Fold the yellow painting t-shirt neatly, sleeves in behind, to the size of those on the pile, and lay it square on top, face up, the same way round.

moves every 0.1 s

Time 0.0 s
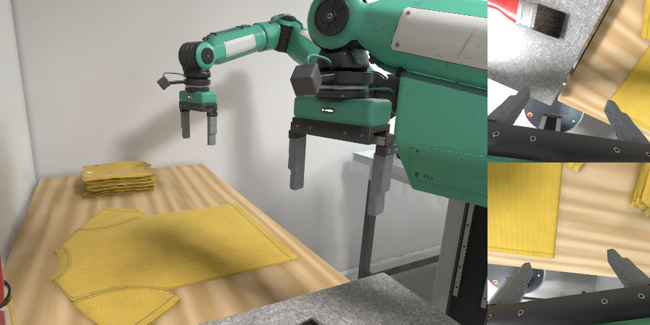C514 R472545480500600500434501575110e535467547 L532538358499600500433500574110e606505304

R502499500 L502499500
R502499499
R502499498 L503499498 B500499499
R503499497 L504499497 B501498498
R504498495 L506499496 B501497497
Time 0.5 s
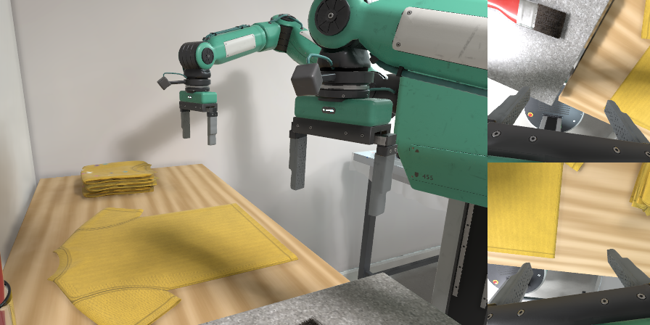C514 R472545480501600500434501575110e534467547 L532538357499600500433500575110e606505304

R504499493500499500500 L507500495500499500500 B501495497
R505499492 L509500493 B501494496
R505499491500499500500 L510499493500499500500 B502493495
R505498489500499501500 L511499492500499500500 B502493494
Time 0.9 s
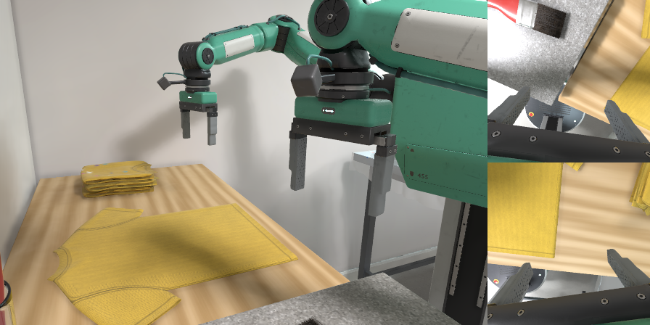C514 R472545480501600500434501575110e532468549 L532538358499600500433500575110e605505304

R506499487500498500500 L512499489500498500500 B502492494
R508499485500498500500 L513499488 B502491493
R509499485 L514498488500498500500 B502490492
R508499484500498500500 L516499488 B502489491
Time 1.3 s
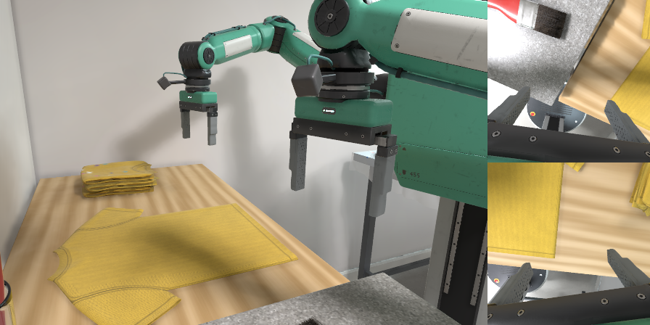C514 R472545480500600500434500575110e529468552 L532538357499600500433500574110e604506303

R508499482 L517499486500498500500 B503488491
R509499481500498500500 L518499485500498500500 B503487490
R510499480500498500500 L518499484500498500500 B503486490
R511499479499498500500 L520499483500498500500 B503486489
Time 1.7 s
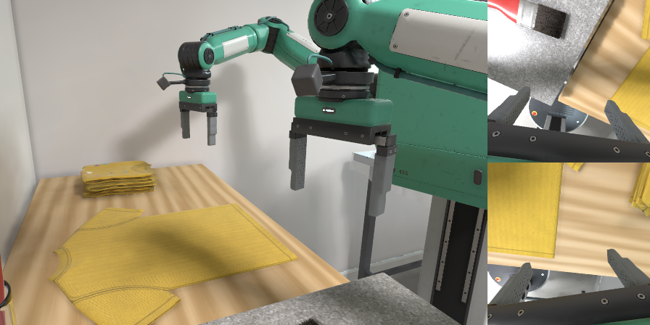C514 R472545480501600500434500575110e523468555 L532538357499600500433499574110e604507302

R511499478499498500500 L521499483500498500500 B504485489
R511499477500497501500 L521500482500498500500 B504485488
R511499476500497500500 L521500481500497500500 B503484488
R512499476500497500500 L522499481500497500500 B503484487
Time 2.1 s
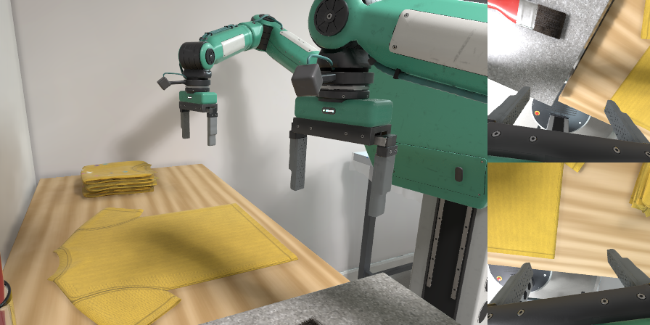C514 R472545480500600500434500575110e518466558 L532538357499600500433499574110e603508301

R512498476 L523498481500497500500 B504483487
R512498476499498500500 L523499481500498500500 B504483487
R511499475499497500500 L523500480500498500500 B504483487
R512499474500497500500 L523499480500497500500 B504483487
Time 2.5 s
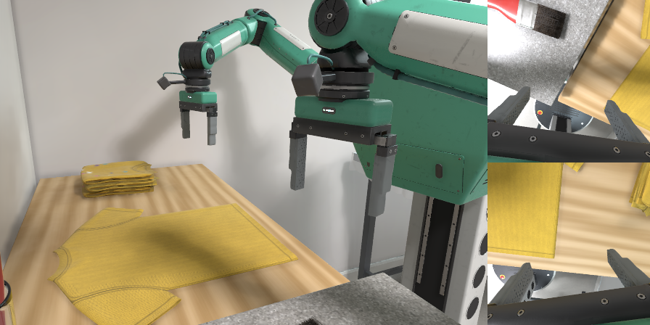C514 R472545480500600500434501575110e512461560 L532538357499600500433499575110e603509302

R513499474500497500500 L524499480500497500500 B504483487
R512499474500497500500 L523499480500497499500 B504483487
R512499475499497500500 L523499480 B504483487
R512499475499497500500 L523499481500498500500 B504483487
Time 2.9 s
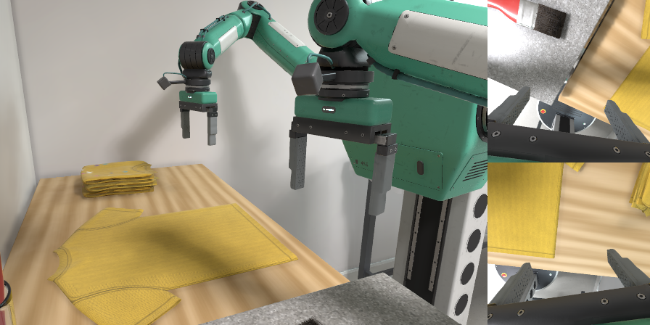C514 R472545480500600500434500575110e507455560 L532538357499600500433500575110e603510303

R512499476500498500500 L523500481500497500500 B503483487
R512499476500498500500 L522499481500497500500 B503484487
R511499476500497500500 L522499481500497500500e529500493 B504484487
R510499477 L521499482500498500500e528498494 B504485488
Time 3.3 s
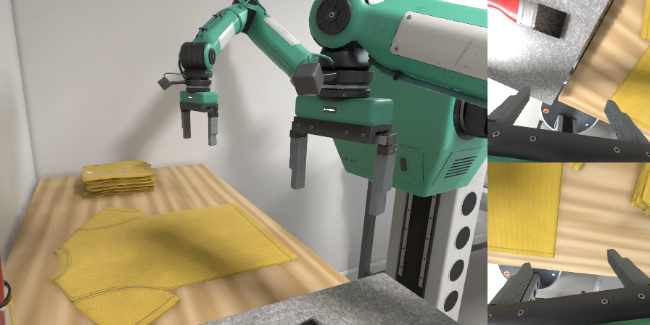C514 R473545480500600500434500575110e502451560 L533538357499600500433499574110e605510305

R510499478499498500500 L520500483500498500500 B504485488
R511500479499498500500 L520499484500498500500 B503485489
R510499479500497500500 L519498484500498500500 B503486489
R509499481500498500500 L518499485500498500500 B503487490
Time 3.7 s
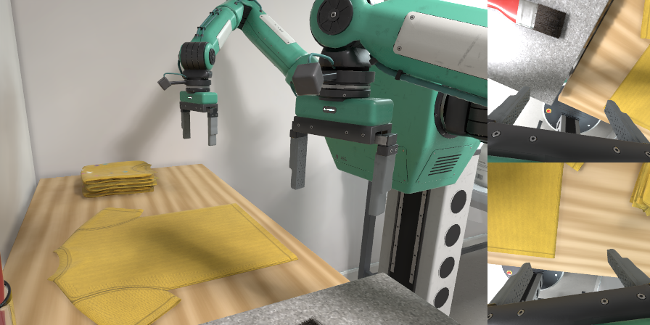C514 R472545480500600500434500575110e498447559 L532538357499600500433499575110e607511308

R509499481499498500500 L517500486500498500500 B503487490
R508500483 L516500486500498499500 B503488491
R507500485500498500500 L514499488500498499500 B503489491
R507499486 L513499489500498500500 B502490492
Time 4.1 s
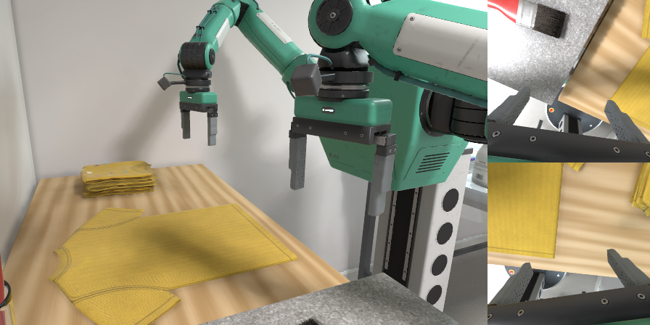C514 R472545480500600500434501575110e495445559 L532538357499600500433499575110e608511311

R507499487500499500500 L513499490 B502491493
R506499488500499500500 L512498491500499500500 B502492494
R505499490500498500500 L510499493500499500500 B502492494
R504500492 L508500493 B501493495
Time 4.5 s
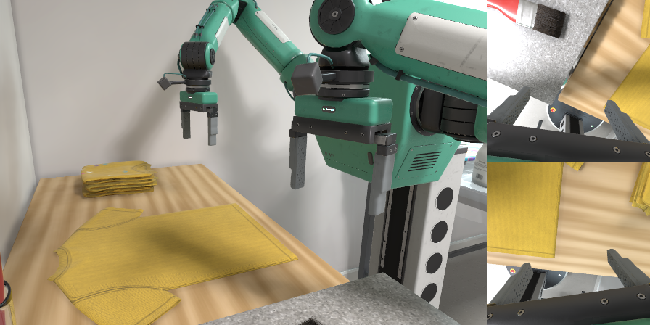C514 R472545480501600500434500575110e493443559 L532538357499600501433499575110e609511313

R504499494 L507499495499499500500 B501495496
R504499495 L506499496 B501496497
R503499495 L505499497 B501497498
R502499497500499500500 L503499498
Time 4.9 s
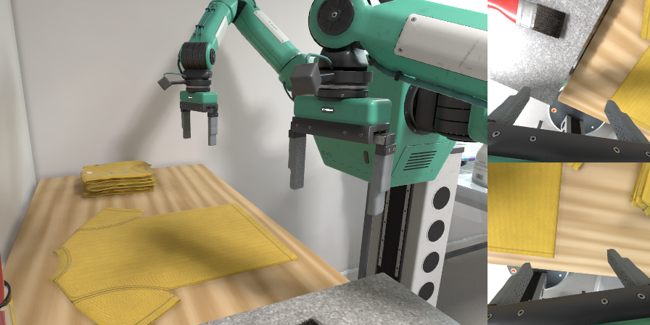C514 R472545480500600500434500575110e492443559 L532538358499600500433500575110e610511315

B500499499
hold
hold
hold
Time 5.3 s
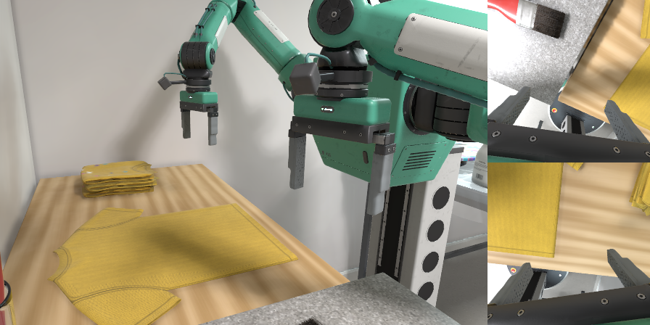C514 R473544481501600500434500575110e492443559 L532538358499600500434500575110e610511315

hold
hold
R500499503 L500499503 B500501500
R499499504 L499499504 B500503500
R499499506 L499499506 B500505500
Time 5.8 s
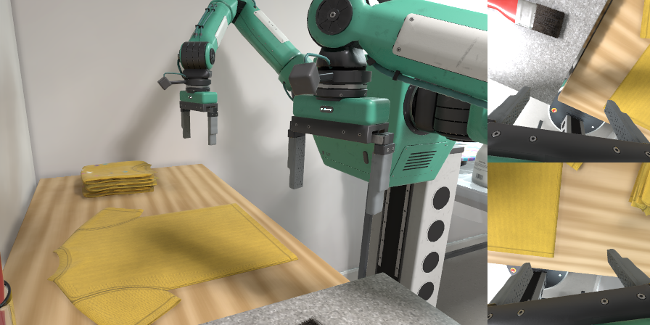C514 R472544481501600500434500575110e493443559 L532538358499600500434500575110e609511315

R498499507 L498499507 B500507500
R498500508 L498499508 B500509500
R497500509 L497499510 B500510500
R496499511 L496499511 B500512500
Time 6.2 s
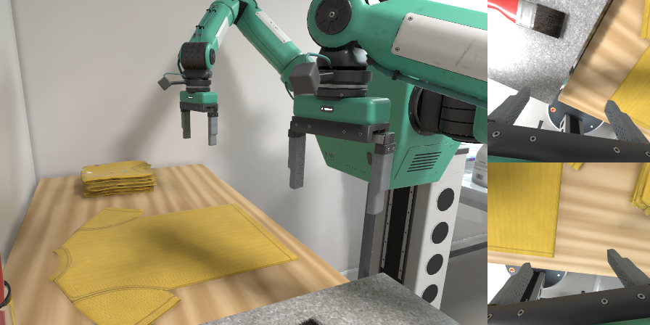C514 R473545481501600500434500575110e495444559 L532538358499600500434500575110e608511311

R495499513 L495499513 B500513500
R495499514 L495499513 B500514500
R495499514 L495500514 B500515500
R495499515 L495499515 B500516500
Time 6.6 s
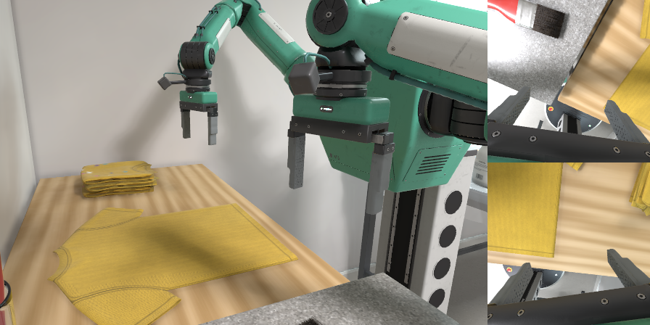C514 R472544481501600500434501575110e498446559 L532538358499600500434500575110e604511306

R494499515 L495499515 B500516500
R494499515 L494499515 B500516500
R494500516 L494499516 B500517500
R494500516 L494499516 B500517500
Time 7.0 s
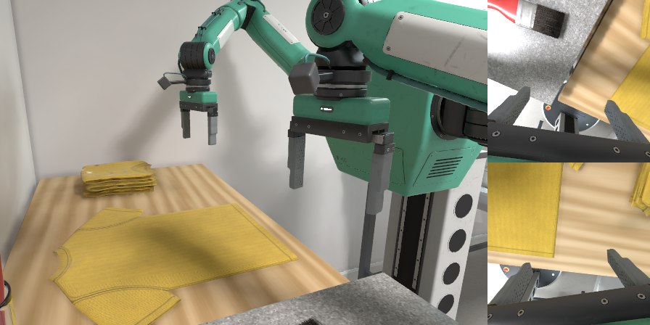C514 R472545481501600500434501575110e502448559 L532538358499600500433500575110e600511301

R495499515 L495499515 B500516500
R495499514 L495500514 B500515500
R495499515 L495499515 B500515500
R495499514 L495499514e485497504 B500514500
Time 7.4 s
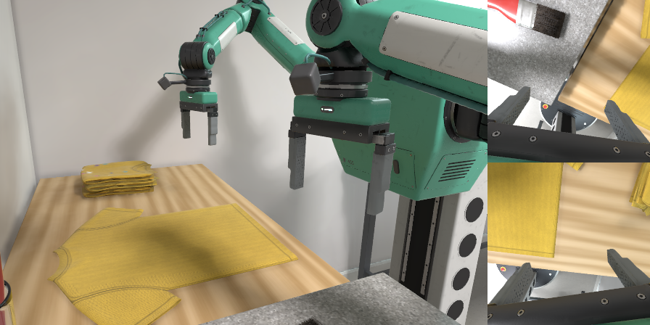C514 R472545481501600500434501575110e507451559 L532538358499600500434500575110e596511296

R496499512 L496499512e488496503 B500513500
R496500511 L496499511 B500512500
R497499510 L497499510 B500511500
R498499508 L498500508 B500509500
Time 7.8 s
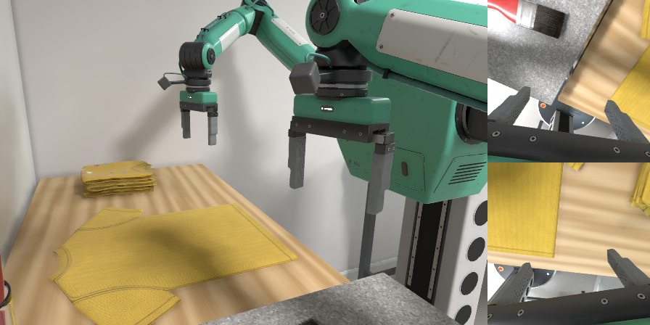C514 R473545480501600500434501575110e510453558 L532538358499600500434500575110e593510293

R498499507 L498500506 B500507500
R499499505 L499499505 B500505500
R499499504 L500499504 B500503500
hold
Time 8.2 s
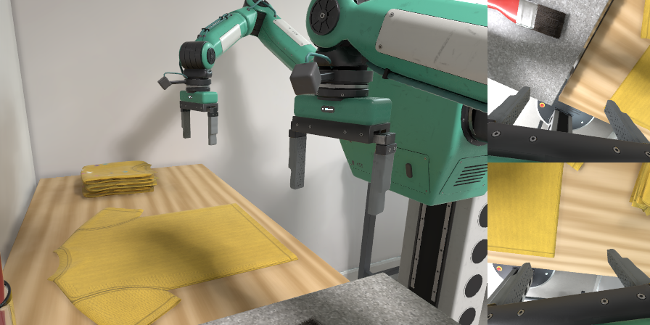C514 R473544480501600500434500575110e512454557 L532538357499600500434500575110e592510291

hold
hold
hold
R500499502
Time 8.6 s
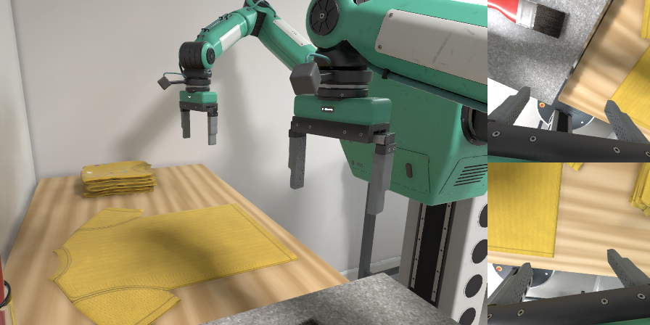C514 R472544481501600500434500575110e512454557 L532538358499600500434500575110e592510291

R499498504500501501500
R497496507499503501500
R496495511499504501500
R494494515499504502500
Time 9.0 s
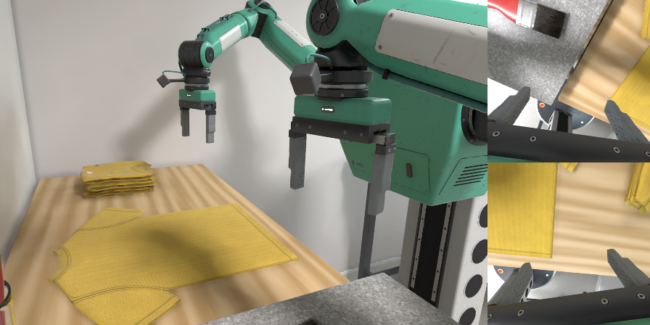C514 R471543483500600499436500577110e514455560 L532538358499600500434500575110e592510291

R493493518499505502500
R492493520498506502500e512505514
R491493523498507502500
R492493525498507502500
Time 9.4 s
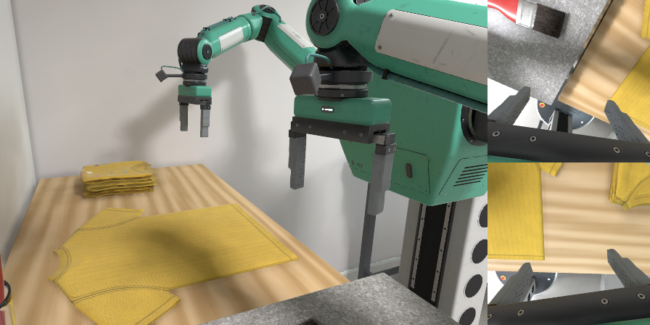C514 R467541492496600496443501582110e519458568 L532538358499600500434500575110e592510291

R492494527497508502500
R492495528497509502500
R492497528497509502500
R494499528496508501500
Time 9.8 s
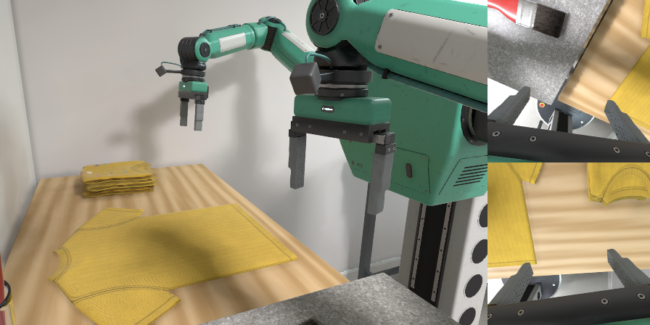C514 R463539503493599492454504588110e526466578 L532538358499600500434500575110e592510291

R494502527495508501500
R495505525495508500500
R496507522495507500500e508529516
R496509517495506500500e505536516
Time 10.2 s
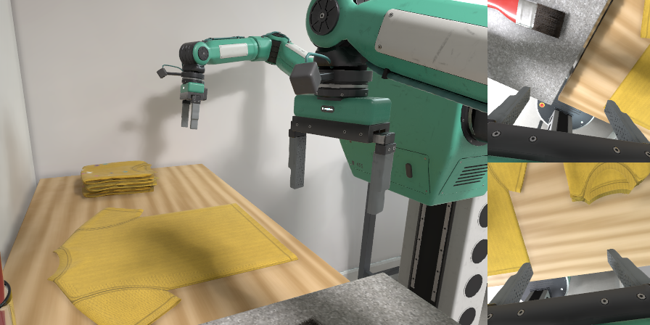C514 R460541514492599485464511592110e532479587 L532538358499600500434500575110e592510291

R496512513494505499500e502540514
R495515508494504498500e497542510
R495516503495503498500e493541506
R495517497495502498500e490542503
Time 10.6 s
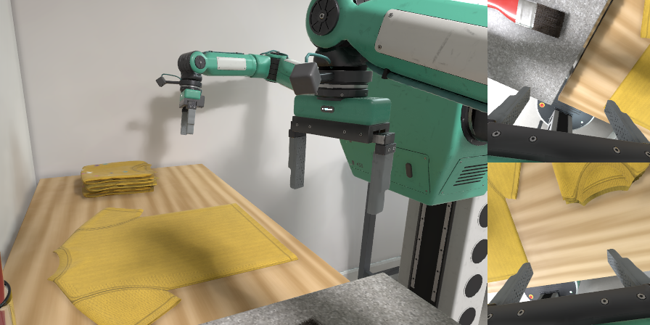C514 R458547517493597478469519593110e532495592 L532538358499600500434500575110e592510291

R495516491495501497500e486544500
R494516486495500497500e481541495
R493515482497499497500e479540492
R493513478498498497500
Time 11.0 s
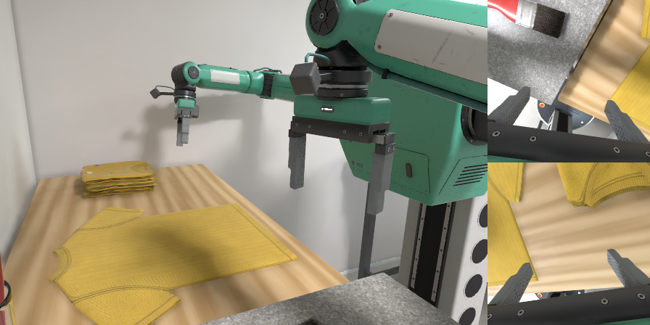C514 R454555512498595470471528592110e525511590 L532538358499600500434500575110e592510291

R492510475499498497500e472533484
R492509473500497497500e472522482
R491504469501497498500e469515479
R491502468502497498500e468514476
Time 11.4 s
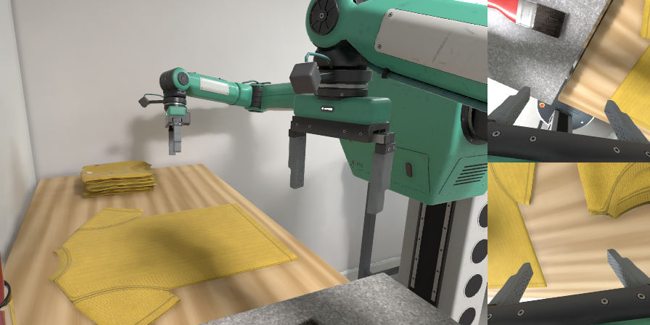C514 R451559501503595470469529590110e514522583 L532538358499600500434500575110e592510291

R492500470503497498500e470510476
R493497471504497499500e470506474
R494494472505496500500e471501474
R494493473505496500500e473496475
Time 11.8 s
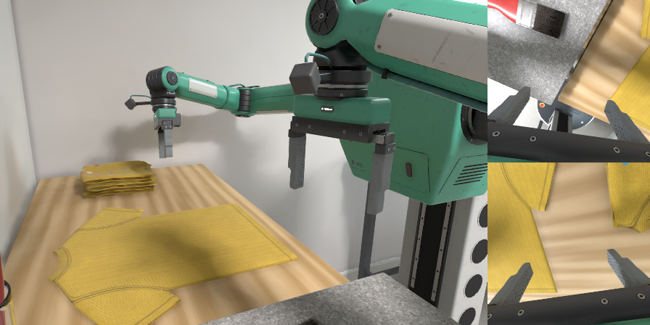C514 R447558488506597476465525590110e501525572 L532538358499600500434500575110e592510291

R494491475506497501500e474494474
R494489477506498501500e476493474
R495488479506498502500e479491476
R495488482507498502500e482488479
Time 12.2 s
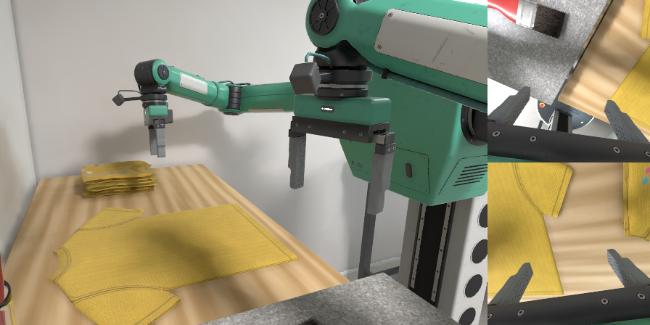C514 R444555478506599485461516591110e492521562 L532538358499600500434500575110e592510291

R496488484507499502500e484488480
R496489487506499502500e486489481
R497490489505500503500e488489483
R498490491505500503500e491489487
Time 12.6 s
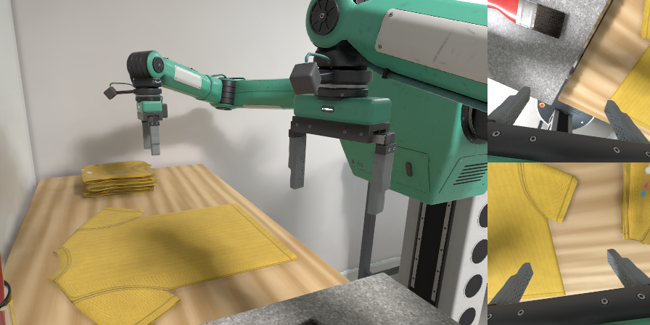C514 R442551473503600493459507591110e486516555 L532538358499600500434500575110e592510291

R498490493504500502500e492491488
R498492495503500501500e493492489
R499495497502500501500e495495492
R500495497501500501500
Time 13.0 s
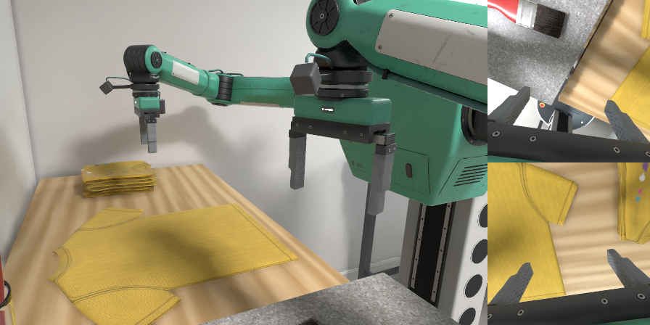C514 R441547470501600499459501591110e484512551 L532538358499600500434500575110e592510291

hold
hold
hold
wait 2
R502498500
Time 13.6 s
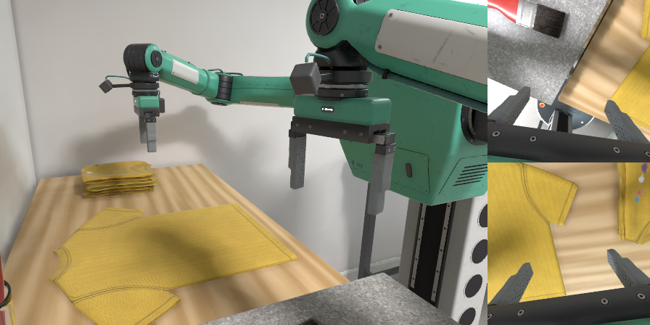C514 R441547470500600500459500591110e484512551 L532538358499600500434500575110e592510291

hold
hold
hold
R498500499 L497501514500501500497e490490503
R495501498500500500494 L493503528500501500494e476486509
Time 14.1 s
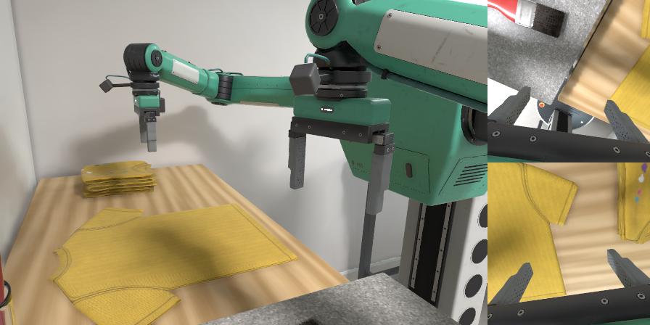C514 R441547469500600500459500591110e483512550 L532538359499600500434500575107e590508292

R493502497 L490504538500502500500e465491514
R492503497500500500497 L489505541500502500496e459497519
R491503495 L489506543500502500500e457498522
R491503495500500500496 L489507545500503500495
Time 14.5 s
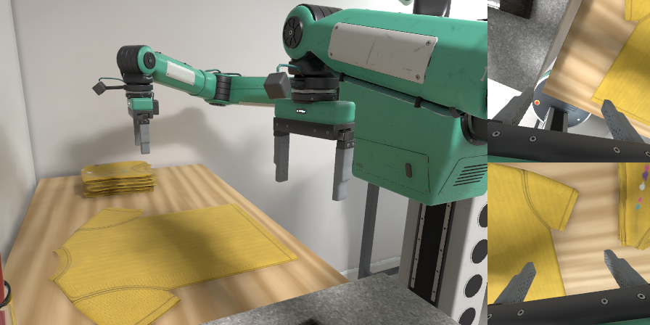C514 R437548468500600500459500591101e482513548 L527541376500600499436500577100e574505299

R491504495 L488507548500503501500
R491505496500500501495 L487509550501503501495
R490505495 L487510551501503500500
R490506495501500500495 L487510551500503500495
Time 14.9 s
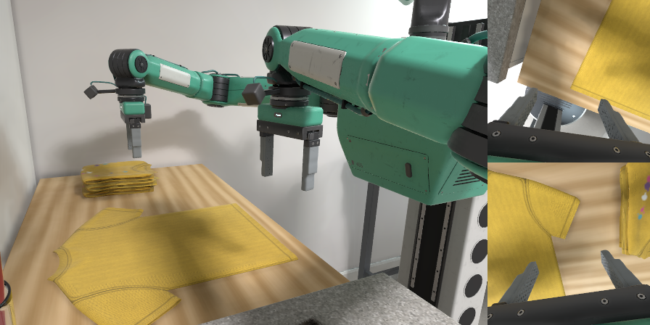C514 R433550466500600500459500591092e480513544 L521544395500600500439500579090e555506313

R490507495 L486511551500503501500
R491508495500500500495 L486512551501503501495
R491508495 L487513550501503500500e469502542
R491509495500500501495 L488513548500504500494e472504542
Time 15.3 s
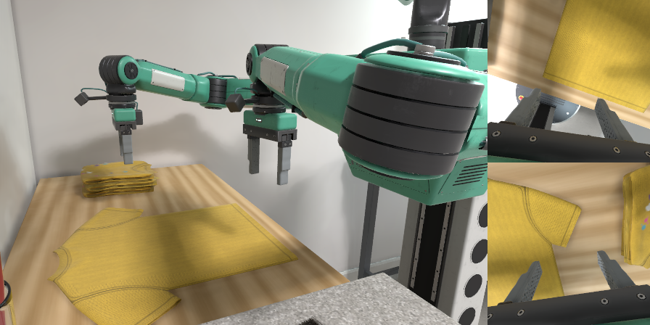C514 R428555464501600500459500591082e479515541 L514550419500600500443500582080e539507331

R492510495 L488514546500504501500e475507543
R493511495500500501496 L488515544501503501495e479508541
R493512496 L488516542501503501500
R493512496500500500495 L489515540501503500495
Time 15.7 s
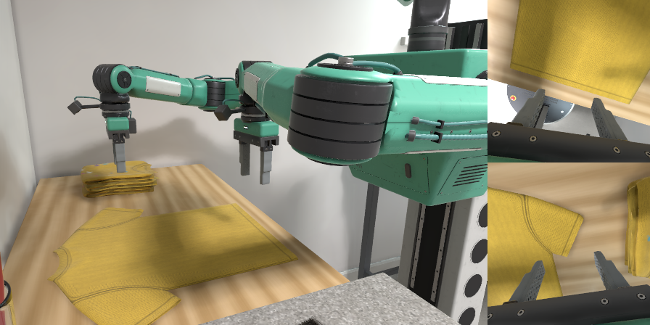C514 R424560462500600500459500591073e478517538 L508557439500600500447500585069e529509349

R494512496 L490516538500503500500
R495513496500500500495 L491517536500504501495
R496513497 L492517533501504501500
R497513498500500501496 L492516530501503501495
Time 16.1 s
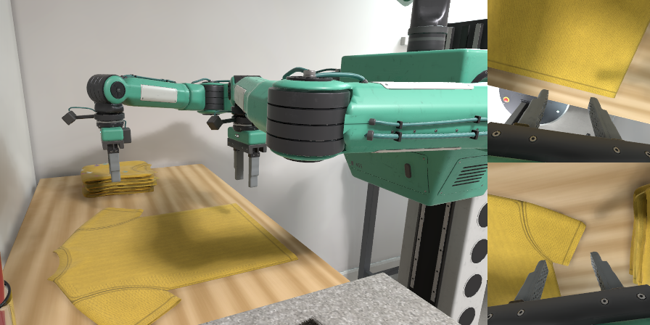C514 R421566461500600500459500591063e477519535 L504564454500600500452500588059e524513364

R497513498e499504496 L492516527500503500500
R497514497500500500496e499504495 L493516524500503500496
R498513498e498504494 L495515522
R499513498500500500497 L495515519501502501497
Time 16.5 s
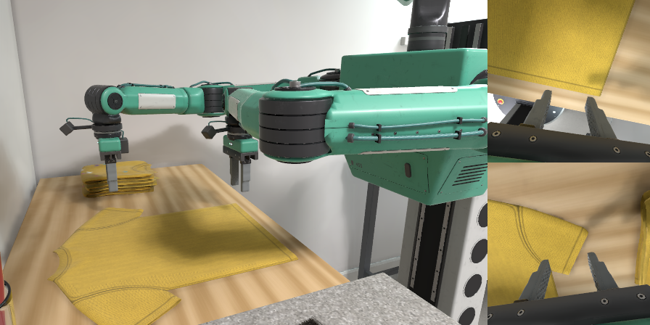C514 R420572460500600500459500591055e476521534 L500571464501600499455501589050e522516375

R499511499 L496513517501503501500
R500511499 L496512515500503501497
R500510499 L497511512500502500500
R500508499 L498510510500501500500
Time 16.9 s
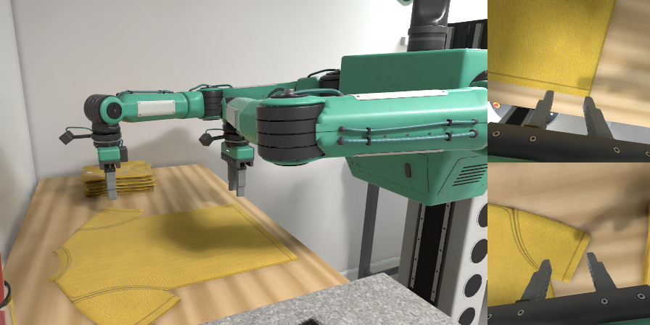C514 R419578460500600500459500591052e476523533 L498577472500600500458500591044e522519382

R501504499 L499505505
R501501499500500500497 L501501501
R501499500500500500497
hold
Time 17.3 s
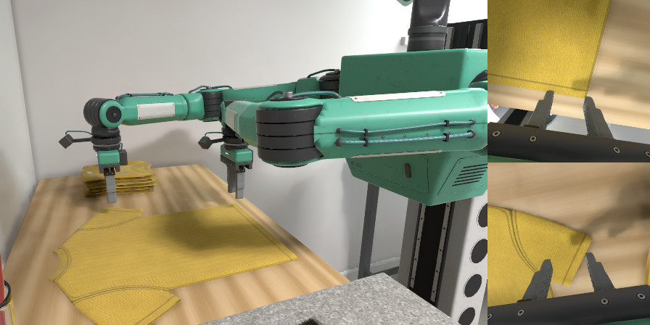C514 R418579460500600500459500591049e476524533 L497579473500600500459500591044e522520384

L501499500
hold
R502498499
hold
hold
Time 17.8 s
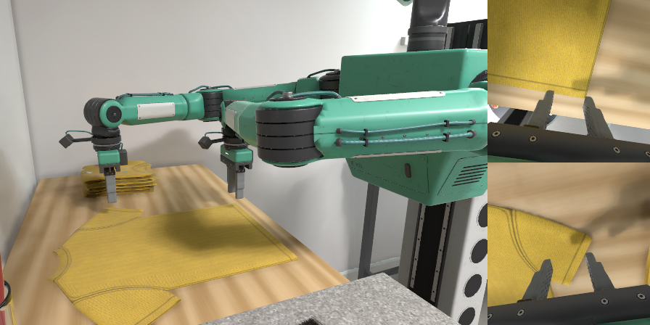C514 R419579460500600500459500591049e476524533 L497579473500600500459500591044e522520384

hold
hold
L502498499
R501498499
hold
L502499499
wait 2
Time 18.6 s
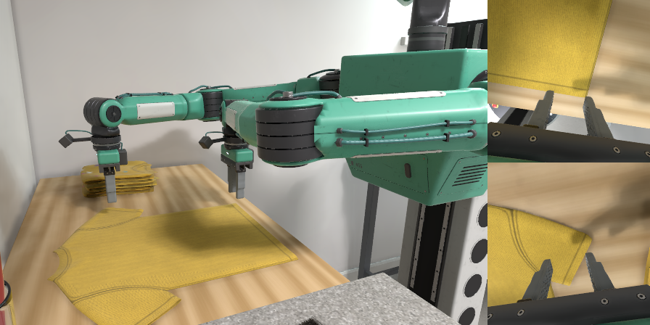C514 R418579459500600500459500591049e476524533 L498579473500600500459500591044e522520384

R501500499 L501500500
R500502499 L500502500
R499503499 L500504501
R498504498 L500504501
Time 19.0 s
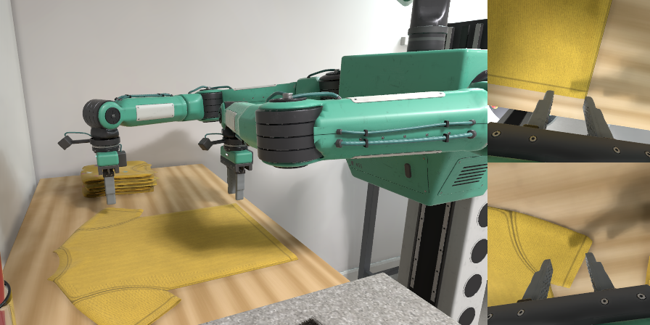C514 R418580459500600500459500591049e476524532 L497580473500600500459500591044e522521384

R499504498 L500504500
R500504499 L500505500
R500504499 L500505500
R501504499 L501505500
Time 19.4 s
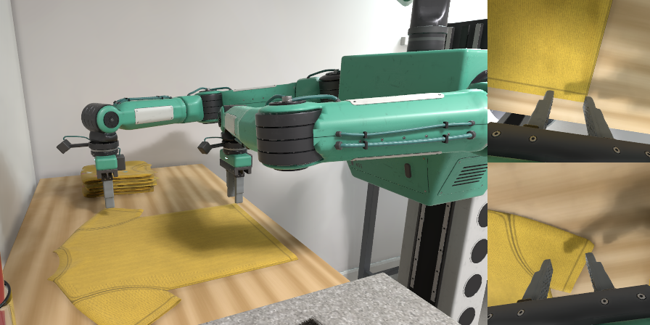C514 R417583459500600500459500591049e476525531 L497582474500600500459500591044e522522385

R501505500 L501504499
R501505500 L501504499
R501505500 L501505500
R501504500 L502505500
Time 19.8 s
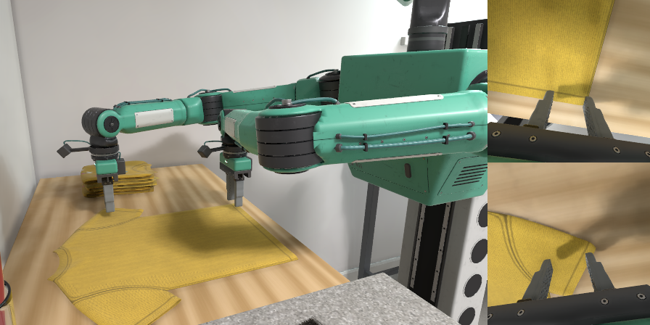C514 R417585459500600500459500591049e476526531 L497585474500600500459500591044e522523385

R501504500 L502505500
R502504500 L501505499
R502504499 L501505499
R501504499 L501505499
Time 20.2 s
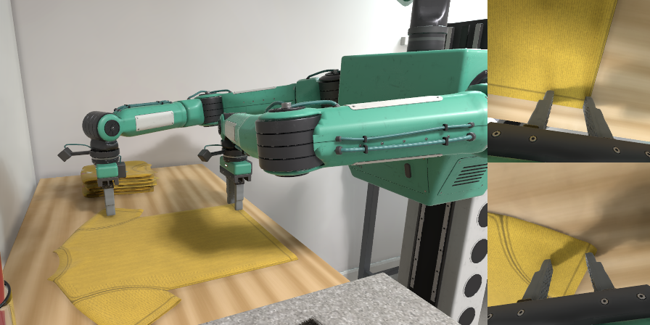C514 R417587459500600500459500591049e476527531 L497587473500600500459500591044e522524385

R501505499 L501505500
R501505500 L501505500
R501498500 L501499499
hold
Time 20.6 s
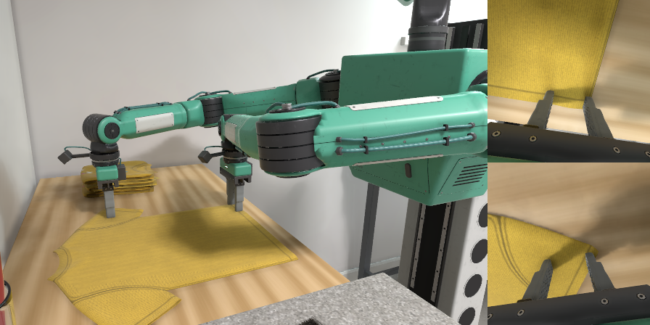C514 R417589459500600500459500591049e476528531 L497588473500600500459500591044e522525385

hold
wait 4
R502500500 L501500500
R502501500 L501501500
R501502500
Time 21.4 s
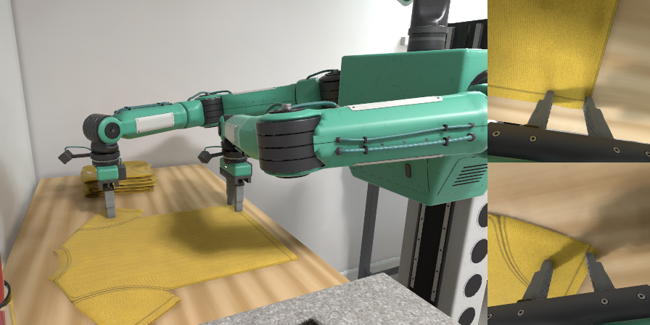C514 R417589459500600500459500591049e476528531 L497588473500600500459500591044e522525385

R501502499 L501501500
R501502499 L501502500
R501502500
hold
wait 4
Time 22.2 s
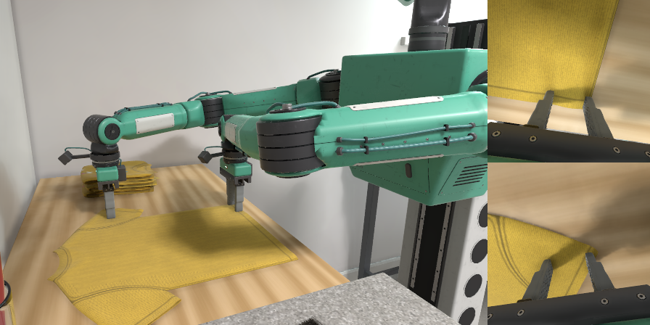C514 R417589459500600500459500591049e476529531 L497588473500600500459500591044e522525385

R501502499500499500495 L501501499500500500495
R502502498 L502501499
R502502498500500500494 L502502498500500500490
R502502497 L502502498
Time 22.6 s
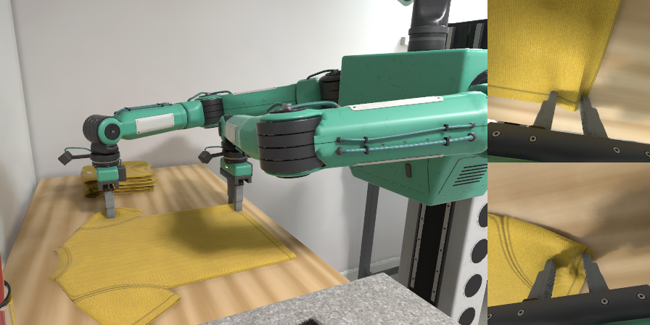C514 R417589458500600500459500591039e476529531 L497588473500600500459500591034e522525385

R502502497500500500497 L502502497
R503502497 L502501497
R503502497500500500495 L502502497500500500495
R503502497 L502502497
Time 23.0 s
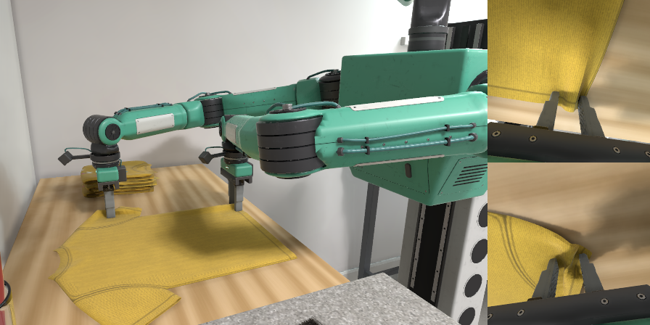C514 R418589458500600500459500591031e476529530 L497588472500600500459500591029e522525384

R502502497500500500497 L502502497500500500497
R503502496 L502502497
R503502497500500500495 L502502497500500500496
R503502497 L502502496
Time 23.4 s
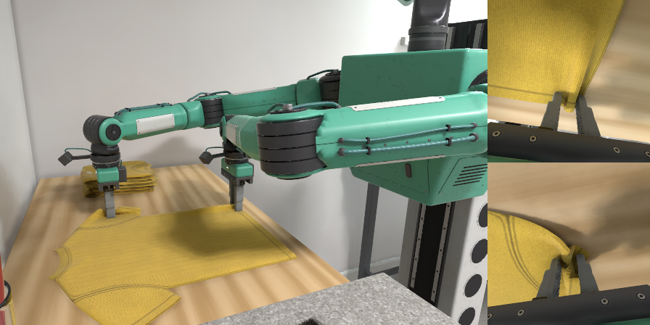C514 R418589457500600500459500591023e476529530 L498588472500600500459500591022e522525383

R502502497500500500496 L501502497500500500497
R502502496 L501502497
R502502497500500500496 L502502497500500500497
R502502497 L502502496
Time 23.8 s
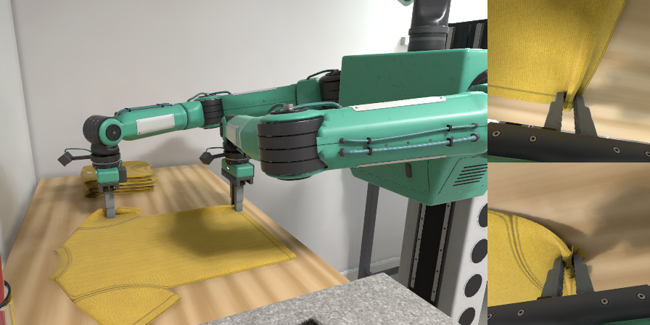C514 R419589456500600500459500591015e476529529 L498588471500600500459500591016e522525382

R502502497500500500496 L502502497500500500496
R503502496 L502502497
R503502496500499500494 L502502497500500500494
R503502496500499500494 L502501496500500500494
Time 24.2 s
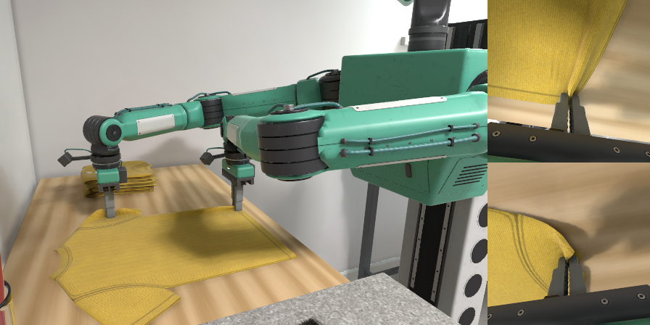C514 R419589455500600500459500591003e476529529 L499588470500600500459500591004e522525381

R502502497 L502502496
R502502497
hold
hold
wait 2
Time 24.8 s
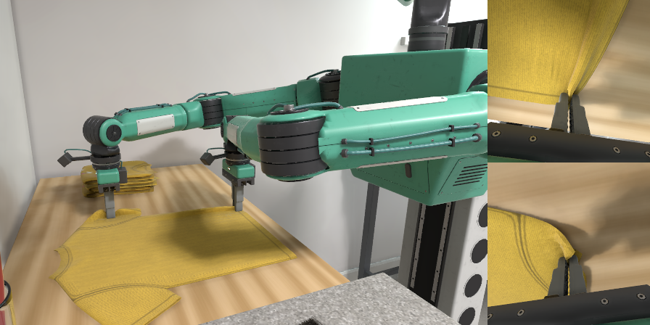C514 R419589454500600500458500591003e476529528 L499588469500600500459500591004e522525380

R502498499501501500500 L501500498501500501500
R502493499503501501500 L502498497502500502500
R502487497504500502500 L502497496504500502500
R503484496504500502500 L503495497504500502500
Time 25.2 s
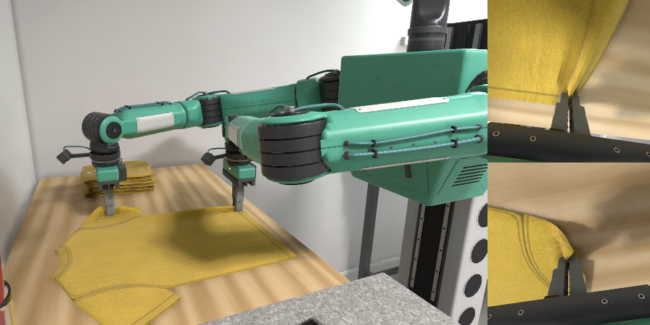C514 R420586453498600504459495591003e475528527 L499587468498600504459495591004e523525377

R504483495505500502500 L503494497505500502500
R504482494506500502500 L502494497505500503500
R504482491506500503500 L502494496506500503500
R506482489506500503500 L503493495506500503500
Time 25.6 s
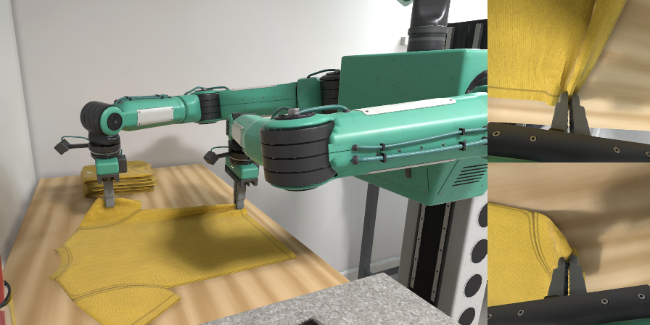C514 R421579450495599512460486590003e474524524 L500585467494599512459487590004e524525371

R507482486506500503500 L504493494507500503500
R508482483507500503500 L504494494507500503500
R509483481507500503500 L504495494507500503500
R511486479507500503500 L504494493507500503500
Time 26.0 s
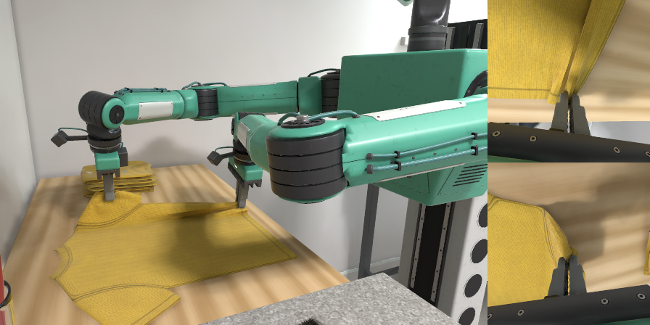C514 R424572443490597522460476589003e472521516 L501583465489597522460476588004e525526363

R511487477508500503500e496489471 L504495493507500503500
R512489475508500503500 L504496493507500503500
R513491474508500504500e498491468 L504496493508500503500
R513495474507500504500e498486466 L504497493508500503500
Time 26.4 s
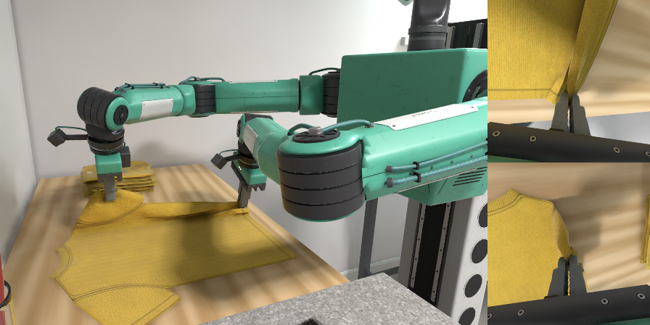C514 R429569433486593533462464585003e471517504 L502581462485593532461464585004e528529355

R513497473507500503500e499484464 L504498493508500503500
R513499473508500503500e502484461 L505499493508500503500
R513502473508500503500e504486461 L504499494507500504500
R513505474507500504500e505488460 L504501494507500504500
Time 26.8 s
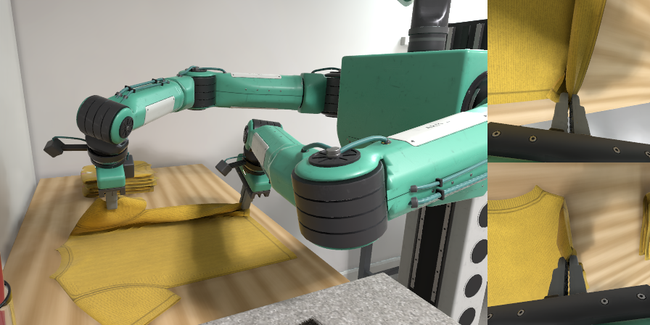C514 R434570422481588543464453581003e471509489 L503581459480589542464454581004e532533346

R512507477507500504500e506496463 L503501495507500503500
R510508478507500503500e508500464 L503501496508500503500
R510512481507500503500e508504464 L503502496507500503500
R508512483506500503500e509500467 L503502497507500503500
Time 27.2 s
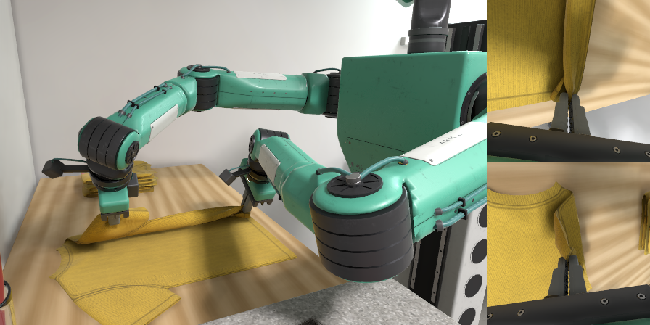C514 R438574413477582552467443575003e474508474 L504581457477583551466444575004e537539340

R508513486506500503500e509504469 L502502498506500503500
R507514488506500503500e509511472 L502505499506500503500
R505514491506499503500e508513476 L501503500506500503500
R504513493505499503500e507513479 L501503500506500503500
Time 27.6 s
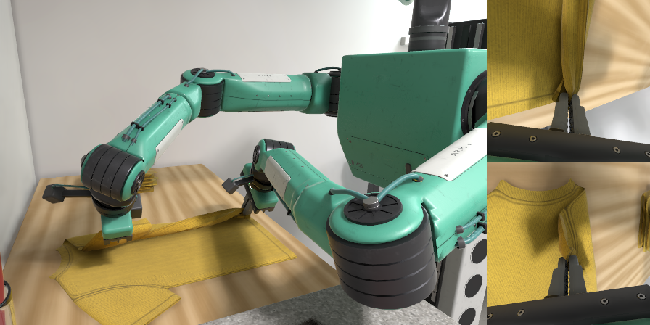C514 R440580408474576559469436570003e478510463 L504583457473577558469436570004e541543336

R503513495505500502500e508511480 L501503501505500502500
R502512497505500502500e508512483 L501503501505500502500e505507497
R502510498504500502500 L500502501504500502500e507508495
R502509499503500502500 L501502501504500502500
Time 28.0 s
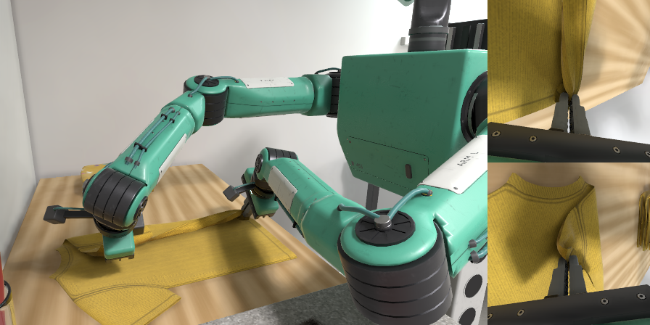C514 R441585406472572564471430566003e481514457 L504584457471572563471430566004e544547333

hold
R501501501 L501501501
hold
hold
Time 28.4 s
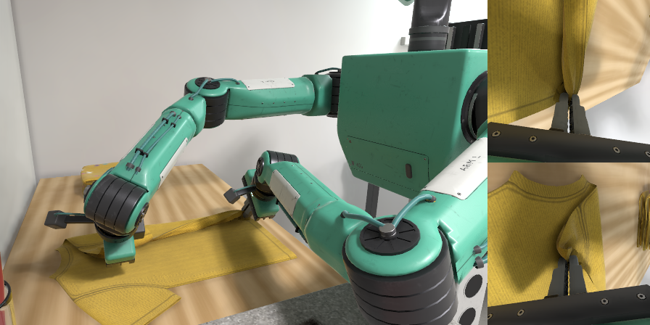C514 R441586406471571564471430565003e481516456 L504585457470571564471429564004e546549333

hold
hold
R500500501
R500500502
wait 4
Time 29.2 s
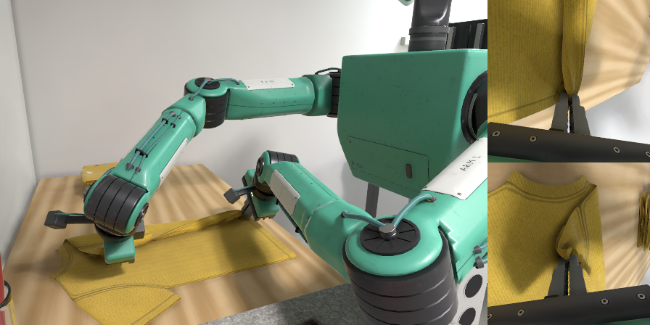C514 R441586407471571564471430565003e481516456 L504585457470571564471429564004e546549333

R500497502500500500509
R499496503500500500515
R499495504
R500496503500500500506
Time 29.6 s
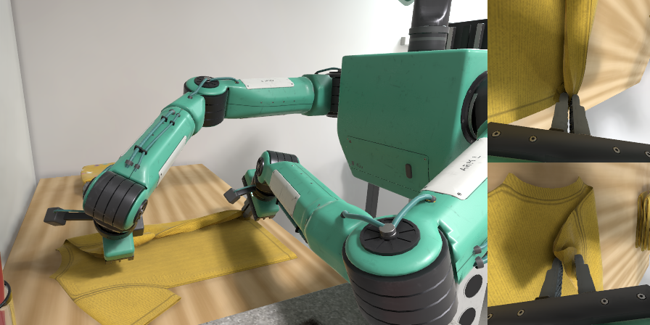C514 R440585408471571564471430565024e481515457 L504585457470571564471429564004e546549333

R500496503
R500496503500500500505
R500496503
R501497502
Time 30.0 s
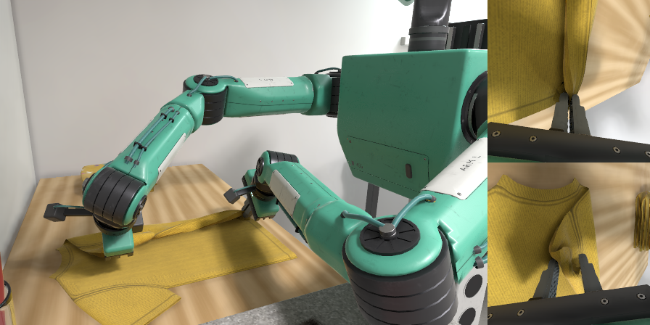C514 R440584408471571564471430565029e480514458 L504585457470571564471429564004e546549333

R503498498498500499500
R505499492495500498500 L501500501500500500509
R506498487492500497500 L500498502
R508498485491500496500 L500497503499500500508
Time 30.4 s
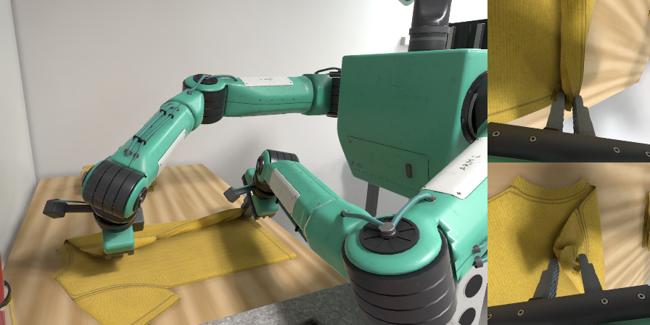C514 R441584405473576560469435569029e480514459 L504584457470570565471429564013e545549333

R508497484490500495500 L499498503
R508496483489500495500 L500499503500500500504
R508493483489500496500 L500498502
R508492484490500496500 L500498502500500500505
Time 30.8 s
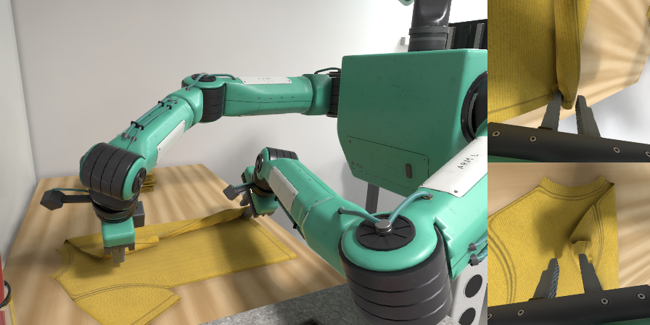C514 R444582398479585547465448578029e479513460 L504583458470570565471429564022e545548334

R507492486492500496500 L500497503
R506493489493500497500e500497500 L500498502499500499500
R504495494e500497500 L501499497497500498500
Re500499499 L504499493494500498500
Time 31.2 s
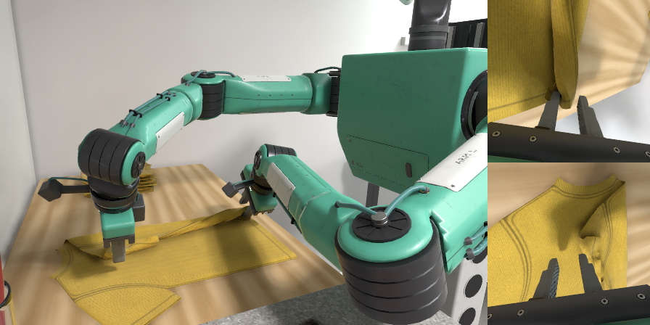C514 R447579393483591539463458583029e479512461 L504583458471572563470431566027e544547334

L506499489492500497500
L506498487491500496500
L507497485490500495500
L508495485489500495500
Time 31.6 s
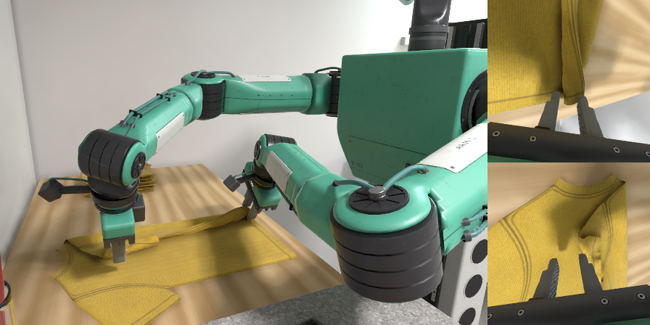C514 R447580393483590539463457583029e479512461 L506582452476582552466443575027e541540334

L508494486489500496500
L507493487490500496500
L506492488491500496500
L505493490493500497500
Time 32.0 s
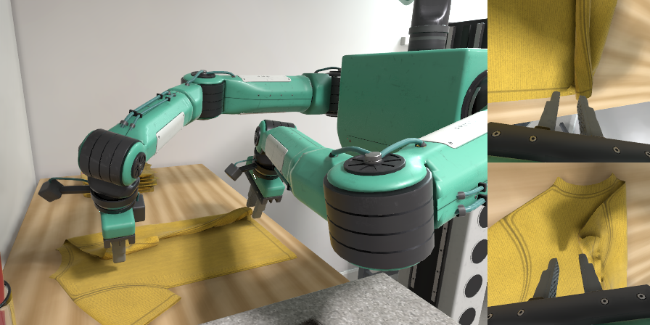C514 R447580393483590539463457583029e479512461 L509579446481590540463456582027e539532334

L504496495
L502498498
L501499500
hold
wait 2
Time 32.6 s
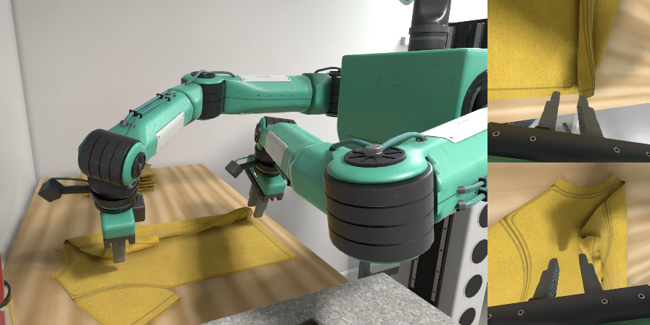C514 R447580393483590539463457583029e479512461 L509578445482590539463457582027e538530334

L500500501
L500500502
hold
hold
hold
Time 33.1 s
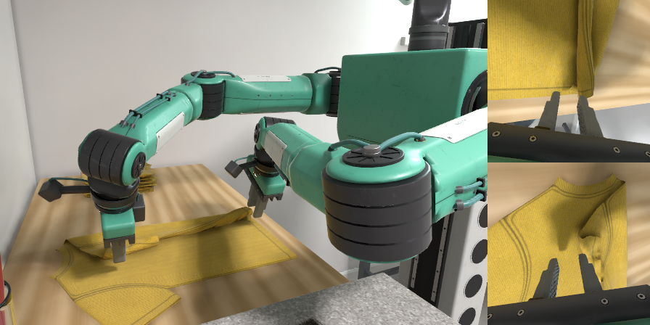C514 R447580393483590539463457583029e479512461 L509579446482590539463457582027e538530334

R500498504497500499500
R499496508495500498500
R497494511493500497500
R497494512493500497500 L500499502499500500500
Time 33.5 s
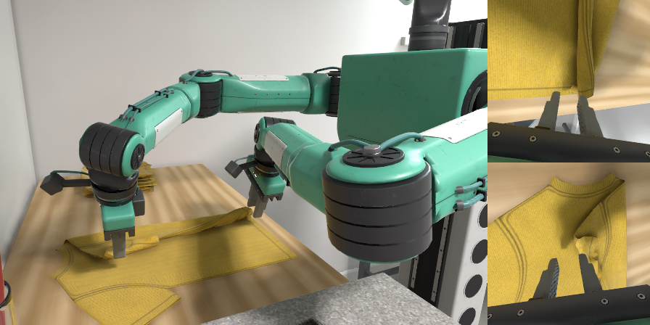C514 R446579396485593533462464585029e476511467 L509579446482590539463457582027e538530334

R497494513492500496500 L498497504498500499500
R497494514491500496500 L496496506496500498500
R496494516490500496500 L494495508495500498500
R496495516490500496500 L494494509494500498503
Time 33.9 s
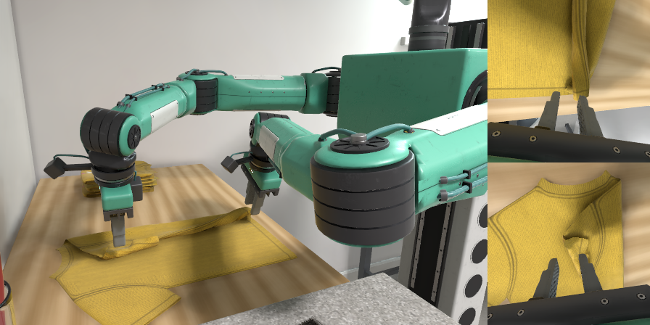C514 R444576401491597521460477589029e473511480 L507577448484593534462462584027e535527339

R496496516490500495500 L494494509493500497500
R497497515490500495500e496504530 L493494509492500497500
R497498515489500495500e497503531 L493495509492500497500
R496498514490500496500 L493496508492500496500
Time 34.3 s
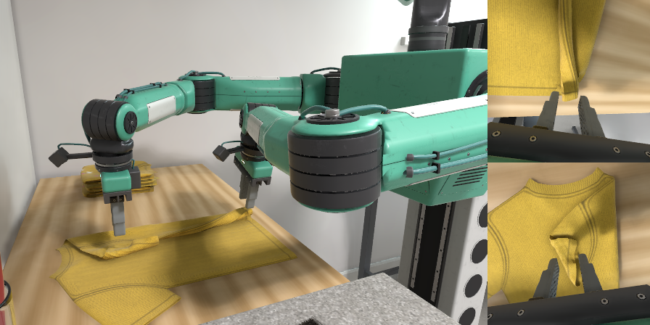C514 R442575407497600508459491591029e471512494 L505576451488596525460472588030e530522349

R496499514490500496500 L494497507492500496500
R497501513491500496500 L495499506491500496504
R498501512492500496500 L496500505491500497500
R498501510492500496500 L496501503491501497503
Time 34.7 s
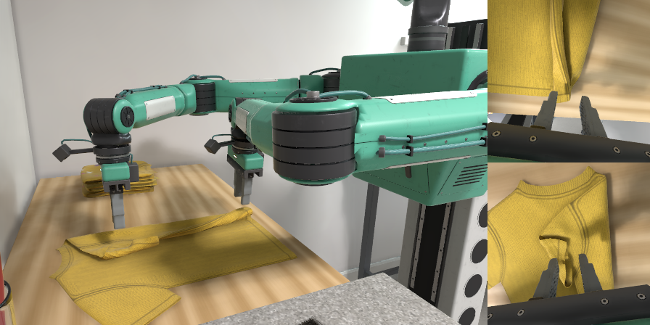C514 R440576413503600494459507591029e471516505 L502575455494599513459486590034e526518359

R499501509493500497500 L497503501491500496500
R499501507495500498500 L498504500491500496500
R500500504497500499500 L499505500492500497500
L499507498492500497500
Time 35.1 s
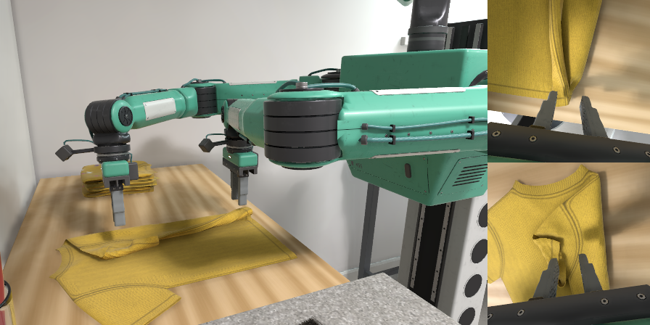C514 R439576417507599484460517590029e471518512 L500577455500600498459502591034e524516367

L501507497492500497503
L502507497492500497500
L502508496493500497500
L502508496494500497500
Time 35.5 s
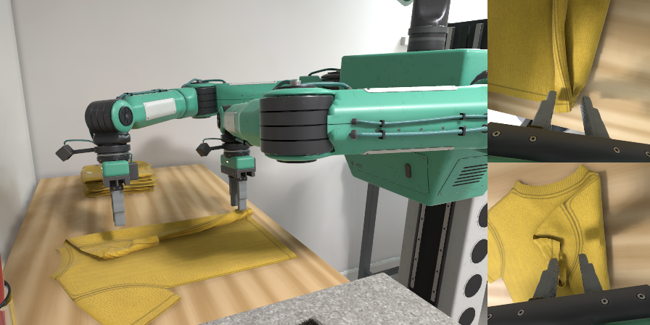C514 R439576417507598484460517590029e471518512 L500581454505599487459514590037e523516373

L502507495495500498500
L502506496495500498500
L502504498
hold
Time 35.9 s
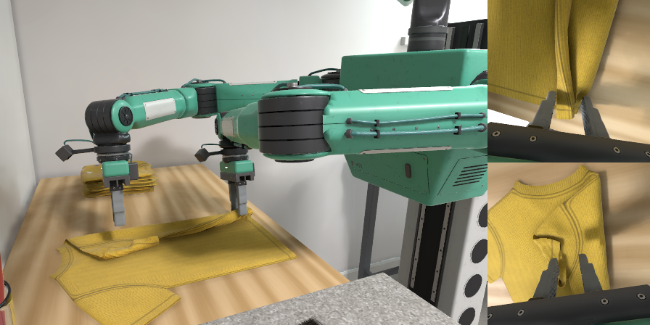C514 R439576417507598484460517590029e471518512 L500584453509598481460521589037e522516376

hold
hold
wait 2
L502498498
R502499499
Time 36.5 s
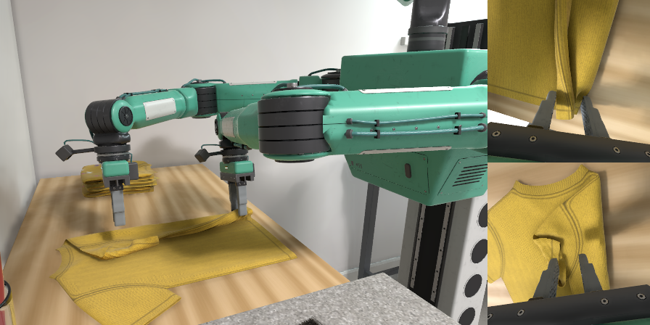C514 R439576417507598484460517590029e471518512 L500584453508598481460521589037e522516375

hold
hold
hold
L501499500500500500496
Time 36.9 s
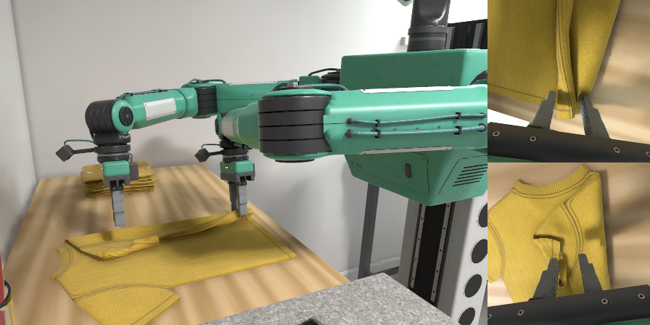C514 R439577417507598484460517590029e471518512 L500584452508598481460521589037e522516375

hold
hold
hold
L501500499500500500495
hold
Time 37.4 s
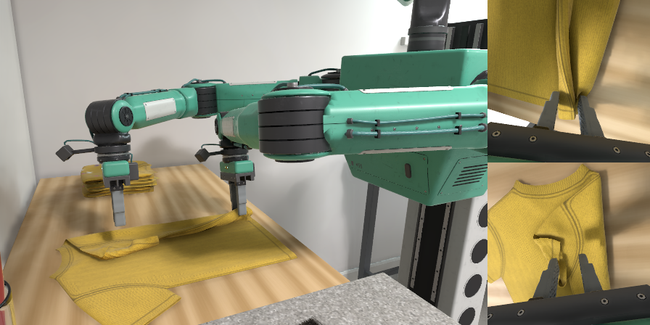C514 R439577417507598484460517590029e471518512 L500584452509598481460521589028e522516375

L502499498500500500494
L502497498
L502496498500500501497
L502496499
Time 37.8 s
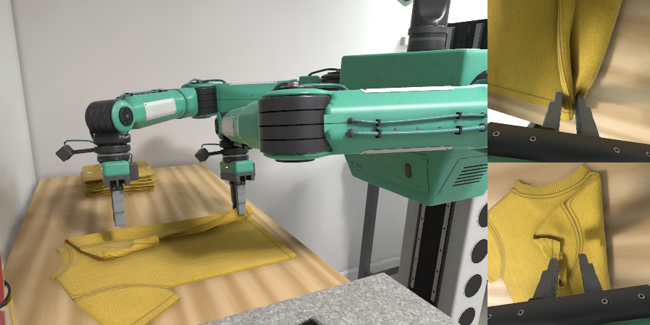C514 R439577417507598484460517590029e471518512 L501583452508598480460521589019e522516375

L502496498500500500496
L502495498
L502496498500500500497
L502496499
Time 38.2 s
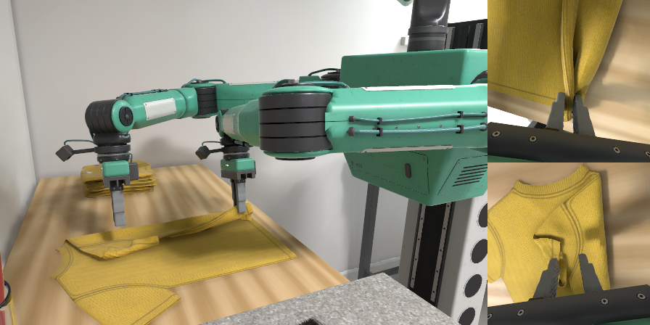C514 R439577417507598484460517590029e471518512 L501582451508598480460521589012e522515374

L502497498500500500494
L502497498500500500494
L501498498
hold
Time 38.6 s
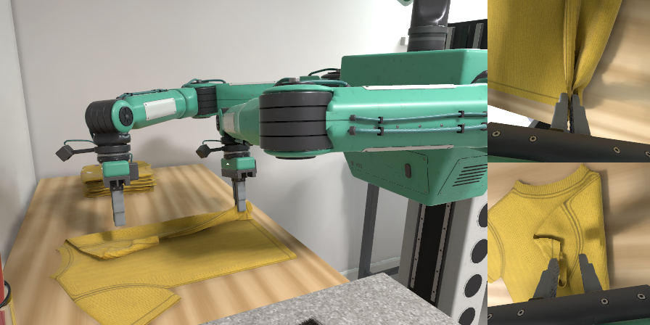C514 R439576417507598484460517590029e471518512 L501581451508598480460521589005e522515373

hold
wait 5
L501496500501500501500
L500493500502500501500
L500491501502500501500
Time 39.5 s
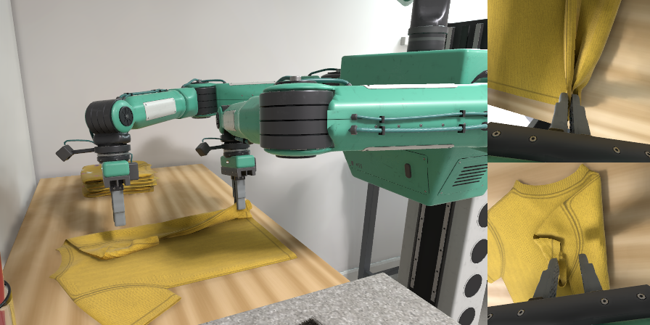C514 R439576417507598484460517590029e471518512 L501579451508598482460520589005e523514373

L500491501502500501500
L499491503502500501500
L498490503502500501500
L498490504503500501500
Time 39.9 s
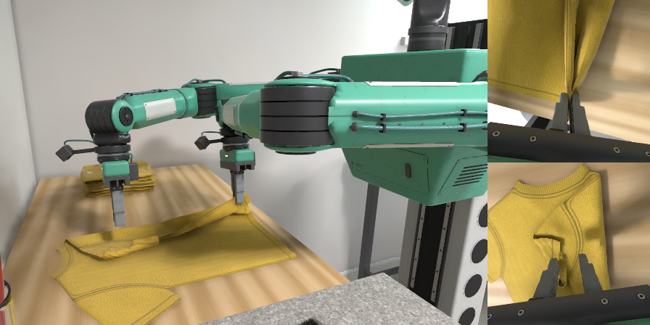C514 R439577417507598484460517590029e471518512 L500576452506599485460516590005e523513372

L497491505503500501500
L497493506503500501500
L497493507503500501500
L497494507503500501500
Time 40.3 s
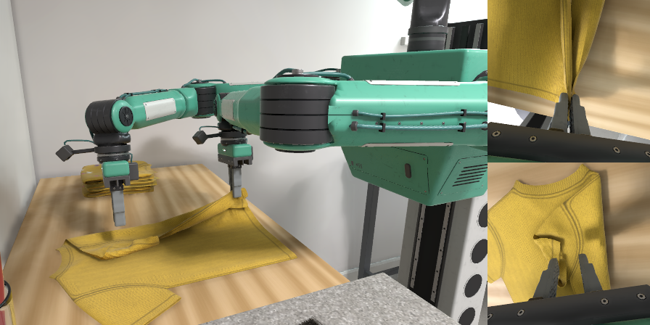C514 R439577417507598484460517590029e471518512 L498573455505599489459512591005e523512372

L497495507502500502500
L497497507502500502500
L497498507502500501500
L497498506502500501500
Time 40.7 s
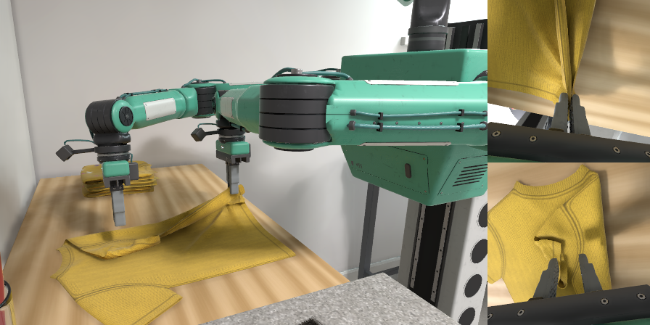C514 R439576417507598484460517590029e471518512 L496572458503600492459509591005e522512374

L498498506502500501500
hold
hold
hold
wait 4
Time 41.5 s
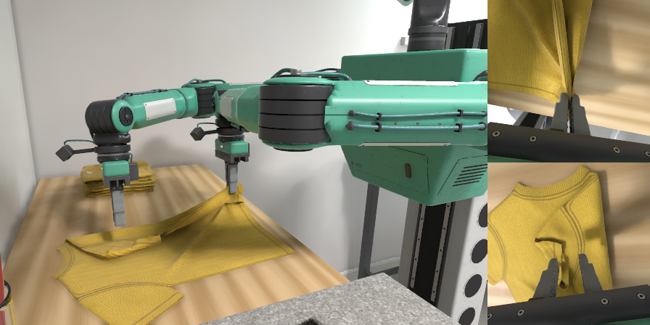C514 R439576417507598484460517590029e471518512 L495572459503600493459507591005e522512375

L501501499502500501500
L501503499505500502500
L502504499507500503500
L503504498507500503500
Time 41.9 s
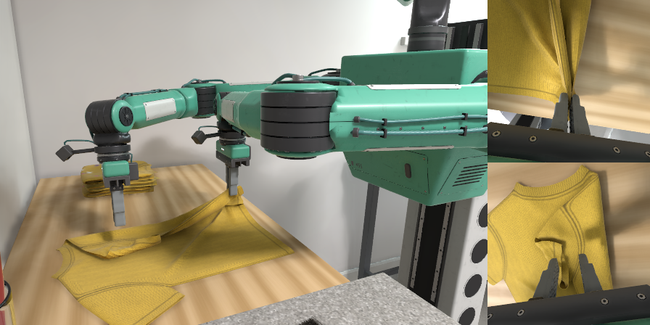C514 R439577417507598484460517590029e471518512 L496573459499600500459499591005e523514371

L503504498508500504500
L503505498509500504500
L503506497509500504500
L503506497510500504500
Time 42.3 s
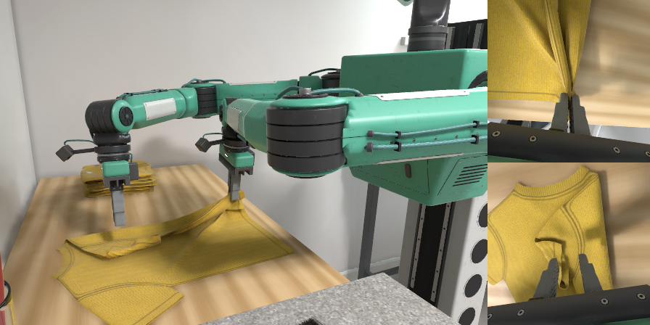C514 R439576417507598484460517590029e471518512 L496575458494599511459488591004e525518363

L503505497510500504500
L504505496511500505500
L504505496511500505500
L505506495511500505500
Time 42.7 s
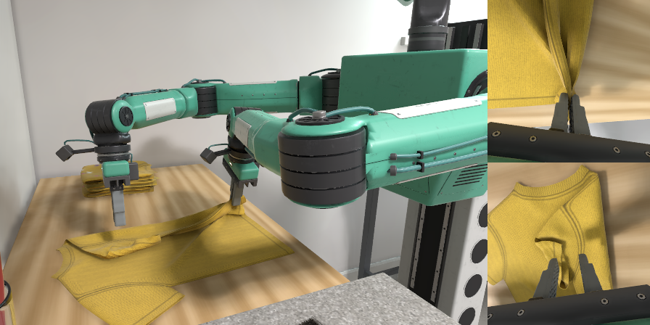C514 R439576417507598484460517590029e471518512 L497578457487595528461469587004e528524353

L505505495511500505500
L504505495511500505500
L504504495511500504500
L505503494511500504500
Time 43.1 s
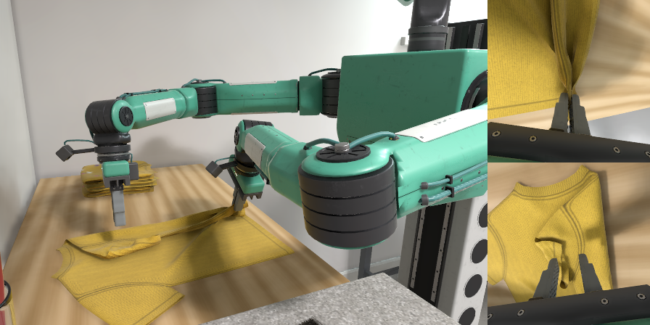C514 R439576417507598484460517590029e471518512 L499581455481588543464453580004e534531343

L505503494510500505500
L505503494510500505500
L505503494510500504500
L504502494509500504500
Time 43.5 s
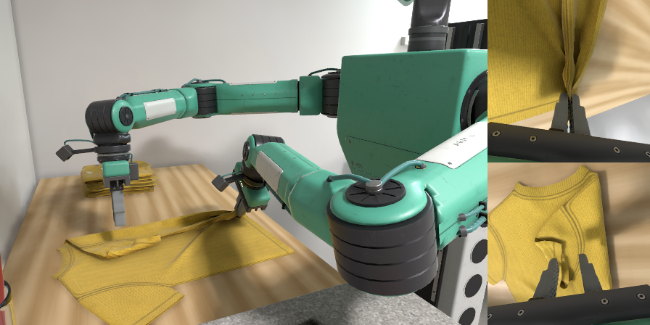C514 R439576417507598484460517590029e471518512 L500582452475580555467439573004e541539334

L504501495508500504500
L504501496508500503500
L504501496507500503500
L504500496505500503500
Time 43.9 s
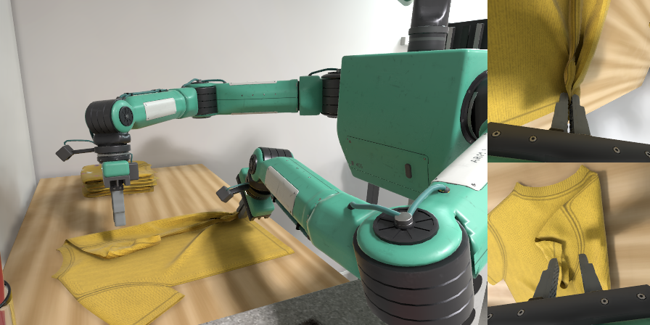C514 R439576417507598484460517590029e471518512 L501583450472573562470432567004e547545329

L502500497503500502500
hold
L501499500
hold
hold
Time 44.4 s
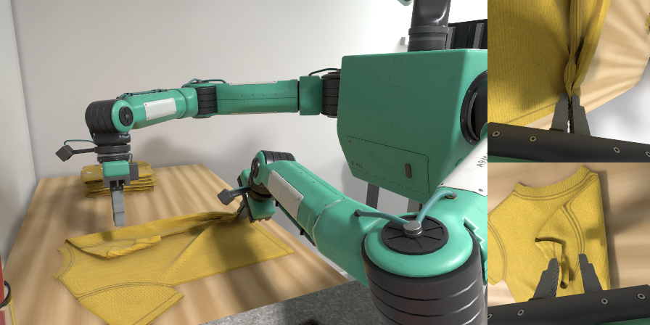C514 R439577417507598484460517590029e471518512 L502583450471571564471429565004e549546327

hold
L502500499
L503500499
L505500498
L505500497
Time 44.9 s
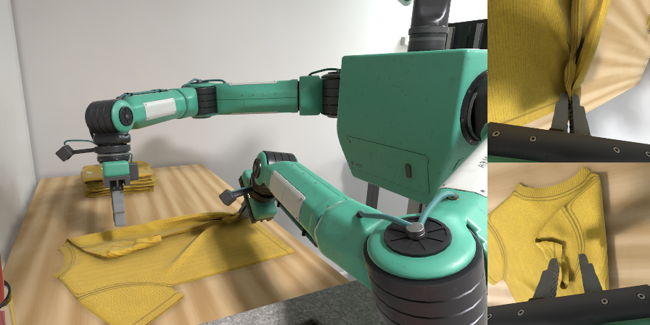C514 R439577417507598484460517590029e471518512 L503583449471571564471429565004e549546327

L505500497
L506500497
L506500497
L506500497
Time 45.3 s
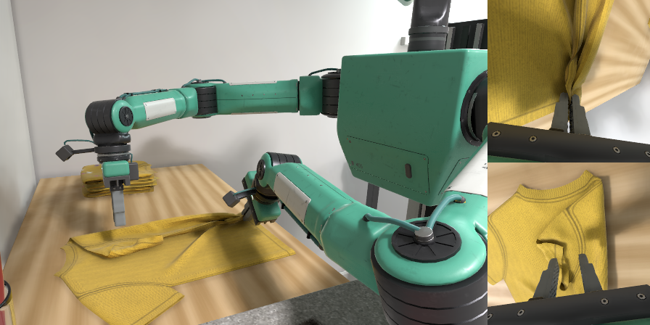C514 R439576417507598484460517590029e471518512 L504583448470571564471429565004e550547325

L506500498
L506500498
L506500497
L505500497
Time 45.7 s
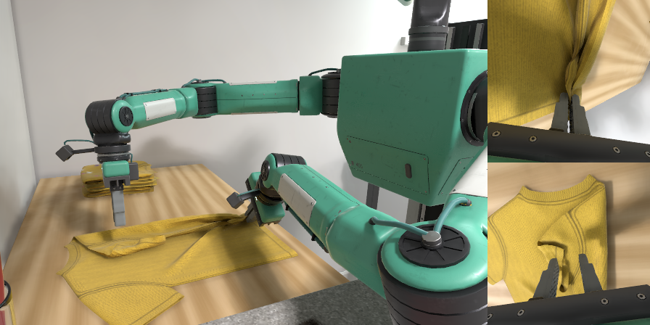C514 R439576417507598484460517590029e471518512 L507584447470571564471429565004e552547324

L505500498
L504500499
hold
hold
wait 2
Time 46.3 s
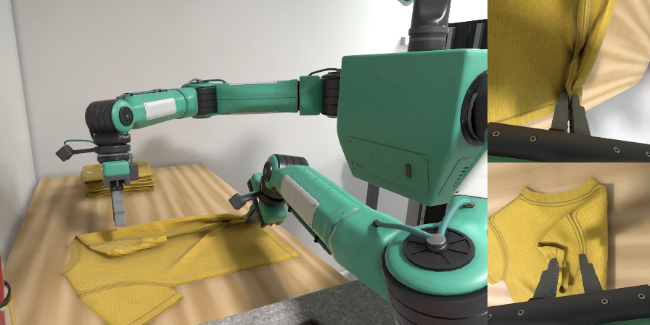C514 R439576417507598484460517590029e471518512 L508584446471571564471429565004e553547323

R503497505499497501500 L501499500500499500500
R506495510498494501503
R508495513498492502500 L502499500499499501500
R509495513498491502500 L501499500499499502500
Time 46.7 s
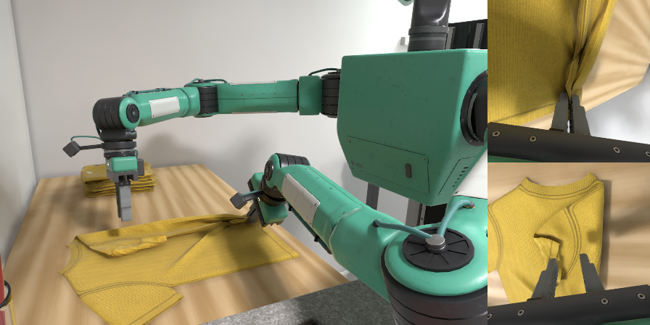C514 R441575421507598482452519585032e472518517 L508584446469571563471430565004e553548323

R509495514497489503500 L501499500499498502500
R510495516497489503504
R512494517497488503500 L502499500499498501500
R512494516496487503503 L501499500499498502500
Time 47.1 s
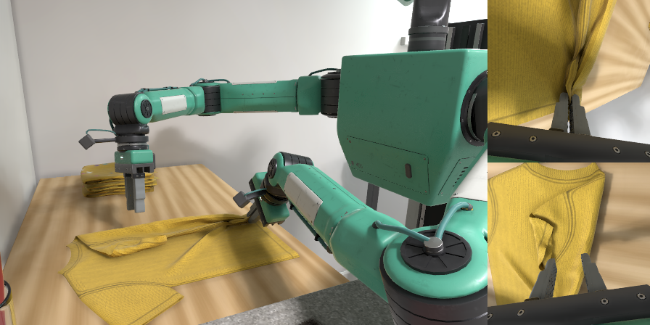C514 R445574427506598479439520577036e474518526 L508584446466571562471430565004e553549324

R513495516496487503500 L501500500499498502500
R514496516496487503500e507497522 L501500499498498502500
R515496515496486503500e507497520 L501500499498498502500
R516496515496485504505e508502520 L501499500499498502500
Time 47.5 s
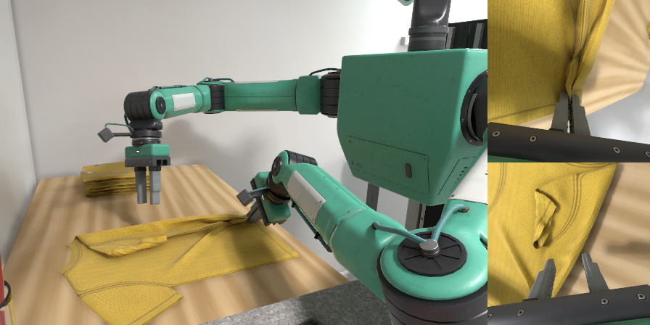C514 R450572434506596474424521562039e477518536 L508584446463572559471431566004e552549325

R517497515496485504500e509503521 L501499500499498502500
R517498514496485503503 L502499500499498502500
R517498512496484503500 L501500499498498502500
R518499511496484504503 L501500499498498502500
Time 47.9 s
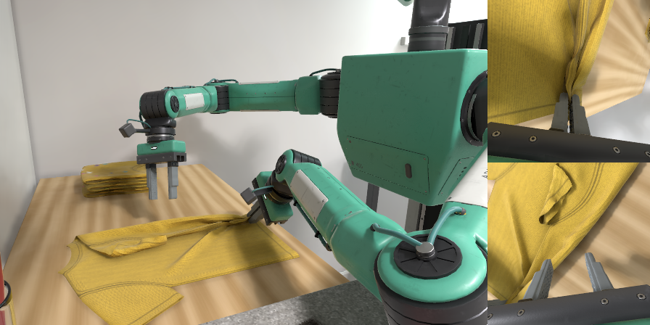C514 R458571440507595469410519538050e481519545 L507584446459572556471431567004e552551326

R519500511496485504500 L501499500499497502500
R520500510495485504503 L502499500499497502500
R520501508495484504500 L501500500498498502500
R520502507496484504500 L501500500498498502500
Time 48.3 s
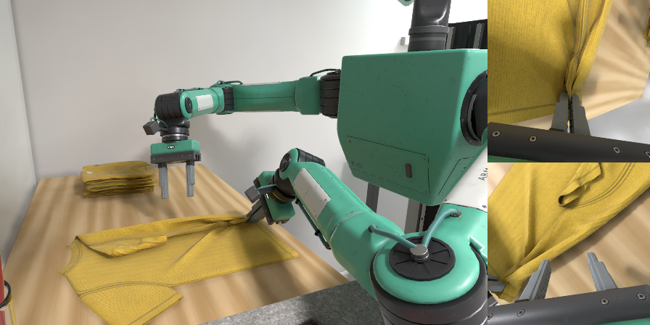C514 R465572444509593464402515516053e486520553 L508584447455572553470432567004e552552327

R520502506496485503500 L501499499499498502500
R520503505496485503505 L501499499499498503500
R520503504496486503500 L501499499499498502500
R520504503496486503500 L502500500499498502500
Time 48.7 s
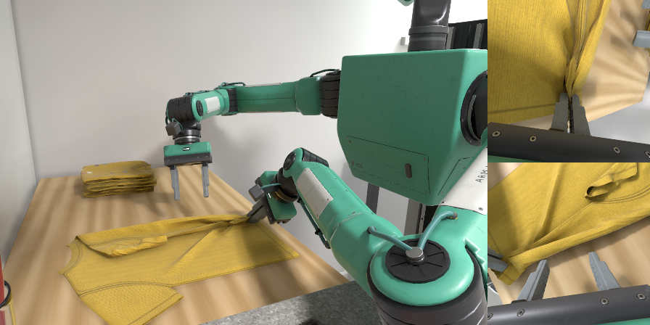C514 R473573447513591461401511494058e489522558 L508584446451571550470432567004e551553328

R519504502496487503500 L501500500499498502500
R518504501497487504504 L501500500499498502500
R518504500497488503500 L501499499499498502500
R518505499497489503500e502501502 L502499499499498501500
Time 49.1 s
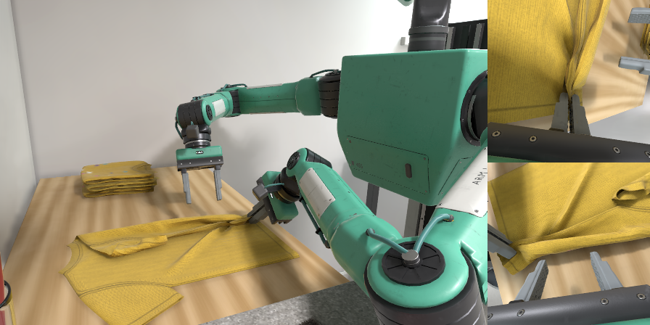C514 R481576447516590459403506475062e491523561 L508585446448571548470433567004e551554329

R517504499497489503500e502500503 L501499500499498501500
R515504499497490502503e501500501 L501500500499499502500
R514504498497491502500e501503501 L501500500499499501500
R512503498498493502500 L502500500499499501500
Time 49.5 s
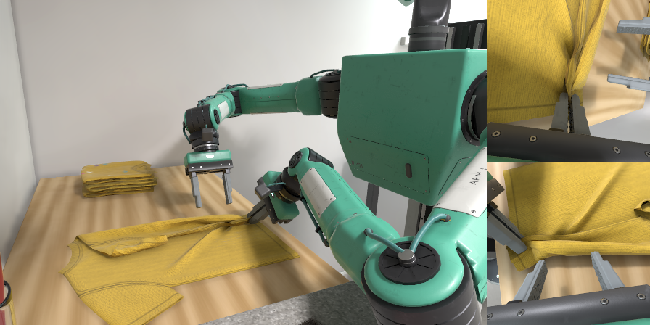C514 R487578447519588457408501461065e492523562 L507585446446571545469433568004e551555330

R508502499499496501500
R503500499
hold
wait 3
L501498502500500500509
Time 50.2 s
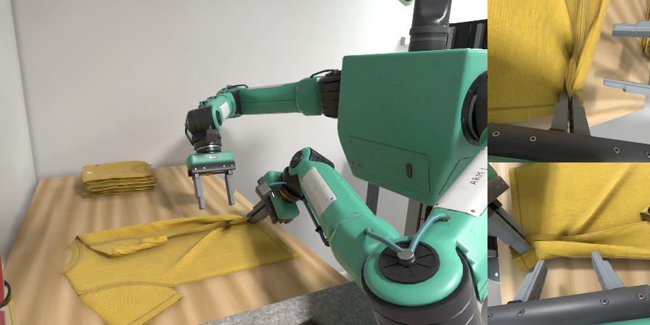C514 R488578447519588457409500459065e492524562 L507585446445571545470433568004e551555330

L501496504500500500513
L501496504
L500497502500500499504
L500497501
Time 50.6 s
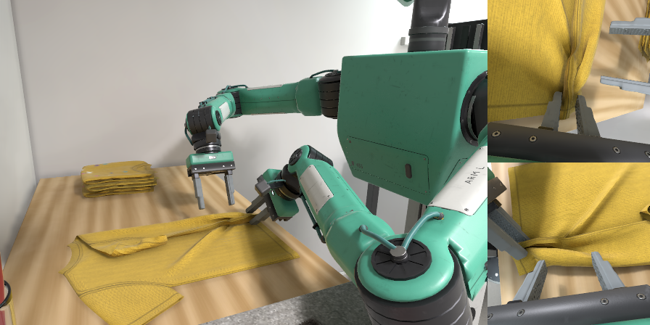C514 R488578447519588457409500459065e492524562 L507584448446571545469434568021e549555332

L501497501
L502498498500501499500
L503498495499503496500
L504498492498504494500
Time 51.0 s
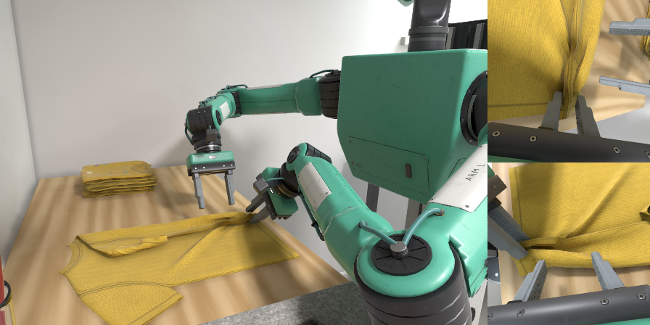C514 R488578447519588457409500459065e492524562 L507583447448573545469435569021e549553331

L504498491498504493500
L505498490498504492500
L505497490498505491500
L505497490498505491500
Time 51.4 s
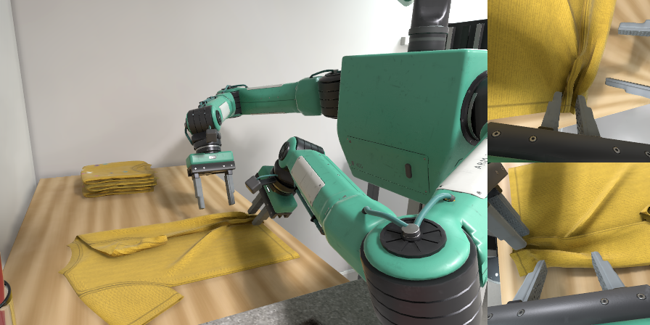C514 R488578447519588457409500459065e492524562 L509582443460579546466441573021e549546327

L505498490498505492500
L505498490498505492500
L505498490498505492500
L505498492498504493500e499487495
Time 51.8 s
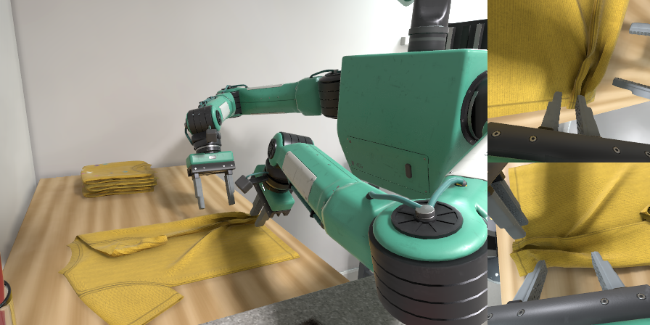C514 R488578447519588457409500459065e492524562 L510582439472584546465446577021e549541324

L504498493498503495500
L502498496499502497500
hold
hold
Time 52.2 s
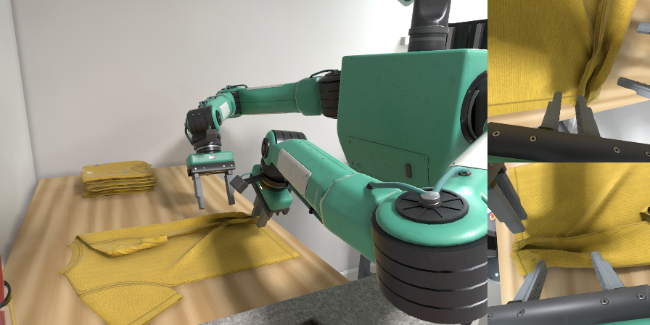C514 R488578447519588457409500459065e492524562 L511581437479587545464450579021e548538324

hold
R501499500499500500500 L499498500500500500497
R501499500498500499500 L497497501500500500496
R501499500497500499500 L494496501
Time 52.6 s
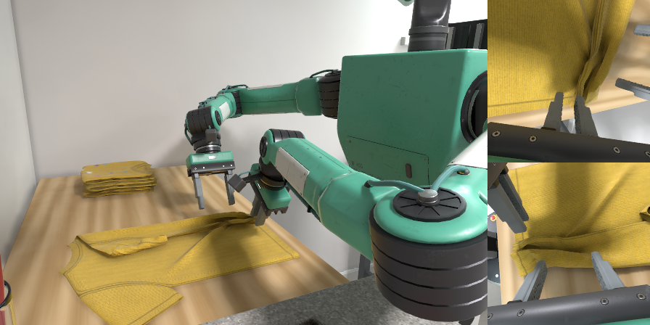C514 R488578447520587455409500459065e493524563 L510581438480587545464450579017e548538324

R500499499497500499500 L493496501500500501497
R501499499496500498500 L492496501
R501499499496500498500 L491496502500500500486
R501500500496500498500 L490497502
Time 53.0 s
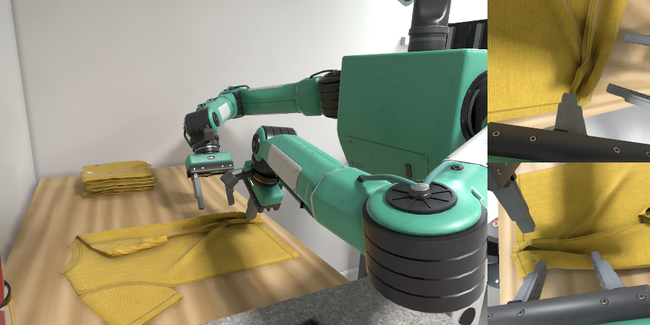C514 R488578447522584451409500459065e494525565 L506579438479587545465450579000e546537325

R501500500495500498500 L489498501
R500499499495500498500 L489499501
R500499499496500498500 L489499501
R501499499496500498500 L490500501
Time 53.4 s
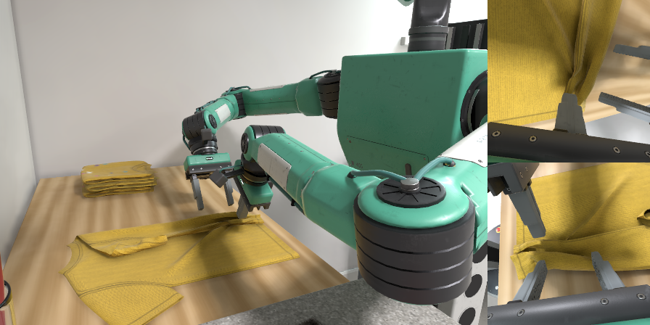C514 R487578447525580445409501459065e496525567 L501579439480587545464450579000e545536327

R501499500495500499500 L490501500
R501499500496500499500 L490501500
R502499500496500498500 L490502500
R501499499 L492502499
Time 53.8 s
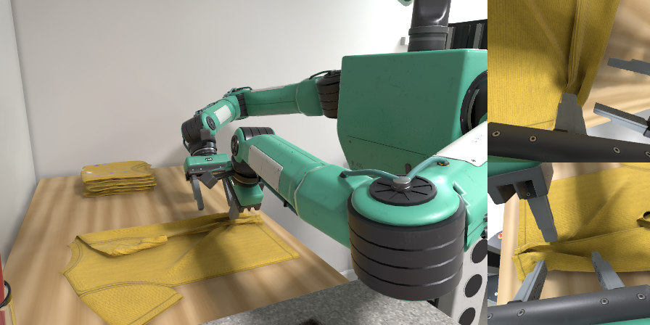C514 R487578447527576440409500459065e498526568 L496580439479587545465450579000e544536329

R501499499497500499500 L494502499
L497500500
hold
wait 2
L501500499
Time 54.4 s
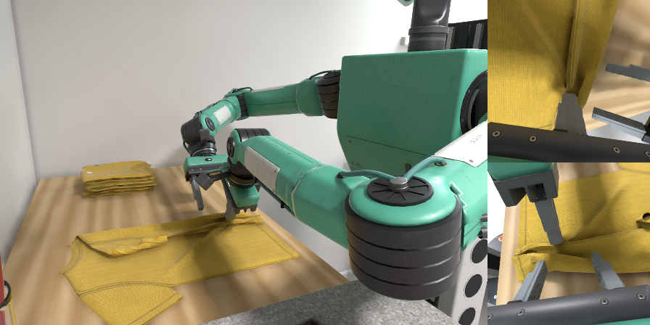C514 R487578447527574439409500459065e499526569 L495580439479587545465450579000e543537329

L501503499
L502505500
L502505500
L501505500
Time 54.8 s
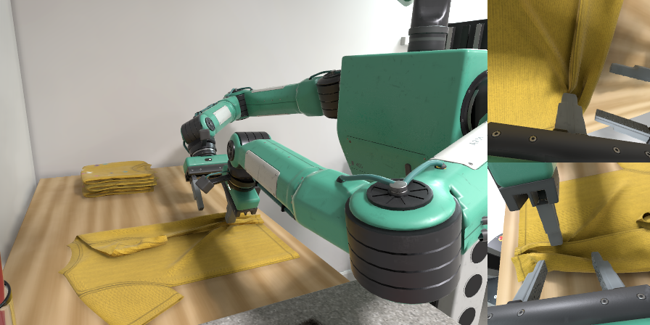C514 R487578447527574439409500459065e499526569 L495582439479587545465450579000e544538329

L501505499
L501505499
L501504499
L501504500
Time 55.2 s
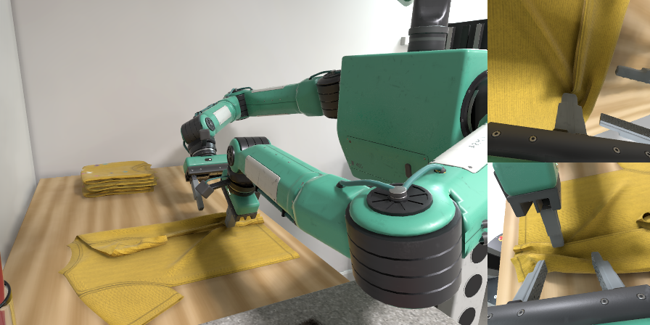C514 R487578447527574439409500459065e499526569 L495585439479587545465450579000e544539329

L502504500
L502504500
L501503500
L501503500
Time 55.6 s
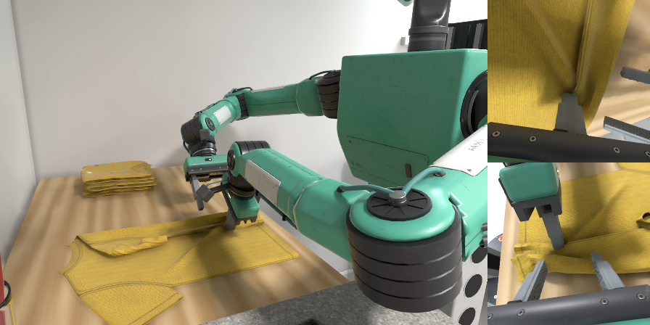C514 R487578447527574439409500459065e499526569 L495587439479587545464450579000e544540330

L501504500
L501499500
hold
hold
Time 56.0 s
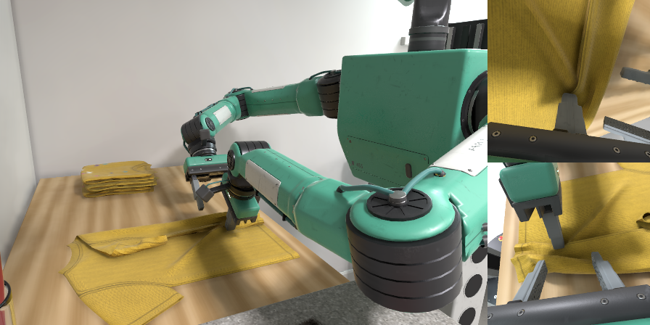C514 R487578447527574439409500459065e499526569 L495587439479587545465450579000e544540330

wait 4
L501500499
hold
L502501499
hold
hold
hold
L501501500
hold
hold
hold
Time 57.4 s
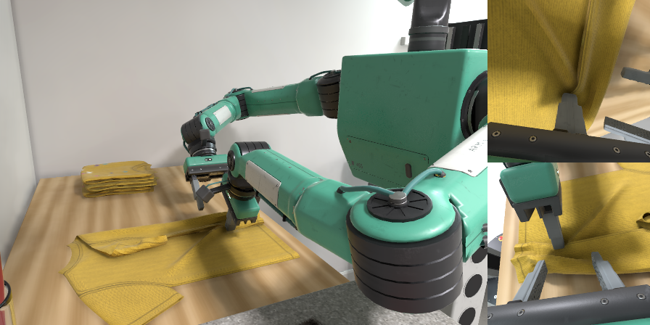C514 R487578447527574439409500459065e499526569 L495587439479587545465450579000e544540330

R501501499
R502503498
R502504498
R502505498
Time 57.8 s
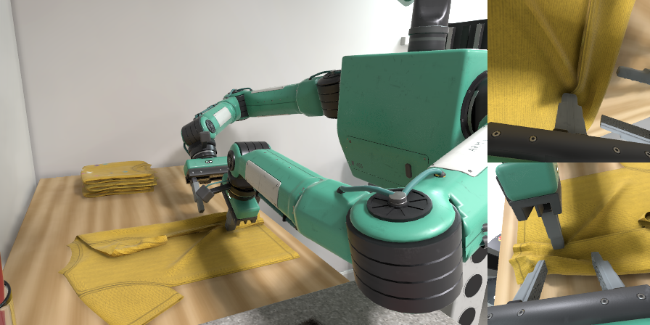C514 R488580446528574439409500459065e498527569 L495587439479587545465450579000e544540330

R501505499
R500505501
R500504502
R500504502
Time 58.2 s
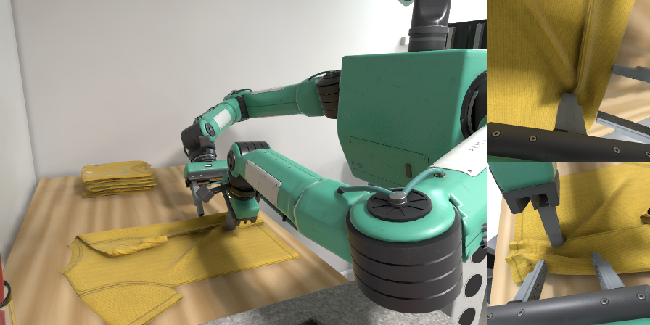C514 R487582447527574439409500459065e498528569 L495587439479587545465450579000e544540330

R500504502
R500504502
R500504503
R500504503
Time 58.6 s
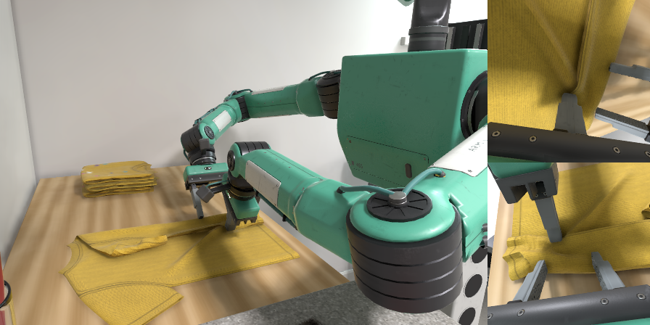C514 R487584448528574439409500459065e499528569 L495587439479587545465450579000e544540330

R499503503
R499503503
R499503504
R499503504
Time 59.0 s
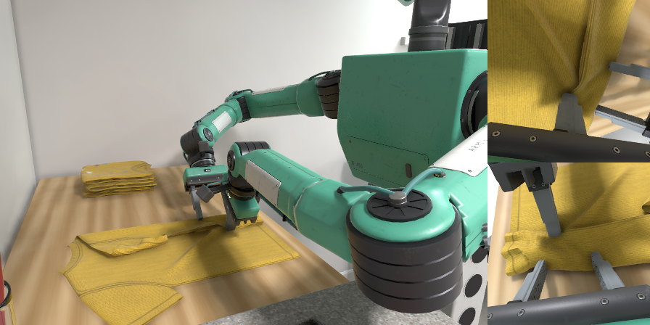C514 R486586450527574439409500459065e500528570 L495587439479587545465450579000e544540330

R499502504
R499502504
R499502504
R499501505
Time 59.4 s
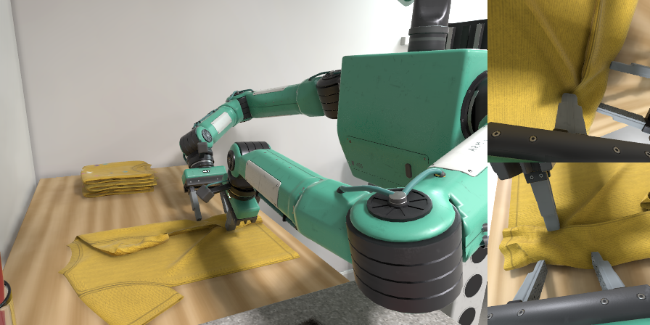C514 R485587451527574439409500459065e501528571 L495587439479587545465450579000e544540330

R499501505
R499502505
R501499499
hold
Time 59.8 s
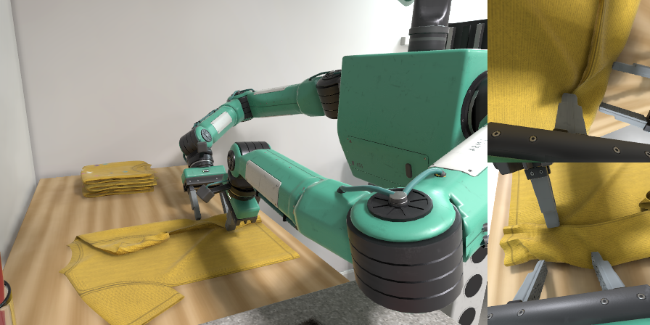C514 R485587452527574439409500459065e502528572 L495587439479587545465450579000e544540330

hold
R501500500
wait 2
R500500499
R498500498
R498500498
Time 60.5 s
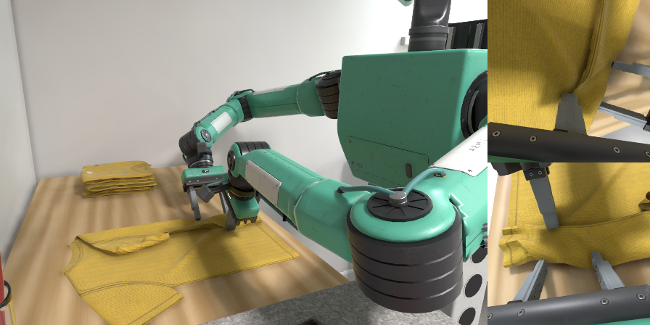C514 R484587452527574439409500459065e501528571 L495587439479587545465450579000e544540330

R498500498
R498498498
R498495498
R498491498
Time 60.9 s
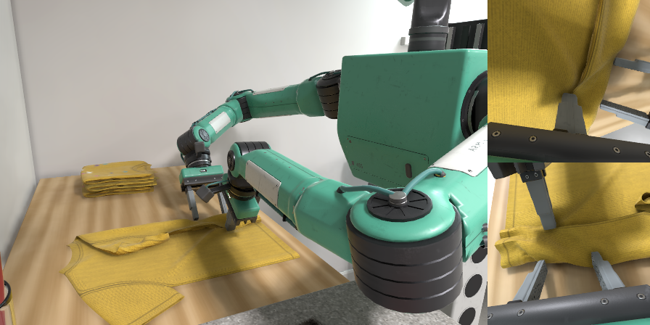C514 R483587451527574439409500459065e501528571 L495587439479587545465450579000e544540330

R498488498
R496488497503500501500
R494490495505500502500
R491491493507500503500
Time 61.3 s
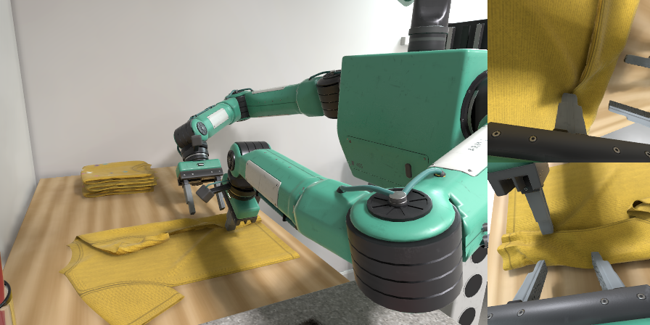C514 R481582450526577442409500459065e499528569 L495587439479587545465450579000e544540330

R490491493508500504497
R488491491508500504500
R487491490509500504500
R485492489510500505500
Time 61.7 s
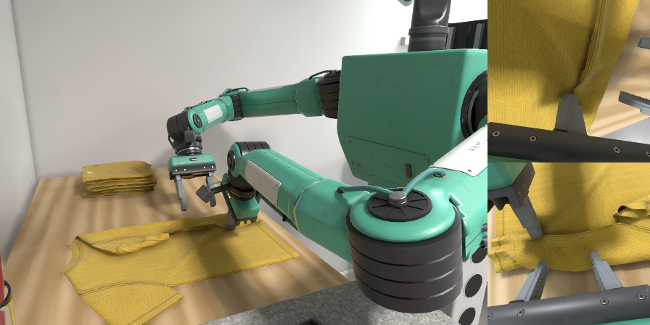C514 R477579447523583450409500459062e492527562 L495587439479587545465450579000e544540330

R483492488511500505497
R482492487511500505500e479492471
R481493486511500505500e479491468
R480495485511500505500e480493466
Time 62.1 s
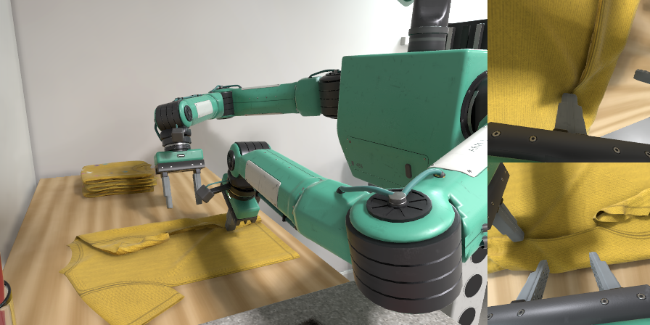C514 R469576442517592464409500459059e484524550 L495587439479587545465450579000e544540330

R479496485512500505497e481493465
R478497485511500506500e483492465
R478497484511500506500
R479499485510500505500
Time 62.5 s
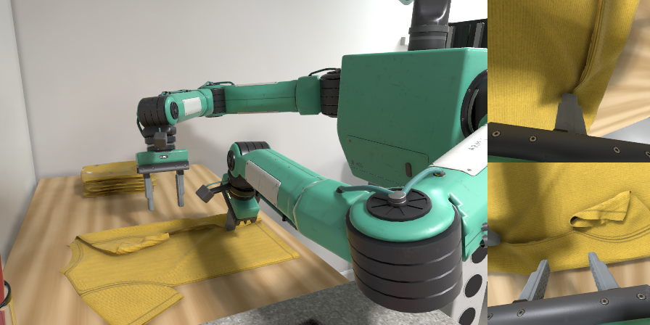C514 R458575435509598481409500459056e477520536 L495587439479587545465450579000e544540330

R480500485510500504500
R480501486509500504500
R482501487508500504497
R484501489507500504500
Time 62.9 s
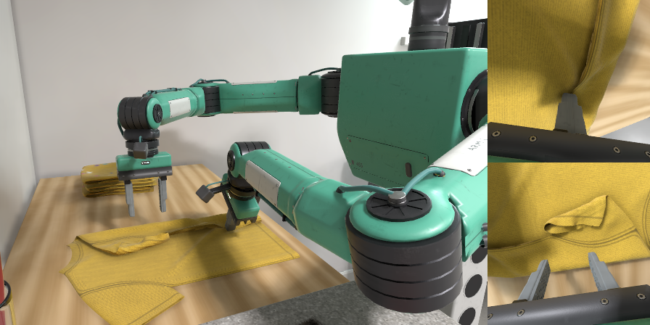C514 R449576429503600495409501459053e473518522 L495587439479587545465450579000e544540330

R487501490506500503500
R493500494504500502500
hold
hold
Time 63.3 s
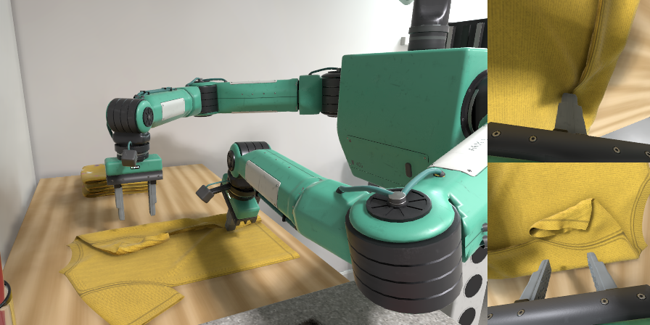C514 R446576426500600501409501459053e472518516 L495587439479587545465450579000e544540330

hold
hold
hold
R502504500
R503509499
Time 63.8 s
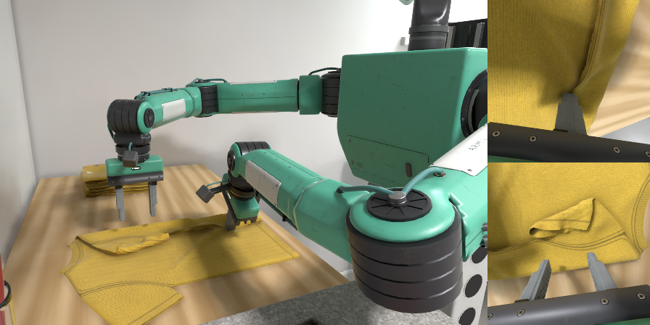C514 R446578426500600500409500459053e472518516 L495587439479587545465450579000e544540330

R504512499
R504513498
R504514498e500504498
R505513497
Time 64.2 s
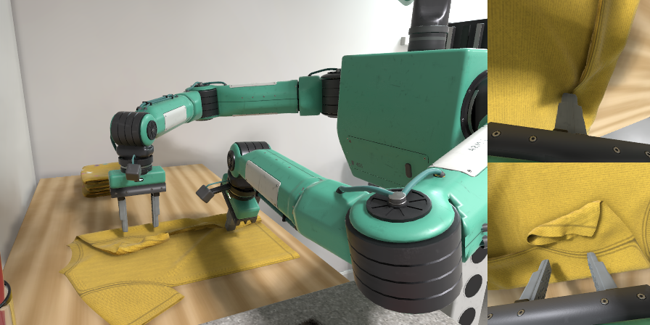C514 R447584426500600500409500459053e472520515 L495587439479587545465450579000e544540330

R505510495
R505508493
R505504491
R506500488
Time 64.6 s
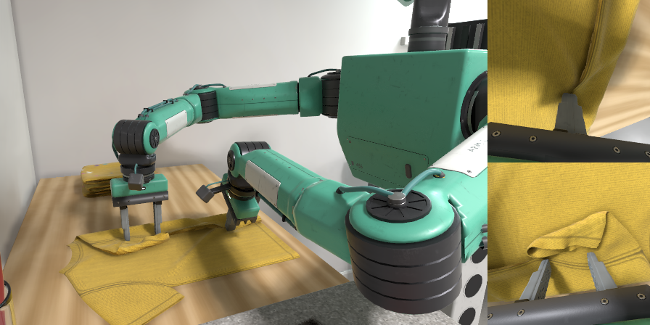C514 R449587422500600500409500459053e472522513 L495587439479587545465450579000e544540330

R506498487
R506498487
R507497487
R507497487
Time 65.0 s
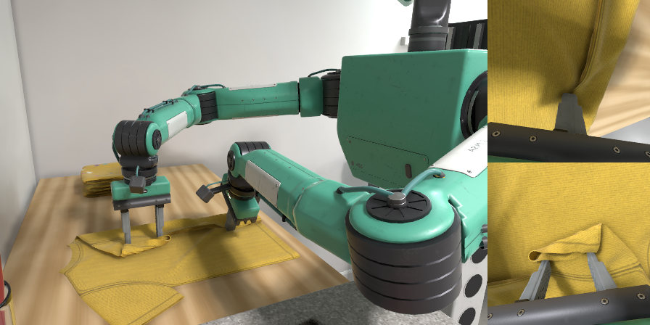C514 R451586418500600500409500459053e471522508 L495587439479587545465450579000e544540330

R506496487
R506497487
R507497487
R507498487
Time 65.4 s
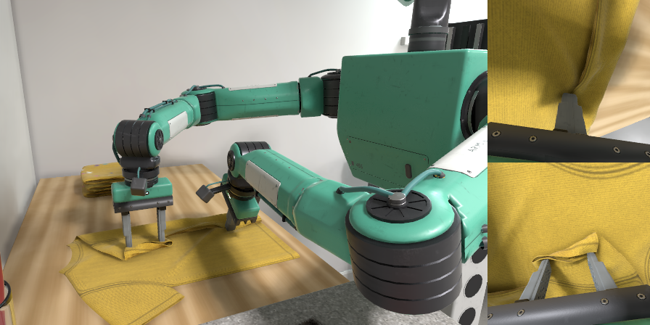C514 R454586412500600500409500459053e471522503 L495587439479587545465450579000e544540330

R507499487
R507500487
R507500487
R506500487e500498486
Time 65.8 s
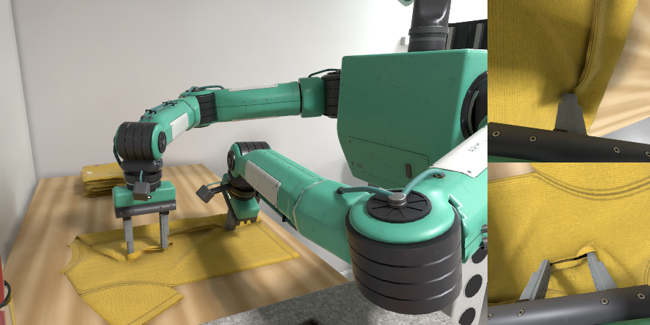C514 R457586406500600500409500459053e471523498 L495587439479587545465450579000e544540330

R506499488
R506498488
R505496490
R505493491
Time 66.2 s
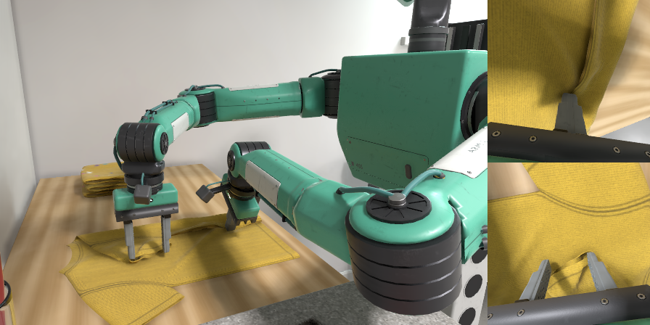C514 R459585401500600501409500459053e471522494 L495587439479587545465450579000e544540330

R504489494
R503487496
R502491498
hold
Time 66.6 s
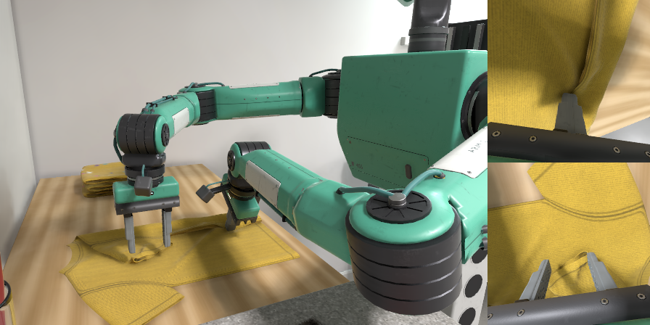C514 R459581400500600500409500459053e471520492 L495587439479587545465450579000e544540330

hold
hold
hold
R500499501
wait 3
R499498501499500500500 L501495498499500500500
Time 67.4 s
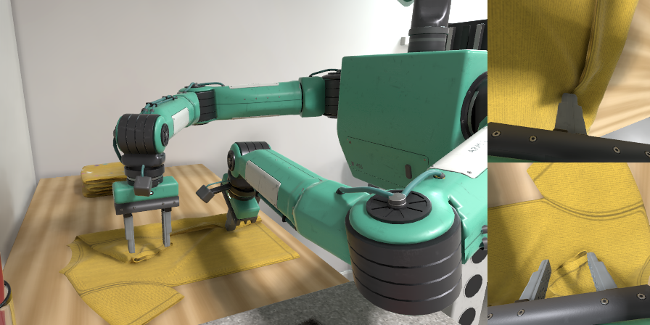C514 R459581400500600500409500459053e471520492 L495587439479587545465450579000e544540330

R497496503 L501490495498500499500
R496495505498500499500 L501485494498500499500
R496495505498500499500 L501483493498500499500
R495495506498500499500 L500482492497500499500
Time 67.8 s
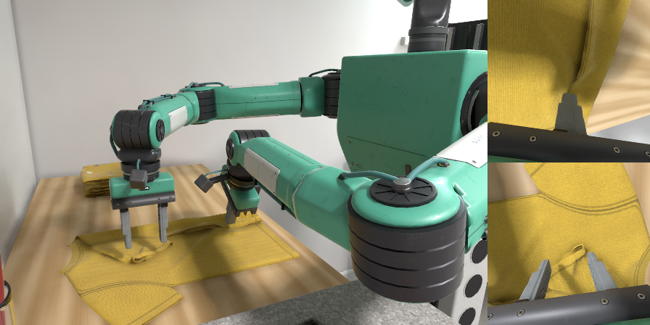C514 R457580402501600498409500459053e471520495 L495581436481588543464453581000e544536328

R494495506497500499500 L500482491497500499500
R493495507497500499500 L499481489497500499500
R493495507497500499500 L498481488497500499500
R492495507498500499500 L496481486497500498500
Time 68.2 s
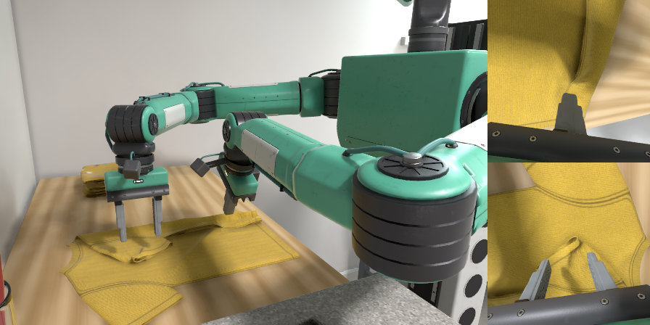C514 R454578404503600493409500459053e471520499 L494573431482590539463457583000e543530327

R491496508498500499500 L496482484496500498500
R491496509497500499500 L495483483496500499500
R491496509496500499500 L494483483496500499500
R490497509497500499500 L492484481496500498500
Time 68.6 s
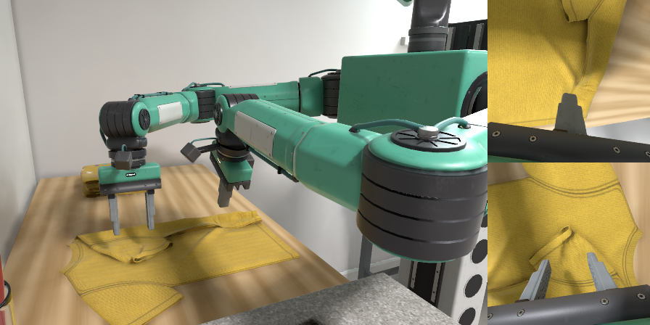C514 R449576408505599489409500459053e471521504 L491566424484593533462463585000e544524325

R490498509497500499500 L491486479496500498500
R489498509497500499500e501501509 L490487478497500498500
R489498510497500499500e501500509 L490488477497500498500
R489498510497500498500e501501508 L489490477496500499500
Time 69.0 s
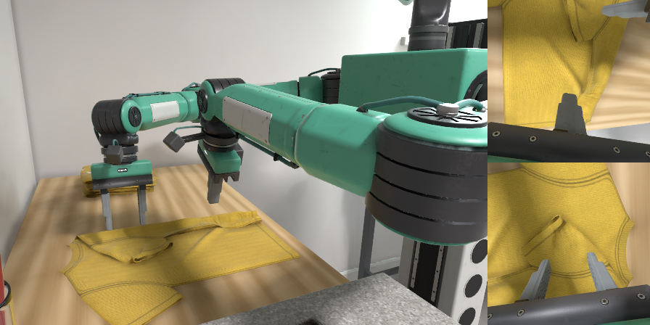C514 R444576412507599485409500459053e471521508 L487561415487595529461468587000e545519323

R489499510497500498500 L488492476496500499500
R489499510497500499500 L487492476497500499500
R490500509497500499500 L487493476497500498500
R490500509 L487495477496500499500
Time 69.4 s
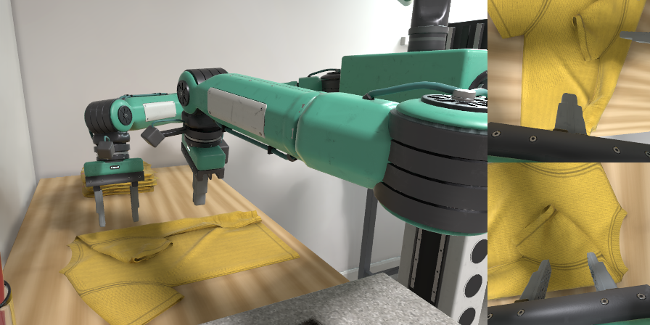C514 R439576416509598481409500459053e472522512 L481558404490596524460474588000e546516321

R490500509498500499500 L488496477496500499500
R491501508498500499500 L488497478497500499500
R492501508498500499500 L489498480498500499500
R493501506498500500500 L489499482498500499500
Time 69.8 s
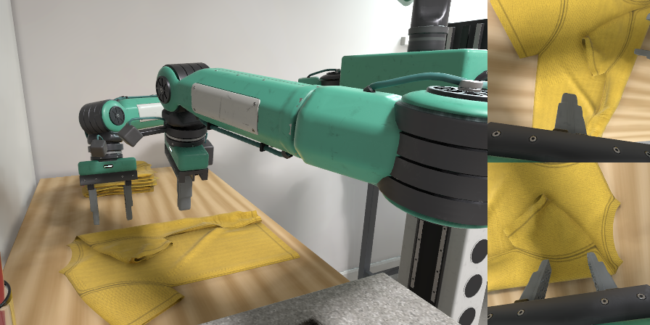C514 R435577420511597478409501459053e472523515 L475557396491597520460478589000e547514320

R494500505498501500500 L491499484
R497499504 L495499491499500500500
R499499502500500500500
hold
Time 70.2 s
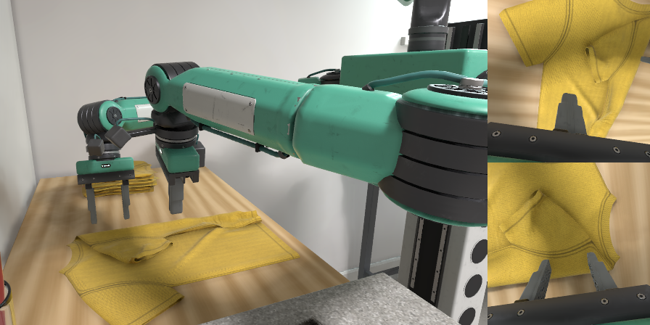C514 R433577421511597477409500459053e472524516 L473557392492598519460479589000e547514320

L502499500
hold
hold
R502498499
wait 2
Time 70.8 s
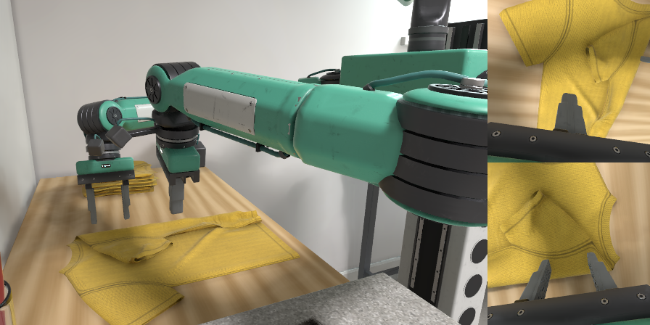C514 R433577421511597477409500459053e472524516 L473557392491598519460479589000e547514320

hold
R501500500 L494502498
R501501499 L488504496
R501503499 L483507495
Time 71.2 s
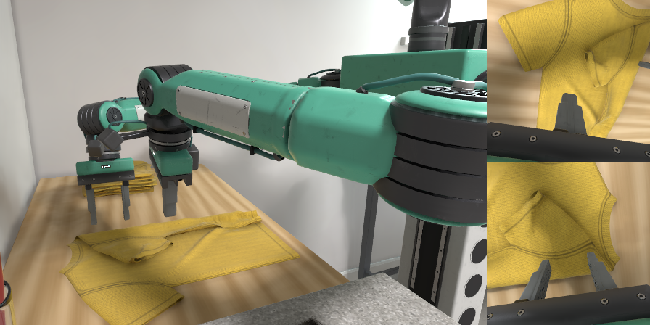C514 R433578420511597477409500459053e472524516 L470559391492598519460479589000e546514321

R501503499 L482509495
R501503499 L481512494
R501504498500500500497 L480514494
R501505498500500500497 L480516495
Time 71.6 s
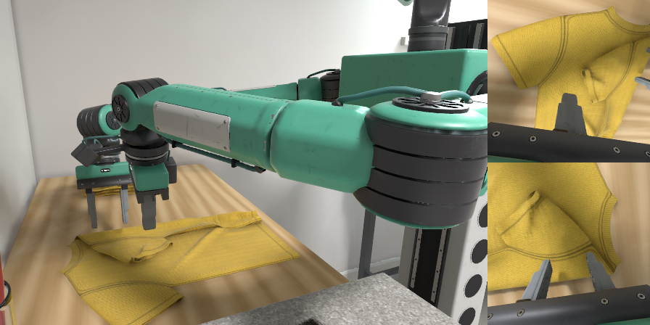C514 R433580420511597477409500459050e472525515 L461564389492598519460479589000e543517325

R501505498 L481517495
R501504499 L484519496
R501504499 L486521496
R501503498 L487522496
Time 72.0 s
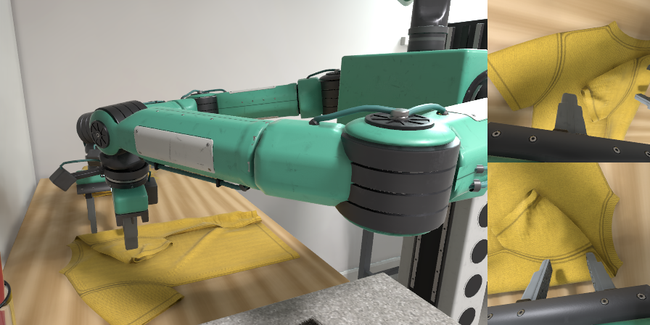C514 R433582419511597477409500459050e472526514 L454572387492598519460479589000e540521330

R501503498 L489522496
R501503498 L492521498
R501504499 L494519499
R501503499 L496518499
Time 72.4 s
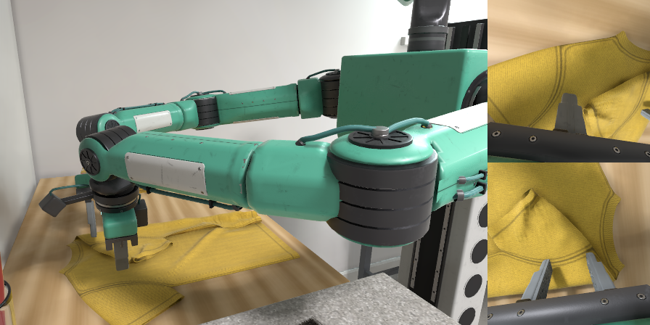C514 R433584419511597477409500459050e472527514 L450582386492598519460479589000e538525333

R501502499 L497515499
L499508499
hold
hold
hold
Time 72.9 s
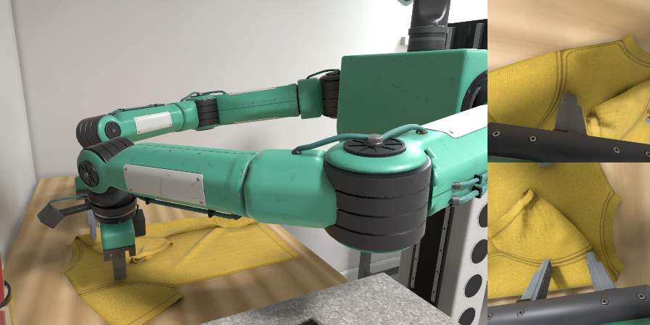C514 R433584419511597477409500459050e472528513 L449586386492598519460479589000e537527335

L501500500
L501502500
L502504500
L502504500
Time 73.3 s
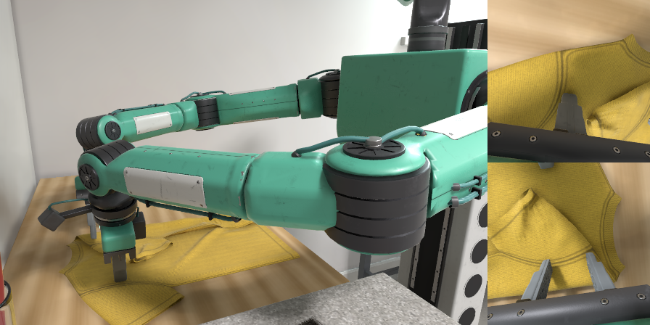C514 R433584419511597477409500459050e472528513 L449587386491598519460479589000e537528335

L501503500
L501503500
L502499500
hold
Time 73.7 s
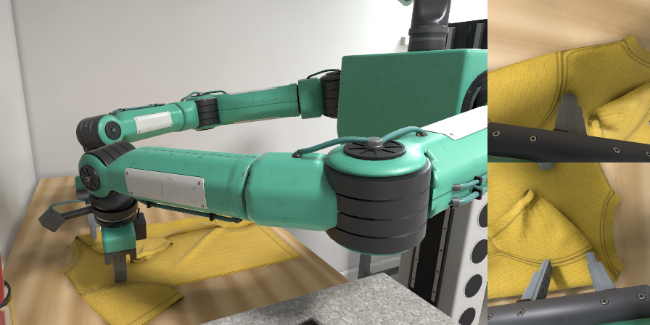C514 R433584419511597477409500459050e472528513 L449587386491598519460479589000e538528335

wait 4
L501500499
hold
L501501500
hold
hold
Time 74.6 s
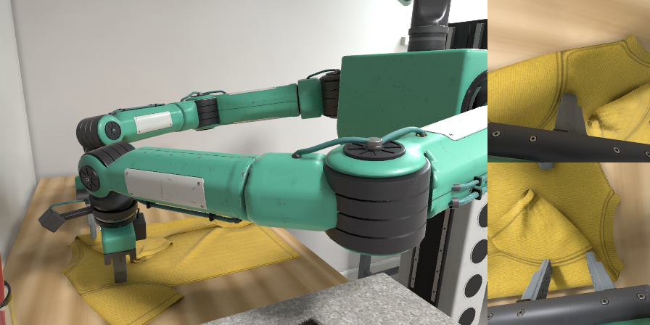C514 R433584419511597477409500459050e472528513 L449587386491598519460479589000e538528335

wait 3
R501500500 L501502499
R501502500
R501503500 L501501500
R501504499
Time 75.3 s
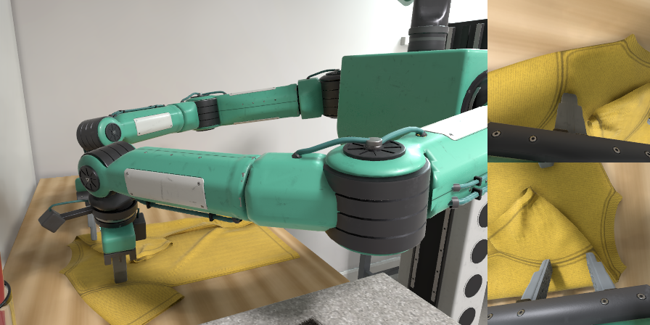C514 R433586419511597477409500459050e472528513 L449587386491598519460479589000e537528335

R501504499
R501503500
R501502500
R501502500500500500497
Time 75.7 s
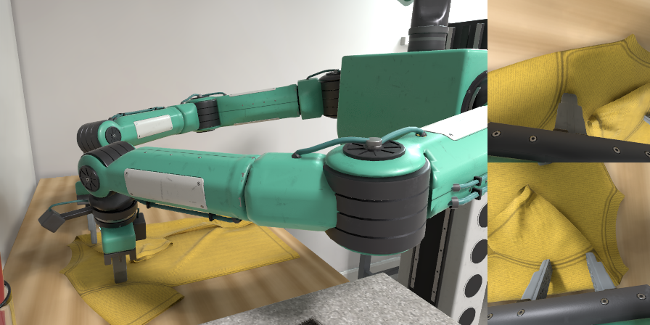C514 R433587419511597477409500459050e473529513 L449587386491598519460479589000e537528335

R501502500500500500509
R501502500
R501503500
R501503500
R501499500
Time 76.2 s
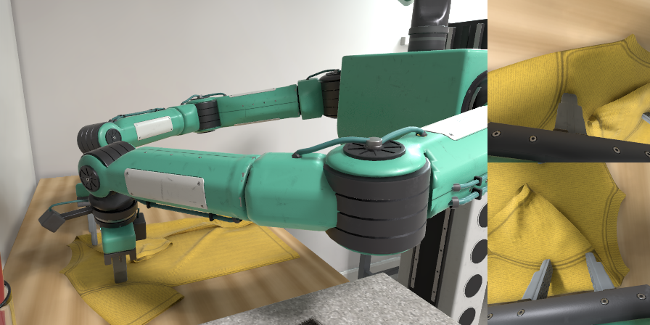C514 R433588419511597476409500459049e473530513 L449587386491598519460479589000e537528335

hold
hold
hold
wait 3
R500499501 L501502499
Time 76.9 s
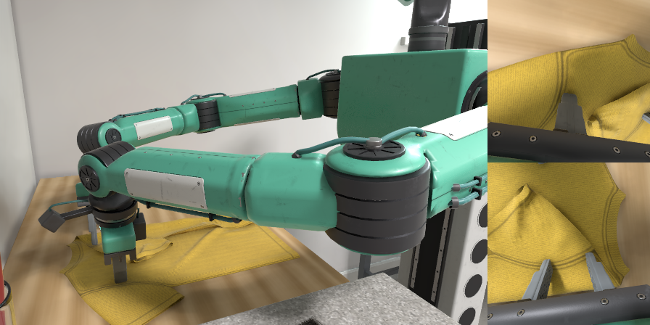C514 R433588419511597477409500459049e473530513 L449587386491598519460479589000e537528335

R499499502
R498500504
R498500505 L501501500
R498499506
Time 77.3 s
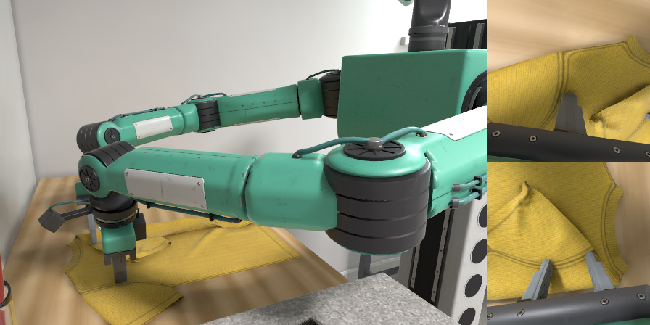C514 R432588420511597476409500459049e473530514 L449587386491598519460479589000e537528335

R497499506 L501502500
R497500506
R497500506
R498499505 L501501499
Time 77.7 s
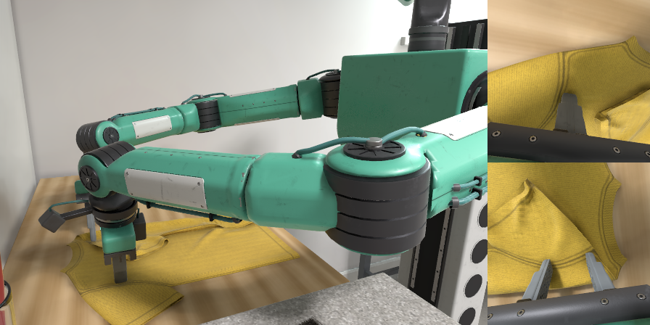C514 R430588423511597476409500459049e473530515 L449587386491598519460479589000e537528335

R498499504
R499500503
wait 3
R501500500 L501502500
R501501500
hold
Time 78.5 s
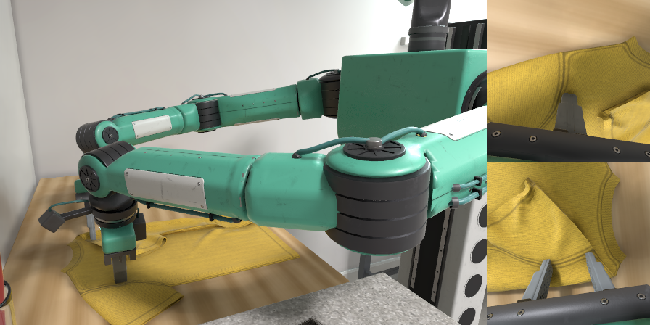C514 R430588424511597476409500459049e473530516 L449587386491598519460479589000e537528335

R501501500
R501502500
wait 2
L503496501499500500500
L505490503
L508485506499500500500
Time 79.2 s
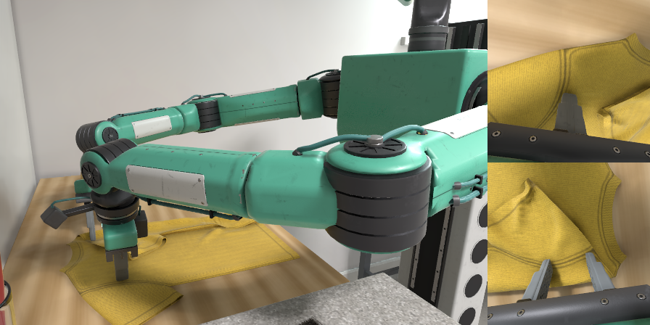C514 R429588424511597476409500459049e473530516 L450586386491598518460480589000e538527334

L511482509
L515482514499500499500
L518482518
L522484523499500499500
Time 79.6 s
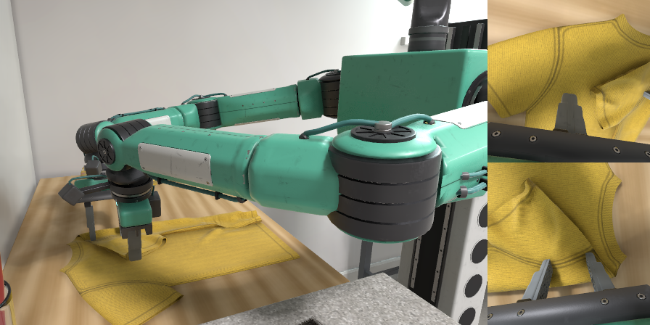C514 R429588424511597476409500459049e473530516 L454580391492598517460481590000e538523333

L525485527498500499500
L529486532
L531488536499500499500
L534491538499500499500
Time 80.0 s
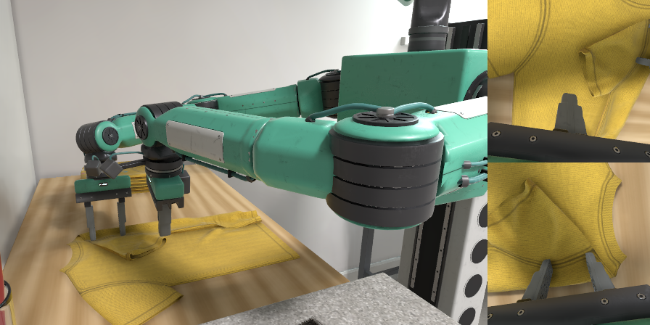C514 R429588424511597476409500459049e473530516 L467573405493599515460484590000e538520333

L535493540498500499500
L536496542
L536499542499500499500
L535502540499500499500
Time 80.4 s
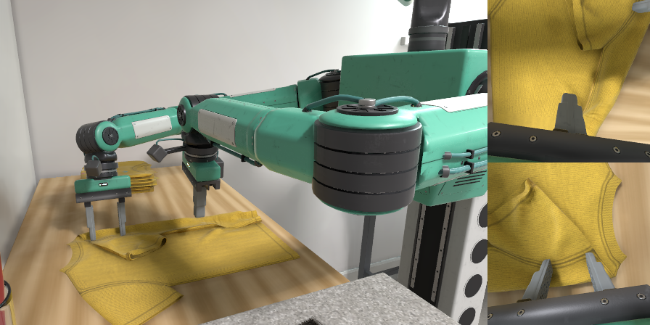C514 R429588424511597476409500459049e473530516 L481572423494599512459486590000e534519338

L532504538498500499500
L529507535
L527509531499500499500
L523511526499500499500
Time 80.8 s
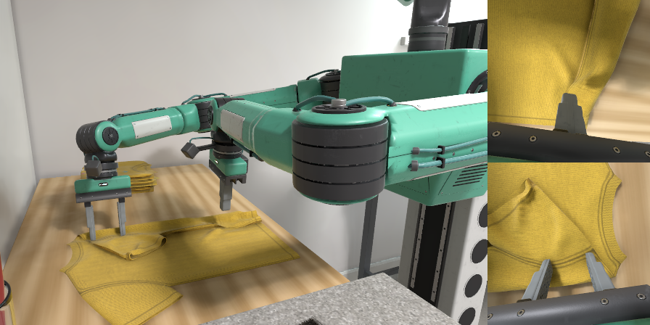C514 R429588424511597476409500459049e473530516 L494575438495599510459489591000e530520347

L519511522
L515512517499500499500
L512513513
L508513508499500500500
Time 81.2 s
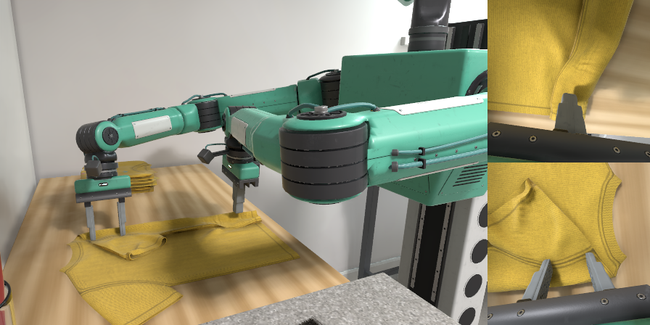C514 R429588424511597476409500459049e473530516 L500580446496600508459491591000e528523353

L506510505
L504505503
L502502501
hold
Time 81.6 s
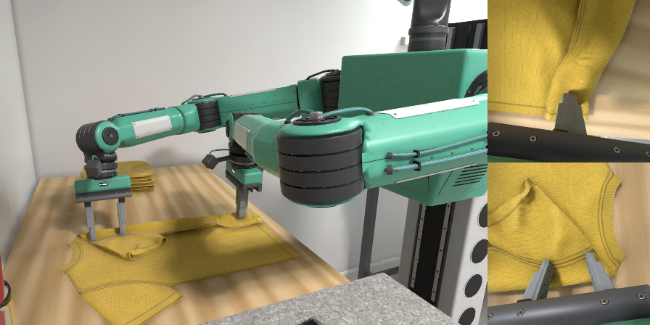C514 R429588424511597476409500459049e473530516 L501583448496600508459491591000e528524355

hold
hold
hold
L501502499
L501504499
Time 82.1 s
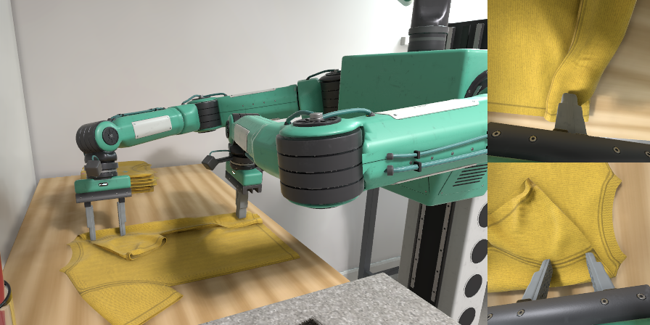C514 R429588424511597476409500459049e473530516 L501584448496600508459491591000e528525354

L501505499
L501505500
L501505500
L501504500
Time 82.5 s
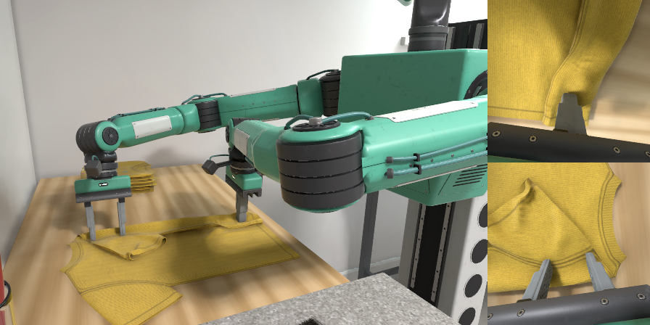C514 R429588424511597476409500459049e473530516 L501586448496600508459491591000e528526355

L501504499
L501504499
L501504500
L501499500
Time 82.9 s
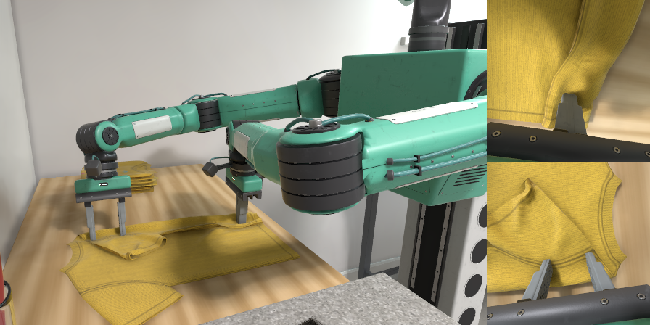C514 R429588424511597476409500459049e473530516 L501588448496600508459491591000e528527355

hold
hold
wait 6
L502500500
L503501500
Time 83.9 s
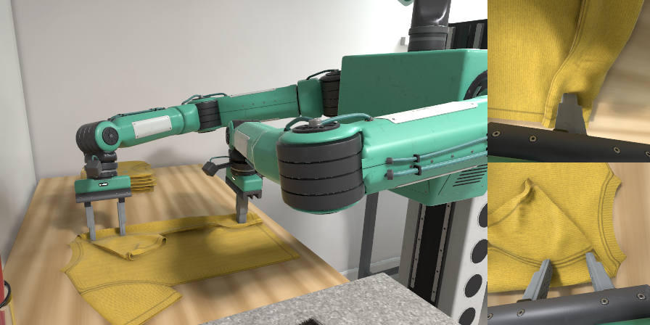C514 R429588424511597476409500459049e473530516 L502587448496600508459491591000e528526355

L504500501
L505500501
L505500502
L505500502500500499500
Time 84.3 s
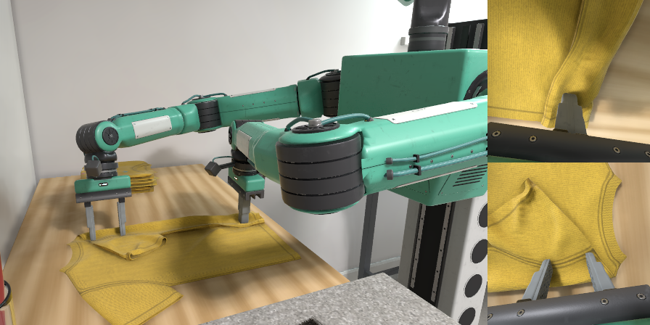C514 R429588424511597476409500459049e473530516 L503587449496600508459491591000e528527355

L505500502
L504501501
L504500501
hold
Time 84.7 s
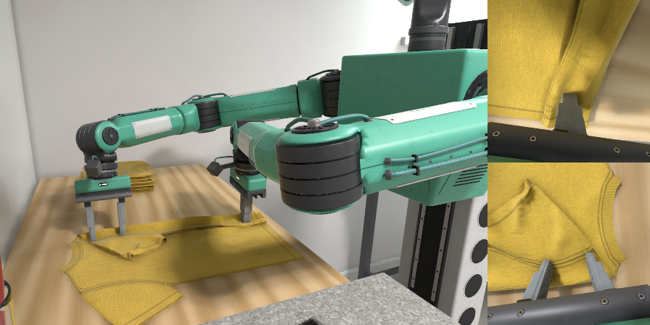C514 R429588424511597476409500459049e473530516 L504587449497600508459492591000e528527355

L503500500
hold
hold
R501501500
R501497500501501501497 L501495499
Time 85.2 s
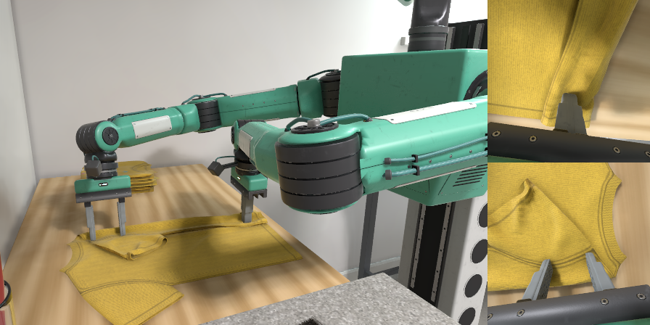C514 R429588424511597476409500459049e473530516 L505587449497600508459492591000e528527355

R502491501501503501500 L500489498
R503487501501504500500 L499485495
R505484501501504500500 L498483493
R508483500502504500500 L497483489499500500500
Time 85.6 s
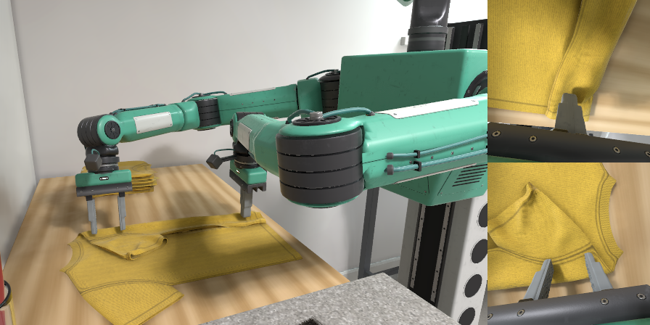C514 R430584425509597477407500464046e473528517 L504582448497600508459492591000e528524354

R510483501502505500500 L495483485499500500513
R512483501502505500500 L493483480
R515483502502505500497 L490483475499500500500
R519483502502506500500 L488484470
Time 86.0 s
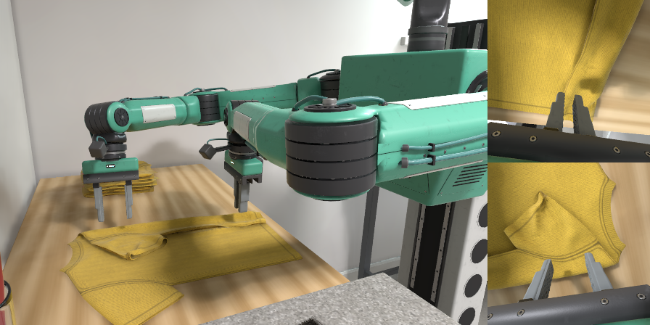C514 R435577425508598480404501471043e473525520 L501575440497600506459493591013e530519348

R522484502502506500500 L486485465499500499500
R525485501503506500500e500490505 L485487461
R528486501503506500500 L483488457
R531486500502507500500 L482489454499500500503
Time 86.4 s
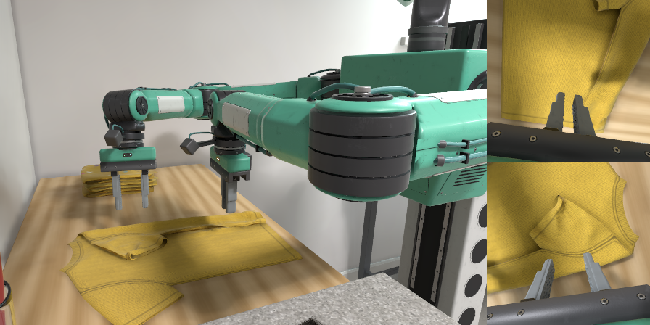C514 R445571426506598483402502480043e473521524 L494570423498600505459494591013e535516337

R534487500502507500497 L481491452499500500505
R537488501502507500500 L479493450499500500500
R539490500503507500500 L479495449499500500500
R541491499503507500500 L479497450498500500500
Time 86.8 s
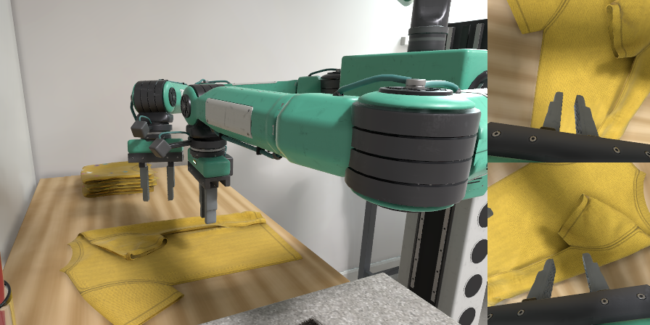C514 R460567427503599485400502491040e474519526 L485567403498600504459495591018e542514326

R543492498503507500497e499495498 L479499451498500500505
R544494498503507499500e498493494 L480501454
R544496496502507499500 L482502456499500500500
R544497496502507500500 L483504459
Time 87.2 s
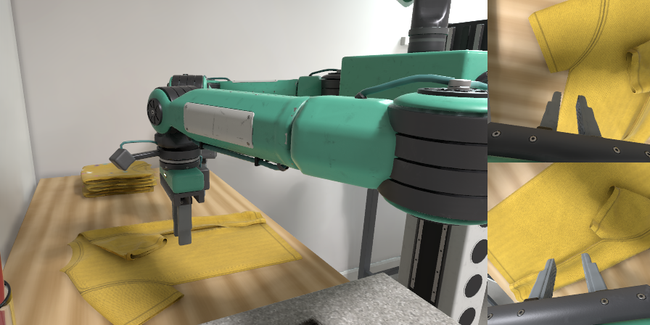C514 R475564426502599488400502500037e473517525 L477567385499600503459497591023e547514320

R544497495502507500497 L483504464499500500504
R543500495503507500500 L486506469
R542501494503507499500 L487507473499500500500
R540502492502507499500 L489508477
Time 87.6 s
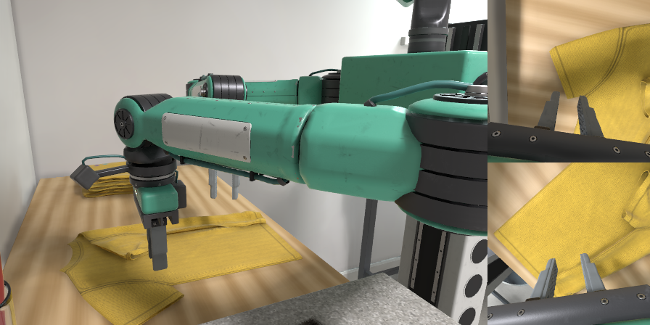C514 R496564424501600492401502512034e472516518 L469570369500600502459498591027e549515318

R538503491502506500497 L491507481499500500503
R536504491502506500500 L493506485
R534505491502506500500 L494506489499500500500
R531506490502506500500 L497504494
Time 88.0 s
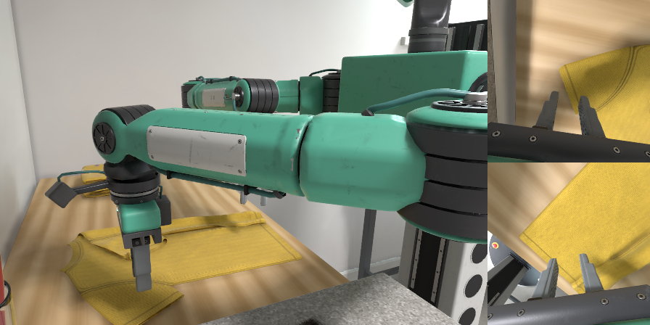C514 R511566420500600495402501521031e471517506 L466573362500600501459499591030e549516318

R528506490502506500500
R525506490502505500500
R522507489502505500497
R519507489502504499500e502503476
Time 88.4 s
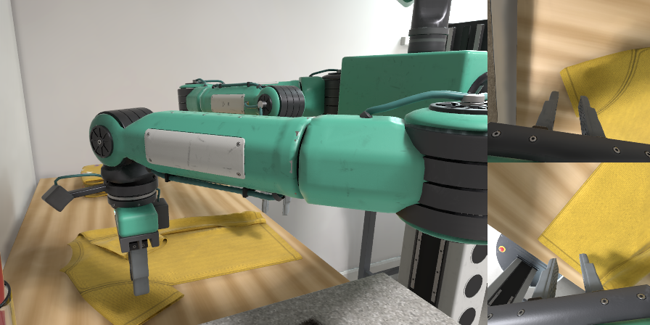C514 R520569416500600498404500528031e471519494 L466573361500600500459500591030e548517319

R516507490501504499500e503502479
R513506491501504500500
R511506492501504500500
R507503495
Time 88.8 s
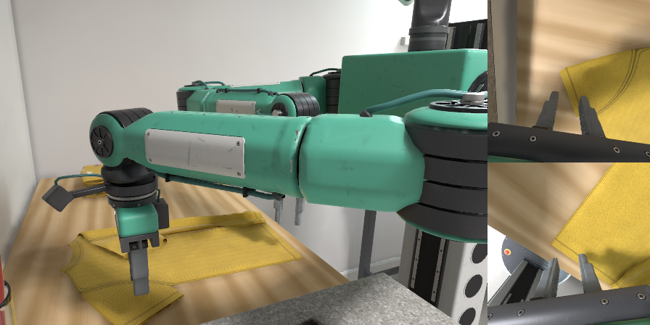C514 R527572412500600500406500534028e472520486 L466574361500600500459500591030e548516319

hold
hold
hold
hold
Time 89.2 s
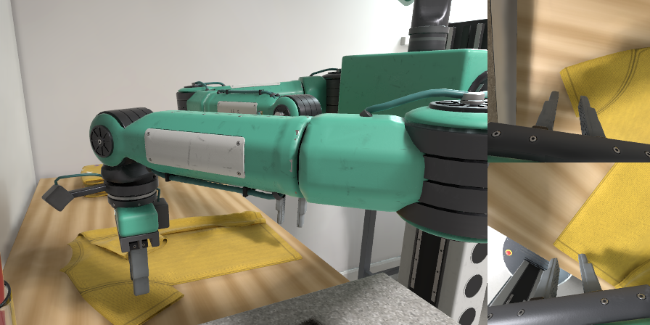C514 R528572411500600501406500535028e472520485 L466573361500600500459500591030e548516319

hold
R500500501 L501499501
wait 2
L500499501
hold
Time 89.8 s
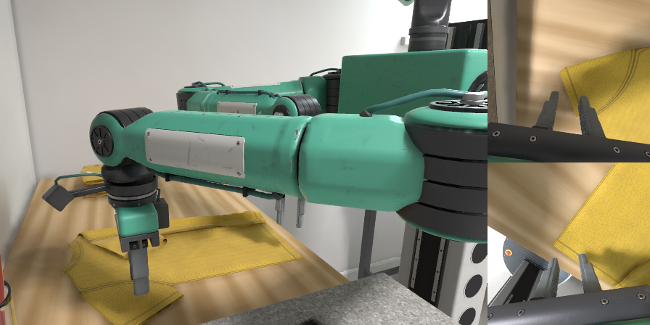C514 R527573411500600501406500535028e472520485 L465573361500600500459500591030e548516319

hold
R501499500 L502499500
R502499498 L502499499 B500498500
R503499497 L503499497 B500496500
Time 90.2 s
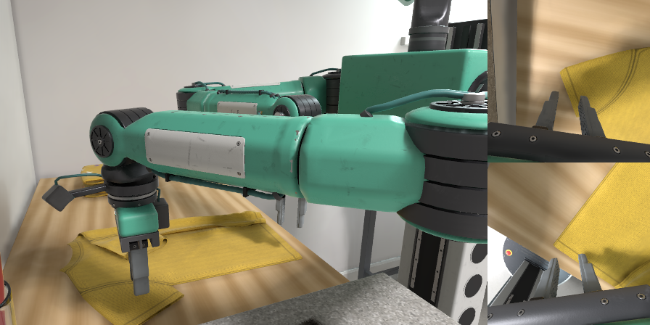C514 R528572411500600501406500535028e472520485 L466573361500600500459500591030e548516319

R503499496 L503499496 B500494500
R503499495 L503499495 B500493500
R503500493 L504499493 B500492500
R504500492 L505499491 B500491500
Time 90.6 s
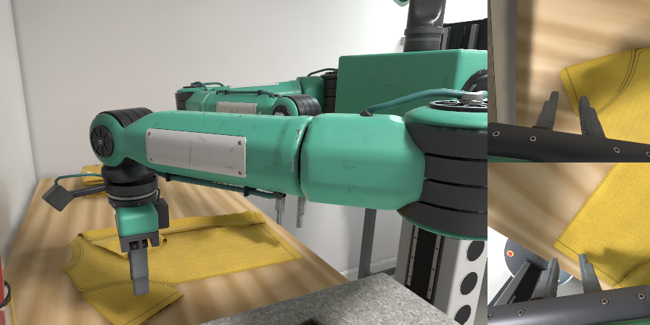C514 R527573411500600501406500535028e471520484 L466573361500600500459500591030e549516320

R505499491 L505499490 B500490500
R506499490 L505498490 B500488500
R506499489 L506498490 B500487500
R506499488 L506499489 B500486500
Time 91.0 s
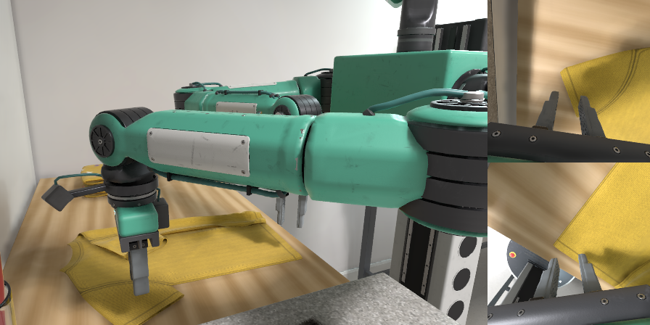C514 R528572411500600501406500535028e470520484 L466573361500600500459500591030e550516321

R506499487 L507499488 B500486500
R507500487 L507499486 B500485500
R508500486 L507499485 B500484500
R507499486 L507499486 B500483500
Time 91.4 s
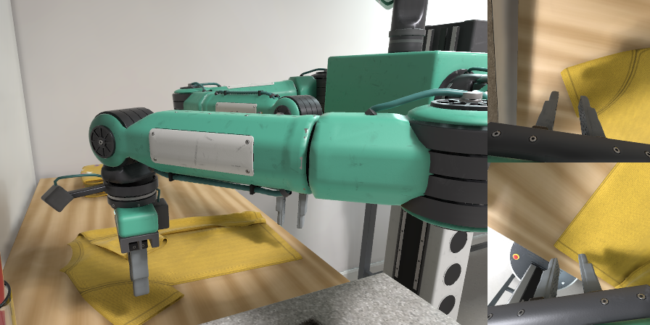C514 R528573411500600501406500535028e470520483 L466573361500600500459499591030e551516324

R507499486 L508499486 B500483500
R507499485 L508499486 B500483500
R508499485 L508499485 B500483500
R508499485 L507499485 B500483500
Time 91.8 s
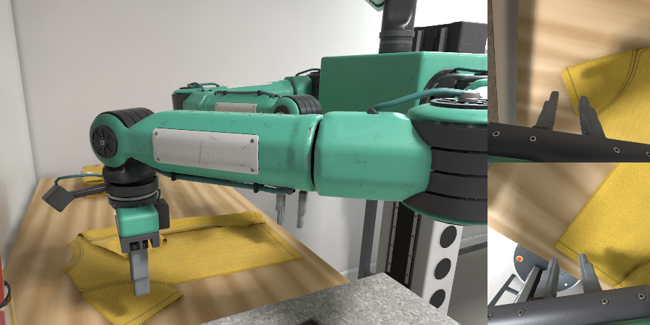C514 R528572411500600501406500535028e469521482 L466573361500600500459500591030e552516327

R507499486 L507499486 B500483499
R507499486 L507499486 B500483499
R507499487 L507498487 B500484500
R507500487 L507498487 B500485500
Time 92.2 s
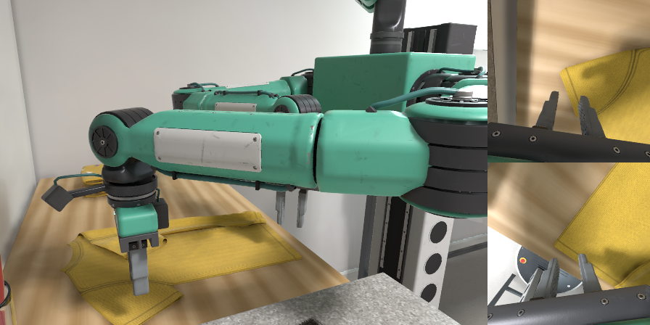C514 R528572411500600501406500535028e469521483 L465573361500600500459500591030e554516330

R506500487 L507499487 B500485500
R506499488 L506499488 B500486500
R505499490 L506499490 B500487500
R506499491 L505499491 B500488500
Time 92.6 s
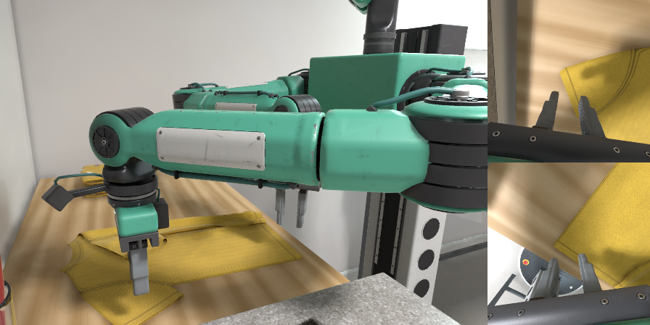C514 R527572411500600501406500535028e470521483 L465573361500600500459500591030e555516333

R505499491 L505499491 B500489500
R504499492 L504498492 B500491500
R504499494 L504498494 B500492500
R503499495 L503499495 B500493500
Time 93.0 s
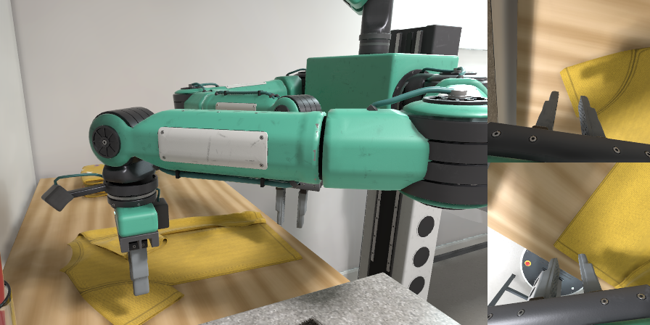C514 R528573411500600501406500535028e470521483 L466573361500600500459500591030e555516336

R503499497 L503499497 B500494500
R502499498 L502499498
L502499499 B500498500
R501500499 L501499499
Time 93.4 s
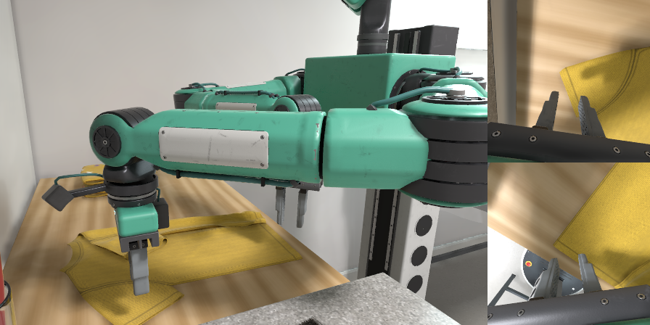C514 R528572411500600501406500535028e470521484 L466574361500600500459500591030e556516337

hold
hold
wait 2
R501502501 L499501501
R501505500 L498504501
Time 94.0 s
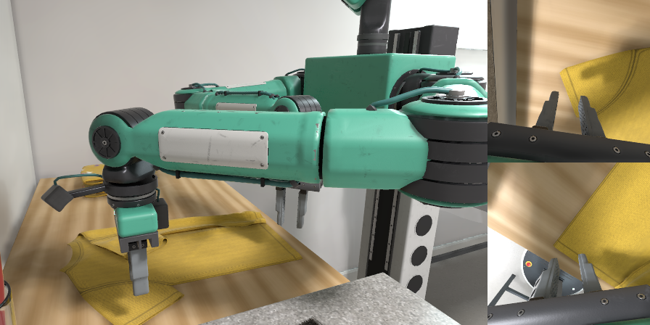C514 R528573411500600501406500535028e470521484 L465573361500600500459500591030e555516337

R501507500 L497507501
R502508500 L496507500
R502509500 L495508500
R502509500 L495508500
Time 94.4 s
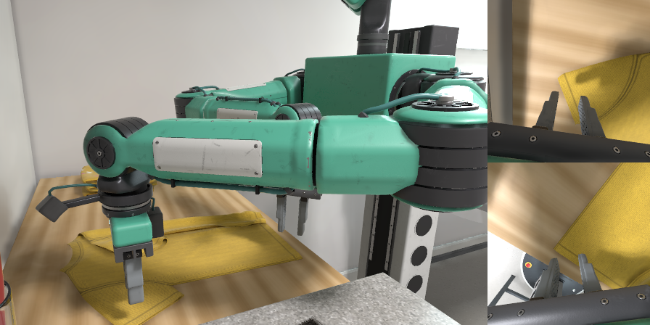C514 R528577410500600501406500535028e471523483 L463577361500600500459500591030e554518338

R502509500499500500500 L496508501
R502509500 L496507501
R501508500 L496507501
R501506500 L497505500
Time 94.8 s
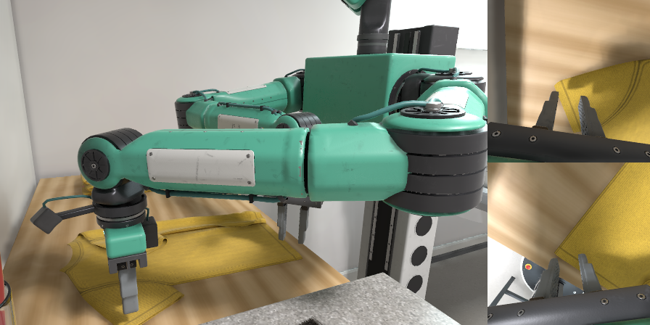C514 R529581410500600500406500535028e471526483 L461581360500600500459500591030e552520339

L499503501
R501500501 L500500501
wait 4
L501498502
hold
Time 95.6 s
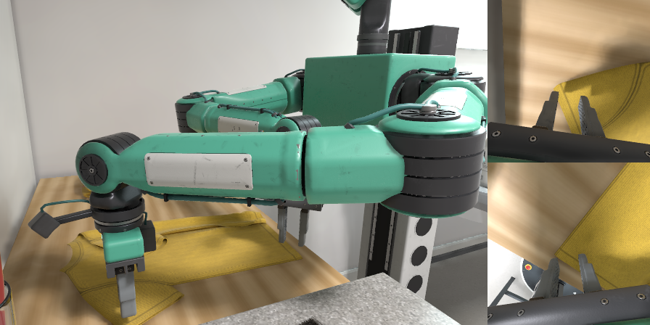C514 R529582409500600500406500535028e471526483 L461582360500600500459500591030e551520340

hold
hold
R500500501 L500500501
R499503502 L500502502
R499505502 L501503502
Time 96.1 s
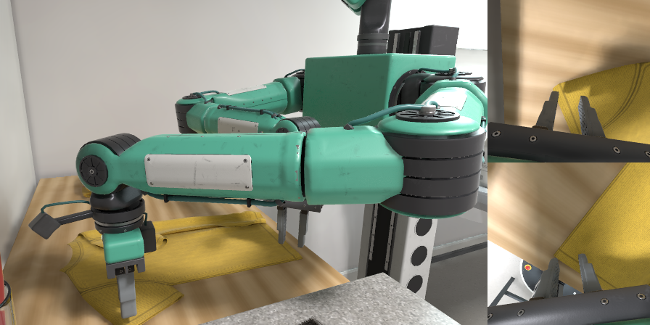C514 R528583410500600500406500535028e471526483 L461583361500600500459500591030e551520340

R499505502 L501503501
R500505501 L501503501
R501505501 L501504501
R501505501 L500505501
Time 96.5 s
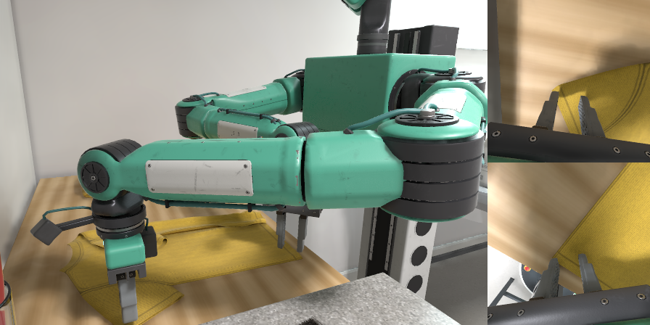C514 R528585410500600500406500535028e471528483 L461585361500600500459500591030e551521340

R500505501 L500505501
R500505501 L501504502
R500504501 L501504502
R501504501 L501504501
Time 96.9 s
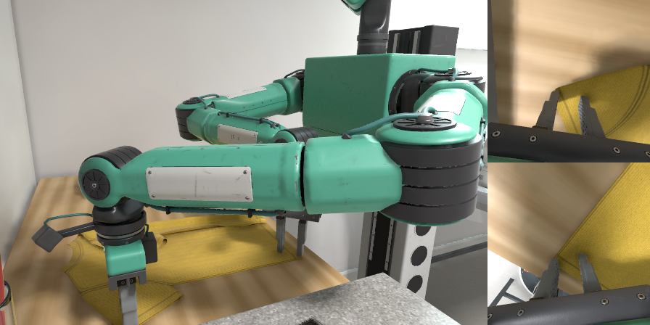C514 R528588410500600500406500535028e472529484 L461587361500600500459500591030e551522340

R501504501 L500504501
R500504502 L500503501
R500503502 L501504501
R500498501 L501499501
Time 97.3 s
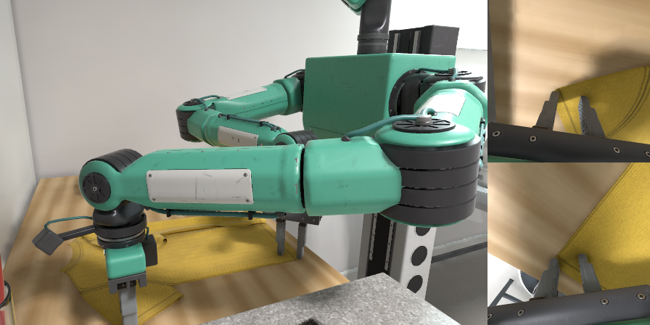C514 R528589410500600500406500535028e472530484 L461588361500600500459500591030e551523340

hold
hold
hold
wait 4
R501501501 L501501501
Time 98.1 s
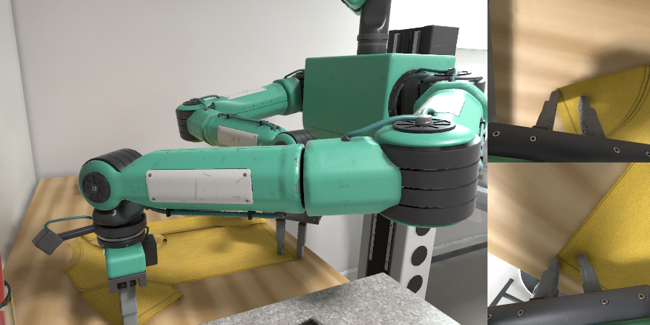C514 R528589410500600500406500535028e472530484 L461588361500600500459500591030e551523340

R501502501
R500502501 L501501501
R500502501 L500502501
hold
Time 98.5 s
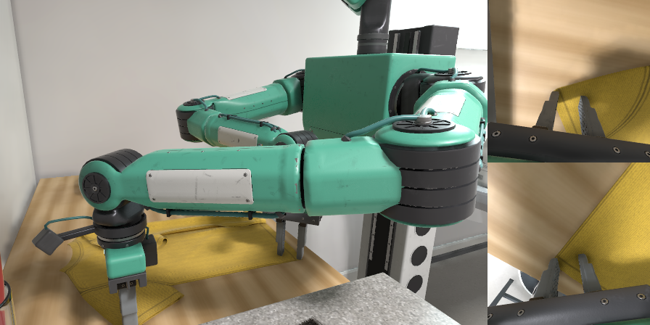C514 R528589410500600500406500535028e472530484 L461588361500600500459500591030e551523340

L501502501
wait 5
R500502501500500500496 L500502501500500500495
R499502502 L500502502
R499502502500500500497 L500502503500500500493
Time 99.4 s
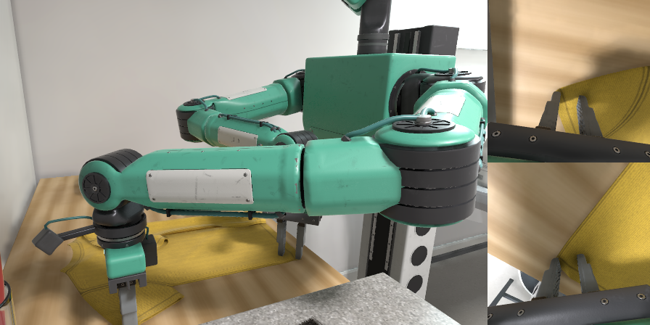C514 R528589410500600500406500535024e472530484 L461588361500600500459500591025e551523340

R498502502 L500502503
R498502502500500500496 L500502503500500500497
R498502502 L499502504
R498502502500500500497 L499502504500500500497
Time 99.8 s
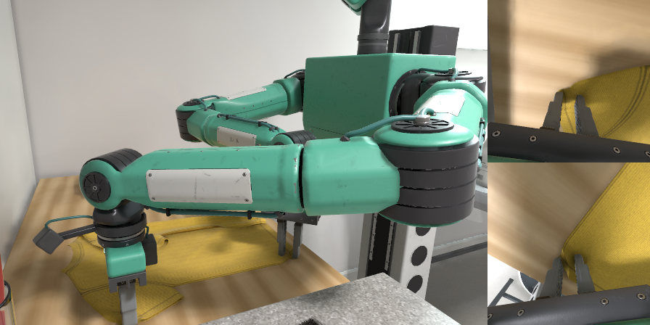C514 R528589410500600500406500535018e471530484 L460588361500600500459500591019e551523340

R498502502
R498502502500500501497 L500502503500500500497
R498502502 L500502504
R498502503500500500494 L500502504500500500494
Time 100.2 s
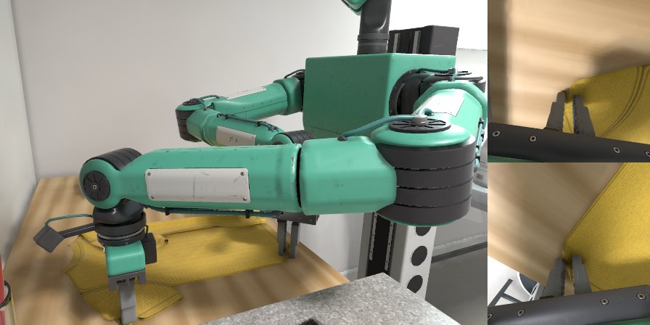C514 R527589410500600500406500535012e471530485 L460588362500600500459500591013e550523341

R496502503500501500494 L499502505500500500494
L499502504
R498502502
hold
hold
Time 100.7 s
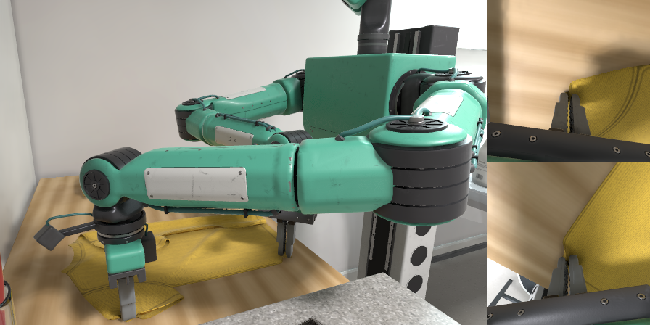C514 R526589411500600500407500536004e471530486 L460588363500600500459500591005e550523341

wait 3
R499500502499500500500 L500497502499500499500
R499498502497500499500 L500492503498500498500
R499496503496500498500 L499486504497500498495
R500494503496500498500 L499483505496500498500
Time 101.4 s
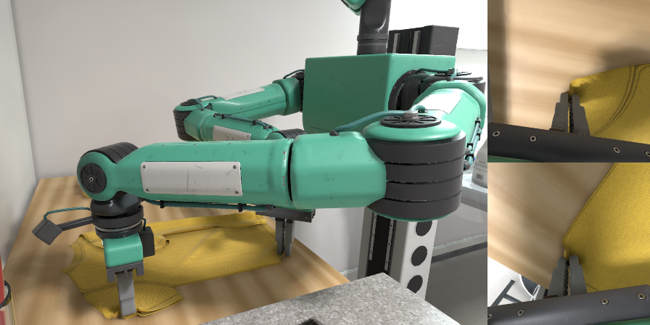C514 R525588411502600497407503536004e469531488 L459585364502600498459503591003e548522342

R501492504496500499500 L500481506496500498500
R500492504495500499500 L499481508496499499500
R499492505495500498500 L498480509495500499500
R499492506495499497500 L496480512495500498500
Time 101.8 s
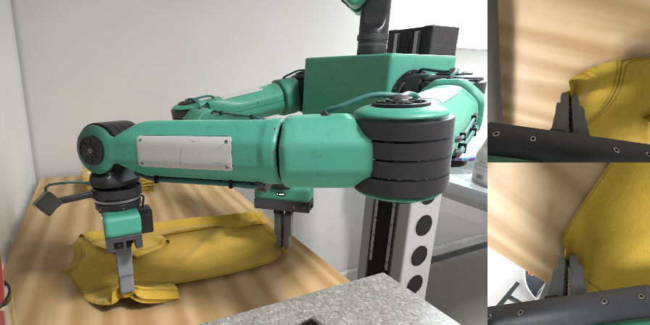C514 R525585412504599490407507535004e467531492 L459578366504600491459509591003e545517344

R498492507494500497500 L495480514495500497500
R498492507494500497500 L495480516495500497500
R497492508494500498500 L494481518494500498500
R498492509494500498500 L493481520494500498500
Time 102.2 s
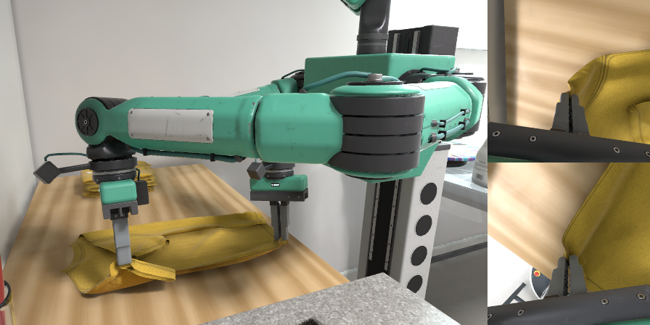C514 R524582415508598482407514534004e464532499 L456570373508598484460518590003e539512349

R498492510493500497500 L492482523494500497500
R497493510493500497500 L491484525494500497500
R496494511493500497500 L490487527494500498500
R496495511494500497500 L490489528494500498500
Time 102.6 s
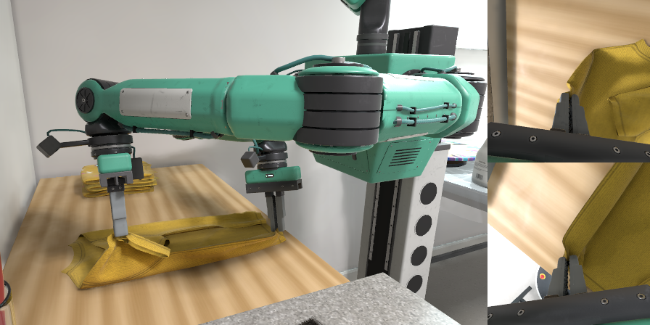C514 R522579419512595472408521532004e461534509 L452563383511596476460526588003e530508357

R496496511494500497500 L490491529494500498500
R496497511493500497500 L489493530494500497500e477488533
R496498511493500497500 L489497529493500497500e477486536
R497499512493500497500 L489498529493500498500e477492537
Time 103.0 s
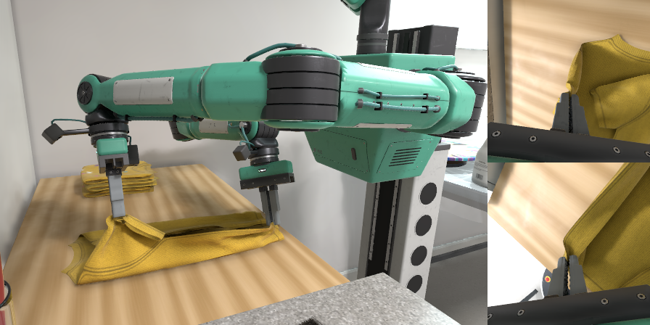C514 R520578423516592463409528530004e459537519 L447561395516593467461536585002e521503370

R497500511493500497500 L490502529494500498500e480498536
R497501510493500497500 L490504527494500498500e482494538
R498501509493500497500 L491506526494500498500e483498538
R498502508493500497500 L492508524494500498500e485506536
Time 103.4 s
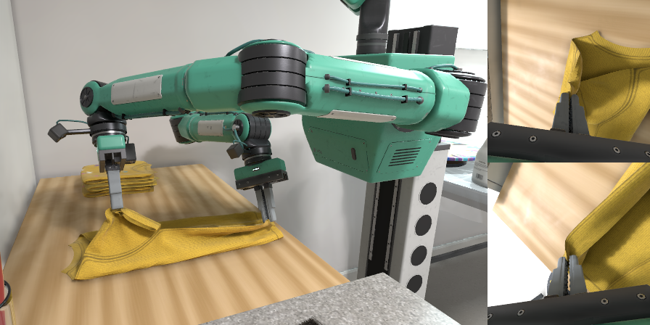C514 R519579428520586454410535527004e458541531 L442563406519589459463545581002e513501385

R498503507494500497500 L493511522495501498500e485511535
R498504507494500498500 L493512519495501498500
R499504506494500498500 L495513517495500498500
R500504505494500497500 L496514515495500498500
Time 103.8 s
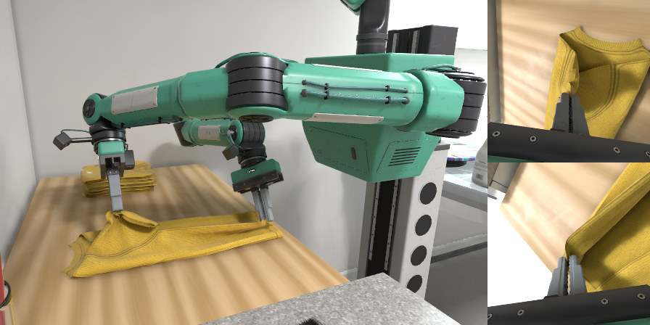C514 R518580430523582447412541524004e460546540 L439567414521586454465551578002e508505398

R500504503494500497500 L497514512495500498500
R500505503495500498500 L498515510495500498500
R501505502495499498500 L499515507495500498500
R501505501495499498500 L499513506495500499500
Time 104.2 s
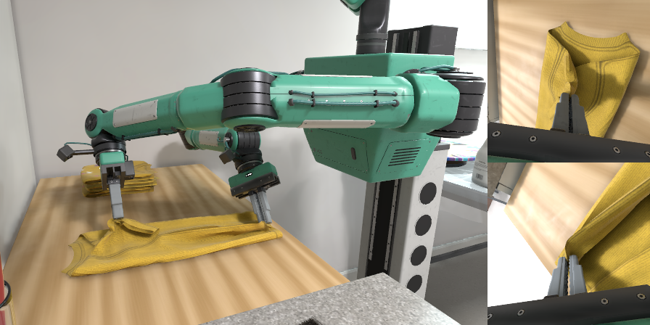C514 R517582432526576441413546520004e462550548 L437574419524582448466558574002e506511409

R501504500496500498500 L500513504496501499500
R501504500496500498500 L501512502497501499500
R501503499496500498500 L502511501497500499500
R502503499497500499500 L502509500497500499500
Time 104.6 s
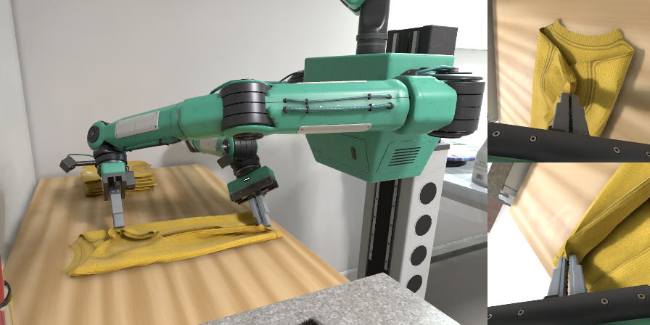C514 R517584432529571436415550517004e463553552 L437580421526578443468563571002e505516415

L502505500498500499500
R502501500
hold
hold
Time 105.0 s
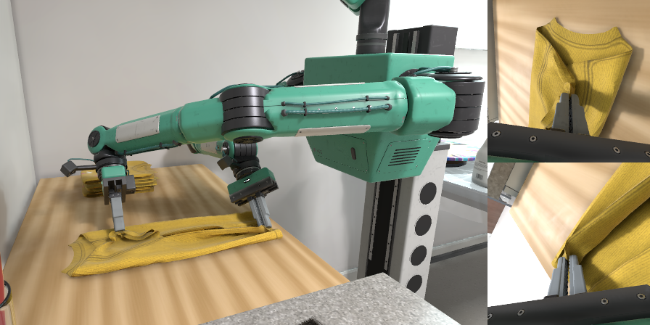C514 R517585432529570435415551516004e464554553 L437582421527576441468565570002e505518417

hold
L502499500
R501499499 L503499499
L503500498
hold
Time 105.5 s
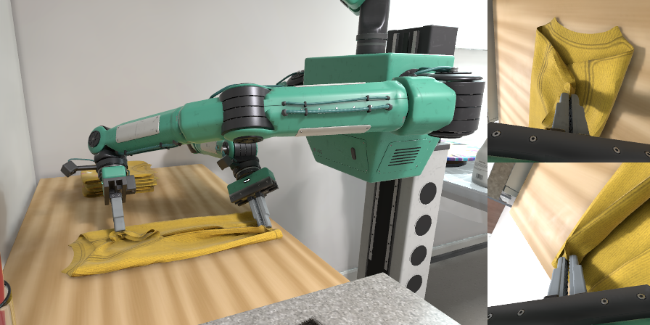C514 R517585432530570435415551516004e464554553 L437582421527576441468564570002e505517416

R502500499
hold
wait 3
R502499498
R502499497
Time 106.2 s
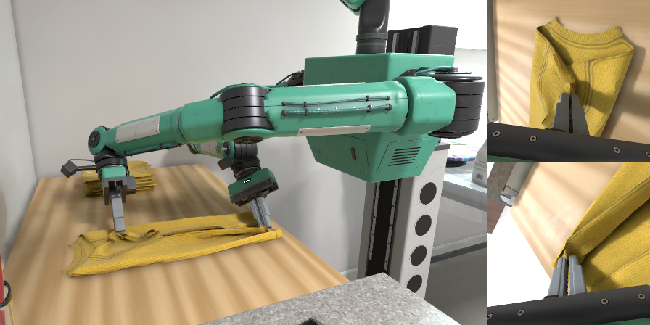C514 R517585431530570435415551516004e464554552 L437582421527576441468565570002e505518416

R503499495
R504500494 L502499499500500500511
R504500494e498499494 L503497498
R503500495 L504496496500500500520
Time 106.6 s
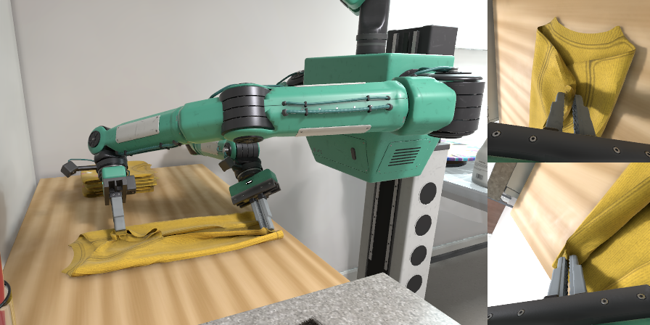C514 R518585429530570435415551516004e464554549 L437582420527576441469565570022e505517416

R503499495 L504495495
R503499496500500500509 L503495495500500500510
R504497498 L503495496
R504496499500500500510 L503496496
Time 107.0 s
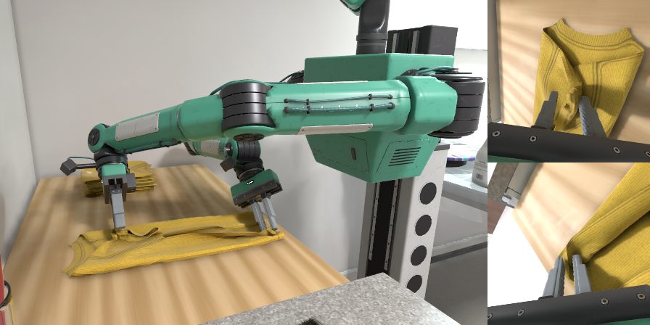C514 R519584428530570435415551516018e463554548 L438580419527576441469565570032e506516413

R504497499 L502498499504500502500
R504498499500500500504 L501500503508500504500
R504498499 L499502506512500505500
R504498499 L499504507514500506500
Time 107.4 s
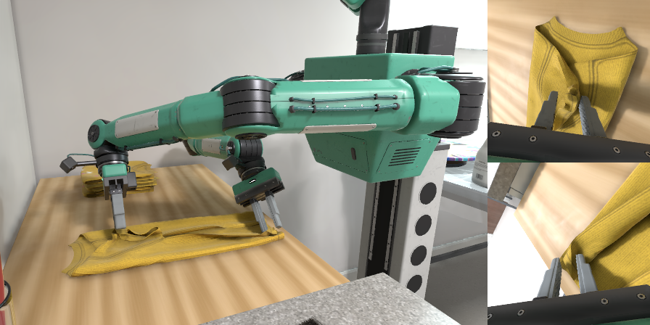C514 R520584428530570435415551516022e463554547 L438581420523583449466556576032e506514407

R502499501502500501500 L499504509515500507500
R500499504504500502500 L499504509516499507500
R498499507505500503500 L498504510518499507500
R498498508506500503500 L498505510518500508500
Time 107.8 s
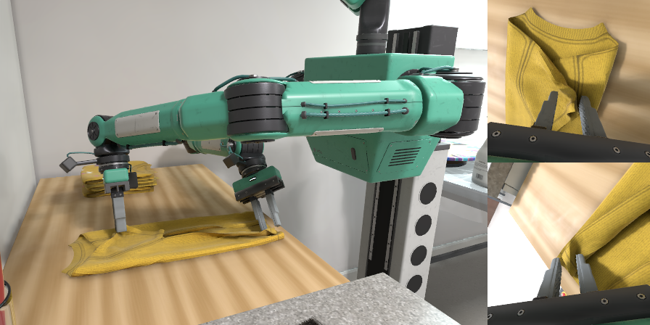C514 R520583430528574439414547518022e462552546 L436583424513596473460529587032e509514396

R498497508507500503500 L498503511518500508500
R497495509507500503500 L497501511516500507500
R497494510508500504500 L497500510510500505500
R497493510508500504500 L498499511504500502500
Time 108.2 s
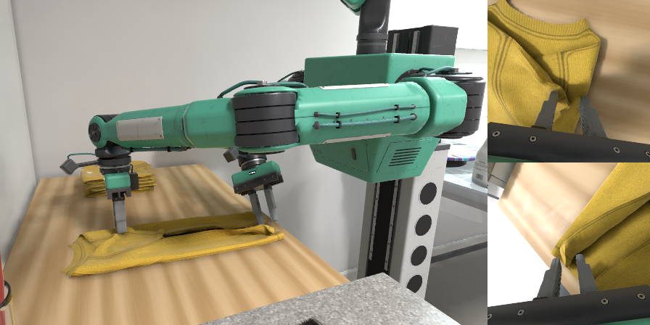C514 R518582434524582447412541523022e460547544 L435584429504600492459509591032e512516387

R497492510508500503500 L498498511
R496490510508500503500 L498497510
R497489509507500503500 L498493509
R498489508507500503500 L498489508
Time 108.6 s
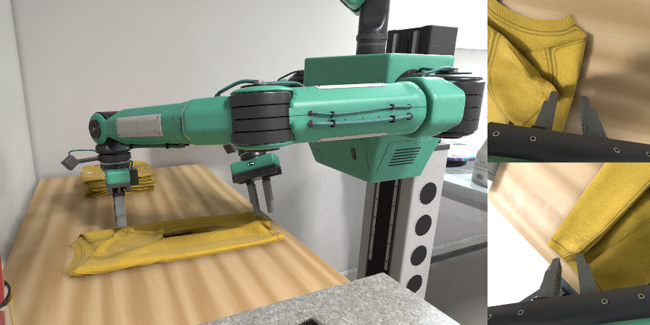C514 R516578438520588456410534527022e458540541 L433582433504600492459509591032e511516390

R498490507506500503500 L499487507
R499491505505500502500 L499488506
R500495503503500501500 L500492503
hold
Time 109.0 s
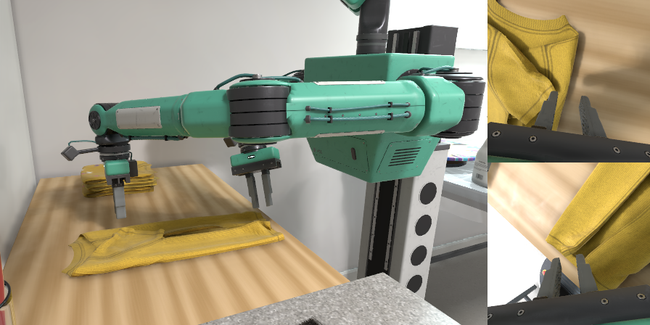C514 R515575440518591461409530529022e457536539 L432578435504600492459509591032e510514392

hold
L501498499
hold
hold
R501499500
L501499499
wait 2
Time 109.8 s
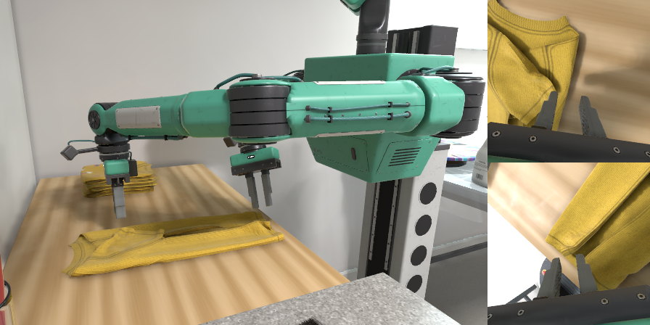C514 R515575440518591462409530529022e457536539 L432578435504600492459509591032e510514392

hold
R503498495501502500500 L501496498501500500500
R506497490503505500500 L502494496502500501500
R507497486504507500500 L503492493502500501500
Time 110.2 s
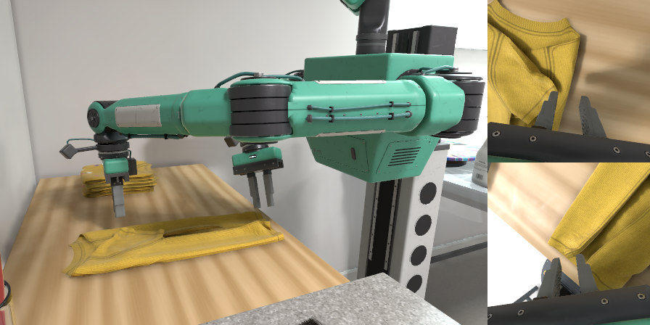C514 R517574438516592463411529534022e456535535 L432577434503600493459507591032e510513391

R508498485505508500497 L503492490502500501497
R508499486506509500500e501493471 L503492488503500501500
R507499487506510501500 L503493486503500501500
R507500487506510500500 L503493483503500501500
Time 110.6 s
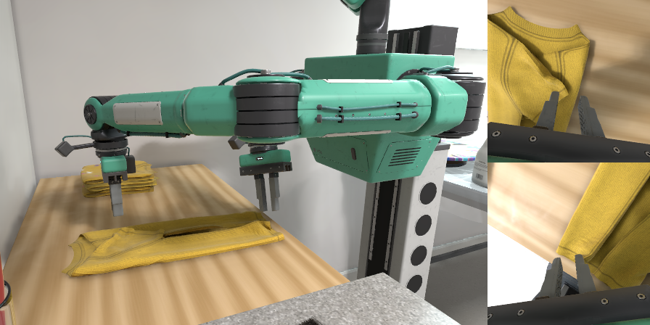C514 R519574432511595469416525548019e457532523 L433574428502600497459504591029e513512385

R507502488506510500500 L502493479503500502500
R507504489507511500500 L501494476503500502500
R506505490507511500497 L501496474503500501497
R505507493507511500500 L501497472503500501500
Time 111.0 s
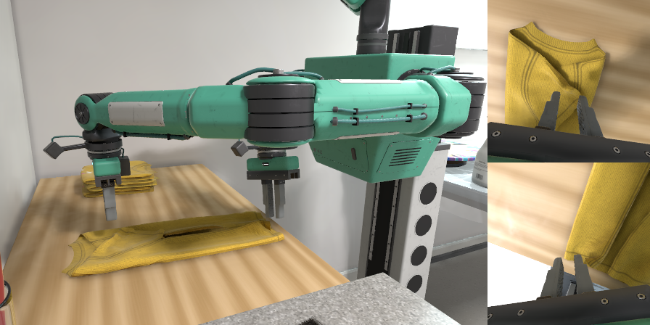C514 R522576427507597478425520563016e459532512 L433572418500600502459498591026e516512377

R503508496507511500500 L501498471503500502500
R503510497506510500500 L500499471503500502500
R502511499506510500500 L500500471503500501500
R501512500505509500500 L500501472503500501500
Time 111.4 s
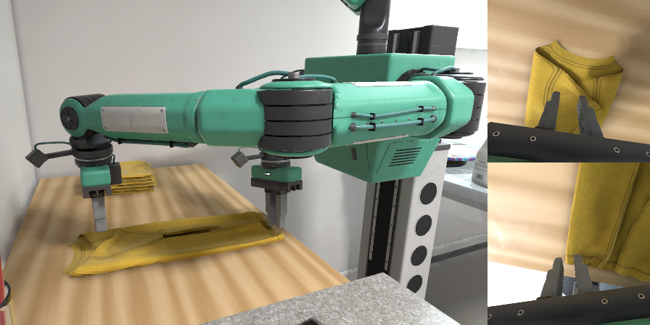C514 R522581426504599486436513576016e462533506 L433572405498600506459493591026e521513369

R501512502505508500497 L499502473504500502497
R501511503504507500500 L499503475503500502500
R500510503504506500500 L499504477503500501500
R498507506 L499505481503500501500
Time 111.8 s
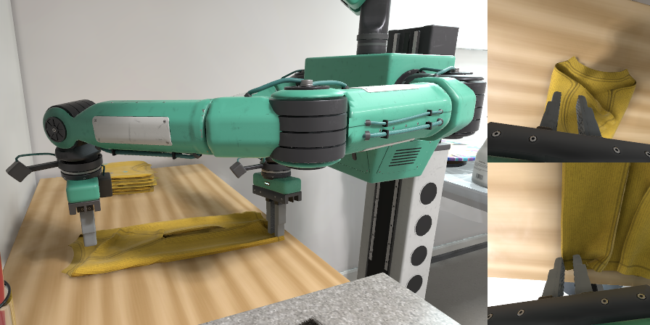C514 R522586427504600492443508582013e463536504 L432574395496599511459488590023e524515364

R496503510 L498505483502500501500
R495500513 L498505487502500501500
R496499514 L498504490502500501500
R496499514 L499504492502500501500
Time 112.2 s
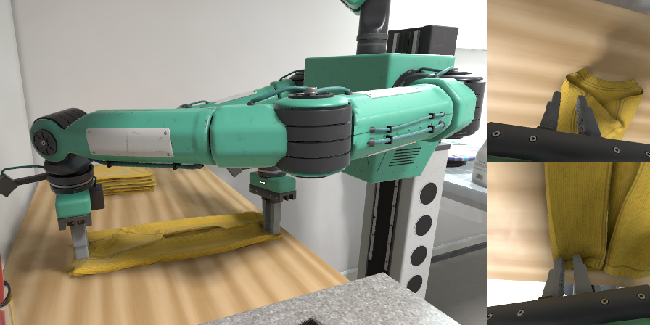C514 R520586432504600492444508582013e461536508 L431576389494599515459484590023e526517363

R496499514 L500504494502500501500
R496500514
R497501514e495497515
R497501514
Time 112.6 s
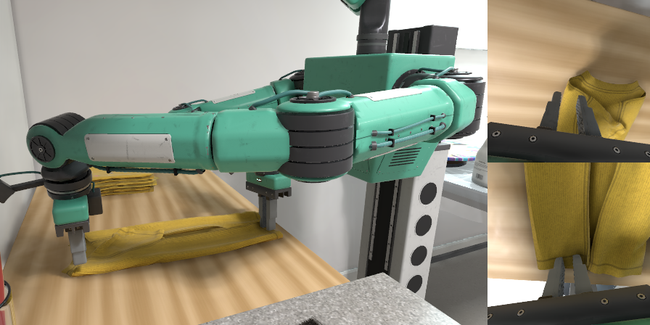C514 R518587438504600492443509582013e460536514 L431578388494598516460483590023e526518362

R496500513
R497499512
R497497511
R498493510
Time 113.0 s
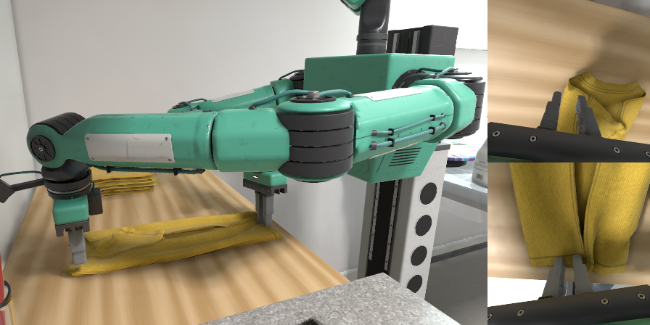C514 R517587442504600492443509582013e458535520 L431578388494598516460483590023e526518362

R498488510
R498482509
R499480508
R500487504
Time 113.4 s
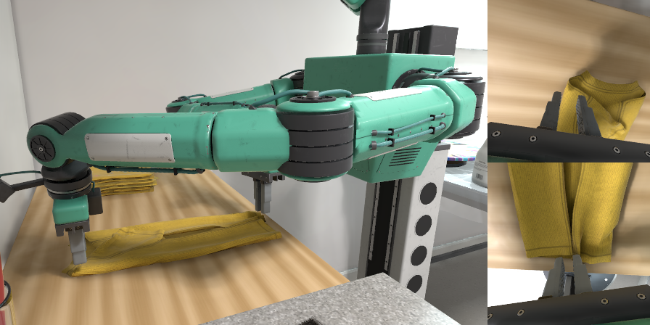C514 R516579446504600492443509582013e457532523 L431577388494599516459483590023e526518362

R501495502
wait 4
L501499501
L501500502
hold
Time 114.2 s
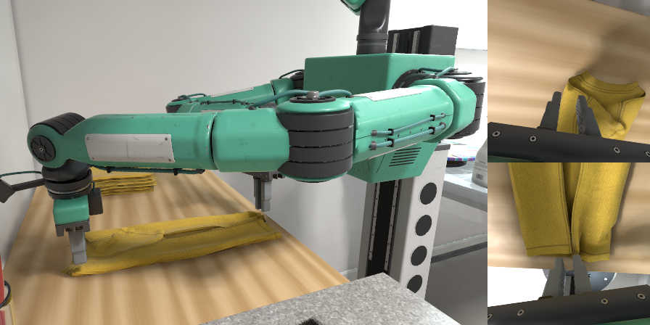C514 R516579446504600492443508582013e457531523 L431578388494599516459483590023e526518362

hold
hold
R497499499501502500504
R494499498501503501511
R492500497502504501500
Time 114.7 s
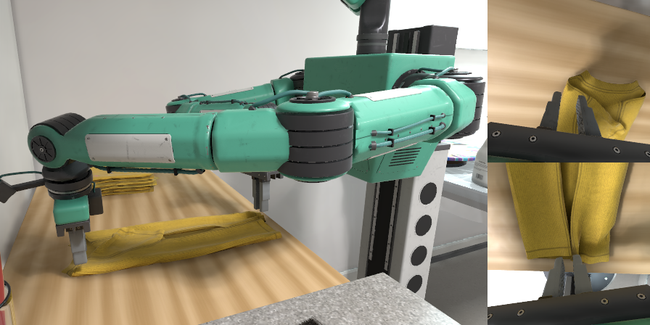C514 R514579445503600493445507583013e457531523 L431578388494599516459483590023e526519362

R492502497502505501518
R492503497502506501500
R491504497503506501524
R492506497503506501500
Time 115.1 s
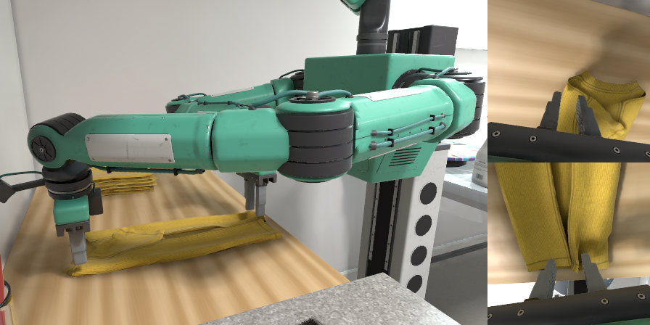C514 R510580444501600497452504588037e457531522 L431578388494599516459483590023e526519362

R493507497502505501504
R494507498502504501500
R495505498502504501500
R498503499
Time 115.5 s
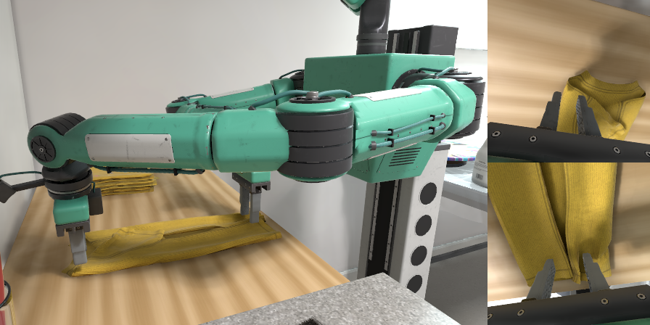C514 R507583442500600500458500591041e457532520 L431578388494599516459483590023e526519362

hold
hold
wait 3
R500498501
hold
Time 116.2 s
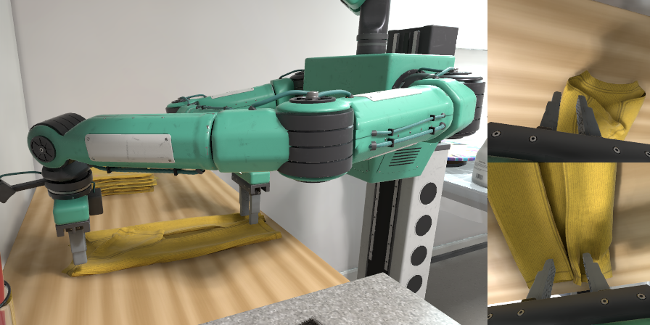C514 R507584442500600500459500591041e457532520 L431578388494599516459483590023e526519362

hold
hold
R501501501
R501503501
R501505501
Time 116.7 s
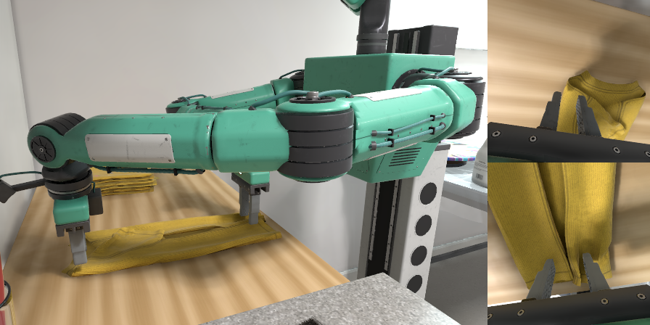C514 R507584442500600500459500591041e457532521 L431578388494599516459483590023e526519362

R500505500
R500505500
R501505501
R501505501
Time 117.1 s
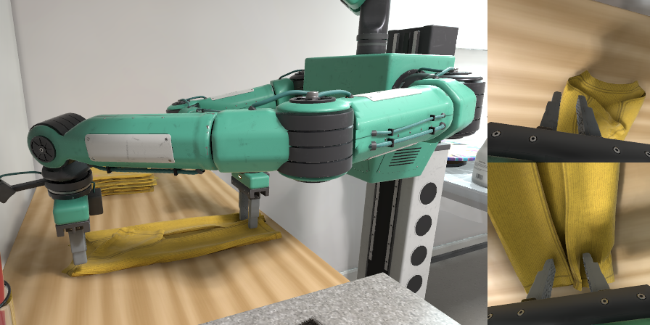C514 R507587442500600500459500591041e458533521 L431578388494599516459483590023e526519362

R501504501
R501504500
R501504500
R500504500
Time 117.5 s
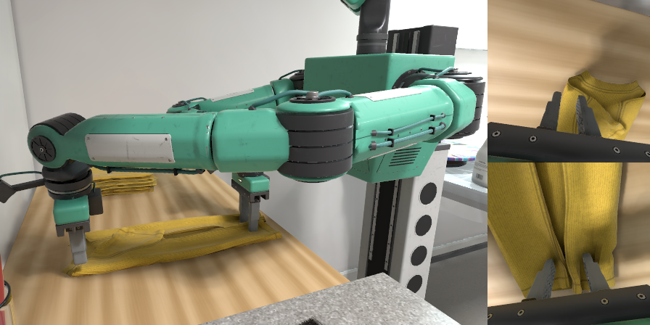C514 R507589442500600500459500591041e458535521 L431578388494599516459483590023e526519362

R501499501
hold
hold
hold
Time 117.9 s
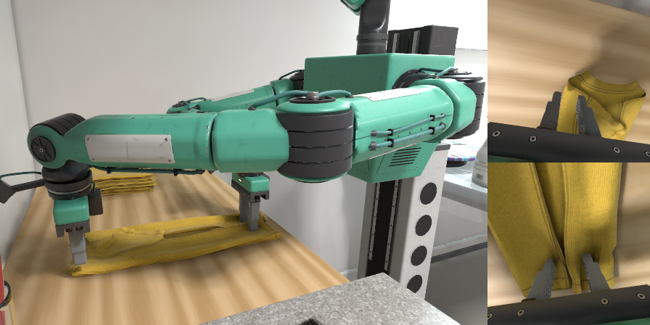C514 R507588442500600500459500591041e458535521 L431578388494599516460483590023e526519362

hold
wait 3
R500499500500500500506
hold
R501500500500500500509
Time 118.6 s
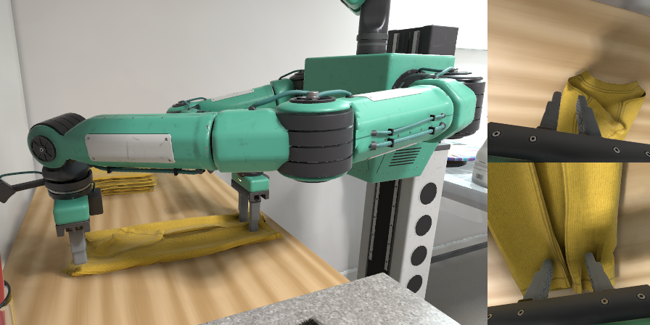C514 R507588442500600500459500591047e458534521 L431578388494599516459483590023e526519362

hold
R501500501500500500508
hold
R500500501500500500508
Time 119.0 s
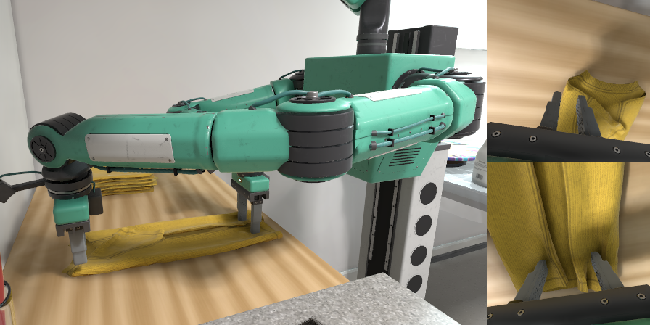C514 R507588442500600500459500591064e458535521 L431578388494599516459483590023e526519362

hold
R501499500500500500508
R501500500
R501500500500500500508
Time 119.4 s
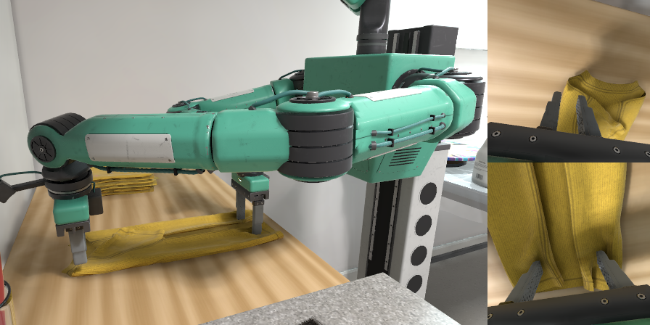C514 R507588442500600500459500591080e458535521 L431578388494599516459483590023e526519362

hold
R500500501500500500507
hold
R501499501500500500505
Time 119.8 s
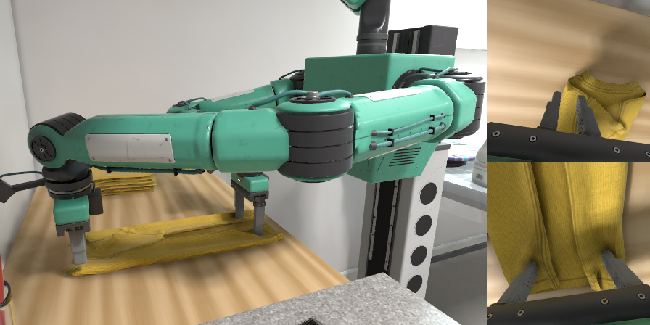C514 R507588442500600500459500591094e458535521 L431578388494599516459483590023e526519362

hold
R501500500
hold
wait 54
R500494501499500500500
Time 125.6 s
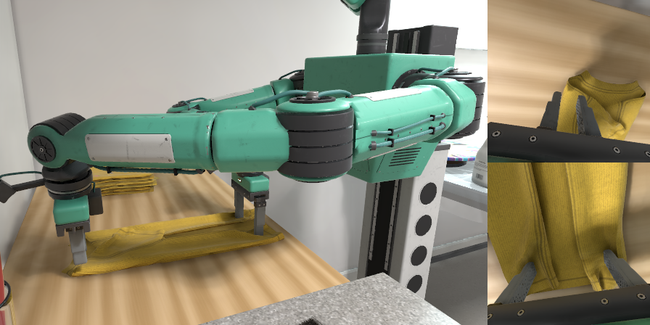C514 R507588442500600500459500591099e458535521 L431578388494599516459483590023e526519362

R499488501
R497484500499500500500
R495482500499500499490
R491482499499500499488
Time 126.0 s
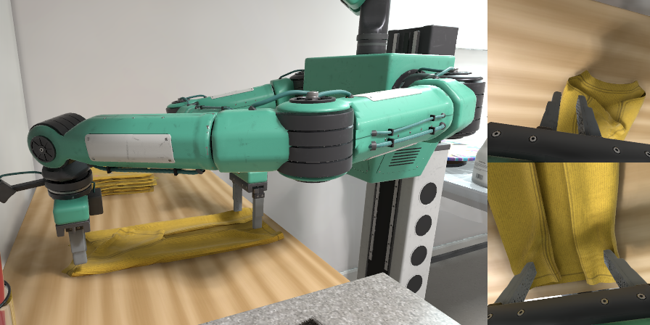C514 R506582442501600499459502591098e457532522 L431578388494598516459483590023e526519362

R487482499499500500484
R483482499498500500500
R480483498498500499495
R475485497
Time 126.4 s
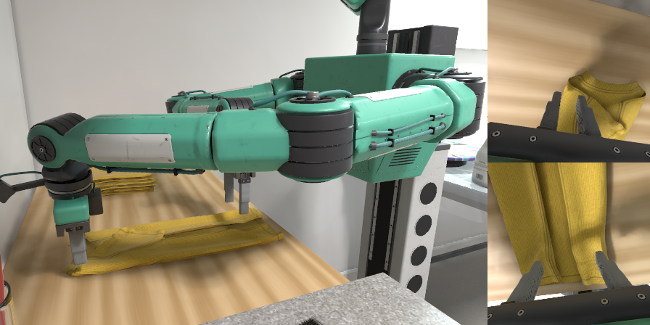C514 R498575441502600496459504591077e456528526 L431578388494599516459483590023e526519362

R471486497499500500493
R466487497498500500500
R462489496498501499494
R459491495498501499500e499494509
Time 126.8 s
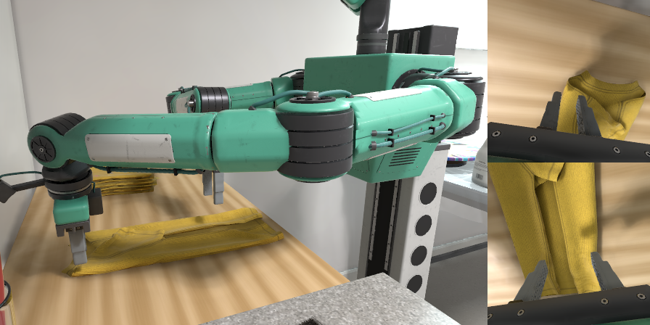C514 R484570439503600494459506591064e455525531 L431578388494599516459483590023e526519362

R457493494498500500493e499494507
R455495494498500500500e499496507
R453497494498500500494e500499502
R452499494498500500500e500500500
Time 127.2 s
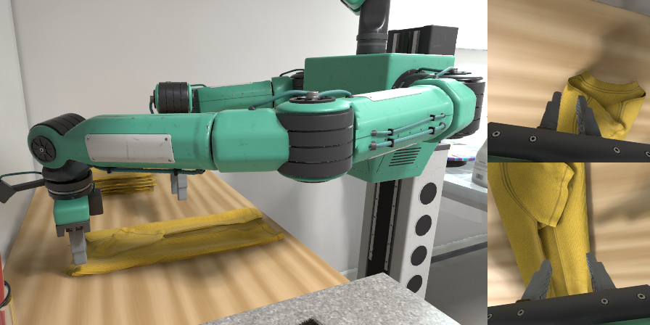C514 R464568436504600492459509591051e455523533 L431578388494599516459483590023e526518362

R453501494498500500494e500500496
R454503493498500499500e500500492
R456503492498500499494
R459505493498500500500
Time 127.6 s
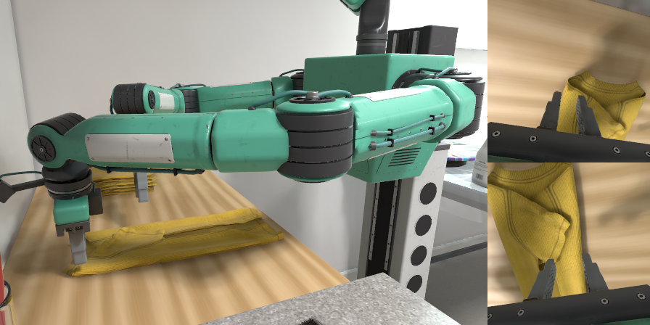C514 R444570433506599489459512591039e455523531 L431578388494599516459483590023e526519362

R461506493498500500495
R464507493498500500500
R468507493498500500495
R473508494
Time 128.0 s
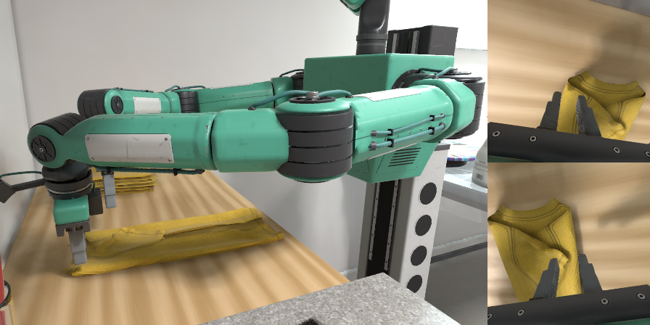C514 R428573430507599487459515590029e455524526 L431578388494599516459483590023e526519362

R477508494499500500496
R480507494498500500500
R483507494498500500497
R487506496
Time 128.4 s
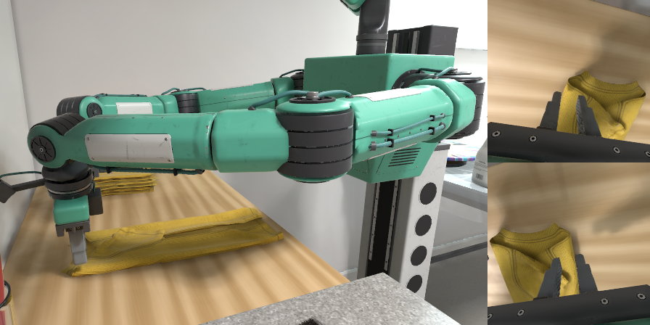C514 R420576427508599485460517590022e456526520 L431578388494599516459483590023e526519362

R491505497
R495503498
hold
hold
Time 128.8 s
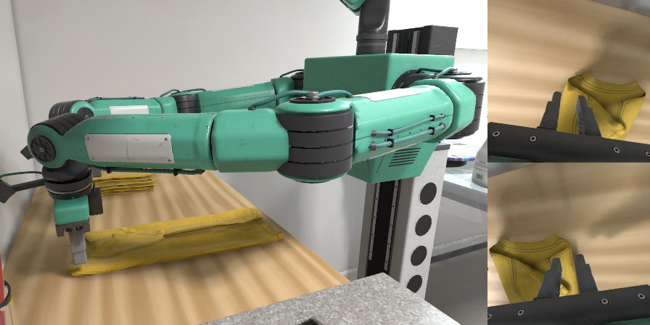C514 R416578426507598484460517590022e457526517 L431578388494599516459483590023e526519362

hold
hold
R502501500 L501501501
R502504499 L500504501
R502506498 L500506501
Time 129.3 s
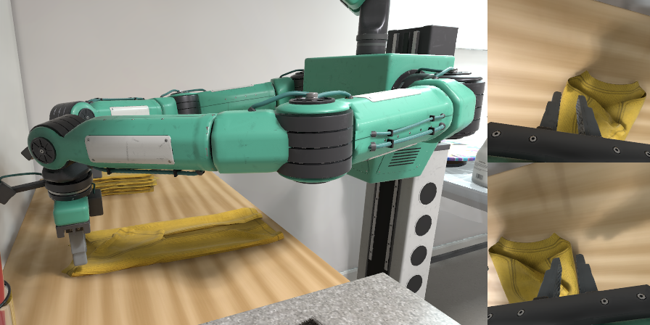C514 R416579426507599484459517590022e457527517 L431579388494599516459483590023e526519362

R502507498e502501495 L499507501
R503507498 L499507502
R503506499 L500507502
R503506499 L500506501
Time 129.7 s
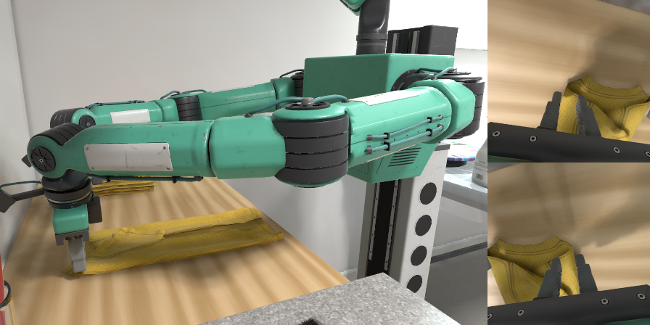C514 R417582425507599484459517590022e457527516 L430582388494599516459483590023e526521363

R502505499 L500505501
L500502501
hold
R501499501
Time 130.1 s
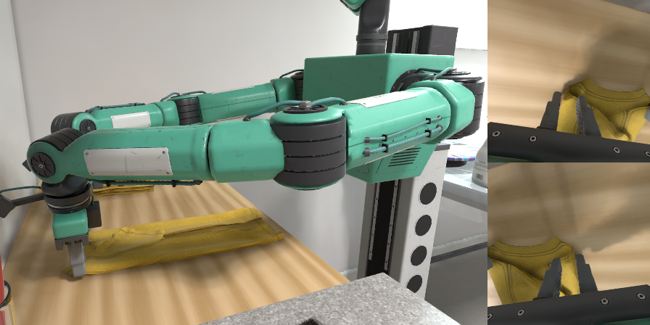C514 R417584424507599484459517590022e458528516 L430584388494599516459483590023e525522364

hold
hold
R501501501 L501502500
R501503501 L501504500
R501505500 L501505501
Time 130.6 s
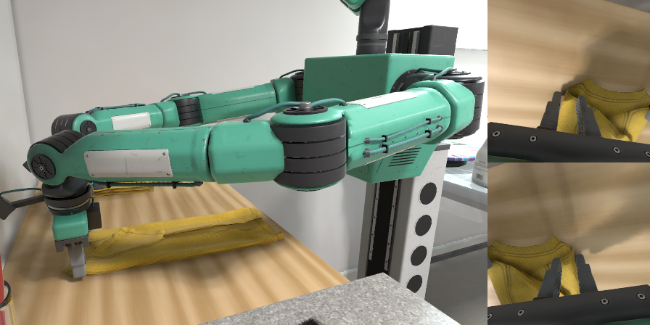C514 R417585424507599484459517590022e458529516 L430585388494599516459483590023e525522364

R501505500 L501504501
R501505501 L502504501
R501504501 L502504500
R501504501 L501504500
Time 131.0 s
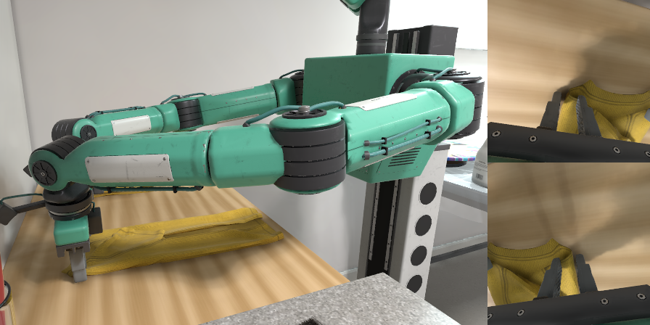C514 R417587424507599484459517590022e458530516 L430587389494598516459483590023e525523364

R501504500 L501504500
R501498501 L501499500
hold
L501499501
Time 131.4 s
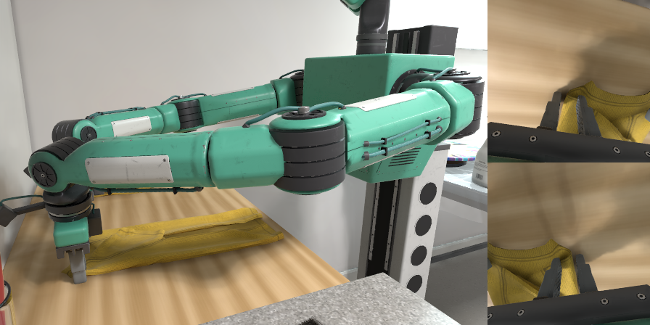C514 R417588425507599484459517590022e458530516 L430587388494599516460483590023e525523364

R501499500
hold
hold
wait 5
R501500500
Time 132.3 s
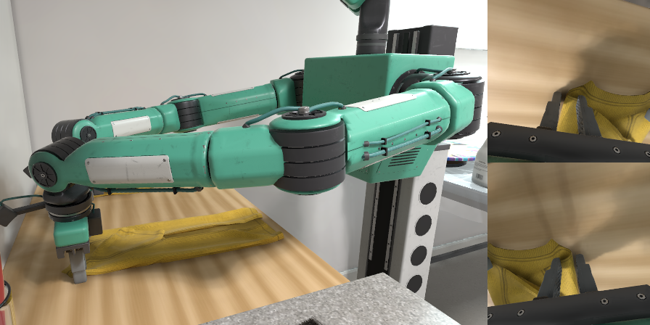C514 R417588424507599484459517590022e458530515 L430587388494599516459483590023e525523364

R501501500 L501501501
R502502500 L501502501
L501503501
R501502500
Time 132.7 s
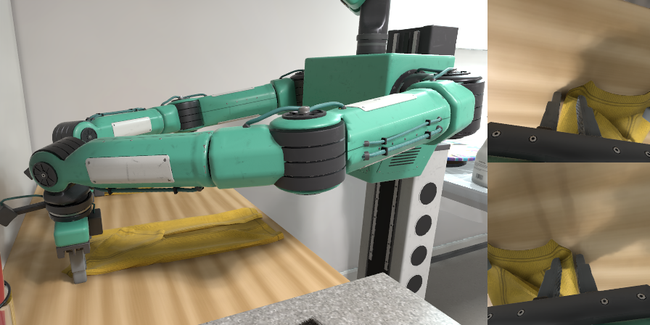C514 R417589424507599484459517590022e458531515 L430587388494599516459483590023e525524365

R500502500
R501502500 L501502501
R501503500
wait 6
R501502500
R501502500499500500497 L501502501500500500497
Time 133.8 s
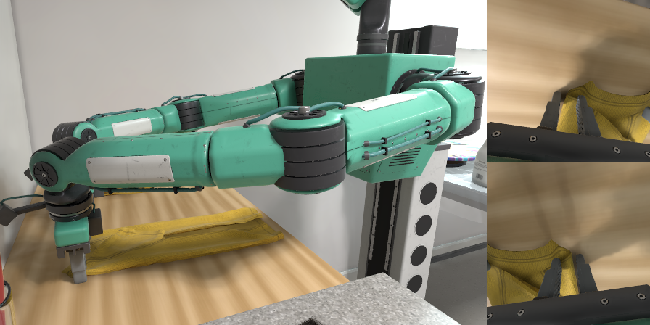C514 R417589424507599485459517590022e458531515 L430587388494599516459483590023e525524365

hold
R501501499499500500494 L500502502501500500496
R502501498 L500502503
R502501498500500500495 L500502503500500500495
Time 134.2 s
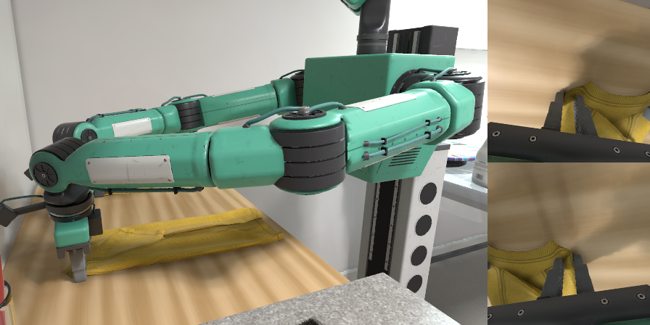C514 R417589424507598484460517590016e458531515 L430588389494599516459483590017e525524365

R502501498 L500501504
R502501499500500500494 L500501503500500500494
R502501498500500500494 L499501504501500500494
R502502498
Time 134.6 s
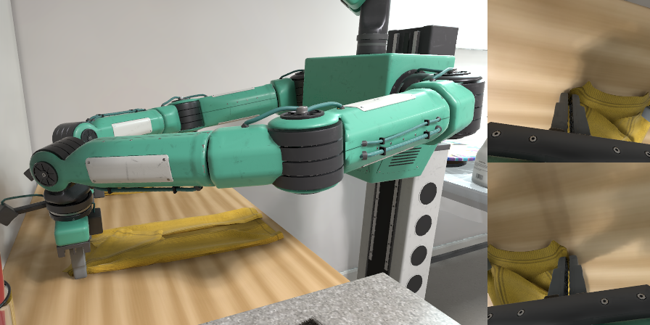C514 R418589423507598484460517590003e459531514 L429588390494599516459483590004e524524365

L500502502
R501501500
hold
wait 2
R503497501499500501500 L502497502499501502500
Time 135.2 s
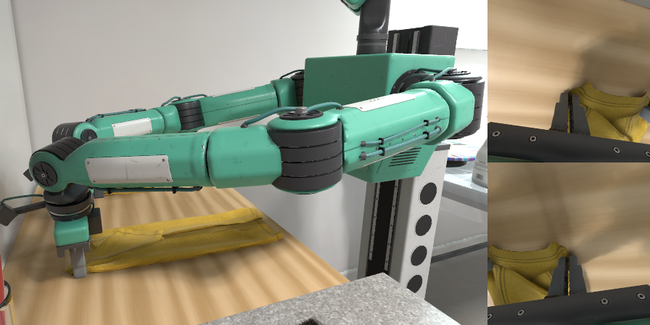C514 R418589423507598484460517590003e459531514 L429588390494598516459482590004e524524366

R504492501499500502500 L504492503498501503500
R505487502498500504500 L506487503498500504500
R507483503498500504500 L507483503498500504500
R509481504498500504500 L509481503498500504500
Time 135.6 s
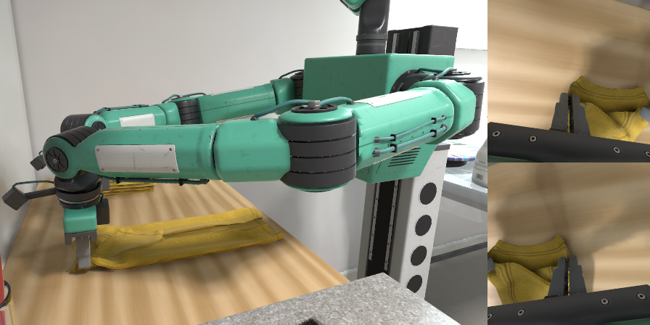C514 R420585423503598482459518589003e457530519 L431583391489598514461483590004e528521361

R509480504498500504500 L510481503498500504500
R510480504498500505500 L511480504498500505500
R511478505498500505500 L512478505498500505500
R513477505498500505500 L514477505498500505500
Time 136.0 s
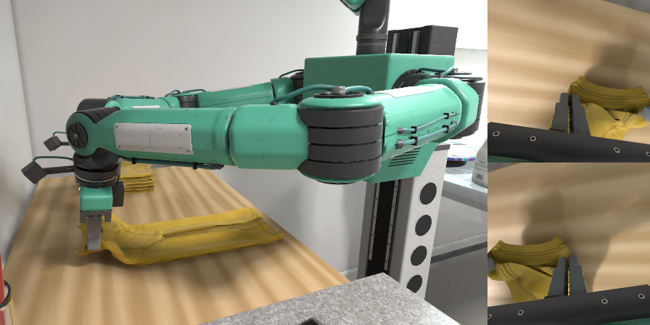C514 R424575425495598478458518589003e456527525 L436574393481598510462483591004e533517355

R513477506498500505500e497489513 L515477506498500505500
R515478505498500505500 L515477506498500505500
R515477506498500505500 L516478506498500505500
R516478506497500505500 L516478506498500505500
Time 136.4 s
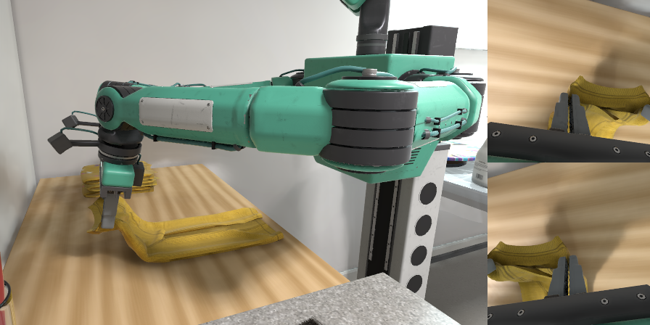C514 R430566427488596475456517588003e455523532 L442565395474596507463483591004e539512349

R515479506497500505500 L517479506498500505500
R516481506498500505500 L517480507497500505500
R515482506498500505500 L516482507497500505500
R515484506498500505500 L515484506498500505500
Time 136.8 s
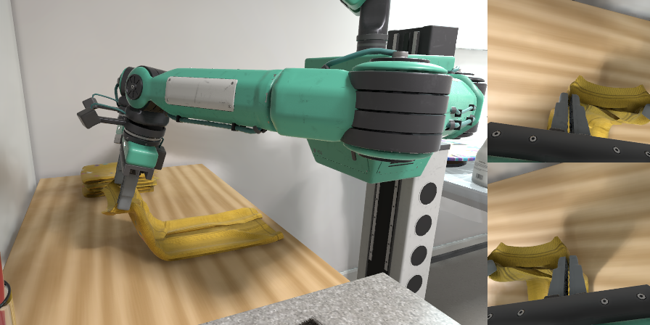C514 R436559429481594472455517588003e454520537 L448558398467594503464484592004e544507345

R514485506498500504500 L515485506499501504500
R514487505499500504500 L514487506498501504500
R512488505499500504500 L513489506498500504500
R510490505498500503500 L511491505499500503500
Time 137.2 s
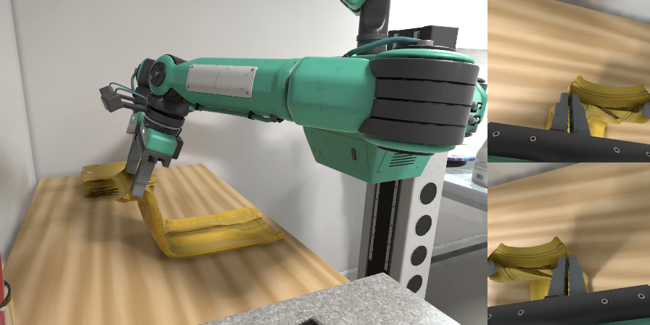C514 R441553432475592470454516587003e454518540 L454552400461592501466484593004e548505342

R509493505498500502500e500494506 L509493504499500502500
R506496503e500496502 L506496503
R503498501 L503498501
hold
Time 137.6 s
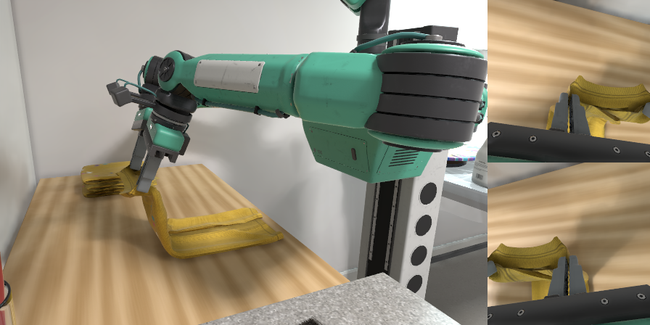C514 R443552433474591469454517587003e454516542 L456550401459591500466484593004e549504341

hold
hold
hold
hold
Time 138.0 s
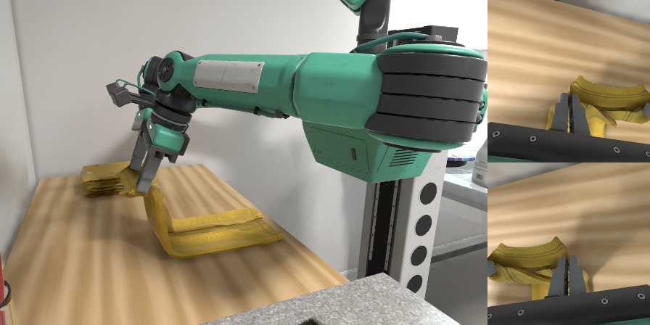C514 R443552433474591469454517587003e454516542 L456550401460591500466484593004e549504341

hold
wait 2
B496500500
B483500500
R502498501500500501500 B467500500
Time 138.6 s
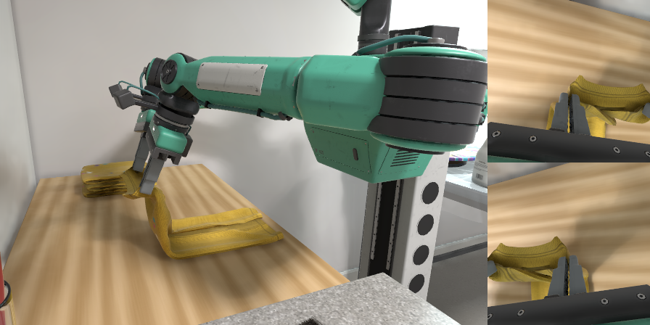C514 R446553434474592469454517587003e456516543 L459552402460592501466484593004e552504342

B455500500
B452500500
B457500500
L497502499500500500500 B469500500
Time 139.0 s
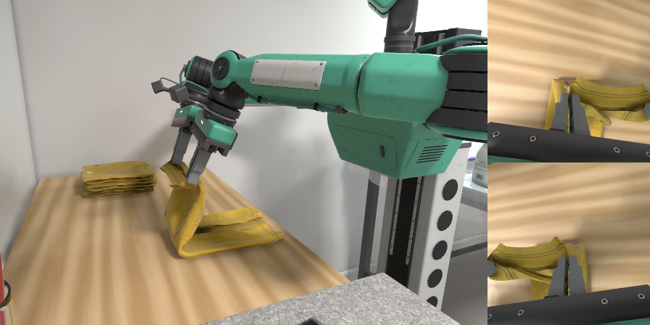C514 R466551443473591468454516587003e474516551 L478549411459591500466484593004e569504350

hold
L497502499
hold
hold
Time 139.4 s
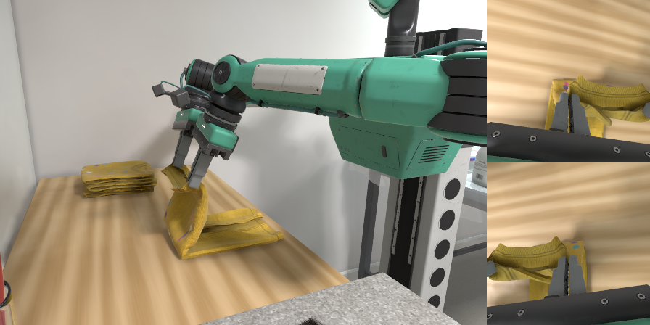C514 R465553442474591469454517587003e477516552 L478551411460592501466484593004e572504351

hold
hold
hold
hold
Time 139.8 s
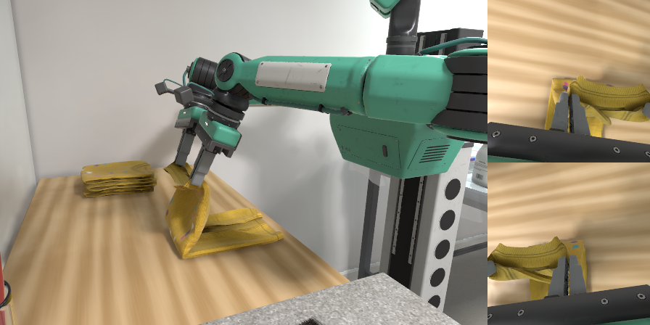C514 R466551443473591469454516587003e477516552 L479550411459591500466484593004e572504351

hold
hold
hold
hold
hold
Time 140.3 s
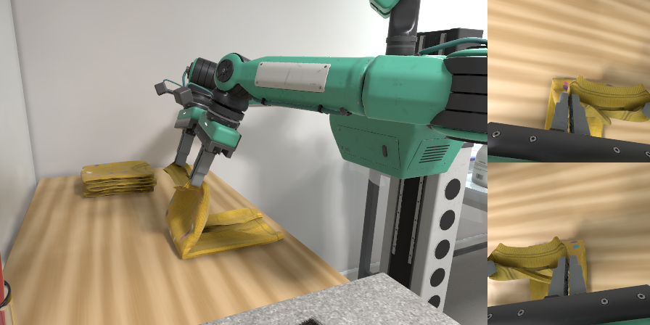C514 R466552443473591469454516587003e477516552 L479550411459591500466484593004e572504351

R505500502500500502500 L505499502500500502500
R509500504499499503500 L510500504499500503500
R513500506498499504500 L513500506498500504500
R514501507498500505500 L514501507498500505500
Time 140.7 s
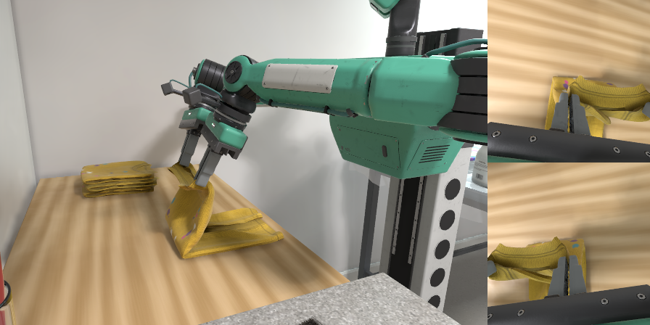C514 R469552444470590467453516587003e477517554 L482551412456590499466484593004e574504350

R516503507498500506500 L516503507498500506500
R517504506498500506500 L518504506497500506500
R518505506497500506500 L520505507497500506500
R518507507497500506500 L520507508497500506500
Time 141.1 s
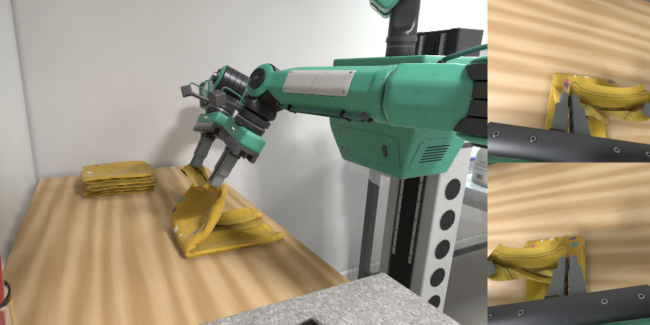C514 R476554447462585464451515586003e477518557 L489552415448585496467485593004e578505347

R519509507497500507500 L520509507497500507500
R520510507497500507500 L521510507497500507500
R520511507497500507500e501507503 L521512507497500507500
R518512506497500507500e501507501 L520513507496500507500
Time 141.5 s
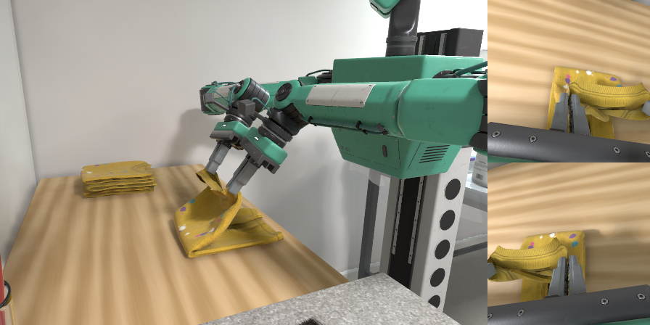C514 R484558450454579460450514585003e478522559 L497557418440579492469486594004e581509345

R517514506497500508500 L519513507496500507500
R517515506497500508500 L518514506497500507500
R516514506497500507500 L517514506497500507500
R514513505497500506500 L516513506497500507500
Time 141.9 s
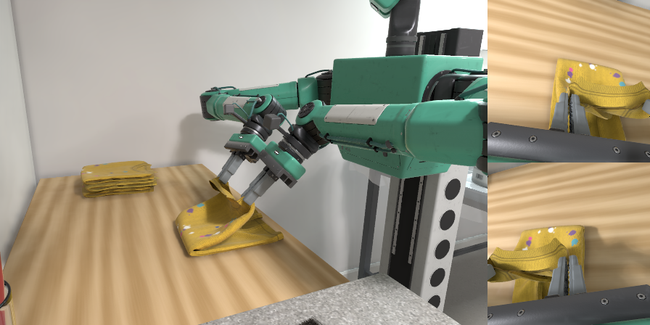C514 R491564452446572457449512585003e478527559 L505563421432572488470487595004e583514344

R512513504497500506500 L514513505497500507500
R511512504497500506500 L512512504497500506500
R510511504498500506500 L511511504497500505500
R509510503498500506500e501509497 L509510504498500505500
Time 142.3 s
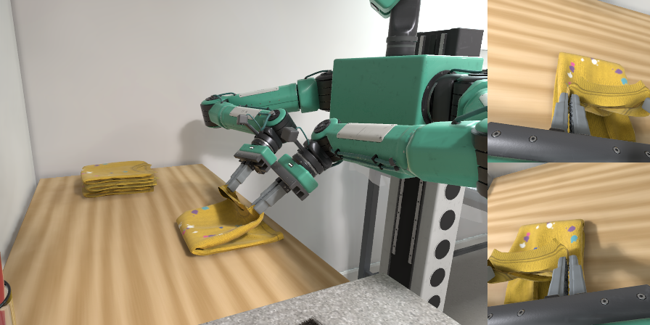C514 R495570454440565454448511584003e479533558 L510569422425565485471489595004e583521345

R507509503498500505500e501507498 L507510503498500505500
R506507503498500504500 L505507502498500504500
R503504502 L504504502
hold
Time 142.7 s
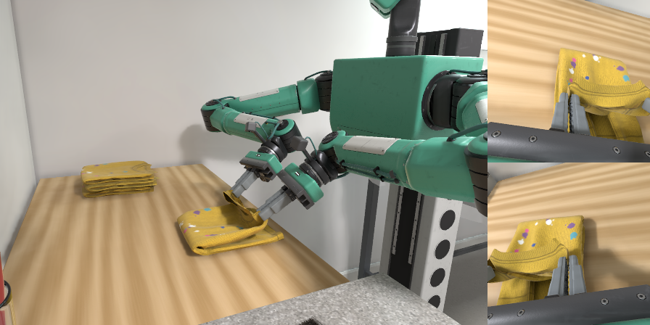C514 R497573455436560452447511584003e480535557 L512572423422561484472489595004e583525345

hold
hold
hold
R500501500 L499501500
R498503499 L498503499
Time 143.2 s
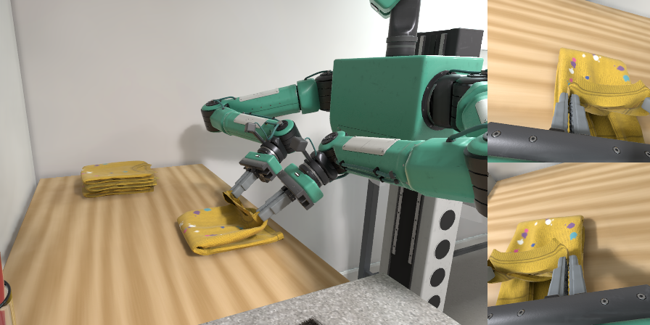C514 R497574454436560452447511584003e480536557 L511573423422561484472489595004e583525345

R497504499 L497504499
R497504500500500500510 L498504499500500500510
R498502502 L500502498
R499500503500500500518 L502500497500500500508
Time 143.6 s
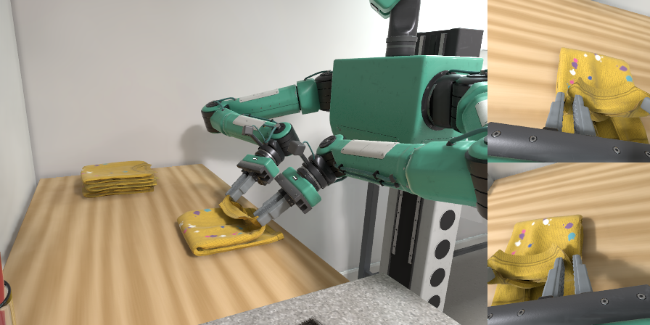C514 R495575454436561452447511584021e480536558 L511574422422561484472489595022e583526345

R500499503 L502499497
R500499503500500500508 L502499498500500500508
R500499504 L502499497
R500499504 L502499498
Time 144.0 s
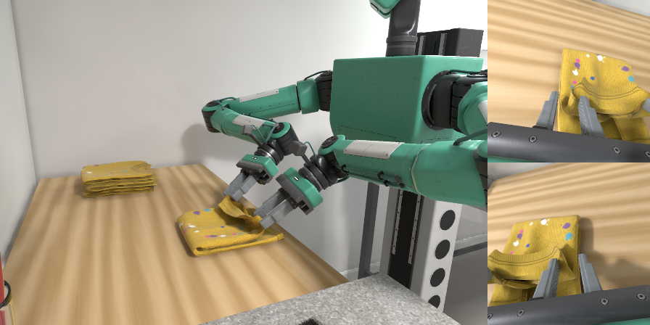C514 R495575456436561452447511584029e480536560 L511574421422561484472489595030e585525344

R501497503501500498500 L503497499501500498500
R503495503502500495500 L504495501502500495500
R505493503503500493500 L506493502503500493500e501486497
R505492504504500492500 L506491502504500492500
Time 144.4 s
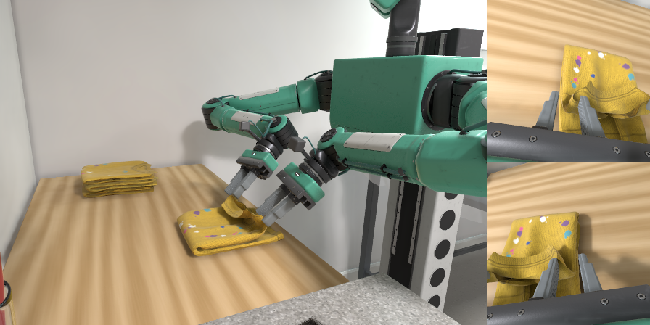C514 R496573457441567454448512585029e480534561 L513572421427567486471488595030e586522343

R504490505504500491500e498485502 L506490500504500491500
R503489506504500490500 L506489498504500490500
R502488507505500489500 L506488496504500489500
R501488508505500488500 L506488496505500488500
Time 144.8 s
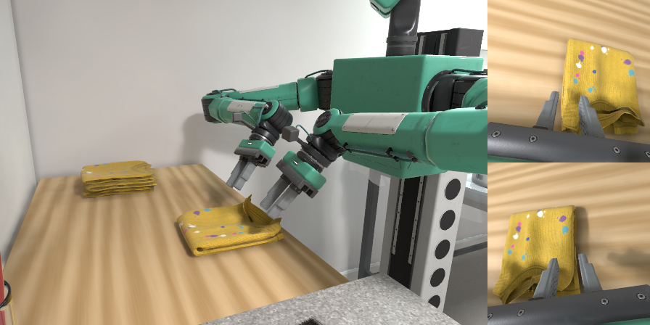C514 R497569459452578460450514585029e479529563 L515568420438578491469487594030e588515342

R499487509505500488500 L506487494505500489500
R498487509505500489500 L505487493505500489500
R497487509505500490500 L504487492505500489500
R496488509505500490500 L503488491505500489500
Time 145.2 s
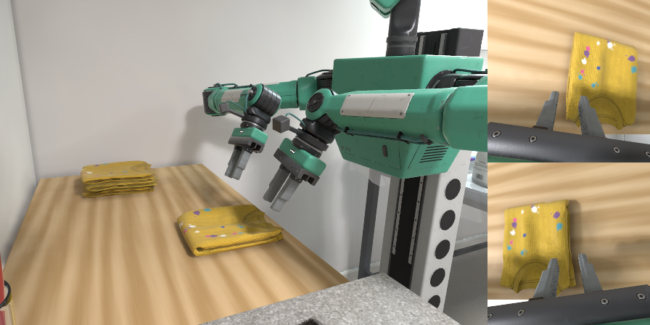C514 R496564462464586465452515586029e479523567 L517563417450587496467485593030e593509340

R495489508504500490500 L503489491505500490500
R494491508504500491500 L502490491504500491500
R494493507504500492500 L501492491503500493500
R495494506503500494500 L501494493502500494500
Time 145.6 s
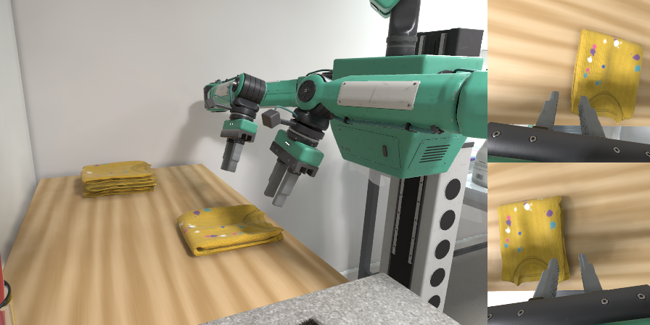C514 R493561466476593471454516587029e479521570 L517559413462592502465483592030e596506339

R497496504501500496500 L501497496501500496500
hold
R501499501 L501499501
hold
R501499500
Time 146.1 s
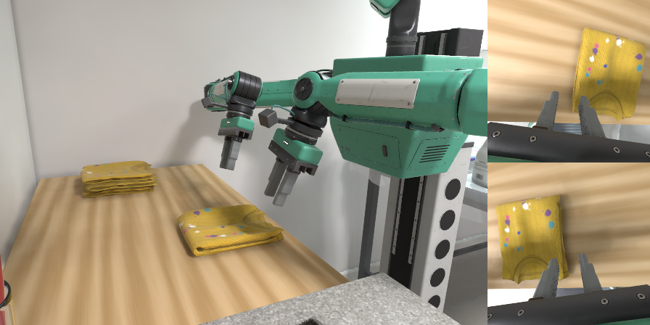C514 R492560466480594471455517587029e480520571 L517559412465594503465484592030e596506339

hold
R501501499 L500501501501500499500
R501503498501500498500 L499503503502500498500
R502506496501500496500 L497506505503500497500
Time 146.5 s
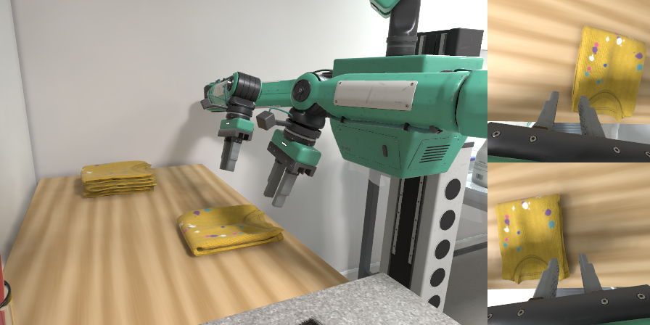C514 R492561466481594472455517588029e479521570 L517560412467594505464483592030e596506339

R503508494501500494500e499504493 L496508506503500496500
R503509493501500493503e499505493 L496510506504500495500
R503510493500499493500e500506492 L496510507505500495500
R503511492500499493500 L496511508505500494503
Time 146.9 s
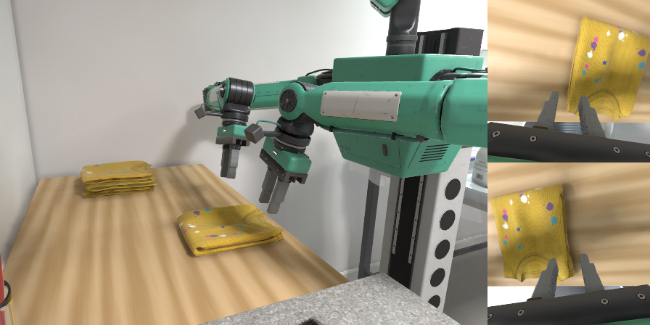C514 R493565462491596473456520588032e479522568 L515564415474596511463479591031e592508340

R503511492501500493500 L495511508504500494500
R503510492501500492500 L495512508505501494500
R503510492501500492500 L495512508505501495500
R503510492501500493503 L495510507504500495500
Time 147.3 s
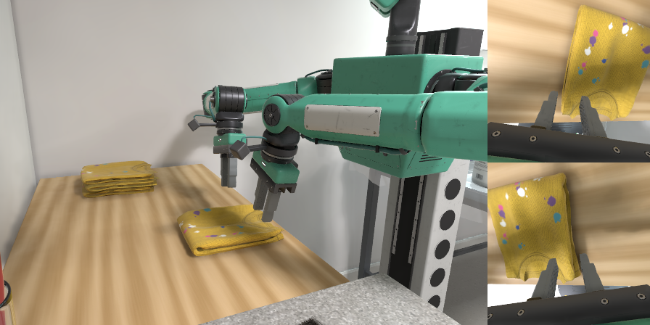C514 R494570459502597475459523588032e479526564 L512570418482597518462476589033e588512342

R503509493501499494500 L496509507504500495500
R503508494501499495500 L497509506504500495500
R502507495500500495500 L497507505503500496500e493504503
R502505497500500496500 L498504504502500498500e494502503
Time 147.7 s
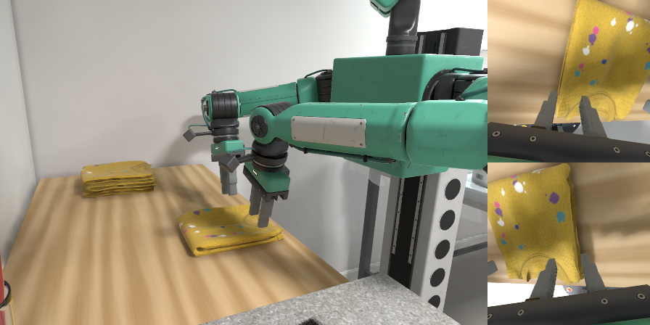C514 R495574456509597476460525588035e479529561 L511573420489597523460475588033e584514344

Le497499501
Re499498499 L501500501
hold
R500498500
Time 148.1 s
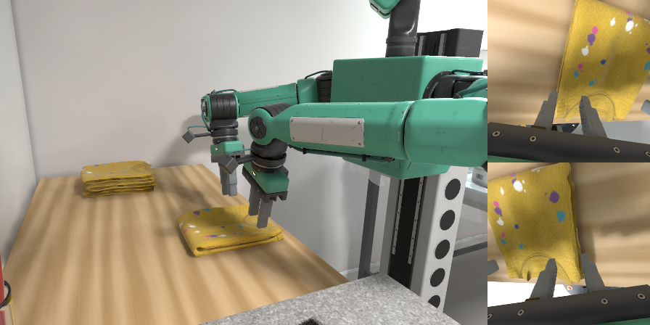C514 R495574456511597476460526588035e479529561 L510574420489597523460474588033e584513344

hold
hold
hold
L500499500
hold
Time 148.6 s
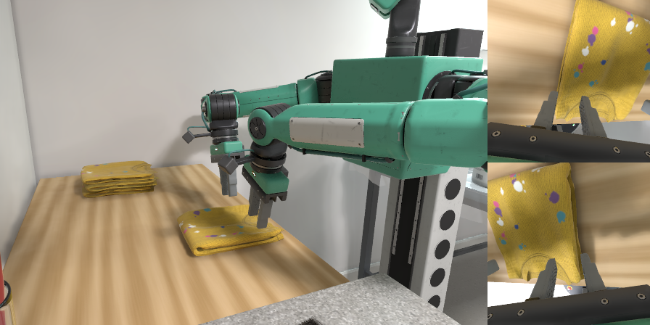C514 R495574456511597476460526588035e479529561 L510574420489597523460474588033e584513344

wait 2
L502500500
R502499499 L503500499 B500500498
R503499498500499500500 L504499498500499500500 B501501496
R504499497 L505499498 B502502493
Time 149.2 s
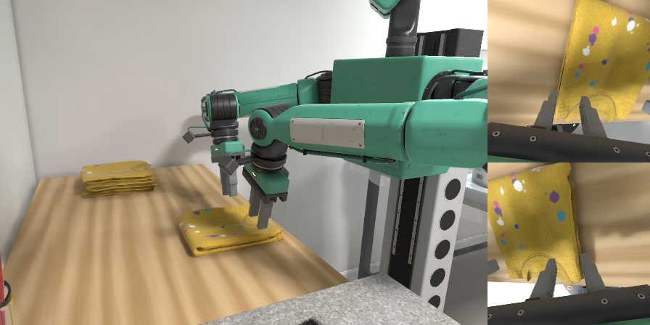C514 R495574456511597476460526588035e479529561 L510574420489597523460474588033e584513344

R504500496500498500500 L507499497500498500500 B503503491
R505500494500498500500 L508499496500498500500 B503503489
R507499493500497500500 L510499495500497500500 B503503487
R508499493500497501500 L511499494500497500500 B504503485
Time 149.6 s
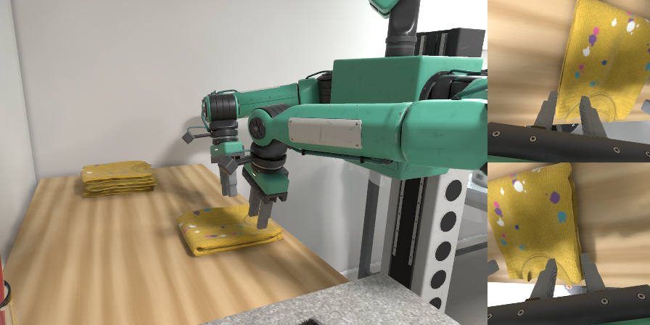C514 R495574455511597476460526588035e480529561 L510574420489597523460474588033e582513342

R508499493500497501500 L513499494500497500500 B505504483
R508499491500496500500 L513499493500496500500 B505505482
R509499490500496500500 L514500492500496500500 B505505480
R511499489500496500500 L515499491500496500500 B505505479
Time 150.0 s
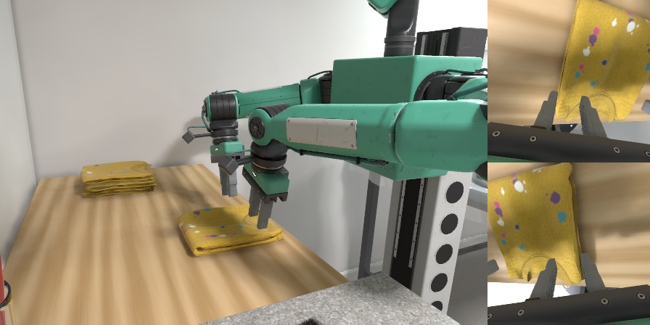C514 R495574455511597476460526588035e482529561 L510574420489597523460474588033e578514338

R511499489500495500500 L516499492500496500500 B506505478
R511500489500495500500 L517499492500495500500 B506506477
R511500489500495500500 L517499491500495499500 B507506476
R511500488500495500500 L517499491500495500500 B507506476
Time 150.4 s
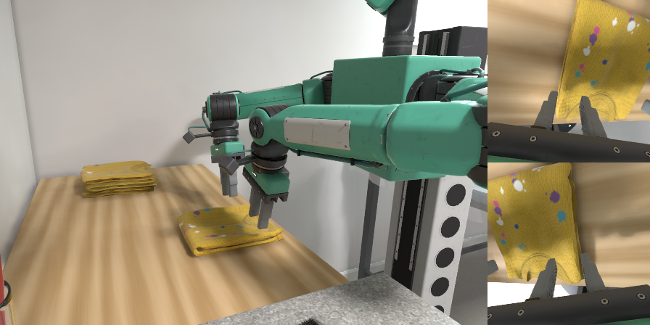C514 R495574456511597477460526588035e484530561 L510574420489597524460474588033e574514334

R511499488500495500500 L517499491500495500500 B507506476
R512499488499495500500 L518499491500495500500 B506506476
R512498488499496500500 L518499491500495500500 B506506476
R512499489500496500500 L517499491500495500500 B506506476
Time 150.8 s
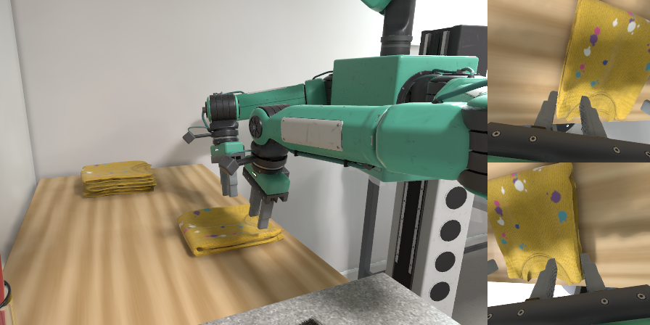C514 R496574455511597476460526588035e486531561 L511574420489596524460474588033e569514330

R510499489500495500500 L516499491499496500500 B506505476
R510500489500495500500 L516499492499496500500 B506505477
R510499490500496500500 L516499493500496500500 B506505479
R510499491500496500500 L515499493500496500500 B506505480
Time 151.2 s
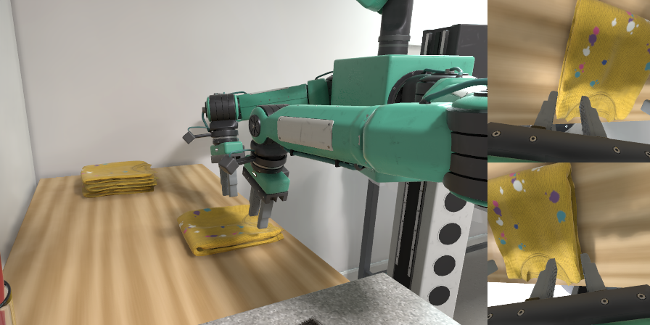C514 R495574456511597477460526588035e488531561 L510574420489597524460474588033e564514328

R509499491500496500500 L514499493500496500500 B505505482
R508499493500497500500 L512499495500497499500 B504505483
R507499493500497500500 L511499495500497500500 B504504485
R506499494499497500500 L510499495500497500500 B504503487
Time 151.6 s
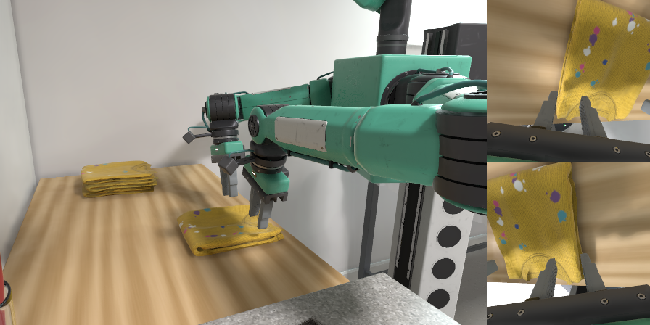C514 R495574455511597477460525588035e490531561 L510574420489597524460474588033e560514326

R505499495 L508499496 B503502489
R505499496500498500500 L506499498500499500500 B502502490
R505499498 L506499498499498500500 B502502493
R503499499 B501501495
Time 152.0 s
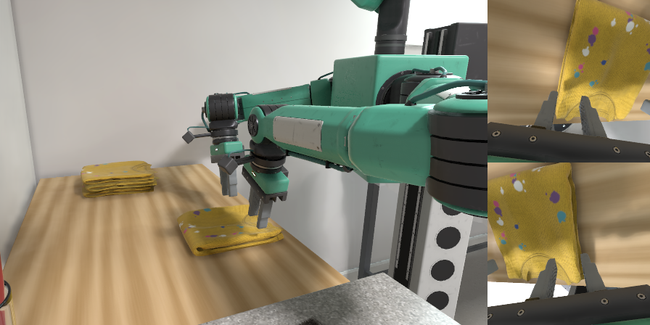C514 R495574456511597477460526588035e491531561 L510574420489597524460474588033e558514325

L502499500
R501499501
hold
hold
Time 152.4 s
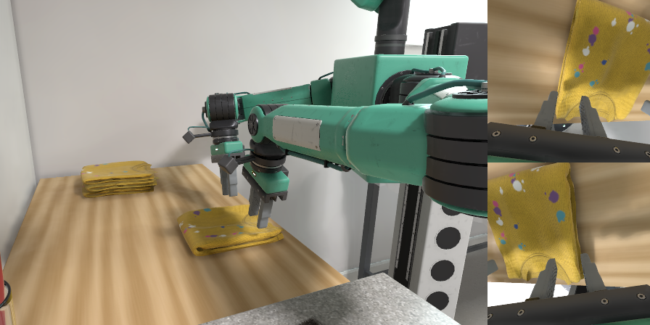C514 R495574456511597477460526588035e491531561 L510574420489597523460474588033e558514325

hold
R501500500 L500500501
R501502499 L500502502
R501504498 L499503503
R501504498 L499503503
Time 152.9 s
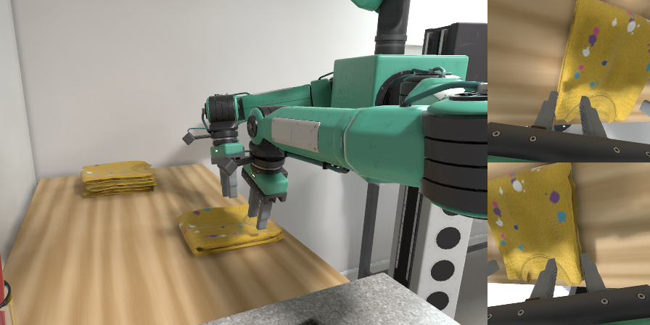C514 R495575455511597477460526588035e491532561 L510575421489597523460474588033e557515325

R501504498 L499503502
R501505499 L500504501
R501505500 L500505501
R501505501 L501505501
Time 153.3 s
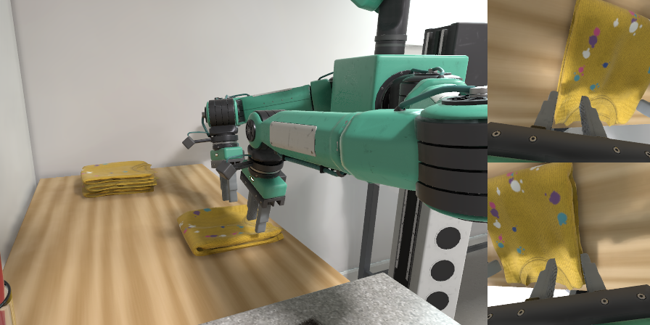C514 R495577454511597477460526588035e491533560 L509577421489597523460474588033e556515325

R501505501 L501504501
R501505501 L501504501
R501505501 L501505501
R501505501 L501505501
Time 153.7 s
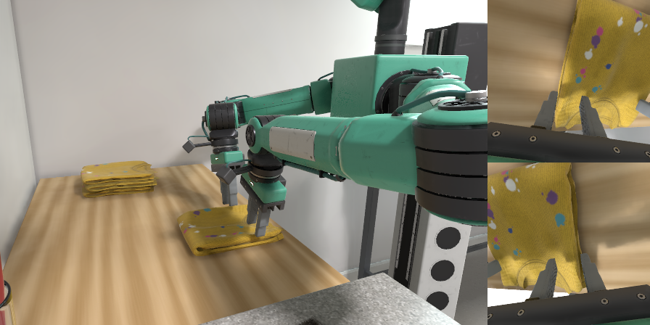C514 R495580454511597477460526588035e491535560 L509579421489597523460474588033e556516326

R501505501 L501505501
R500505501 L500505501
R500505501 L500505501
R501505501 L501505501
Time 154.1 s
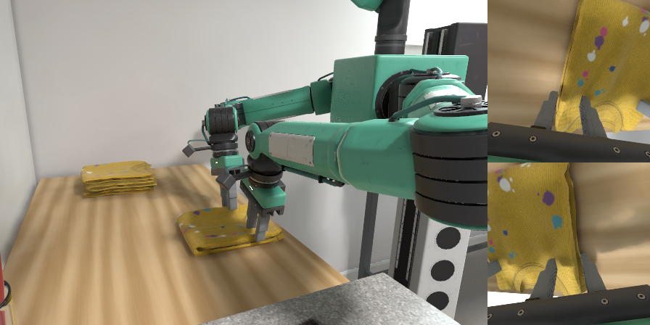C514 R495582454511597477460526588035e492536560 L509581421489597523460474588033e556517326

R501505501 L501505501
R501505500 L501505500
R501505500 L501505500
R501505501 L501505501
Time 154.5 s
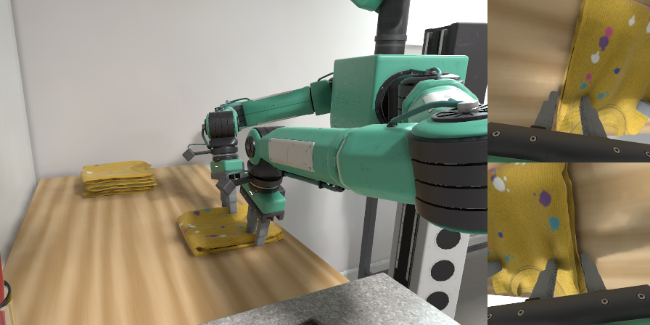C514 R495585454511597477460526588035e492537560 L509584421489597523460474588033e556518326

R501505501 L501505501
R501505501 L501504501
R501504501 L501504501
R501503501 L501503501
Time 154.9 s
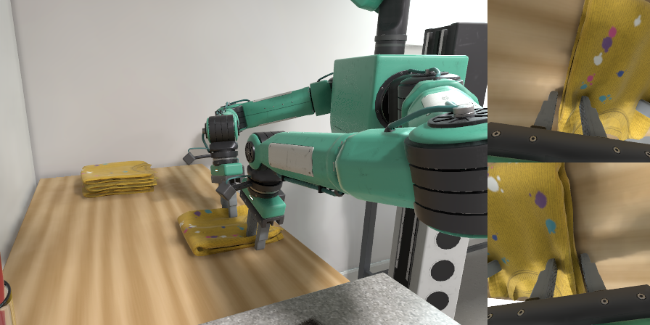C514 R495587454511597477460526588035e492539560 L509587421489597523460474588033e555519326

R501504501 L501503501
R501499501 L501499501
hold
hold
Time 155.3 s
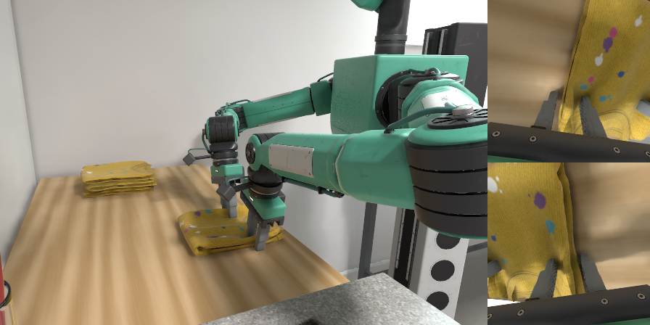C514 R495588454511597477460526588035e492539560 L509587421489597523460474588033e555519326

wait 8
R501500501 L501500501
R501501501 L501501501
hold
hold
R500501501
hold
R500502501
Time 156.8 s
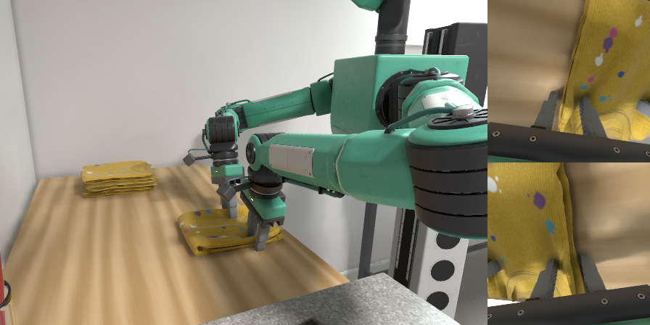C514 R495588454511597476460526588035e492539560 L509587421489597523460474588033e555519326

hold
L501502501
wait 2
L501501501
hold
R501501500500500500496 L500501501501500500497
L500501502
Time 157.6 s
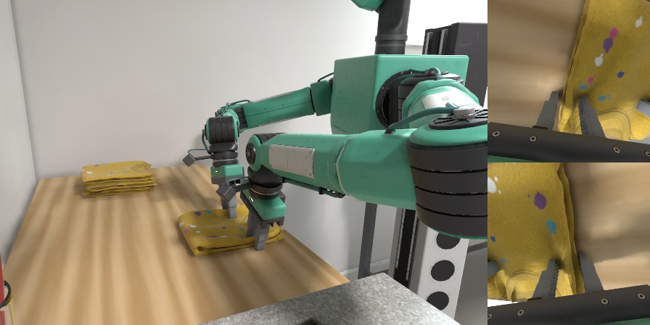C514 R495588454511597477461526588031e492539560 L509587421489597524460474588030e555519326

R501501499499500500495 L500501503500500500496
R502501498 L500501503
R502500499500500500496 L500501503500501500497
R502501498 L500501503
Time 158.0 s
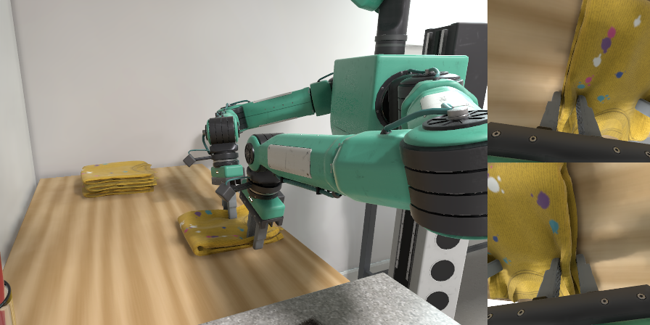C514 R496588454511597476461526588023e492540560 L509587422489597523460474588023e554520326

R501501499500500501497 L500500502500500500495
R502501499 L500501503
R502501499500500500495 L500501503500500500497
hold
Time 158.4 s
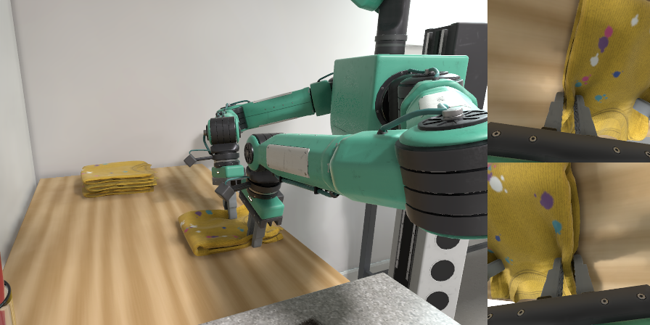C514 R496588453510597476460526588016e492540559 L509587422489597524461474588016e554520327

R501501499500500500496 L500501502500500500496
R501502499
R501502499500500500494 L500502502500500500494
R501501499500500500494 L500502503500500499494
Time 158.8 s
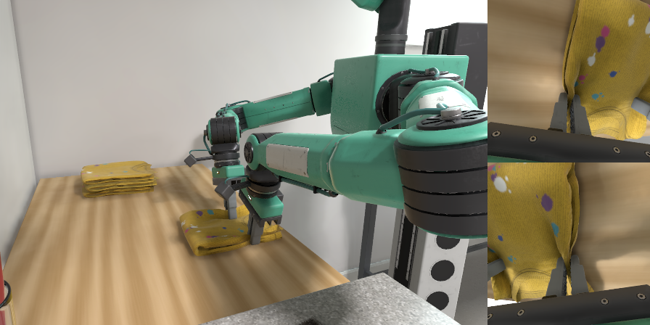C514 R497588452511596476460527588007e492540558 L508587423489596524461473588006e553520327

R501502500 L500502502
hold
hold
L501502501499500500490
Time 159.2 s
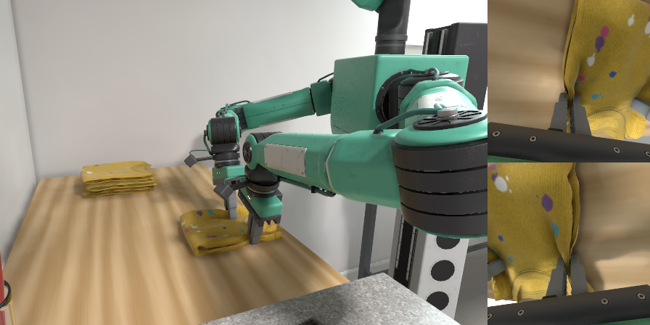C514 R497588452511596476460527588007e492540558 L508587423490597524461474588005e553520327

R501501500
hold
hold
hold
R500498501 L500498501
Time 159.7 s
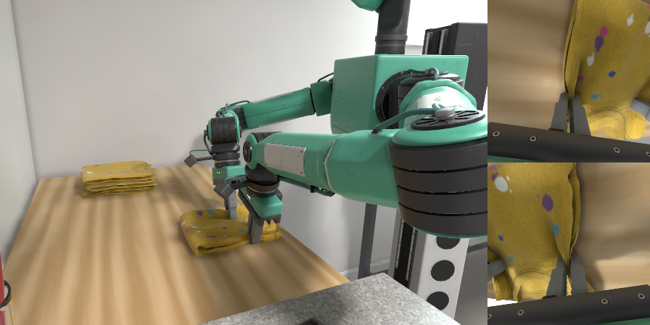C514 R497588452511596476460526588007e492540558 L508587423489597523461474588005e552520327

R500495501 L500495501500499500500
R500491500 L500491500
R500488500501500500500 L500488500
R500486501 L500487500
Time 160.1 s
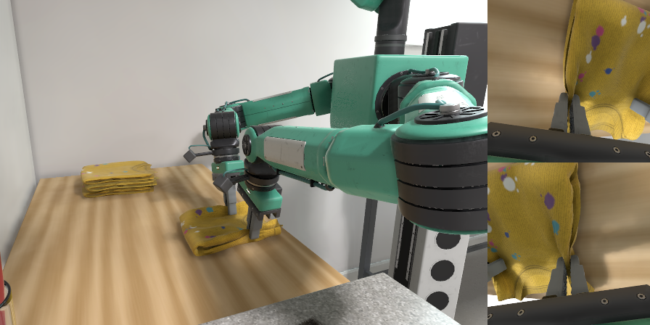C514 R496584451511597477460526588007e492538557 L508583423489597523460475588005e552519327

R500486501 L500486501
R500487501 L500486501501500500500
R500487500 L500487501
R500489500 L500489500
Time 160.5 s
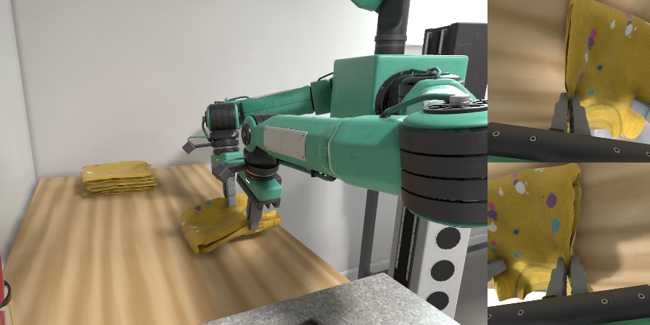C514 R496579451511597477460526588007e491535557 L507578423490597524460474588005e553517327

R500491500 L500491500
R500494501
hold
L501499501
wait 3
R501500501
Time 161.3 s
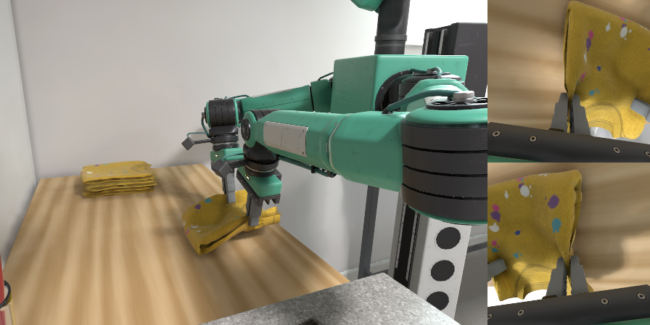C514 R496577451511597477460526588007e491534557 L507576423490597524460474588005e553516327

L501499502
hold
hold
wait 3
R499494501500500501500 L499494500500500501500
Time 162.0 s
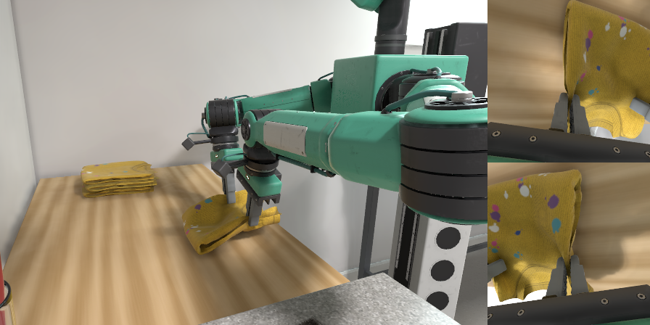C514 R496577451511597477460526588007e491534557 L507576423490597524460474588005e553516327

R497489500500500502500 L497489500500500502500
R495486500500500503500 L495486500500499503500
R493486500 L493486500
R490485500499500502500 L491485500500500503500
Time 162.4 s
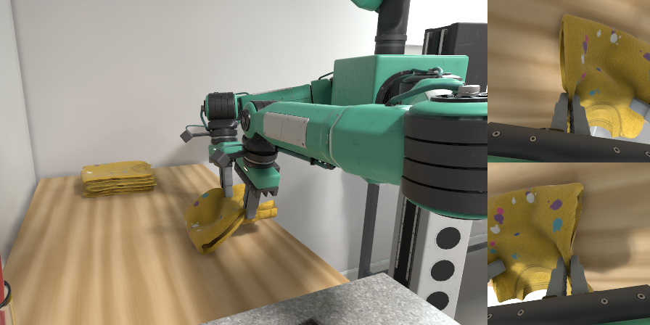C514 R493572451508597477460524588007e490531556 L505571423487596524460473587005e553515327

R488484500499500503500 L488484501500500503500
R486484501500500503500 L485484501500500503500
R483483502500499503500 L483484502500499503500
R479483502500499504500 L480484503499499504500e489492505
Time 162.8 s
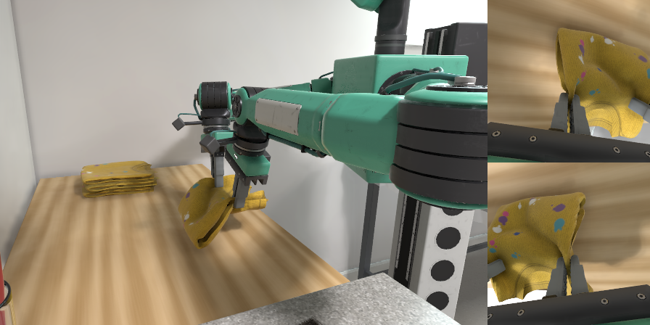C514 R487566451504597477458523588007e489527556 L499565423483596524461471587005e551513328

R476483503499500504500 L477483503499500504500e487490507
R474484504499500504500e499489503 L474484504500500504500
R472485506499500504500e499488502 L472485506500499504500
R469484506500499504500 L469484507500499504500
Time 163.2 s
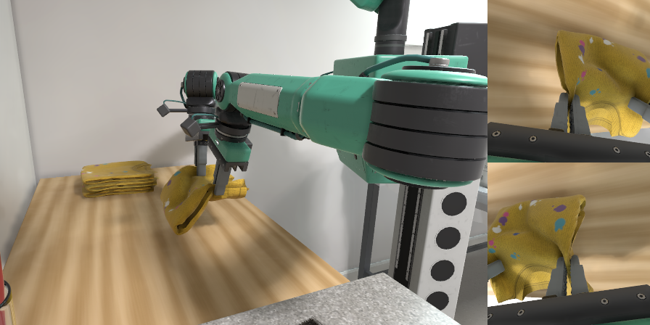C514 R475559452499597476457521588007e489521556 L488558424477595523462470587005e545509331

R468486508500499504500 L468486508500500504500
R466486509499500504500 L466486509500500505500
R464487510499500504500 L465487510499500505500
R464488512500500505500 L464488511499499505500
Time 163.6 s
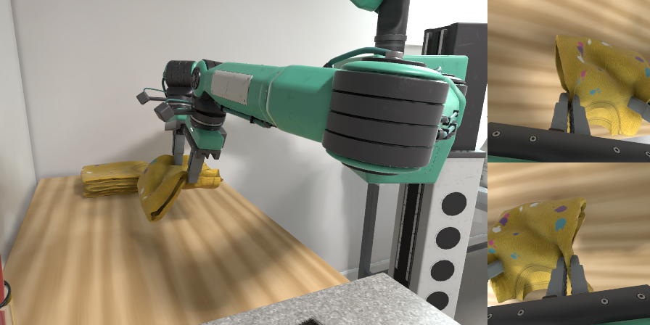C514 R463555455495597475455520587007e489518557 L475554427473594522463469587005e536508336

R463489513500500505500 L463489513500499504500
R463490514499500504500e500492502 L463490514500500504500
R464491515499499504500 L464491515500500505500
R465492516499499504500 L465493516500500505500
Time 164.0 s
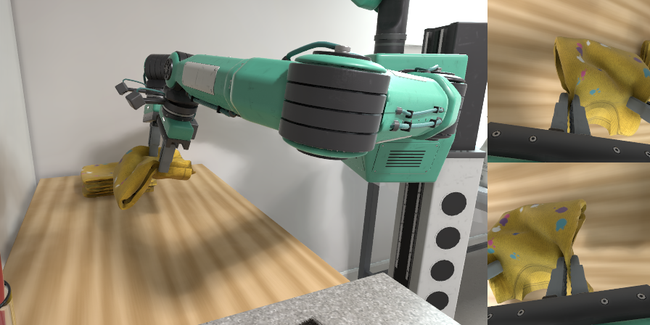C514 R444550460489596474453518587007e489515558 L457549432467592521465467587005e526506344

R466493517500500504500 L467494517500500504500
R467493518500500504500 L468494518499499504500
R469494518499500504500 L470494518499499505500
R472496519499500504500 L472495519500500505500
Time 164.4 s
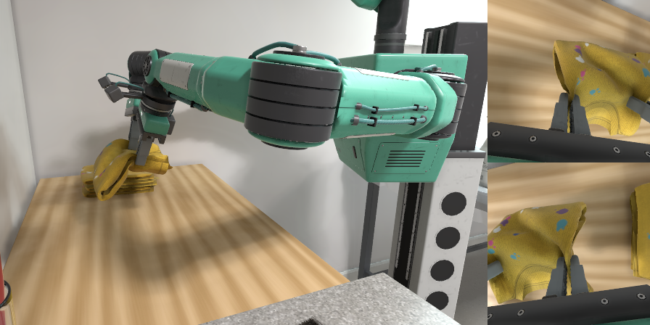C514 R430548467484595474452516586007e489514559 L442547440462590520466466588005e517506353

R475496519500500504500 L475495519500500504500
R477497519500500504500 L477496519500500503500
R479497518499500503500 L479497518500500503500
R482498518499500503500e500498504 L482498518500500503500
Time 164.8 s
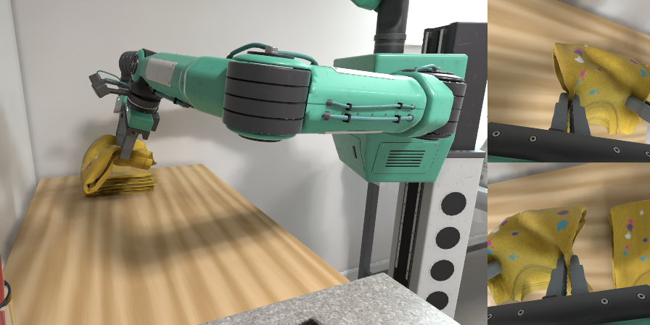C514 R419547475480594473451514586007e489514560 L432546447458589520467465588005e510505362

R485498517500500503500 L485498517500500503500e489497518
R488498516500500503500 L488498516500500503500e490497517
R490497513 L491497513500500503500
R495499508 L495499508
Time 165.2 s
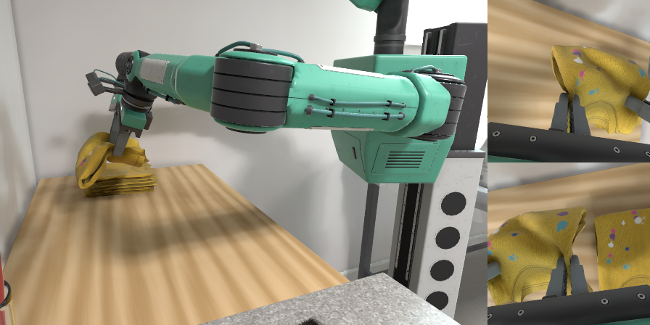C514 R413547481477593473451513586007e489513563 L426546453455587519468464588005e506504369

R499499503500500501500
hold
L502499500
hold
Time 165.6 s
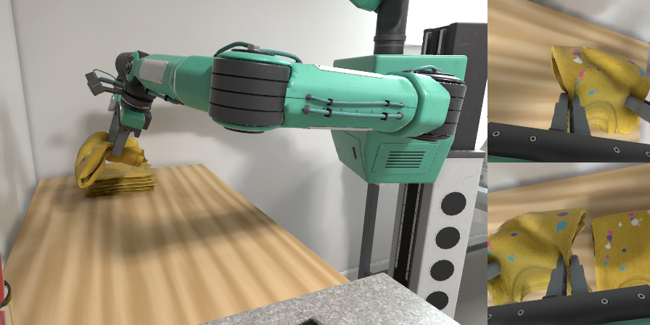C514 R412547482476593472451513586007e489513564 L425546454454587519469464588005e506504369

hold
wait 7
L501499501
R499498504 L498499504
R496498509 L496498509
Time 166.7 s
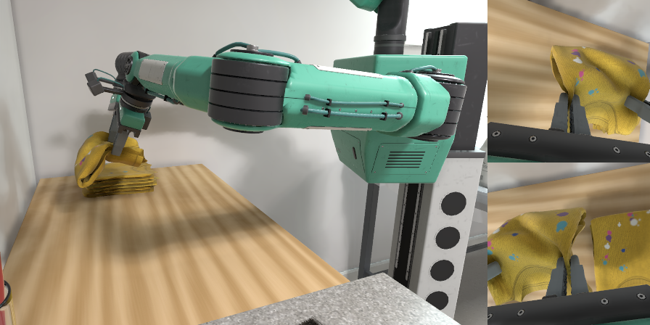C514 R412547483476593473451513586007e490513564 L424546455455587519468464588005e505504370

R493499514501500500500 L494498513
R493499516 L493498516
R492498517 L492499518501500500500
R491498519501500499500 L491499519
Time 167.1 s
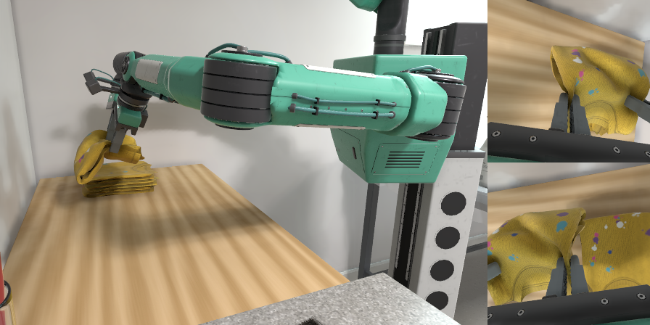C514 R408547489476593473451512586007e490513565 L421546461455587520468464588005e502504376

R490499521 L490499520501500500500
R489499522 L490499522
R489500524 L489499524501500500500
R490500524501500500500 L489500525
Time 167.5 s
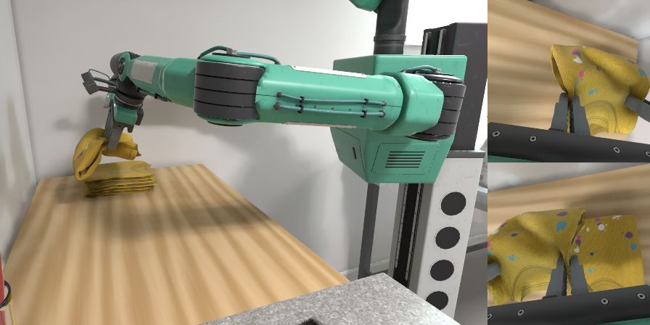C514 R402547499477594474451512586007e490513566 L416546472456587521468463587005e498505386

R490501525 L489501524501501500500
R489501524501500500500 L490501524
R490502524501500500500 L490501524502500500500
R491503523501500500500 L490503523
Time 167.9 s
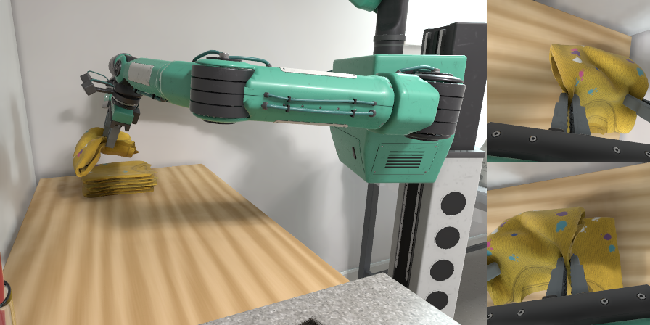C514 R398548508478594475451511586007e490513568 L411547481456587522468462587005e495505397

R491504523501500500500 L491504522
R492504521501500500500 L492504521501500500500
R493503519501500500500 L493504519
R494504517 L494504517
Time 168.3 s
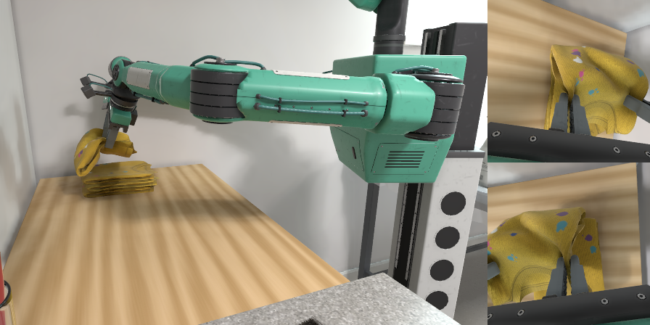C514 R393550518478595476451510587007e491513568 L407549491457587523468462587005e493507408

R495504514501500500500 L495504515
R496505513 L496504512501500500500
R497504510501500500500 L497504510
R498503508 L498503508
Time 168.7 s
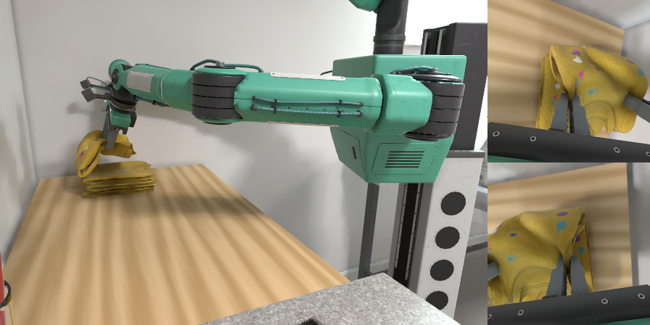C514 R391553524479595477451510587007e490514568 L404552496457587523467461586005e492508415

R500501504501500500500e498496494 L499501504
hold
hold
L502499499
hold
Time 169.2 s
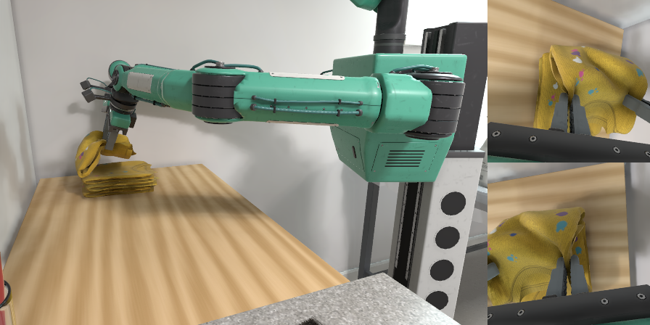C514 R391553525479595478451509587007e490513568 L404552497457587523468461586005e492508417

hold
R502498498 L502498498
L502498497
R502497498
L501499499501501500500
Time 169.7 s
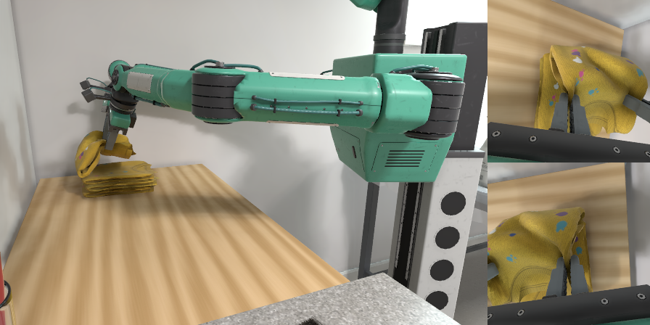C514 R391553524479595478451509587007e490512567 L404552497457587523468461586005e492508417

hold
R502499499
hold
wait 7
R502502500 L502501499
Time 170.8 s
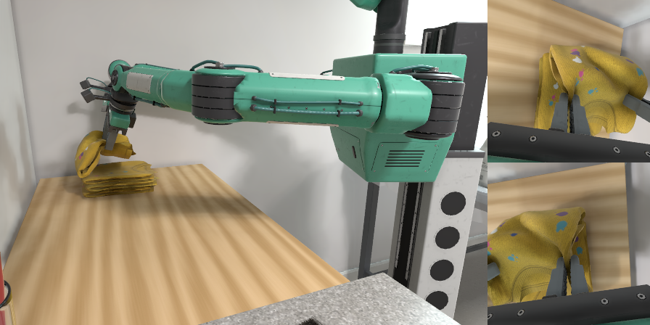C514 R391553524479595478451509587007e490512567 L404552497458587524468461586005e492509416

R503505500500500499500 L503504500501500500500
R503507500501500498500 L503507500501500498500
R504507500502500497500 L503508500502500497500
R505508500502500497500 L504508500502500497500
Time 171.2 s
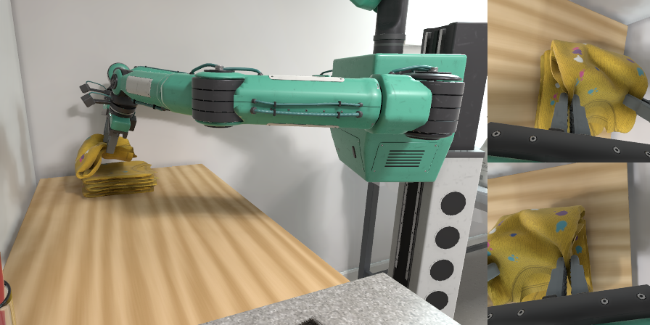C514 R391555524481596479452510587007e490513566 L404555497459588525467461586005e492510417

R506509500502500496500 L506509501503500497500
R508510501503500495500 L508509502503500496500
R509509502503500495500 L509509502503500495500
R510509503503500495500 L509509503503500495500
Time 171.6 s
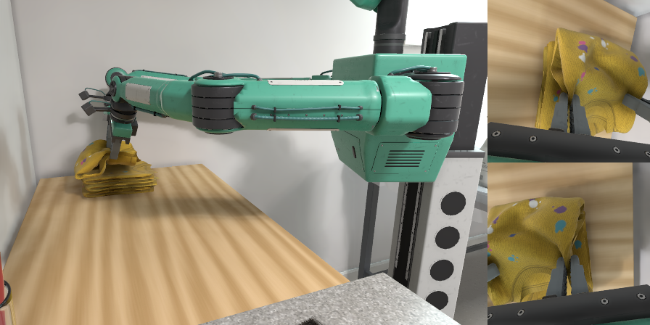C514 R394560525488598482453510588007e490515564 L407559498465589528465460584005e492513416

R511509504503500495500 L511509504503500495500
R512509504503500495500 L512509504503500494500
R513508504503500495500 L512508503503500494500
R513508504503500495500 L512508504503500495500
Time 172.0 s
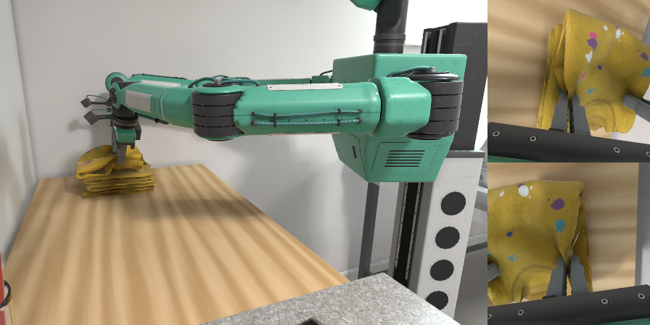C514 R398565527495599486453510588007e490516564 L411564500473591532461459583005e492516416

R512508504502500496500 L511508504503500496500
R511507504502500496500 L511508503502500497500
R510507504502500497500 L510507503502500497500
R509507502502499497500 L508507502502500497500
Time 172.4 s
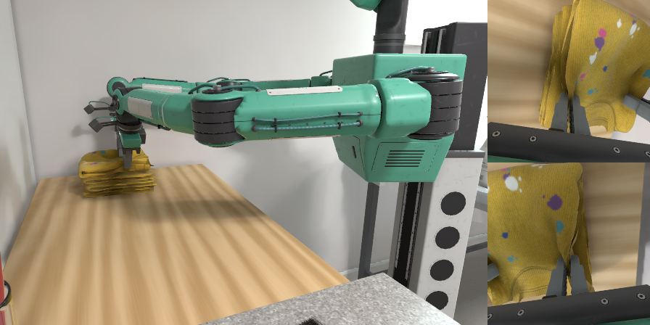C514 R401568529501599489454510588007e490518565 L415567502477591534459459582005e493519416

R508507502 L507507502502500497500
R506506500501500498500 L506506501
R505506501501500498500 L505506501501500499500
R504506500 L503506500
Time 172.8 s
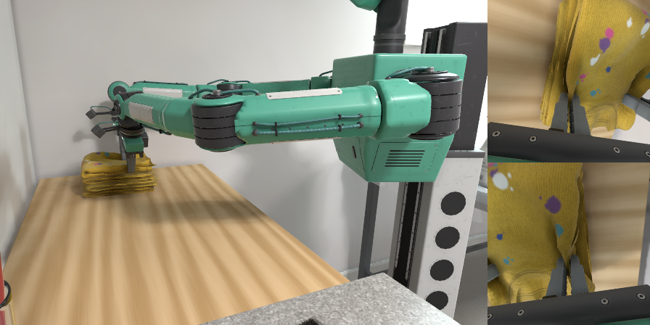C514 R403571530504600491454510588007e490520565 L417570503480591536458459581005e493521415

R503505500 L502506499
R502504500
hold
hold
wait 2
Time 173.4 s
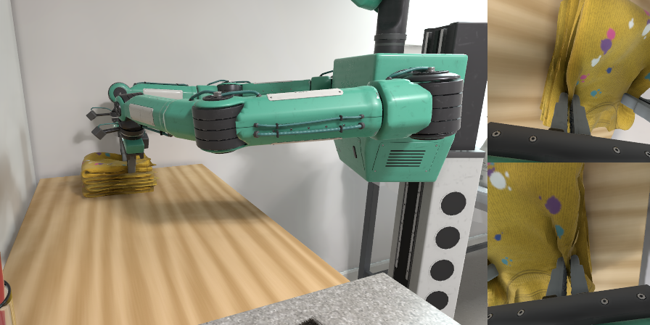C514 R404572530504599491454510588007e490520565 L417571503480591537458458580005e493522415

R503501500 L502503499
R504499501500500500507 L503501499499500499510
R503498502 L504499498
R501498504500500499511 L504498496499500499506
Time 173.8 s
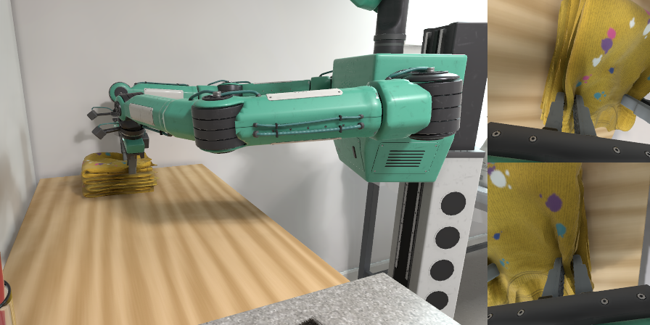C514 R404572531504599491454510588014e491520567 L418571503480591536458459581015e493522415

R500498503 L504497495
R500498502501500500505 L503497495500500500506
R501498503 L502497496
R501498503500500501507 L502497497500500500506
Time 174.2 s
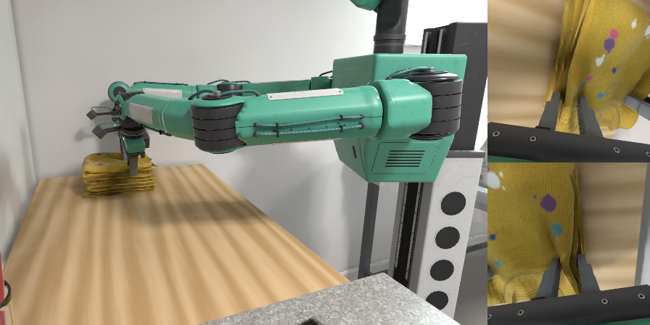C514 R404572532505600491454510588025e490520566 L419570501481591536458459581026e493521413

R500499503 L503497497
R500498502500500500500 L503497497
R501495501 L502495497
R502493500 L502493497499500499500
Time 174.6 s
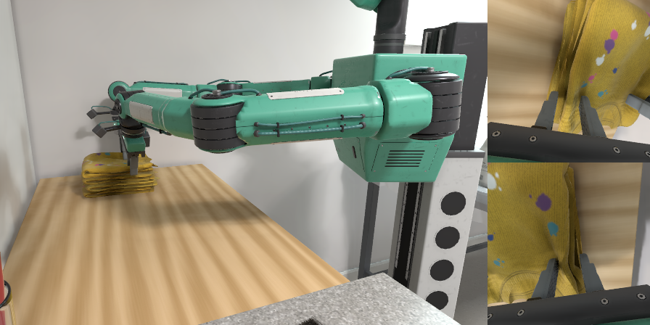C514 R403571533505599491454510588032e490519566 L419569500481591536457459581032e493521412

R502491500501500501500e498493496 L502490498498500499500
R502489500 L502489498497500499500
R502486500501500501500 L502488497497500498500
R502486499 L503487496497500498500
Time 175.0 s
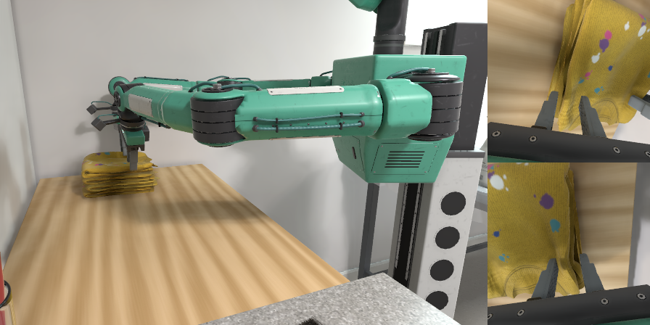C514 R403567534504600492454509588032e490516567 L419565499483593533456463582032e493518413

R501486499502500500500 L503487494497500499500
R502487500 L504486494497500499500
R502487499501500501500 L504486493496500498500
R502487500501500501500 L504487493496500498500
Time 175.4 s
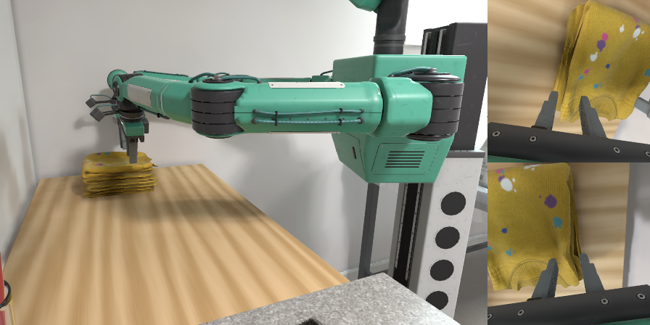C514 R403562534504600494454507588032e490514567 L420560497485595529456467584032e492514414

R502487500501500501500 L504488493497500499500
R502488499 L504489492498500499500
R502489499501500500500 L504490492498500499500
R501491499 L504492493498500499500
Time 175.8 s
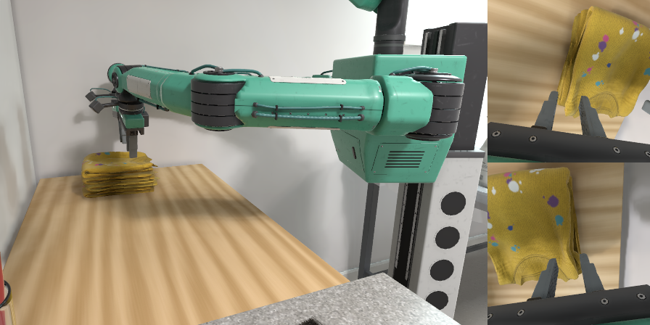C514 R403557534502600495454506588032e490511566 L421556495487596525455472585032e492510413

L503495496
R502498499
hold
hold
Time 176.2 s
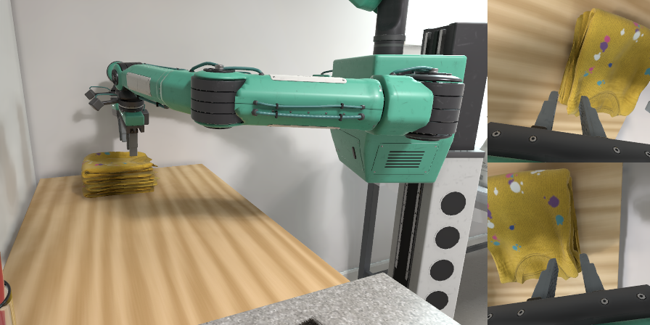C514 R403556534503600496454505589032e490511566 L422554493488596523455474585032e493510413

R501499499499500503496
R499499497498500505490
R494499496497501506500
R489500493497501506494
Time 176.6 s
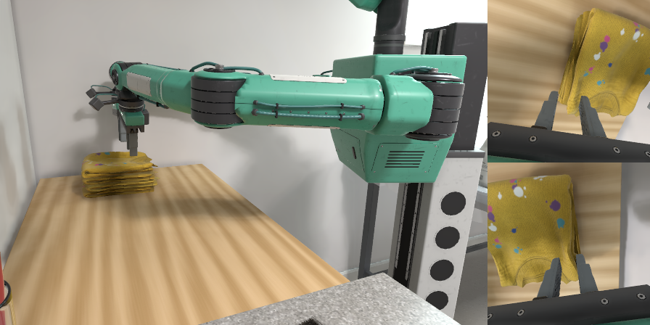C514 R401556533497600493454505589022e491512569 L422554494488596523455474585032e493510413

R485501490497500507500
R481502488496500508496
R479503487496500509500
R480504487496500509488
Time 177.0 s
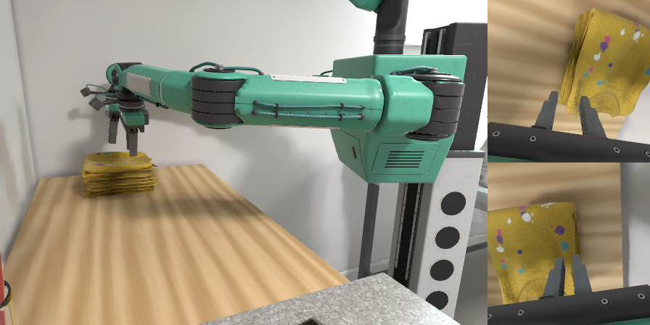C514 R394557529488599488454505588012e490513564 L422554493488596523455474585032e493510413

R483506490496500508500
R487507492496500508500
R492507495497500507500
R497507498498500505500e501505503
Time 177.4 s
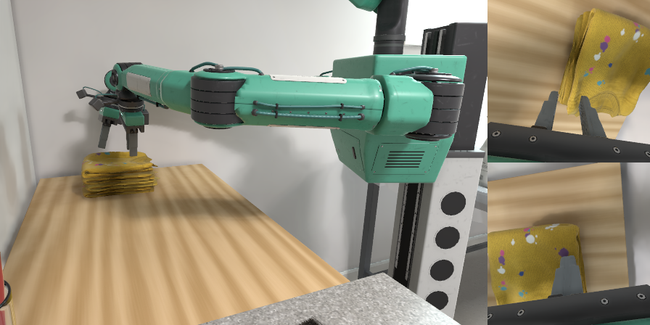C514 R387561525476595482453505588000e489516563 L422554493488596523455474585032e493510413

R500503498499500503500
hold
hold
hold
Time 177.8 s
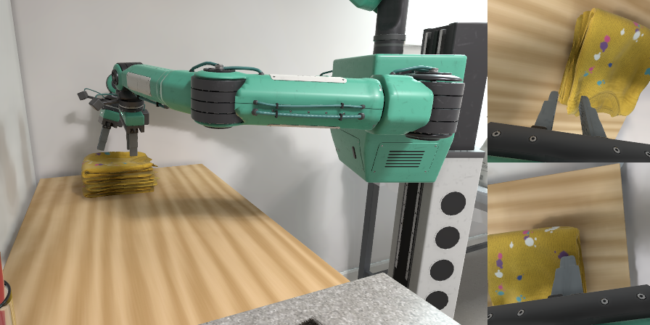C514 R386562524474595481453504588000e490516564 L422554493488596523455474585032e493510413

R502499500
hold
R502499500
R503499500
hold
R502499500
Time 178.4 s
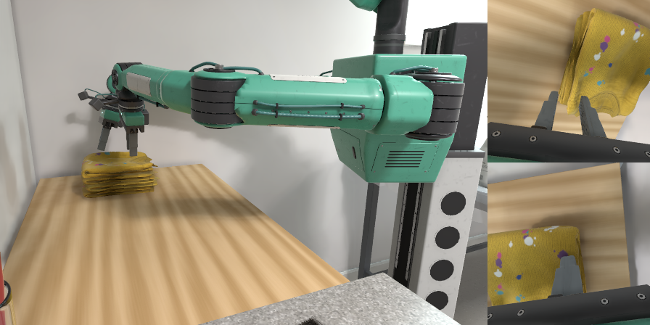C514 R386562525474595481453504588000e490516565 L422554493488596523455474585032e493510413

hold
hold
R502500499
R502502499
R502504499
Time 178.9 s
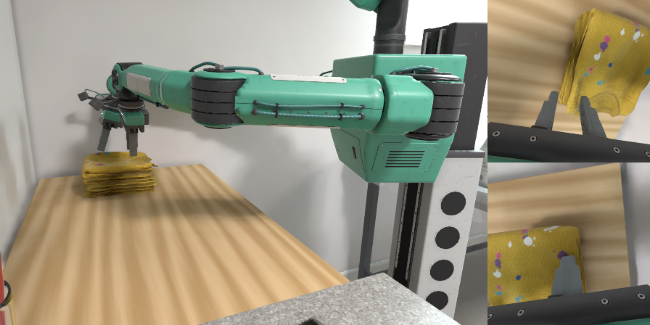C514 R386562525474595481453504588000e490517565 L422554493488596523455474585032e493510413

R502505500
R502505500
R502505500
R502504499
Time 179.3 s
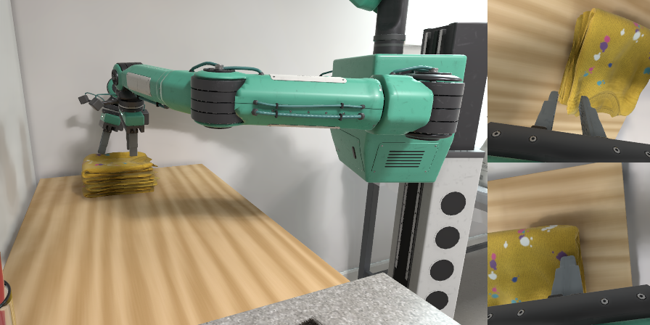C514 R386565525474595481453504588000e490518565 L422554494488596523455474585032e493510413

R502504499
R502504499
R502505499
R501504500
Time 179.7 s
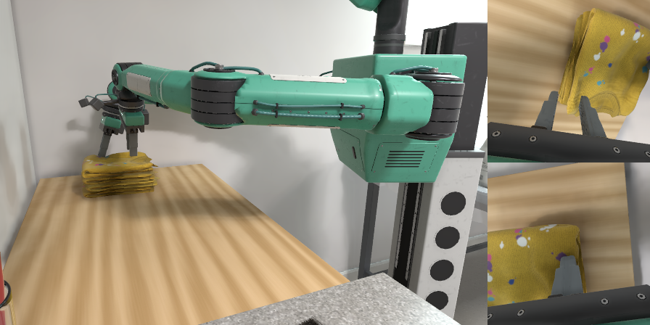C514 R386567525474595481453504588000e490519565 L422554494488596523455474585032e493510413

R501504500
R502505499
R503505499
R502505500
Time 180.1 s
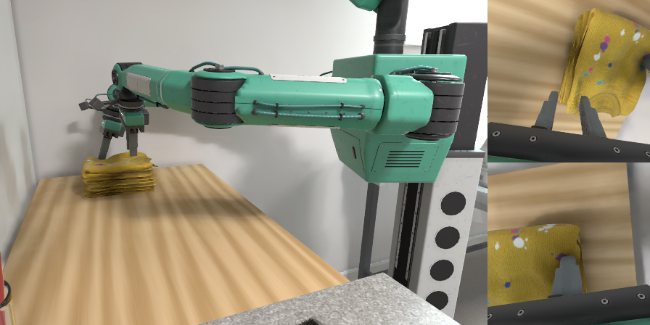C514 R386570525474595481453504588000e490521565 L422554493488596523455474585032e493510413

R502505500
R502505499
R502505500
R501507499
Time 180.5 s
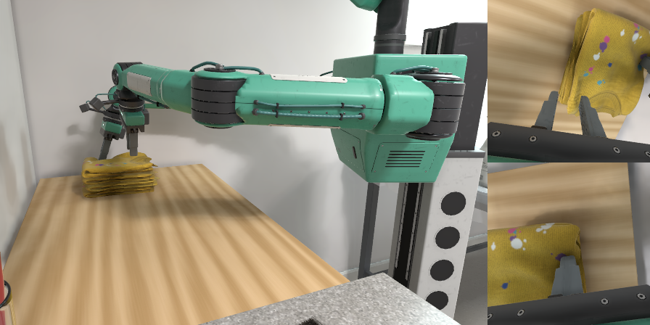C514 R386571525473594481453504588000e490522565 L422554493488596523455474585032e493510413

R501499499
hold
hold
hold
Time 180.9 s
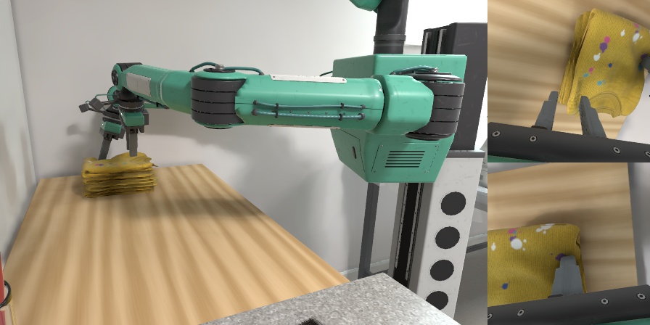C514 R386571525474595481453504588000e490521564 L422555493488596523455474585032e493510413

hold
hold
hold
R503492500500500499500
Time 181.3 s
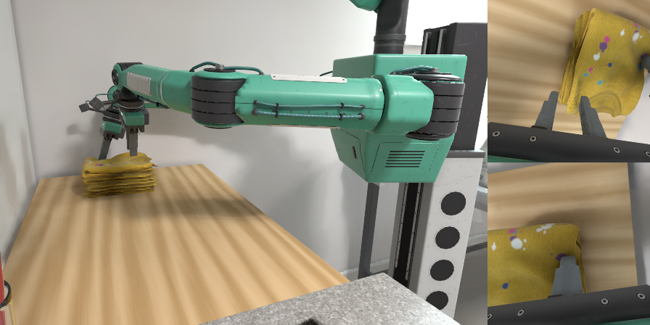C514 R386571525474595481453504588000e490521564 L422554493488596523455474585032e493510413

R505484501501500497500
R507479501502500496500
R511477502502500496500
R515479504502500495500
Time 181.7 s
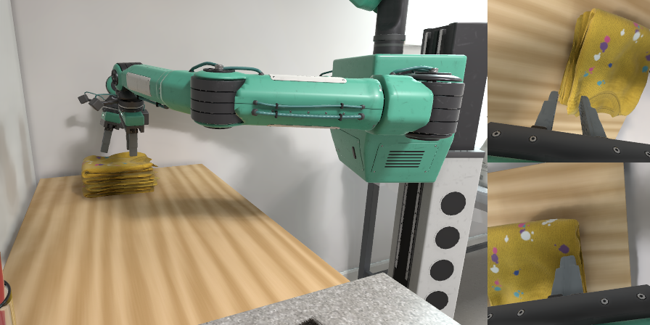C514 R389563526479596484453505588000e490517564 L422554493488596523455474585032e493510413

R517483506503500495500
R518488506503500495500
R518491505503500494500
R515496504502500494500
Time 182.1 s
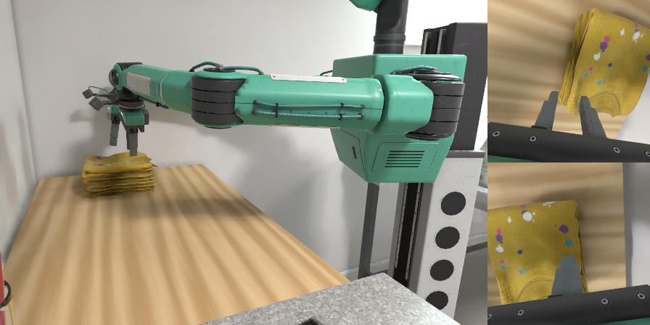C514 R396559529487598488454505588000e491515568 L422554494488596523455474585032e493510413

R512500503502500495500
R509503502502500496500
R506503501502500497500
R503502500501500498500
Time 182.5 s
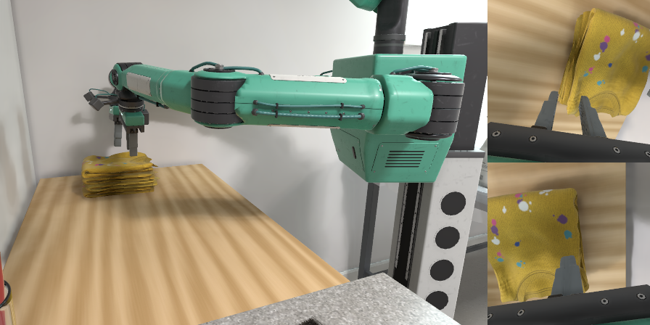C514 R398560530492599490454505589000e490515568 L422554494488596523455474585032e493510413

R502500499
hold
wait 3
R501499499
hold
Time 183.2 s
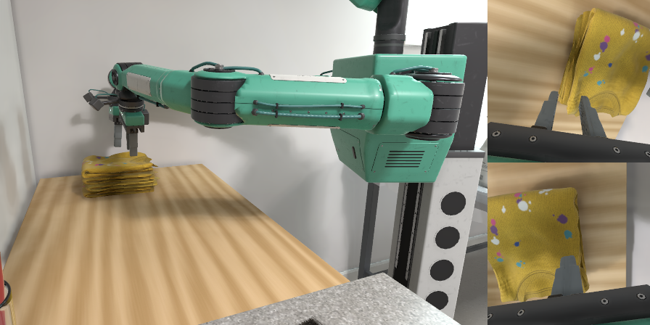C514 R398560530493599490454506589000e490515567 L422554494488596523455474585032e493510413

hold
hold
R507498500501500498500
R512497502502500497500
R515497503503500496500
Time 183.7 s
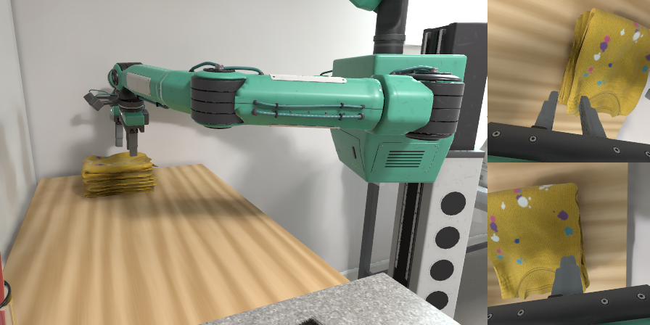C514 R400560530495600491454505589000e490515568 L422554493488596523455474585032e493510413

R516498504503500495500
R515499503503500494500e500497497
R514500503502500494500e499498496
R512501502502500495500e499498496
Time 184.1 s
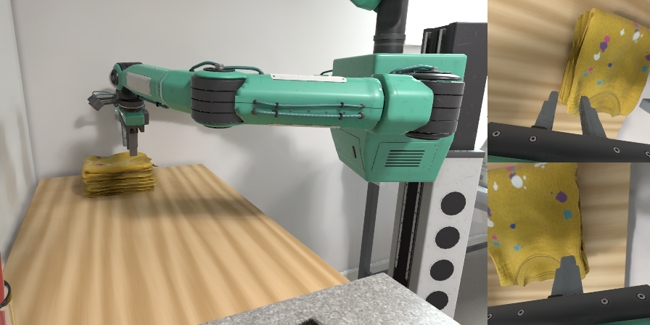C514 R406560532503600495454505589000e491514570 L422554494488596523455474585032e493509413

R510502502502500496500e498501494
hold
R503499500
hold
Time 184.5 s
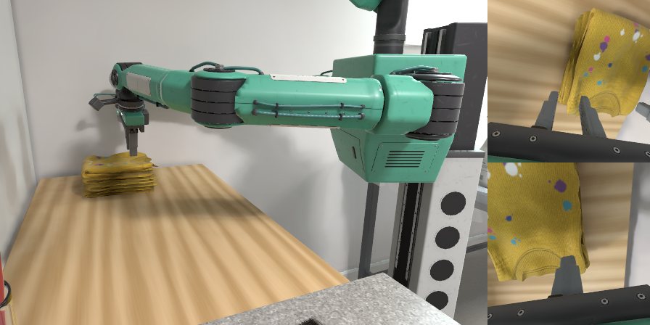C514 R408561533507600497455505589000e491514570 L422554493488596523455474585032e493510413

hold
hold
R501501500
R501503500
R501505501
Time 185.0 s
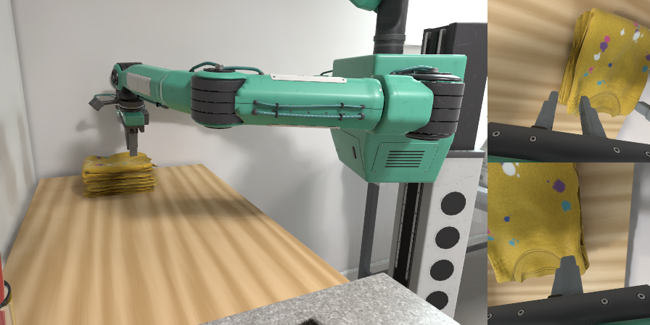C514 R408562533507600497455506589000e491514570 L422554494488596523455474585032e493510413

R501505501
R501505501
R501504501
R501504501
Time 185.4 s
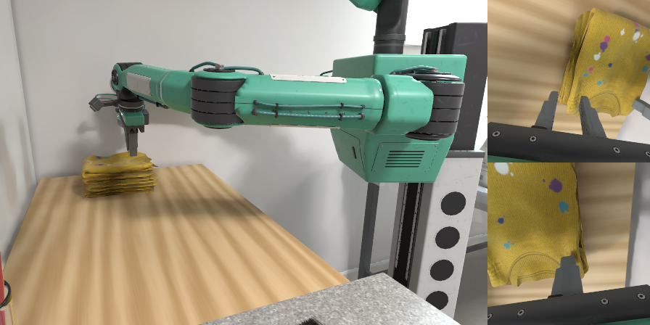C514 R408564533507600497455506589000e491516570 L422554494488596523455474585032e493510413

R501504501
R501504500
R501504500
R501504501
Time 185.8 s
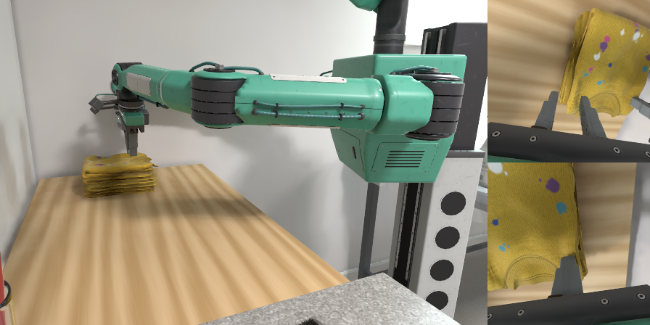C514 R407567534507600497455506589000e491517570 L422554494488596523455474585032e493510413

R501504501
R501504501
R501505500
R501505500
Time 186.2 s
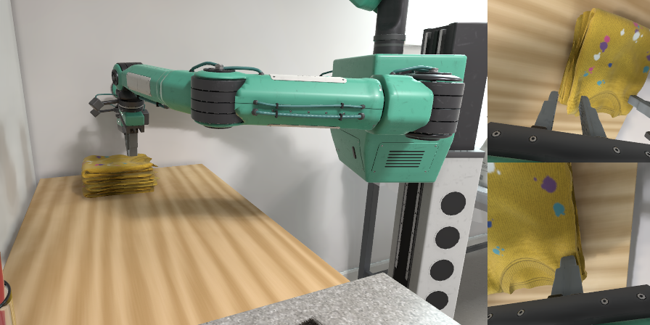C514 R407569535507600497455506589000e491518570 L422554494488596523455474585032e493510413

R501505500
R502504500
R502504499
R502504499
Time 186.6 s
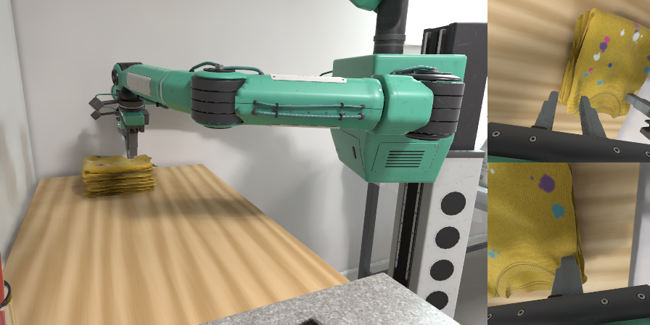C514 R407571535507600497455505589000e491519570 L422554494488596523455474585032e493510413

R501505499
R501506500
R502507499
R502499499
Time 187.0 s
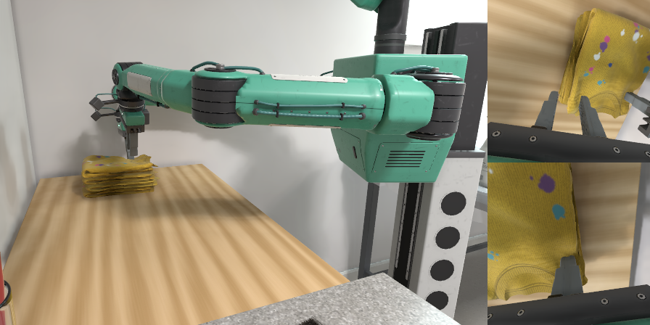C514 R407572535506600497455505589000e491520570 L422554493487596523455474585032e493510413

hold
hold
hold
hold
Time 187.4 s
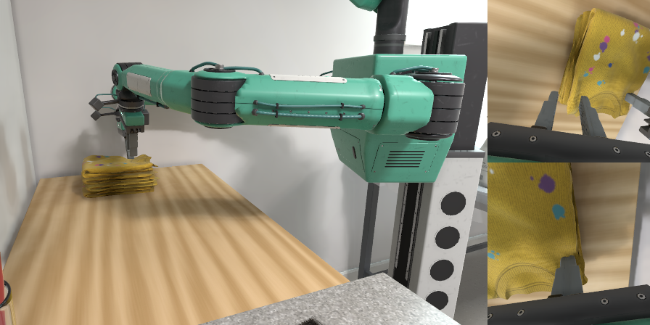C514 R407572535506600497455505589000e491520570 L422554494488596523455474585032e493510413

hold
R502494500
R502486499501500499500
R503481498
R504478497
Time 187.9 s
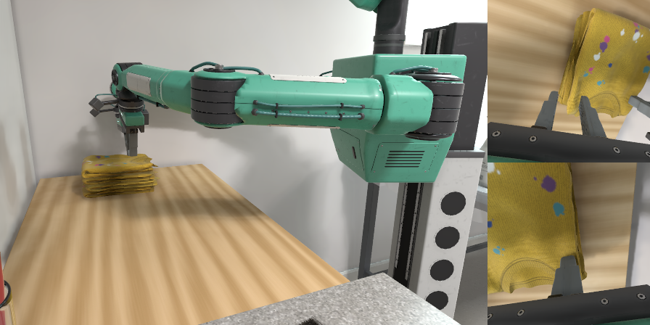C514 R407567535507600498455505589000e491518569 L422554494488596523455474585032e493510413

R506478497
R506478496500500499500
R506480495
R506482495
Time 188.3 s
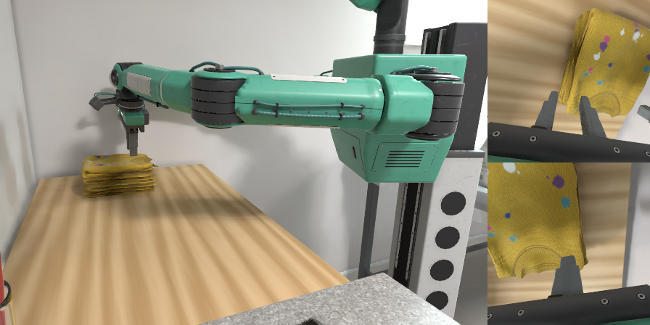C514 R409559533508600498455505589000e491514570 L422554494488596523455474585032e493510413

R506484496
R505486496501500499500
R504489496
R503492496
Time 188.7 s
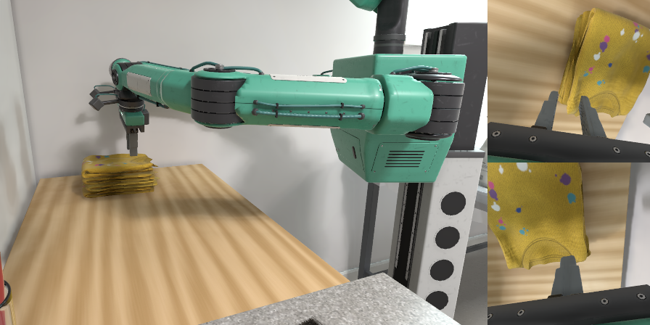C514 R410553532509600499455505589000e491512569 L422554494488596523455474585032e493510413

R503495498
hold
hold
hold
R503496497500500500513 L505495495499500500506
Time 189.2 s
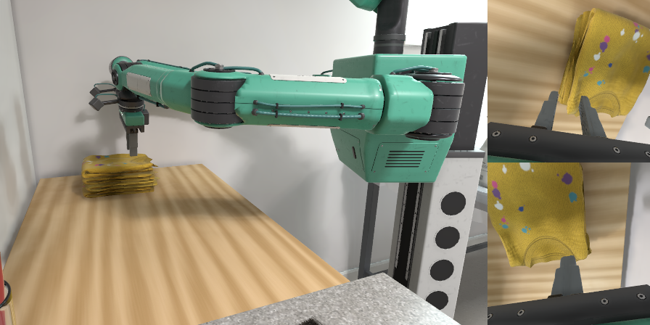C514 R411552532509600499455505589000e491511569 L422554494488596523455474585032e493510413

R504492494500500501519 L509491491498500499513
R506489491 L512487487497501499500
R508487489501501501514e500493497 L514487485497501498510
R510486486501501501500 L517486483497501498500
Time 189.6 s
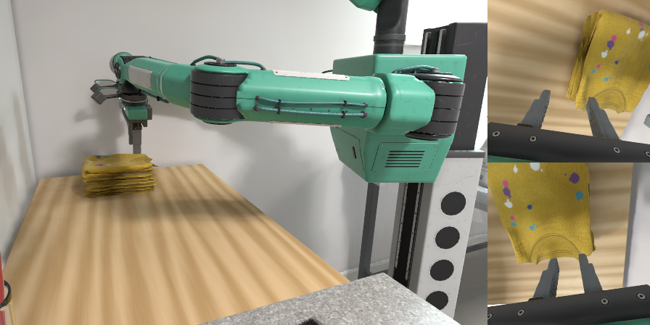C514 R413549528508600499455504589033e491509570 L426550489489597520455478587055e493507408

R511485484500501502514 L519485481497501498511
R514485481500501502500 L522486479496501498500
R516485480500501502516 L524487477495501498510
R518485478500501501500 L526487475495501498500
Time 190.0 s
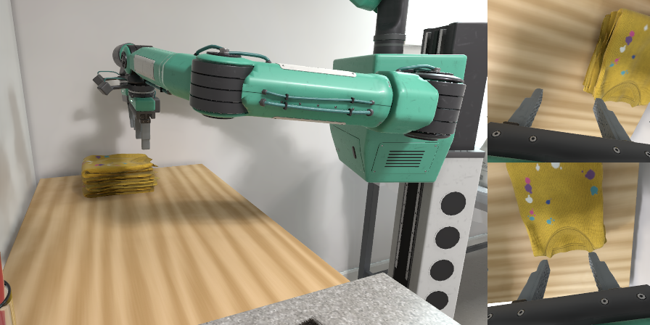C514 R418543521505600499456503590063e492508572 L435545481492599514456484588076e495503399

R519486476500501501514 L528487473496501497511
R519486475500501502500e498492495 L530489472496501497500
R519488475501501502514e501485498 L531490472496501498510
R519489477e501487497 L532491472496501498500
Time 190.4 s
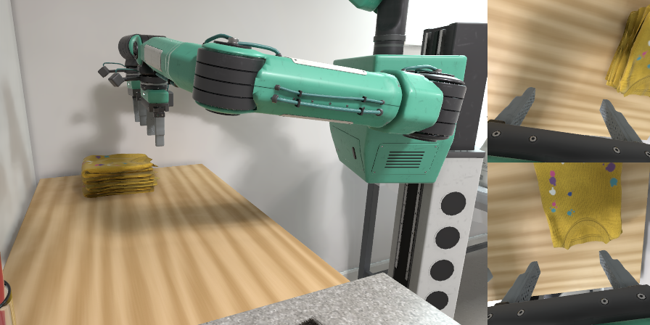C514 R425537511503600500458501591091e492504572 L447540469495600508457490590097e499500387

R519491478500501501511e500494496 L532492472496501497508
R516495481 L530495473496501497500
R514496483500501501508 L528495476496501498505
R513497486e498497494 L525496479497501498500
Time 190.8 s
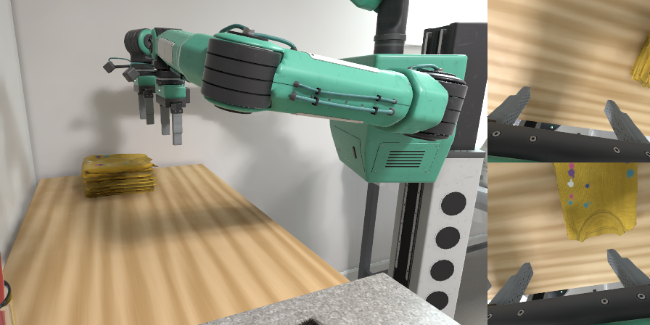C514 R432535503501600500459500591110e492502571 L460538458498600503458497591110e503498375

R511498489e500494497 L522497482
R506498494 L514498489499500499500
hold
hold
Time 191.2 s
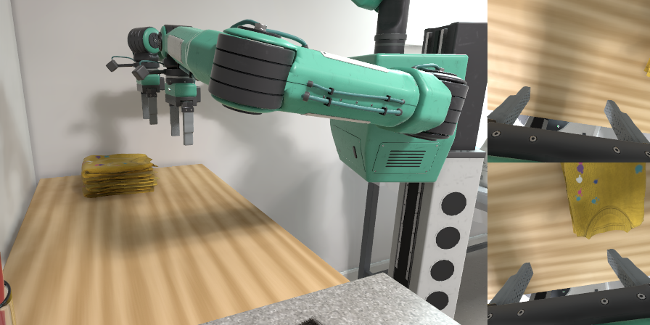C514 R435534499501600501459500591110e492500570 L466537453499600501458499591110e506498370

R501500501
R502499500500500501500
hold
hold
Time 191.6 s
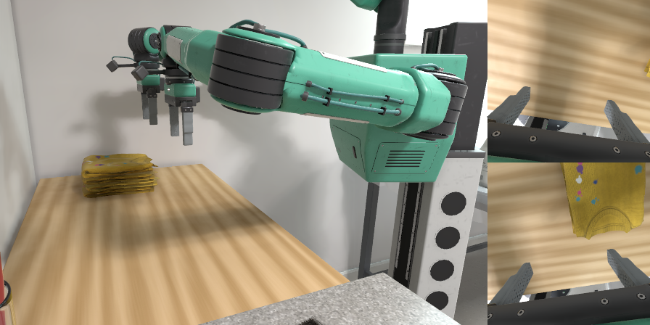C514 R435535499500600500459500591110e492500570 L465537453500600501458499591110e506498370

hold
hold
hold
hold
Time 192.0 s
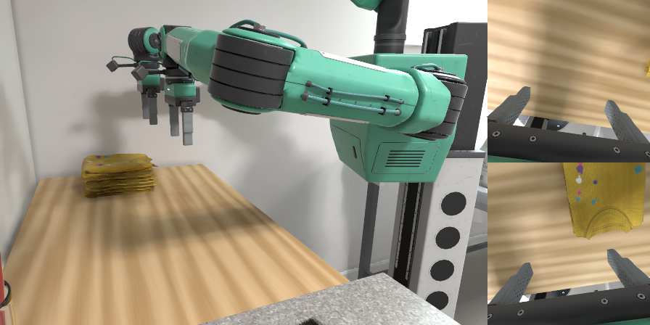C514 R435535499500600500459500591110e492500570 L465537453500600501458499591110e506498370

hold
hold
hold
hold
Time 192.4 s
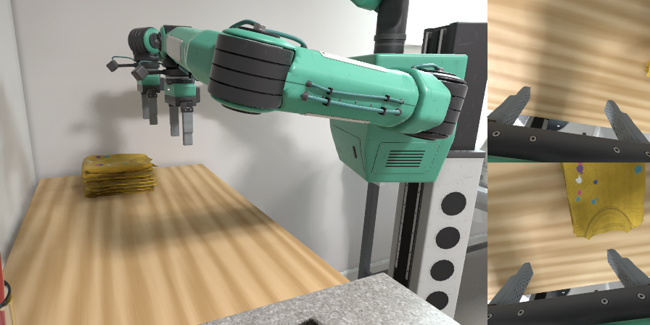C514 R435535499500600500459500591110e492500570 L465537453500600501458499591110e506498370

done
